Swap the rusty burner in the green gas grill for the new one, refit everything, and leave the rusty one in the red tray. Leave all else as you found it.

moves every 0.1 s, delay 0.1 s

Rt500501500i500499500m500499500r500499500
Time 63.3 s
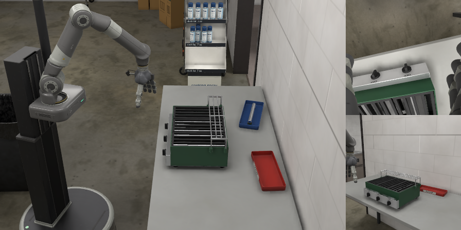C532 R455815812500600500533500595152t500408676i530590678m500590678r470590678e385684780

R498498495t500509500i500491500m500491500r500491500
R494495487t500512500i500488500m500488500r500488500
R489492478500501500500t500511499i500489499m500489499r500489499
R485489470t500508499i500490499m500490499r500490499
R483487464500501500500t500507500i500489500m500489500r500489500
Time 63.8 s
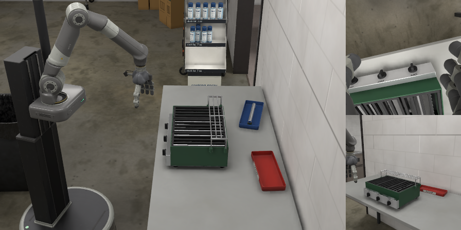C532 R452812805500600500533500594133t500420676i530577678m500577678r470577678e381682778

R481485459500502500500t500506500i500488500m500488500r500488500
R479484456t500507500i500488500m500488500r500488500
R479484455500501501500t500507499i500495500m500495500r500495500
R479484455500502501500t500508499i500496500m500496500r500496500
R479484455499502501500t500509499
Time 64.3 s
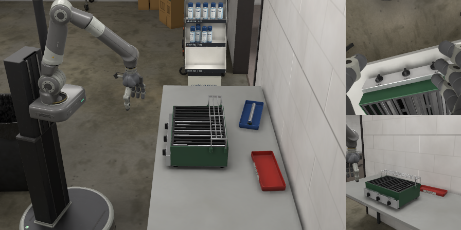C532 R439803778501600501536499593107t500431676i530562678m500562678r470562678e360674771

R479484456t500502500i500496500m500496500r500496500
R479484456499502501500t500513501i500490500m500490500r500490500
R480484455t500502500i500499500m500499500r500499500
R480484456t500513500i500495500m500495500r500495500
R482485460500501501500t500498500i500505500m500505500r500505500
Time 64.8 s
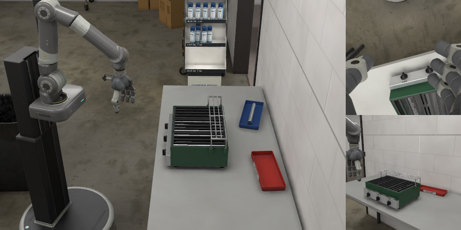C532 R428794754501600500538499592092t500441676i530556678m500556678r470556678e345672771

R484488466499502501500i500504500m500504500r500504500
R488491473
R491493481
R495496489
R498498495500501500500
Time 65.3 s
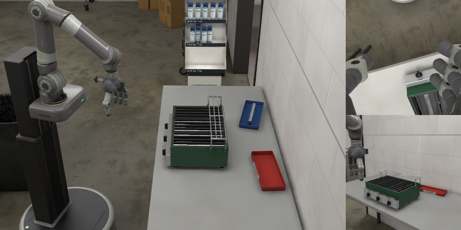C532 R421789741500600500540500592097t500438676i530559678m500559678r470559678e341672772

hold
hold
hold
B503500502
B510500506
B519500513
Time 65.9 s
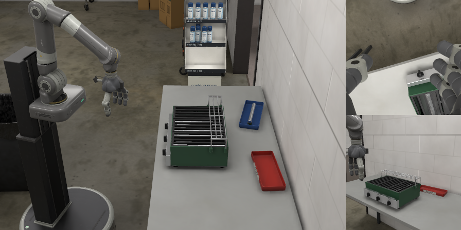C532 R422789741500600500540500592098t500438676i530559678m500559678r470559678e342672771

B529501520
R502501500 B538501526
B545501529
B552502534
R501500501 B558502539
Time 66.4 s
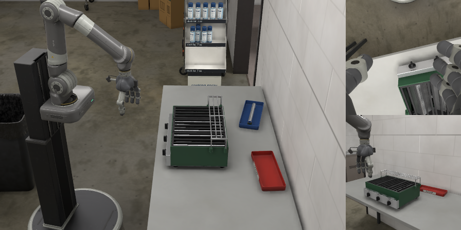C532 R441789743500600500533500595098t500438676i530559678m500559678r470559678e358672768

B562502541
B565503543
B567503545
B567503543
B566503542
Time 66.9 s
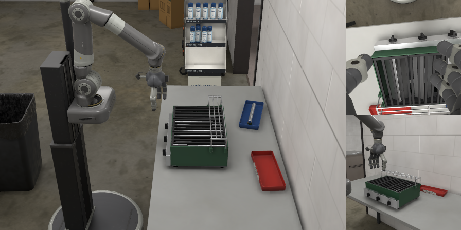C532 R479789755500600500517500599098t500438676i530559678m500559678r470559678e393672765

B563503541
B559502538
R499500500 B554502535
B547502532
B540501527
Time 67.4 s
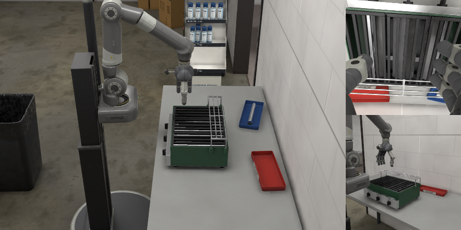C532 R514789771500600500501500600098t500438676i530559678m500559678r470559678e427672768

B532501519
R499499499 B523501515
B513501509
hold
hold
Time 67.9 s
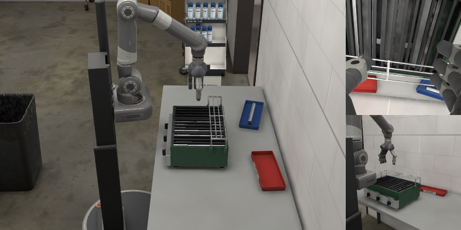C532 R529789780500600500494500600098t500438676i530559678m500559678r470559678e443672771

hold
hold
R503502499500504500500 B500500500
R504503498500508500500
R506504497500512500500
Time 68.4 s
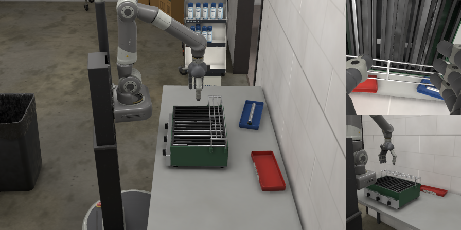C532 R529789780500600500496500600098t500438676i530559678m500559678r470559678e443672771

R509505496500516500500
R511507496500520500500
R512508495500523499500
R513508494500525499500
R513508494501525499500
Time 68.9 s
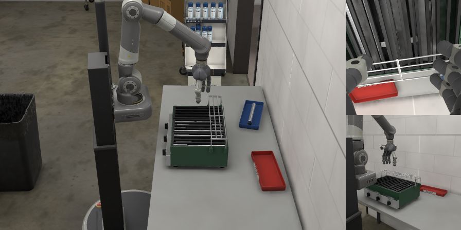C532 R534793777500600500530500595098t500438676i530559678m500559678r470559678e450672771

R513509494501525500500
R513509494500525500500
R514508494500524499500
R513508495500524499500
R512509494500525499500
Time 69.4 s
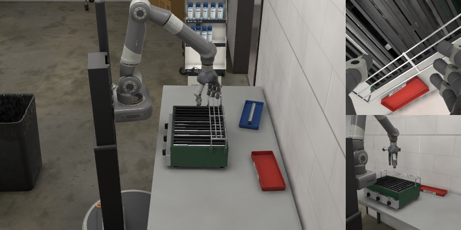C532 R542797774501600501571499570098t500438676i530559678m500559678r470559678e459674771

R513509494500525499500
R513508494500525500500
R513508495500525500500
R513508495501524499500
R512509495501522499500
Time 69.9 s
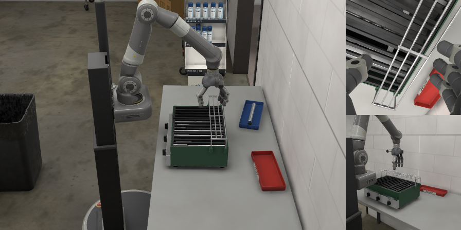C532 R549802771501600500596499528098t500438676i530559678m500559678r470559678e468676772

R509508496500519499500
R506508498500515500500
R504509498500508500500
R503510498
R501506499
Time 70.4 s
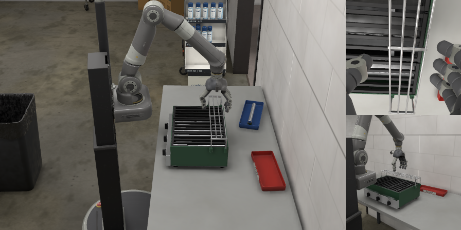C532 R554807769501600500600499497098t500438676i530559678m500559678r470559678e474678772

R500502500
hold
hold
R502506501500501500500
R503511503
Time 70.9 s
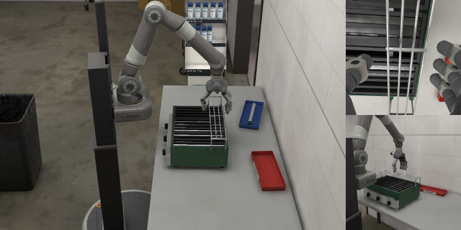C532 R554809769502600500600498497098t500438676i530559678m500559678r470559678e476679772

R504514504500500499500
R504515504499500499500
R502516502
R502515501
R501512500
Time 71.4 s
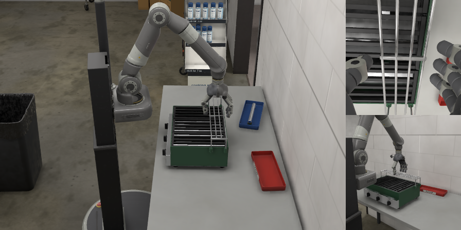C532 R556816770502600499600498496098t500438676i530559678m500559678r470559678e481681774

R500508500
R499505500
hold
hold
hold
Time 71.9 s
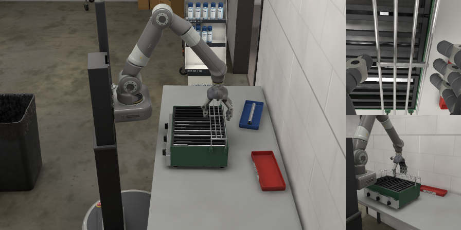C532 R556821770502600499600498496098t500438676i530559678m500559678r470559678e484682774

Rt500506500i500495500m500495500r500495500
hold
Ri500495500m500495500r500495500
Ri500495500m500495500r500495500
Ri500495500m500495500r500495500
Ri500495500m500495500r500495500
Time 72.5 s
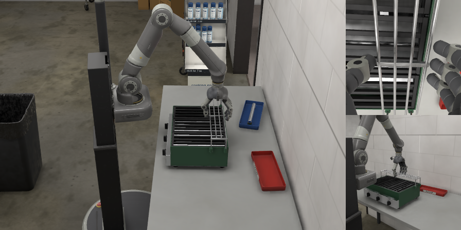C532 R556821770502600499600498496086t500444676i530553678m500553678r470553678e484682774

Rt500504499i500495500m500495500r500495500
Ri500495500m500499500r500495500
Rt500504500i500495500r500495500
Rt500499500i500499500m500501500r500499500
Rt500512499i500495499m500494499r500495499
Rt500525497i500489499m500487499r500489499
Rt500535494i500484498m500483498r500483498
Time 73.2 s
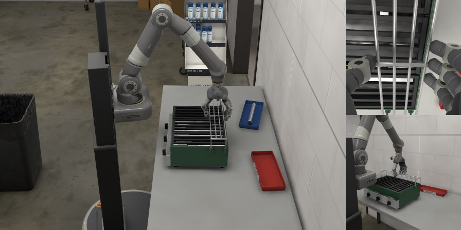C532 R556821770502600499600497496081t500445676i530547678m500550678r470547678e484682774

Rt500533494i500484498m500483498
Rt500533493i500481497m500481498r500481497
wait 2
R500496500
R500492500
R500488500
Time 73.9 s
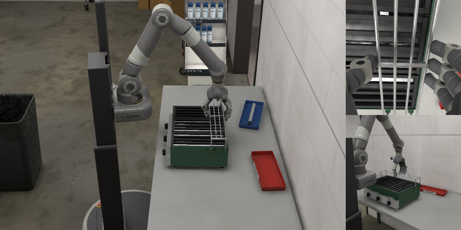C532 R556820770502600499600498496078t500448676i530547678m500549678r470547678e484682774

R500488500
R500486500
R500485501
R499481503
R499478507
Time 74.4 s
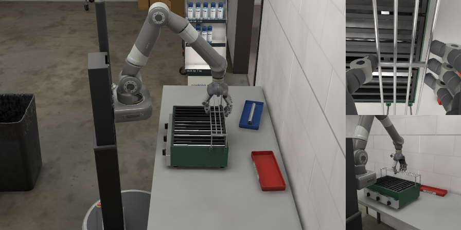C532 R556814771503600499600497496078t500448676i530547678m500549678r470547678e480680773

R499479515500498500500
R498483523500495500500
R497490529500487500500
R496498534500479500500
R495506540500476500500
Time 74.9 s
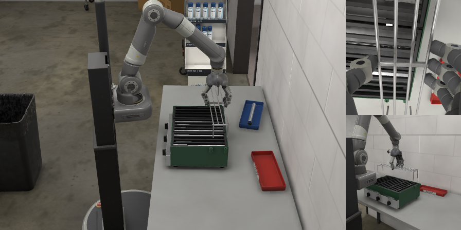C532 R555805781503600500600497506078t500448676i530547678m500549678r470547678e473678775

R495512546500475500500
R495516549500476500500
R495517550501476500500
R494517549501477500500
R494517549500477500500
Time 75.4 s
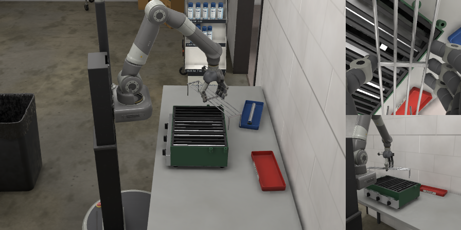C532 R553812806503600501586497551078t500448676i530547678m500549678r470547678e478680781

R495517550500477500500
R495517550501477500500
R495517549501477500500
R495517549501477500500
R495517549501477500500
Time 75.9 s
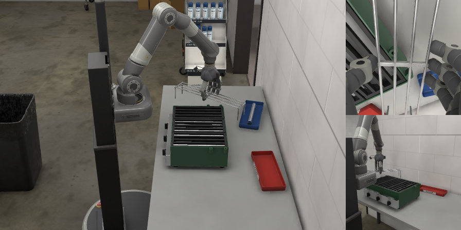C532 R550822834501600502555498583077t500448676i530547678m500549678r470547678e488687791

R494517549500477499500
R494516549500477499500
R494516550501477500500
R495517549501477500500
R496517548501477499500
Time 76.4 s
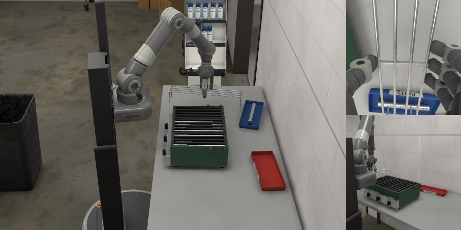C532 R546833864500600502508498600077t500448676i530547678m500549678r470547678e499701807

R495517544501478499500
R496518538501479500500
R497519529501484500500
R498520520501491500500
R498519513501496499500
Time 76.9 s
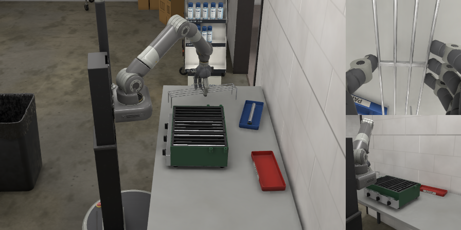C532 R544844885499600502472498596077t500448676i530547678m500549678r470547678e505715818

R499517508
R500512503
R501507501500500500500
R500503500
hold
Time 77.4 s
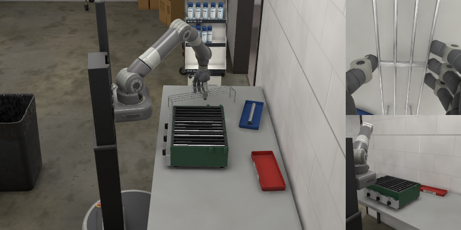C532 R544852889500600502470498595077t500448676i530547678m500549678r470547678e507720821

hold
hold
R500498499
hold
hold
R500498499
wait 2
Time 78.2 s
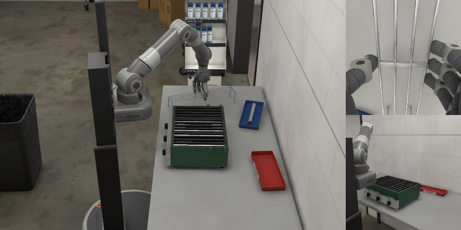C532 R544852888500600502470498595077t500448676i530547678m500549678r470547678e507719821

hold
R500499500t500517498i500491499m500490499r500491499
Rt500499500i500499500m500499500r500499500
Rt500499500i500501500m500501500r500501500
Rt500498500i500503500m500503500r500503500
Rt500498500i500504500m500504500r500504500
Rt500493500i500510500m500508500r500509500
Rt500491500i500510500m500508500r500510500
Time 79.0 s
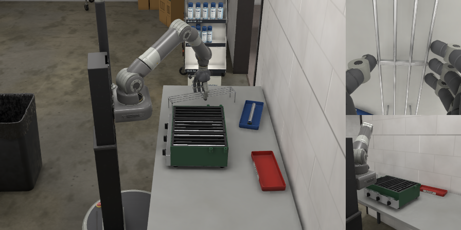C532 R544852888500600502470498595085t500444676i530550678m500552678r470550678e507719821

Rt500495500
hold
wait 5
R500501500
hold
hold
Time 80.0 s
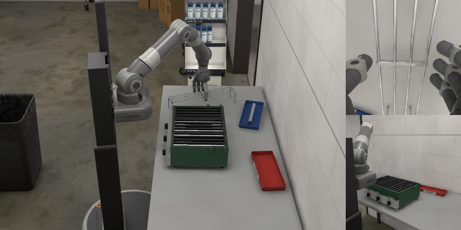C532 R544852888500600502470498595098t500438676i530559678m500559678r470559678e507719821

hold
R499491499t500511500i500491500m500491500r500491500
R499482497t500514500i500488500m500488500r500488500
R499474492i500488500m500488500r500488500
R499470484t500508500i500488500m500488500r500488500
R498469472500501500500t500511500i500489500m500489500r500489500
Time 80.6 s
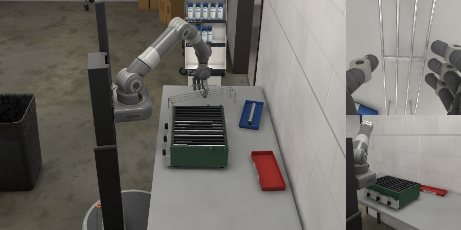C532 R544845887500600503470498595076t500449676i530549678m500549678r470549678e505714818

R497471462500503500500t500507499i500497500m500497500r500497500
R496477455500504501500t500502500i500498500m500498500r500498500
R495484451499504501500t500503500i500498500m500498500r500498500
R496489449499504501500t500514498i500492499m500492499r500492499
R495492449499503501500t500503500i500498500m500498500r500498500
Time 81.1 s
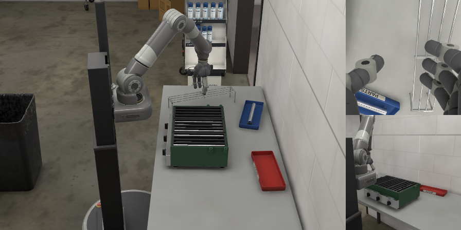C532 R542831866500600503474497597060t500457676i530540678m500540678r470541678e498698803

R495493449499503500500t500507499i500496500m500496500r500495500
R496493450499504500500t500496501i500502501m500502501r500502501
R496492449499504501500i500502500r500502500
R495493449499503501500i500502500m500502500
R495493449499503500500r500501500
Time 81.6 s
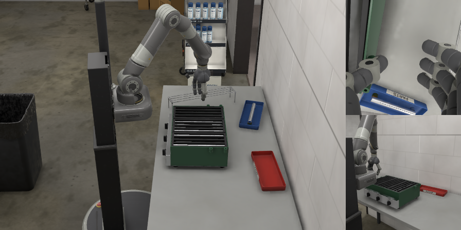C532 R539827834500600502482498598053t500461676i530538678m500538678r470538678e488685784

R495493449499503500500
R496493449499503501500
R496493449499504501500
R496493449499504500500
R495492450499503500500
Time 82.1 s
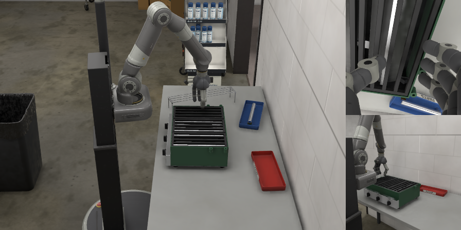C532 R537823809500600502488498599054t500460676i530538678m500538678r470538678e480680775

R495492450499503501500
R495493449499504501500
R496493449499504500500
R495493449499503500500
R495493449499503500500
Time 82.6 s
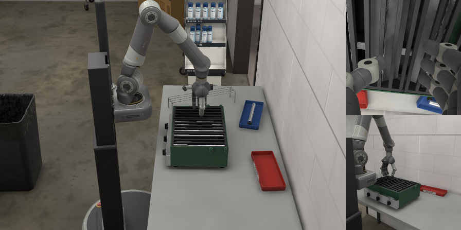C532 R534819780500600501494499600054t500460676i530538678m500538678r470538678e469676767

R496493449499503500500
R496495449499504501500
R495499449499504501500
R496507452499504500500
R497514457499504500500
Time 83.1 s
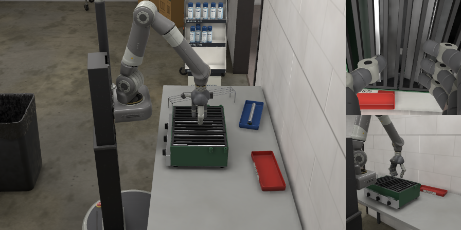C532 R531816752500600501501499600054t500460676i530538678m500538678r470538678e465675762

R497521469
R499525482
R499521492
R500514498
R500507500
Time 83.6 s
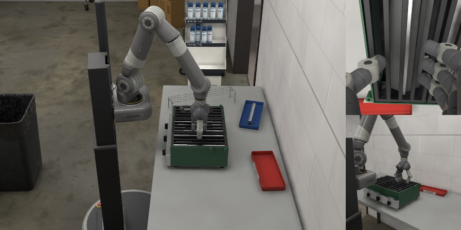C532 R530827737500600501504499600054t500460676i530538678m500538678r470538678e473679754

hold
hold
hold
R500503501
R500507501
R500509501
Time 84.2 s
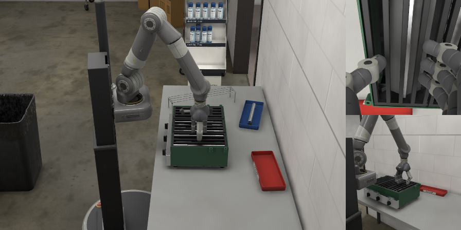C532 R530829737500600500504500600054t500460676i530538678m500538678r470538678e475680753

R500509501
R500508500
R500505500
R500502500
Rt500499500
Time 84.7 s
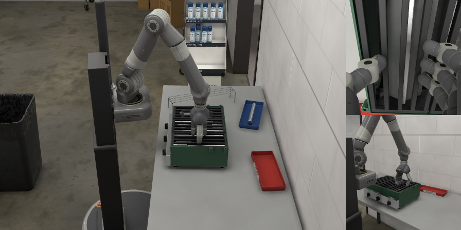C532 R530834737500600500504500600054t500460676i530538678m500538678r470538678e479682752

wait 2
Rt500505500i500495500m500495500r500495500
hold
Rr500495500
Rt500505500i500495500m500495500r500494500
Rt500505500i500495500m500495500
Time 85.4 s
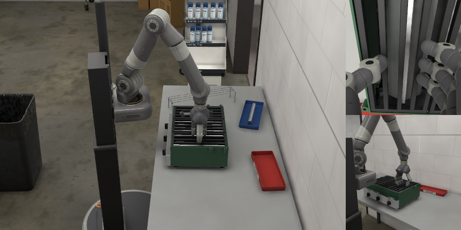C532 R530833737500600500504500600047t500464676i530534678m500534678r470535678e478681752

Rt500505500i500495500m500495500r500494500
Rt500501500i500495500m500495500r500494500
Ri500499500m500500499r500494500
Rt500508498i500496499m500497499r500496499
Rt500521493i500490497m500490497r500489497
Rt500534487i500483495m500483495r500483494
Rt500537485i500480494m500480495r500480494
hold
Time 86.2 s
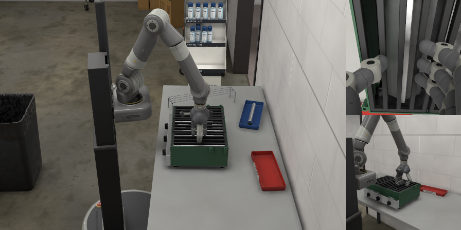C532 R530833737500600501504499600044t500464676i530532678m500532678r470532678e478681751

hold
R500499499
R500495499
R500488499
R500479499
R500472497
R500464492
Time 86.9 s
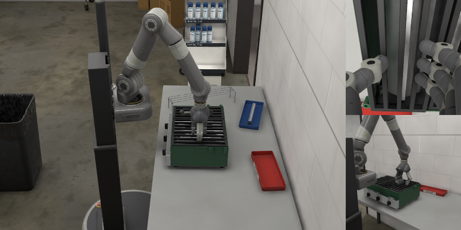C532 R530830737500600501504499600044t500465676i530532678m500532679r470532679e475680753

R500463483
R499466473
R498474461
R499481452
R498490448499500500500
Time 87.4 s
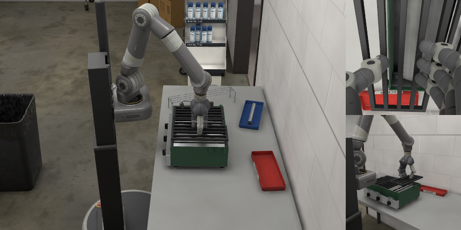C532 R530813722500600501504499600044t500465676i530532679m500532679r470532679e465676753

R498498447
R498510451
R498523458
R498537472
R499545486
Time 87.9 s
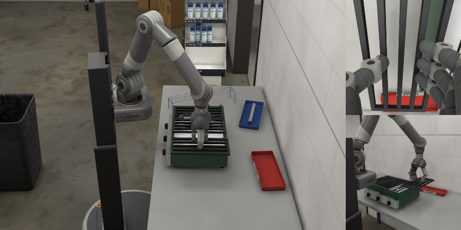C532 R529820696500600500504500600044t500465676i530532678m500532679r470532679e474684739

R500549496
R500549500
R500547501
R500543502
R500537502
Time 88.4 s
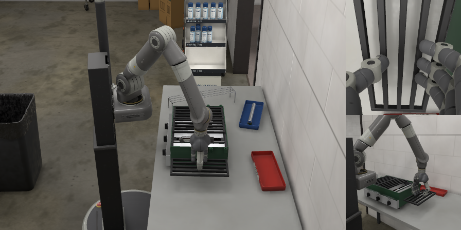C532 R529846693500600500504500600044t500465676i530532679m500532679r470532679e486695727

R500531502
R500524502
R500518501
R500511501
R500505501
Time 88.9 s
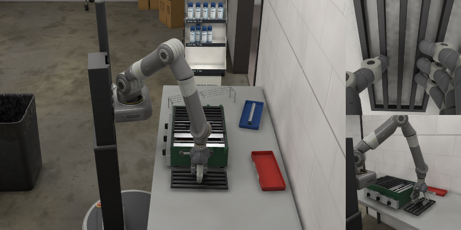C532 R529865694500600500504500600044t500465676i530532679m500532679r470532679e495706720

hold
hold
hold
R499501500t500534487i500482495m500482495r500482495
Rt500519494i500492497m500492497r500491497
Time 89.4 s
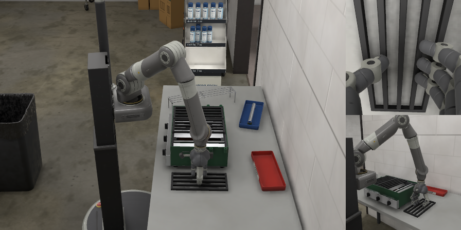C532 R529867694500600500504500600044t500465676i530532678m500532679r470532679e496708718

Rt500502499i500502499m500502499r500502499
Rt500495500i500506500m500506500r500506500
Rt500494500i500506500m500506500r500506500
R500500501t500493500
Ri500501500m500502500r500502500
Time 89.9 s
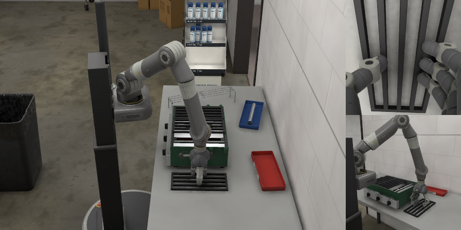C532 R529867694500600500504500600053t500461676i530538678m500537678r470537678e496708719

Rt500498500
Rt500501500
Rt500501500
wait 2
R500491500t500492500i500509500m500508500r500508500
R500482500t500483500i500517500m500517500r500517500
R500472500t500477500i500523500m500522500r500522500e489481513
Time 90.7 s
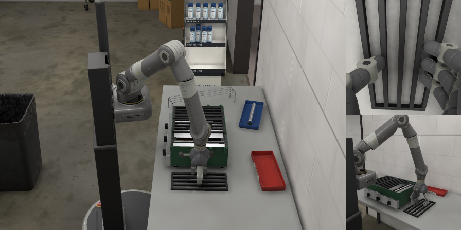C532 R529864694500600500504500600063t500456676i530542678m500542678r470542678e495707720

R499465501
R500457501
R500452501i500503500
R500451506
R500453514
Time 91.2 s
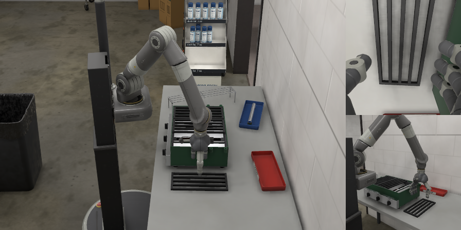C532 R529839695500600499504501600102t500436676i530562678m500561678r470561678e482690732

R501460527
R502467538
R502476545
R502484549
R502490551
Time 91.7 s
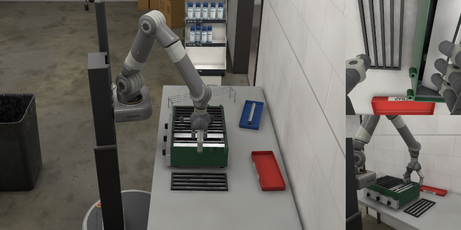C532 R529823713500600499504501600102t500436676i530562678m500562678r470561678e473681745

R502493551
R502495551
R502496551
R502495551
R502496551
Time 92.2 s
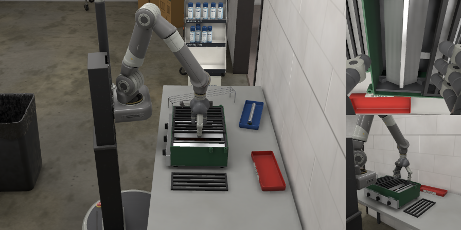C532 R530820742500600499504501600102t500436676i530562678m500562678r470562678e468677758

R502501550
R502507545
R501514534
R501519522
R500519512
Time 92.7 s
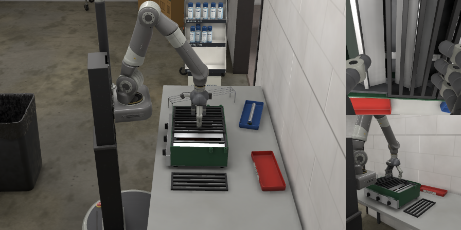C532 R531824765500600499504501600103t500436676i530562678m500562678r470562678e469676764

R500514504
R500507501
R500502500
hold
hold
R500504499
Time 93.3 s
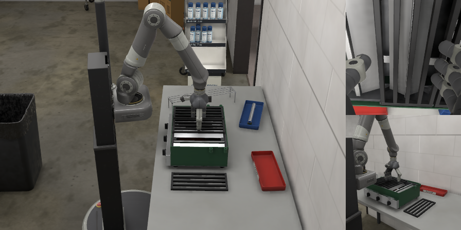C532 R531829767500600500504500600103t500436676i530562678m500562678r470562678e475678764

R501509499
R501511499
R501512500499500499500
R500512500
R500511500500500500500
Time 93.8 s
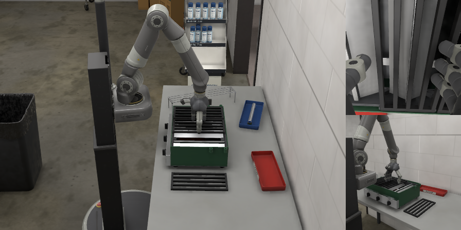C532 R532833767500600499504501600103t500436676i530562678m500562678r470562678e480680764

R500509499
R500507499
R499506500
hold
hold
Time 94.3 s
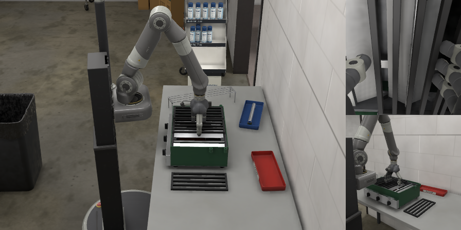C532 R532836767501600501504499600103t500436676i530562678m500562678r470562678e482682762

hold
Rt500508500
hold
Rt500506500
Rt500500501i500498500m500498500r500498500
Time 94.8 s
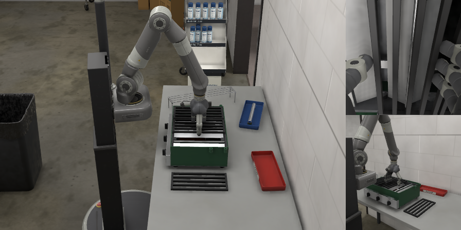C532 R532836767501600502504498600098t500441676i530563678m500562678r470562678e482682761

Rt500514499i500490500m500490500r500490500
Rt500529497i500482500m500482500r500482500
Rt500537494i500479500m500479500r500479500
hold
Rt500537494i500479500m500479500r500479500
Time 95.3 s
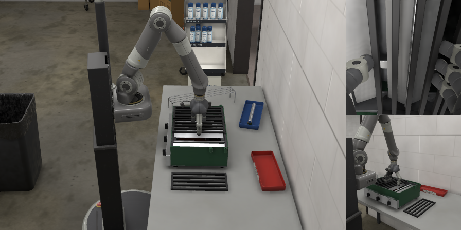C532 R532837767501600501504499600095t500442676i530560678m500560678r470560678e483682762

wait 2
R500499500
R500493500
R500485499
R500478498
R500472492
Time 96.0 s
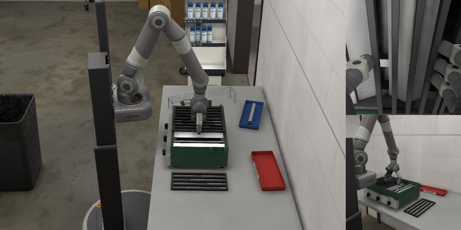C532 R532833767500600500504500600095t500442676i530560678m500560678r470560679e480681763

R500466484
R499468471
R498475460
R498483453
R499487449
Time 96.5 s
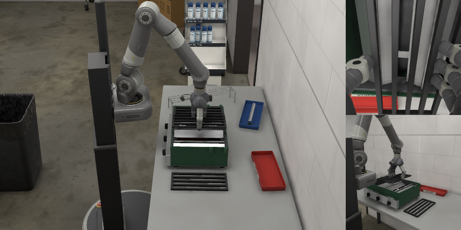C532 R531820752500600499504501600095t500442676i530560678m500560678r470560678e467676762

R498489448
R497490447
R497490448
R498491448
R498493448
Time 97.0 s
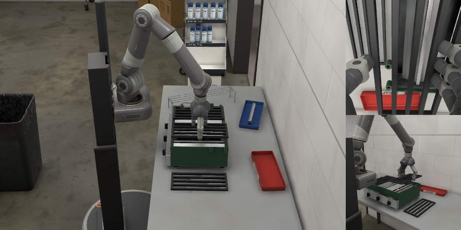C532 R530816723500600499504501600095t500442676i530560678m500560678r470560678e466677755

R498495448
R497502449
R498510452
R498524461
R499536471
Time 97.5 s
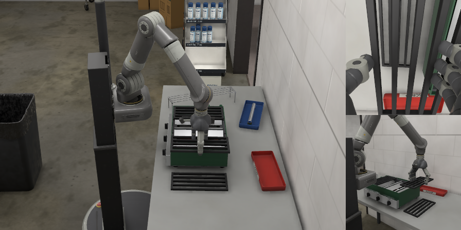C532 R529819695500600499504501600095t500441676i530560678m500560678r470560679e472681743

R499544485
R499547496
R500548501
R500546502
R500541501
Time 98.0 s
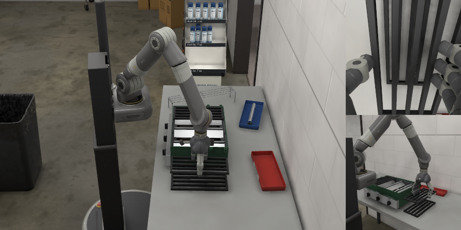C532 R528849688500600499504501600095t500442676i530560678m500560678r470560679e488697725

R500535501
R500527502
R499520502
R499512501
R499505500
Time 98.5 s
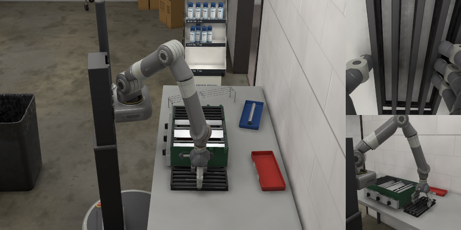C532 R528865688500600499504501600095t500442676i530560678m500560678r470560679e494706719

R500500500
hold
hold
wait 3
R499495501
hold
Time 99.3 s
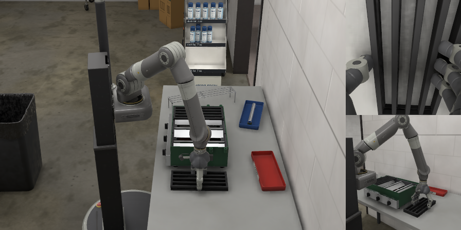C532 R528866688500600499504501600095t500442676i530560678m500560678r470560679e495708718

R500496501
hold
hold
R499498501t500529497i500484500m500484500r500485500
Rt500510500i500495500m500495500r500495500
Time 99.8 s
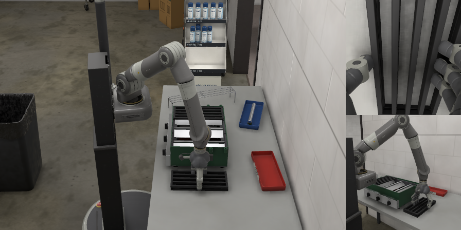C532 R528866688500600499504501600095t500441676i530560678m500560678r470560679e495708718

R499496500t500499500i500501500m500501500r500501500
R500494500t500498500i500502500m500502500r500502500
R500493500i500502500m500502500r500502500
R499495501t500497500
R500493500t500496500i500499500m500499500r500499500
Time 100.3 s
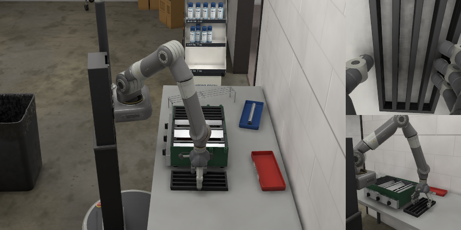C532 R528864688500600499504501600099t500440676i530562678m500562678r470562679e494707718

R500490500t500497500m500499500r500499500
R499489501i500499500
R500489501
R500493500
Re501498503
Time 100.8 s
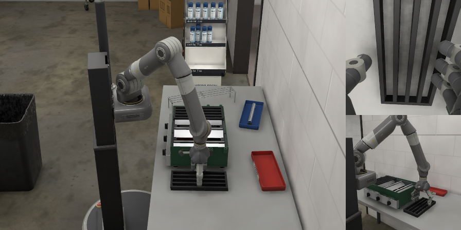C532 R528859689500600499504501600101t500437676i530561678m500562678r470561679e492703720

hold
hold
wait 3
R500500499
hold
hold
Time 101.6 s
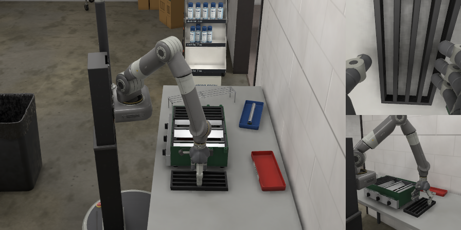C532 R528859688500600499504501600101t500437676i530561678m500562678r470561679e492703721

hold
R500491500t500499500i500501500m500501500r500501500
R500481500
R500470500
R500463502
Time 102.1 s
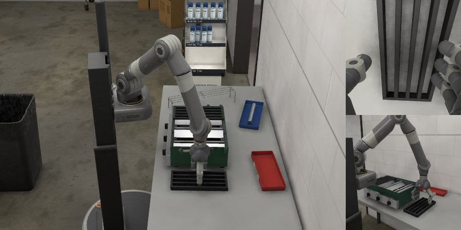C532 R528855688500600499504501600102t500436676i530562678m500562678r470562679e490701722

R500457508
R501454516
R501459529
R502468541
R502477548
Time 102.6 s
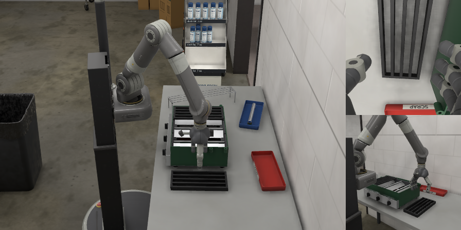C532 R528832695501600499504501600103t500436676i530562678m500562678r470562679e479687736

R502485551
R502490553
R503493553
R503495553
R502495553
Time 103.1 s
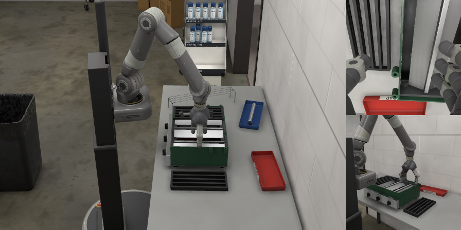C532 R530823727500600498504502600103t500436676i530562678m500562678r470562679e471678754

R502495554
R502495554
R502495553
R502495553
R502495554
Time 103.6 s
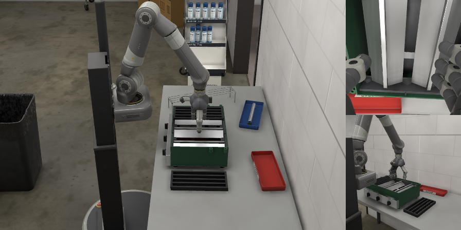C532 R531821754500600498504502600103t500436676i530562678m500562678r470562679e467676763

R502495554
R503495553
R502496553
R502501551
R502508548
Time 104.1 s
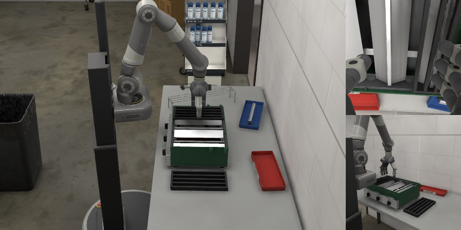C532 R532818784500600498504502600103t500436676i530562678m500562678r470562679e467675770

R502516537
R502521524
R500520511
R500515504
R500508501
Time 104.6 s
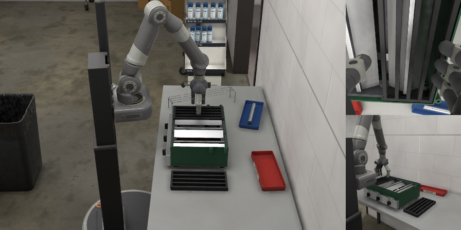C532 R533826801500600498504502600103t500436676i530562678m500562678r470562679e478679775

hold
hold
hold
R500504499
R500509499
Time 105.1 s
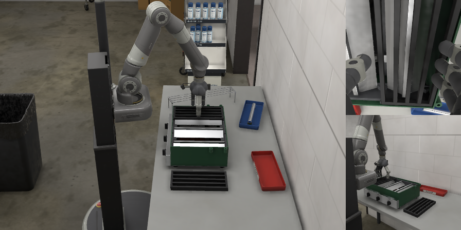C532 R533828802500600499504501600103t500436676i530562678m500562678r470562679e480680776

R500512499
R501512499501500500500
R500512500
R500512500
R500509500
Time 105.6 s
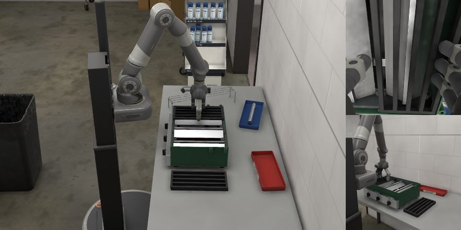C532 R533835801500600500504500600103t500436676i530562678m500562678r470562679e485683776

R500507500
hold
hold
Ri500499500m500499500r500500499
hold
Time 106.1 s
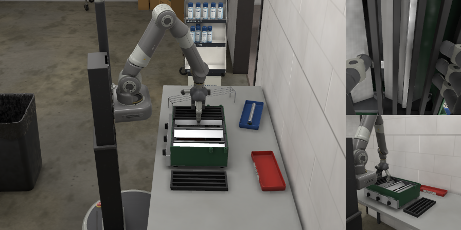C532 R533837801500600502504498600103t500436676i530563678m500563678r470562678e487684775

Rt500504500i500500499m500500499
Ri500501500m500501500r500501500
Rt500504500
hold
Rt500502500
hold
Rt500501500i500497501m500497501r500496501
Rt500512500i500490501m500490501r500490501
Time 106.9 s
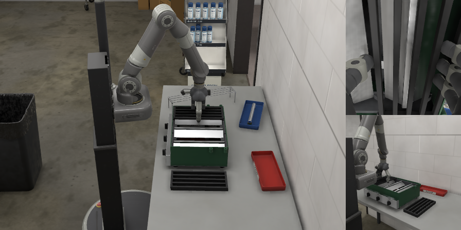C532 R533837801500600502504498600099t500441676i530563678m500563678r470563677e487684775

Rt500527497i500483500m500483500r500482500
Rt500536495i500479500m500479500r500478500
hold
Rt500537494i500479500m500479500r500479500
hold
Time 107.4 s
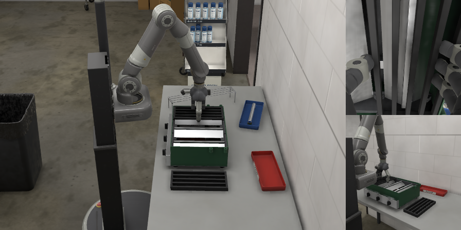C532 R533837802500600502504498600095t500442676i530560678m500560678r470560678e487684776

hold
R500498499
R500492499
R500484499
R500477497
R500472489
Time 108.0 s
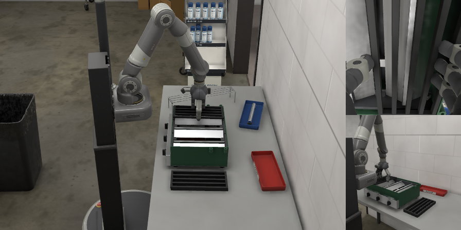C532 R533833801500600500503500600095t500442676i530560678m500560678r470560678e485683776

R499468479
R499473466
R498481456
R498488449
R498491446
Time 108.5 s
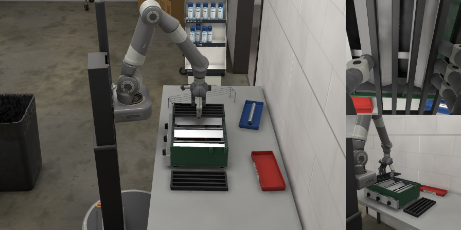C532 R532821784500600500504500600095t500442676i530560678m500560678r470560678e471677770

R498492446
R498492446
R498492447
R498491447
R498491446
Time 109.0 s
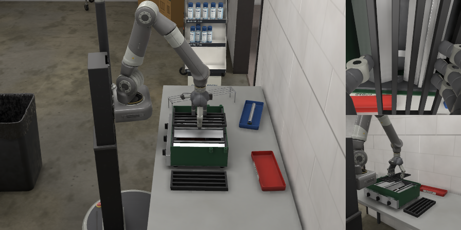C532 R531819754500600500503500600095t500442676i530560678m500560678r470560678e466675763

R498492446
R497492446
R498491446
R498492447
R498493447
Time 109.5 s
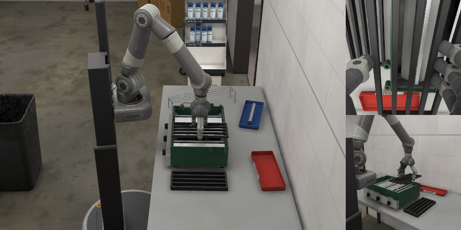C532 R530816723500600500504500600095t500442676i530560678m500560678r470560678e467677755

R498497446
R498502447
R497513451
R498524458
R499536472
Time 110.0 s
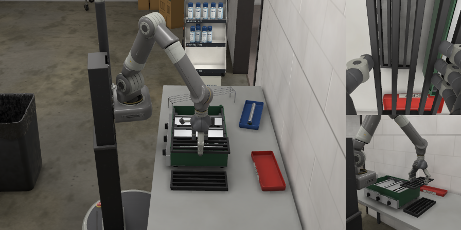C532 R529822693500600500504500600095t500442676i530560678m500560678r470560678e475684738

R499545486
R499549496
R500548500
R500543501
R500537502
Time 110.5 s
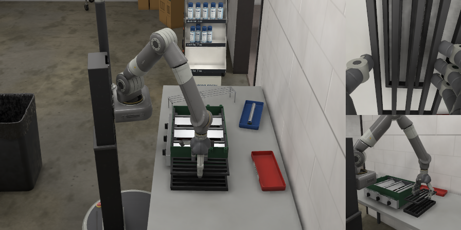C532 R529847688500600500504500600095t500442676i530560678m500560678r470560678e486695726

R500529502
R499521502
R499512502
R500506501
R500501501
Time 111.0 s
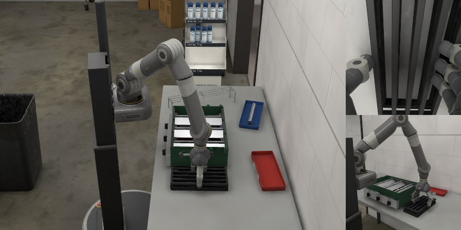C532 R528862688500600500504500600095t500442676i530560678m500560678r470560678e494706719

R500497501
hold
hold
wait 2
R500499500t500519499i500490500m500490500r500490500
R500498500t500501500i500500501m500500501r500500501
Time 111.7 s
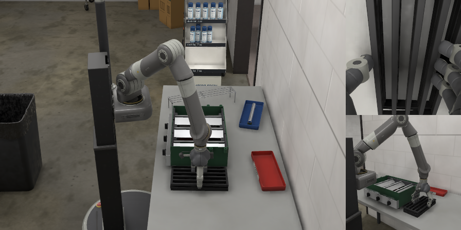C532 R529863688500600499504501600095t500442676i530560678m500560678r470560678e494706719

R499495501t500499500i500501500m500501500r500501500
R499493501t500498500i500502500m500502500r500502500
R499496501
R500496500t500496500i500499500m500499500r500500499
R500493500m500499500
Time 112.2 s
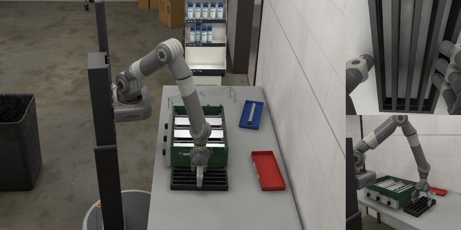C532 R529861688500600500504500600099t500440676i530562679m500562679r470562679e493705719

R499490500i500499500
R499488500m500500499
R500489500i500500499
R500493500
hold
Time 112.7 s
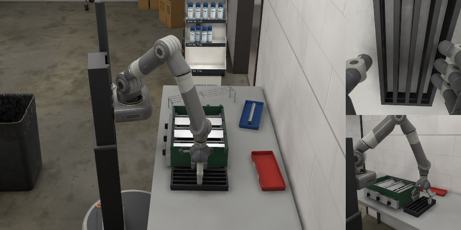C532 R528856688500600500504500600100t500437676i530561678m500561678r470561678e490701721

hold
hold
R500494500t500508499i500491500m500491500r500491500e500496506
R500487501t500511499i500487500m500487500r500487500
R501480503i500487500m500487500r500487500
R500476505t500507500i500488500m500488500r500488500
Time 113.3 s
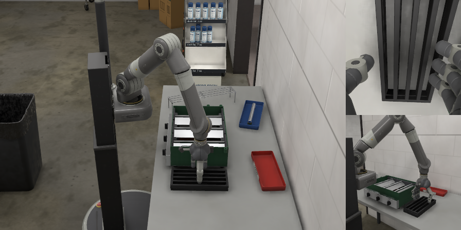C532 R528852688500600500504500600084t500445676i530552678m500552678r470552678e489698725

R500471509t500505500i500488500m500488500r500488500
R501468515t500510500i500488500m500488500r500488500
R501468522t500512500i500488500m500488500r500488500
R501470528501500500500t500512500i500488500m500488500r500488500
R501474532502500500500t500512500i500488500m500488500r500488500
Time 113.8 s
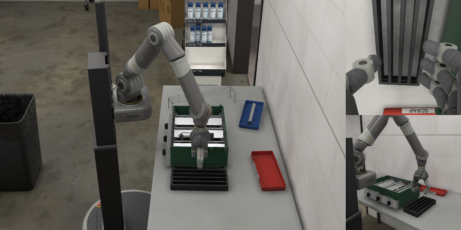C532 R529837695501600500504500600058t500455676i530536678m500536678r470536678e482689734

R502477534503500501500t500512500i500489500m500489500r500489500
R503480536t500512500i500495500m500495500r500495500
R502483537502500500500t500511500i500496500m500496500r500496500
R501485539502500500500t500507498i500495499m500495499r500495499
R502489540503500500500t500502500i500499500m500498500r500499500
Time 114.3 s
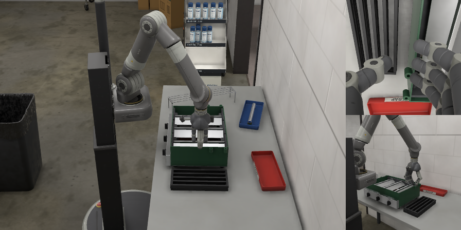C532 R530824715500600503504497600028t500472676i530523678m500523678r470523678e474681747

R502495540503500501500t500506498i500497499m500497499r500497499
R502502538503500501500t500515495i500493498m500494498r500493498
R502513531502500500500t500501500i500500501m500500501r500500501
R501521522t500505499i500498500m500497500r500498500
R500523512t500494503i500505501m500504501r500505501
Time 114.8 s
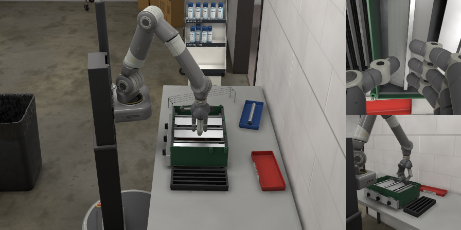C532 R531824736500600506504494600012t500483673i530517677m500518677r470517677e472679753

R500521506
R500516502
R500510500
R500505500
hold
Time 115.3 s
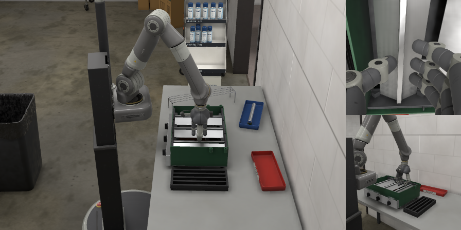C532 R531834739500600507504493600021t500477675i530522678m500521678r470522678e479682750

hold
hold
R500504499
R499509499
R499512499
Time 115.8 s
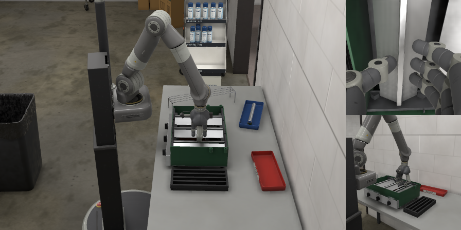C532 R531836739500600507504493600021t500477675i530522678m500521678r470522678e480683750

R500512500
R500510500
R500507500
R500504500
hold
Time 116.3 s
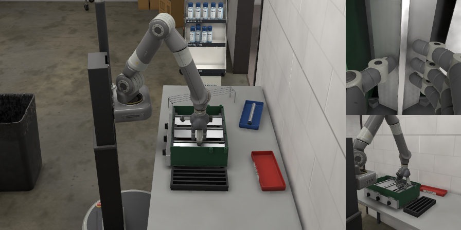C532 R530841739500600507504493600021t500477675i530522678m500521678r470522678e484685748

hold
Rt500503500i500497500m500497500r500496500
Rt500504500i500496500m500496500
Ri500496500m500496500r500496500
Rt500504500i500496500m500496500r500496500
Rt500504500i500496500m500496500r500496500
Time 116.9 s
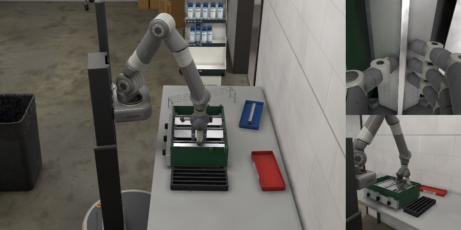C532 R530841739500600507504493600013t500481675i530518678m500517678r470517678e485685748

Rt500501500i500496500m500496500r500496500
Rt500498500i500496500m500496500r500495500
Ri500499500m500501500r500501500
Rt500506498i500499499m500499499r500499499
Rt500512496i500496498m500496498r500496498
Rt500515494i500494497m500493497r500493497
Rt500513495i500493498
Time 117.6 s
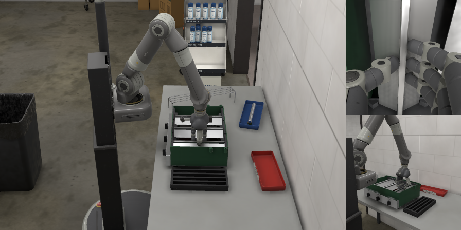C532 R530841739500600507504493600009t500482675i530514678m500514678r470514678e485685748

hold
hold
R500496500i500493497
R500491500
R500486500
R500482500
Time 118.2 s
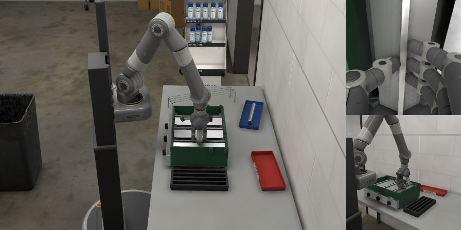C532 R531839739500600507504493600007t500483675i530514677m500514677r470514677e483685748

R500479500
R500479500
R500478500
R500475499
R500471494
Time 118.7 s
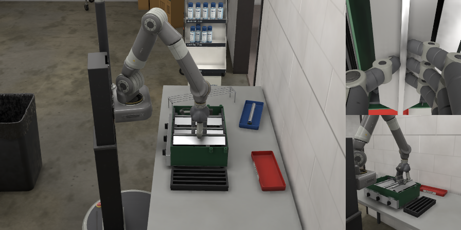C532 R530827739500600507504493600007t500483675i530514677m500514677r470514677e472679754

R499469487
R499475473
R499485460
R499497452
R498507450
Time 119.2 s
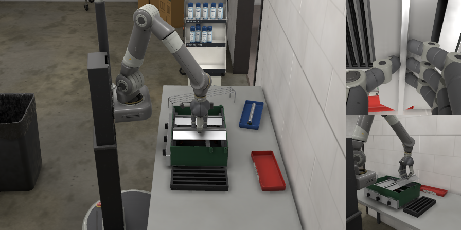C532 R530815728500600507504493600007t500483675i530514677m500514677r470514677e467677754

R498513451
R498516451
R498517451
R498517451500500499500
R498517452
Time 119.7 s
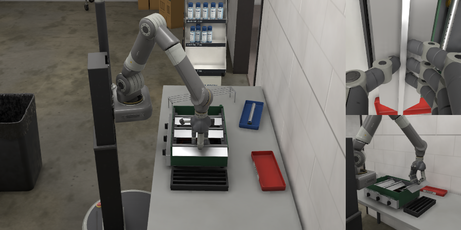C532 R529822700500600508504492600007t500483675i530514677m500514677r470514677e475684739

R498518453
R498521454
R498524456
R498529460e514527471
R499534465
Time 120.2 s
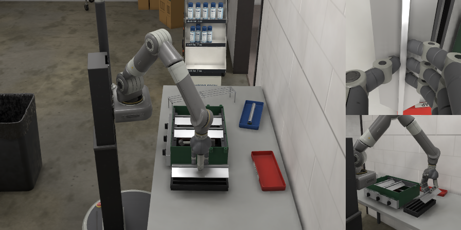C532 R528834674500600508504492600007t500483675i530514677m500514677r470514677e481696720

R500537474
R500537483
R500534492
R501530498
R501524501
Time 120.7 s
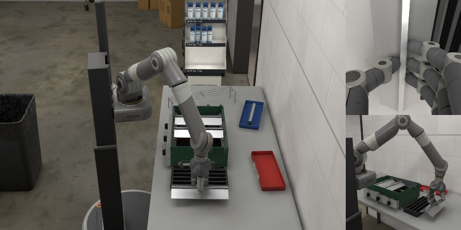C532 R527855660500600508504492600007t500483675i530514677m500514677r470514677e487712707

R500519501
R500512500
R500507500500500500500
R500502500
hold
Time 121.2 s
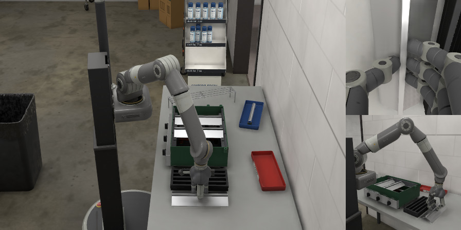C532 R528865660500600508504492600007t500483675i530514677m500514677r470514677e489718703

hold
hold
R500501500t500506498i500497499m500496499r500496499
Rt500501500i500499500m500499500r500499500
Rt500498500i500501500m500501500r500501500
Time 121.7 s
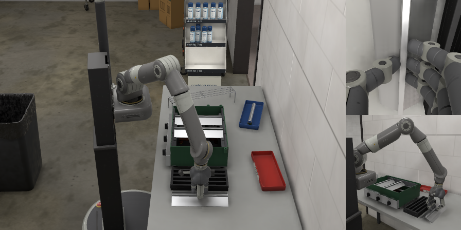C532 R528865660500600508504492600008t500483675i530514678m500514678r470514678e490718703

Rt500497500i500503500m500503500r500503500
Rt500496500i500504500m500504500r500504500
Ri500504500m500504500r500504500
Ri500503500r500503500
Rt500498500i500503500m500503500r500503500
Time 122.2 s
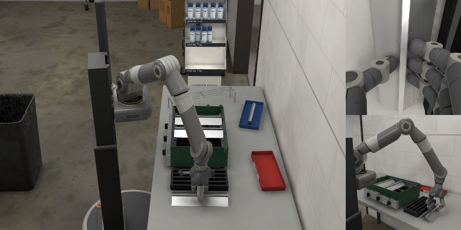C532 R528865660501600508504492600016t500479675i530518678m500519678r470519678e489718703

Rt500498500
Ri500502500
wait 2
R500491500
R500481501
R500472505
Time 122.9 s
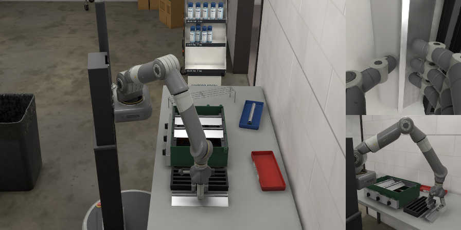C532 R528861660501600508504492600021t500477675i530521678m500521678r470521678e488715705

R500467512
R501463522
R501463532
R502468540
R502474545e496473534
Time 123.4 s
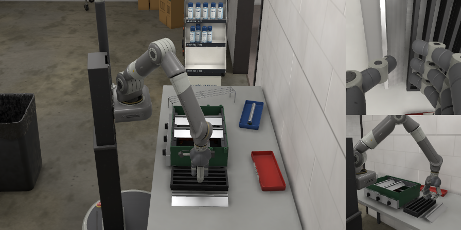C532 R528843672501600507504493600021t500477675i530521678m500521678r470521678e484702714

R502479548
R502483550
R502485550
R502486550
R502486551
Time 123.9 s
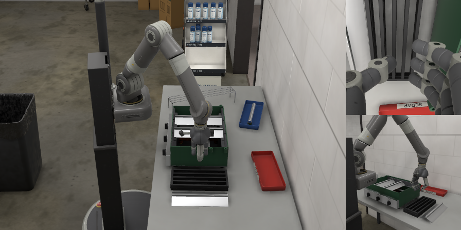C532 R529833699501600507504493600021t500477675i530521678m500521678r470521678e481689733

R502486551
R502486551
R502486550500500501500
R502486550
R502486551
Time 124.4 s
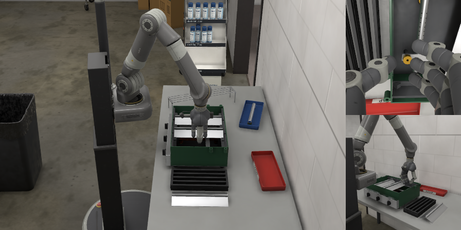C532 R530824730500600506504494600021t500477675i530521678m500521678r470521678e473679752

R502487551
R502488550
R502491551
R502497551
R501509547
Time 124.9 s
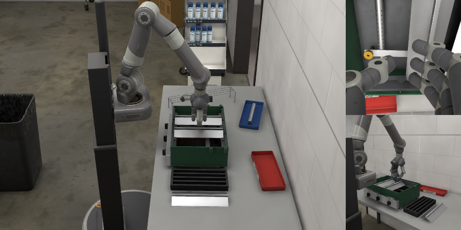C532 R531819756500600506504494600021t500477675i530521678m500521678r470521678e467676761

R502519540
R502526526
R500529513
R499523504
R500515500
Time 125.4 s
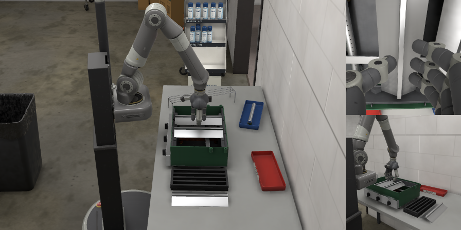C532 R531832772500600507504493600021t500477675i530521678m500521678r470521678e478680764

R500507500
R500502500
hold
hold
R500505499
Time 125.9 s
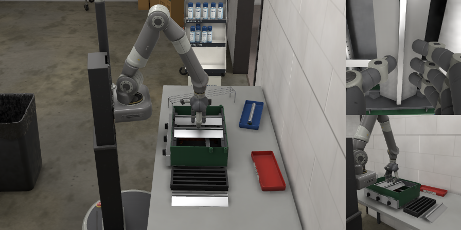C532 R531834772500600507504493600021t500477675i530521678m500521678r470521678e480680763

R501510499
R501513499
R500513499
R500511500
R500507500
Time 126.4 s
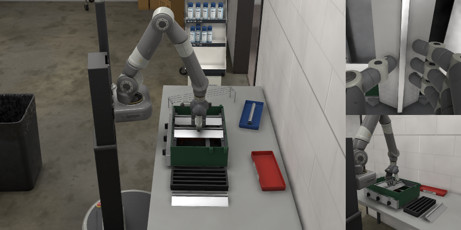C532 R532840771500600507504493600021t500477675i530521678m500521678r470521678e485683762

R500504500
hold
hold
hold
Rt500504500i500496500m500496500r500495500
hold
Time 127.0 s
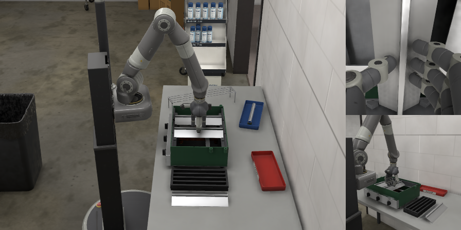C532 R532841771500600507504493600021t500477675i530521678m500521678r470521678e487684762

Rt500504500i500496500m500496500r500495500
Rt500504500i500495500m500495500r500495500
Rt500504500r500495500
Rt500504500i500495500m500495500r500499500
Rt500505500i500495500m500499500
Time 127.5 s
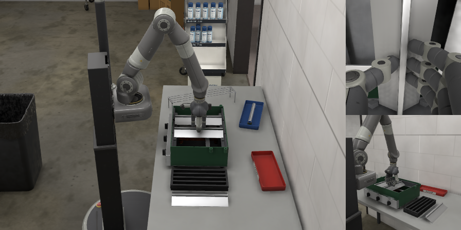C532 R532841771500600507504493600010t500481676i530515678m500515678r470515679e487684762

Rt500505498i500498499m500498499r500497499
Rt500510496i500496498m500495498r500493498
Rt500514494i500493497m500492497r500491497
Rt500513494i500493497m500492497
Rt500514494i500492497m500491497r500490497
R500501500500500500500
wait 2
R500496500
R500491500
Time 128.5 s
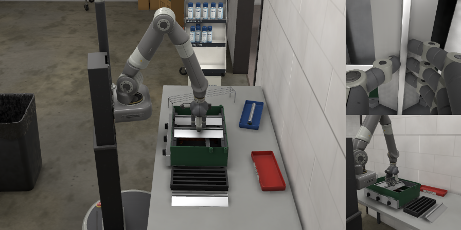C532 R532840771500600507504493600007t500483675i530514678m500514678r470513679e486684762

R500485500
R499480500
R500478500
R500478500
R502476500
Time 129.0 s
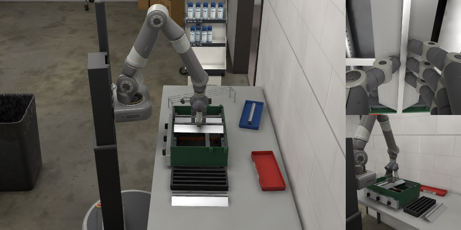C532 R532831771500600507504493600007t500483675i530514678m500514678r470513679e479680763

R505473500
R512469499
R521467499
R533469499
R543474499
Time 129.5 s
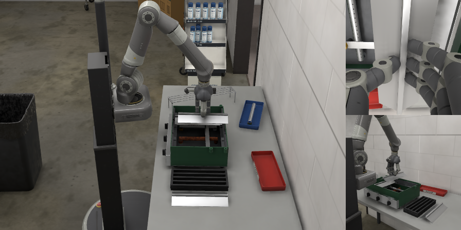C532 R539815771500600507504493600007t500483675i530514678m500514678r470513679e469676765

R550482498
R554488498
R554492498
R554493498
R554495498501500499500
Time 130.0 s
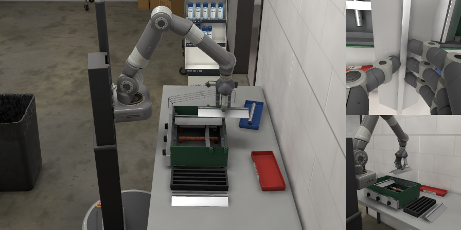C532 R570807770499600507504493600007t500483675i530514678m500514678r470513679e488684763

R554496498
R554501498
R553507498
R548519499
R540531499
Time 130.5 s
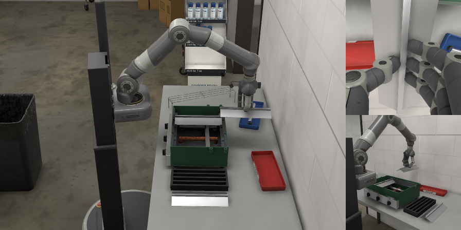C532 R597809769499600508504492600007t500483675i530514678m500514678r470513679e505697761

R525543499
R511550499
R502552500
R499553500
R499551500
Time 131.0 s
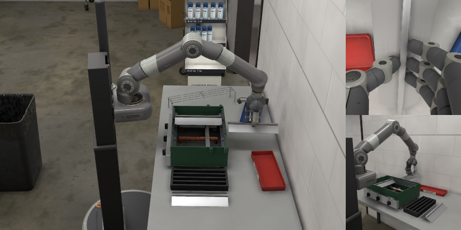C532 R607838769499600508504492600007t500483675i530514678m500514678r470513679e523718760

R499547500
R499541500e512522502
R499535500
R499527501
R499521499
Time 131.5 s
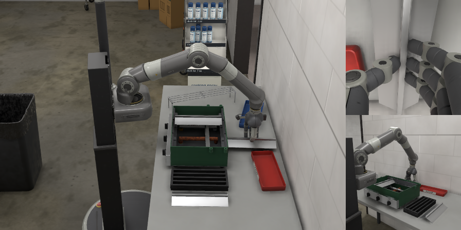C532 R607860769500600508504492600007t500483675i530514678m500514678r470513679e529730760

R499514499
R500508500
R500503500
hold
hold
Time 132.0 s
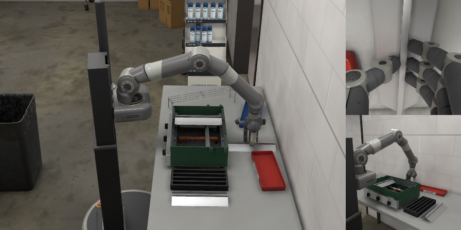C532 R607865769501600508504492600007t500483675i530514678m500514678r470513679e530733760

R500499500
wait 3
R500500500t500508497i500495498m500495498r500495498
Rt500501500i500499500m500499500r500499500
Rt500499500i500501500m500501500r500501500
Rt500498500i500503500m500503500r500503500
Rt500497500i500504500m500504500r500504500
Rt500494500i500506500m500507500r500508500
Rm500505500r500506500
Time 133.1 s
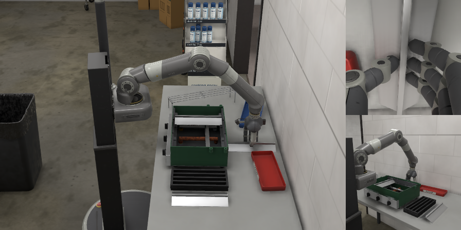C532 R607865769500600508504492600014t500480676i530518678m500517679r470517679e530733760

Rt500497500
hold
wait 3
R500493500
R499484500
R497474500
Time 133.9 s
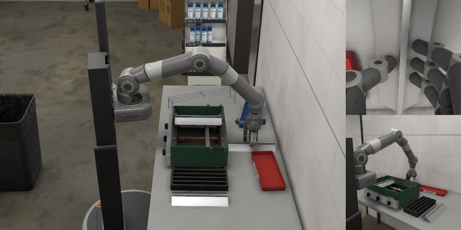C532 R607862769500600508504492600022t500476676i530522678m500521679r470522679e529731760

R494466502
R487461507
R478460511
R470463515
R464468517
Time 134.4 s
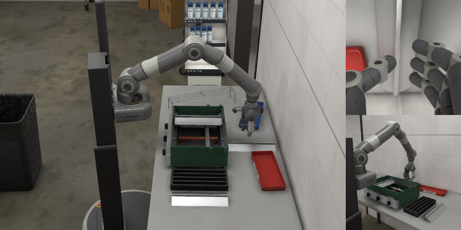C532 R599843772501600508504492600022t500476676i530522678m500521679r470522679e518712762

R460474519
R458478520
R457481520
R456483521
R456484521
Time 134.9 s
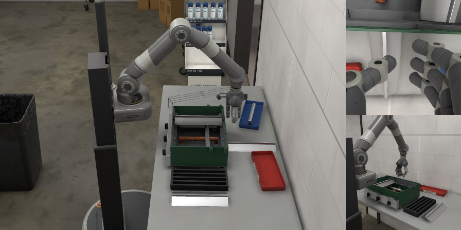C532 R576830783501600508504492600022t500476676i530522678m500521679r470522679e501693766

R456484521
R456484521
R456485521
R455489521
R456495521
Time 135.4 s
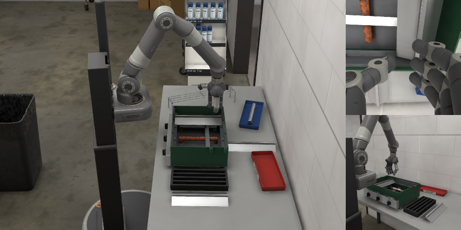C532 R554822794501600508504492600022t500476676i530522678m500521679r470522679e486683770

R459506520499500501500
R465517517
R477525511
R489527505
R496522502
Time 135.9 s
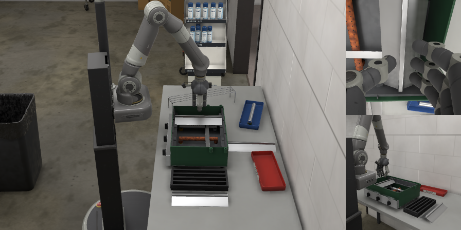C532 R534827803501600506504494600022t500476676i530522678m500521679r470522679e478680775

R499515501
R499507500
hold
hold
hold
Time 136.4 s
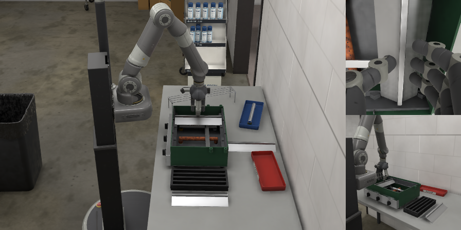C532 R532834804500600507504493600022t500476676i530522678m500521679r470522679e484682776

R502504501
R502509501
R502512501
R501513500
R500510500
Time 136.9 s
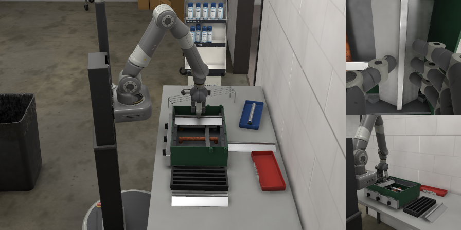C532 R533838804500600507504493600022t500476676i530522678m500521679r470522679e487684776

R499507500501500500500
hold
hold
R500500500
hold
Rt500505500i500495500m500495500r500494500
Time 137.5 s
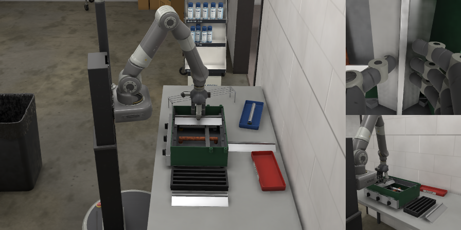C532 R533841804500600508504492600022t500476676i530522678m500521679r470522679e490686776

Ri500494500m500494500r500493500
Rt500505500i500494500m500494500r500493500
Rt500506499i500494499m500494499r500493499
Ri500494499m500494499r500493499
Rt500506500i500498500m500498500r500498499
Rt500504498i500498499m500498499r500497498
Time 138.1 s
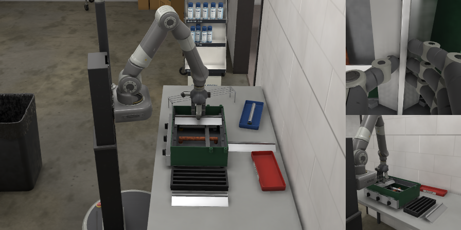C532 R533841804500600507504493600009t500482677i530514679m500514679r470514679e490686776

Rt500509496i500496498m500495498r500495497
Rt500514494i500492497m500492497r500491497
Rt500514494i500492497m500492497r500491497
hold
Rm500492497
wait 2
R500496500
R500491500
R500485500
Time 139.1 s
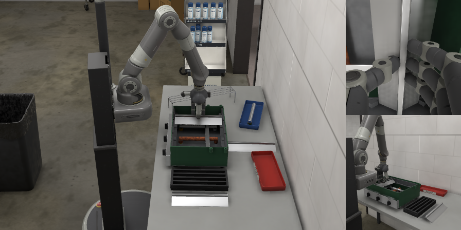C532 R533839804500600507504493600007t500483675i530513678m500513678r470513678e488685776

R500481500
R500478500
R500477500
R500475500
R501472501
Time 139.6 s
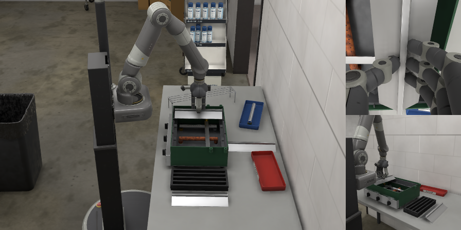C532 R533829804500600508504492600007t500483675i530513678m500513678r470513678e481681774

R501466505
R500463512
R500468527
R502477541
R503491550
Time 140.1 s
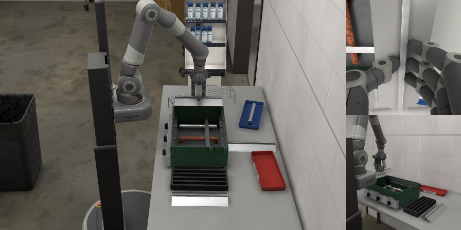C532 R533810815500600508504492600007t500483675i530513678m500513678r470513678e468676776

R502504552
R501515551
R501523548e529515525
R501534539e530518527
R501543528
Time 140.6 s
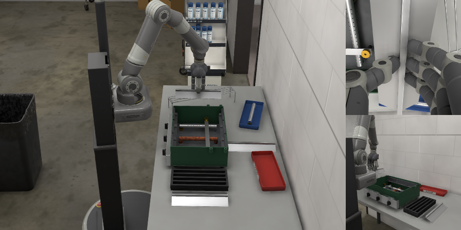C532 R534821842500600507504493600007t500483675i530513678m500513678r470513678e483683788

R501549515
R500552506
R499551500
R499547498
R500542498
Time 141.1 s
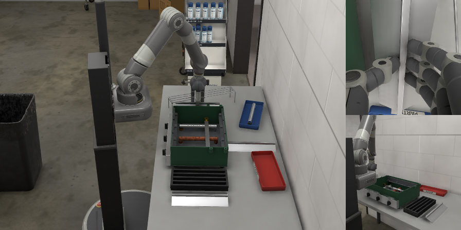C532 R534846847500600507504493600007t500483675i530513678m500513678r470513678e496695798

R500536498
R500528498
R499521499
R500514499
R500508499
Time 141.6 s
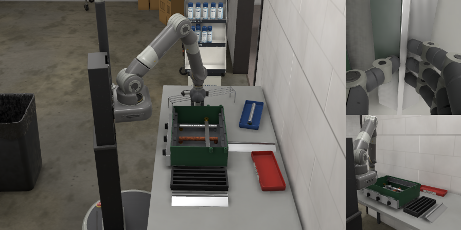C532 R534864847500600508504492600007t500483675i530513678m500513678r470513678e506707806

R500503499
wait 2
R500500500t500510496i500494498m500493497r500494498
Rt500503499i500498499m500498499r500498499
Rt500499500i500501500m500501500r500501500
Rt500498500i500502500m500502500r500502500
Rt500497500i500503500m500503500r500503500
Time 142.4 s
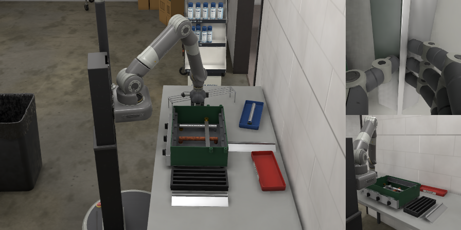C532 R534865846500600507504493600010t500481676i530515678m500515679r470515679e506707806

Rt500496500i500504500m500504500r500504500
Rt500494500i500506500m500506500r500507500
Rt500497500r500505500
hold
hold
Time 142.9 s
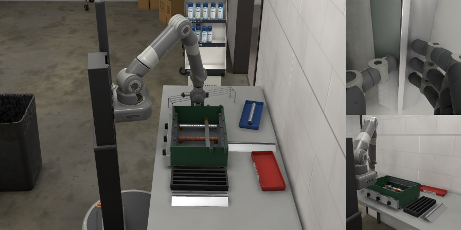C532 R534865846500600508504492600021t500476676i530521678m500521678r470521679e506707806

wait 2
R500490500
R500479500
R499468499
R500460500
R500455500
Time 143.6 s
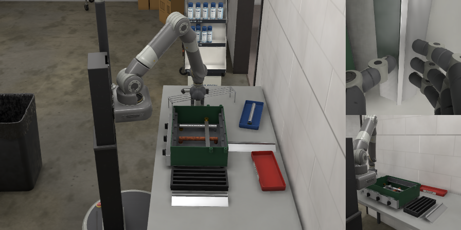C532 R534854846501600508504492600022t500476676i530522678m500521678r470521679e500699801

R500453500
R500453500
R501457500
R501466500
R501476500
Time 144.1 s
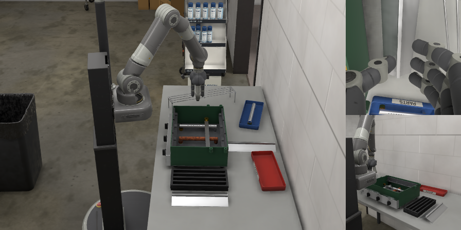C532 R534831846501600508504492600022t500476676i530522678m500521678r470521679e489688793

R500488500
R500497500
hold
hold
Rt500499500i500501500m500501500r500501500
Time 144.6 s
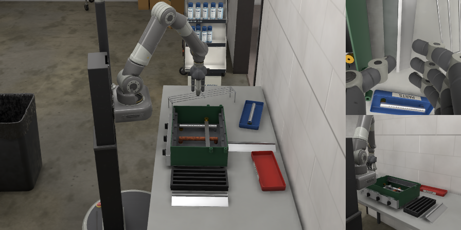C532 R534824846500600508504492600022t500476676i530522678m500521678r470521679e486686790

Rt500490504i500515504m500510503r500515504
Rt500468508i500547505m500532506r500543505
Rt500446504i500577493m500553503r500572495
Rt500446498i500581477m500556496r500575483
Rt500457492i500556475m500539493r500552480
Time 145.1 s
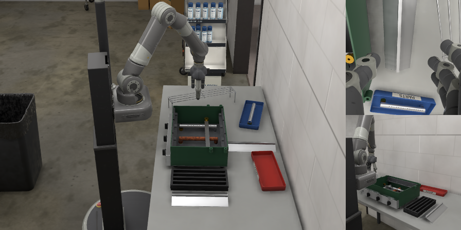C532 R534824846500600508504492600100t500439684i530582681m500562685r470577682e486686791

Rr500524487
Ri500511491r500516489
Rt500495498r500512491
R500499500t500503499m500496500r500509493
R501497499500499500500t500511500m500488500
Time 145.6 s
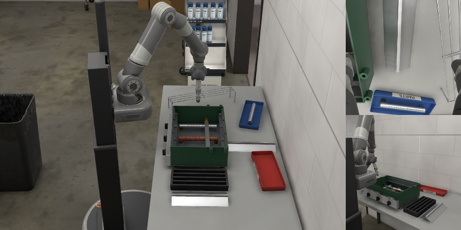C532 R534824846500600508504492600152t500409676i530622660m500589678r470623658e486686790

R501495497500497500500t500511500m500488500
R501496495501495499500t500510499m500489499
R501498494501492498500t500508499m500489499
R502499493502489498500t500507500m500489500
R503500492502487498500t500506500m500488500
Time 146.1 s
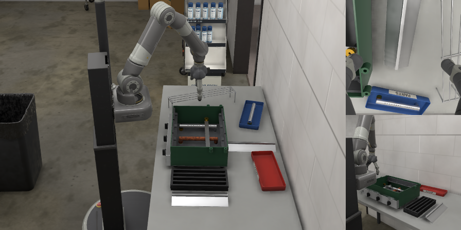C532 R535823844501600509493491599124t500423676i530622660m500571678r470625657e485685788

R503500489502485497500t500507500m500487500
R503499488502484497500t500508500m500488500
R504499488502484497500t500508499m500488500
R504500488502484497500t500509499m500488500
R504500488503484497500t500509500m500488500
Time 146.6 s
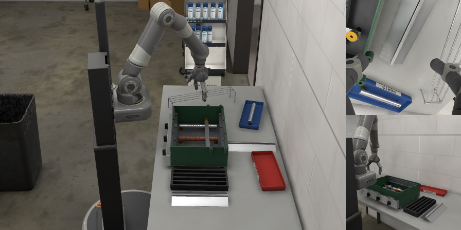C532 R537822838503599514464488592096t500434676i530622660m500553678r470625657e485683782

R504500488503483497500t500509500m500488500
R503501488502483497500t500510500m500488500
R503501489502484497500t500510500m500488500
R503501490502484497500t500510500m500488500
R503501490503484497500t500512500m500495500
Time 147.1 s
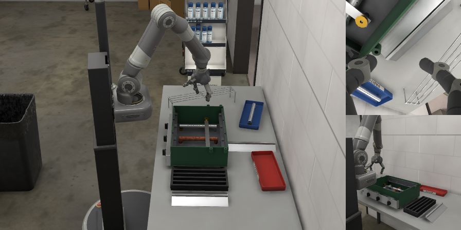C532 R539823832504598520435488575064t500447676i530622660m500534678r470625657e486683773

R503501490503483497500t500512500m500495500
R504501490502483497500t500512500e503502486
R504501490502484497500t500512500m500498500
R503502491503484497500t500508500
R503502491503484497500t500503499i500502498m500494498r500499501
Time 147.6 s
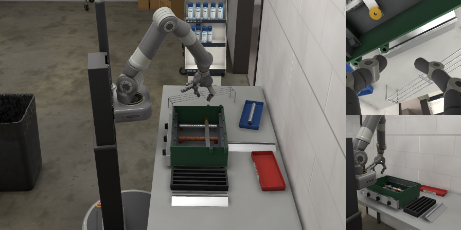C532 R541824826502597526412489547041t500464676i530622660m500528678r470625657e489685763

R503502491502483496500t500503500i500503497m500500501r500500499
R503502492502483496500t500503499i500503497m500496499r500499500
R502503493503484497500t500509498i500500499m500490497r500497502
R503503492503484497500t500501500i500504497m500501500r500503497
R503503492502483497500t500504499i500503498m500496499r500504497
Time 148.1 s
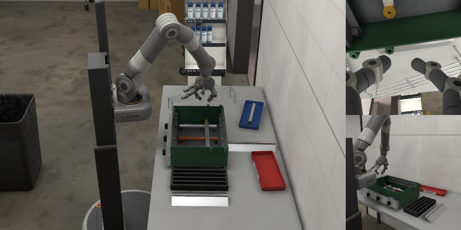C532 R542825822500595530402494519027t500470675i530619662m500521676r470618663e492688754

R502503493502483497500t500500501i500505496m500508502
R502504493502484497500t500500501i500504496r500505496e510515474
R504507489502487498500r500503497e511518470
R505510486502490498500i500502498r500502498e511520472
R505517485501494499500i500504496r500503498e512522473
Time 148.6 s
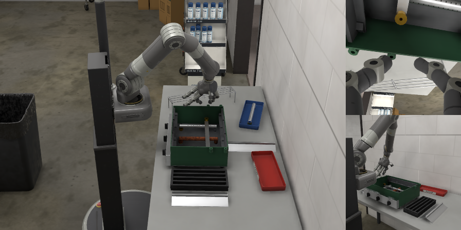C532 R544828817496594533401499489035t500470676i530622660m500528678r470622659e497695741

R505523485r500504496e514524476
R504524489500500500500r500502498e514522482
R502523494
R500520498
R500516499
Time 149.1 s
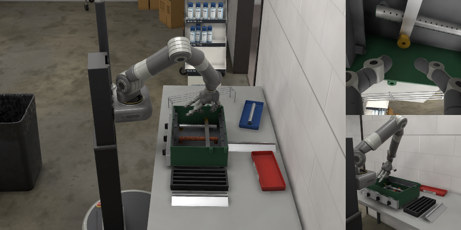C532 R546840811495594534401500486035t500470676i530622659m500528678r470625657e504707730

R500511499
R500507500
hold
R499501500
hold
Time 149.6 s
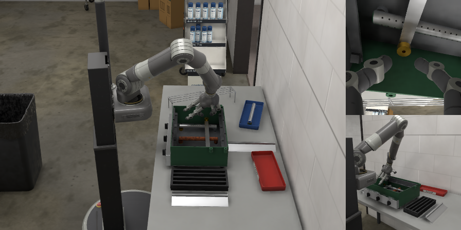C532 R546844811495594534401500486035t500470676i530622659m500528678r470625657e507710731

hold
R501507500
R501513499
R501514495
R502512490
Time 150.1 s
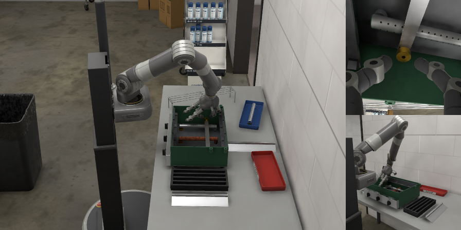C532 R546848811495594534401500486035t500470676i530622659m500528678r470625657e509712732

R502509487
R500507487
R491504491
R482501499
R483500520
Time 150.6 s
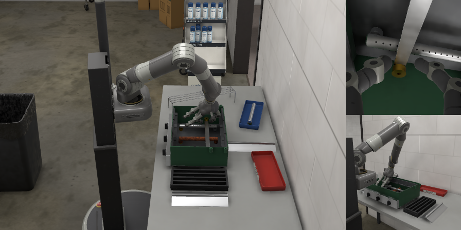C532 R544852805495594534401500486035t500470676i530622659m500528678r470625657e509714728

R492500537
R502501534
R512501513t500508499
R515499481t500504499
R509499461t500501500
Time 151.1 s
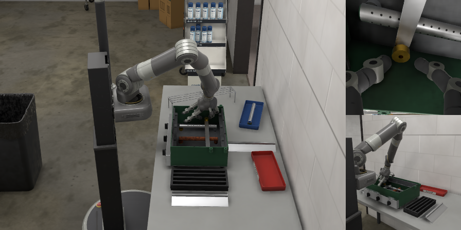C532 R546852813495594533401500486035t500470676i530622659m500528678r470625657e512714734

R494499471
R482500493
R484501520
R493500537
R502500534t500504499
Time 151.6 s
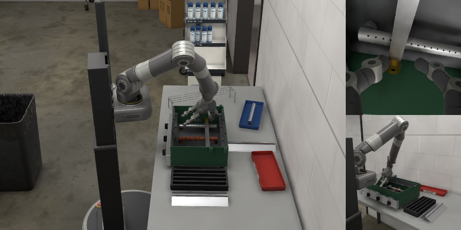C532 R542852809496594534401501487042t500463677i530622659m500528678r470625657e509712731

R512501514t500508498
R515500482t500504499
R509500461t500501500
R494499470
R482499493
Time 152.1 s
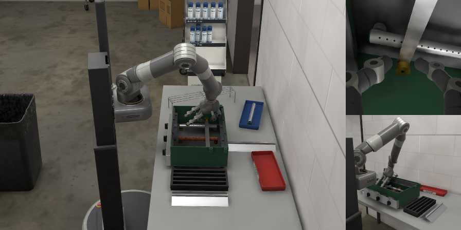C532 R546852806495594534401500486035t500470676i530622659m500528678r470625657e510715730

R484500521
R492501537
R502501533
R512501514t500508498
R515499482t500504499
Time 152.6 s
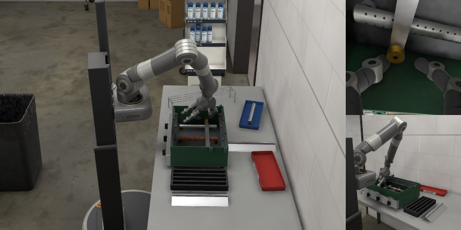C532 R544852816495594533401500486036t500469676i530622659m500528678r470625657e513714736

R509500461
R494499470t500500501
R482500493
R484501521
R493500537e512493533
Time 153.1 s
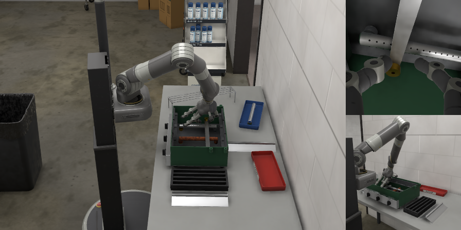C532 R542852808496594534401501487039t500466677i530622659m500528678r470625657e509713730

R502501534t500504499
R512501514t500508498
R515499481t500504499
R509499460t500501499
R494500470
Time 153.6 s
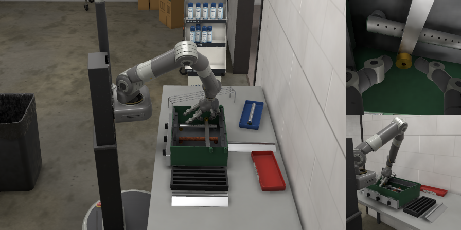C532 R546852810495594533401500486035t500470676i530622659m500528678r470625657e512714734

R482500494
R484500521
R492500537
R502501534t500504500
R512501514t500508499
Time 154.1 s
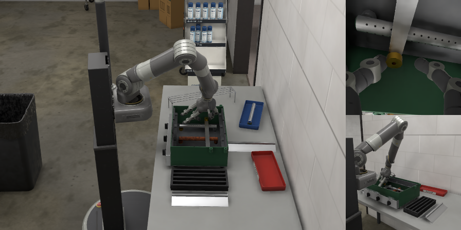C532 R542852814495594534401500486040t500465676i530622659m500528678r470625657e510712734

R515499482t500504500
R509500461t500501500
R494500470
R482499493
R484500521
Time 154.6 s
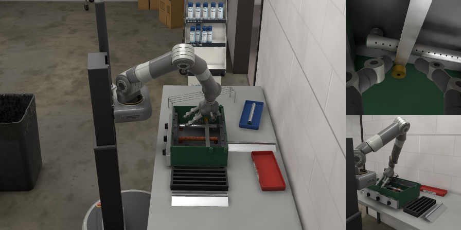C532 R544852805495594534401500486035t500470676i530622659m500528678r470625657e509715728

R492501537
R502501534
R512500514t500508498
R515499481t500504499
R509500460t500501500
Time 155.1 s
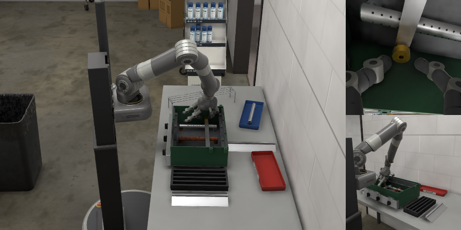C532 R546852812495594533401500486035t500470676i530622659m500528678r470625657e512714733

R494500471
R482500494
R483500521
R490500536
R492501531
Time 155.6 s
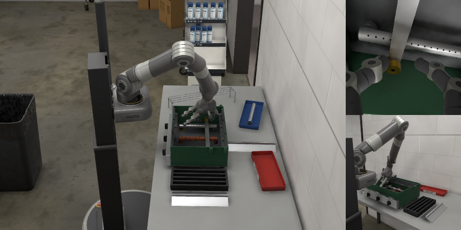C532 R542852809496594534401501487042t500463677i530622659m500528678r470625657e509713730

R493501514t500509498
Rt500507498
hold
R502500500
R510500502500501500500t500504499
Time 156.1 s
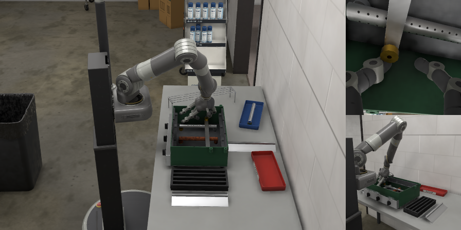C532 R540852816495594534401500486035t500470676i530622659m500528678r470625657e512712736

R519500499
R518500480t500501500e498507484
R508500463t500498501e488503473
R493499470e487498480
R482500492e492493496
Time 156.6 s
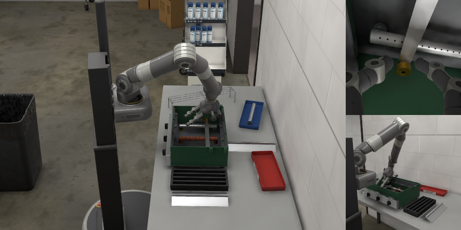C532 R546852806495594534401500487034t500471675i530622659m500528678r470625657e510715730

R484500521e504492518
R492500538e513495531
R502500534e514503524
R512501514t500507498e509509507
R516500482t500504499e498508484
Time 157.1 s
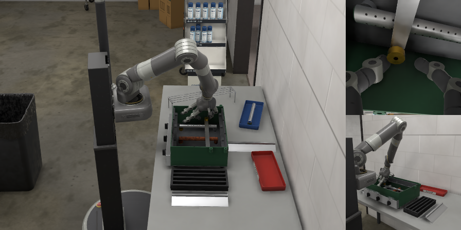C532 R543852816495594533401500487037t500468676i530622659m500528678r470625657e512713736

R509500461t500501500e488505470
R494499470e487499477
R482499493e492493495
R484500521e504492517
R492501537e513495531
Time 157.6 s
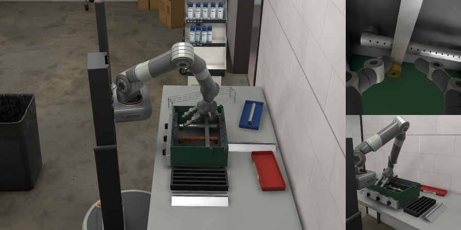C532 R542852806496594534401500487036t500469676i530622659m500528678r470625657e508713728

R502501533e514503524
R512500513t500507498e509508506
R516499481t500504499e498508484
R509500461t500501500e488505470
R494500471e487500477
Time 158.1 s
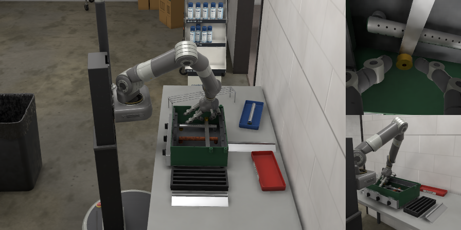C532 R547852810495594533401500487035t500470676i530622659m500528678r470625657e512714734

R482500493e492493495
R484500520e503492517
R492500537e513495531
R502500534e514503524
R512501513t500507498e509508507
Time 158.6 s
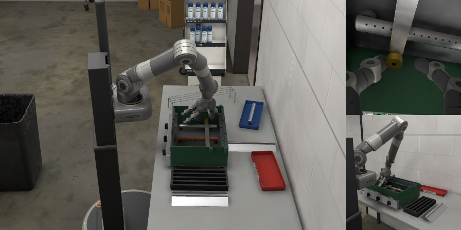C532 R543852816495594534401500487038t500467677i530622659m500528678r470625657e512713736

R516500481t500504499e498508484
R509500461e489505470
R494499471t500501500e487499477
R482499493t500499500e491493495
R484500521t500499500e503492517
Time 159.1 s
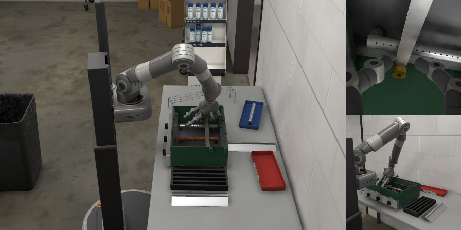C532 R544852805495594534401500487035t500470676i530622659m500528678r470625657e509714728

R493500537e513495531
R503501533e515503524
R512501513t500507499e510508507
R515500481e498508484
R509500461t500502500e488505470
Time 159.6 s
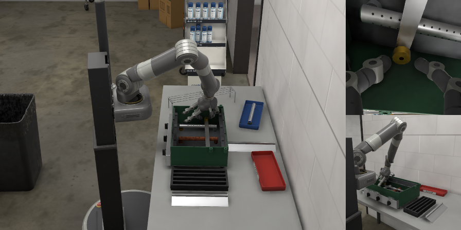C532 R545852815495594533401500486036t500469676i530622659m500528678r470625657e513714736

R494499471e486499477
R482499493e491493495
R484500521e503492517
R492500538e513495530
R502501534e515503524
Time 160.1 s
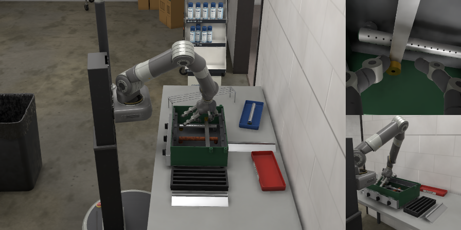C532 R543852809496594534401501488041t500464677i530622659m500528678r470625657e509712731

R512501513t500507499e510508507
R516499481t500503499e498508484
R509500461e488505470
R494500470e487500477
R482500493e492493495
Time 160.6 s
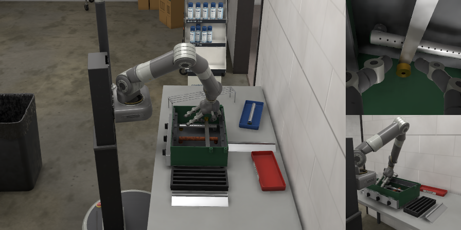C532 R546852805495594534401500487035t500470676i530622659m500528678r470625657e510715730

R484500521e503492518
R492500538e512495531
R502500533t500503500e514503523
R512500513t500507499e510508506
R516500481t500503500e499508484
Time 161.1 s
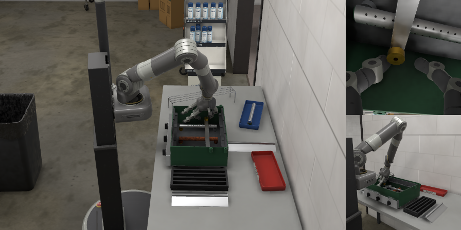C532 R544852816495594533401500487036t500469676i530622659m500528678r470625657e513714736

R509500461e488505470
R494500471e486499478
R482499493e492493496
R484500521e504492517
R491500537e512495530
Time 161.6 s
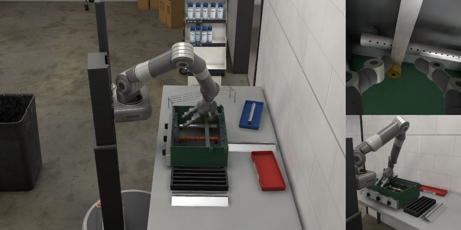C532 R542852806496594534401500487036t500469676i530622659m500528678r470625657e508713728

R492501531t500503499e511499524
R493501514t500507498e505500510
Rt500506498e501500501
Rt500503499
R502500500
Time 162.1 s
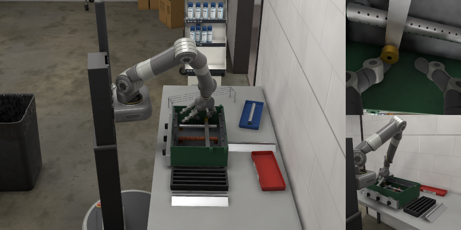C532 R540852816495594534401500486036t500469676i530622659m500528678r470625657e512712737

R510500501t500503500
R518500498500500501500t500502500
R517501480t500500501
R508500463
R493499471t500499500
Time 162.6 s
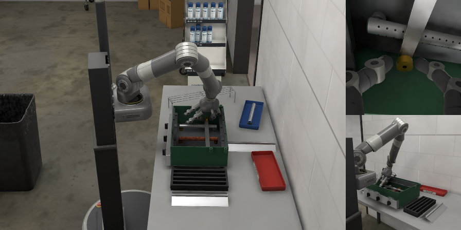C532 R547853810494594533401499486034t500471676i530622659m500528678r470625657e512715733

R482500492t500499500
R484500521500500500500
R492500538
R502500533
R512501513t500507498
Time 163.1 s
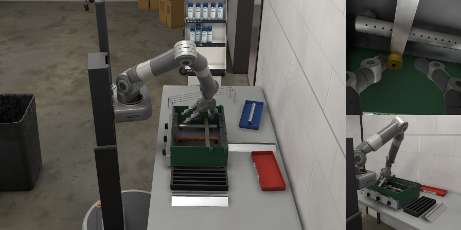C532 R542852814494594534401499487040t500465677i530622659m500528678r470625657e511713733

R515500482t500504499
R509500462t500501500
R494499470
R482500493
R484500521e503489520
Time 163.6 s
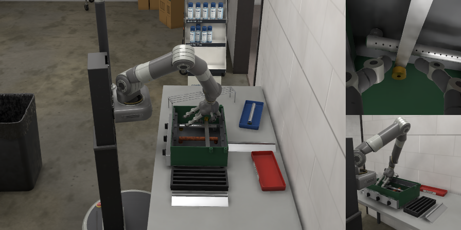C532 R544852805494594534401499486035t500470676i530622659m500528678r470625657e509715727

R493500537
R502500533
R512501513t500507498
R515500481t500503499
R509500461
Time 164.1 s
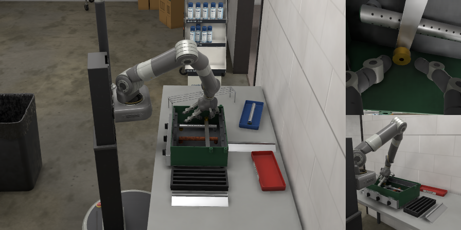C532 R545852815494594534401499486036t500469676i530622659m500528678r470625657e513714736

R494499471
R482500493
R484500521
R493500537
R502500533
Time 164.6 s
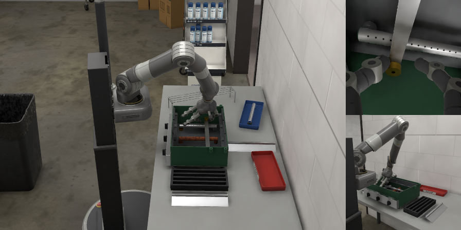C532 R543852810495594534401500487041t500464677i530622659m500528678r470625657e509713730

R512501512t500507499
R515500481t500503500
R509500461
R494499471
R482499493
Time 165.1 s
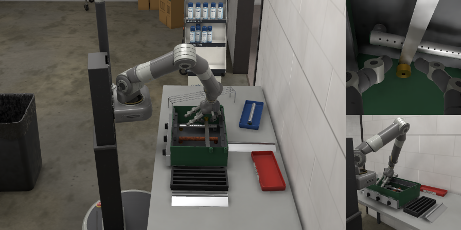C532 R546852805494594534401499486035t500470676i530622659m500528678r470625657e510715729

R484500521
R493500537
R502501533
R511501514t500507498
R513499495498500500500t500503499
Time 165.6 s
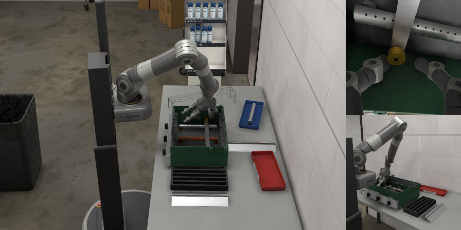C532 R543852816494594534401499486037t500468676i530622659m500528678r470625657e512713736

R507499486495500500500t500501500
R502498491490500499500
R500498498486500499500
R500498501485499499500
R500497501485499499500
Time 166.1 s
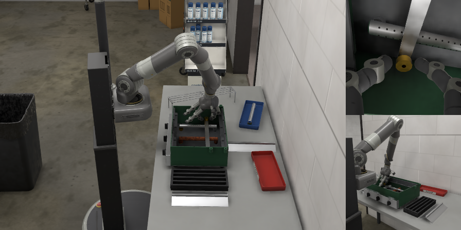C532 R546852812495598518401498486035t500470676i530622659m500528678r470625657e513709745

R500497500487500499500
R500497500490500499500
R500499500494500499500
R500500500
hold
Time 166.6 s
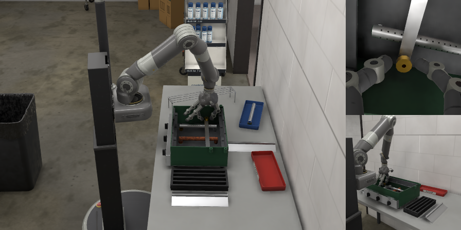C532 R546851811497600500401497487035t500470676i530622659m500528678r470625657e512704761

hold
R499499501499500500500
R498498502499499500500
hold
hold
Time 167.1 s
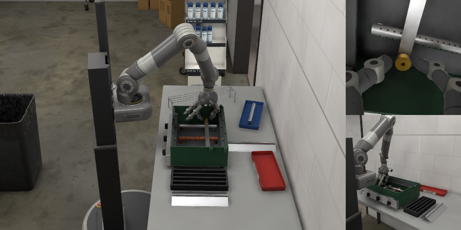C532 R546850812497600499401497486035t500470676i530622659m500528678r470625657e512704763

hold
Rt500505500i500503497m500495500
hold
Rt500505500
Rt500505500i500503497m500495500
Rt500505500m500495500
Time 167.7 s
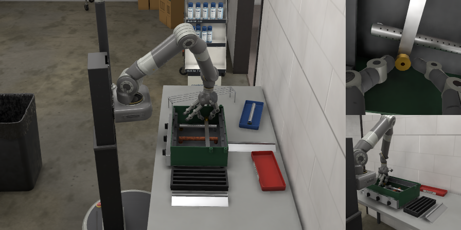C532 R546850812497600499401497486026t500475676i530621660m500524678r470625657e512704763

Rt500501500m500495500
R499500500t500501500m500499500
Rt500507497i500502498m500491496r500497502
Rt500514495i500499501m500482493r500493506
Rt500519492i500495504m500475489r500493506
Rt500518493i500493505m500476490r500492506
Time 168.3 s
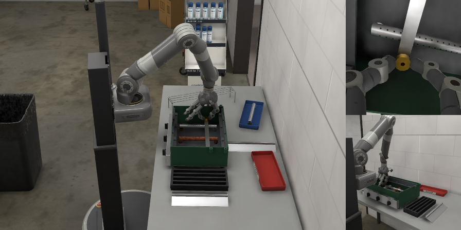C532 R546850812497600499401497486019t500477676i530619662m500519677r470622659e512704763

Ri500492506r500492506
Ri500492505r500492506
Ri500492505r500492505
Ri500494504r500492505
Ri500493504r500492505
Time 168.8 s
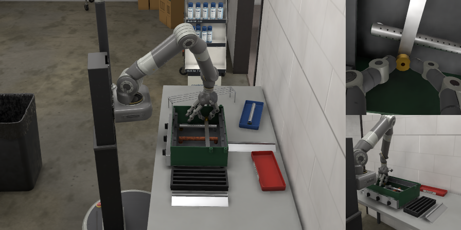C532 R546850812497600499401497486018t500478675i530607671m500519677r470608670e512704763

R499499500500498500500r500492505
R499497500500496500500
R500495500500494500500i500497501
R500493500500495500500
R500490500500497500500i500497501
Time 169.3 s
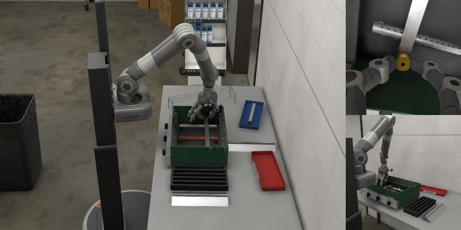C532 R546849812497600499402497480018t500478675i530600674m500519677r470599675e511703762

R500484500i500496502
R500477500
R501468501
R502461502
R506461506500503500500
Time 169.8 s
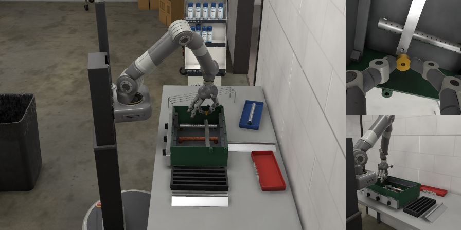C532 R546838812497600499403497478018t500478675i530595676m500519677r470599675e505697760

R512468513500508500500
R515479516500514501500
R514490514500521501500
R512496511500526500500
R511499511500527499500
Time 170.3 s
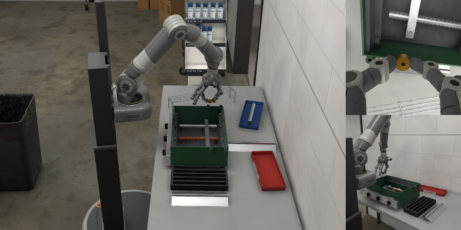C532 R552823818496600500400496499018t500478675i530595676m500519677r470599675e500693762

R512501513500526499500
R514502514500526500500
R515504514500526500500
R516506515500527499500
R516507516500527499500
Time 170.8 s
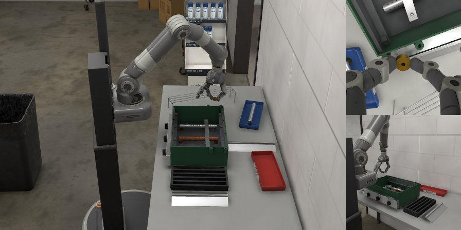C532 R559824826497600501413497549018t500478675i530595676m500519677r470599675e504696769

R515508516500526500500
R514509514500526499500
R513510513500527499500
R512510512500527499500
R511512511500526499500
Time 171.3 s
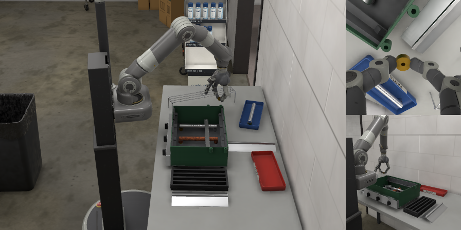C532 R567829834498600502449498586018t500478675i530595676m500519677r470599675e510701779

R511516511501523499500
R513523513501518500500
R513533513500511500500
R510545510
R505549505500501499500
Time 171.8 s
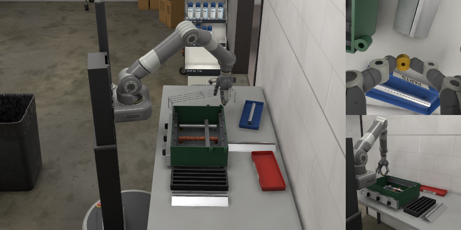C532 R574841841499600502486498599018t500478675i530595676m500519677r470599675e516711788

R501548501
R500541500
R500533500
R500523499
R499515499
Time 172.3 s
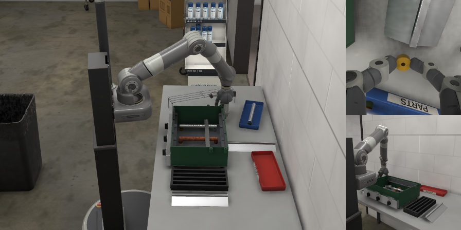C532 R576866842499600502487498599018t500478675i530595676m500519677r470599675e525728794

R499508500
hold
hold
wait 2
Rt500509497m500487495
Rt500501500m500499500
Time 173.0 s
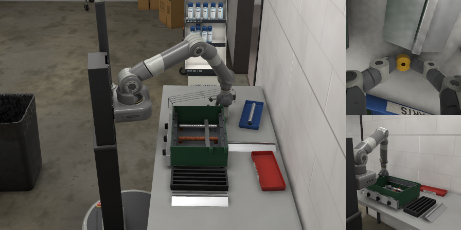C532 R575869842500600502487498599018t500478675i530595676m500519677r470599675e526729794

R500501500t500498500m500501500
Rt500497500m500502500
Rt500496500m500502499
Rt500493500i500508496m500505499r500507496
Rt500492501i500517491m500506500r500514491
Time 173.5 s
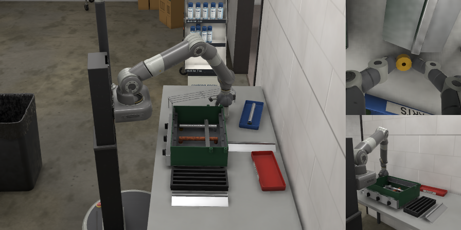C532 R575869842500600502487498599023t500476675i530595676m500523678r470599675e526729794

Rt500491501i500520487m500504501r500519487
Ri500518487r500515490
Rt500494501i500512491r500512491
Rt500495501i500509493r500507494
Rr500504496
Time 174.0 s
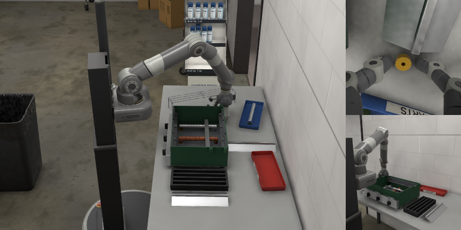C532 R575869842500600502487498599036t500469675i530620661m500528678r470620661e526729794

Ri500502498
Rt500497501i500503497
hold
R500496499t500498501
R500489499
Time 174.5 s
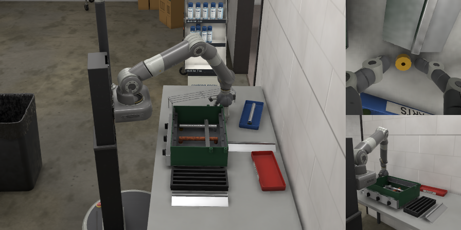C532 R575869842500600502487498599037t500467676i530622659m500528678r470624657e526729794

R500478500t500502500
R500468500t500503500
R501461500
R501454499t500502500
R499451497
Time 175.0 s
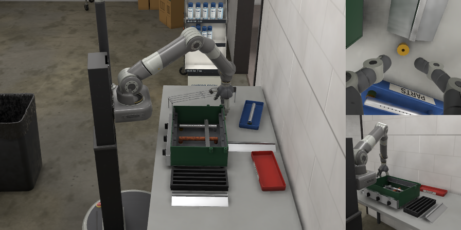C532 R576850842500600502487498599036t500469676i530622659m500528678r470624657e520716790

R498450493
R495456483499498501500
R492465470498493502500
R489476459497488504500
R488486454496484505500
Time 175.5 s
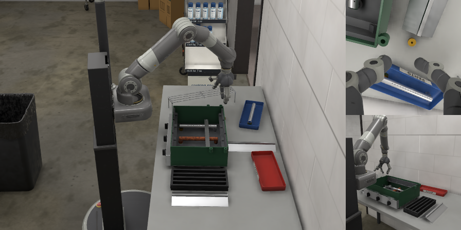C532 R573830832499600501479499598035t500469676i530622659m500528678r470624657e511704783

R487494452496482505500
R486500451496482504500
R486503450496484504500
R486503450496485504500
R486504451496485504500
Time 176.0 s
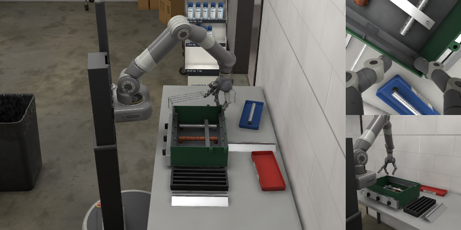C532 R565828805493599493449503586035t500469676i530622659m500528678r470624657e505697771

R486504451496485503500
R485503451496485503500
R485503451496485504500
R486503451496485504500
R486503451496485504500
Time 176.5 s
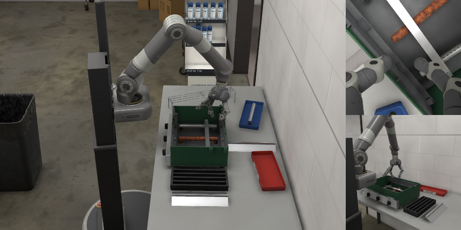C532 R557829777490598484426504567035t500469676i530622659m500528678r470624657e500693761

R486503451496485503500
R485503451496485503500
R486504452496485503500
R486504452496485504500
R486508454495484504500
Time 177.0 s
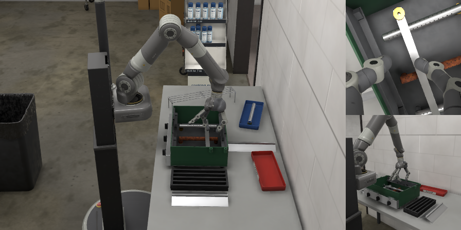C532 R548832747490596473408502539035t500469676i530622659m500528678r470624657e493689752

R487514457495483503500
R489520465497487502500
R493524477
R496522487499499500500
R498517494e512510494
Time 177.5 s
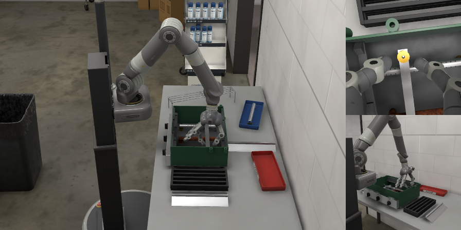C532 R543842730493594467402500521035t500469676i530622659m500528678r470624657e496693747

R499510499e508507495
R500504500e503503499
hold
R500500501
hold
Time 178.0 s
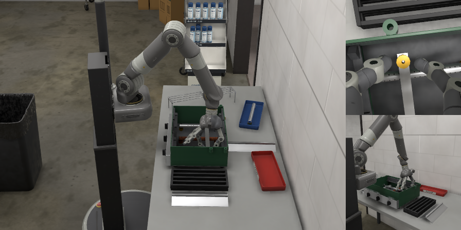C532 R543845730493594467402500521035t500469676i530622659m500528678r470624657e498695746

R500503499
R500509500500501501500
R499512498
R499512492499500500500
R498509489
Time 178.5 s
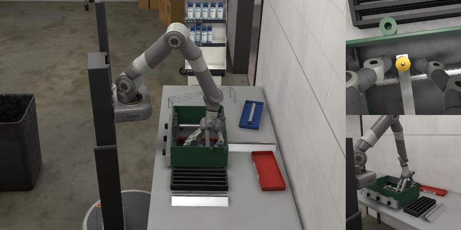C532 R543850728492594466402499522035t500469676i530622659m500528678r470624657e502698745

R497507489
R492505492
R484502499
R486500515
R498499534
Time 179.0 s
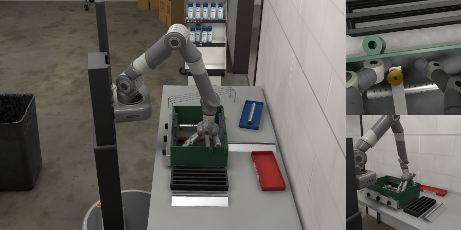C532 R538852726492594466402500522035t500469676i530622659m500528678r470624657e502698745

R511500535t500502499
R517501522t500509498
R513500492t500508498
R502500465501500500500t500503500
R489500464
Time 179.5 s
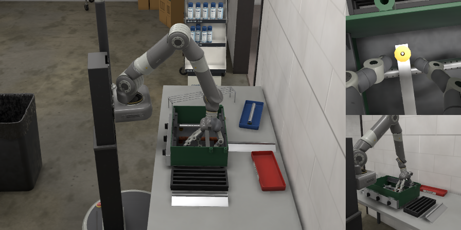C532 R543852732492594466402499521034t500470676i530622659m500528678r470624657e504699749

R480500486t500499500
R485499513
R499499534
R511501536
R516501522t500509498
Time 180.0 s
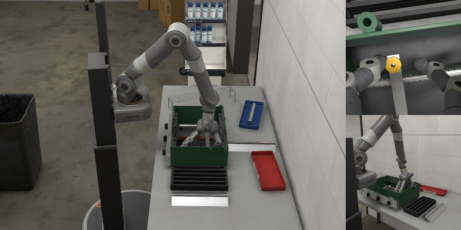C532 R539852733493594467402500522042t500463677i530622659m500528678r470624657e502697748

R514500492t500507499
R501500465t500503500
R488500465t500501500
R480499486t500499500
R486499512e496495504
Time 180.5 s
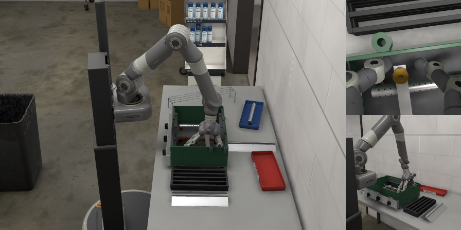C532 R540852725492594467402499522034t500470676i530622659m500528678r470624657e502699745

R499500534e504500513
R511501536e509504513
R516501522t500509499
R513500492t500508499
R502501465t500503500
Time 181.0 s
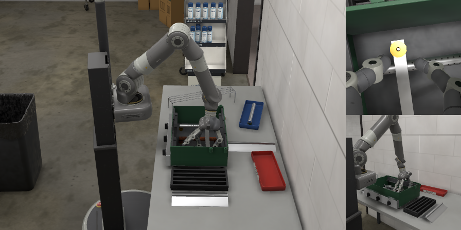C532 R543852736492594466402500522036t500469676i530622659m500528678r470624657e504699749

R489500465
R481499487t500499500
R485499513
R499500534
R511501536
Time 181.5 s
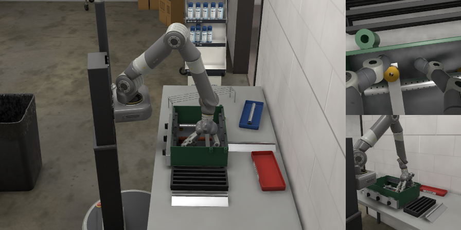C532 R538852728493594466403500522040t500465677i530622659m500528678r470624657e501697746

R516501521t500509498
R513500492t500507498
R502500465t500503499
R489500465t500501500
R480499486t500499500
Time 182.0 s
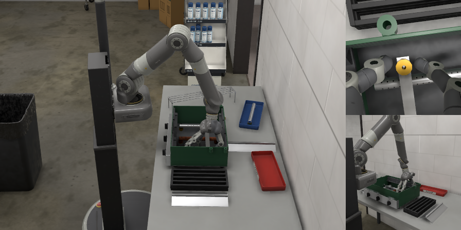C532 R542852727492594466402499522034t500470676i530622659m500528678r470624657e504699746

R485499513
R499500534
R511501536
R516501521t500509499
R514500492t500508499
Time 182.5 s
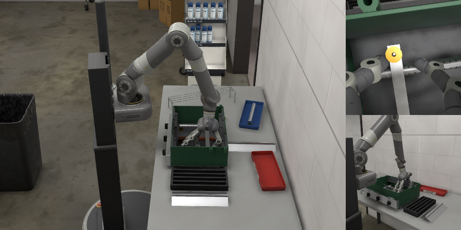C532 R542852736492594466402500522037t500467676i530622659m500528678r470624657e504699750

R502501465t500503500
R489500465
R480499487t500499500e490494492
R485499513
R499500534
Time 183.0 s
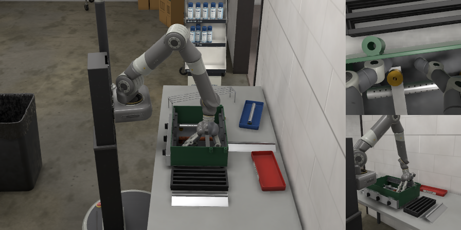C532 R537852726492594467402499522034t500470676i530622659m500528678r470624657e501698744

R511501536
R516501522t500509498
R513500492
R502500465t500503500
R489500464t500501500
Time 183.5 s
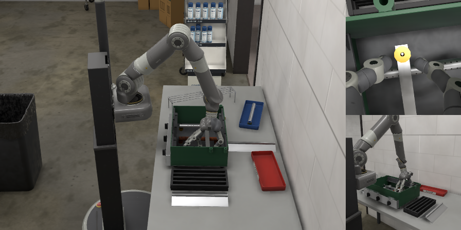C532 R543852732492594466402499522035t500470676i530622659m500528678r470624657e504699748

R480499486t500499500
R485499513
R499500535
R506501537
R501501524t500509499
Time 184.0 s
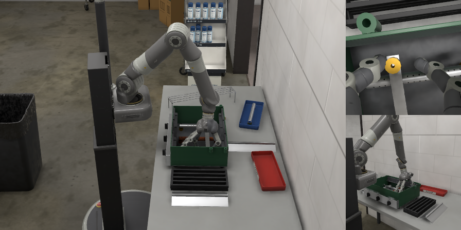C532 R539852733493594467402500522043t500462677i530622659m500528678r470624657e502697747

Rt500509498
Rt500504499
hold
R505500500
R515500498
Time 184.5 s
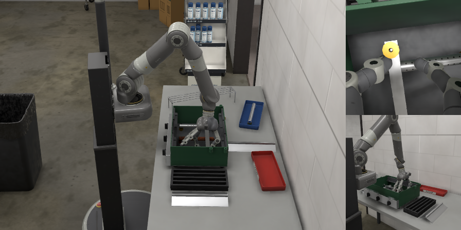C532 R539852737492594466402500522035t500470676i530622659m500528678r470624657e503698750

R515501485
R503501467t500499500
R489499466
R480499485
R485500513
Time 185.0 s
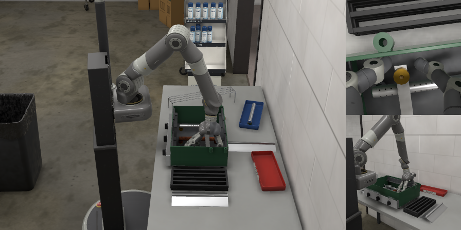C532 R540852725492594467402499522035t500470676i530622659m500528678r470624657e503699745

R499499535
R511500535t500502500
R516501520t500509499e509507502
R514500492t500507499
R502500465t500502500
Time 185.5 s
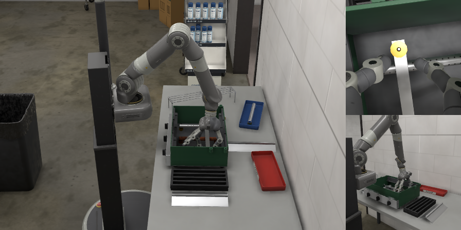C532 R543852734492594466402500522035t500470676i530622659m500528678r470624657e504699748

R489500465
R480500487
R485500513
R499499534
R511500536t500502499
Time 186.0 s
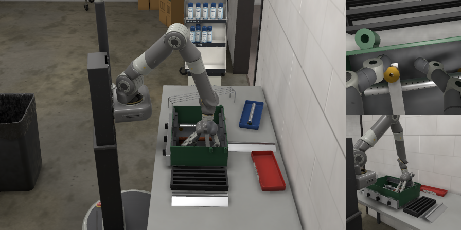C532 R538852728493594466403500522039t500465677i530622659m500528678r470624657e501698745

R516501521t500508498
R514500492t500507498
R502500465t500502500
R489500465
R480499487
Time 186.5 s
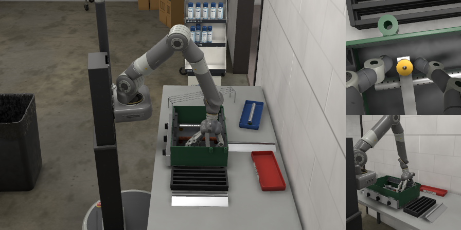C532 R541852725492594467402499522034t500470676i530622659m500528678r470624657e503699744

R485499513
R499500534
R511501536t500502499
R516501521t500508498
R514500492t500507498
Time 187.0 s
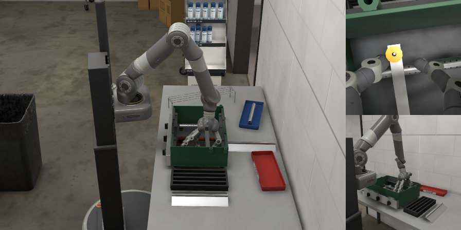C532 R542852736492594466402500522037t500468676i530622659m500528678r470624657e504699750

R502500465t500502499
R489500465
R480500487
R485500513e495495504
R499499534
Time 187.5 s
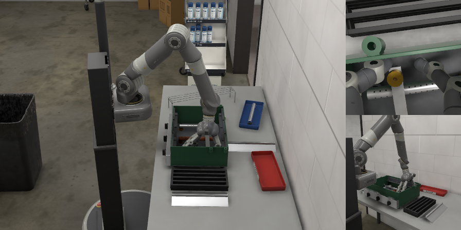C532 R538852726492594467402499522034t500470675i530622659m500528678r470624657e502698745

R511500536t500502500
R516501521t500508499
R514500492t500507499
R502500465t500502500
R489500465
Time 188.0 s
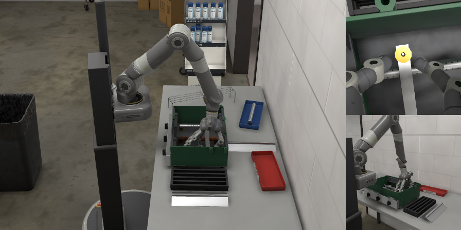C532 R544852732492594466402499522035t500470676i530622659m500528678r470624657e504699748

R480500487
R485499513
R499499534
R511501536t500502499
R516501521t500508498
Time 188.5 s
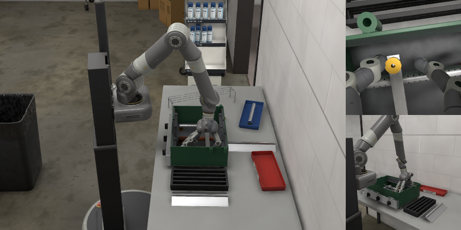C532 R539852733493594467402500522042t500463677i530622659m500528678r470624657e502697747

R514500492t500507498
R502500465t500503500
R489500465t500501500
R480499486
R485499513t500499500
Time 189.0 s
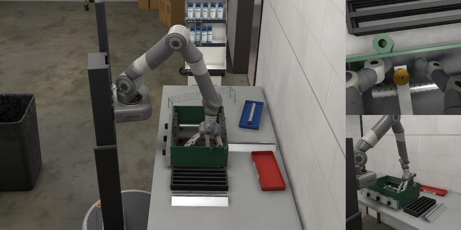C532 R539852725492594467402499522034t500470676i530623659m500528678r470624657e501698745

R499500534
R512501536
R516501521t500508498
R513500492t500507499
R502501465t500503500e496502480
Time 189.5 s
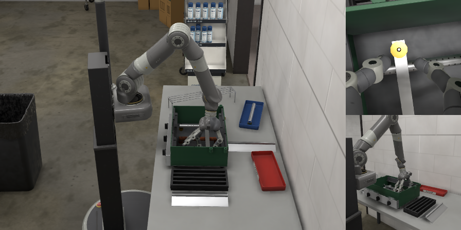C532 R543852736492594466402500522036t500469676i530623659m500528678r470624657e504699750

R489500465t500501500
R480499486
R485499513t500499500
R499500535
R506501537
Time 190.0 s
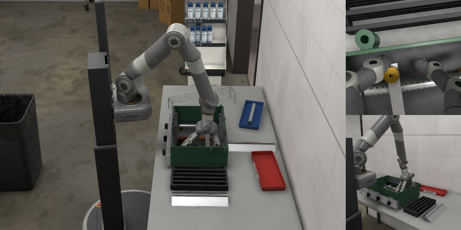C532 R538852728493594466403500522039t500465677i530623659m500528678r470624657e501697745

R501501524t500508498
Rt500509498
Rt500504499
Rt500501500
hold
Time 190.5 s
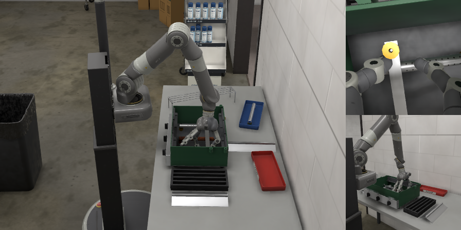C532 R539852736492594467402500522034t500470675i530623659m500528678r470624657e503698749

R501500500
R510500498
R517499494
R509499477
R494500463
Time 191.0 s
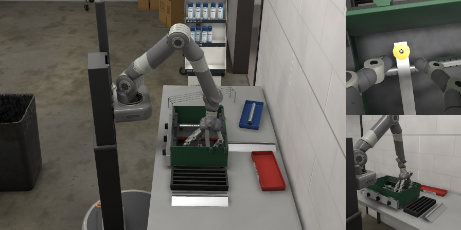C532 R544852734492594467402499521035t500470676i530623659m500528678r470624657e504699748

R483500474
R481499498
R492499525
R505500538
R513501530500499501500
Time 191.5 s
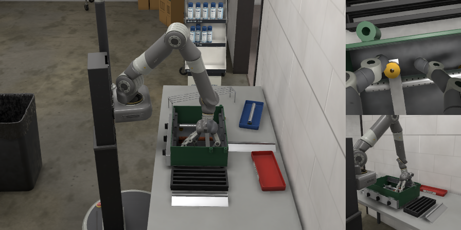C532 R539852731493594467402500522042t500462677i530623659m500528678r470624657e501697747

R516501507t500509498
R509500477t500504499
R495500461t500501500
R483500474
R480499499
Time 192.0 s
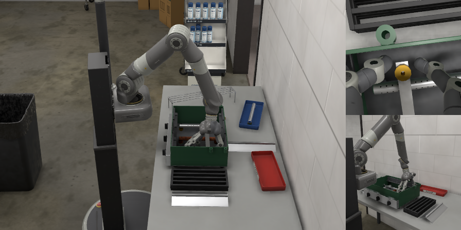C532 R541852725492594466402499521035t500470676i530623659m500528678r470624657e503699746

R492499525
R506500538e506501513
R514501531
R516501507t500509498
R509500477t500504499
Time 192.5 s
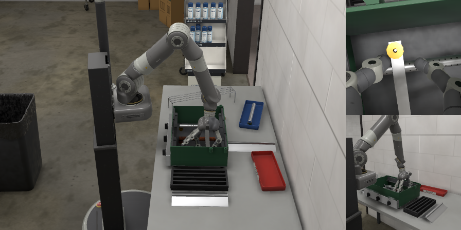C532 R542852736492594466402500521037t500468676i530623659m500528678r470624657e503698749

R495500460
R484500475
R481500499t500499500
R492499525t500499500
R505499538
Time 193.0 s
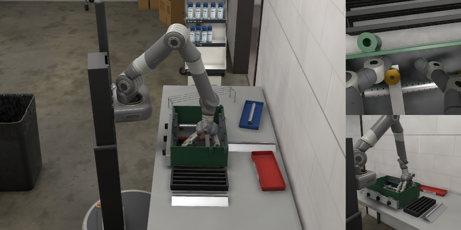C532 R537852727492594466402500522037t500468676i530623659m500528678r470624657e501698745

R514501530t500505499
R516501506t500509499
R509500477t500504500
R495500461
R484500474
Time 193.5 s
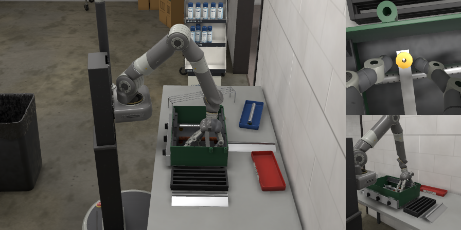C532 R543852729492594466402499521034t500470676i530623659m500528678r470624657e504699747

R481499499t500499500
R492499525
R505500538
R513502529t500505499
R516501508t500509498
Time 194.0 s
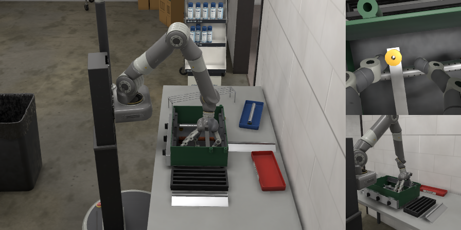C532 R540852736492594466402500521039t500465677i530623659m500528678r470624657e502697749

R511499490503500500500t500504499
R502499483507500499500t500501500
R497498487511500498500
R497498492513500498500
R499498494514500498500
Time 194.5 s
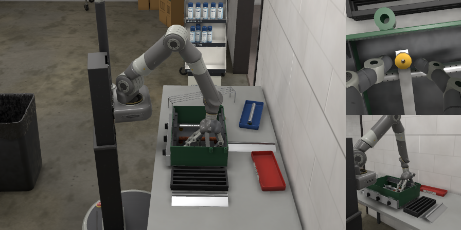C532 R543851731494598480402498521035t500470676i530623659m500528678r470624657e498698738

R499498496515500498500
R499497497513500498500
R500498497510500498500
R500499499506500499500
R500500500
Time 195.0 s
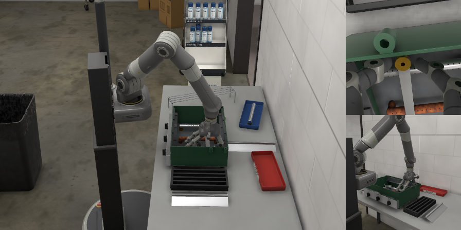C532 R542850729497600499402497521035t500470676i530623659m500528678r470624657e490699725

hold
R500500500
Rt500505500i500502498m500495500
Rt500506500
Rt500506500m500494500
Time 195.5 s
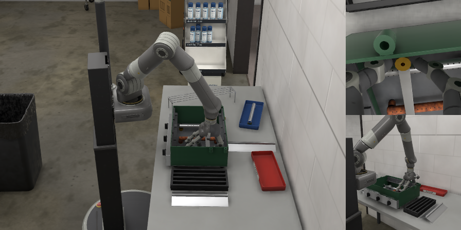C532 R542850729497600500402497521031t500472676i530623659m500526678r470624657e489700723

Rt500506500m500495500
Rt500503500m500495500
Rm500499500
Rt500507497i500501499m500490496r500498502
Rt500514495i500498502m500480492r500494505
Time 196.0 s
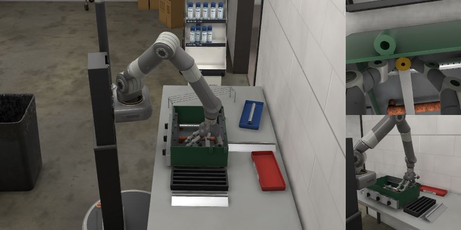C532 R542850729497600500402497521022t500476677i530622660m500521679r470624657e489700723

Rt500518492i500494505m500474488r500493506
Ri500492506r500492506
Rt500518493i500492506m500475489r500492506
Rt500517494i500494504r500492506
Ri500498501r500492505
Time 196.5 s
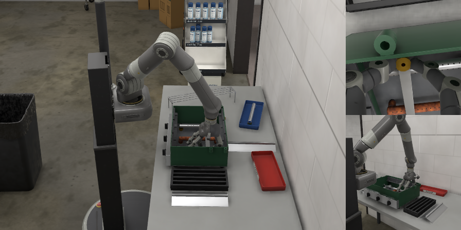C532 R543850729497600500402497521018t500478675i530609669m500520678r470614665e489700723

Rr500492505
R500499500500499500500i500503498r500492505
R500499500500497500500r500492505
R499497500500495500500i500504497r500492504e495501493
R499495500500495500500e492501491
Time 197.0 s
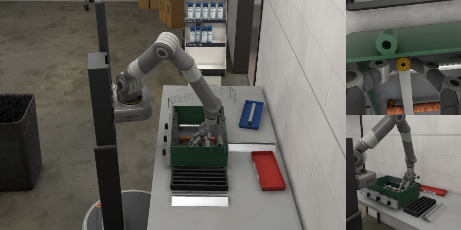C532 R543850729497600500402497518018t500478675i530605672m500520678r470602673e489700723

R500492500501496500500r500495502e492499494
R500489500e491496496
R500483500500499500500e486494495
R500476500e481492496
R500468499e477488500
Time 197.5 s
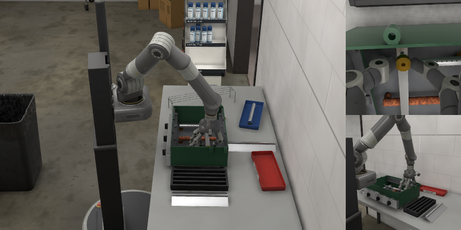C532 R542843729497600500401497512018t500478675i530602674m500520678r470596676e484698719

R503462498500501500500e473491494
R510462493500502500500e473503479
R516465486500505500500e479513470
R516477485501514500500e490512479
R514490488501522500500e501506493
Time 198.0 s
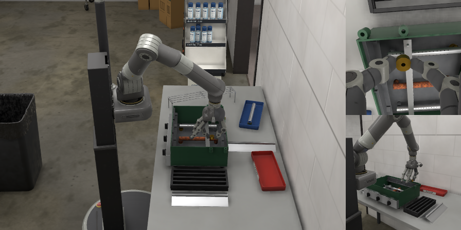C532 R547824725497600500402498519018t500478675i530602674m500520678r470596676e470697712

R513497490500525500500
R513498489500526500500
R514499487500526500500
R515501487500526500500
R517503486500526500500
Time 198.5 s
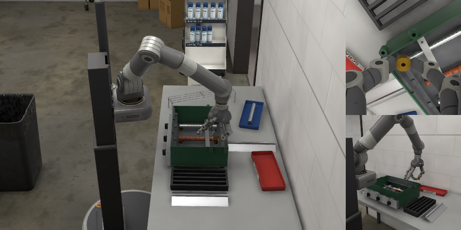C532 R555822719498600502422497563018t500478675i530602674m500520678r470596676e473699711

R518504485500525500500
R518505484499525500500
R517506485499526499500
R516507487500525499500
R515507487500525500500
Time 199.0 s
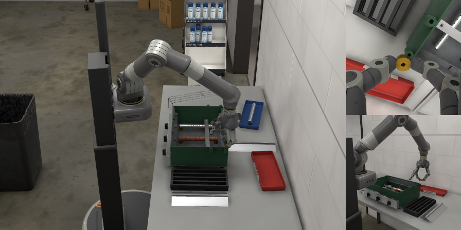C532 R564825711499600503463497593018t500478675i530602674m500520678r470596676e480703711

R515509487500526500500
R514510489499525499500
R512510490499525499500
R511513490500524500500
R514525488500515500500
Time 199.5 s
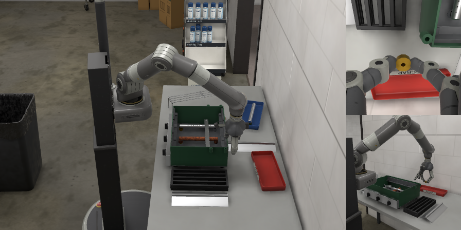C532 R572830704500600503511497599018t500478675i530602674m500520678r470596676e488708711

R516538487500506500500
R511546491
R505549496499500499500
R501547499
R500543501
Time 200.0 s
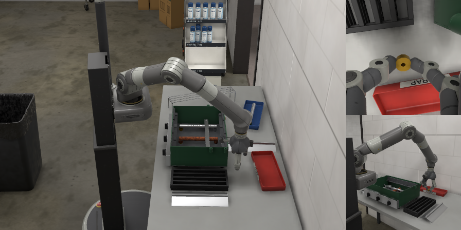C532 R578853699500600503522497598018t500478675i530602674m500520678r470596676e498723707

R500534501
R499526500e505518494
R499517500
R500511500
hold
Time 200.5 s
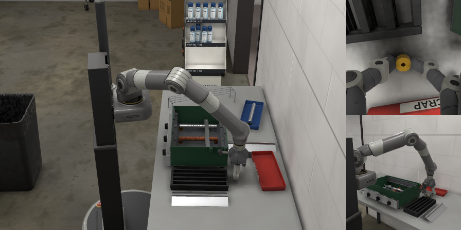C532 R578869699501600503521497598018t500478675i530602674m500520678r470596676e503734704

R500501501
hold
hold
R500500500
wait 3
Rt500510496i500504498m500484494
Rt500502499i500501500m500497499
Rt500499500m500501500
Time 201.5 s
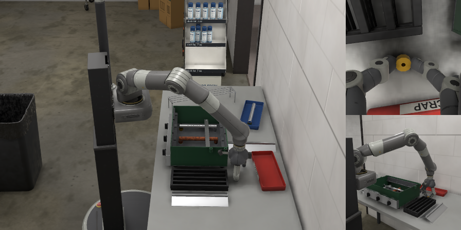C532 R578869700501600503521497598018t500478675i530602674m500520678r470596676e503735704

Rt500497500m500502500
Rt500496500m500502500
Rt500493500i500505497m500505499r500505497
Rt500493501i500513491m500505500r500515492
Rt500493501i500518487r500517490
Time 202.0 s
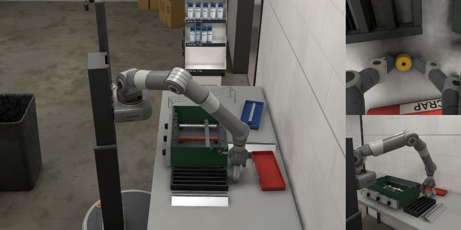C532 R578869700501600503521497598027t500474675i530601674m500524678r470596675e503735704

Rt500494500i500513491r500516490
Rt500495500i500510493r500513491
Ri500505496r500510493
Ri500505496r500508494
Rt500499501i500505496
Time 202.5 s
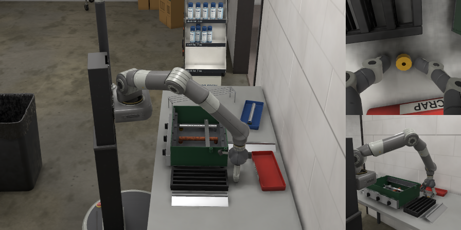C532 R578869700501600503521497598037t500467675i530617664m500528678r470620661e503735704

Rt500500501r500502498
Ri500505495
R500499500t500501501i500504496
R500494500i500504496r500503497
R500489501t500502500
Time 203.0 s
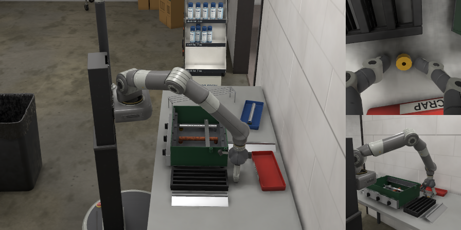C532 R578869699501600503521497598037t500467676i530621661m500528678r470622659e503735704

R499486501
R499488500
hold
hold
hold
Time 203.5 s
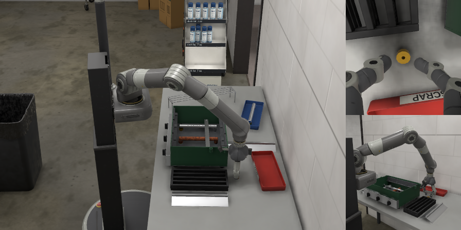C532 R577863700501600503521497598036t500469676i530621660m500528678r470622659e501731705

hold
Rt500499500i500504496m500502500r500503497
Rt500487504i500497502m500514504r500496503
Rt500465506i500486510m500535505r500488509
Rt500450502i500477514m500546502r500479514
Rt500455497i500482510m500543497r500476512
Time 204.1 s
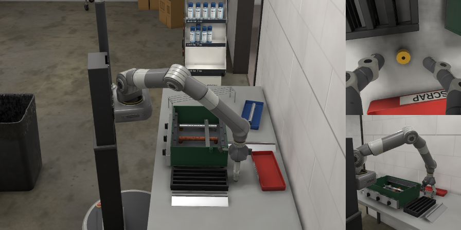C532 R577864700501600503521497598079t500449682i530608670m500551683r470610669e501731705

Rm500527495
Rt500482495m500517496
Ri500497500
Rt500494498
R500497500t500505499i500491501m500493500r500493500
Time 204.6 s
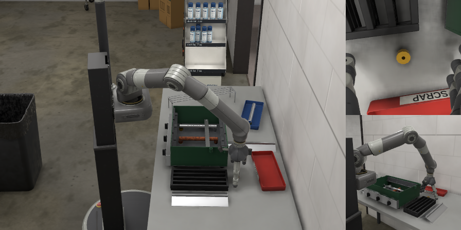C532 R577864700501600503521497598152t500408677i530591678m500591678r470590678e501731705

R500491500t500511499i500487500m500488500r500487500
R500483500i500489500m500489500r500488500
R500475500t500508499i500490499m500490499r500489500
R500469500t500507500i500489500m500490500r500488500
R500463500t500507500i500489500m500490500r500488500
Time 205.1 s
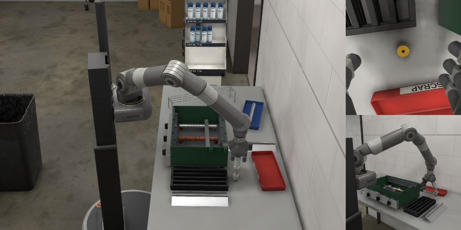C532 R577855699501600503521497598131t500420676i530575678m500574678r470574678e499726706

R499458503t500507500i500488500m500489500r500489500
R498456507t500507500i500489500m500489500r500488500
R495460513500499501500t500508500i500489500m500489500r500488500e486476509
R492468521501495501500t500509499i500488500m500489500r500488500
R490477525501490500500t500510499i500488500m500489500r500488500
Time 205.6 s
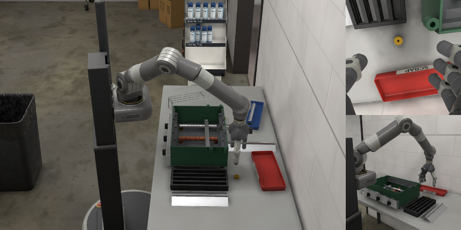C532 R575831705501600503518497598101t500432676i530556678m500556678r470553678e491710712

R490485525500484500500t500510500i500488500m500489500r500488500
R491490525500479501500t500510500i500488500m500488500r500488500
R490493528501477501500t500511500i500488500m500488500r500488500
R488495530501477501500t500511500i500488500m500488500r500488500
R487496534500478500500t500511500i500488500m500487500r500494500
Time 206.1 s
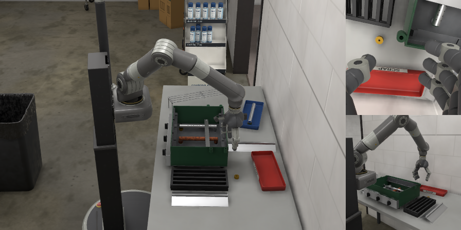C532 R570826719500600503484497599072t500445676i530539678m500541678r470537678e487704715

R487498536500478500500t500512500i500494500m500494500r500495500
R486499537501478501500t500512500i500495500m500494500r500496500
R485500538501478501500t500512500e497495505
R485500538500478500500t500512500e498495505
R485500538500477500500t500504499i500497499m500496499r500497499
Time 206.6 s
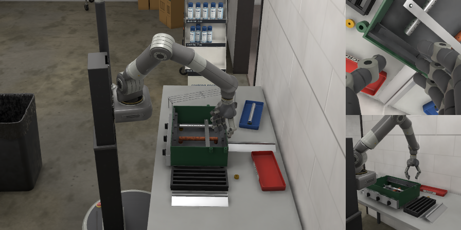C532 R562825739498600503444497583045t500462676i530529678m500530678r470529678e485699719

R486499538501477501500t500502500i500499500m500499500r500499500
R486500538501478501500t500504499i500498500m500498500r500498500
R485500538501478500500t500510498i500496499m500496499r500496499
R485501536500478500500t500501500i500501500m500501500r500501500
R487503533500478500500t500501500m500502500
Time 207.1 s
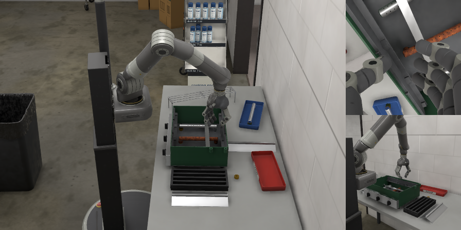C532 R554825760497600502414496550032t500470675i530526678m500526678r470526677e485696724

R489505531501477501500
R490507527501477501500
R490510526501480500500
R490514526500484500500e515509503
R490520525500489500500e519512504
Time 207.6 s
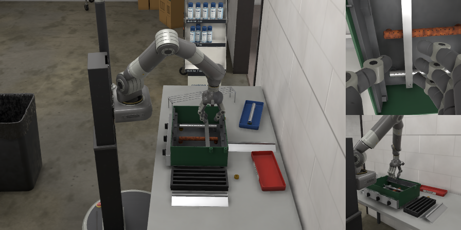C532 R547830778496600500400496509036t500470675i530528678m500528678r470528678e492699728

R492528520501495500500e522514506
R495531514e522515506
R497529507500500500500
R499524502
R500516500
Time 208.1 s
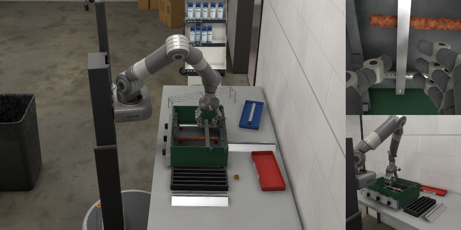C532 R545844784495600500400495504036t500470675i530528678m500528678r470528678e502705730

R500510500
hold
hold
hold
hold
R499506500
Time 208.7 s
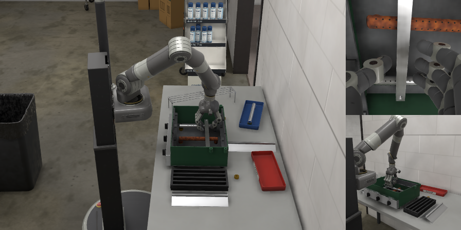C532 R545848785496600500400496504036t500470675i530528678m500528678r470528678e505708731

R499511500500499500500
R500514500
R500513500
R500511499
R500508500
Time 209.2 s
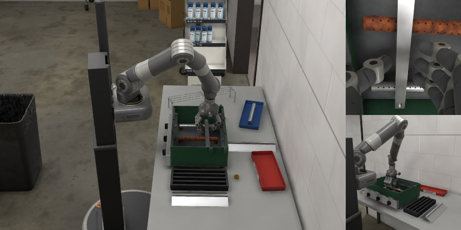C532 R545854784495600500400495503036t500470675i530528678m500528678r470528678e508711731

R500504500
R500501500
hold
hold
Rt500504500i500495500m500495500r500495500
hold
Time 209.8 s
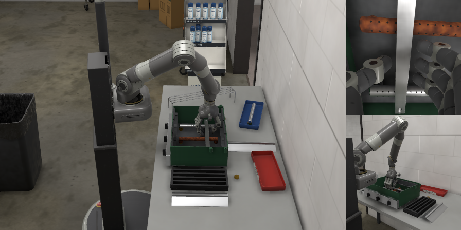C532 R544856784496600500400496503035t500470675i530528678m500528678r470528678e509712732

Ri500495500m500495500
Rt500504500i500495500m500495500r500495500
Ri500495500m500495500
Rt500504501i500495500m500495500r500495500
Rt500504501i500495500m500495500r500495500
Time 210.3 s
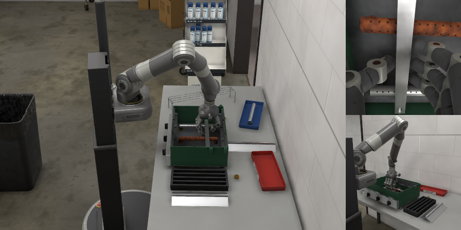C532 R544856784496600500400496503021t500476675i530520678m500520678r470520678e509712732

Rt500501500i500495500m500495500r500495500
Ri500499500m500499500r500499500
Rt500510496i500496498m500496498r500497498
Rt500519493i500492497m500492497r500493497
Rt500525489i500488495m500488495r500489495
Rt500523490r500489496
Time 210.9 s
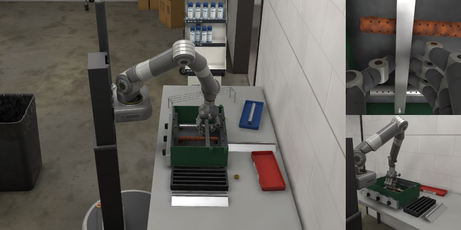C532 R545856784496600500400496503017t500478675i530518678m500518678r470518678e509712732

Ri500487495m500487495r500488496
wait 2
R500499500499500500500
R500497500498500500500
R500495501497500500500
R500495501496500500500
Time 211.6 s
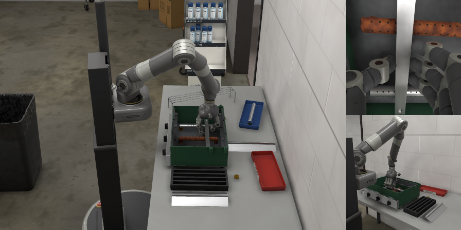C532 R544855784495600498400496503016t500478675i530518678m500518678r470518678e509711734

R500494501
R500492500
R500490499
R500489500
R500485501499500501500
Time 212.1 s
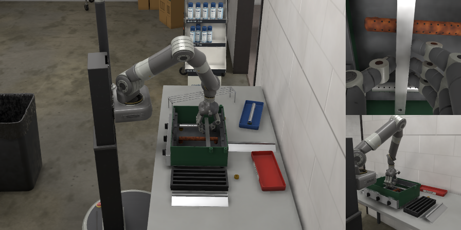C532 R545850784496600496400496503016t500478675i530518678m500518678r470518678e507708735

R500480501e489490497
R500472500
R499466501500501500500
R500465506500503500500
R500468510500507500500
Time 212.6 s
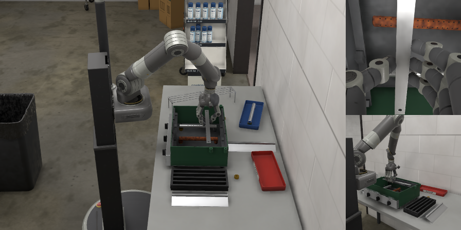C532 R544836785495600495400496505016t500478675i530518678m500518678r470518678e500702734

R501477508500515500500
R500487506500522500500
R500492505500525500500
R501494506500526500500e498496504
R500495507500525500500
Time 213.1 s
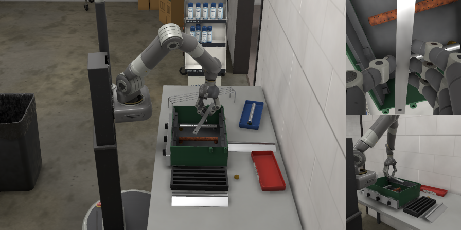C532 R545827790494600498411496544016t500478675i530518678m500518678r470518678e494695738

R500495507500525500500
R500495507500525500500
R500496507500525500500
R500497508500525500500
R500498508500525500500
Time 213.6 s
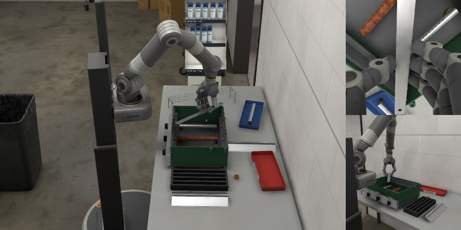C532 R545825793494600500438496578016t500478675i530518678m500518678r470518678e493692742

R499499508501525500500
R499501508501525500500
R500502507500525500500
R500503507500524500500
R500506506500522500500
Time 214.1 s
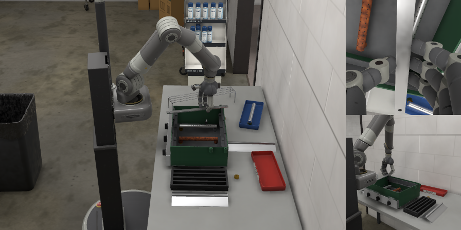C532 R545825798496600504482496598016t500478675i530518678m500518678r470518678e492690747

R499510505500518500500
R500516505500510500500
R500520504e515510500
R500517503
R500510501
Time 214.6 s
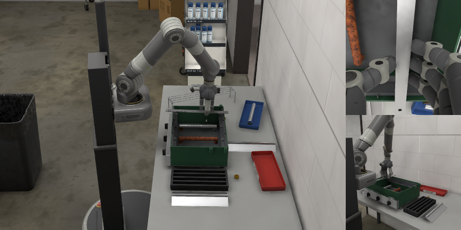C532 R545834801497600504504496600016t500478675i530518678m500518678r470518678e497692751

R499504500
hold
hold
hold
R500500500500500500500t500511496i500493498m500493498r500494498
Rt500501500i500499500m500499500r500499500
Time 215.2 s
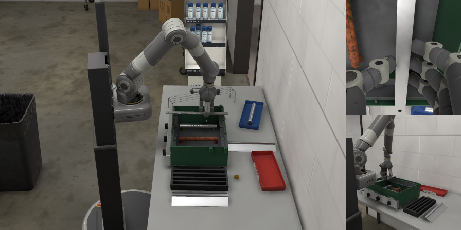C532 R544835801497600504504496600016t500478675i530518678m500518678r470517678e499694751

Rt500499500i500501500m500501500r500501500
Rt500498500i500503500m500503500r500503500
Rt500497500i500504500m500504500r500504500
Rt500493500i500509500m500510500r500509500
Rt500493500m500508500
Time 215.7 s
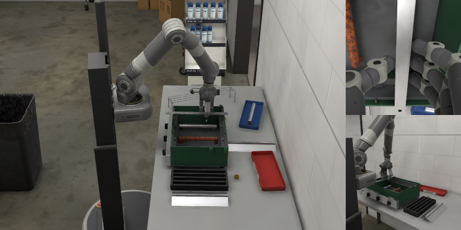C532 R544835801497600504504496600024t500474676i530522679m500521678r470521678e499694751

Rt500496500
hold
Rr500501500
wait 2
R500492499
R500483498
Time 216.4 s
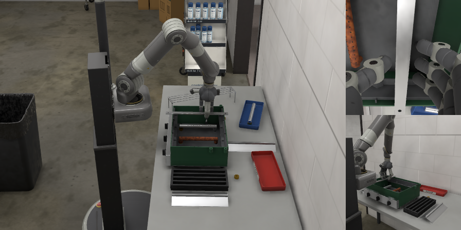C532 R544835801497600504504496600036t500469676i530529679m500528678r470528678e499694751

R497476493
R493476486
R489490474
R484507464500500499500
R483520461
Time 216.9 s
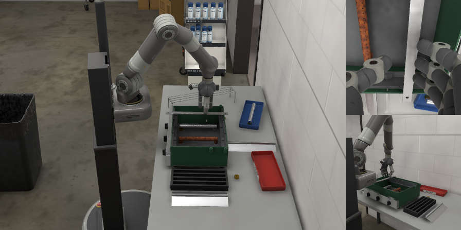C532 R542826794498600504504496600036t500469676i530529679m500528678r470528678e488687748

R483527463500500499500
R484530467500500499500
R486530470
R490528479
R495526488500500499500
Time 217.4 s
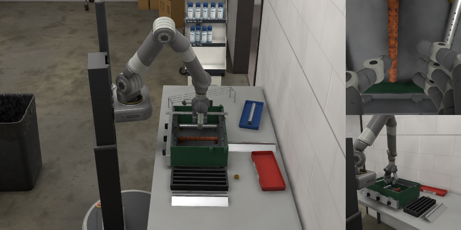C532 R533840775499600505504495600036t500469676i530529679m500528678r470528678e487689741

R498520495
R499513499
R499506500
R500502500
hold
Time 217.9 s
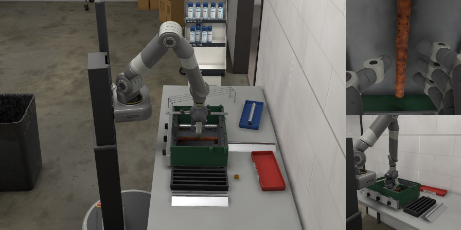C532 R531850771500600505504495600036t500469676i530529679m500528678r470528678e494693741

hold
R501504500
R501508500499500500500
R501511500e510507501
R500512500e511508500
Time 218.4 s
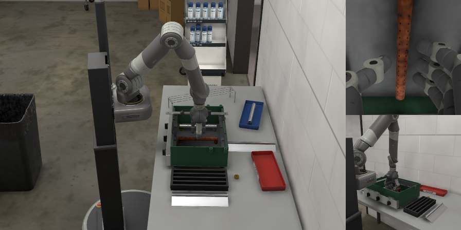C532 R532853771500600504504496600036t500469676i530529679m500528678r470528678e497696741

R499512499e511507503
R500511500e510506505
R500509500
R500505500
R500502500
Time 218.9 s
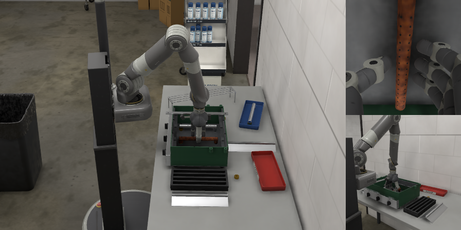C532 R532858771500600504504496600036t500469676i530529679m500528678r470528678e501698743

R500501500
hold
hold
Rt500504500i500495500m500495500r500496500
Rt500505500i500494500m500494500
Rt500505500i500494500m500494500r500495500
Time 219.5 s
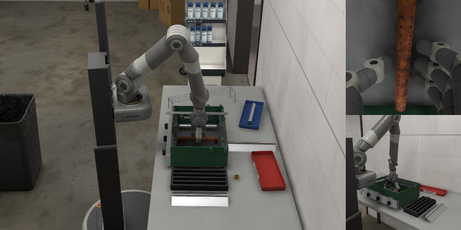C532 R532859771500600504504496600030t500472676i530525679m500525678r470526678e502699743

Rt500505500i500494499m500494499r500495500
Rt500505500i500494499m500494499r500495500
Rt500505500i500494500m500495500r500495500
Rt500505500i500495500m500496500r500495500
Rt500499500i500501500m500501500r500495500
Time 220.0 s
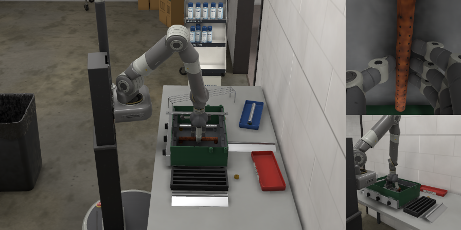C532 R532859771500600504504496600019t500477676i530519679m500519678r470519678e502699743

Rt500506498i500497498m500497499r500498499
Rt500517493i500491496m500491497r500493497
Rt500527488i500485495m500486495r500488495
Rt500528486i500484494m500485494r500486494
Rt500527487m500485494
Ri500484494
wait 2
R500494500
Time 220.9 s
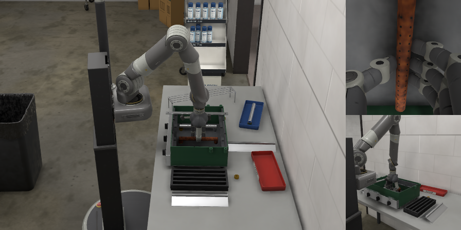C532 R532859771500600504504496600016t500479675i530518678m500518678r470518678e502699743

R500488500
R499482500
R500477500
R500470500
R500462500
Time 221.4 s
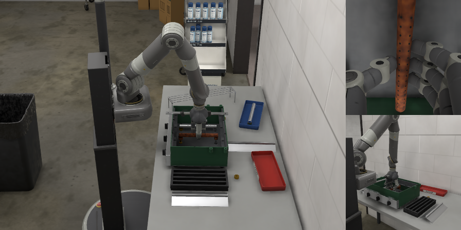C532 R532851771501600504504496600016t500479675i530518678m500518678r470518678e495694741

R502455498
R507452495500501501500
R518458489500504501500
R528467483501508501500
R535479479501516500500
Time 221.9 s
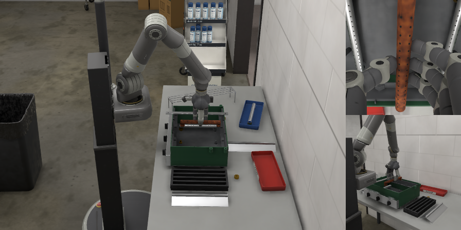C532 R535828769500600503506497600016t500479675i530518678m500518678r470518678e476684741

R538489476500523500500
R541496475500525500500
R545501473500525500500
R546504471499524500500e526520488
R545505471499523499500
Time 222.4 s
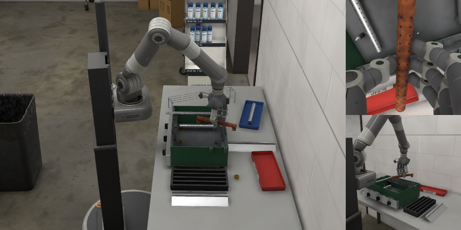C532 R560822754501600504549496587016t500479675i530518678m500518678r470518678e486691735

R545504471499522499500
R545504472499522499500
R546505472500522499500
R546505472500522499500
R545505472499522499500
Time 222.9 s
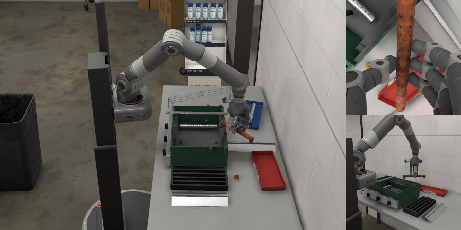C532 R582825739502600503579496561016t500479675i530518678m500518678r470518678e499702732

R545505472499522499500
R545508473499524499500
R543512473499525499500
R539517476499523499500
R534522480499520499500
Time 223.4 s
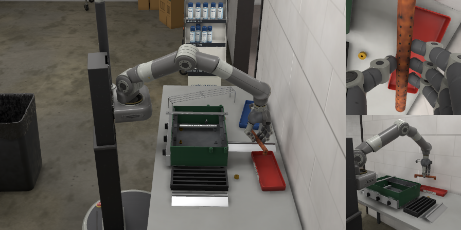C532 R607830724503600501598497520016t500479675i530518678m500518678r470518678e515721732

R527531484499512499500
R520538488
R511537493
R504531497500499498500
R501522499
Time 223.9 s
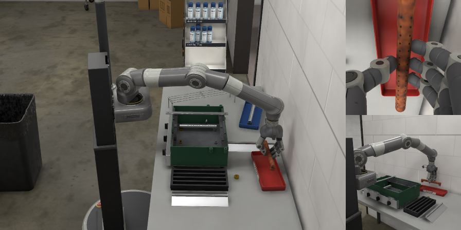C532 R620847716502600500600498501016t500479675i530518678m500518678r470518678e527745734

R500514500
R500507500
hold
hold
hold
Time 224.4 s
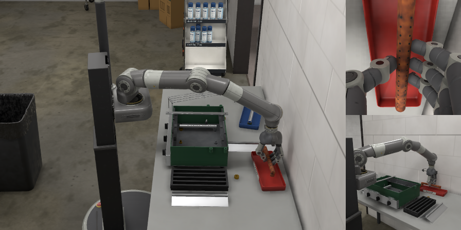C532 R621855715504600500600496502016t500479675i530518678m500518678r470518678e528749733

R499504502e498501496
R497509504500499499500
R495513504
R495514505500499499500
R497515503
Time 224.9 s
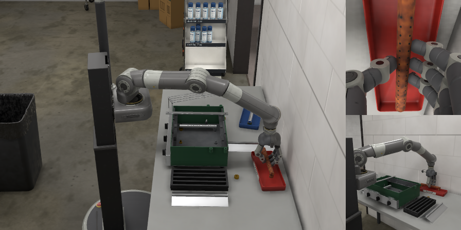C532 R619858716505600500600495502016t500479675i530518678m500518678r470518678e527749731

R499514501
R500512500
R500508500
hold
hold
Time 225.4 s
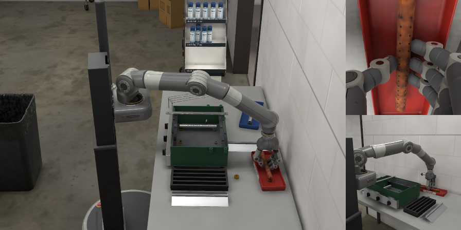C532 R619865717505600500600495503016t500479675i530518678m500518678r470518678e528752731

R500500500t500520492i500488496m500488496r500489496
Rt500507498i500496499m500496499r500496499
R500500501t500499500i500501500m500501500r500501500
Rt500498500i500502500m500502500r500502500
Rt500497500i500503500m500503500r500503500
Rt500496500i500504500m500504500r500504500
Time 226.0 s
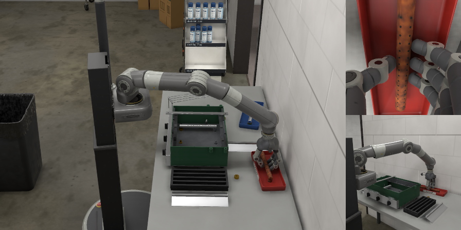C532 R619865717505600500600495503020t500477676i530520678m500520678r470520678e528752731

Rt500492500i500508500m500508500r500507500
Rt500495500i500506500m500506500
hold
Rt500499500
Rr500501500
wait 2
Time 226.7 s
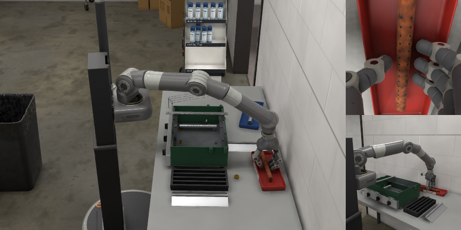C532 R619865717505600500600495503034t500470676i530528678m500528678r470528678e528752731

R500491500
R500481501
R499470505
R498466512500499500500
R498468521500494500500
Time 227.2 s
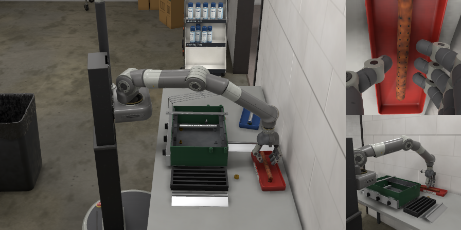C532 R618854720506600500600494504034t500470676i530528678m500528678r470528678e526743732

R497476529500488500500
R497485531500481500500
R496491530500476501500
R496495531500473501500
R497498535500473501500
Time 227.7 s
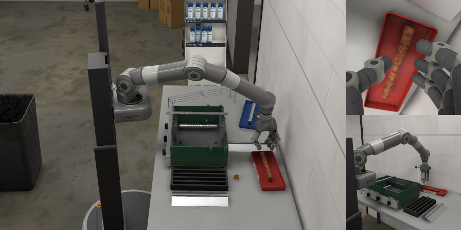C532 R616846737505600502591494541034t500470676i530528678m500528678r470528678e524733736

R496501539500473500500e502498505
R496503542500473500500
R496503542500474500500
R495503543500474500500
R495504544500473501500
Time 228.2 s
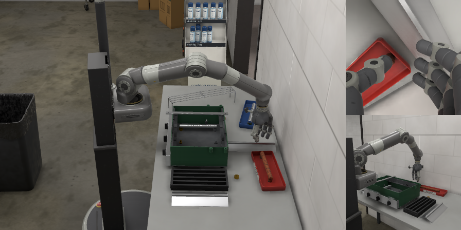C532 R615847757504600503563495578034t500470676i530528678m500528678r470528678e525732740

R495504544500473501500
R496504543500474500500
R496504543500473500500
R495504543500473500500
R496504544500474500500
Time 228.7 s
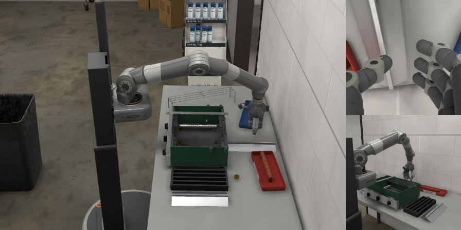C532 R612849782501600504515496599034t500470676i530528678m500528678r470528678e528733749

R496504544500474500500e507510516
R496504543500473500500
R496504543500473500500
R495504544500474500500
R495503544500474500500
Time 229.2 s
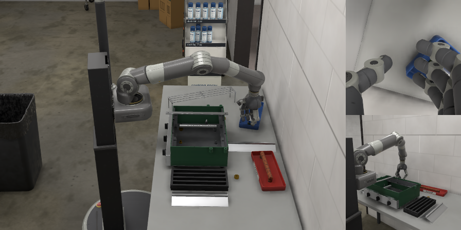C532 R609851806499600504464496593034t500470676i530528678m500528678r470528678e532738760

R495504543500473500500
R496504543500473500500
R495504544500474500500
R495504544500474500500
R496503542500474500500
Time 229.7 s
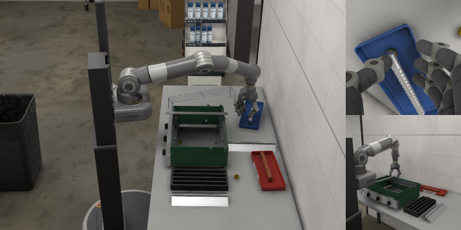C532 R607853830497600502422496563034t500470676i530528678m500528678r470528678e534745775

R497503537500477499500
R497503531500480499500
R497502523500485500500
R498502516500490500500
R500501508
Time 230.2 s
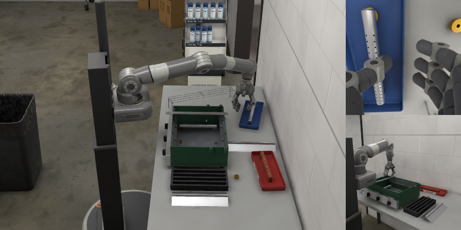C532 R605855848496600501405496530034t500470676i530528678m500528678r470528678e534752790

R500499503501499500500
hold
R500500499
B501500500
B510500500
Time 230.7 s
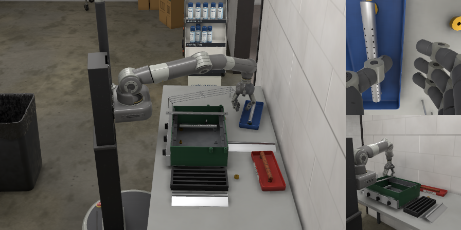C532 R605855849496600501404496527034t500470676i530528678m500528678r470528678e534753791

B524500500
B537500500
B540500500
B532500499
B517500499
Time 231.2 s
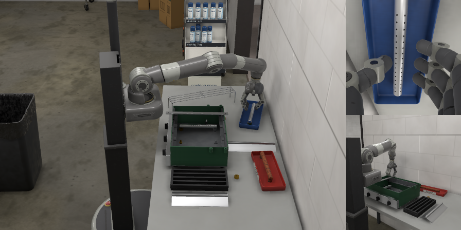C532 R621856852496600501404496527034t500470676i530528678m500528678r470528678e548753793

hold
hold
hold
hold
hold
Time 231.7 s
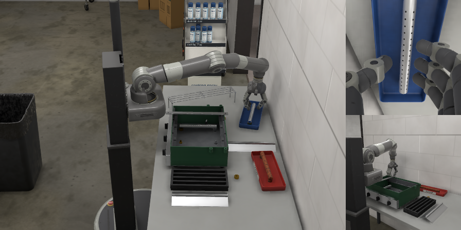C532 R623855852496600501404496527034t500470676i530528678m500528678r470528678e552753794

hold
hold
hold
R497504499
R494509498
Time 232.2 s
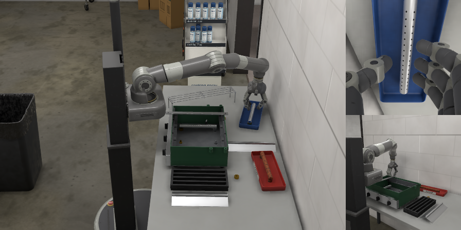C532 R623855852496600501404496527034t500470676i530528678m500528678r470528678e552753794

R494512498
R496513499
R497514500
R498515500
R500512500
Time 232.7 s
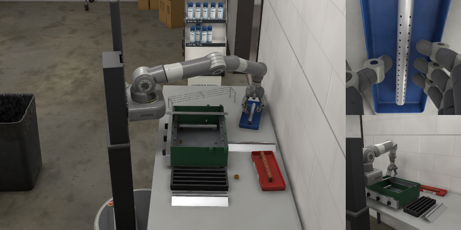C532 R620863851496600501404496527034t500470676i530528678m500528678r470528678e553755793

R501507500
R500503500
hold
R500500500
R500500500
Rt500504500i500495500m500495500r500496500
Rt500505500r500495500
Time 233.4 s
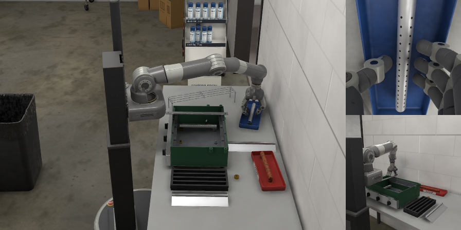C532 R621866851496600501404496527034t500470676i530528678m500528678r470528678e553757793

Rt500505500i500495500m500494500r500495500
Rt500505500i500494500m500494500r500495500
Rt500505500i500495500m500494500r500495500
Rt500505500i500494500m500494500r500495500
Rt500501500i500494500m500499500r500495500
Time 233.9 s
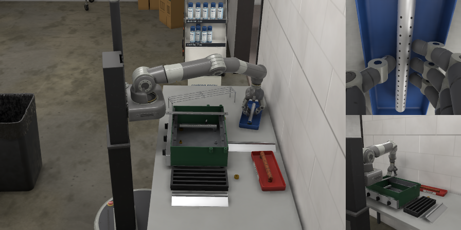C532 R621865851496600501404496527020t500476676i530520678m500520678r470521678e553757793

Rt500501499i500499499m500498499r500499500
Rt500512495i500495497m500493497r500495498
Rt500523491i500490496m500488496r500490496
Rt500530486i500485494m500485494r500486494
Rt500528487m500485494
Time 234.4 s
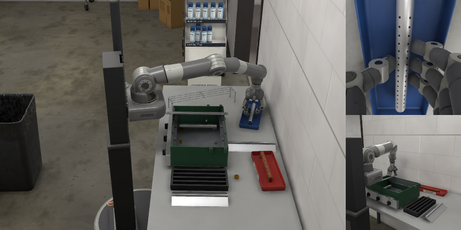C532 R621866851496600501404496527017t500478676i530518678m500518678r470518678e553757793

Rm500484494
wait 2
R500494500
R500488500
R500479500
R499472499
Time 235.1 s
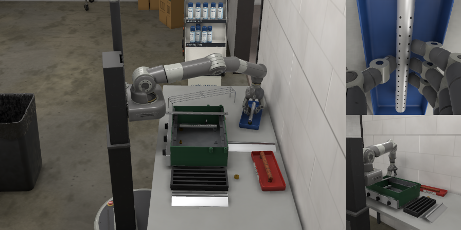C532 R621863851496600501404496527016t500479675i530518678m500518678r470518678e553756793

R499464499
R497459497
R491456490500500501500
R484457482500502501500e492461476
R478462475500510501500e489459468
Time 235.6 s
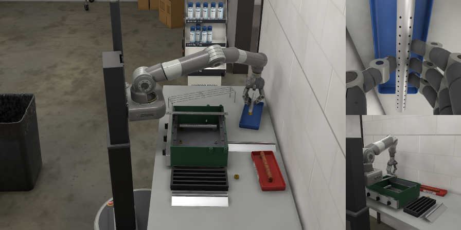C532 R619844849496600501404496527016t500479675i530518678m500518678r470518678e550740788

R473469470500518501500
R470476467500521501500
R467480465500521501500
R466484464499520501500
R466486463499519501500
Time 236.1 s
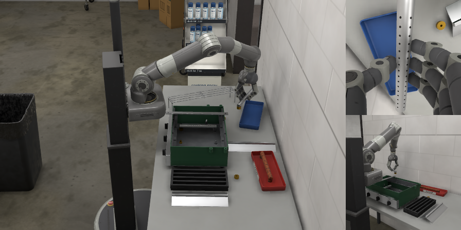C532 R604827833497600503417496555016t500479675i530518678m500518678r470518678e540717770

R466486464500518501500
R466486463500518501500
R466486463500518501500e466471478
R466487464500518501500
R467487463500518501500
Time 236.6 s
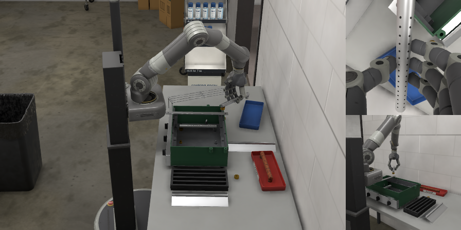C532 R583819810498600504444496583016t500479675i530518678m500518678r470518678e518694755

R467486464500518501500
R466487464499518501500
R466488463499519501500
R466491463500521501500
R467496464500522501500
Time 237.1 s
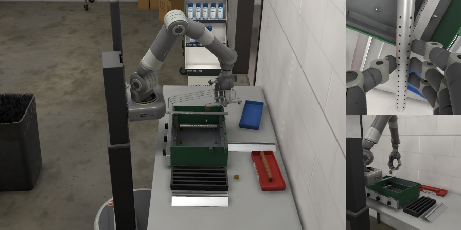C532 R566813792499600504474496596016t500479675i530518678m500518678r470518678e498683753

R470504468500519501500
R475512473500514501500
R482520480500507500500
R489524487
R494522494499500501500
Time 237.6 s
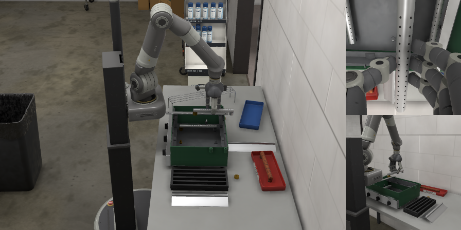C532 R551817776501600505504495600016t500479675i530518678m500518678r470518678e484677755

R498516498
R499508500
hold
hold
hold
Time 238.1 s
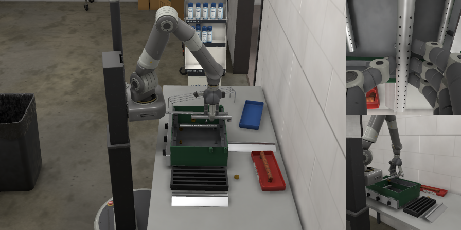C532 R549825774500600504504496600016t500479675i530518678m500518678r470518678e490679752

B499500500
B490500500
B476500500
B464500500
B461500500
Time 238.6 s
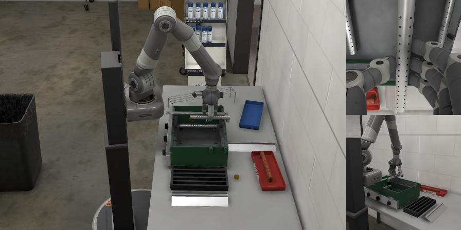C532 R545825773499600504504496600016t500479675i530518678m500518678r470518678e485679751

B468500500
B483500500
R503501500500500500500
hold
hold
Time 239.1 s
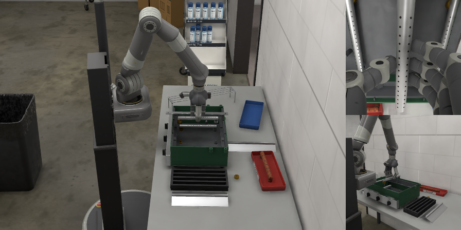C532 R531825771500600504504496600016t500479675i530518678m500518678r470518678e471679750

hold
hold
hold
hold
R500499500
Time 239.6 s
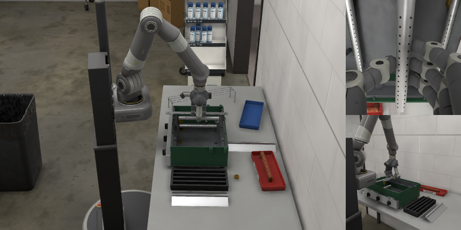C532 R531825771500600504504496600016t500479675i530518678m500518678r470518678e472679750

hold
hold
R500505500
R499512500
R500521500
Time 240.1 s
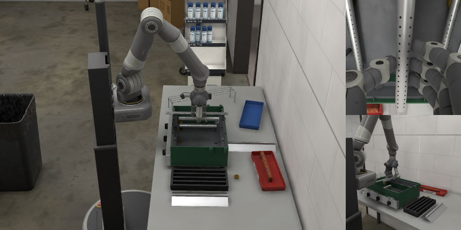C532 R531827771500600504504496600016t500479675i530518678m500518678r470518678e473680749

R500528500
R500534500
R500537500
R500535500
R500529500
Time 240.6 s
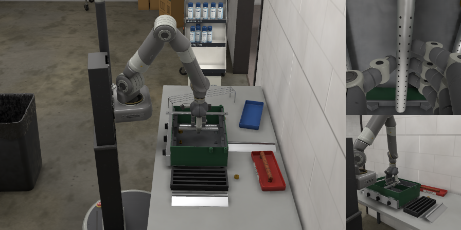C532 R531846771499600504504496600016t500479675i530518678m500518678r470518678e491690746

R499521500
R499514500
R500507500
R500502500
hold
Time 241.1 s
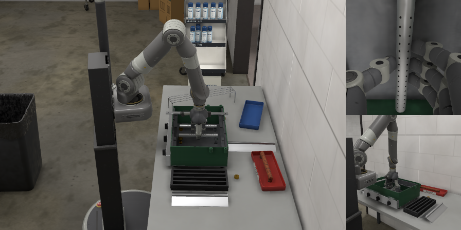C532 R531854771500600504504496600016t500479675i530518678m500518678r470518678e498694748

hold
R500500500
R500501500
R501502500
R501503500
R500504500
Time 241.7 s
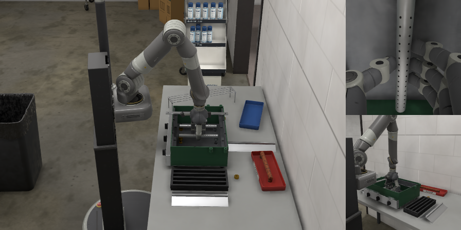C532 R532855771500600504504496600016t500479675i530518678m500518678r470518678e499694748

R499505500
R499505500
R500505500
R500505500
R500505500r500485494
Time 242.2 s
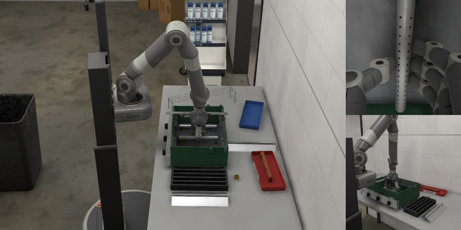C532 R532858771500600504504496600016t500479675i530518678m500518678r470518678e501696749

R500505500
hold
hold
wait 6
R500500500t500516494i500491497m500490497r500491497
Rt500503499i500498499m500498499r500498499
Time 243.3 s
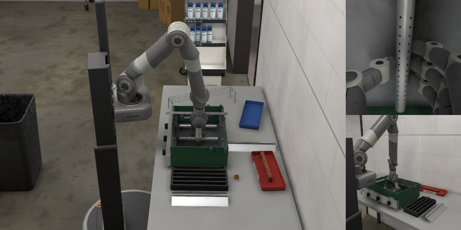C532 R532859771500600504504496600016t500479675i530518678m500518678r470518678e503697750

Rt500499500i500501500m500501500r500501500
Rt500498500i500503500m500503500r500503500
Rt500497500i500503500m500503500r500503500
Rt500494500i500507500m500508500r500507500
Rt500493500i500507500m500508500r500507500
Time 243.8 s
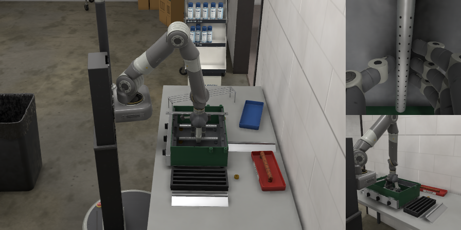C532 R532859771500600504504496600022t500476676i530521678m500521678r470521678e503697750

Rt500496500m500506500
Rt500498500i500503500
hold
hold
hold
R500491500t500499500i500501500r500501500
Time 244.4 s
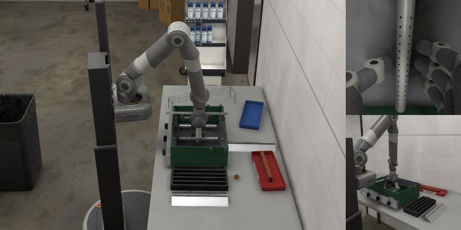C532 R532859771500600504504496600035t500470676i530528678m500528678r470528678e503697750

R500481501
R501471503
R502464507
R506458514500500500500
R510455522
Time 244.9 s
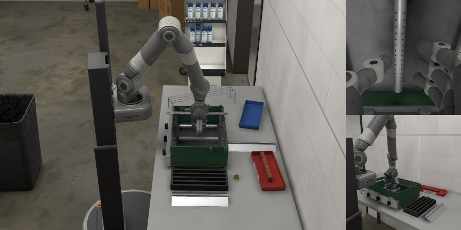C532 R533842775501600504504496600036t500469676i530529678m500528678r470528678e489688748

R513458530
R516463536
R518468539
R518474539
R514491533501501500500
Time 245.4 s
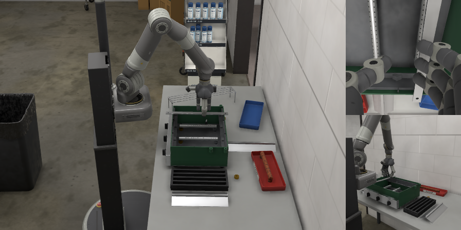C532 R542823794500600504504496600036t500469676i530529678m500528678r470529678e482682756

R511509524
R507516513
R503514504
R499507500
R499502499
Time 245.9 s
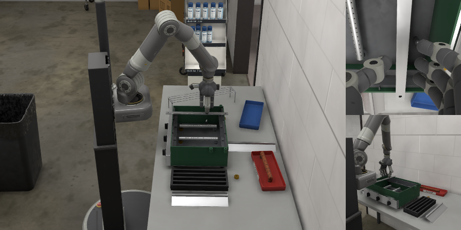C532 R545828801500600504505496600036t500469676i530529678m500528678r470529678e490686758

R500500500
hold
R500501500
R500505500500499500500
R500510500
R500513500
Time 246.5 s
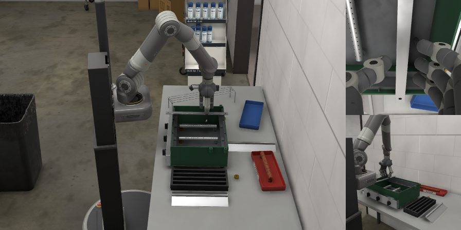C532 R545830801501600504504496600036t500469676i530529678m500528678r470529678e491687758

R500513500
R500510500
R499507500
R500504500
R500501500
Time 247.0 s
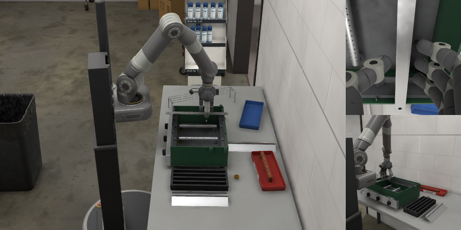C532 R544835801500600504504496600036t500469676i530529678m500528678r470529678e495690758

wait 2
Rt500505500i500495500m500494500r500495500
hold
Rt500505500i500495500m500494500
Rt500505500i500495500m500494500r500495500
Rt500505500i500495500m500494500r500495500
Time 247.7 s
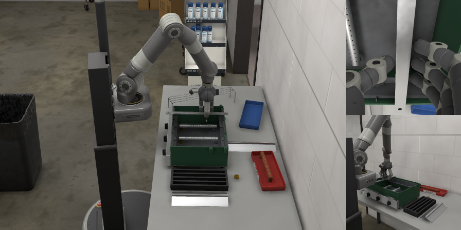C532 R544835801500600504504496600025t500474676i530524678m500522678r470524678e496690759

Rt500505500i500495500m500494500
Rt500501500i500495500m500499500r500495500
Ri500495500r500495500
Rt500502499i500499499m500497499r500501500
Rt500511496i500496498m500493498r500497499
Rt500520492i500492496m500489496r500493497
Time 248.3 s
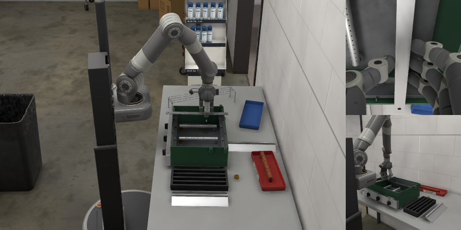C532 R544835801500600504504496600020t500476676i530518679m500519679r470518678e495690759

Rt500525489i500488496m500486495r500488496
Ri500488496
Rt500523490r500488495
hold
hold
R500499500500500501500
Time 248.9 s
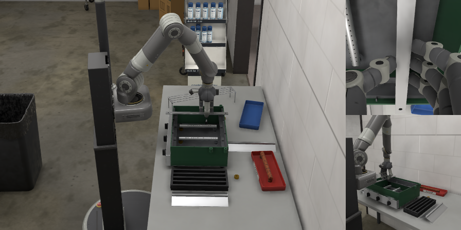C532 R544835801500600504504496600016t500479675i530518678m500518678r470518678e496690759

R501497500500500503500
R501496500500500503500
R500495500500500503500
R500494500
R500492500500500502500
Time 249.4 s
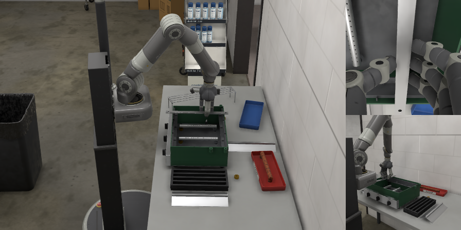C532 R545834801496600504504496600016t500479675i530518678m500518678r470518677e496690757

R500491500
R500489500
R500485499
R500483497500499500500
R500487495500492500500
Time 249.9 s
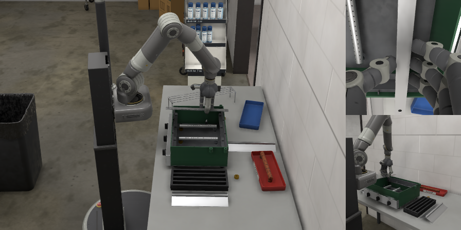C532 R545827800495600504504496600016t500479675i530518678m500518678r470518677e491687757

R500492495500485501500
R500495494500479501500
R501497493500476501500
R500499492500475501500e504505489
R500500492499474501500e504505489
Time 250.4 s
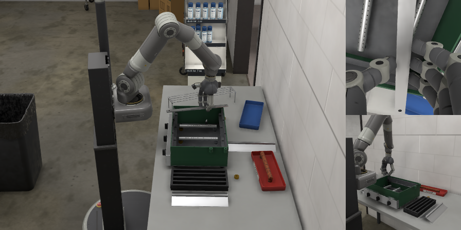C532 R545824797493600503474496596016t500479675i530518678m500518678r470518677e490687754

R500501492499474501500t500522491i500487495m500485494r500489496
R500502492500474501500
R500502492500475501500
R500503493499475500500
R499503494499475500500
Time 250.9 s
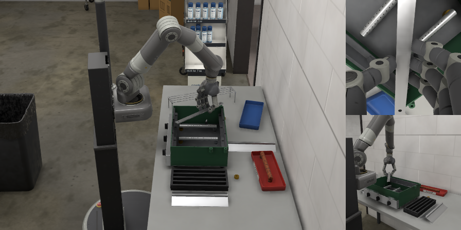C532 R545825793492600498431495572016t500479675i530518678m500518678r470518677e492690748

R499504494499475501500
R500504494499474501500
R501505494499474500500
R500506495499475500500
R499508495499476501500
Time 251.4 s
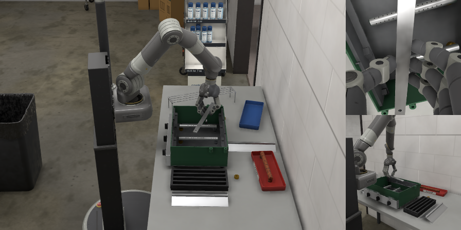C532 R545827789494600493405496530016t500479675i530518678m500518678r470518677e494692746

R499520491500484501500
R500533489500493500500
R500536492
R499531497
R499522500e515514498
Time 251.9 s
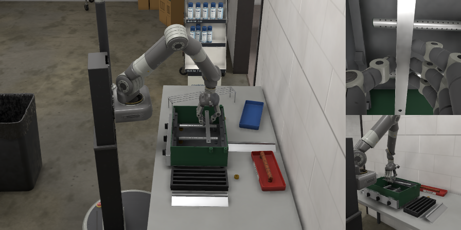C532 R545842785494599492400495505016t500479675i530518678m500518678r470518677e504700743

R499514500e510510498
R500507499e504504501
R500502500500499500500
hold
hold
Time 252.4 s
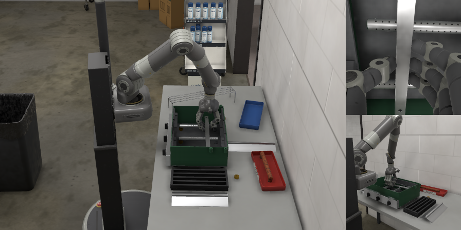C532 R544848785495600492400495504016t500479675i530518678m500518678r470518677e507704742

R501499500499500499500
R501500500
R500502500
R500504499
R500505499
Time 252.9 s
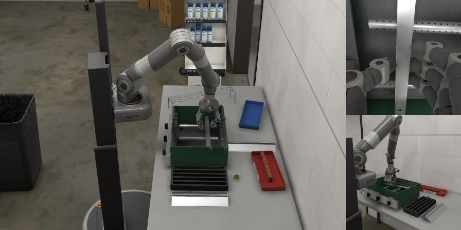C532 R545849785495600491400496504016t500479675i530518678m500518678r470518677e507703743

R500505500
R501503501
hold
R500500501
R499500501
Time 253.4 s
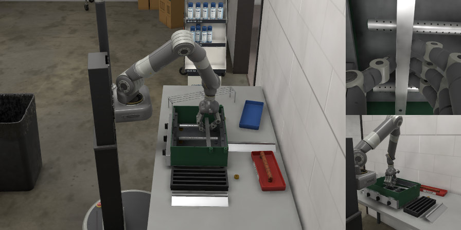C532 R545851785495600491400496504016t500479675i530518678m500518678r470518677e508705743

R498501501
R498501500
R498500498
R499500497
R501500498
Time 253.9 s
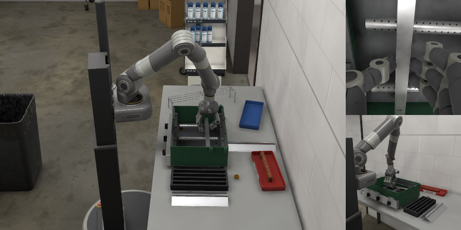C532 R544851785495600491400496504016t500479675i530518678m500518678r470518677e508705743

R502501499
R502501499
R502500500
R500501500
R498503500501501500500
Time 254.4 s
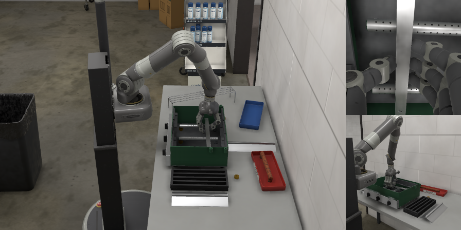C532 R545852785495600491400496504016t500479675i530518678m500518678r470518677e509706743

R498503500504502500500
R498502499505502499500
R498501499503502499500
R498501500501501500500
R500500500501499500500
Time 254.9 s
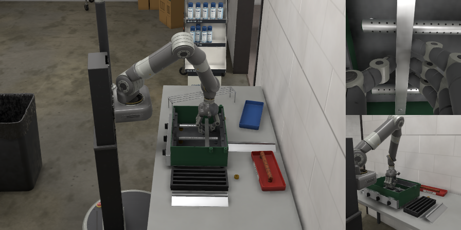C532 R544853784496600497400496507016t500479675i530518678m500518678r470518677e508706740

R503500500501497500500
R504500500500496500500
R503500500500496500500
R501500500500498500500
R500500500500501500500i500486494
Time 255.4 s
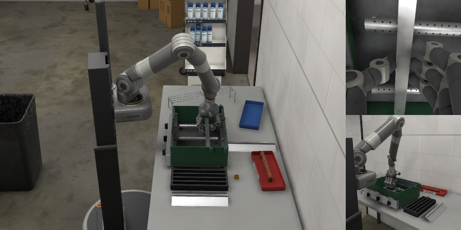C532 R545854784496600498400496502016t500479675i530519678m500518678r470518677e508707739

R499500500500502500500
R498500500500502500500
hold
hold
hold
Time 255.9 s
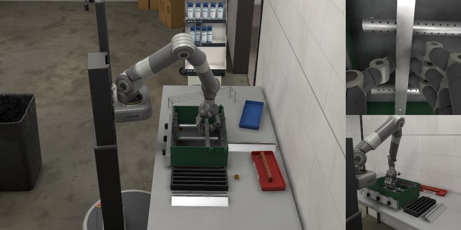C532 R545854784496600498400496504016t500479675i530518678m500518678r470518677e508707739

R500500501
R500501501
R500502501499500500500
R500503500
R500503500
R500502500
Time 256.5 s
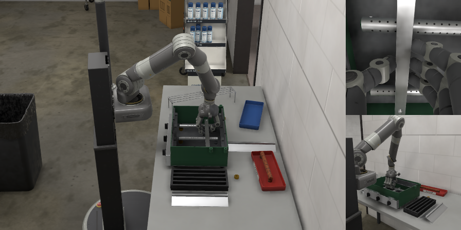C532 R544855785496600498400496504016t500479675i530518678m500518678r470518677e509708740

R500501500
hold
R500500500
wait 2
R500500500t500511496i500493497m500492497r500495498
Rt500501500i500499500m500499500r500499500
Rt500499500i500501500m500501500r500501500
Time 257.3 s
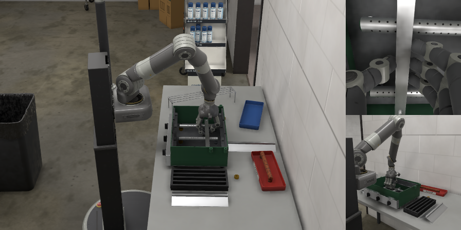C532 R545856785496600498400496504016t500478676i530518678m500518678r470518677e510708740

Rt500498500i500503500m500503500r500503500
Rt500497500i500504500m500504500r500504500
Rt500493500i500508500m500510500r500508500
Rt500493500i500507500m500508500
Rt500496500
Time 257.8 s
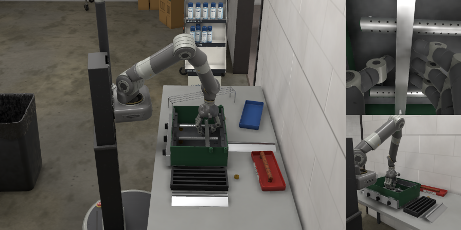C532 R545856785496600497400496504030t500472676i530525678m500525678r470524678e510708740

Ri500503500r500503501
hold
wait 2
R500490500
R500479500
R500467500
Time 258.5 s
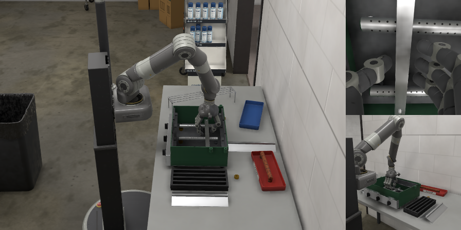C532 R545854785496600497400496504036t500470676i530529678m500529678r470529678e509707740

R500460500
R500457500
R499457500
R499465500
R500475500e486491497
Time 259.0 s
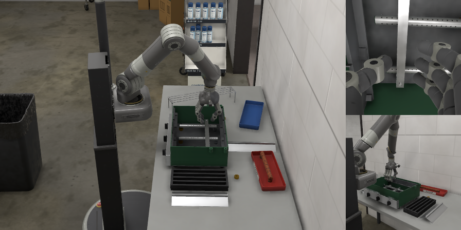C532 R545833785496600497400496504036t500470676i530529678m500529678r470529678e495695739

R501487500e494497497
hold
hold
hold
Rt500499500r500501500
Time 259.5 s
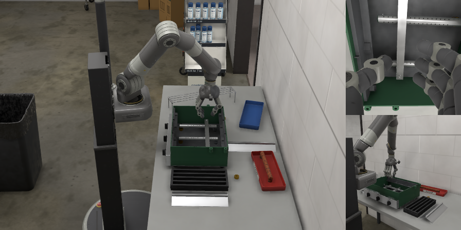C532 R545826785496600497400496504036t500470676i530529678m500529678r470529678e491692739

Rt500491503i500513503m500509502r500514503
Rt500471506i500545503m500529505r500545503
Rt500452503i500568495m500548502r500576490
Rt500448497i500570483m500550497r500570482
Ri500546481m500534494r500544481
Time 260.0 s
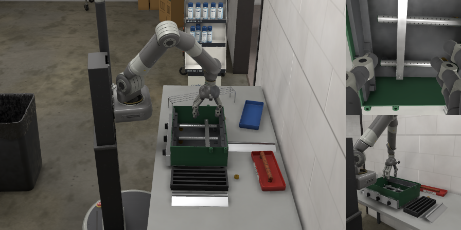C532 R545826785496600497400496504106t500436682i530583680m500566683r470588679e491692739

Ri500521488m500517496
Rt500490496i500515488r500514489
Rt500495498i500511491r500510492
Rt500501499m500496500
R501497498500501500500t500511500m500488500
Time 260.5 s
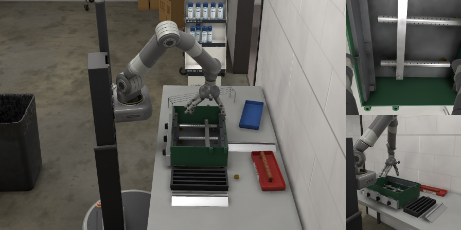C532 R545826785496600497400496504152t500409676i530623658m500590678r470624658e491692739

R502495495500503500500t500512500m500489500
R504497489500507500500t500510499m500490499
R506499484500510500500t500508499m500490499
R509501479500512500500t500507500m500489500
R510502475500514500500t500506500m500488500
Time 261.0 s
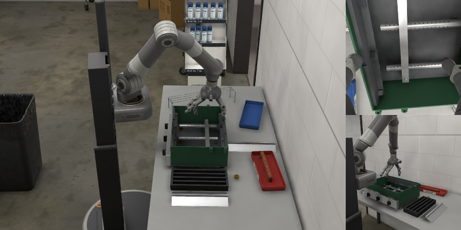C532 R547825779495600498401496516125t500423676i530624657m500572678r470624657e489691737

R510502472500516499500t500507500m500488500
R512501469500518499500t500507500m500488500
R512501469500518499500t500508500m500488500
R512502468500518500500t500508500m500488500
R512502469500519500500t500509500m500488500
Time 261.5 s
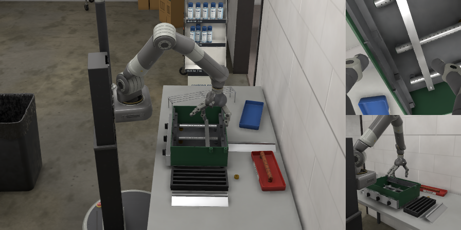C532 R553826763496600500412496547098t500433676i530624657m500554678r470624657e487692733

R512502469499519499500t500509500m500488500
R512502469499518499500t500510500m500488500
R512502469500518499500t500510500m500488500
R512502469500518500500t500509500m500488500
R512502468500518500500t500510500m500495500
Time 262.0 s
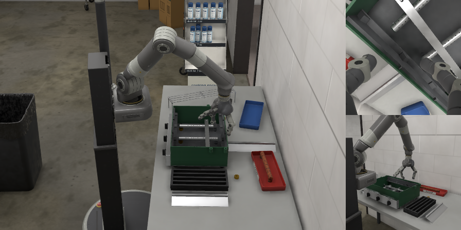C532 R560827745496600501435497576067t500446676i530624657m500536678r470624657e488695728

R512502469500518499500t500511500m500495500
R512501469499518499500t500512500m500496500e501508490
R512501469499518499500t500512499
R512502470500518499500t500513499
R511503470500518499500t500503499i500499501m500494499r500499501
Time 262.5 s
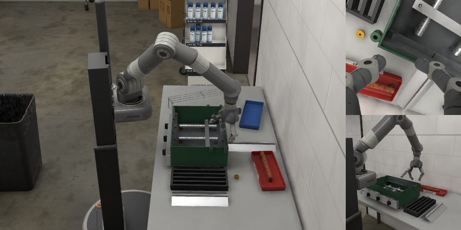C532 R567828728498600502465497594044t500461676i530624657m500528678r470624657e489700723

R510504472500518499500t500509498i500496504m500484495r500495505
R510505474499518500500t500502500i500501500m500499500r500501500
R510506476499518500500t500509499i500497502m500493498r500498502
R509508479500518499500t500502501i500502498m500509503r500502498
R508508480500518499500
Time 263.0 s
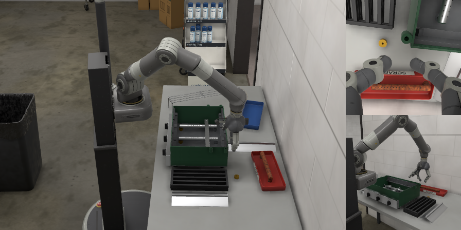C532 R573831712499600503504497600026t500471675i530622659m500520676r470622659e493706718

R507511480500515499500m500508502
R508516479499511499500r500503497
R507523480499506500500
R506529483
R504533489r500504496
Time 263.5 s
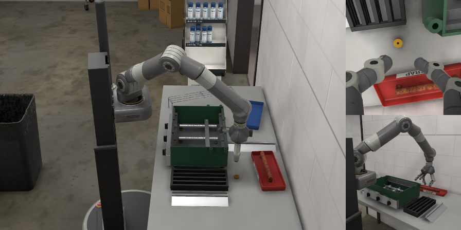C532 R577840702500600503522497598034t500470676i530625657m500528678r470622659e497712715

R502534495500500499500
R501531499
R500527500
R500522501
R500517501
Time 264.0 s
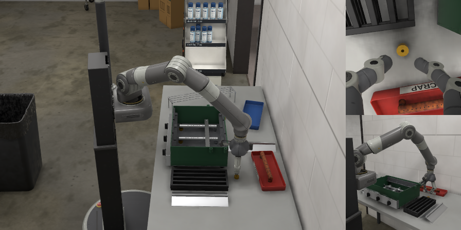C532 R578857700500600503522497598035t500470676i530625657m500528678r470622659e503724711

R500512500
R500508500
R500504500
R500501500
hold
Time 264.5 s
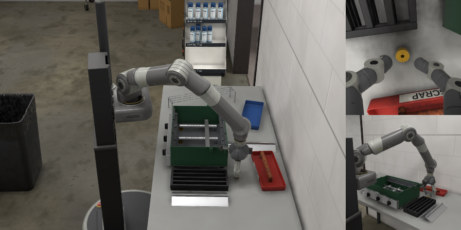C532 R578862700501600503522497598035t500470676i530625657m500528678r470622659e505727710

hold
R500505500
R499510500
R499512500
R500512500
R500511501
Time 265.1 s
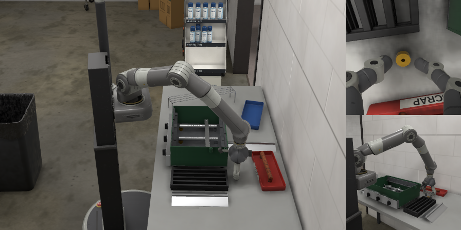C532 R578867700500600503522497598035t500470676i530625657m500528678r470622659e506731710

R500507500
R500503500
hold
Rt500499500
hold
Rt500504500m500495500r500503497
Rm500494500
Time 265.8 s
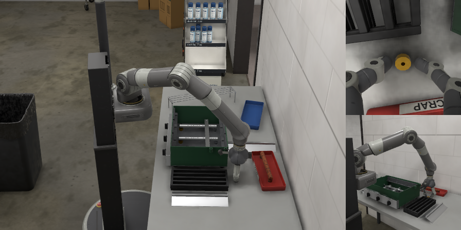C532 R578869700501600502522498598034t500470676i530625657m500528678r470622659e507732710

Rt500505500m500494500
Rt500505500m500494500r500503497
Rt500505500m500494500
Rt500505500m500494499
Rt500503499i500499501m500494498
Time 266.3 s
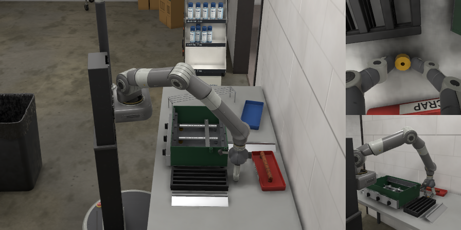C532 R578869700501600502522498598022t500475676i530625657m500520679r470621660e507732710

Rt500509497i500494505m500485494r500500499
Rt500515494i500493506m500476489r500497503
Rt500517493i500492506m500474488r500494505
Rt500517493i500492506r500494505
Ri500492506r500493505
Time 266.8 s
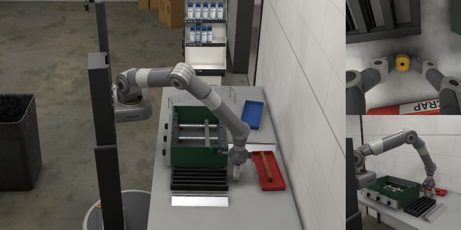C532 R578869700501600502522498598018t500477675i530618662m500518678r470617664e507732710

Ri500492505
Rt500516494i500492505r500496503
Ri500492505r500495503
Ri500492505r500496502
R500496500i500492504r500498501
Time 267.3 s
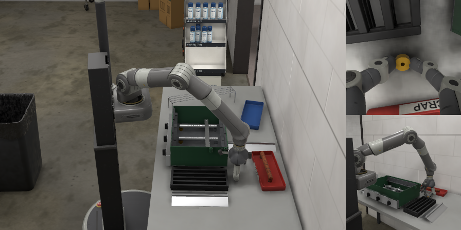C532 R578869700501600502522497598018t500477675i530606670m500518678r470608670e507732710

R500490500i500493504r500497502e496495498
R500481500i500494503r500495503e493489499
R500473500r500496502e492484502
R500465500
R500458500r500499500
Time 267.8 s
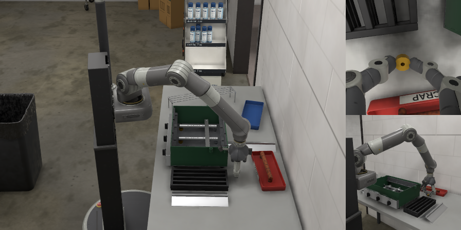C532 R578862700501600503522497598018t500477675i530596676m500518678r470602674e504727710

R498453501r500498501
R496451504500499501500r500497501
R490455509500497501500
R485463513500494500500r500497501
R485475512500486500500r500496501
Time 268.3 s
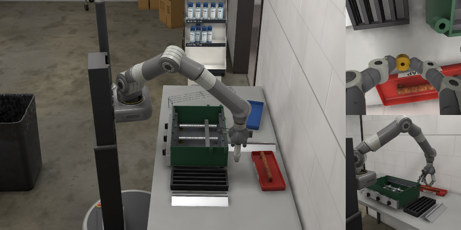C532 R575837702501600502520498598018t500477675i530595676m500518678r470598675e495711715

R487485511501478501500
R487490511501475501500
R486490512500474501500
R484491513500474500500
R484493515500475500500e485491498
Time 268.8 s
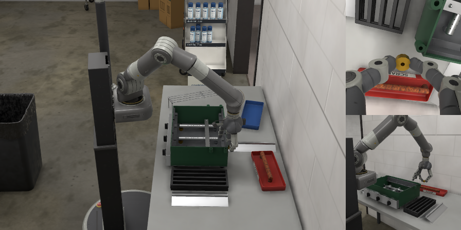C532 R567827708500600502480498598018t500477675i530595676m500518678r470594676e487702717

R482494515500475501500
R481494515500475501500
R482495516501475500500
R482497516501475500500
R483499513500475500500
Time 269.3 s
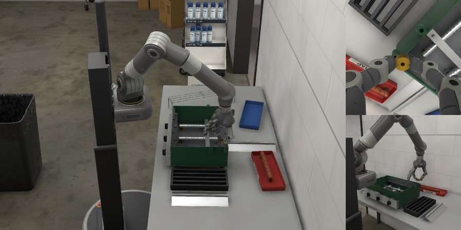C532 R557824717499600502436498576018t500477675i530595676m500518678r470594676e478696718

R485501513500475501500
R486503513500474501500
R486505511500475500500
R485509512501479500500
R484516513501483501500
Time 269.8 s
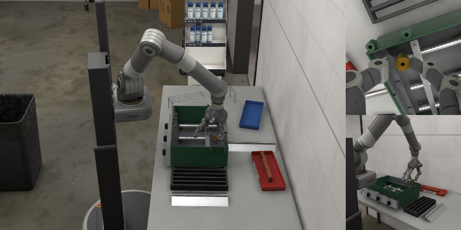C532 R548825725498600500405498532018t500477675i530595676m500518678r470594676e473694718

R487528512500490501500
R490536509
R494535505
R498529501
R500521500
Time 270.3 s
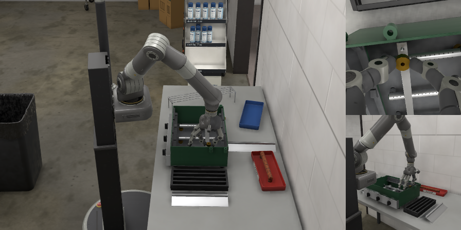C532 R542840729497600500402497521018t500477675i530595676m500518678r470594676e479699715

R500514500
R500507500
hold
hold
R500499500500500499500
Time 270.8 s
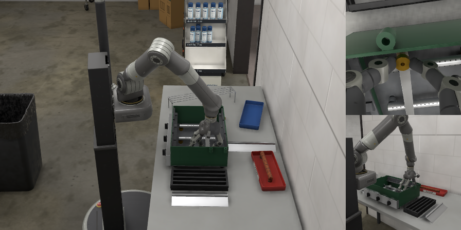C532 R542847729497600500402497521018t500477675i530595676m500518678r470594676e483703713

R500501500
R500504500
R500505500e501505496
R500504500
R500503500
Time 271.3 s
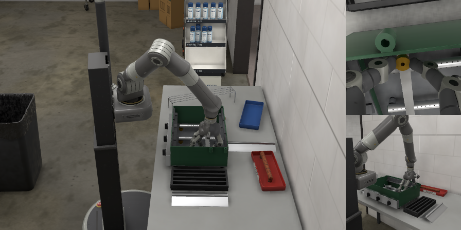C532 R542849729498600501402497521018t500477675i530595676m500518678r470594676e483703713

R500503500
hold
hold
hold
R500500500t500508497m500486495
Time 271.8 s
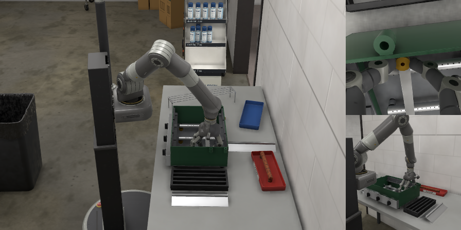C532 R542850729498600501402498521018t500477675i530595676m500518678r470594676e484704712

Rt500501500m500499500
Rt500498500m500501500
Rt500498500m500502500
Rt500497500m500503500
Rt500494500i500508496m500508500r500509496
Rt500494500i500517491r500519490
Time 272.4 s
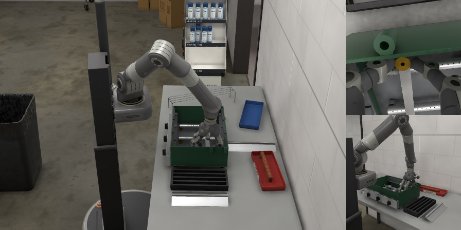C532 R542850729498600500402498521024t500474676i530595676m500521678r470594676e484704712

Rt500497500i500517490m500505500
Ri500516489r500516489
Ri500512490r500513490
Ri500511492r500510492
Rr500506495
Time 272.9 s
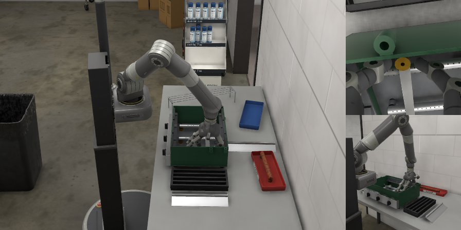C532 R542850729498600500402498521035t500469676i530617663m500528678r470618662e484704712

Ri500504497r500503497
hold
Rr500502499
R500501501497500500500r500501500
R500502504491500501500
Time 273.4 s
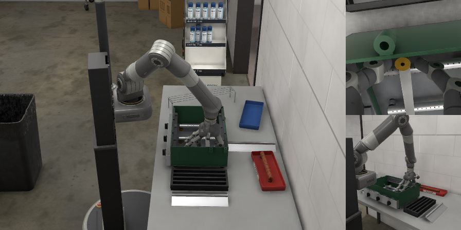C532 R542850729498600499402498521035t500469676i530624657m500528678r470626656e485704713

R501502506486500502500r500499501
R502503507484500503500
R502503506484500503500
R502502505484500502500
R503501508488500501500
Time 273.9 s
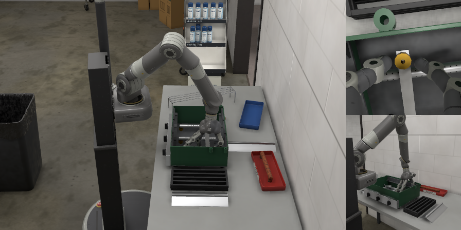C532 R543852731494596474402499521035t500469676i530624657m500528678r470625657e496702728

R503501513494500501500
R497500512
R486500508
R481500493
R484500471
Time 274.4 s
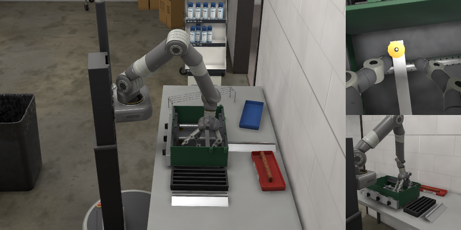C532 R540852736493594466402500521035t500469676i530624657m500528678r470625657e502702737

R494500463e489499483
R504501472t500507499e497505485
R515500501t500507499
R517500532t500503500
R505500537t500501500
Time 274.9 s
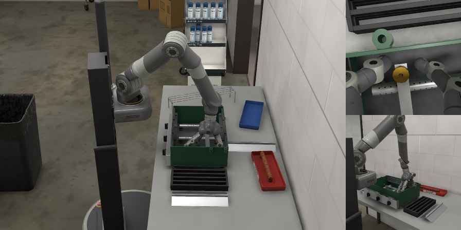C532 R542852728492594467402500521035t500470676i530624657m500528678r470625657e499702732

R488499521
R481499494
R484500469
R494501463
R504501472
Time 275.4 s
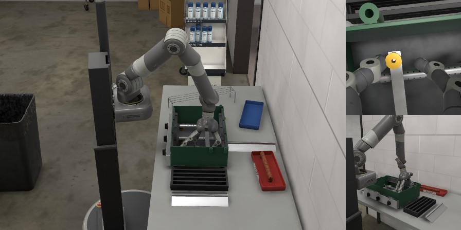C532 R539852730493594466402500520042t500463677i530624657m500528678r470625657e499700735

R515500501t500507499e506507496
R517500532t500503500e513507508
R505500537t500501500
R489500520
R481500494
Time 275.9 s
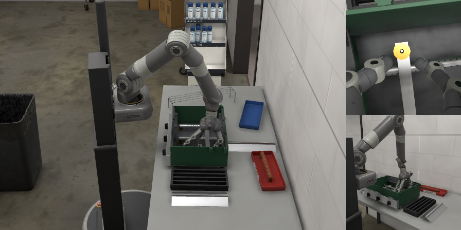C532 R541852737492594466402500521035t500470676i530624657m500528678r470625657e502702736

R484500469
R494500463
R504501473
R515500501t500507498
R517500531t500502499
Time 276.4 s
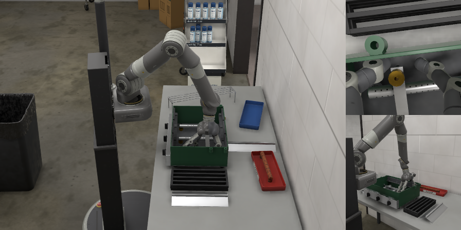C532 R540852725493594467402500521036t500469676i530624657m500528678r470625657e499701732

R505500537e510503513
R488499521e501497507
R481499494e492493498
R485500469e487494488
R494501463e489499485
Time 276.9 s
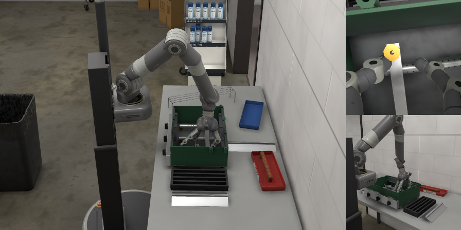C532 R539852734494594467402501520039t500466676i530624657m500528678r470625657e501701736

R504501472t500507499
R515500501t500507499
R517500531t500502500
R505500537
R488499521
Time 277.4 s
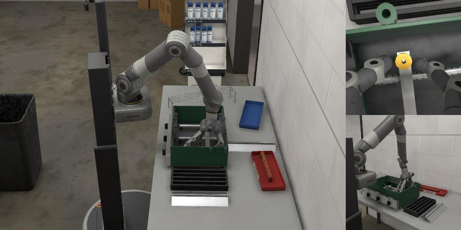C532 R544852734493594467402500521035t500470676i530624657m500528678r470625657e501702734

R481499494
R484500469
R494501463e489500482
R504501472t500507499
R515500501t500508499
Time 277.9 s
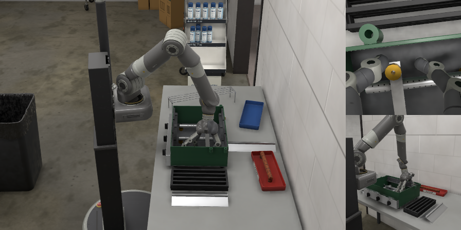C532 R538852726493594467402500521039t500466677i530624657m500528678r470625657e499700733

R517500531t500503499
R505500537t500501500
R488500521
R481500494t500499500
R484500469
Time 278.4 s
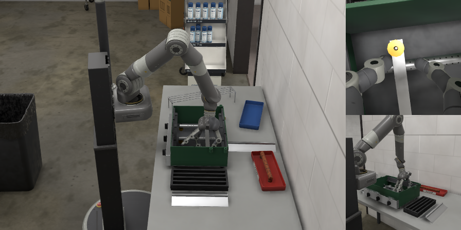C532 R539852736493594466402500521036t500469676i530624657m500528678r470625657e501701737

R494500463e489499483
R504501473t500508499e497505485
R515500501t500508499
R517500531t500503500
R505500537
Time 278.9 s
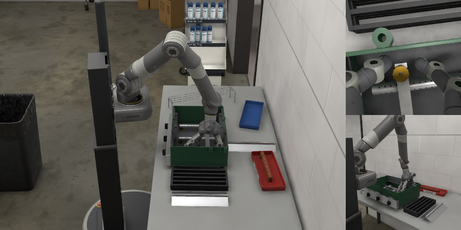C532 R542852729492594467402500521035t500470676i530624657m500528678r470625657e500702732

R489499521t500499500
R481499494
R484500469
R489501465
R489501476t500508499
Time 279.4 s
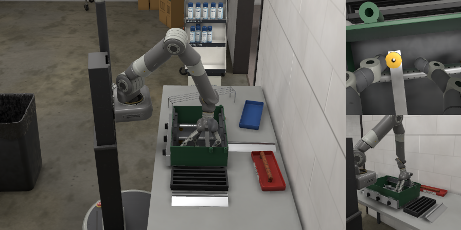C532 R539852730493594466402500520043t500462677i530624657m500528678r470625657e500700736

Rt500509498
Rt500507498
hold
R506500499
R516500498
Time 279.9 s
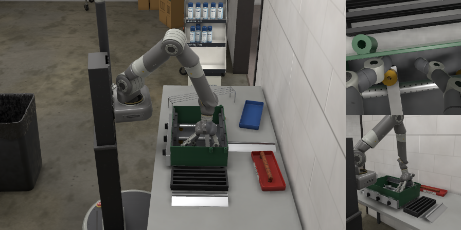C532 R537852726492594467402500522035t500470676i530624657m500528678r470625657e498700733

R520500509e509508500
R517501530t500499501e513507509
R504500535t500497501e511503513
R488499522
R481500495
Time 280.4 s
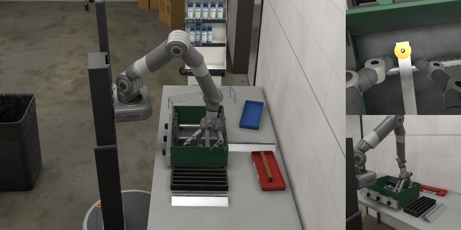C532 R541852737492594466402500521034t500471676i530624657m500528678r470625657e502702737

R484500468500500500500
R496500463
R505501473t500506499
R515500501t500506499
R516500531t500502500
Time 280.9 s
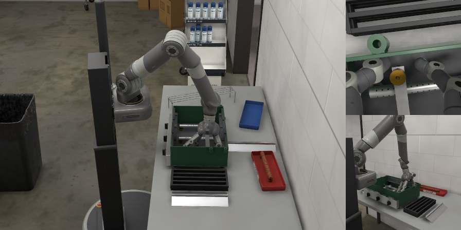C532 R541852725493594466402500521037t500468676i530624657m500528678r470625657e499701733

R505500537t500501500e510503513
R488500521
R481500494
R484499469
R495500464
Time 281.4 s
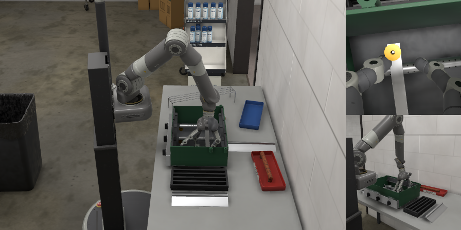C532 R539852734494594466402500520039t500466677i530624657m500528678r470625657e501701737

R505501474
R515500501t500507498
R516500531t500502499
R505500537
R489500520e501497507
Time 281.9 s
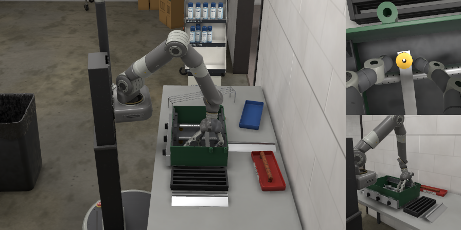C532 R544852734492594466402500521035t500470676i530624657m500528678r470625657e502702735

R481499494e491494495
R484499469
R495500464
R505501474t500507499
R515500502t500506499
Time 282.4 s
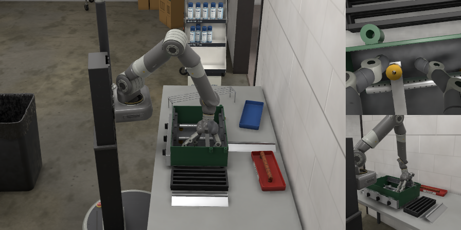C532 R539852726493594466402500521038t500467676i530624657m500528678r470625657e499701733

R516500531t500502500
R505500537
R489500521
R481500495
R484500469e486495485
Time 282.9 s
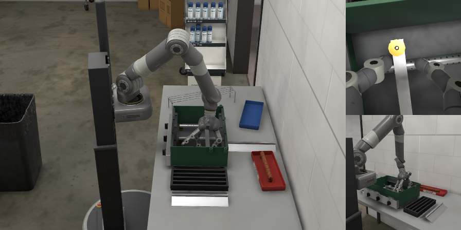C532 R540852737492594466402500521035t500470676i530624657m500528678r470625657e503702738

R495500464
R505501473
R515500501t500507499
R516500531t500502500
R505500537
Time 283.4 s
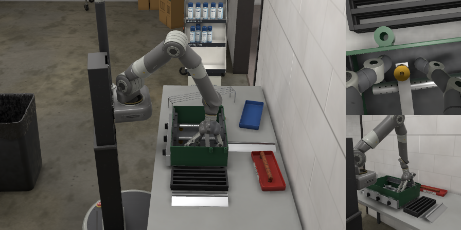C532 R543852729492594467402500521035t500470676i530624657m500528678r470625657e500702733

R489499521
R481499495
R484500470
R495500464e489500482
R505501473t500507498
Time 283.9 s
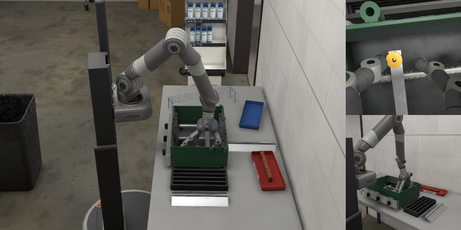C532 R539852730493594466402500520042t500463677i530624657m500528678r470625657e500700736

R515500501t500507498
R516500531t500502499
R505500537
R489500520
R481500494
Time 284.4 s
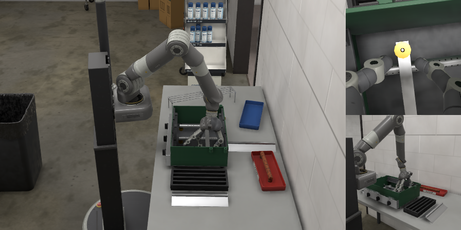C532 R543852737492594466402500521035t500470676i530624657m500528678r470625657e503702737

R484500470
R495500464
R505501473
R515500501t500507499e506507496
R516500531t500502500e512507508
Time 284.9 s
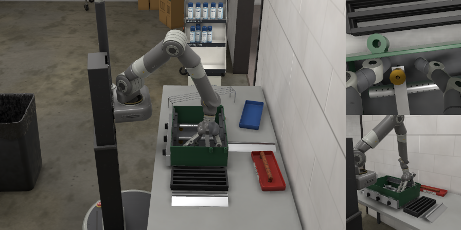C532 R541852725493594466402500521036t500469676i530624657m500528678r470625657e499701733

R505500537
R489499521
R481499495
R484500469
R490500465
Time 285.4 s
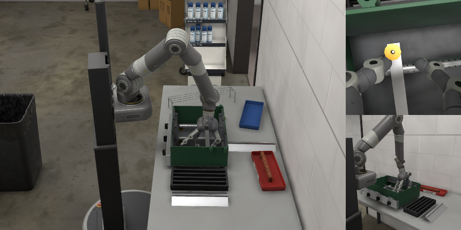C532 R539852732494594466402501520041t500464677i530624657m500528678r470625657e500700736

R490501477
Rt500508499
Rt500506499
hold
R505500499
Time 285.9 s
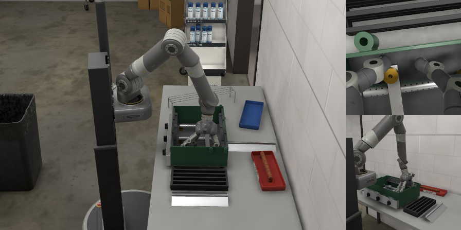C532 R537852726492594466402500521036t500469676i530624657m500528678r470625657e498700734

R513500496t500504499
R518500507
R516501529t500499500
R504500536t500497500e510503511
R488499522e501497506
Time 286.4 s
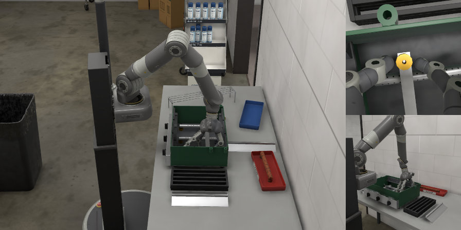C532 R543852735492594466402500521033t500472676i530624657m500528678r470625657e503702736

R481500495
R484500468
R495500463
R505501473t500507499
R515500501t500507499
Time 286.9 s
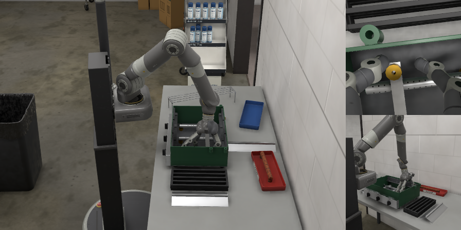C532 R540852725493594466402500521037t500468676i530624657m500528678r470625657e499701733

R516500531t500502500
R505500537
R489500521
R481500495
R484499469e485495485
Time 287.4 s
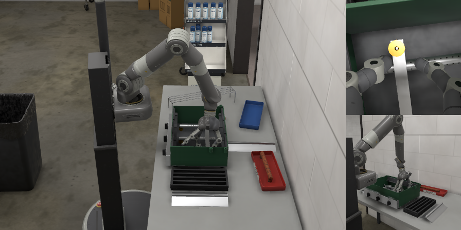C532 R540852736492594466402500521035t500470676i530624657m500528678r470625657e503701738

R495500463
R504501473t500507499
R515500502t500506499
R517500532t500502500
R505500537
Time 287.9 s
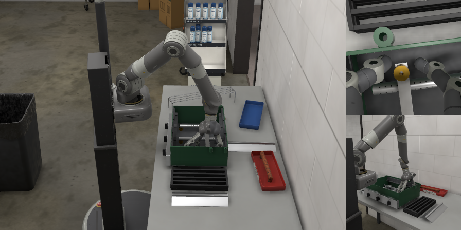C532 R542852729492594467402500521035t500470676i530624657m500528678r470625657e500702733

R488499520
R481499494
R484500469
R495501463e489500482
R504501471t500506499
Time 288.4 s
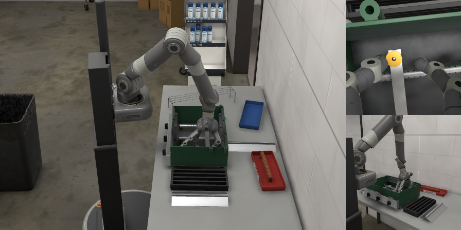C532 R539852730494594466402500520042t500463677i530624657m500528678r470625657e500700736

R514500500t500507498
R517500531t500503499
R505501538t500501500
R488500521
R481499494
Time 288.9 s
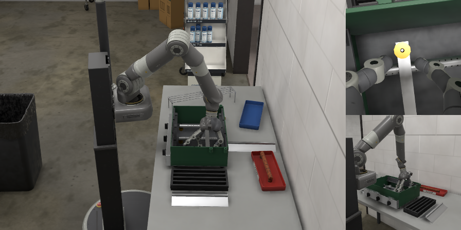C532 R541852737492594466402500521035t500470676i530624657m500528678r470625657e502702738

R485499469
R495500463
R504501470t500505499e497505484
R514501499t500506499e506507495
R516500531t500502499e513506510
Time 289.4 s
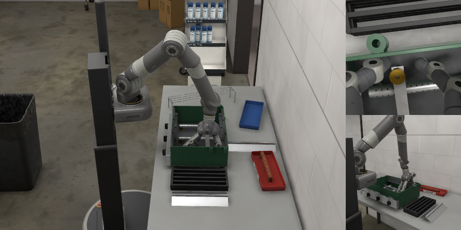C532 R541852725493594467402500521036t500469676i530624657m500528678r470625657e499701733

R505500538e511502515
R489499520
R481500494
R484500469
R495500463
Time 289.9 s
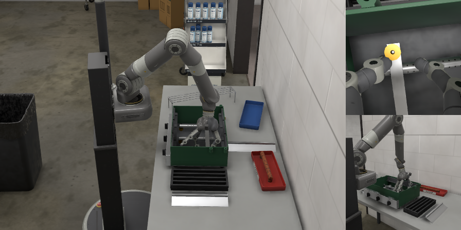C532 R540852734494594467402501518039t500466676i530624657m500528678r470625657e500700736

R504501467t500504500
R513501498t500506499
R516500531t500502500
R505500538
R489499521
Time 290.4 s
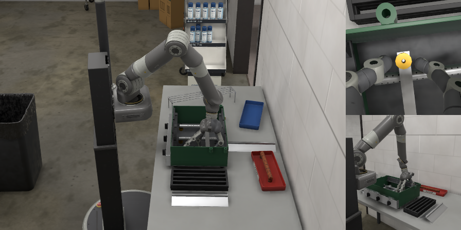C532 R543852736492594466402500521035t500470676i530624657m500528678r470625657e503702737

R481499494
R484500470e486495484
R490500465
R490500468
R491502485t500508499
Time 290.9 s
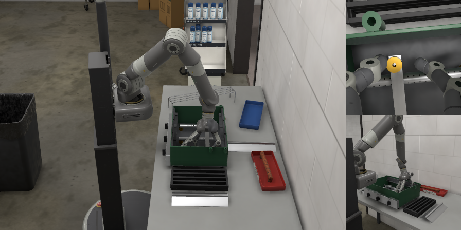C532 R538852728493594466402500520041t500464677i530624657m500528678r470625657e499700735

Rt500506499
R502499503t500502500
R501495501t500502499
R501487502
R502477506
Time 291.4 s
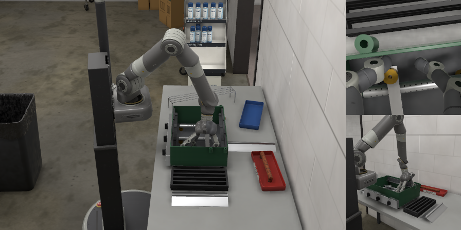C532 R536850726492594466402500521035t500470676i530624657m500528678r470625657e497699733

R503469509
R506465516501502500500t500499500
R510467528502507499500
R514473540503512498500
R516481546504516497500
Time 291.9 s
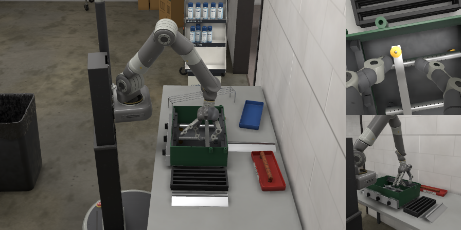C532 R540833737492595468404501528035t500470675i530624657m500528678r470625657e489690740

R517489548504518497500
R517494549504517497500e515507507
R518497550504516497500e516508507
R518497550504515497500e516508511
R517497551503515496500e516508513
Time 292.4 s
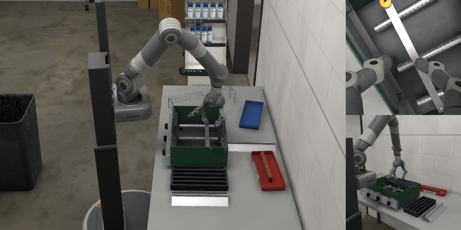C532 R550828764489597478418504557035t500470675i530624657m500528678r470625657e494691746

R517498550503515496500
R517498549504514497500
R518497549504514497500
R517497550504515496500
R517498550504515496500
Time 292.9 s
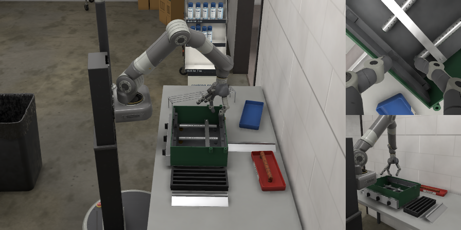C532 R559827792490599487438504579035t500470675i530624657m500528678r470625657e503696755

R517497549504514496500
R517497549504515497500
R517499550504515496500
R517502550504516496500
R516506549505517496500
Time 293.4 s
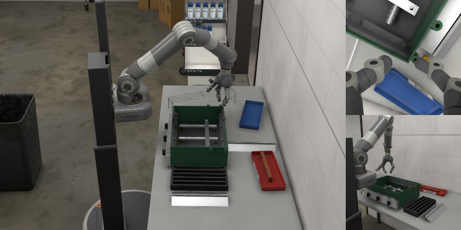C532 R569826821494600496464502593035t500470675i530624657m500528678r470625657e511702767

R516514546505518495500
R514525540504513496500e517522520
R510537530502506498500e520529518
R507546517
R503550507
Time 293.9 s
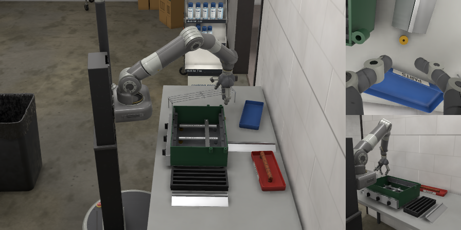C532 R576842843498600502487498599035t500470675i530624657m500528678r470625657e522718781

R500547500
R500540498
R500531498
R500521499
R500511499
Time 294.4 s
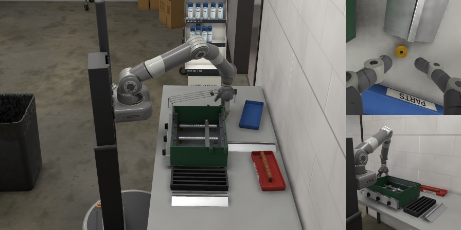C532 R576861843499600502487498599035t500470675i530624657m500528678r470625657e527728784

R499504499
hold
hold
hold
R499504499
R498509498501499499500
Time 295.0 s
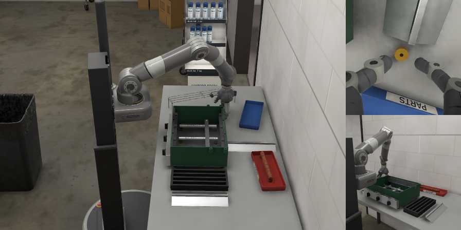C532 R576863843499600502487498599035t500470675i530624657m500528678r470625657e528730785

R498512498
R499512498500500500500
R500510500
R500507501
R500503500
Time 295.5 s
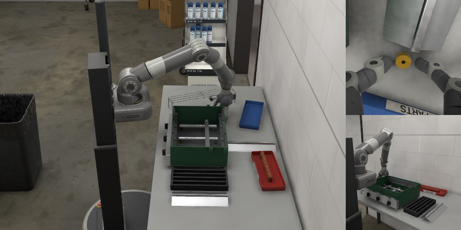C532 R576869843499600503486497599035t500470675i530624657m500528678r470625657e529733785

hold
hold
Rt500504501m500494500
hold
Rt500504500m500494499
Rt500505500m500494500
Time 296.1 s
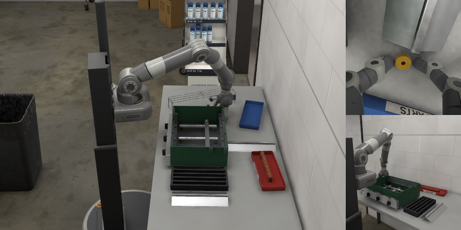C532 R576869842500600502486498599029t500472676i530624657m500525679r470625657e529733785

Rt500506500m500494500
Rm500495500
Rt500501499m500498499
Rt500507497i500497503m500489495r500498502
Rt500513495i500493506m500479491r500494505
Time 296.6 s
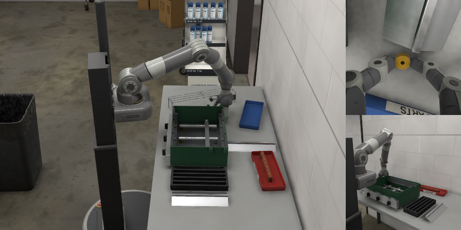C532 R576869842500600502486498599021t500475676i530624657m500520679r470625657e529733785

Rt500518493i500493506m500474488r500491507
R499501500t500517494i500492506m500475489r500492506
Ri500492506r500492506
Ri500492506r500492505
Ri500492505r500492505
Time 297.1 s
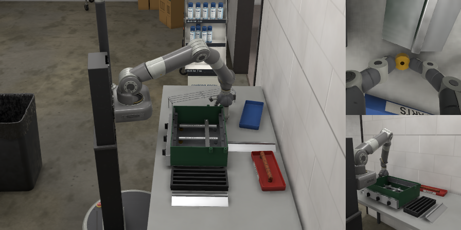C532 R576869842500600503486497599018t500477675i530614665m500518677r470615665e529733785

Ri500492505r500492505
R500498500i500494504r500492505
R500494500i500493504r500492505
R500486500i500496502r500492504
R499478500
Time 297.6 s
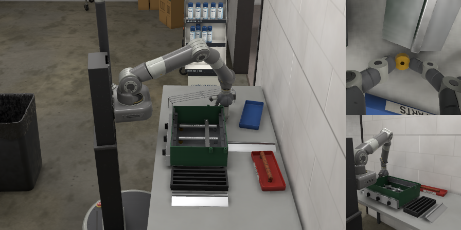C532 R576868842500600503486497599018t500477675i530604673m500518677r470602673e529732785

R500470500i500498501
R501462500i500497501r500497501e491479491
R499456498e488475489
R496452495e484471488
R492454492500497500500i500497501
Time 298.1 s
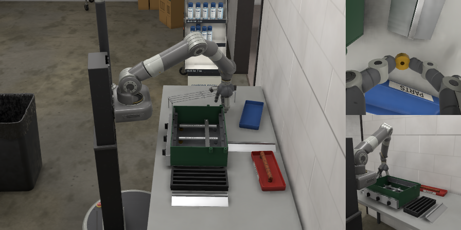C532 R575848842500600503486497599018t500477675i530598675m500518677r470595676e522717780

R488462488500493501500
R487472487500487501500
R488481488499480501500
R489487489499476500500
R489489488500475500500
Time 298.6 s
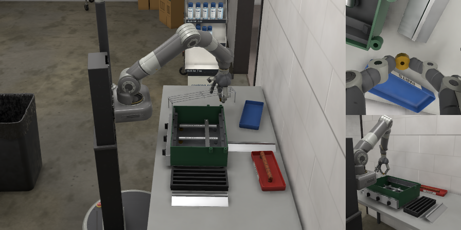C532 R570831836499600503466497594018t500477675i530595676m500518677r470594676e515707773

R487489486500475501500
R486490485500475501500
R485491485500475500500
R484492484500475500500
R484493484499475501500
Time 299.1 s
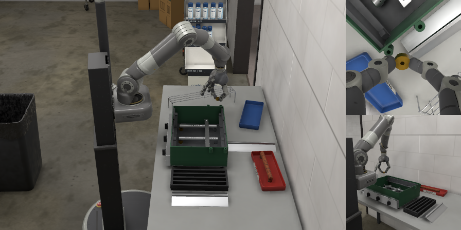C532 R562826829499600502426497567018t500477675i530595676m500518677r470594676e510701764

R485494484499475501500
R486496486500475500500e493496483
R486498487500475500500
R488500487500475500500
R489502489500475501500
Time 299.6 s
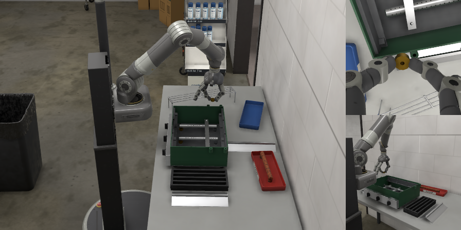C532 R554823820498600501403498524018t500477675i530595676m500518677r470594676e505698755

R488507488500477501500
R485515485500483500500
R486525486500490500500
R491535491
R496538496
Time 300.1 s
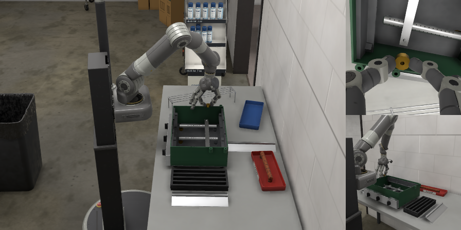C532 R546830813497600500401497487018t500477675i530595676m500518677r470594676e504699750

R499534499
R499525500
R499517500
R500510500
hold
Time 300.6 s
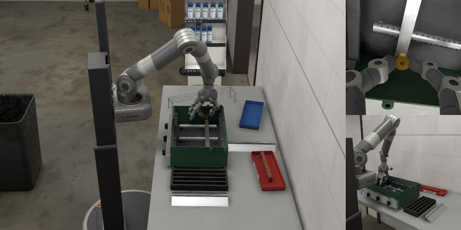C532 R545846812497600500401497487018t500477675i530595676m500518677r470594676e513706752

hold
hold
R500500500500499500500
R500502500
R500504500
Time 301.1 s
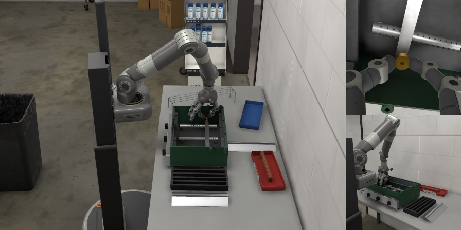C532 R545847812497600500401497486018t500477675i530595676m500518677r470594676e513707752

R500504500499500500500
R500504500
R500504501
R500503500
hold
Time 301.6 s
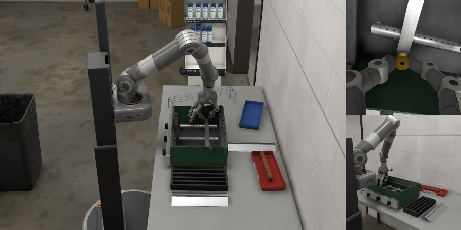C532 R545850812497600499401497486018t500477675i530595676m500518677r470594676e515708754

hold
hold
Rt500508497m500487495
Rt500501500m500499500
Rt500498500m500501500
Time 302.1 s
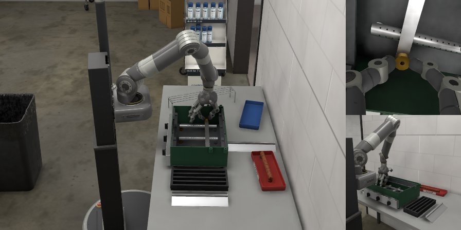C532 R545850812497600499401497486018t500477675i530595676m500518677r470594676e515709754

Rt500498500m500502500
Rt500497500m500503500
Rt500494500i500508496m500508500r500509496
Rt500494500i500516491r500517491
Rt500498500i500517490r500517490
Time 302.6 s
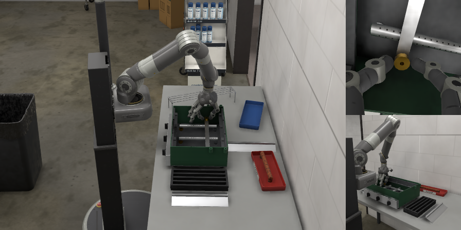C532 R545850812497600499401497486030t500471676i530599674m500524678r470599674e515709754

Ri500516489r500516489
Ri500512491r500514489
Ri500509493r500511492
Ri500506496r500507495
Ri500504497
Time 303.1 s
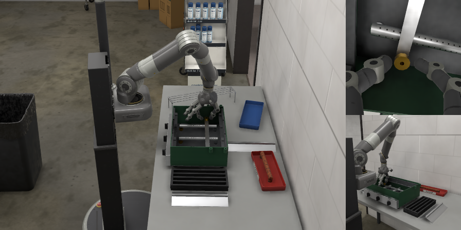C532 R545850812497600499401497486035t500470676i530622659m500528678r470624658e515709754

Ri500503498r500501499
hold
R500501500504500500500
R500502500510500500500
R500502500514500501500r500502498
R501503500516500501500
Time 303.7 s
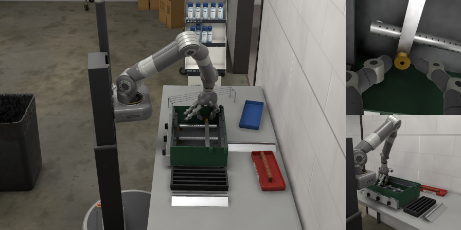C532 R545850812497600506401498486035t500470676i530625657m500528678r470623659e514709749

R501503501516500501500
R501503500516501501500
R500502503512501501500r500503497
R499501510
R493500512502500500500
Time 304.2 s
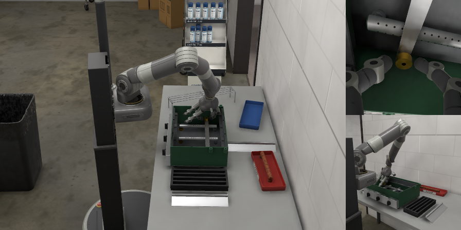C532 R546852813495594533401500486035t500470676i530625657m500528678r470623659e513719728

R483500505e497496500
R484499486e490496489
R496499466
R508501464
R514502477t500509498
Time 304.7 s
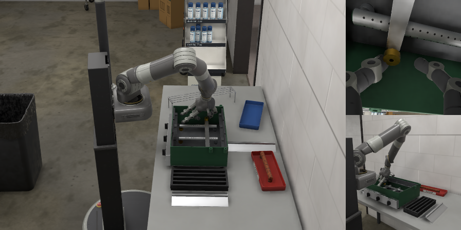C532 R542851811496594534401501485042t500462677i530625657m500528678r470622659e510719724

R514500506t500508498
R505500536t500503500
R492500537499500500500t500500501
R482500515t500499500
R484499487t500499500
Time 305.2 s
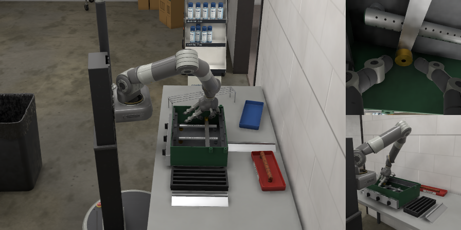C532 R545852816495594534401500486034t500471676i530625657m500528678r470622659e513720728

R496499466
R508501464
R514501478t500509498
R514500507t500508498
R505501535t500503499
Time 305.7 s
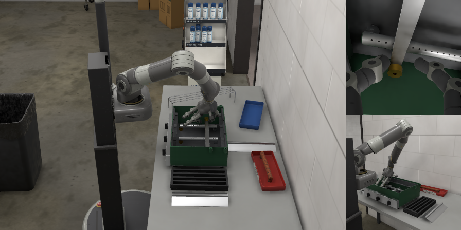C532 R545852805495594534401500486037t500468676i530625657m500528678r470622659e508720720

R492500536
R482499515t500499500
R484499488
R496499466
R508501463t500502500
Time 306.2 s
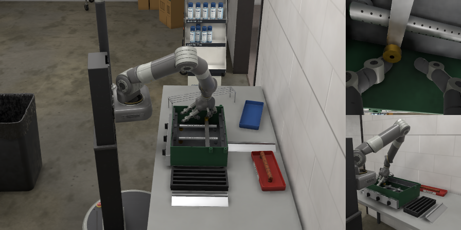C532 R541852815496594534401501486037t500468676i530625657m500528678r470622659e512718728

R514501477t500509499
R514500507t500508499
R505501536t500503499
R492500536
R482499515t500499500
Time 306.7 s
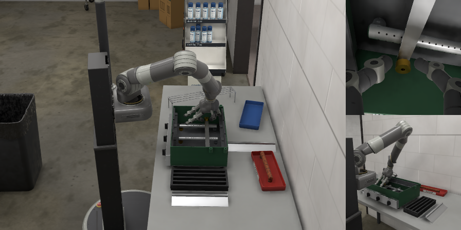C532 R545852815495594534401500486034t500471676i530625657m500528678r470622659e513720728

R484499488
R496499466
R508501463
R514501477t500509498
R514500507t500508498
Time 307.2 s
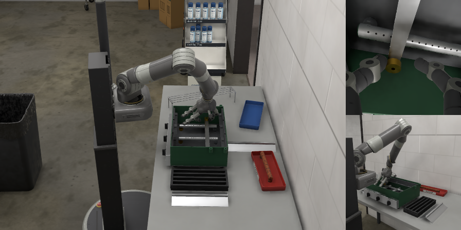C532 R543852807495594534401500486041t500464677i530625657m500528678r470622659e508719722

R505500535t500503500
R492500536e515498525
R482500515t500499500e503493512
R485499488
R496499466
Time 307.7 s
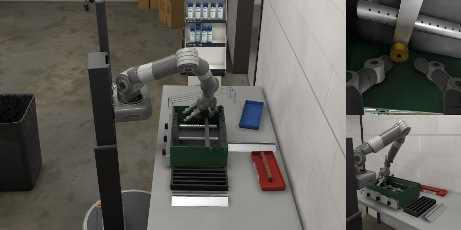C532 R542852817495594534401500486034t500470676i530625657m500528678r470622659e513719729

R508500464
R514501477t500509498
R514500507t500508499
R505501536t500503500
R493500536
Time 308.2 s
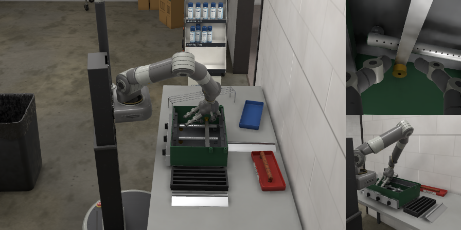C532 R546852810495594534401500486034t500470676i530625657m500528678r470622659e512721725

R482499515t500499500
R484499487
R496499466
R508501464
R514501477t500509498
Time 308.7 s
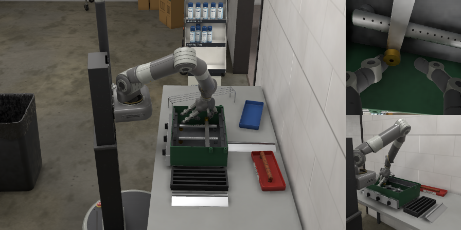C532 R542852811496594534401501485042t500462677i530625657m500528678r470622659e510718724

R514500507t500508499
R505500535t500503500
R492500536
R482499515t500499500
R484499488
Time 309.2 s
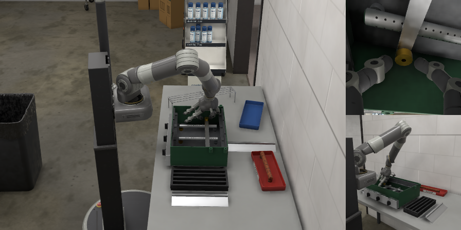C532 R544852817495594534401500486034t500471676i530625657m500528678r470622659e513719729

R496500466
R503501463
R499501476t500509498
Rt500509498
Rt500504499
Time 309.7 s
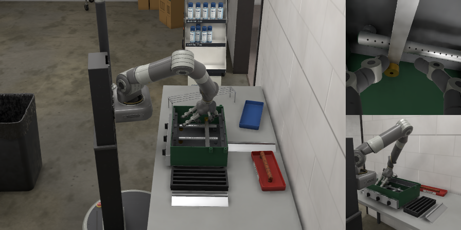C532 R542852805495594534401500486038t500467676i530625657m500528678r470622659e507719720

hold
R505500500
R515500501
R516500514499500501500t500500501
R505500534
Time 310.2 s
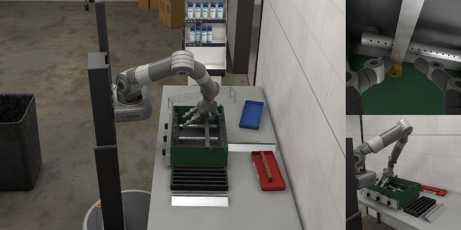C532 R545852805495594534401500486034t500471675i530625657m500528678r470622659e508720720

R491500535t500499500
R481500516
R484499488
R496499465
R508500464
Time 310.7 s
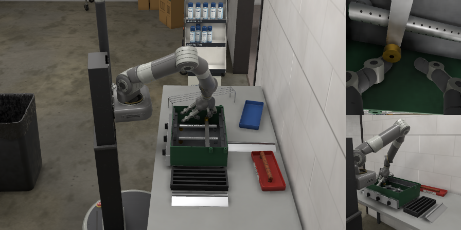C532 R541852815495594533401500486036t500468676i530625657m500528678r470622659e512718728

R514501478t500509499
R514500507t500508499
R505501535t500503500e517504522
R492500536
R482499515t500499500
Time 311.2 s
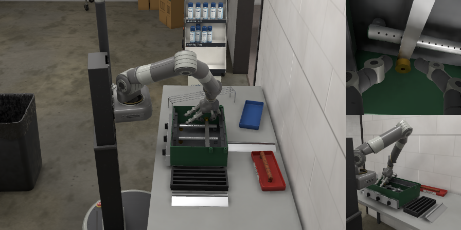C532 R545852815494594533401499486034t500471676i530625657m500528678r470622659e514721728

R484499488
R496500466
R509500463
R515501477t500509498
R514500507t500508498
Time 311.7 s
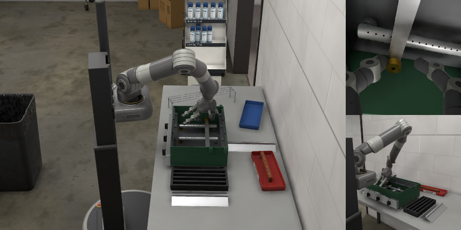C532 R544852805495594533401499486038t500466677i530625657m500528678r470622659e509721721

R505501535t500503499
R492500536
R482499515t500499500
R484499488
R496499465
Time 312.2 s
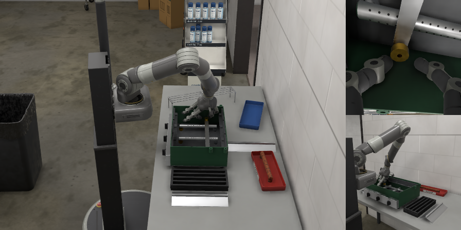C532 R541852816494594533401499486034t500470675i530625657m500528678r470622659e512719728

R508500463
R514501477t500509499
R514500507t500507499
R505501536t500503500
R492501537t500501500
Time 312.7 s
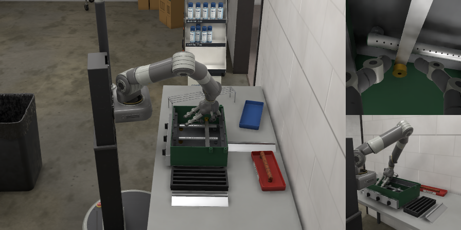C532 R546852807495594534401499486035t500469676i530625657m500528678r470622659e510721722

R482499515
R484498487t500499500
R496499465
R508501464
R514501478t500509498
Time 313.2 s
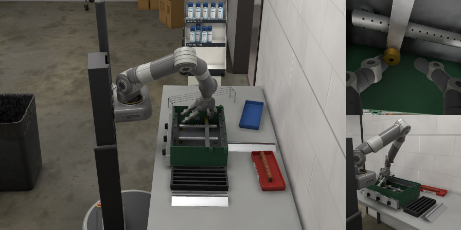C532 R542852811495594533401500485043t500462677i530625657m500528678r470622659e510718725

R514500507t500508498
R505501535t500503499
R492501536
R482499515t500499500
R484498488
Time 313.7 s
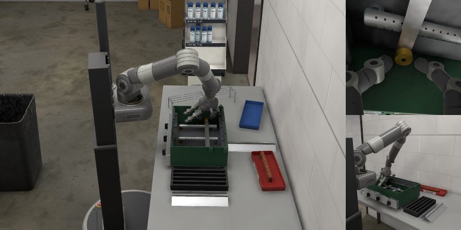C532 R545852816494594533401499486034t500470675i530625657m500528678r470622659e514720729

R496499465e483501471
R508501464t500502500
R515501477t500509499
R515500507t500508499
R505501535t500503500
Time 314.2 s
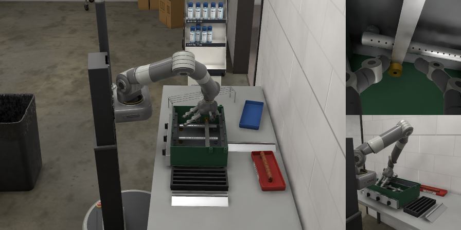C532 R545852805495594534401499486037t500467676i530625657m500528678r470622659e509721720

R492500536t500501500
R482499515
R484499488t500499500
R496499466
R508500464
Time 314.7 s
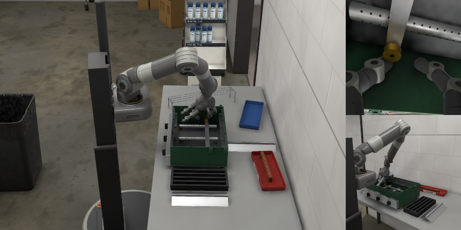C532 R541852815495594533401500486036t500468676i530625657m500528678r470622659e512719728

R514501477t500508498
R514500507t500508498
R505501535t500503499
R492501536t500501500
R483499515
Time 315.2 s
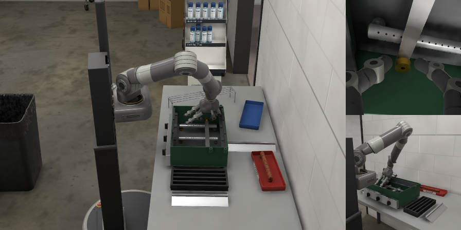C532 R546852813494594534401499486034t500470676i530625657m500528678r470622659e513722725

R484499488
R495499466
R502500463
R499501476t500509498
Rt500509498
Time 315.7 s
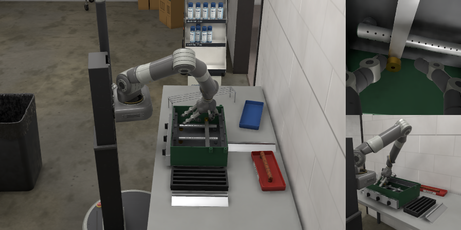C532 R542852807495594533401500486042t500463677i530625657m500528678r470623659e509719722

Rt500506498
Rt500505499
R505500500
R515500501
R515500513
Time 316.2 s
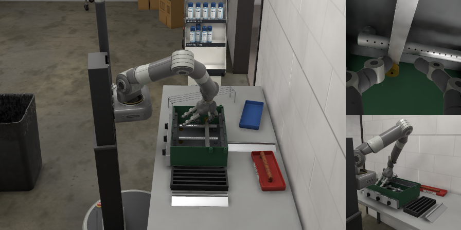C532 R542852805495594533401499486033t500472675i530625657m500528678r470623659e508720721

R504500533t500498500
R491500535t500497501
R482500516500500499500
R484499488
R496499465
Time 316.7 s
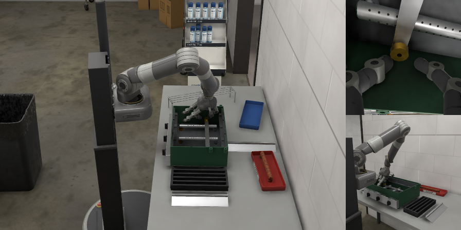C532 R541852816495594533401499486034t500471676i530625657m500528678r470623659e512718728

R508500464
R514501478t500509498
R514500507t500507498
R505501535t500503499e517504522
R492500536t500501500
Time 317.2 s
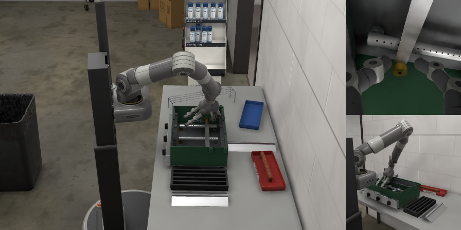C532 R546852807495594534401500486035t500469676i530625657m500528678r470623659e510721722

R482499515
R484499488t500499500
R496499465
R508500463
R514501477t500509498
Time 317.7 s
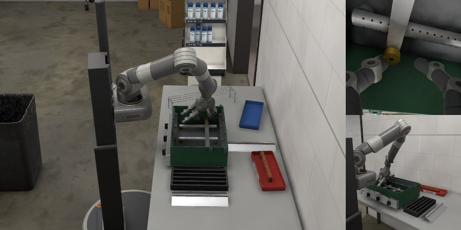C532 R542852811496594534401501485043t500462677i530625657m500528678r470623659e510719724

R515500508t500508499
R505501536t500503500
R492500536
R482499514t500499500
R484499488
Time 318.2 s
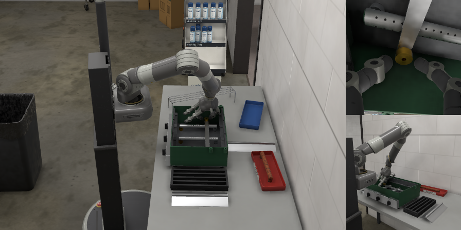C532 R544852817495594533401499486034t500470676i530625657m500528678r470623659e513719729

R496500466
R508501464
R514501477t500508498
R514499506t500508498
R505500535t500503500
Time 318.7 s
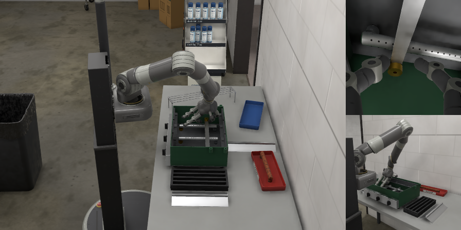C532 R545852806495594534401500486036t500468676i530625657m500528678r470623659e510722722

R492500536t500501500
R482500515
R484499488
R496499466
R509500464t500501500
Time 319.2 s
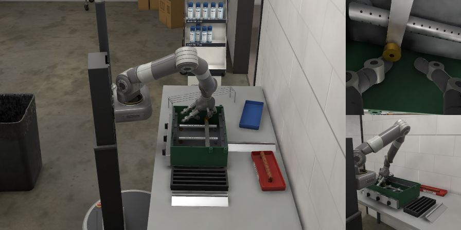C532 R541852815495594533401500486036t500469676i530625657m500528678r470623659e512718728

R516501474t500508498
R514500504t500508498
R504501535t500503499
R492501538
R482499515
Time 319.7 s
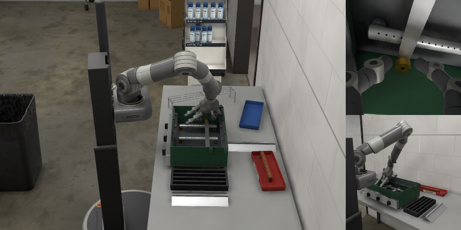C532 R546852812495594534401499486034t500470675i530625657m500528678r470623659e512721725

R484499487
R496499466t500499500
R509501463t500501500
R517501472t500508499e494511479
R514499504t500508499
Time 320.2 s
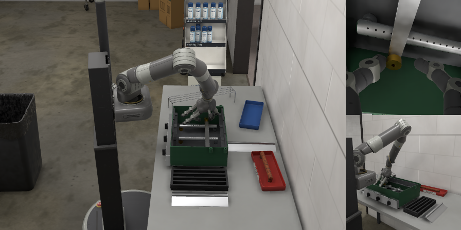C532 R544852806495594534401500486039t500466676i530625657m500528678r470623659e509721720

R504500535t500503499
R492501538
R483500515
R484499487
R495499466
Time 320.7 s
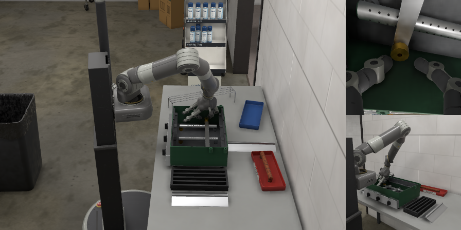C532 R542852817495594533401499486034t500470675i530625657m500528678r470623659e513720729

R503500463t500501500
R502501471t500508499
Rt500510498
Rt500505499
R500500501
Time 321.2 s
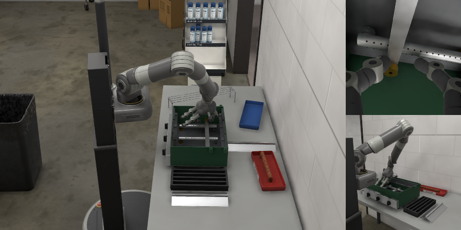C532 R541852805495594534401500486036t500469676i530625657m500528678r470623659e508720720

R499494499
R499485500
R500474502
R500466500t500499500
R500465499t500499500
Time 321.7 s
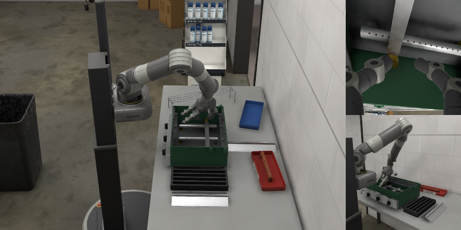C532 R542846805495594533401500486034t500471676i530625657m500528678r470623659e504716719

R500471500
R501481501
R501492500
hold
hold
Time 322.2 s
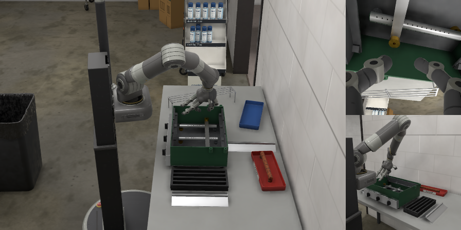C532 R542832805495594533401500486035t500470676i530625657m500528678r470623659e497710718

hold
Rt500491504i500495504m500509503r500498502
Rt500471506i500485511m500528505r500487509
Rt500451504i500474517m500549503r500481514
Rt500448497i500473516m500549497r500474515
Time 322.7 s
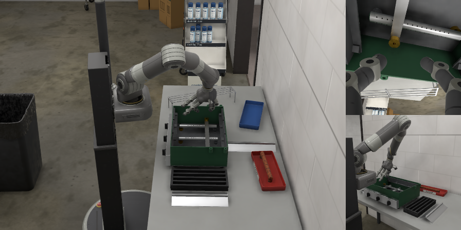C532 R542833805495594534401500486069t500454681i530615665m500546683r470615665e497710718

Rt500463494i500480510m500531495r500479511
Rt500479494m500517496
Rm500508498
hold
Rt500502499i500495500m500497499r500495500
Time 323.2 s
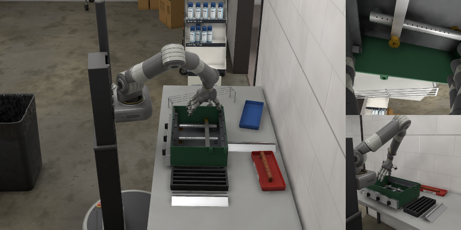C532 R542833805495594534401500486152t500408677i530591678m500590679r470591678e497710718

R500497502t500511499i500487500m500489499r500487500
R500495503500502500500i500488500m500489499
R499495504499505501500t500510499i500488500m500489500r500489499
R499497506499508502500t500508500i500488500m500488500r500489500
R499498508499511502500t500507500i500488500m500488500r500488500
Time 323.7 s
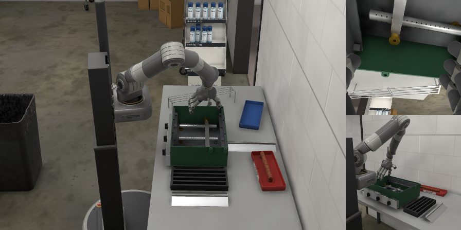C532 R541831807496594533400498493128t500422676i530572678m500574678r470573678e497708720

R498497510498512502500t500507500i500488500m500488500r500488500
R497496512498514503500t500507500i500488500m500488500r500488500
R497497513498516503500t500508500i500488500m500488500r500488500
R497497514498516503500t500509500i500488500m500488500r500488500
R497497514497516503500t500510499i500488500m500488500r500488500
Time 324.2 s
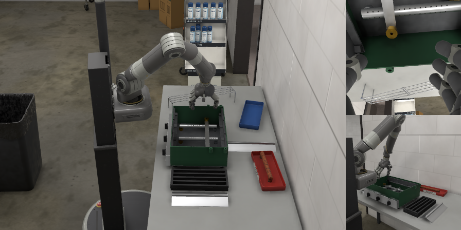C532 R540829813500595530402493519102t500431676i530555678m500556678r470556678e497702728

R498496514497516503500t500510499i500488500m500488500r500488500
R498496514498516503500t500511500i500488500m500488500r500488500
R498497514498516503500t500511500i500488500m500488500r500488500
R497497513498516503500t500511500i500488500m500488500r500488500
R497497513498516503500t500512500i500488500m500488500r500488500
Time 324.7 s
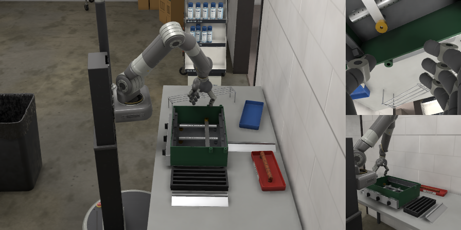C532 R539828821502597525413489549070t500445676i530537678m500538678r470538678e496694742

R498498512497516503500t500512500i500488500m500488500r500488500
R498498512497516503500t500512500i500490500m500489500r500489500
R498498512498516503500t500512500i500495500m500495500r500495500
R498499512498517503500t500512500i500497500m500496500r500496500
R498499511498517503500t500512500i500498500
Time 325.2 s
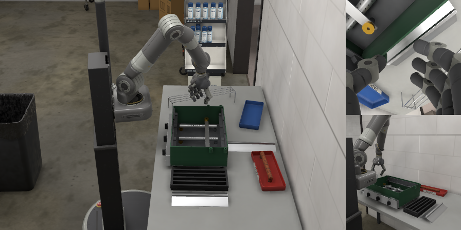C532 R538826828504598520434488574038t500462676i530523678m500524678r470524678e495690755

R498499511498516503500t500512500m500498500r500498500
R498500510497516503500t500503499i500497499m500497499r500497499
R498500510497516503500t500503500i500499500m500499500r500499500
R499500510498516503500t500503500i500499500m500499500r500498500
R499501509498516503500t500510498i500496499m500496499r500496499
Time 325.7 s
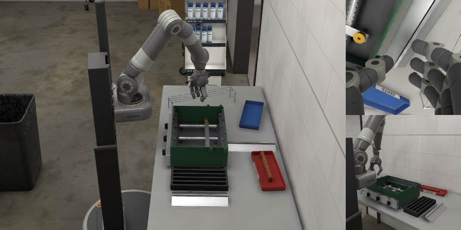C532 R537826834504599514462488592025t500473676i530521678m500521678r470521678e494688766

R498501509498516503500t500501500i500501500m500499500r500500499
R499501509498516503500t500501500m500501500r500502500
R499502508497516503500
R499503509497516503500
R498505510498515503500
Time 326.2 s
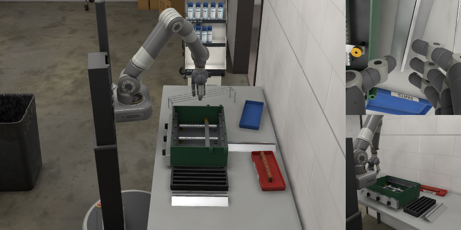C532 R536827838501600509493492599021t500476675i530521678m500521678r470521678e495689774

R497512515499509501500
R497520520
R497528516
R499531509
R499531503
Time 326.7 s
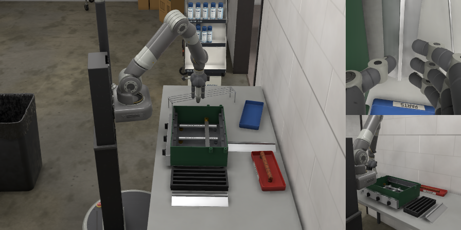C532 R535838846500600507504493600021t500476675i530521678m500521678r470521678e501694783

R499530500
R499527500
R500523500e512514506
R500519500e510512505
R500515499e507509506
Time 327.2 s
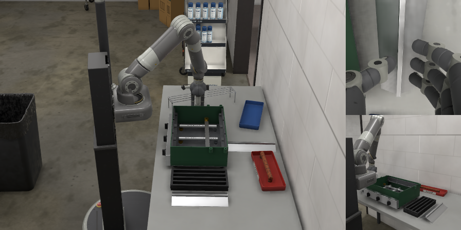C532 R535853847500600507504493600021t500476675i530521678m500521678r470521678e509703790

R500510500e504506505
R500507500e502504504
Re501502502
R500501500
hold
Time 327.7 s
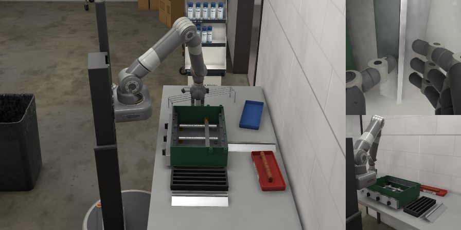C532 R535858847500600507504493600021t500476675i530521678m500521678r470521678e512706792

hold
R500504500
R500510500
R500513500
R500513500
R500510499
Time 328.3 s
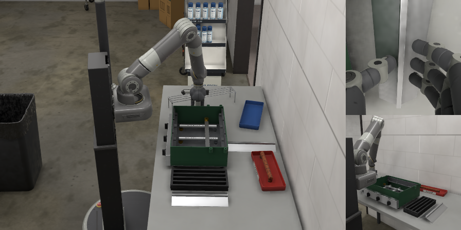C532 R535861847500600507504493600021t500476675i530521678m500521678r470521678e513709794

R499507500
R499504500
hold
hold
Rt500503500i500496500m500497500r500497500
Rt500504500m500496500r500496500
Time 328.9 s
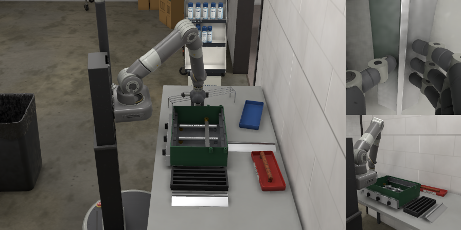C532 R534865847500600507504493600021t500476675i530521678m500521678r470521678e514711796

Ri500495500m500496500r500496500
Rt500504500i500495500m500496500r500496500
Rt500504500i500496500m500496500r500496500
Rt500504500i500495500m500496500r500496500
Rt500504500i500495500m500496500r500496500
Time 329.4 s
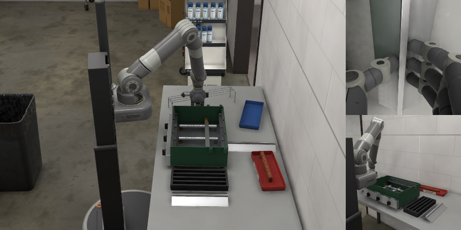C532 R534865847500600507504493600011t500481676i530515678m500515678r470515678e514711796

Rt500501500i500500499m500501500r500495500
Rt500503499i500498499m500499500r500499500
Rt500509496i500496498m500496498r500497498
Rt500514494i500492497m500493497r500494497
Rt500514494m500493497r500493497
Ri500492497
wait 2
R500497500
R500492500
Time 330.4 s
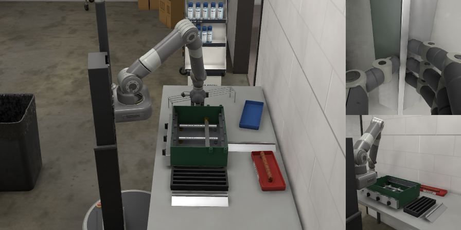C532 R534865847500600507504493600007t500483675i530514678m500514678r470514678e514711796

R500485500
R500479499
R501472500
R501467500
R500462500500500501500
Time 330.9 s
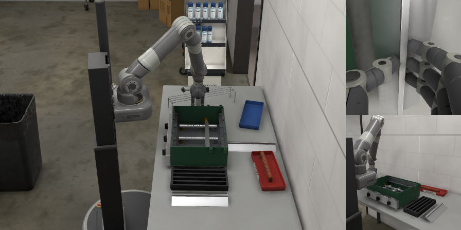C532 R535852847501600507504493600007t500483675i530514678m500514678r470514678e509703790

R500457500
R500453500
R500451498
R500451491
R500455481
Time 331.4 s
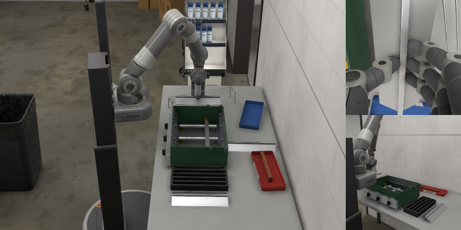C532 R535829846500600507504493600007t500483675i530513678m500514678r470514678e499692781

R499465468
R499476458
R499487452
R499496450501500500500
R498503452
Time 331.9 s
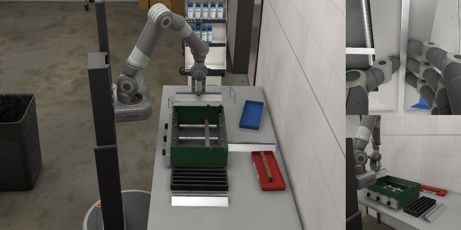C532 R534815825500600508504492600007t500483675i530513678m500514678r470514678e482681769

R498508456
R499514465
R500519474
R499520484
R499519491
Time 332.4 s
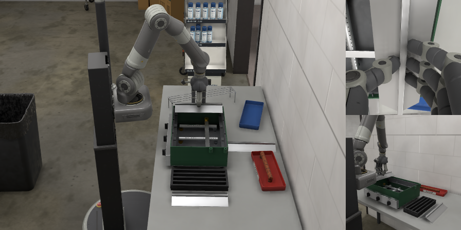C532 R533823805500600509504491600007t500483675i530513678m500514678r470514678e479680761

R499515496
R499510499
R500504500500500500500r500492497
hold
hold
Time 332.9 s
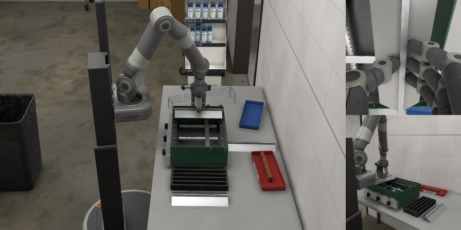C532 R533829804500600508504492600007t500483675i530513678m500514678r470514678e484683760

R500499500
hold
R500500499
hold
R500500499
R500500499499501501500
R499501500499501502500
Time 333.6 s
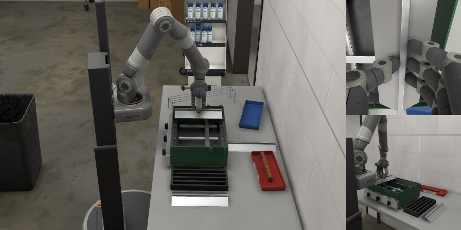C532 R533830803499600508504492600007t500483675i530513678m500514678r470514678e485683760

R499502500500500502500
R500502500
R501501500
R501501500
R501502500500500499500
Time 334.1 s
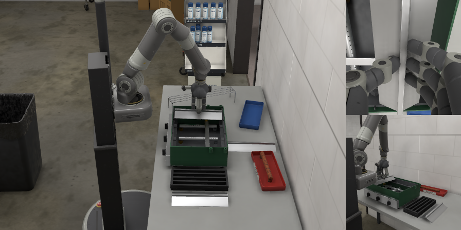C532 R533831804498600508505492600007t500483675i530513678m500514678r470514678e487684760

R501503500500500498500
R499503500500500498500
R499503500
R499504499500500499500
R500504500
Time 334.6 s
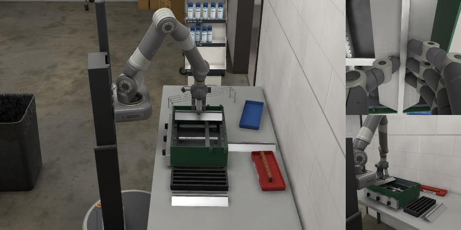C532 R533833804500600508504492600007t500483675i530513678m500514678r470514678e488684761

R500504500
R500504500
R500504500
R500504500
R500504500
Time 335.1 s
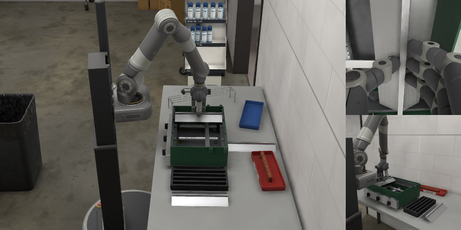C532 R533836804501600508504492600007t500483675i530513678m500514678r470514678e490686761

R500504500
R500503499
R499503499
R499504500
R500504500
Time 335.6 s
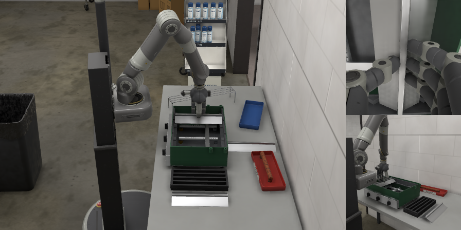C532 R533839803501600508504492600007t500483675i530513678m500514678r470514678e492687762

R500504500
R500504500
R500504500
R500502500
hold
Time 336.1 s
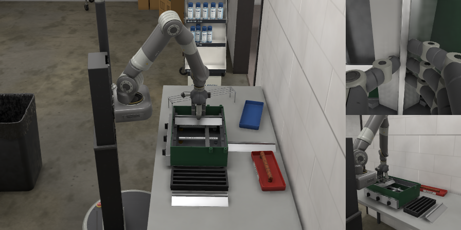C532 R533841803501600508504492600007t500483675i530514678m500514678r470514678e494688763

Rr500491496
hold
R500499500500500500500
hold
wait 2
R500500500t500510496i500494498m500495498r500493497
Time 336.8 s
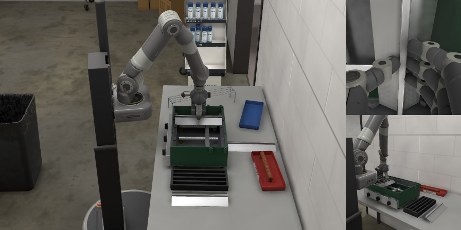C532 R533841803500600507504493600007t500483675i530514678m500514678r470513678e494688763

Rt500504498i500497499m500498499r500497498
Rt500499500i500501500m500501500r500501500
Rt500498500i500502500m500502500r500502500
Rt500497500i500503500m500503500r500503500
Rt500496500i500504500m500504500r500504500
Rt500495500i500506500m500505500r500505500
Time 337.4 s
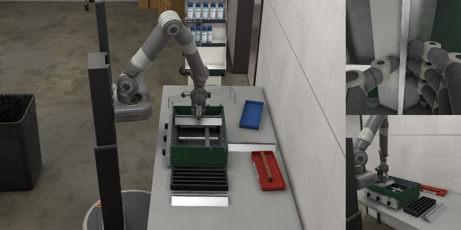C532 R533841803500600507504493600013t500480675i530516678m500516678r470516678e494688763

Rt500497500m500504500
Rm500503500r500503500
hold
hold
R500492500
R501483499
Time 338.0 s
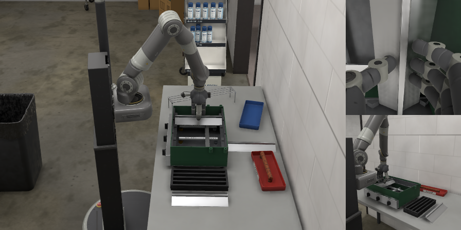C532 R533841803500600507504493600021t500477675i530521678m500521678r470521678e494688763

R505473496
R513468493
R527472487
R539480482
R547491478
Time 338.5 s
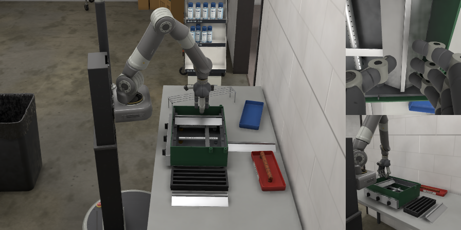C532 R540827800501600507504493600021t500477675i530522678m500521678r470521678e485684759

R549501477
R549508477
R548510477
R548511478
R548511478
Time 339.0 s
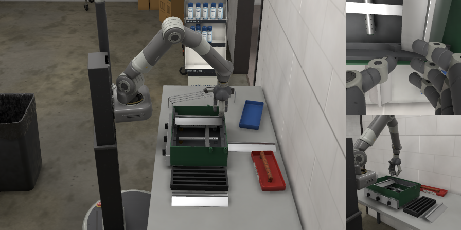C532 R566827788500600508504492600021t500477675i530522678m500521678r470521678e499694751

R548513478
R547514478
R545518479
R543524481
R538531483
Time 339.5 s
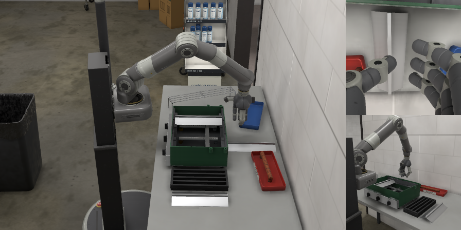C532 R593835776499600508504492600021t500477675i530522678m500521678r470521678e515711746

R530536486
R519537492
R509533496
R503525499
R501516500
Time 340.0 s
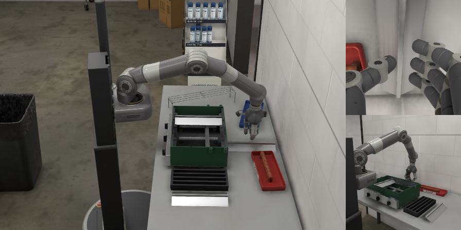C532 R607854769499600508504492600021t500477675i530522678m500521678r470521678e526731746

R499508501
hold
hold
hold
R501504500
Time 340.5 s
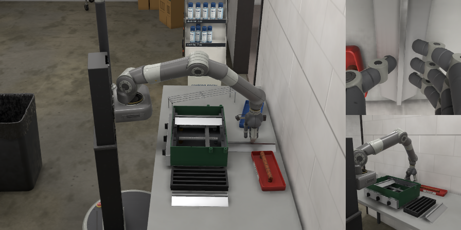C532 R607858769500600507504493600021t500477675i530522678m500521678r470521678e527733746

R501509500
R500512500
R500512500e504510498
R500510500499501500500e503508499
R500507500
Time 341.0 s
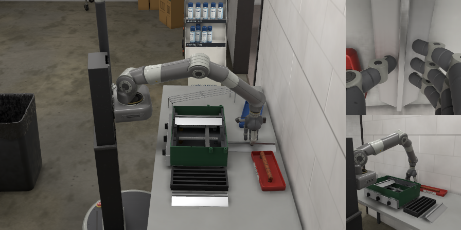C532 R607863769500600507504493600021t500477675i530522678m500521678r470521678e529736745

R500503500500500500500
hold
hold
hold
Rt500503500i500496500m500496500r500497500
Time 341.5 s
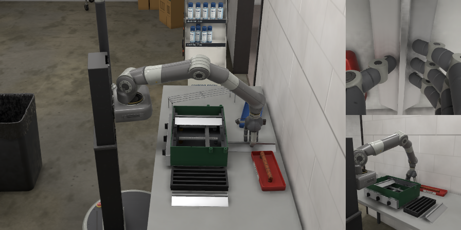C532 R607865769500600507505493600021t500477675i530522678m500521678r470521678e529738745

Rt500504500i500495500r500496500
R500500500i500495500m500496500
Rt500504500i500495500m500496500r500496500
Rt500504500i500495500m500496500r500496500
Ri500495500m500496500r500496500
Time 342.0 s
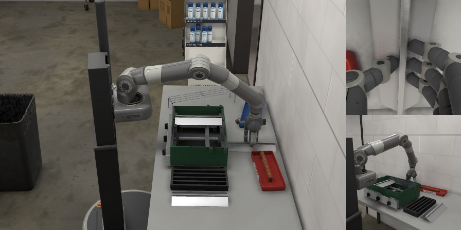C532 R607865769500600507505493600011t500481676i530515678m500516678r470516678e529738745

Rt500499500i500494500m500496500r500496500
Ri500499499m500500501r500496500
Rt500504499i500498499m500499500r500499500
Rt500507498i500498499m500498499
Rt500508498i500497499r500500499
Ri500496499m500497499r500498499
Rt500508497i500495498m500496498r500496498
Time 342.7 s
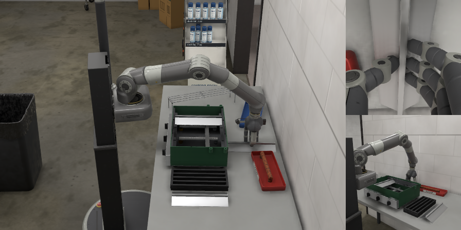C532 R607865769500600507505493600008t500482676i530514678m500514678r470514678e529738745

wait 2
Rt500509496i500494498m500495498r500495498
hold
Rt500511496i500493498m500494498
hold
Rt500512495i500492497r500494497
hold
Rt500514495i500491497m500493498r500493498
hold
R500500500
R500497500
R500491500t500514494m500492497r500492497
R500483500
R500476500
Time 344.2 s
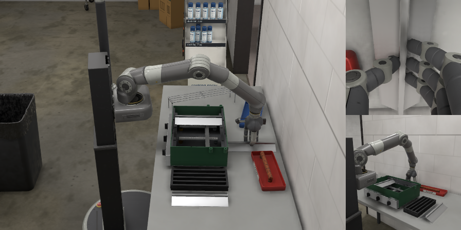C532 R607863769500600507505493600007t500483676i530513679m500513678r470514678e529737745

R500468500
R500463500
R500457500
R500452500
R500447500
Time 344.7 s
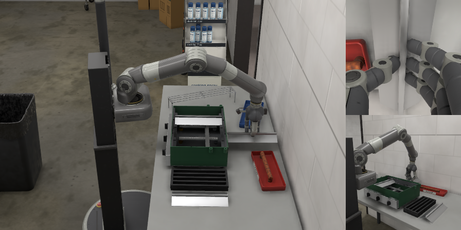C532 R607843769501600507505493600007t500483676i530513679m500513678r470514678e522723746

R498446500
R492447500
R484450500
R470459501
R458469502
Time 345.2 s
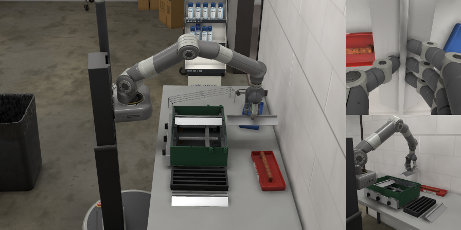C532 R603817769501600507505493600007t500483676i530513679m500513678r470514678e514709747

R451480501e461465496
R447487502
R446494501500499501500
R446497502
R445498502
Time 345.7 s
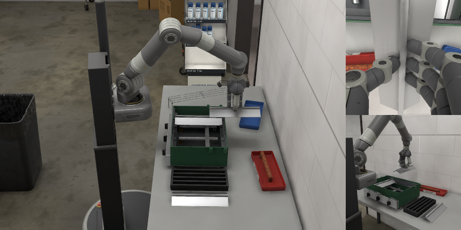C532 R577807770501600507504493600007t500483676i530513679m500513678r470514678e492690747

R445498501
R446502501
R447507502
R451514502501499501500
R457521501
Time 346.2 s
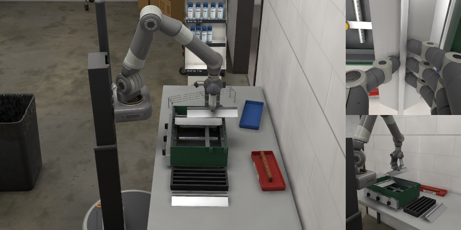C532 R547808771501600507504493600007t500483676i530513679m500513678r470514678e470678754

R469528500
R482530501
R492528501
R497524500
R499518500
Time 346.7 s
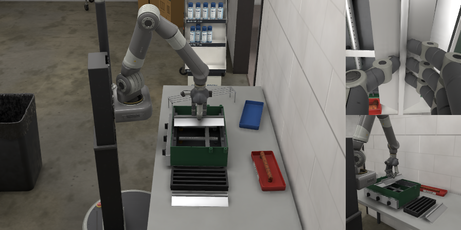C532 R532823771500600508503492600007t500483676i530513679m500513678r470514678e470678754

R500511500
R500505500
hold
hold
hold
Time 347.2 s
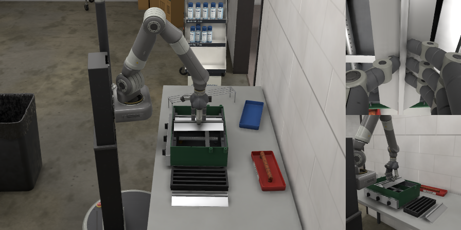C532 R532829771500600508503492600007t500483676i530513679m500513678r470514678e475680751

R500499500499501500500
R501499499499502499500
R501499499499502500500
R500499500500501501500
R499500500500500502500
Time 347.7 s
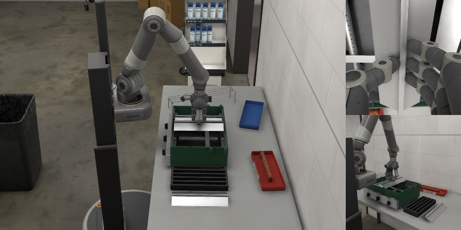C532 R532829771500600506506494600007t500483676i530513679m500513678r470514678e475680752

R499501500500500502500
R500502500
R501502500500500501500
R501502500
R501502500500500499500
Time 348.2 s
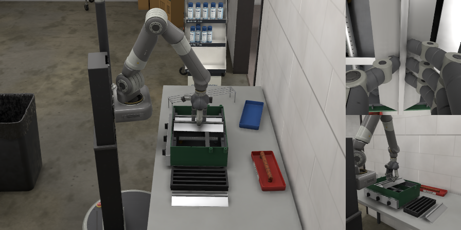C532 R532830771498600506506494600007t500483676i530513679m500513678r470514678e478681751

R501502500500500498500
R500502500500500498500
R499503500
R499504500500500499500
R499504500
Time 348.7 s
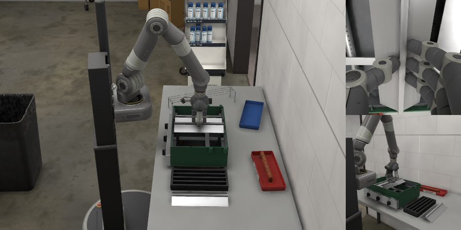C532 R532832771500600507506493600007t500483676i530513679m500513678r470514678e479682751

R500504500
R500504500
R500504500
R500504500
R500504500
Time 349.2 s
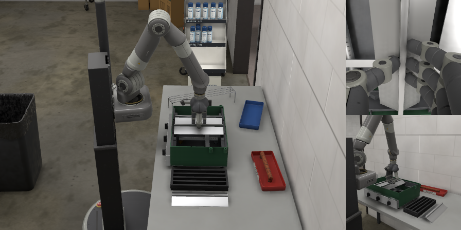C532 R532835771501600507506493600007t500483676i530513679m500513678r470514678e481683750

R500504500
R500504500
R500503500
R500503500
R499504500
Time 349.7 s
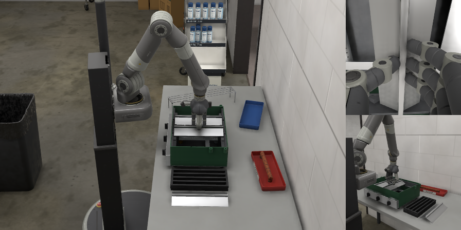C532 R532838771501600507506493600007t500483676i530513679m500513678r470514678e483684750

R499504500
R500504500
R500504500
R500503500
hold
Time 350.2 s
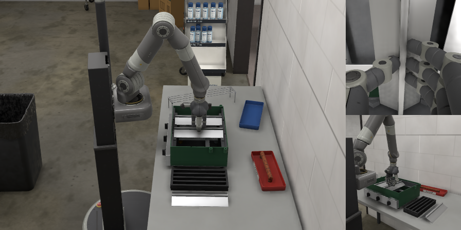C532 R532841771500600507506493600007t500483676i530513679m500513678r470514678e486685750

hold
R500501500t500507497i500496498m500496498r500496498
Rt500499500i500499500m500499500r500499500
Rt500498500i500502500m500502500r500502500
Rt500497500i500503500m500503500r500503500
Rt500497500i500504500m500504500r500504500
Rt500494500i500508500m500507500r500506500
Rt500496500
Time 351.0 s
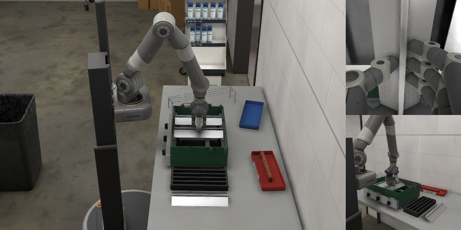C532 R532841771501600507506493600013t500480676i530516679m500516678r470517678e486686750

Rt500498500i500504500
hold
hold
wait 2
R500492499
R500482498
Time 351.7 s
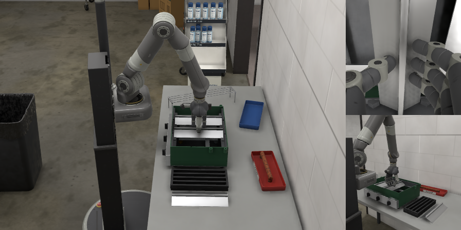C532 R532841771501600507506493600022t500476676i530522679m500522679r470521678e486686750

R499474494
R499470487
R499472474
R498478461e474493491
R498487452
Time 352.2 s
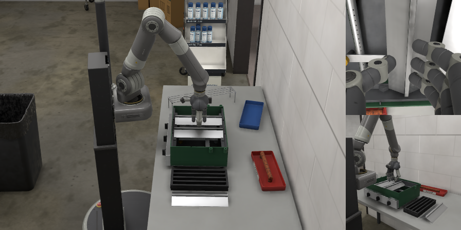C532 R532828765501600506506494600022t500476676i530522679m500522679r470521678e473679750

R499496449500499500500
R499503449
R498506449
R498507449
R498507449
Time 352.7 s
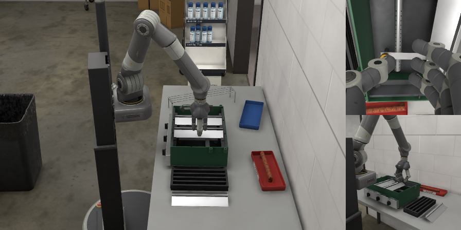C532 R531825737501600507505493600022t500476676i530522679m500522679r470521678e467681740

R498507450
R498508450500499500500
R498508449
R498507449
R498507450
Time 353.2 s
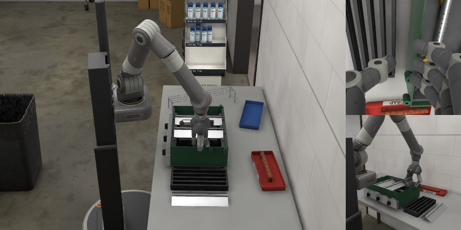C532 R530830709501600508504492600022t500476676i530522679m500522679r470521678e467687725

R498508451499500500500
R498509449
R498511450
R498516452
R499521455499499500500
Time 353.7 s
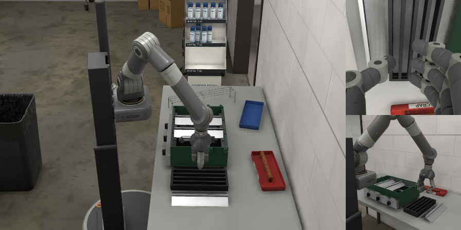C532 R528835680500600508503492600022t500476676i530522679m500522679r470521678e467697711

R499528462
R499533470
R500533481
R500530490
R500522498
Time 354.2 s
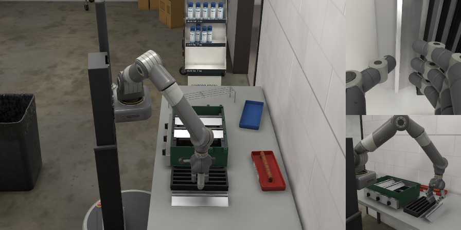C532 R528850661500600508503492600022t500476676i530522679m500522679r470521678e471712697

R500514500
R500507501
hold
hold
hold
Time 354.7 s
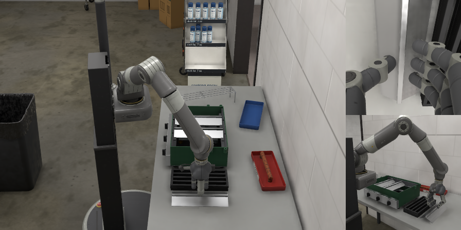C532 R528858660500600507503493600022t500476676i530522679m500522679r470521678e473717695

hold
R500505500
R500510500
R500513501500501500500
R500513501
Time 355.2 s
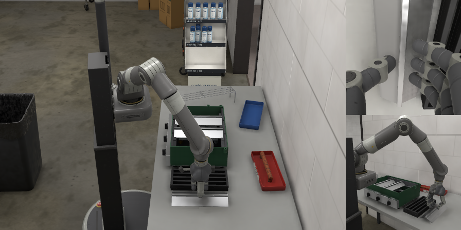C532 R528861660500600507503493600022t500476676i530522679m500522679r470521678e473718694

R500511501
R500507500
R499504500
hold
hold
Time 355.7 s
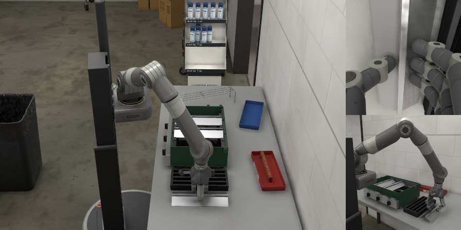C532 R528865661500600507503493600022t500476676i530522679m500522679r470521678e474721693

hold
Rt500505500i500494500m500494500r500495500
hold
Rt500505500i500494500m500494500r500495500
R500500500t500506500i500494500m500494500r500495500
Rt500506500i500494500m500494500r500495500
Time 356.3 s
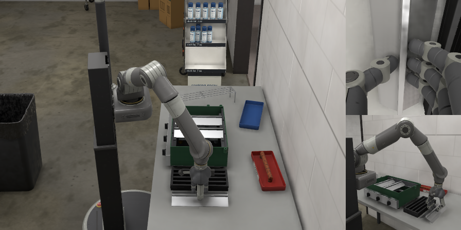C532 R528865660500600507503493600012t500480676i530516679m500515679r470516678e474721693

Rt500506499i500493499m500493499r500495500
Rt500502499i500492499m500498499r500499500
Rt500507497i500495498m500495498r500497499
Rt500513495i500493497m500493497r500494497
Rt500518492i500491495m500491496r500492496
Rt500517493
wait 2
R500497500
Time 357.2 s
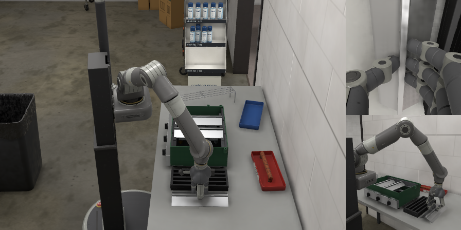C532 R528865661500600507504493600007t500482676i530513678m500513679r470513678e475721693

R500492500
R500484500
R500477500
R501469502e490484507
R501464504e489480510
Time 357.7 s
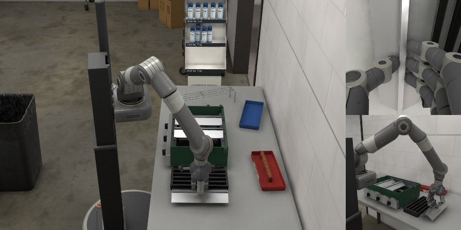C532 R528857661500600507503493600007t500482676i530513678m500513678r470513678e473717695

R500460511
R500459521
R501461532
R502465540501500501500
R502471544
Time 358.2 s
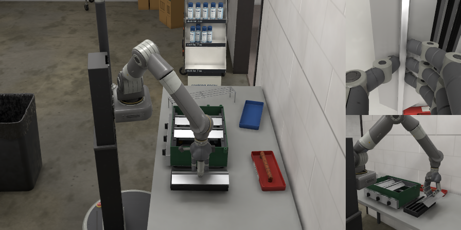C532 R528836672501600506504493600007t500482676i530513678m500513678r470513678e467702705

R502475547
R501478549
R502480550
R502482551
R502482551
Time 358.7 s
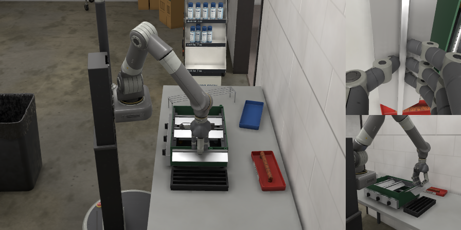C532 R529822702500600507503493600007t500482676i530513678m500513678r470513678e464685727

R502482551
R502484551
R502490550
R502498547
R501509539
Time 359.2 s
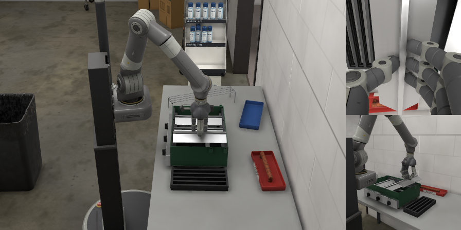C532 R530816727500600507503493600007t500482676i530513678m500513678r470513678e462679741

R501518530
R501522518
R500521508
R500516503
R499511501
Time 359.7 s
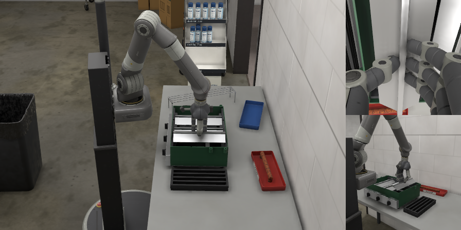C532 R530826739500600507504493600007t500482676i530513678m500513678r470513678e468680741

R500505501
hold
R500499500
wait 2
R500500499499501499500
R500501498
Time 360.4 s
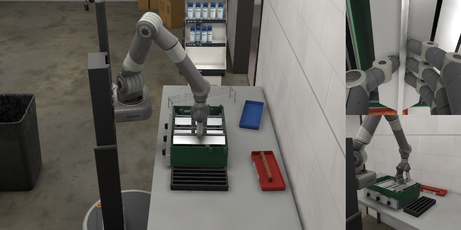C532 R530829739500600507503493600007t500482676i530513678m500513678r470513678e470682739

R499500499499500501500i500492498r500492497
R499500500499500502500
R499501500500500502500
R500502500500500502500
R501502500
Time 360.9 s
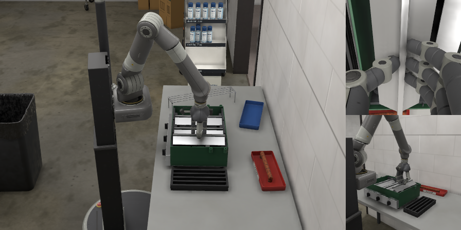C532 R530830738498600506504494600007t500483676i530513679m500513678r470513678e472682739

R501502501
R501501500500500499500
R500501499
R500502500500500498500
R500504500500500498500
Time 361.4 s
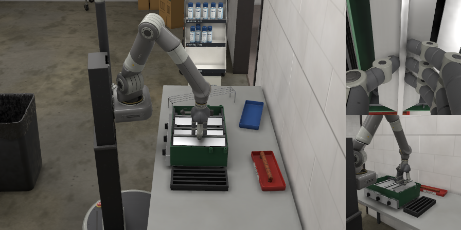C532 R530831738498600506504494600007t500483676i530513679m500513678r470513678e472683738

R499504500
R499504500500500499500
R500504500
R500503500
R500503500
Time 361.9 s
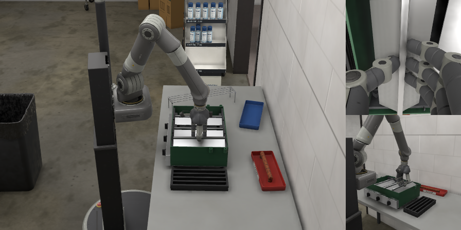C532 R530834738501600506504494600007t500483676i530513679m500513678r470513678e473684737

R500504500
R500505500
R500504500
R500504500
R499504500
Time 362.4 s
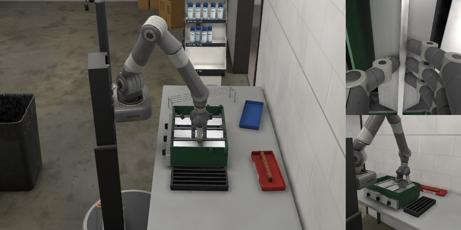C532 R530837738501600506504494600007t500483676i530513679m500513678r470513678e475685736

R499504500
R500504500
R500504500
R500504500
R500504500
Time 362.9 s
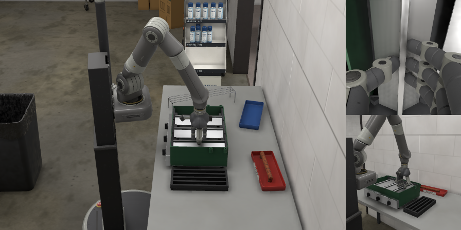C532 R530839738501600506504494600007t500483676i530513679m500513678r470513678e478686735

R500503500
R500502500
hold
hold
R500499500500500500500
hold
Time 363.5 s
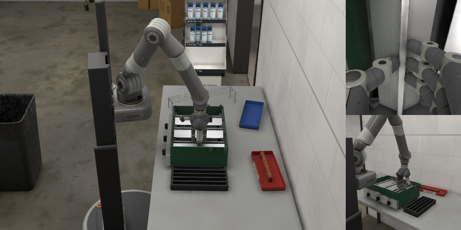C532 R530841739500600506504494600007t500483676i530513679m500513678r470513678e479687734

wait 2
R500500500t500514494m500492497r500493497
Rt500506498i500497499m500497499r500497499
Rt500499500i500501500m500501500r500501500
Rt500498500i500502500m500502500r500502500
Rt500497500i500503500m500503500r500503500
Rt500496500i500504500m500504500r500504500
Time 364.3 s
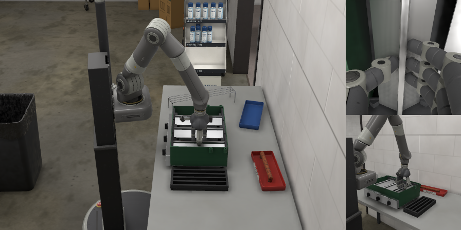C532 R530841738500600506504494600011t500480676i530514679m500515679r470515678e479687734

Rt500494500i500508500m500507500r500506500
Rt500497499i500506499r500505500
hold
Rr500502500
hold
hold
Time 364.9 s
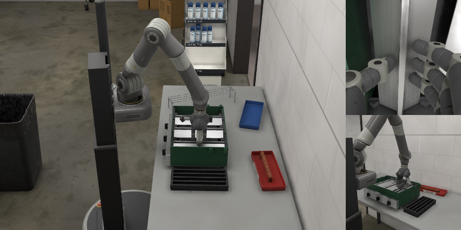C532 R530841738500600506504494600022t500476676i530522678m500522679r470521678e479687734

R500495500t500494500i500506500m500506499r500506500
R499490500t500486500i500514500m500514499r500514500
R499483500t500478500i500521500m500521500r500522500
R500478498t500474500i500525500m500526500r500526500
R500474493t500472500i500527500m500527500r500527500
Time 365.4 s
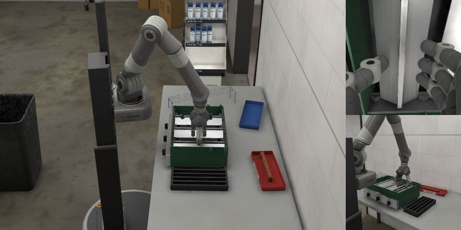C532 R530835738500600506504494600054t500461676i530538678m500538678r470538678e475685736

R499472487500500500500t500479500i500520500m500520500r500520500
R499478477499500500500
R499486467
R499496462499500500500
R499504461498500500500
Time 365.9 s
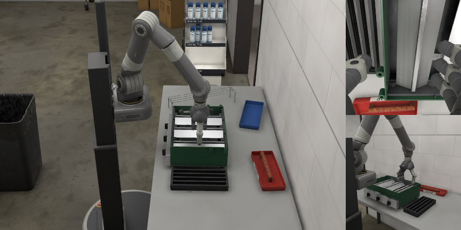C532 R530824726501600505504495600101t500437676i530561678m500562678r470562679e466681739

R499509462
R499512463498500500500
R499515463498500500500
R499517464498500500500
R499520467497500500500
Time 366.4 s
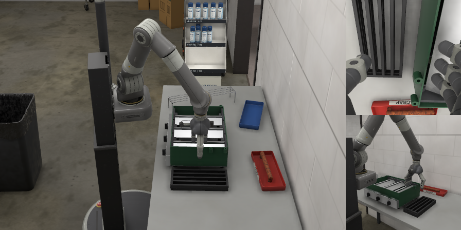C532 R529830705500600502504498600102t500436676i530562678m500562678r470562679e468686728

R499523470497500500500
R499527474
R500530477
R500530484
R500528491
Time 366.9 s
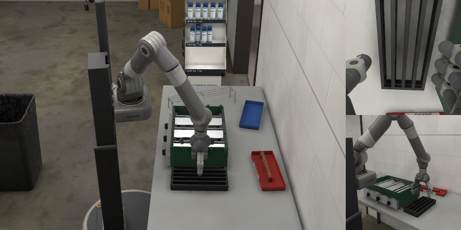C532 R529845690500600500504500600102t500436676i530562678m500562678r470562679e474696716

R500524495
R500519498
R500514499
R500509501
R500504501
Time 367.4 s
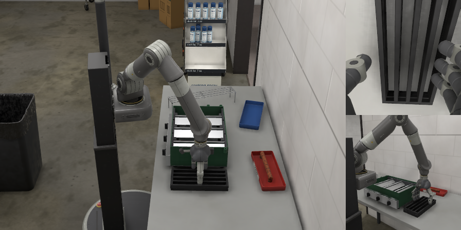C532 R529856688500600500504500600102t500436676i530562678m500562678r470562679e479704710

hold
hold
hold
R500504500
R500509500
R500511500
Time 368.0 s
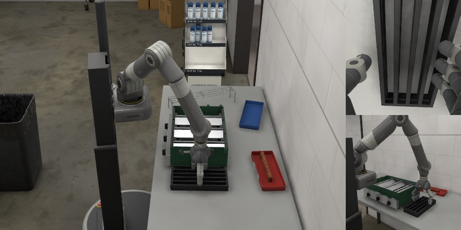C532 R529858688500600499504500600102t500436676i530562678m500562678r470562679e480705709

R500512500
R500512501
R500511500
R500509499
R499507500
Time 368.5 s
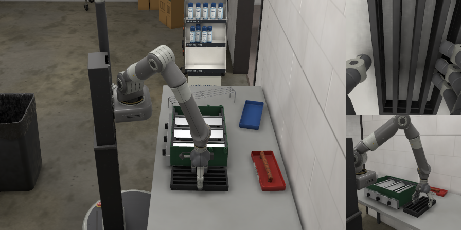C532 R529864688500600500504500600102t500436676i530562678m500562678r470562678e483709707

R499507501
R499506501498500501500
hold
Rr500500499
Rt500507500
Rr500501500
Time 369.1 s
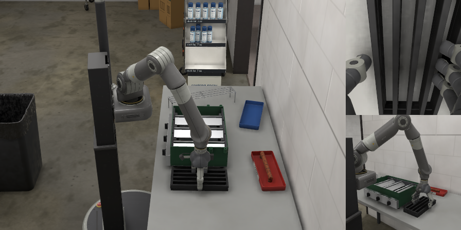C532 R529864688500600502504498600102t500437676i530562678m500562678r470562678e483710705

Rt500504500
Rt500497500i500499500r500498501
Rt500511500i500492500m500492500r500490500
Rt500526498i500484500m500484500r500483500
Rt500537495i500479500m500479500r500478500
Rt500536494r500479500
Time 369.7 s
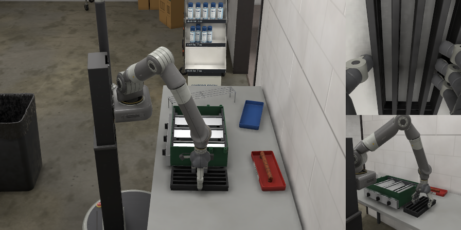C532 R529864688500600502504498600096t500441676i530560678m500560678r470561678e483710706

Rt500538493i500479499m500479499r500478499
hold
hold
R499499500
R499492500
R499482500
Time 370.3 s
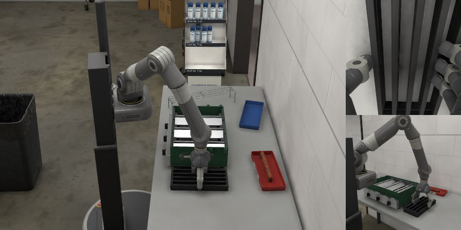C532 R529864688500600501504499600095t500442676i530560678m500560678r470560678e483710706

R500470501
R501456501
R501450501
R500447501
R500446504
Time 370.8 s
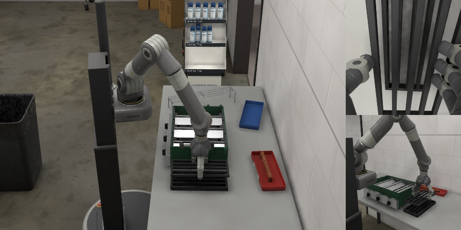C532 R529845688500600498504502600095t500442676i530560678m500560678r470560678e476699714

R501446512
R501451524
R501462538
R502474547
R502485552
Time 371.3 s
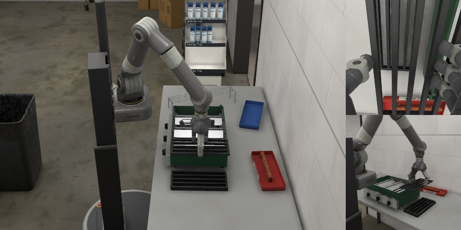C532 R529822701500600498504502600095t500442676i530560678m500560678r470560678e466684730

R502492554
R501497555
R501498555
R501499554
R502498554e501498513
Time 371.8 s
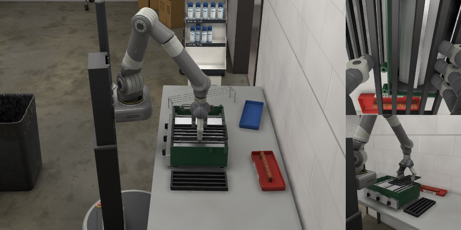C532 R530820734500600498504502600095t500442676i530560678m500560678r470560678e465678748

R502498554e502499512
R502498553e504498514
R501499554e506499514
R501498554e506501513
R501498554e507502513
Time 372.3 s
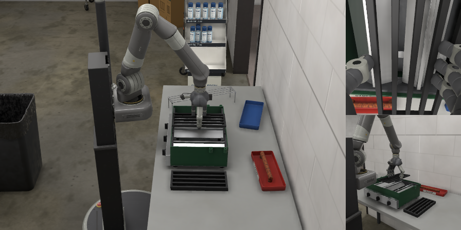C532 R531821761500600498504502600095t500442676i530560678m500560678r470560678e467677753

R501499554e511502512
R502500554e514504511
R502502553e517505511
R502507547e522508510
R501512539e524511508
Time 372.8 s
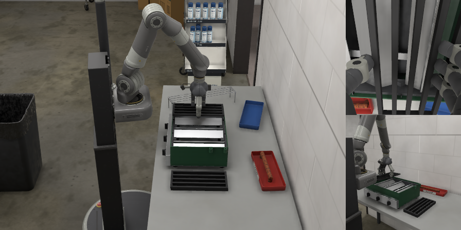C532 R532823791500600498504502600095t500442676i530560678m500560678r470560678e475678760

R500517526e524512506
R500519515e522512505
R500516507e516509504
R500510502
R499503500
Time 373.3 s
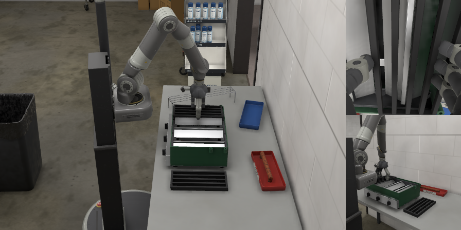C532 R532834802499600498504502600095t500442676i530560678m500560678r470560678e489685765

hold
hold
hold
R500496500500499498500
R501494499500499497500
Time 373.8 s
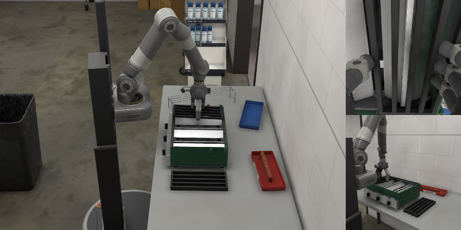C532 R532835802499600500504500600095t500442676i530560678m500560678r470560678e490685764

R501492499500500497500
R501491499501500496500
R502491499501500496500
R501493499
R499495500501500501500
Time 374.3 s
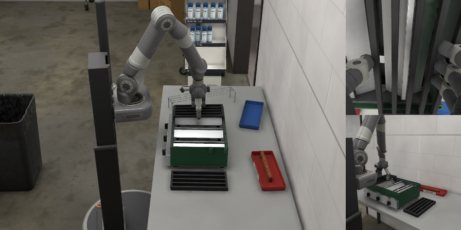C532 R533832802504600500504499600095t500442676i530560678m500560678r470560678e486683765

R499498500
R500499499501500502500
R500499500
R501499500
R501499500
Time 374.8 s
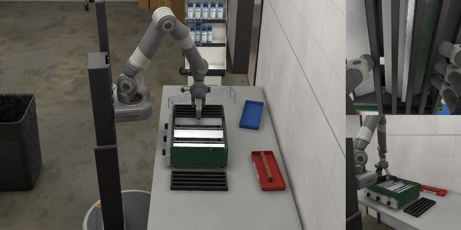C532 R533833801502600501504499600095t500442676i530560678m500560678r470560678e487684764

R500499500501500499500
R500500500501500498500
R499501500500500498500
R499501500500500498500
R499501500
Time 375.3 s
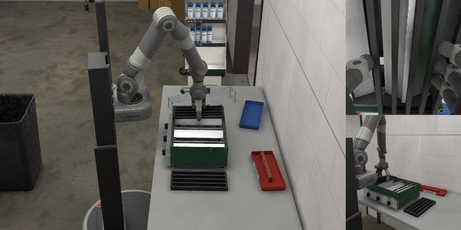C532 R533835801504600501504499600095t500442676i530560678m500560678r470560678e488684765

R499501500
R499502500
hold
hold
Rt500532496i500483500m500482500r500481500
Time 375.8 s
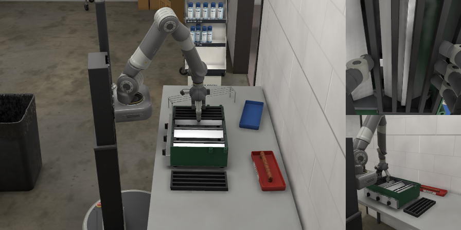C532 R533837802504600501504498600095t500442676i530560678m500560678r470560678e489685765

R500501499t500514499i500493500m500493500r500492500
R500500499t500499500i500501500m500501500r500501500
R500498499t500498500i500502500m500502500r500502500
R500496500t500497500i500503500m500503500r500503500
R500494500r500502500
R499492500
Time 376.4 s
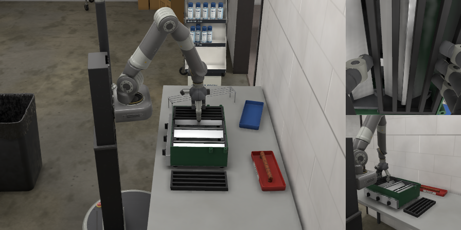C532 R533836801505600501504499600100t500439676i530562678m500562678r470563678e488684765

R499490500i500501500r500499500
R500488500t500498500i500499500m500499500
R500488500r500498500
Rm500498500
R500498500
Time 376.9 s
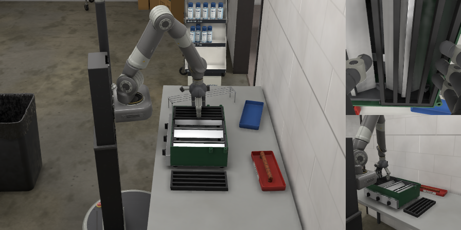C532 R533830801505600501504499600102t500437676i530563677m500563678r470562678e483682764

Ri500499501m500499500
hold
R500499499t500499500i500500501r500501500
R500494495
R500489489
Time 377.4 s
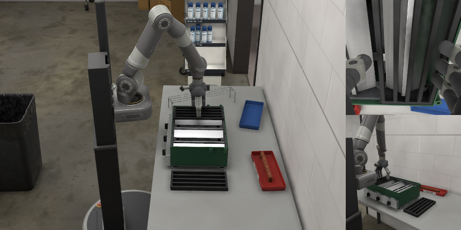C532 R533830801505600501504499600102t500437676i530562678m500562678r470562678e483682764

R499491477
R499496465500500501500
R498499456
R498499450
R498499448499500501500
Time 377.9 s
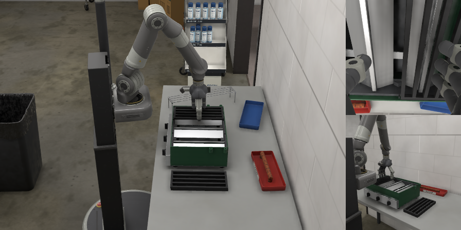C532 R533826786504600501504498600102t500436676i530562679m500562678r470562678e476679759

R497500448
R498500447
R498499447499500501500
R498499447
R498500447
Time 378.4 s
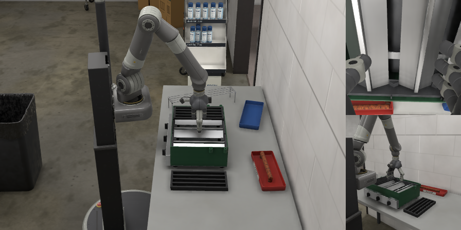C532 R531826754502600501504499600102t500436676i530562679m500562678r470562678e469679748

R498500448e494504479
R498499448499500501500e494505479
R498499447e496506480
R498500448e497506480
R498500448499500501500e498508479
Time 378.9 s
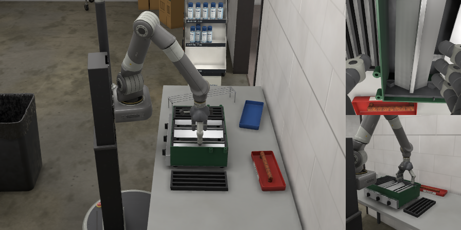C532 R530826727501600501503499600102t500436676i530562679m500562678r470562678e467681738

R498502448e499510477
R498508448e501513475
R498514450498501501500e505516473
R498524457
R499534466499500500500
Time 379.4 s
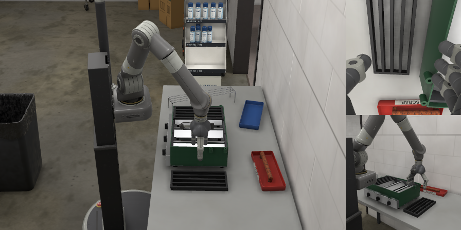C532 R529829699500600500504500600102t500436676i530562679m500562678r470562678e467688724

R499543479
R499546491
R500541499
R501534502
R501524502
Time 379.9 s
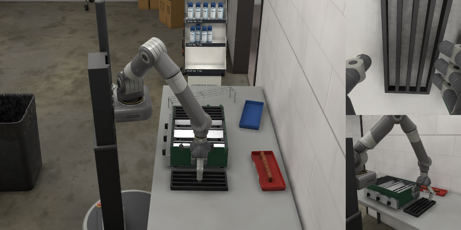C532 R528851688499600500504500600102t500436676i530562679m500562678r470562678e475702709

R500516501
R500507501
R500502501
hold
hold
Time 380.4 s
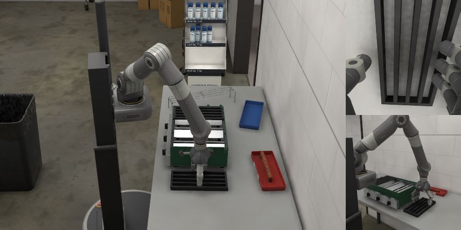C532 R528859688500600499504501600102t500436676i530562679m500562678r470562678e480706707

R500504500
R499509500
R500512500
R500512500
R500512501
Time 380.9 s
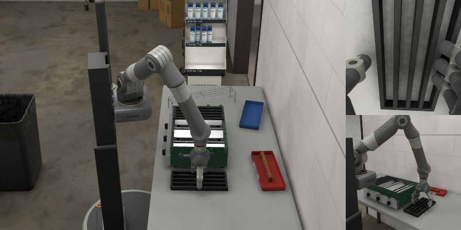C532 R528863688500600499504501600102t500436676i530562679m500562678r470562678e481709706

R500511500
R499509500
R499508500i500500499
hold
Rm500500501
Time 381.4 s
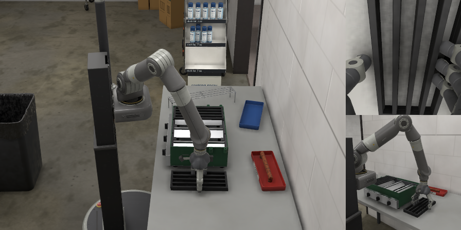C532 R528867688500600501504499600103t500436676i530562678m500562678r470562678e483712704

hold
hold
Rt500505500i500499500r500499500
hold
Ri500499501
hold
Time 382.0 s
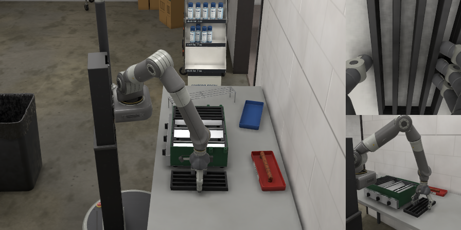C532 R528867688500600502504498600100t500439676i530562677m500562678r470562678e482712703

Rt500497500i500498501r500499501
Rt500511500i500491500m500493500r500491500
Rt500526498i500483500m500485500r500484500
Rt500537494i500478499m500479499r500478499
Rr500479500
Rt500537494i500477499m500479499r500478499
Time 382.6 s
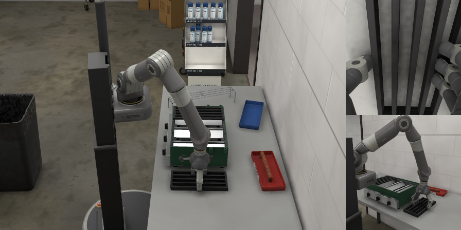C532 R528867688500600501504499600095t500441676i530560678m500560678r470560677e482712703

hold
hold
R499499500
R499493500
R500483500
R500473500
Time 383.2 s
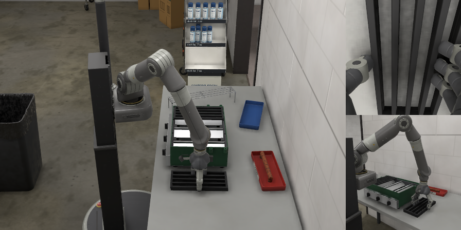C532 R528867688500600501504499600095t500441676i530560678m500560678r470559678e482712704

R500463501
R501454501
R501448501
R500446502
R500446507
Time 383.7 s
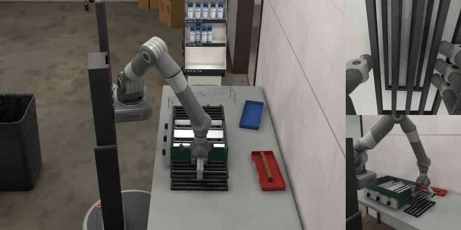C532 R528847688500600499504501600095t500441676i530560678m500560678r470559678e474699712

R501448514
R502456527
R502466538
R502476546
R502484549
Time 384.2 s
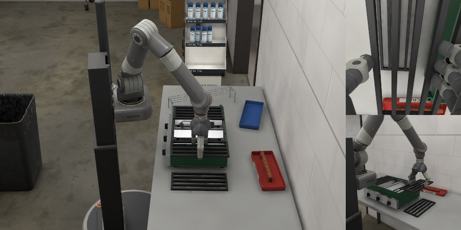C532 R529822702500600498504502600095t500441676i530559678m500559678r470559678e464683732

R502491551
R502494552
R502495552
R502496552
R502496551
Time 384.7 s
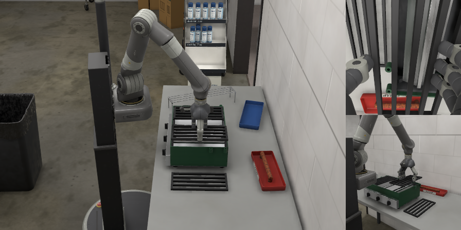C532 R530819728500600498504502600095t500441676i530560678m500560678r470559678e464678744

R502497551
R502500551
R502504549e510502504
R502511542e516506498
R501516533e520509497
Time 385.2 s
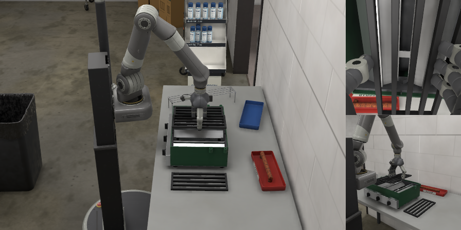C532 R531821757500600498504502600095t500441676i530560678m500560678r470559678e467677751

R500520522e522510496
R500519512e521510496
R500515505e516509496
R500509501e510507496
R499503500e504503498
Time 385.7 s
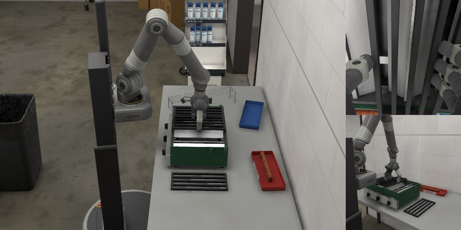C532 R532833768499600498504502600095t500441676i530560678m500560678r470559678e480683749

Re499500499
hold
R500497500501500500500
hold
hold
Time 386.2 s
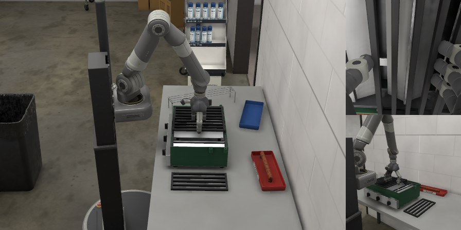C532 R532834768500600499504501600095t500441676i530560678m500560678r470559678e480683749

hold
R499495500
R500493499502500500500
R500492499
R500491499502500500500
R500492500502500500500
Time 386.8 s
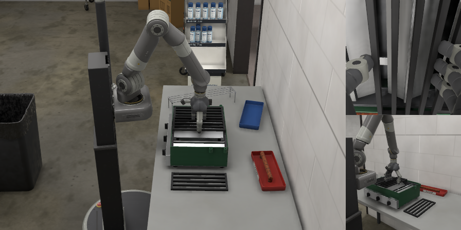C532 R532833767500600501504499600095t500441676i530560678m500560678r470559678e479682748

R500495500502500501500
R499498500501500502500
R499499500501500502500
R500500500
R501499500500500501500
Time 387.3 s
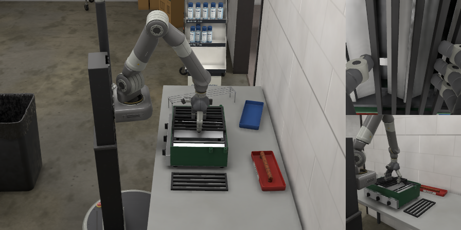C532 R532832767497600502504498600095t500441676i530560678m500560678r470559678e479683746

R501499500500500500500
R501499500
R500500500501500498500
R500500500
R499501500500500498500
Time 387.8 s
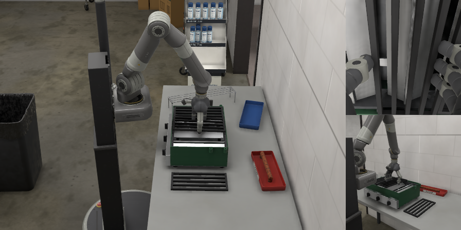C532 R532834767498600502504498600095t500441676i530560678m500560678r470559678e481683746

R499501501
R499501500
R499501500
R499501500501500500500
hold
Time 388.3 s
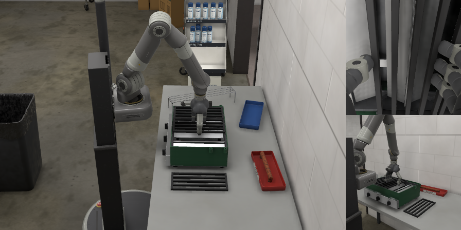C532 R532836767500600502504498600095t500441676i530560678m500560678r470559678e482684747

hold
R500497500t500536495i500479500m500480500r500480500
R500500500500500500500t500517499i500490500m500491500r500490500
R500499500t500499500i500500499m500500499r500500499
R500498500t500498500i500501500m500502500r500502500
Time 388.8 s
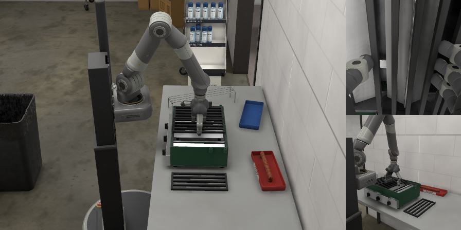C532 R532837767500600502504498600096t500441676i530560678m500560678r470560678e482684747

R500497500t500498500i500503500m500503500r500503500
R500495500t500498500m500503500
R499494501i500502500r500502500
R499492500
R500490500t500498500i500499500m500499500r500499500
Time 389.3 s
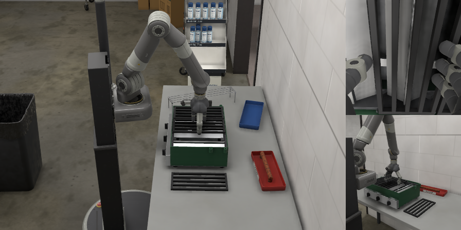C532 R532834767500600502504498600102t500438676i530563678m500563678r470563678e481683747

R500488500
R499489500
R500493500
hold
hold
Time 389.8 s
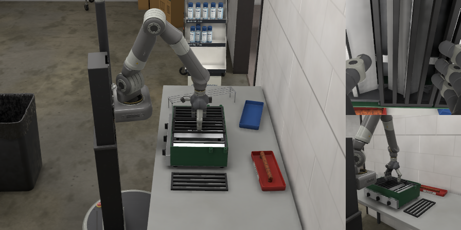C532 R532829767500600502504498600102t500437676i530562678m500562678r470562678e476681749

hold
R500492497t500504500i500495500m500495500r500495500
R500485492t500512500i500487500m500487500r500487500
R499486480t500511500i500487500m500487500r500487500
R498491467t500508500i500487500m500487500r500487500
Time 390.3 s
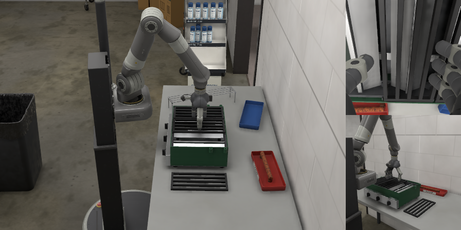C532 R532825763500600502504498600084t500445676i530552678m500552678r470552678e471679749

R498496457t500505500i500488500m500488500r500488500
R498500451t500504500i500489500m500489500r500489500
R498503448499500500500t500511500i500495500m500495500r500495500
R498503447t500502500i500500501m500500501r500500501
R497503447t500509499i500496500m500495500r500496500
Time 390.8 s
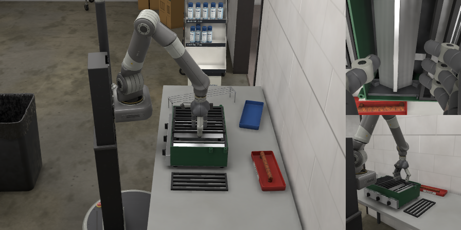C532 R531825739500600502503498600064t500453676i530540678m500540678r470540678e467680742

R497503447t500503500i500498500m500498500r500498500
R498505448t500505500
R498507449t500506500i500497500m500497500r500497500
R497512450498500500500t500516497i500491499m500492499r500491499
R497519452t500503500i500499500m500499500r500499500
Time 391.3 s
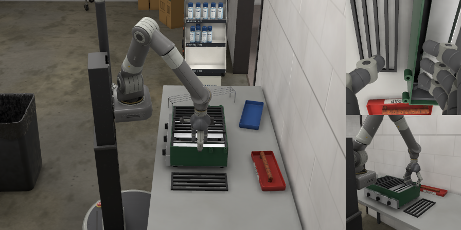C532 R529829707500600501503499600050t500462675i530535678m500535678r470535678e466686726

R499530461t500498500i500503500m500503500r500503500
R499539470t500494501e513527468
R500545483
R500546494
R501541500
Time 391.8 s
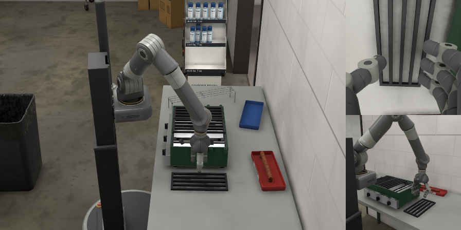C532 R528848693499600501503499600054t500461675i530538678m500537678r470537678e472697712

R500534502
R500524502
R500515501
R500507501
R501502501
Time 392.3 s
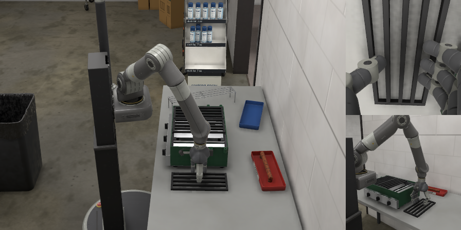C532 R528862693500600500504500600054t500460676i530538678m500538678r470538678e481707707

hold
hold
R500503500
R500507500
R500510500
R500510500
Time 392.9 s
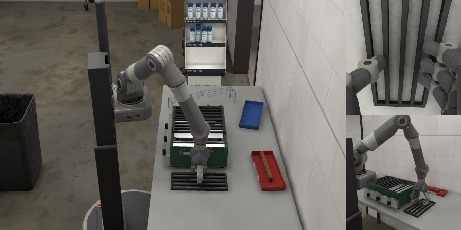C532 R529864693500600500504500600054t500460676i530538678m500538678r470538678e482709706

R500507500
R500505500
hold
hold
hold
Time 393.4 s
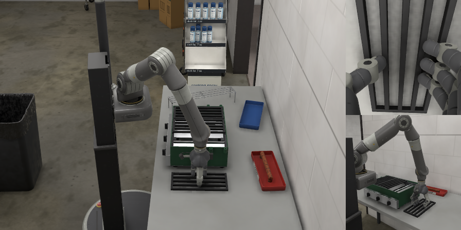C532 R529867693500600500504500600054t500460676i530538678m500538678r470538678e484711705

Rt500504500i500496500m500496500r500496500
hold
Rt500504500i500495500m500495500
Rt500504500i500495500m500495500r500496500
Rt500504500r500496500
Rt500504500i500495500m500495500r500496500
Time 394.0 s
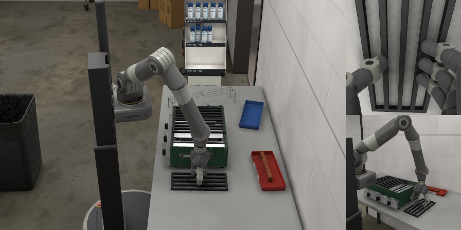C532 R529867693500600500504500600048t500464676i530535678m500535678r470535678e484711705

Rt500504500i500501500r500501500
Rt500500501i500499500m500499500r500500501
Rt500513497i500493499m500493499r500493499
Rt500525491i500486496m500486496r500486496
Rt500535485i500480494m500480494r500480494
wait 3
R500499499
R500494499
R500486499
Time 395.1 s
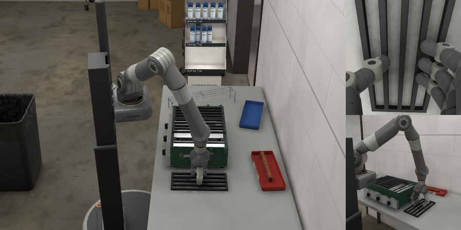C532 R529867693500600501504499600044t500466676i530534678m500534678r470534678e483711705

R500477500
R500469501
R500461500
R500454500
R499451500
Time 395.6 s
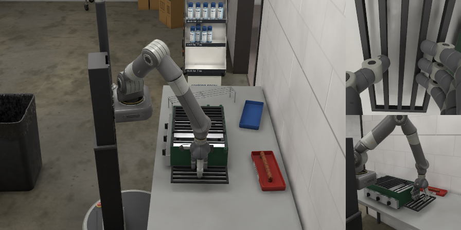C532 R529850693500600500503500600044t500466676i530534678m500534678r470534678e475700711

R500448501
R501446502
R501447509
R501450519
R502459532
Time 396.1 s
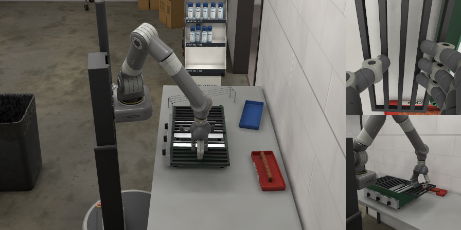C532 R529825696500600500503500600044t500466676i530534678m500534678r470534678e465688722

R502469543
R502479549
R502487551
R502497550
R502504546500500500500
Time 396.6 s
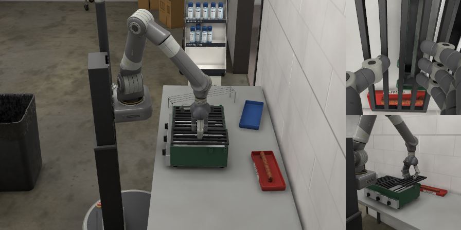C532 R530814721500600500504500600044t500466676i530534678m500534678r470534678e460678741

R501512537e507502501
R501518527e512506491
R500520516e515508490
R501518509e514508491
R500514504e512507492
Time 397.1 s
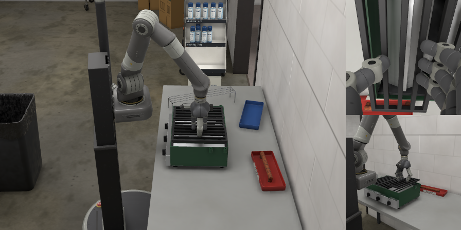C532 R530824736500600499504501600044t500466676i530534678m500534678r470534678e466680741

R499508501e508505495
R499502500e503503498
Re500501501
hold
hold
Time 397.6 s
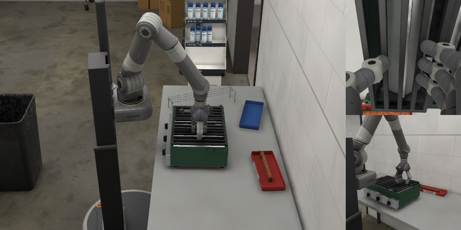C532 R530829737500600500504500600044t500466676i530534678m500534678r470534678e470682738

hold
R499495499500500501500
hold
R499497500500500501500
R500499500500500502500
R501499500
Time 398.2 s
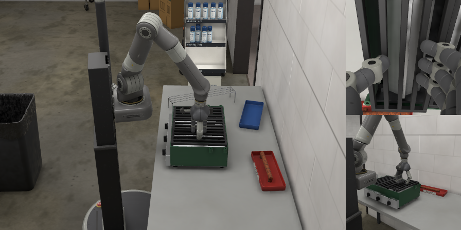C532 R530829737497600500504500600044t500466676i530534678m500534678r470534678e470682737

R501499500
R500499500500500499500
R500499500
R500500500500500498500
R499501500500500498500
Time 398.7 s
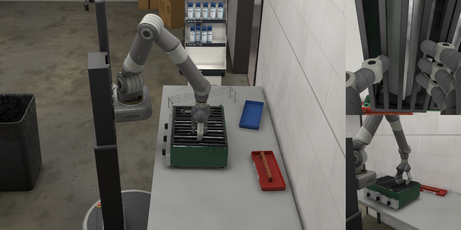C532 R531831737499600500504500600044t500466676i530534678m500534678r470534678e471683737

R499500500
R499500500
R500501500
R499502501
R499500500500500499500
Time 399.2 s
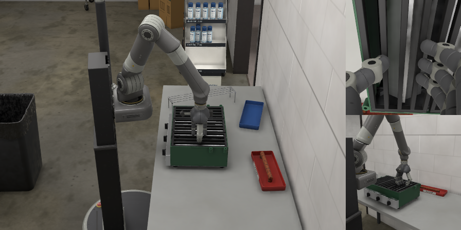C532 R530833737499600500504500600044t500466676i530534678m500534678r470534678e472684736

R499497500
hold
hold
R500501501t500534486i500481495m500481495r500481495
Rt500525490i500486496m500486496r500486496
Rt500508497i500496499m500496499r500496499
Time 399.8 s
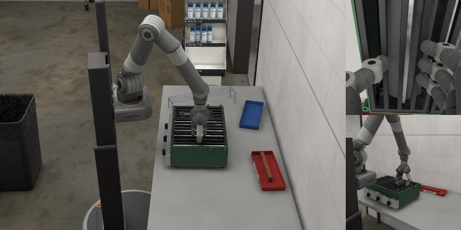C532 R530833737500600500504499600044t500466676i530534678m500534678r470534678e473684735

Rt500495500i500503500m500503500r500503500
Rt500493500i500504500m500504500r500505500
Rt500492500i500505500m500505500
Rt500493500
Ri500501500m500501500r500501500
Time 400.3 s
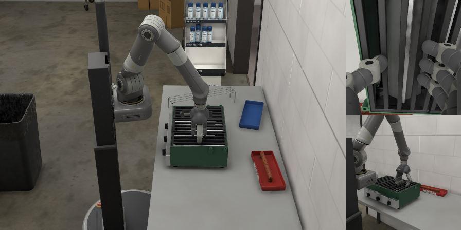C532 R530833737500600500504500600052t500462675i530537678m500537678r470537678e473684736

Rt500496501
Rt500498501
Rt500501500
Rt500503500
hold
R500498500t500497500i500505500m500505500r500505500
R500491501t500486500i500514500m500514500r500514500
R500483503t500479500i500520500m500521500r500520500
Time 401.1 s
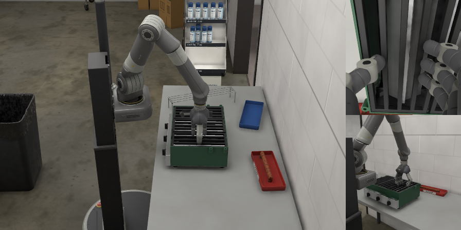C532 R530833737500600500504500600057t500458676i530539678m500539678r470539678e472684736

R501475511t500483500i500516500r500516500
R502472521m500509500
R504476535500498500500
R504484547500496501500t500499500
R505494552501496501500
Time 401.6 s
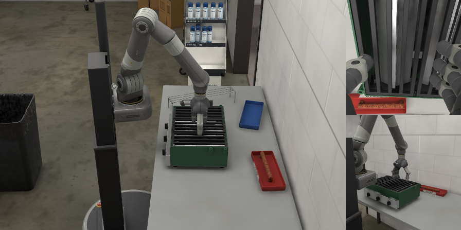C532 R531821746501600500503500600097t500439676i530559678m500559678r470559678e465678746

R505501553501496500500
R505504553501496500500
R505505553501496500500
R506505553501496500500
R505505553501496500500
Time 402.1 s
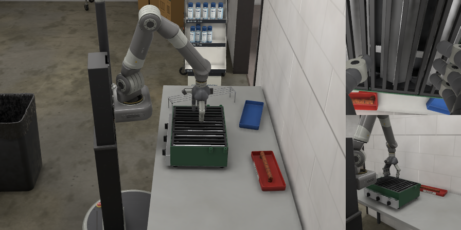C532 R534821779500600500494500600097t500439676i530559678m500559678r470559678e474679754

R505506553501497500500
R505506553501497500500
R505505553501496500500
R505505553501496500500
R505505553501497500500
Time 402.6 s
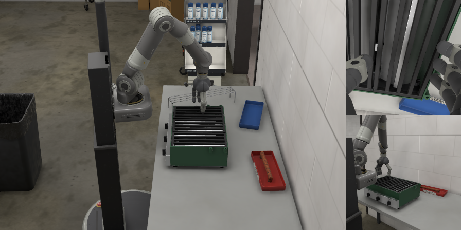C532 R537824806499600500488499599097t500439676i530559678m500559678r470559678e485683761

R505506553501496499500e525515519
R505506553501496499500
R505505553501497500500
R505505553501497500500
R505505553501496500500
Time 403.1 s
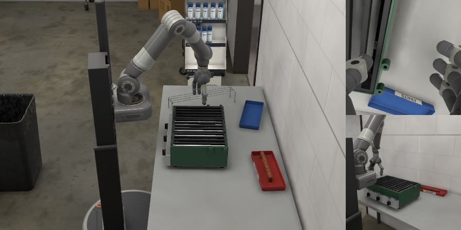C532 R540827836499600501482499598097t500439676i530559678m500559678r470559678e499692773

R505505553501496499500
R505505553501496499500
R504505553501496500500
R504507552501496500500
R505511550501496499500
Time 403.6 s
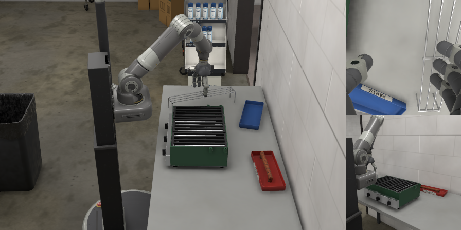C532 R542830865498600501475498597097t500439676i530559678m500559678r470559678e509703791

R504516546501496499500
R503522534
R503524521e509523517
R502520511
R500515504
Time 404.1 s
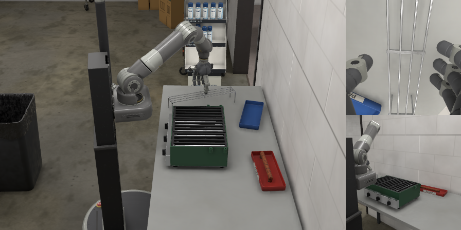C532 R544841888499600501470498595097t500439676i530559678m500559678r470559678e515720809

R500508500
hold
hold
hold
R499506501
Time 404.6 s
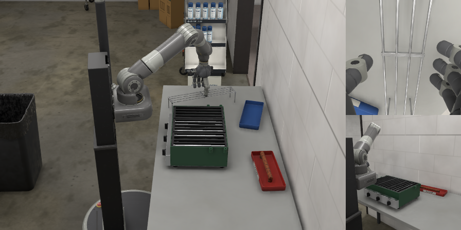C532 R544844888499600502470498595097t500439676i530559678m500559678r470559678e516721809

R499512501
R500515500500499500500
R500515500
R499513500
R499509500
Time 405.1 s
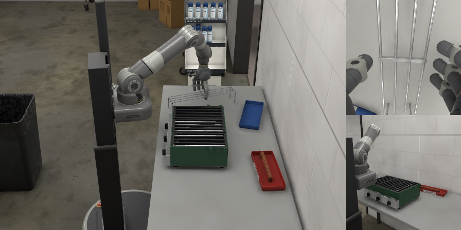C532 R544850888499600502469498595097t500439676i530559678m500559678r470559678e517724811

R500505500
R500501500
hold
hold
Rt500505500i500496500m500496500r500496500
Ri500495500r500495500
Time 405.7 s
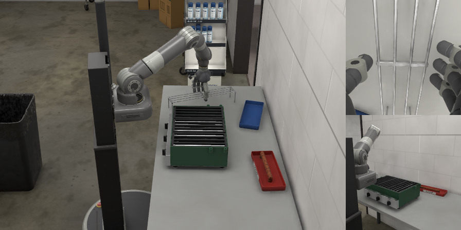C532 R544852888499600502469498595097t500439676i530559678m500559678r470559678e517726811

Ri500495500m500495500r500495500
Ri500495500m500495500r500495500
Rt500502500i500495500m500495500r500495500
Ri500495500m500495500r500495500
Rt500504500i500495500m500495500r500495500
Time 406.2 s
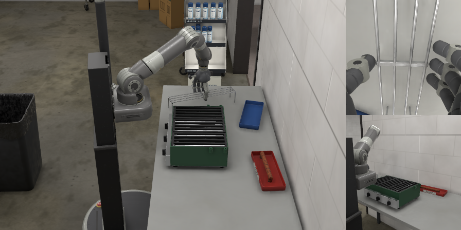C532 R544852888499600502469498595086t500443676i530552678m500553678r470552678e517726811

Rt500504500i500495500m500495500r500495500
Rt500504500i500495500m500500499r500495500
Rt500499500i500499500m500501500r500499500
Rt500511499i500495499m500494499r500495499
Rt500524497i500489499m500487499r500489499
Rt500534494i500483498m500482498r500483498
hold
Rt500533493i500481497m500481498r500482497
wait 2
R500495499
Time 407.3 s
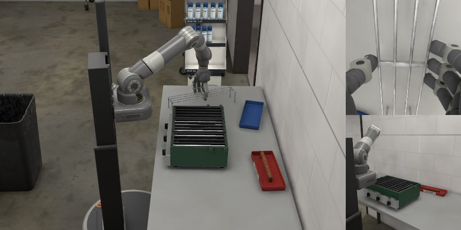C532 R544853888499600502469498595078t500448676i530547678m500549678r470546678e517726811

R500491498
R500485496
R501480493500501500500
R502476487500504500500
R502477480500509500500
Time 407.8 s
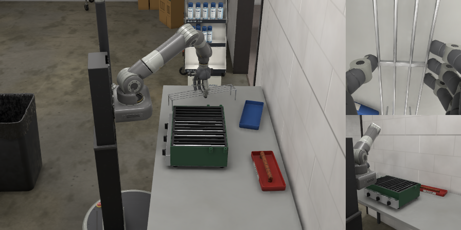C532 R544846886499600502470498595078t500448676i530547678m500549678r470546678e516721809

R503478471500515500500
R504480463500520500500
R504481457500522501500e491475470
R504481453499522501500e489475469
R505481451499522500500
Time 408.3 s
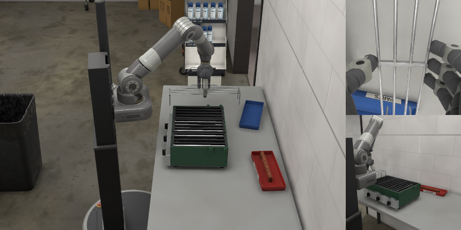C532 R546835867500600503504497600078t500448676i530547678m500549678r470546678e511708796

R505482451500523500500
R505482451500523501500
R505482451499522501500
R505482452499522501500
R504481452499523500500
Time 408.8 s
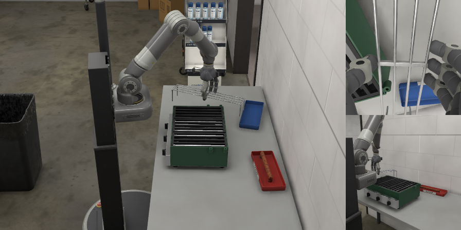C532 R549824837501600503550497587078t500448676i530547678m500549678r470546678e499691778

R505481452499523500500
R505482452500522501500
R505482451500522501500
R505482451499523500500
R505482452499523500500
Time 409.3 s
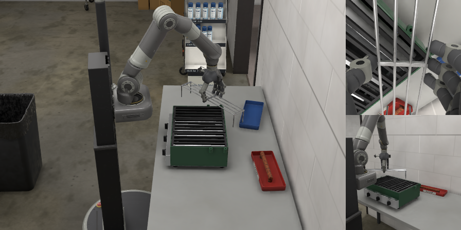C532 R552814810502600502582497556078t500448676i530547678m500548678r470546678e485683769

R505482452499522501500
R505482452499522501500
R505483452499523500500
R504487456500523500500
R504493462500522500500
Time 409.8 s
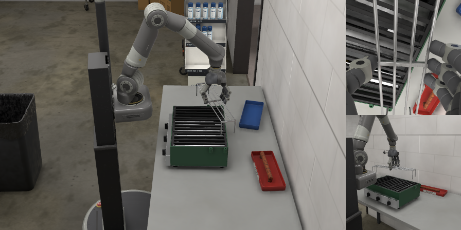C532 R555806786502600501598498520078t500448676i530547678m500548678r470546678e477679765

R504500469499517500500
R503507475499511500500e504502491
R501513482499506500500
R501516488
R500515495
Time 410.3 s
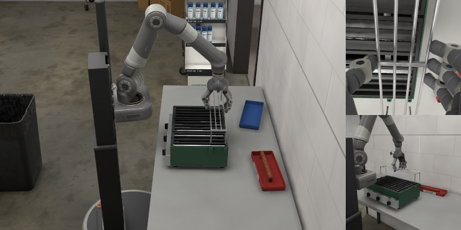C532 R556811771502600500600498496078t500448676i530547678m500548678r470546678e478680761

R500510499
R500504500
hold
hold
R500499500
R500501500
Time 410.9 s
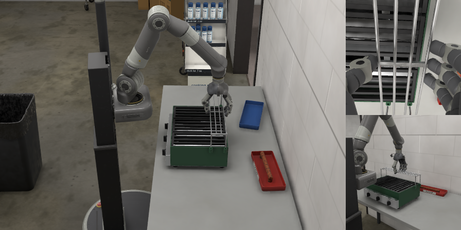C532 R556814770502600499600498496078t500448676i530547678m500548678r470546678e480681760

R499504500
R499505501500499500500
R500504501
R500503500
R499504500
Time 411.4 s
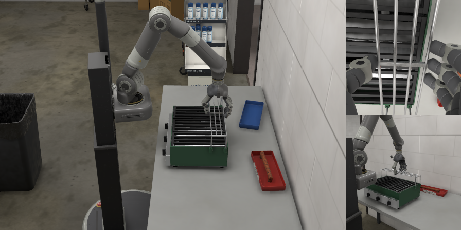C532 R556816771502600499600498497078t500448676i530547678m500548678r470546678e482681760

R499504500
R500504500
R500504500
R500504500
R500504500
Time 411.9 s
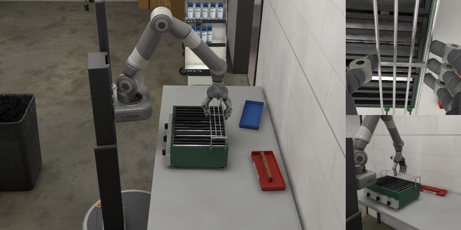C532 R556819770502600499600498497078t500448676i530547678m500548678r470546678e483682760

R499504500
hold
R500500500
hold
hold
R500499500
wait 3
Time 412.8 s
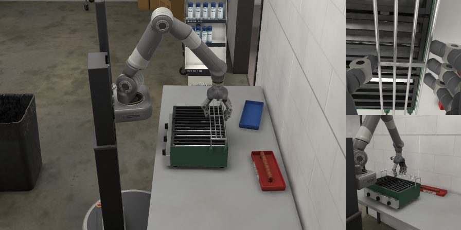C532 R556821770502600500600498497078t500447676i530547678m500549678r470546678e484683759

R500500500t500525496i500486498m500486498r500486498
Rt500509500i500495500m500495500r500495500
Rt500499500i500501500m500501500r500501500
Rt500498500i500502500m500502500r500502500
Rt500497500i500503500m500503500r500503500
Rt500497500i500504500m500504500r500504500
Rt500491500i500511500m500509500r500511500
Rt500494500
hold
Rt500499500i500502500
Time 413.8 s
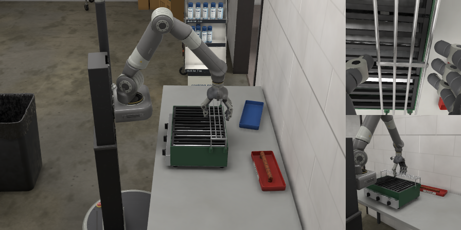C532 R556821770502600499600498497097t500438676i530558678m500559678r470558678e485683759

hold
hold
R499492500
R498482500
R493471501
R488464501
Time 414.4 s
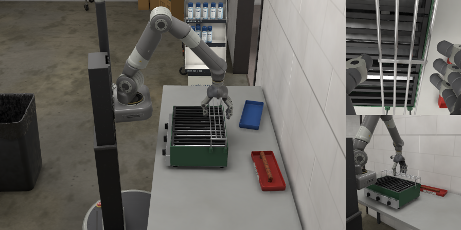C532 R556817770502600499600498497098t500438676i530559678m500559678r470559678e482681760

R480460501
R473459501
R472463501
R476469501
R483478501
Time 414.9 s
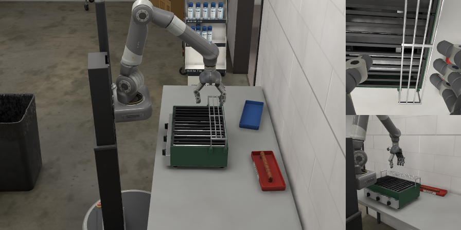C532 R543794771503600499600497497098t500438676i530559678m500560678r470559678e455673769

R489485500
R494493500
hold
hold
hold
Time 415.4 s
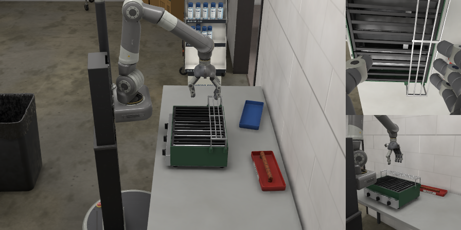C532 R539789771502600499600497497098t500438676i530559678m500560678r470559678e450672771

hold
hold
hold
hold
hold
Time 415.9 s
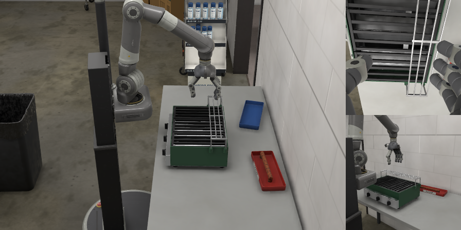C532 R539789771502600499600498497098t500438676i530559678m500560678r470559678e450672770

hold
hold
hold
hold
hold
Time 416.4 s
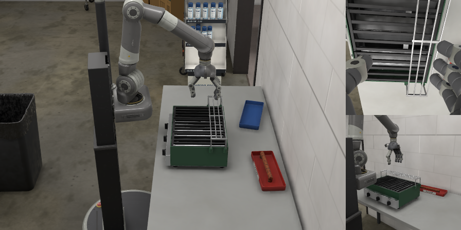C532 R539789771502600499600498497098t500438676i530559678m500560678r470559678e450672770

done
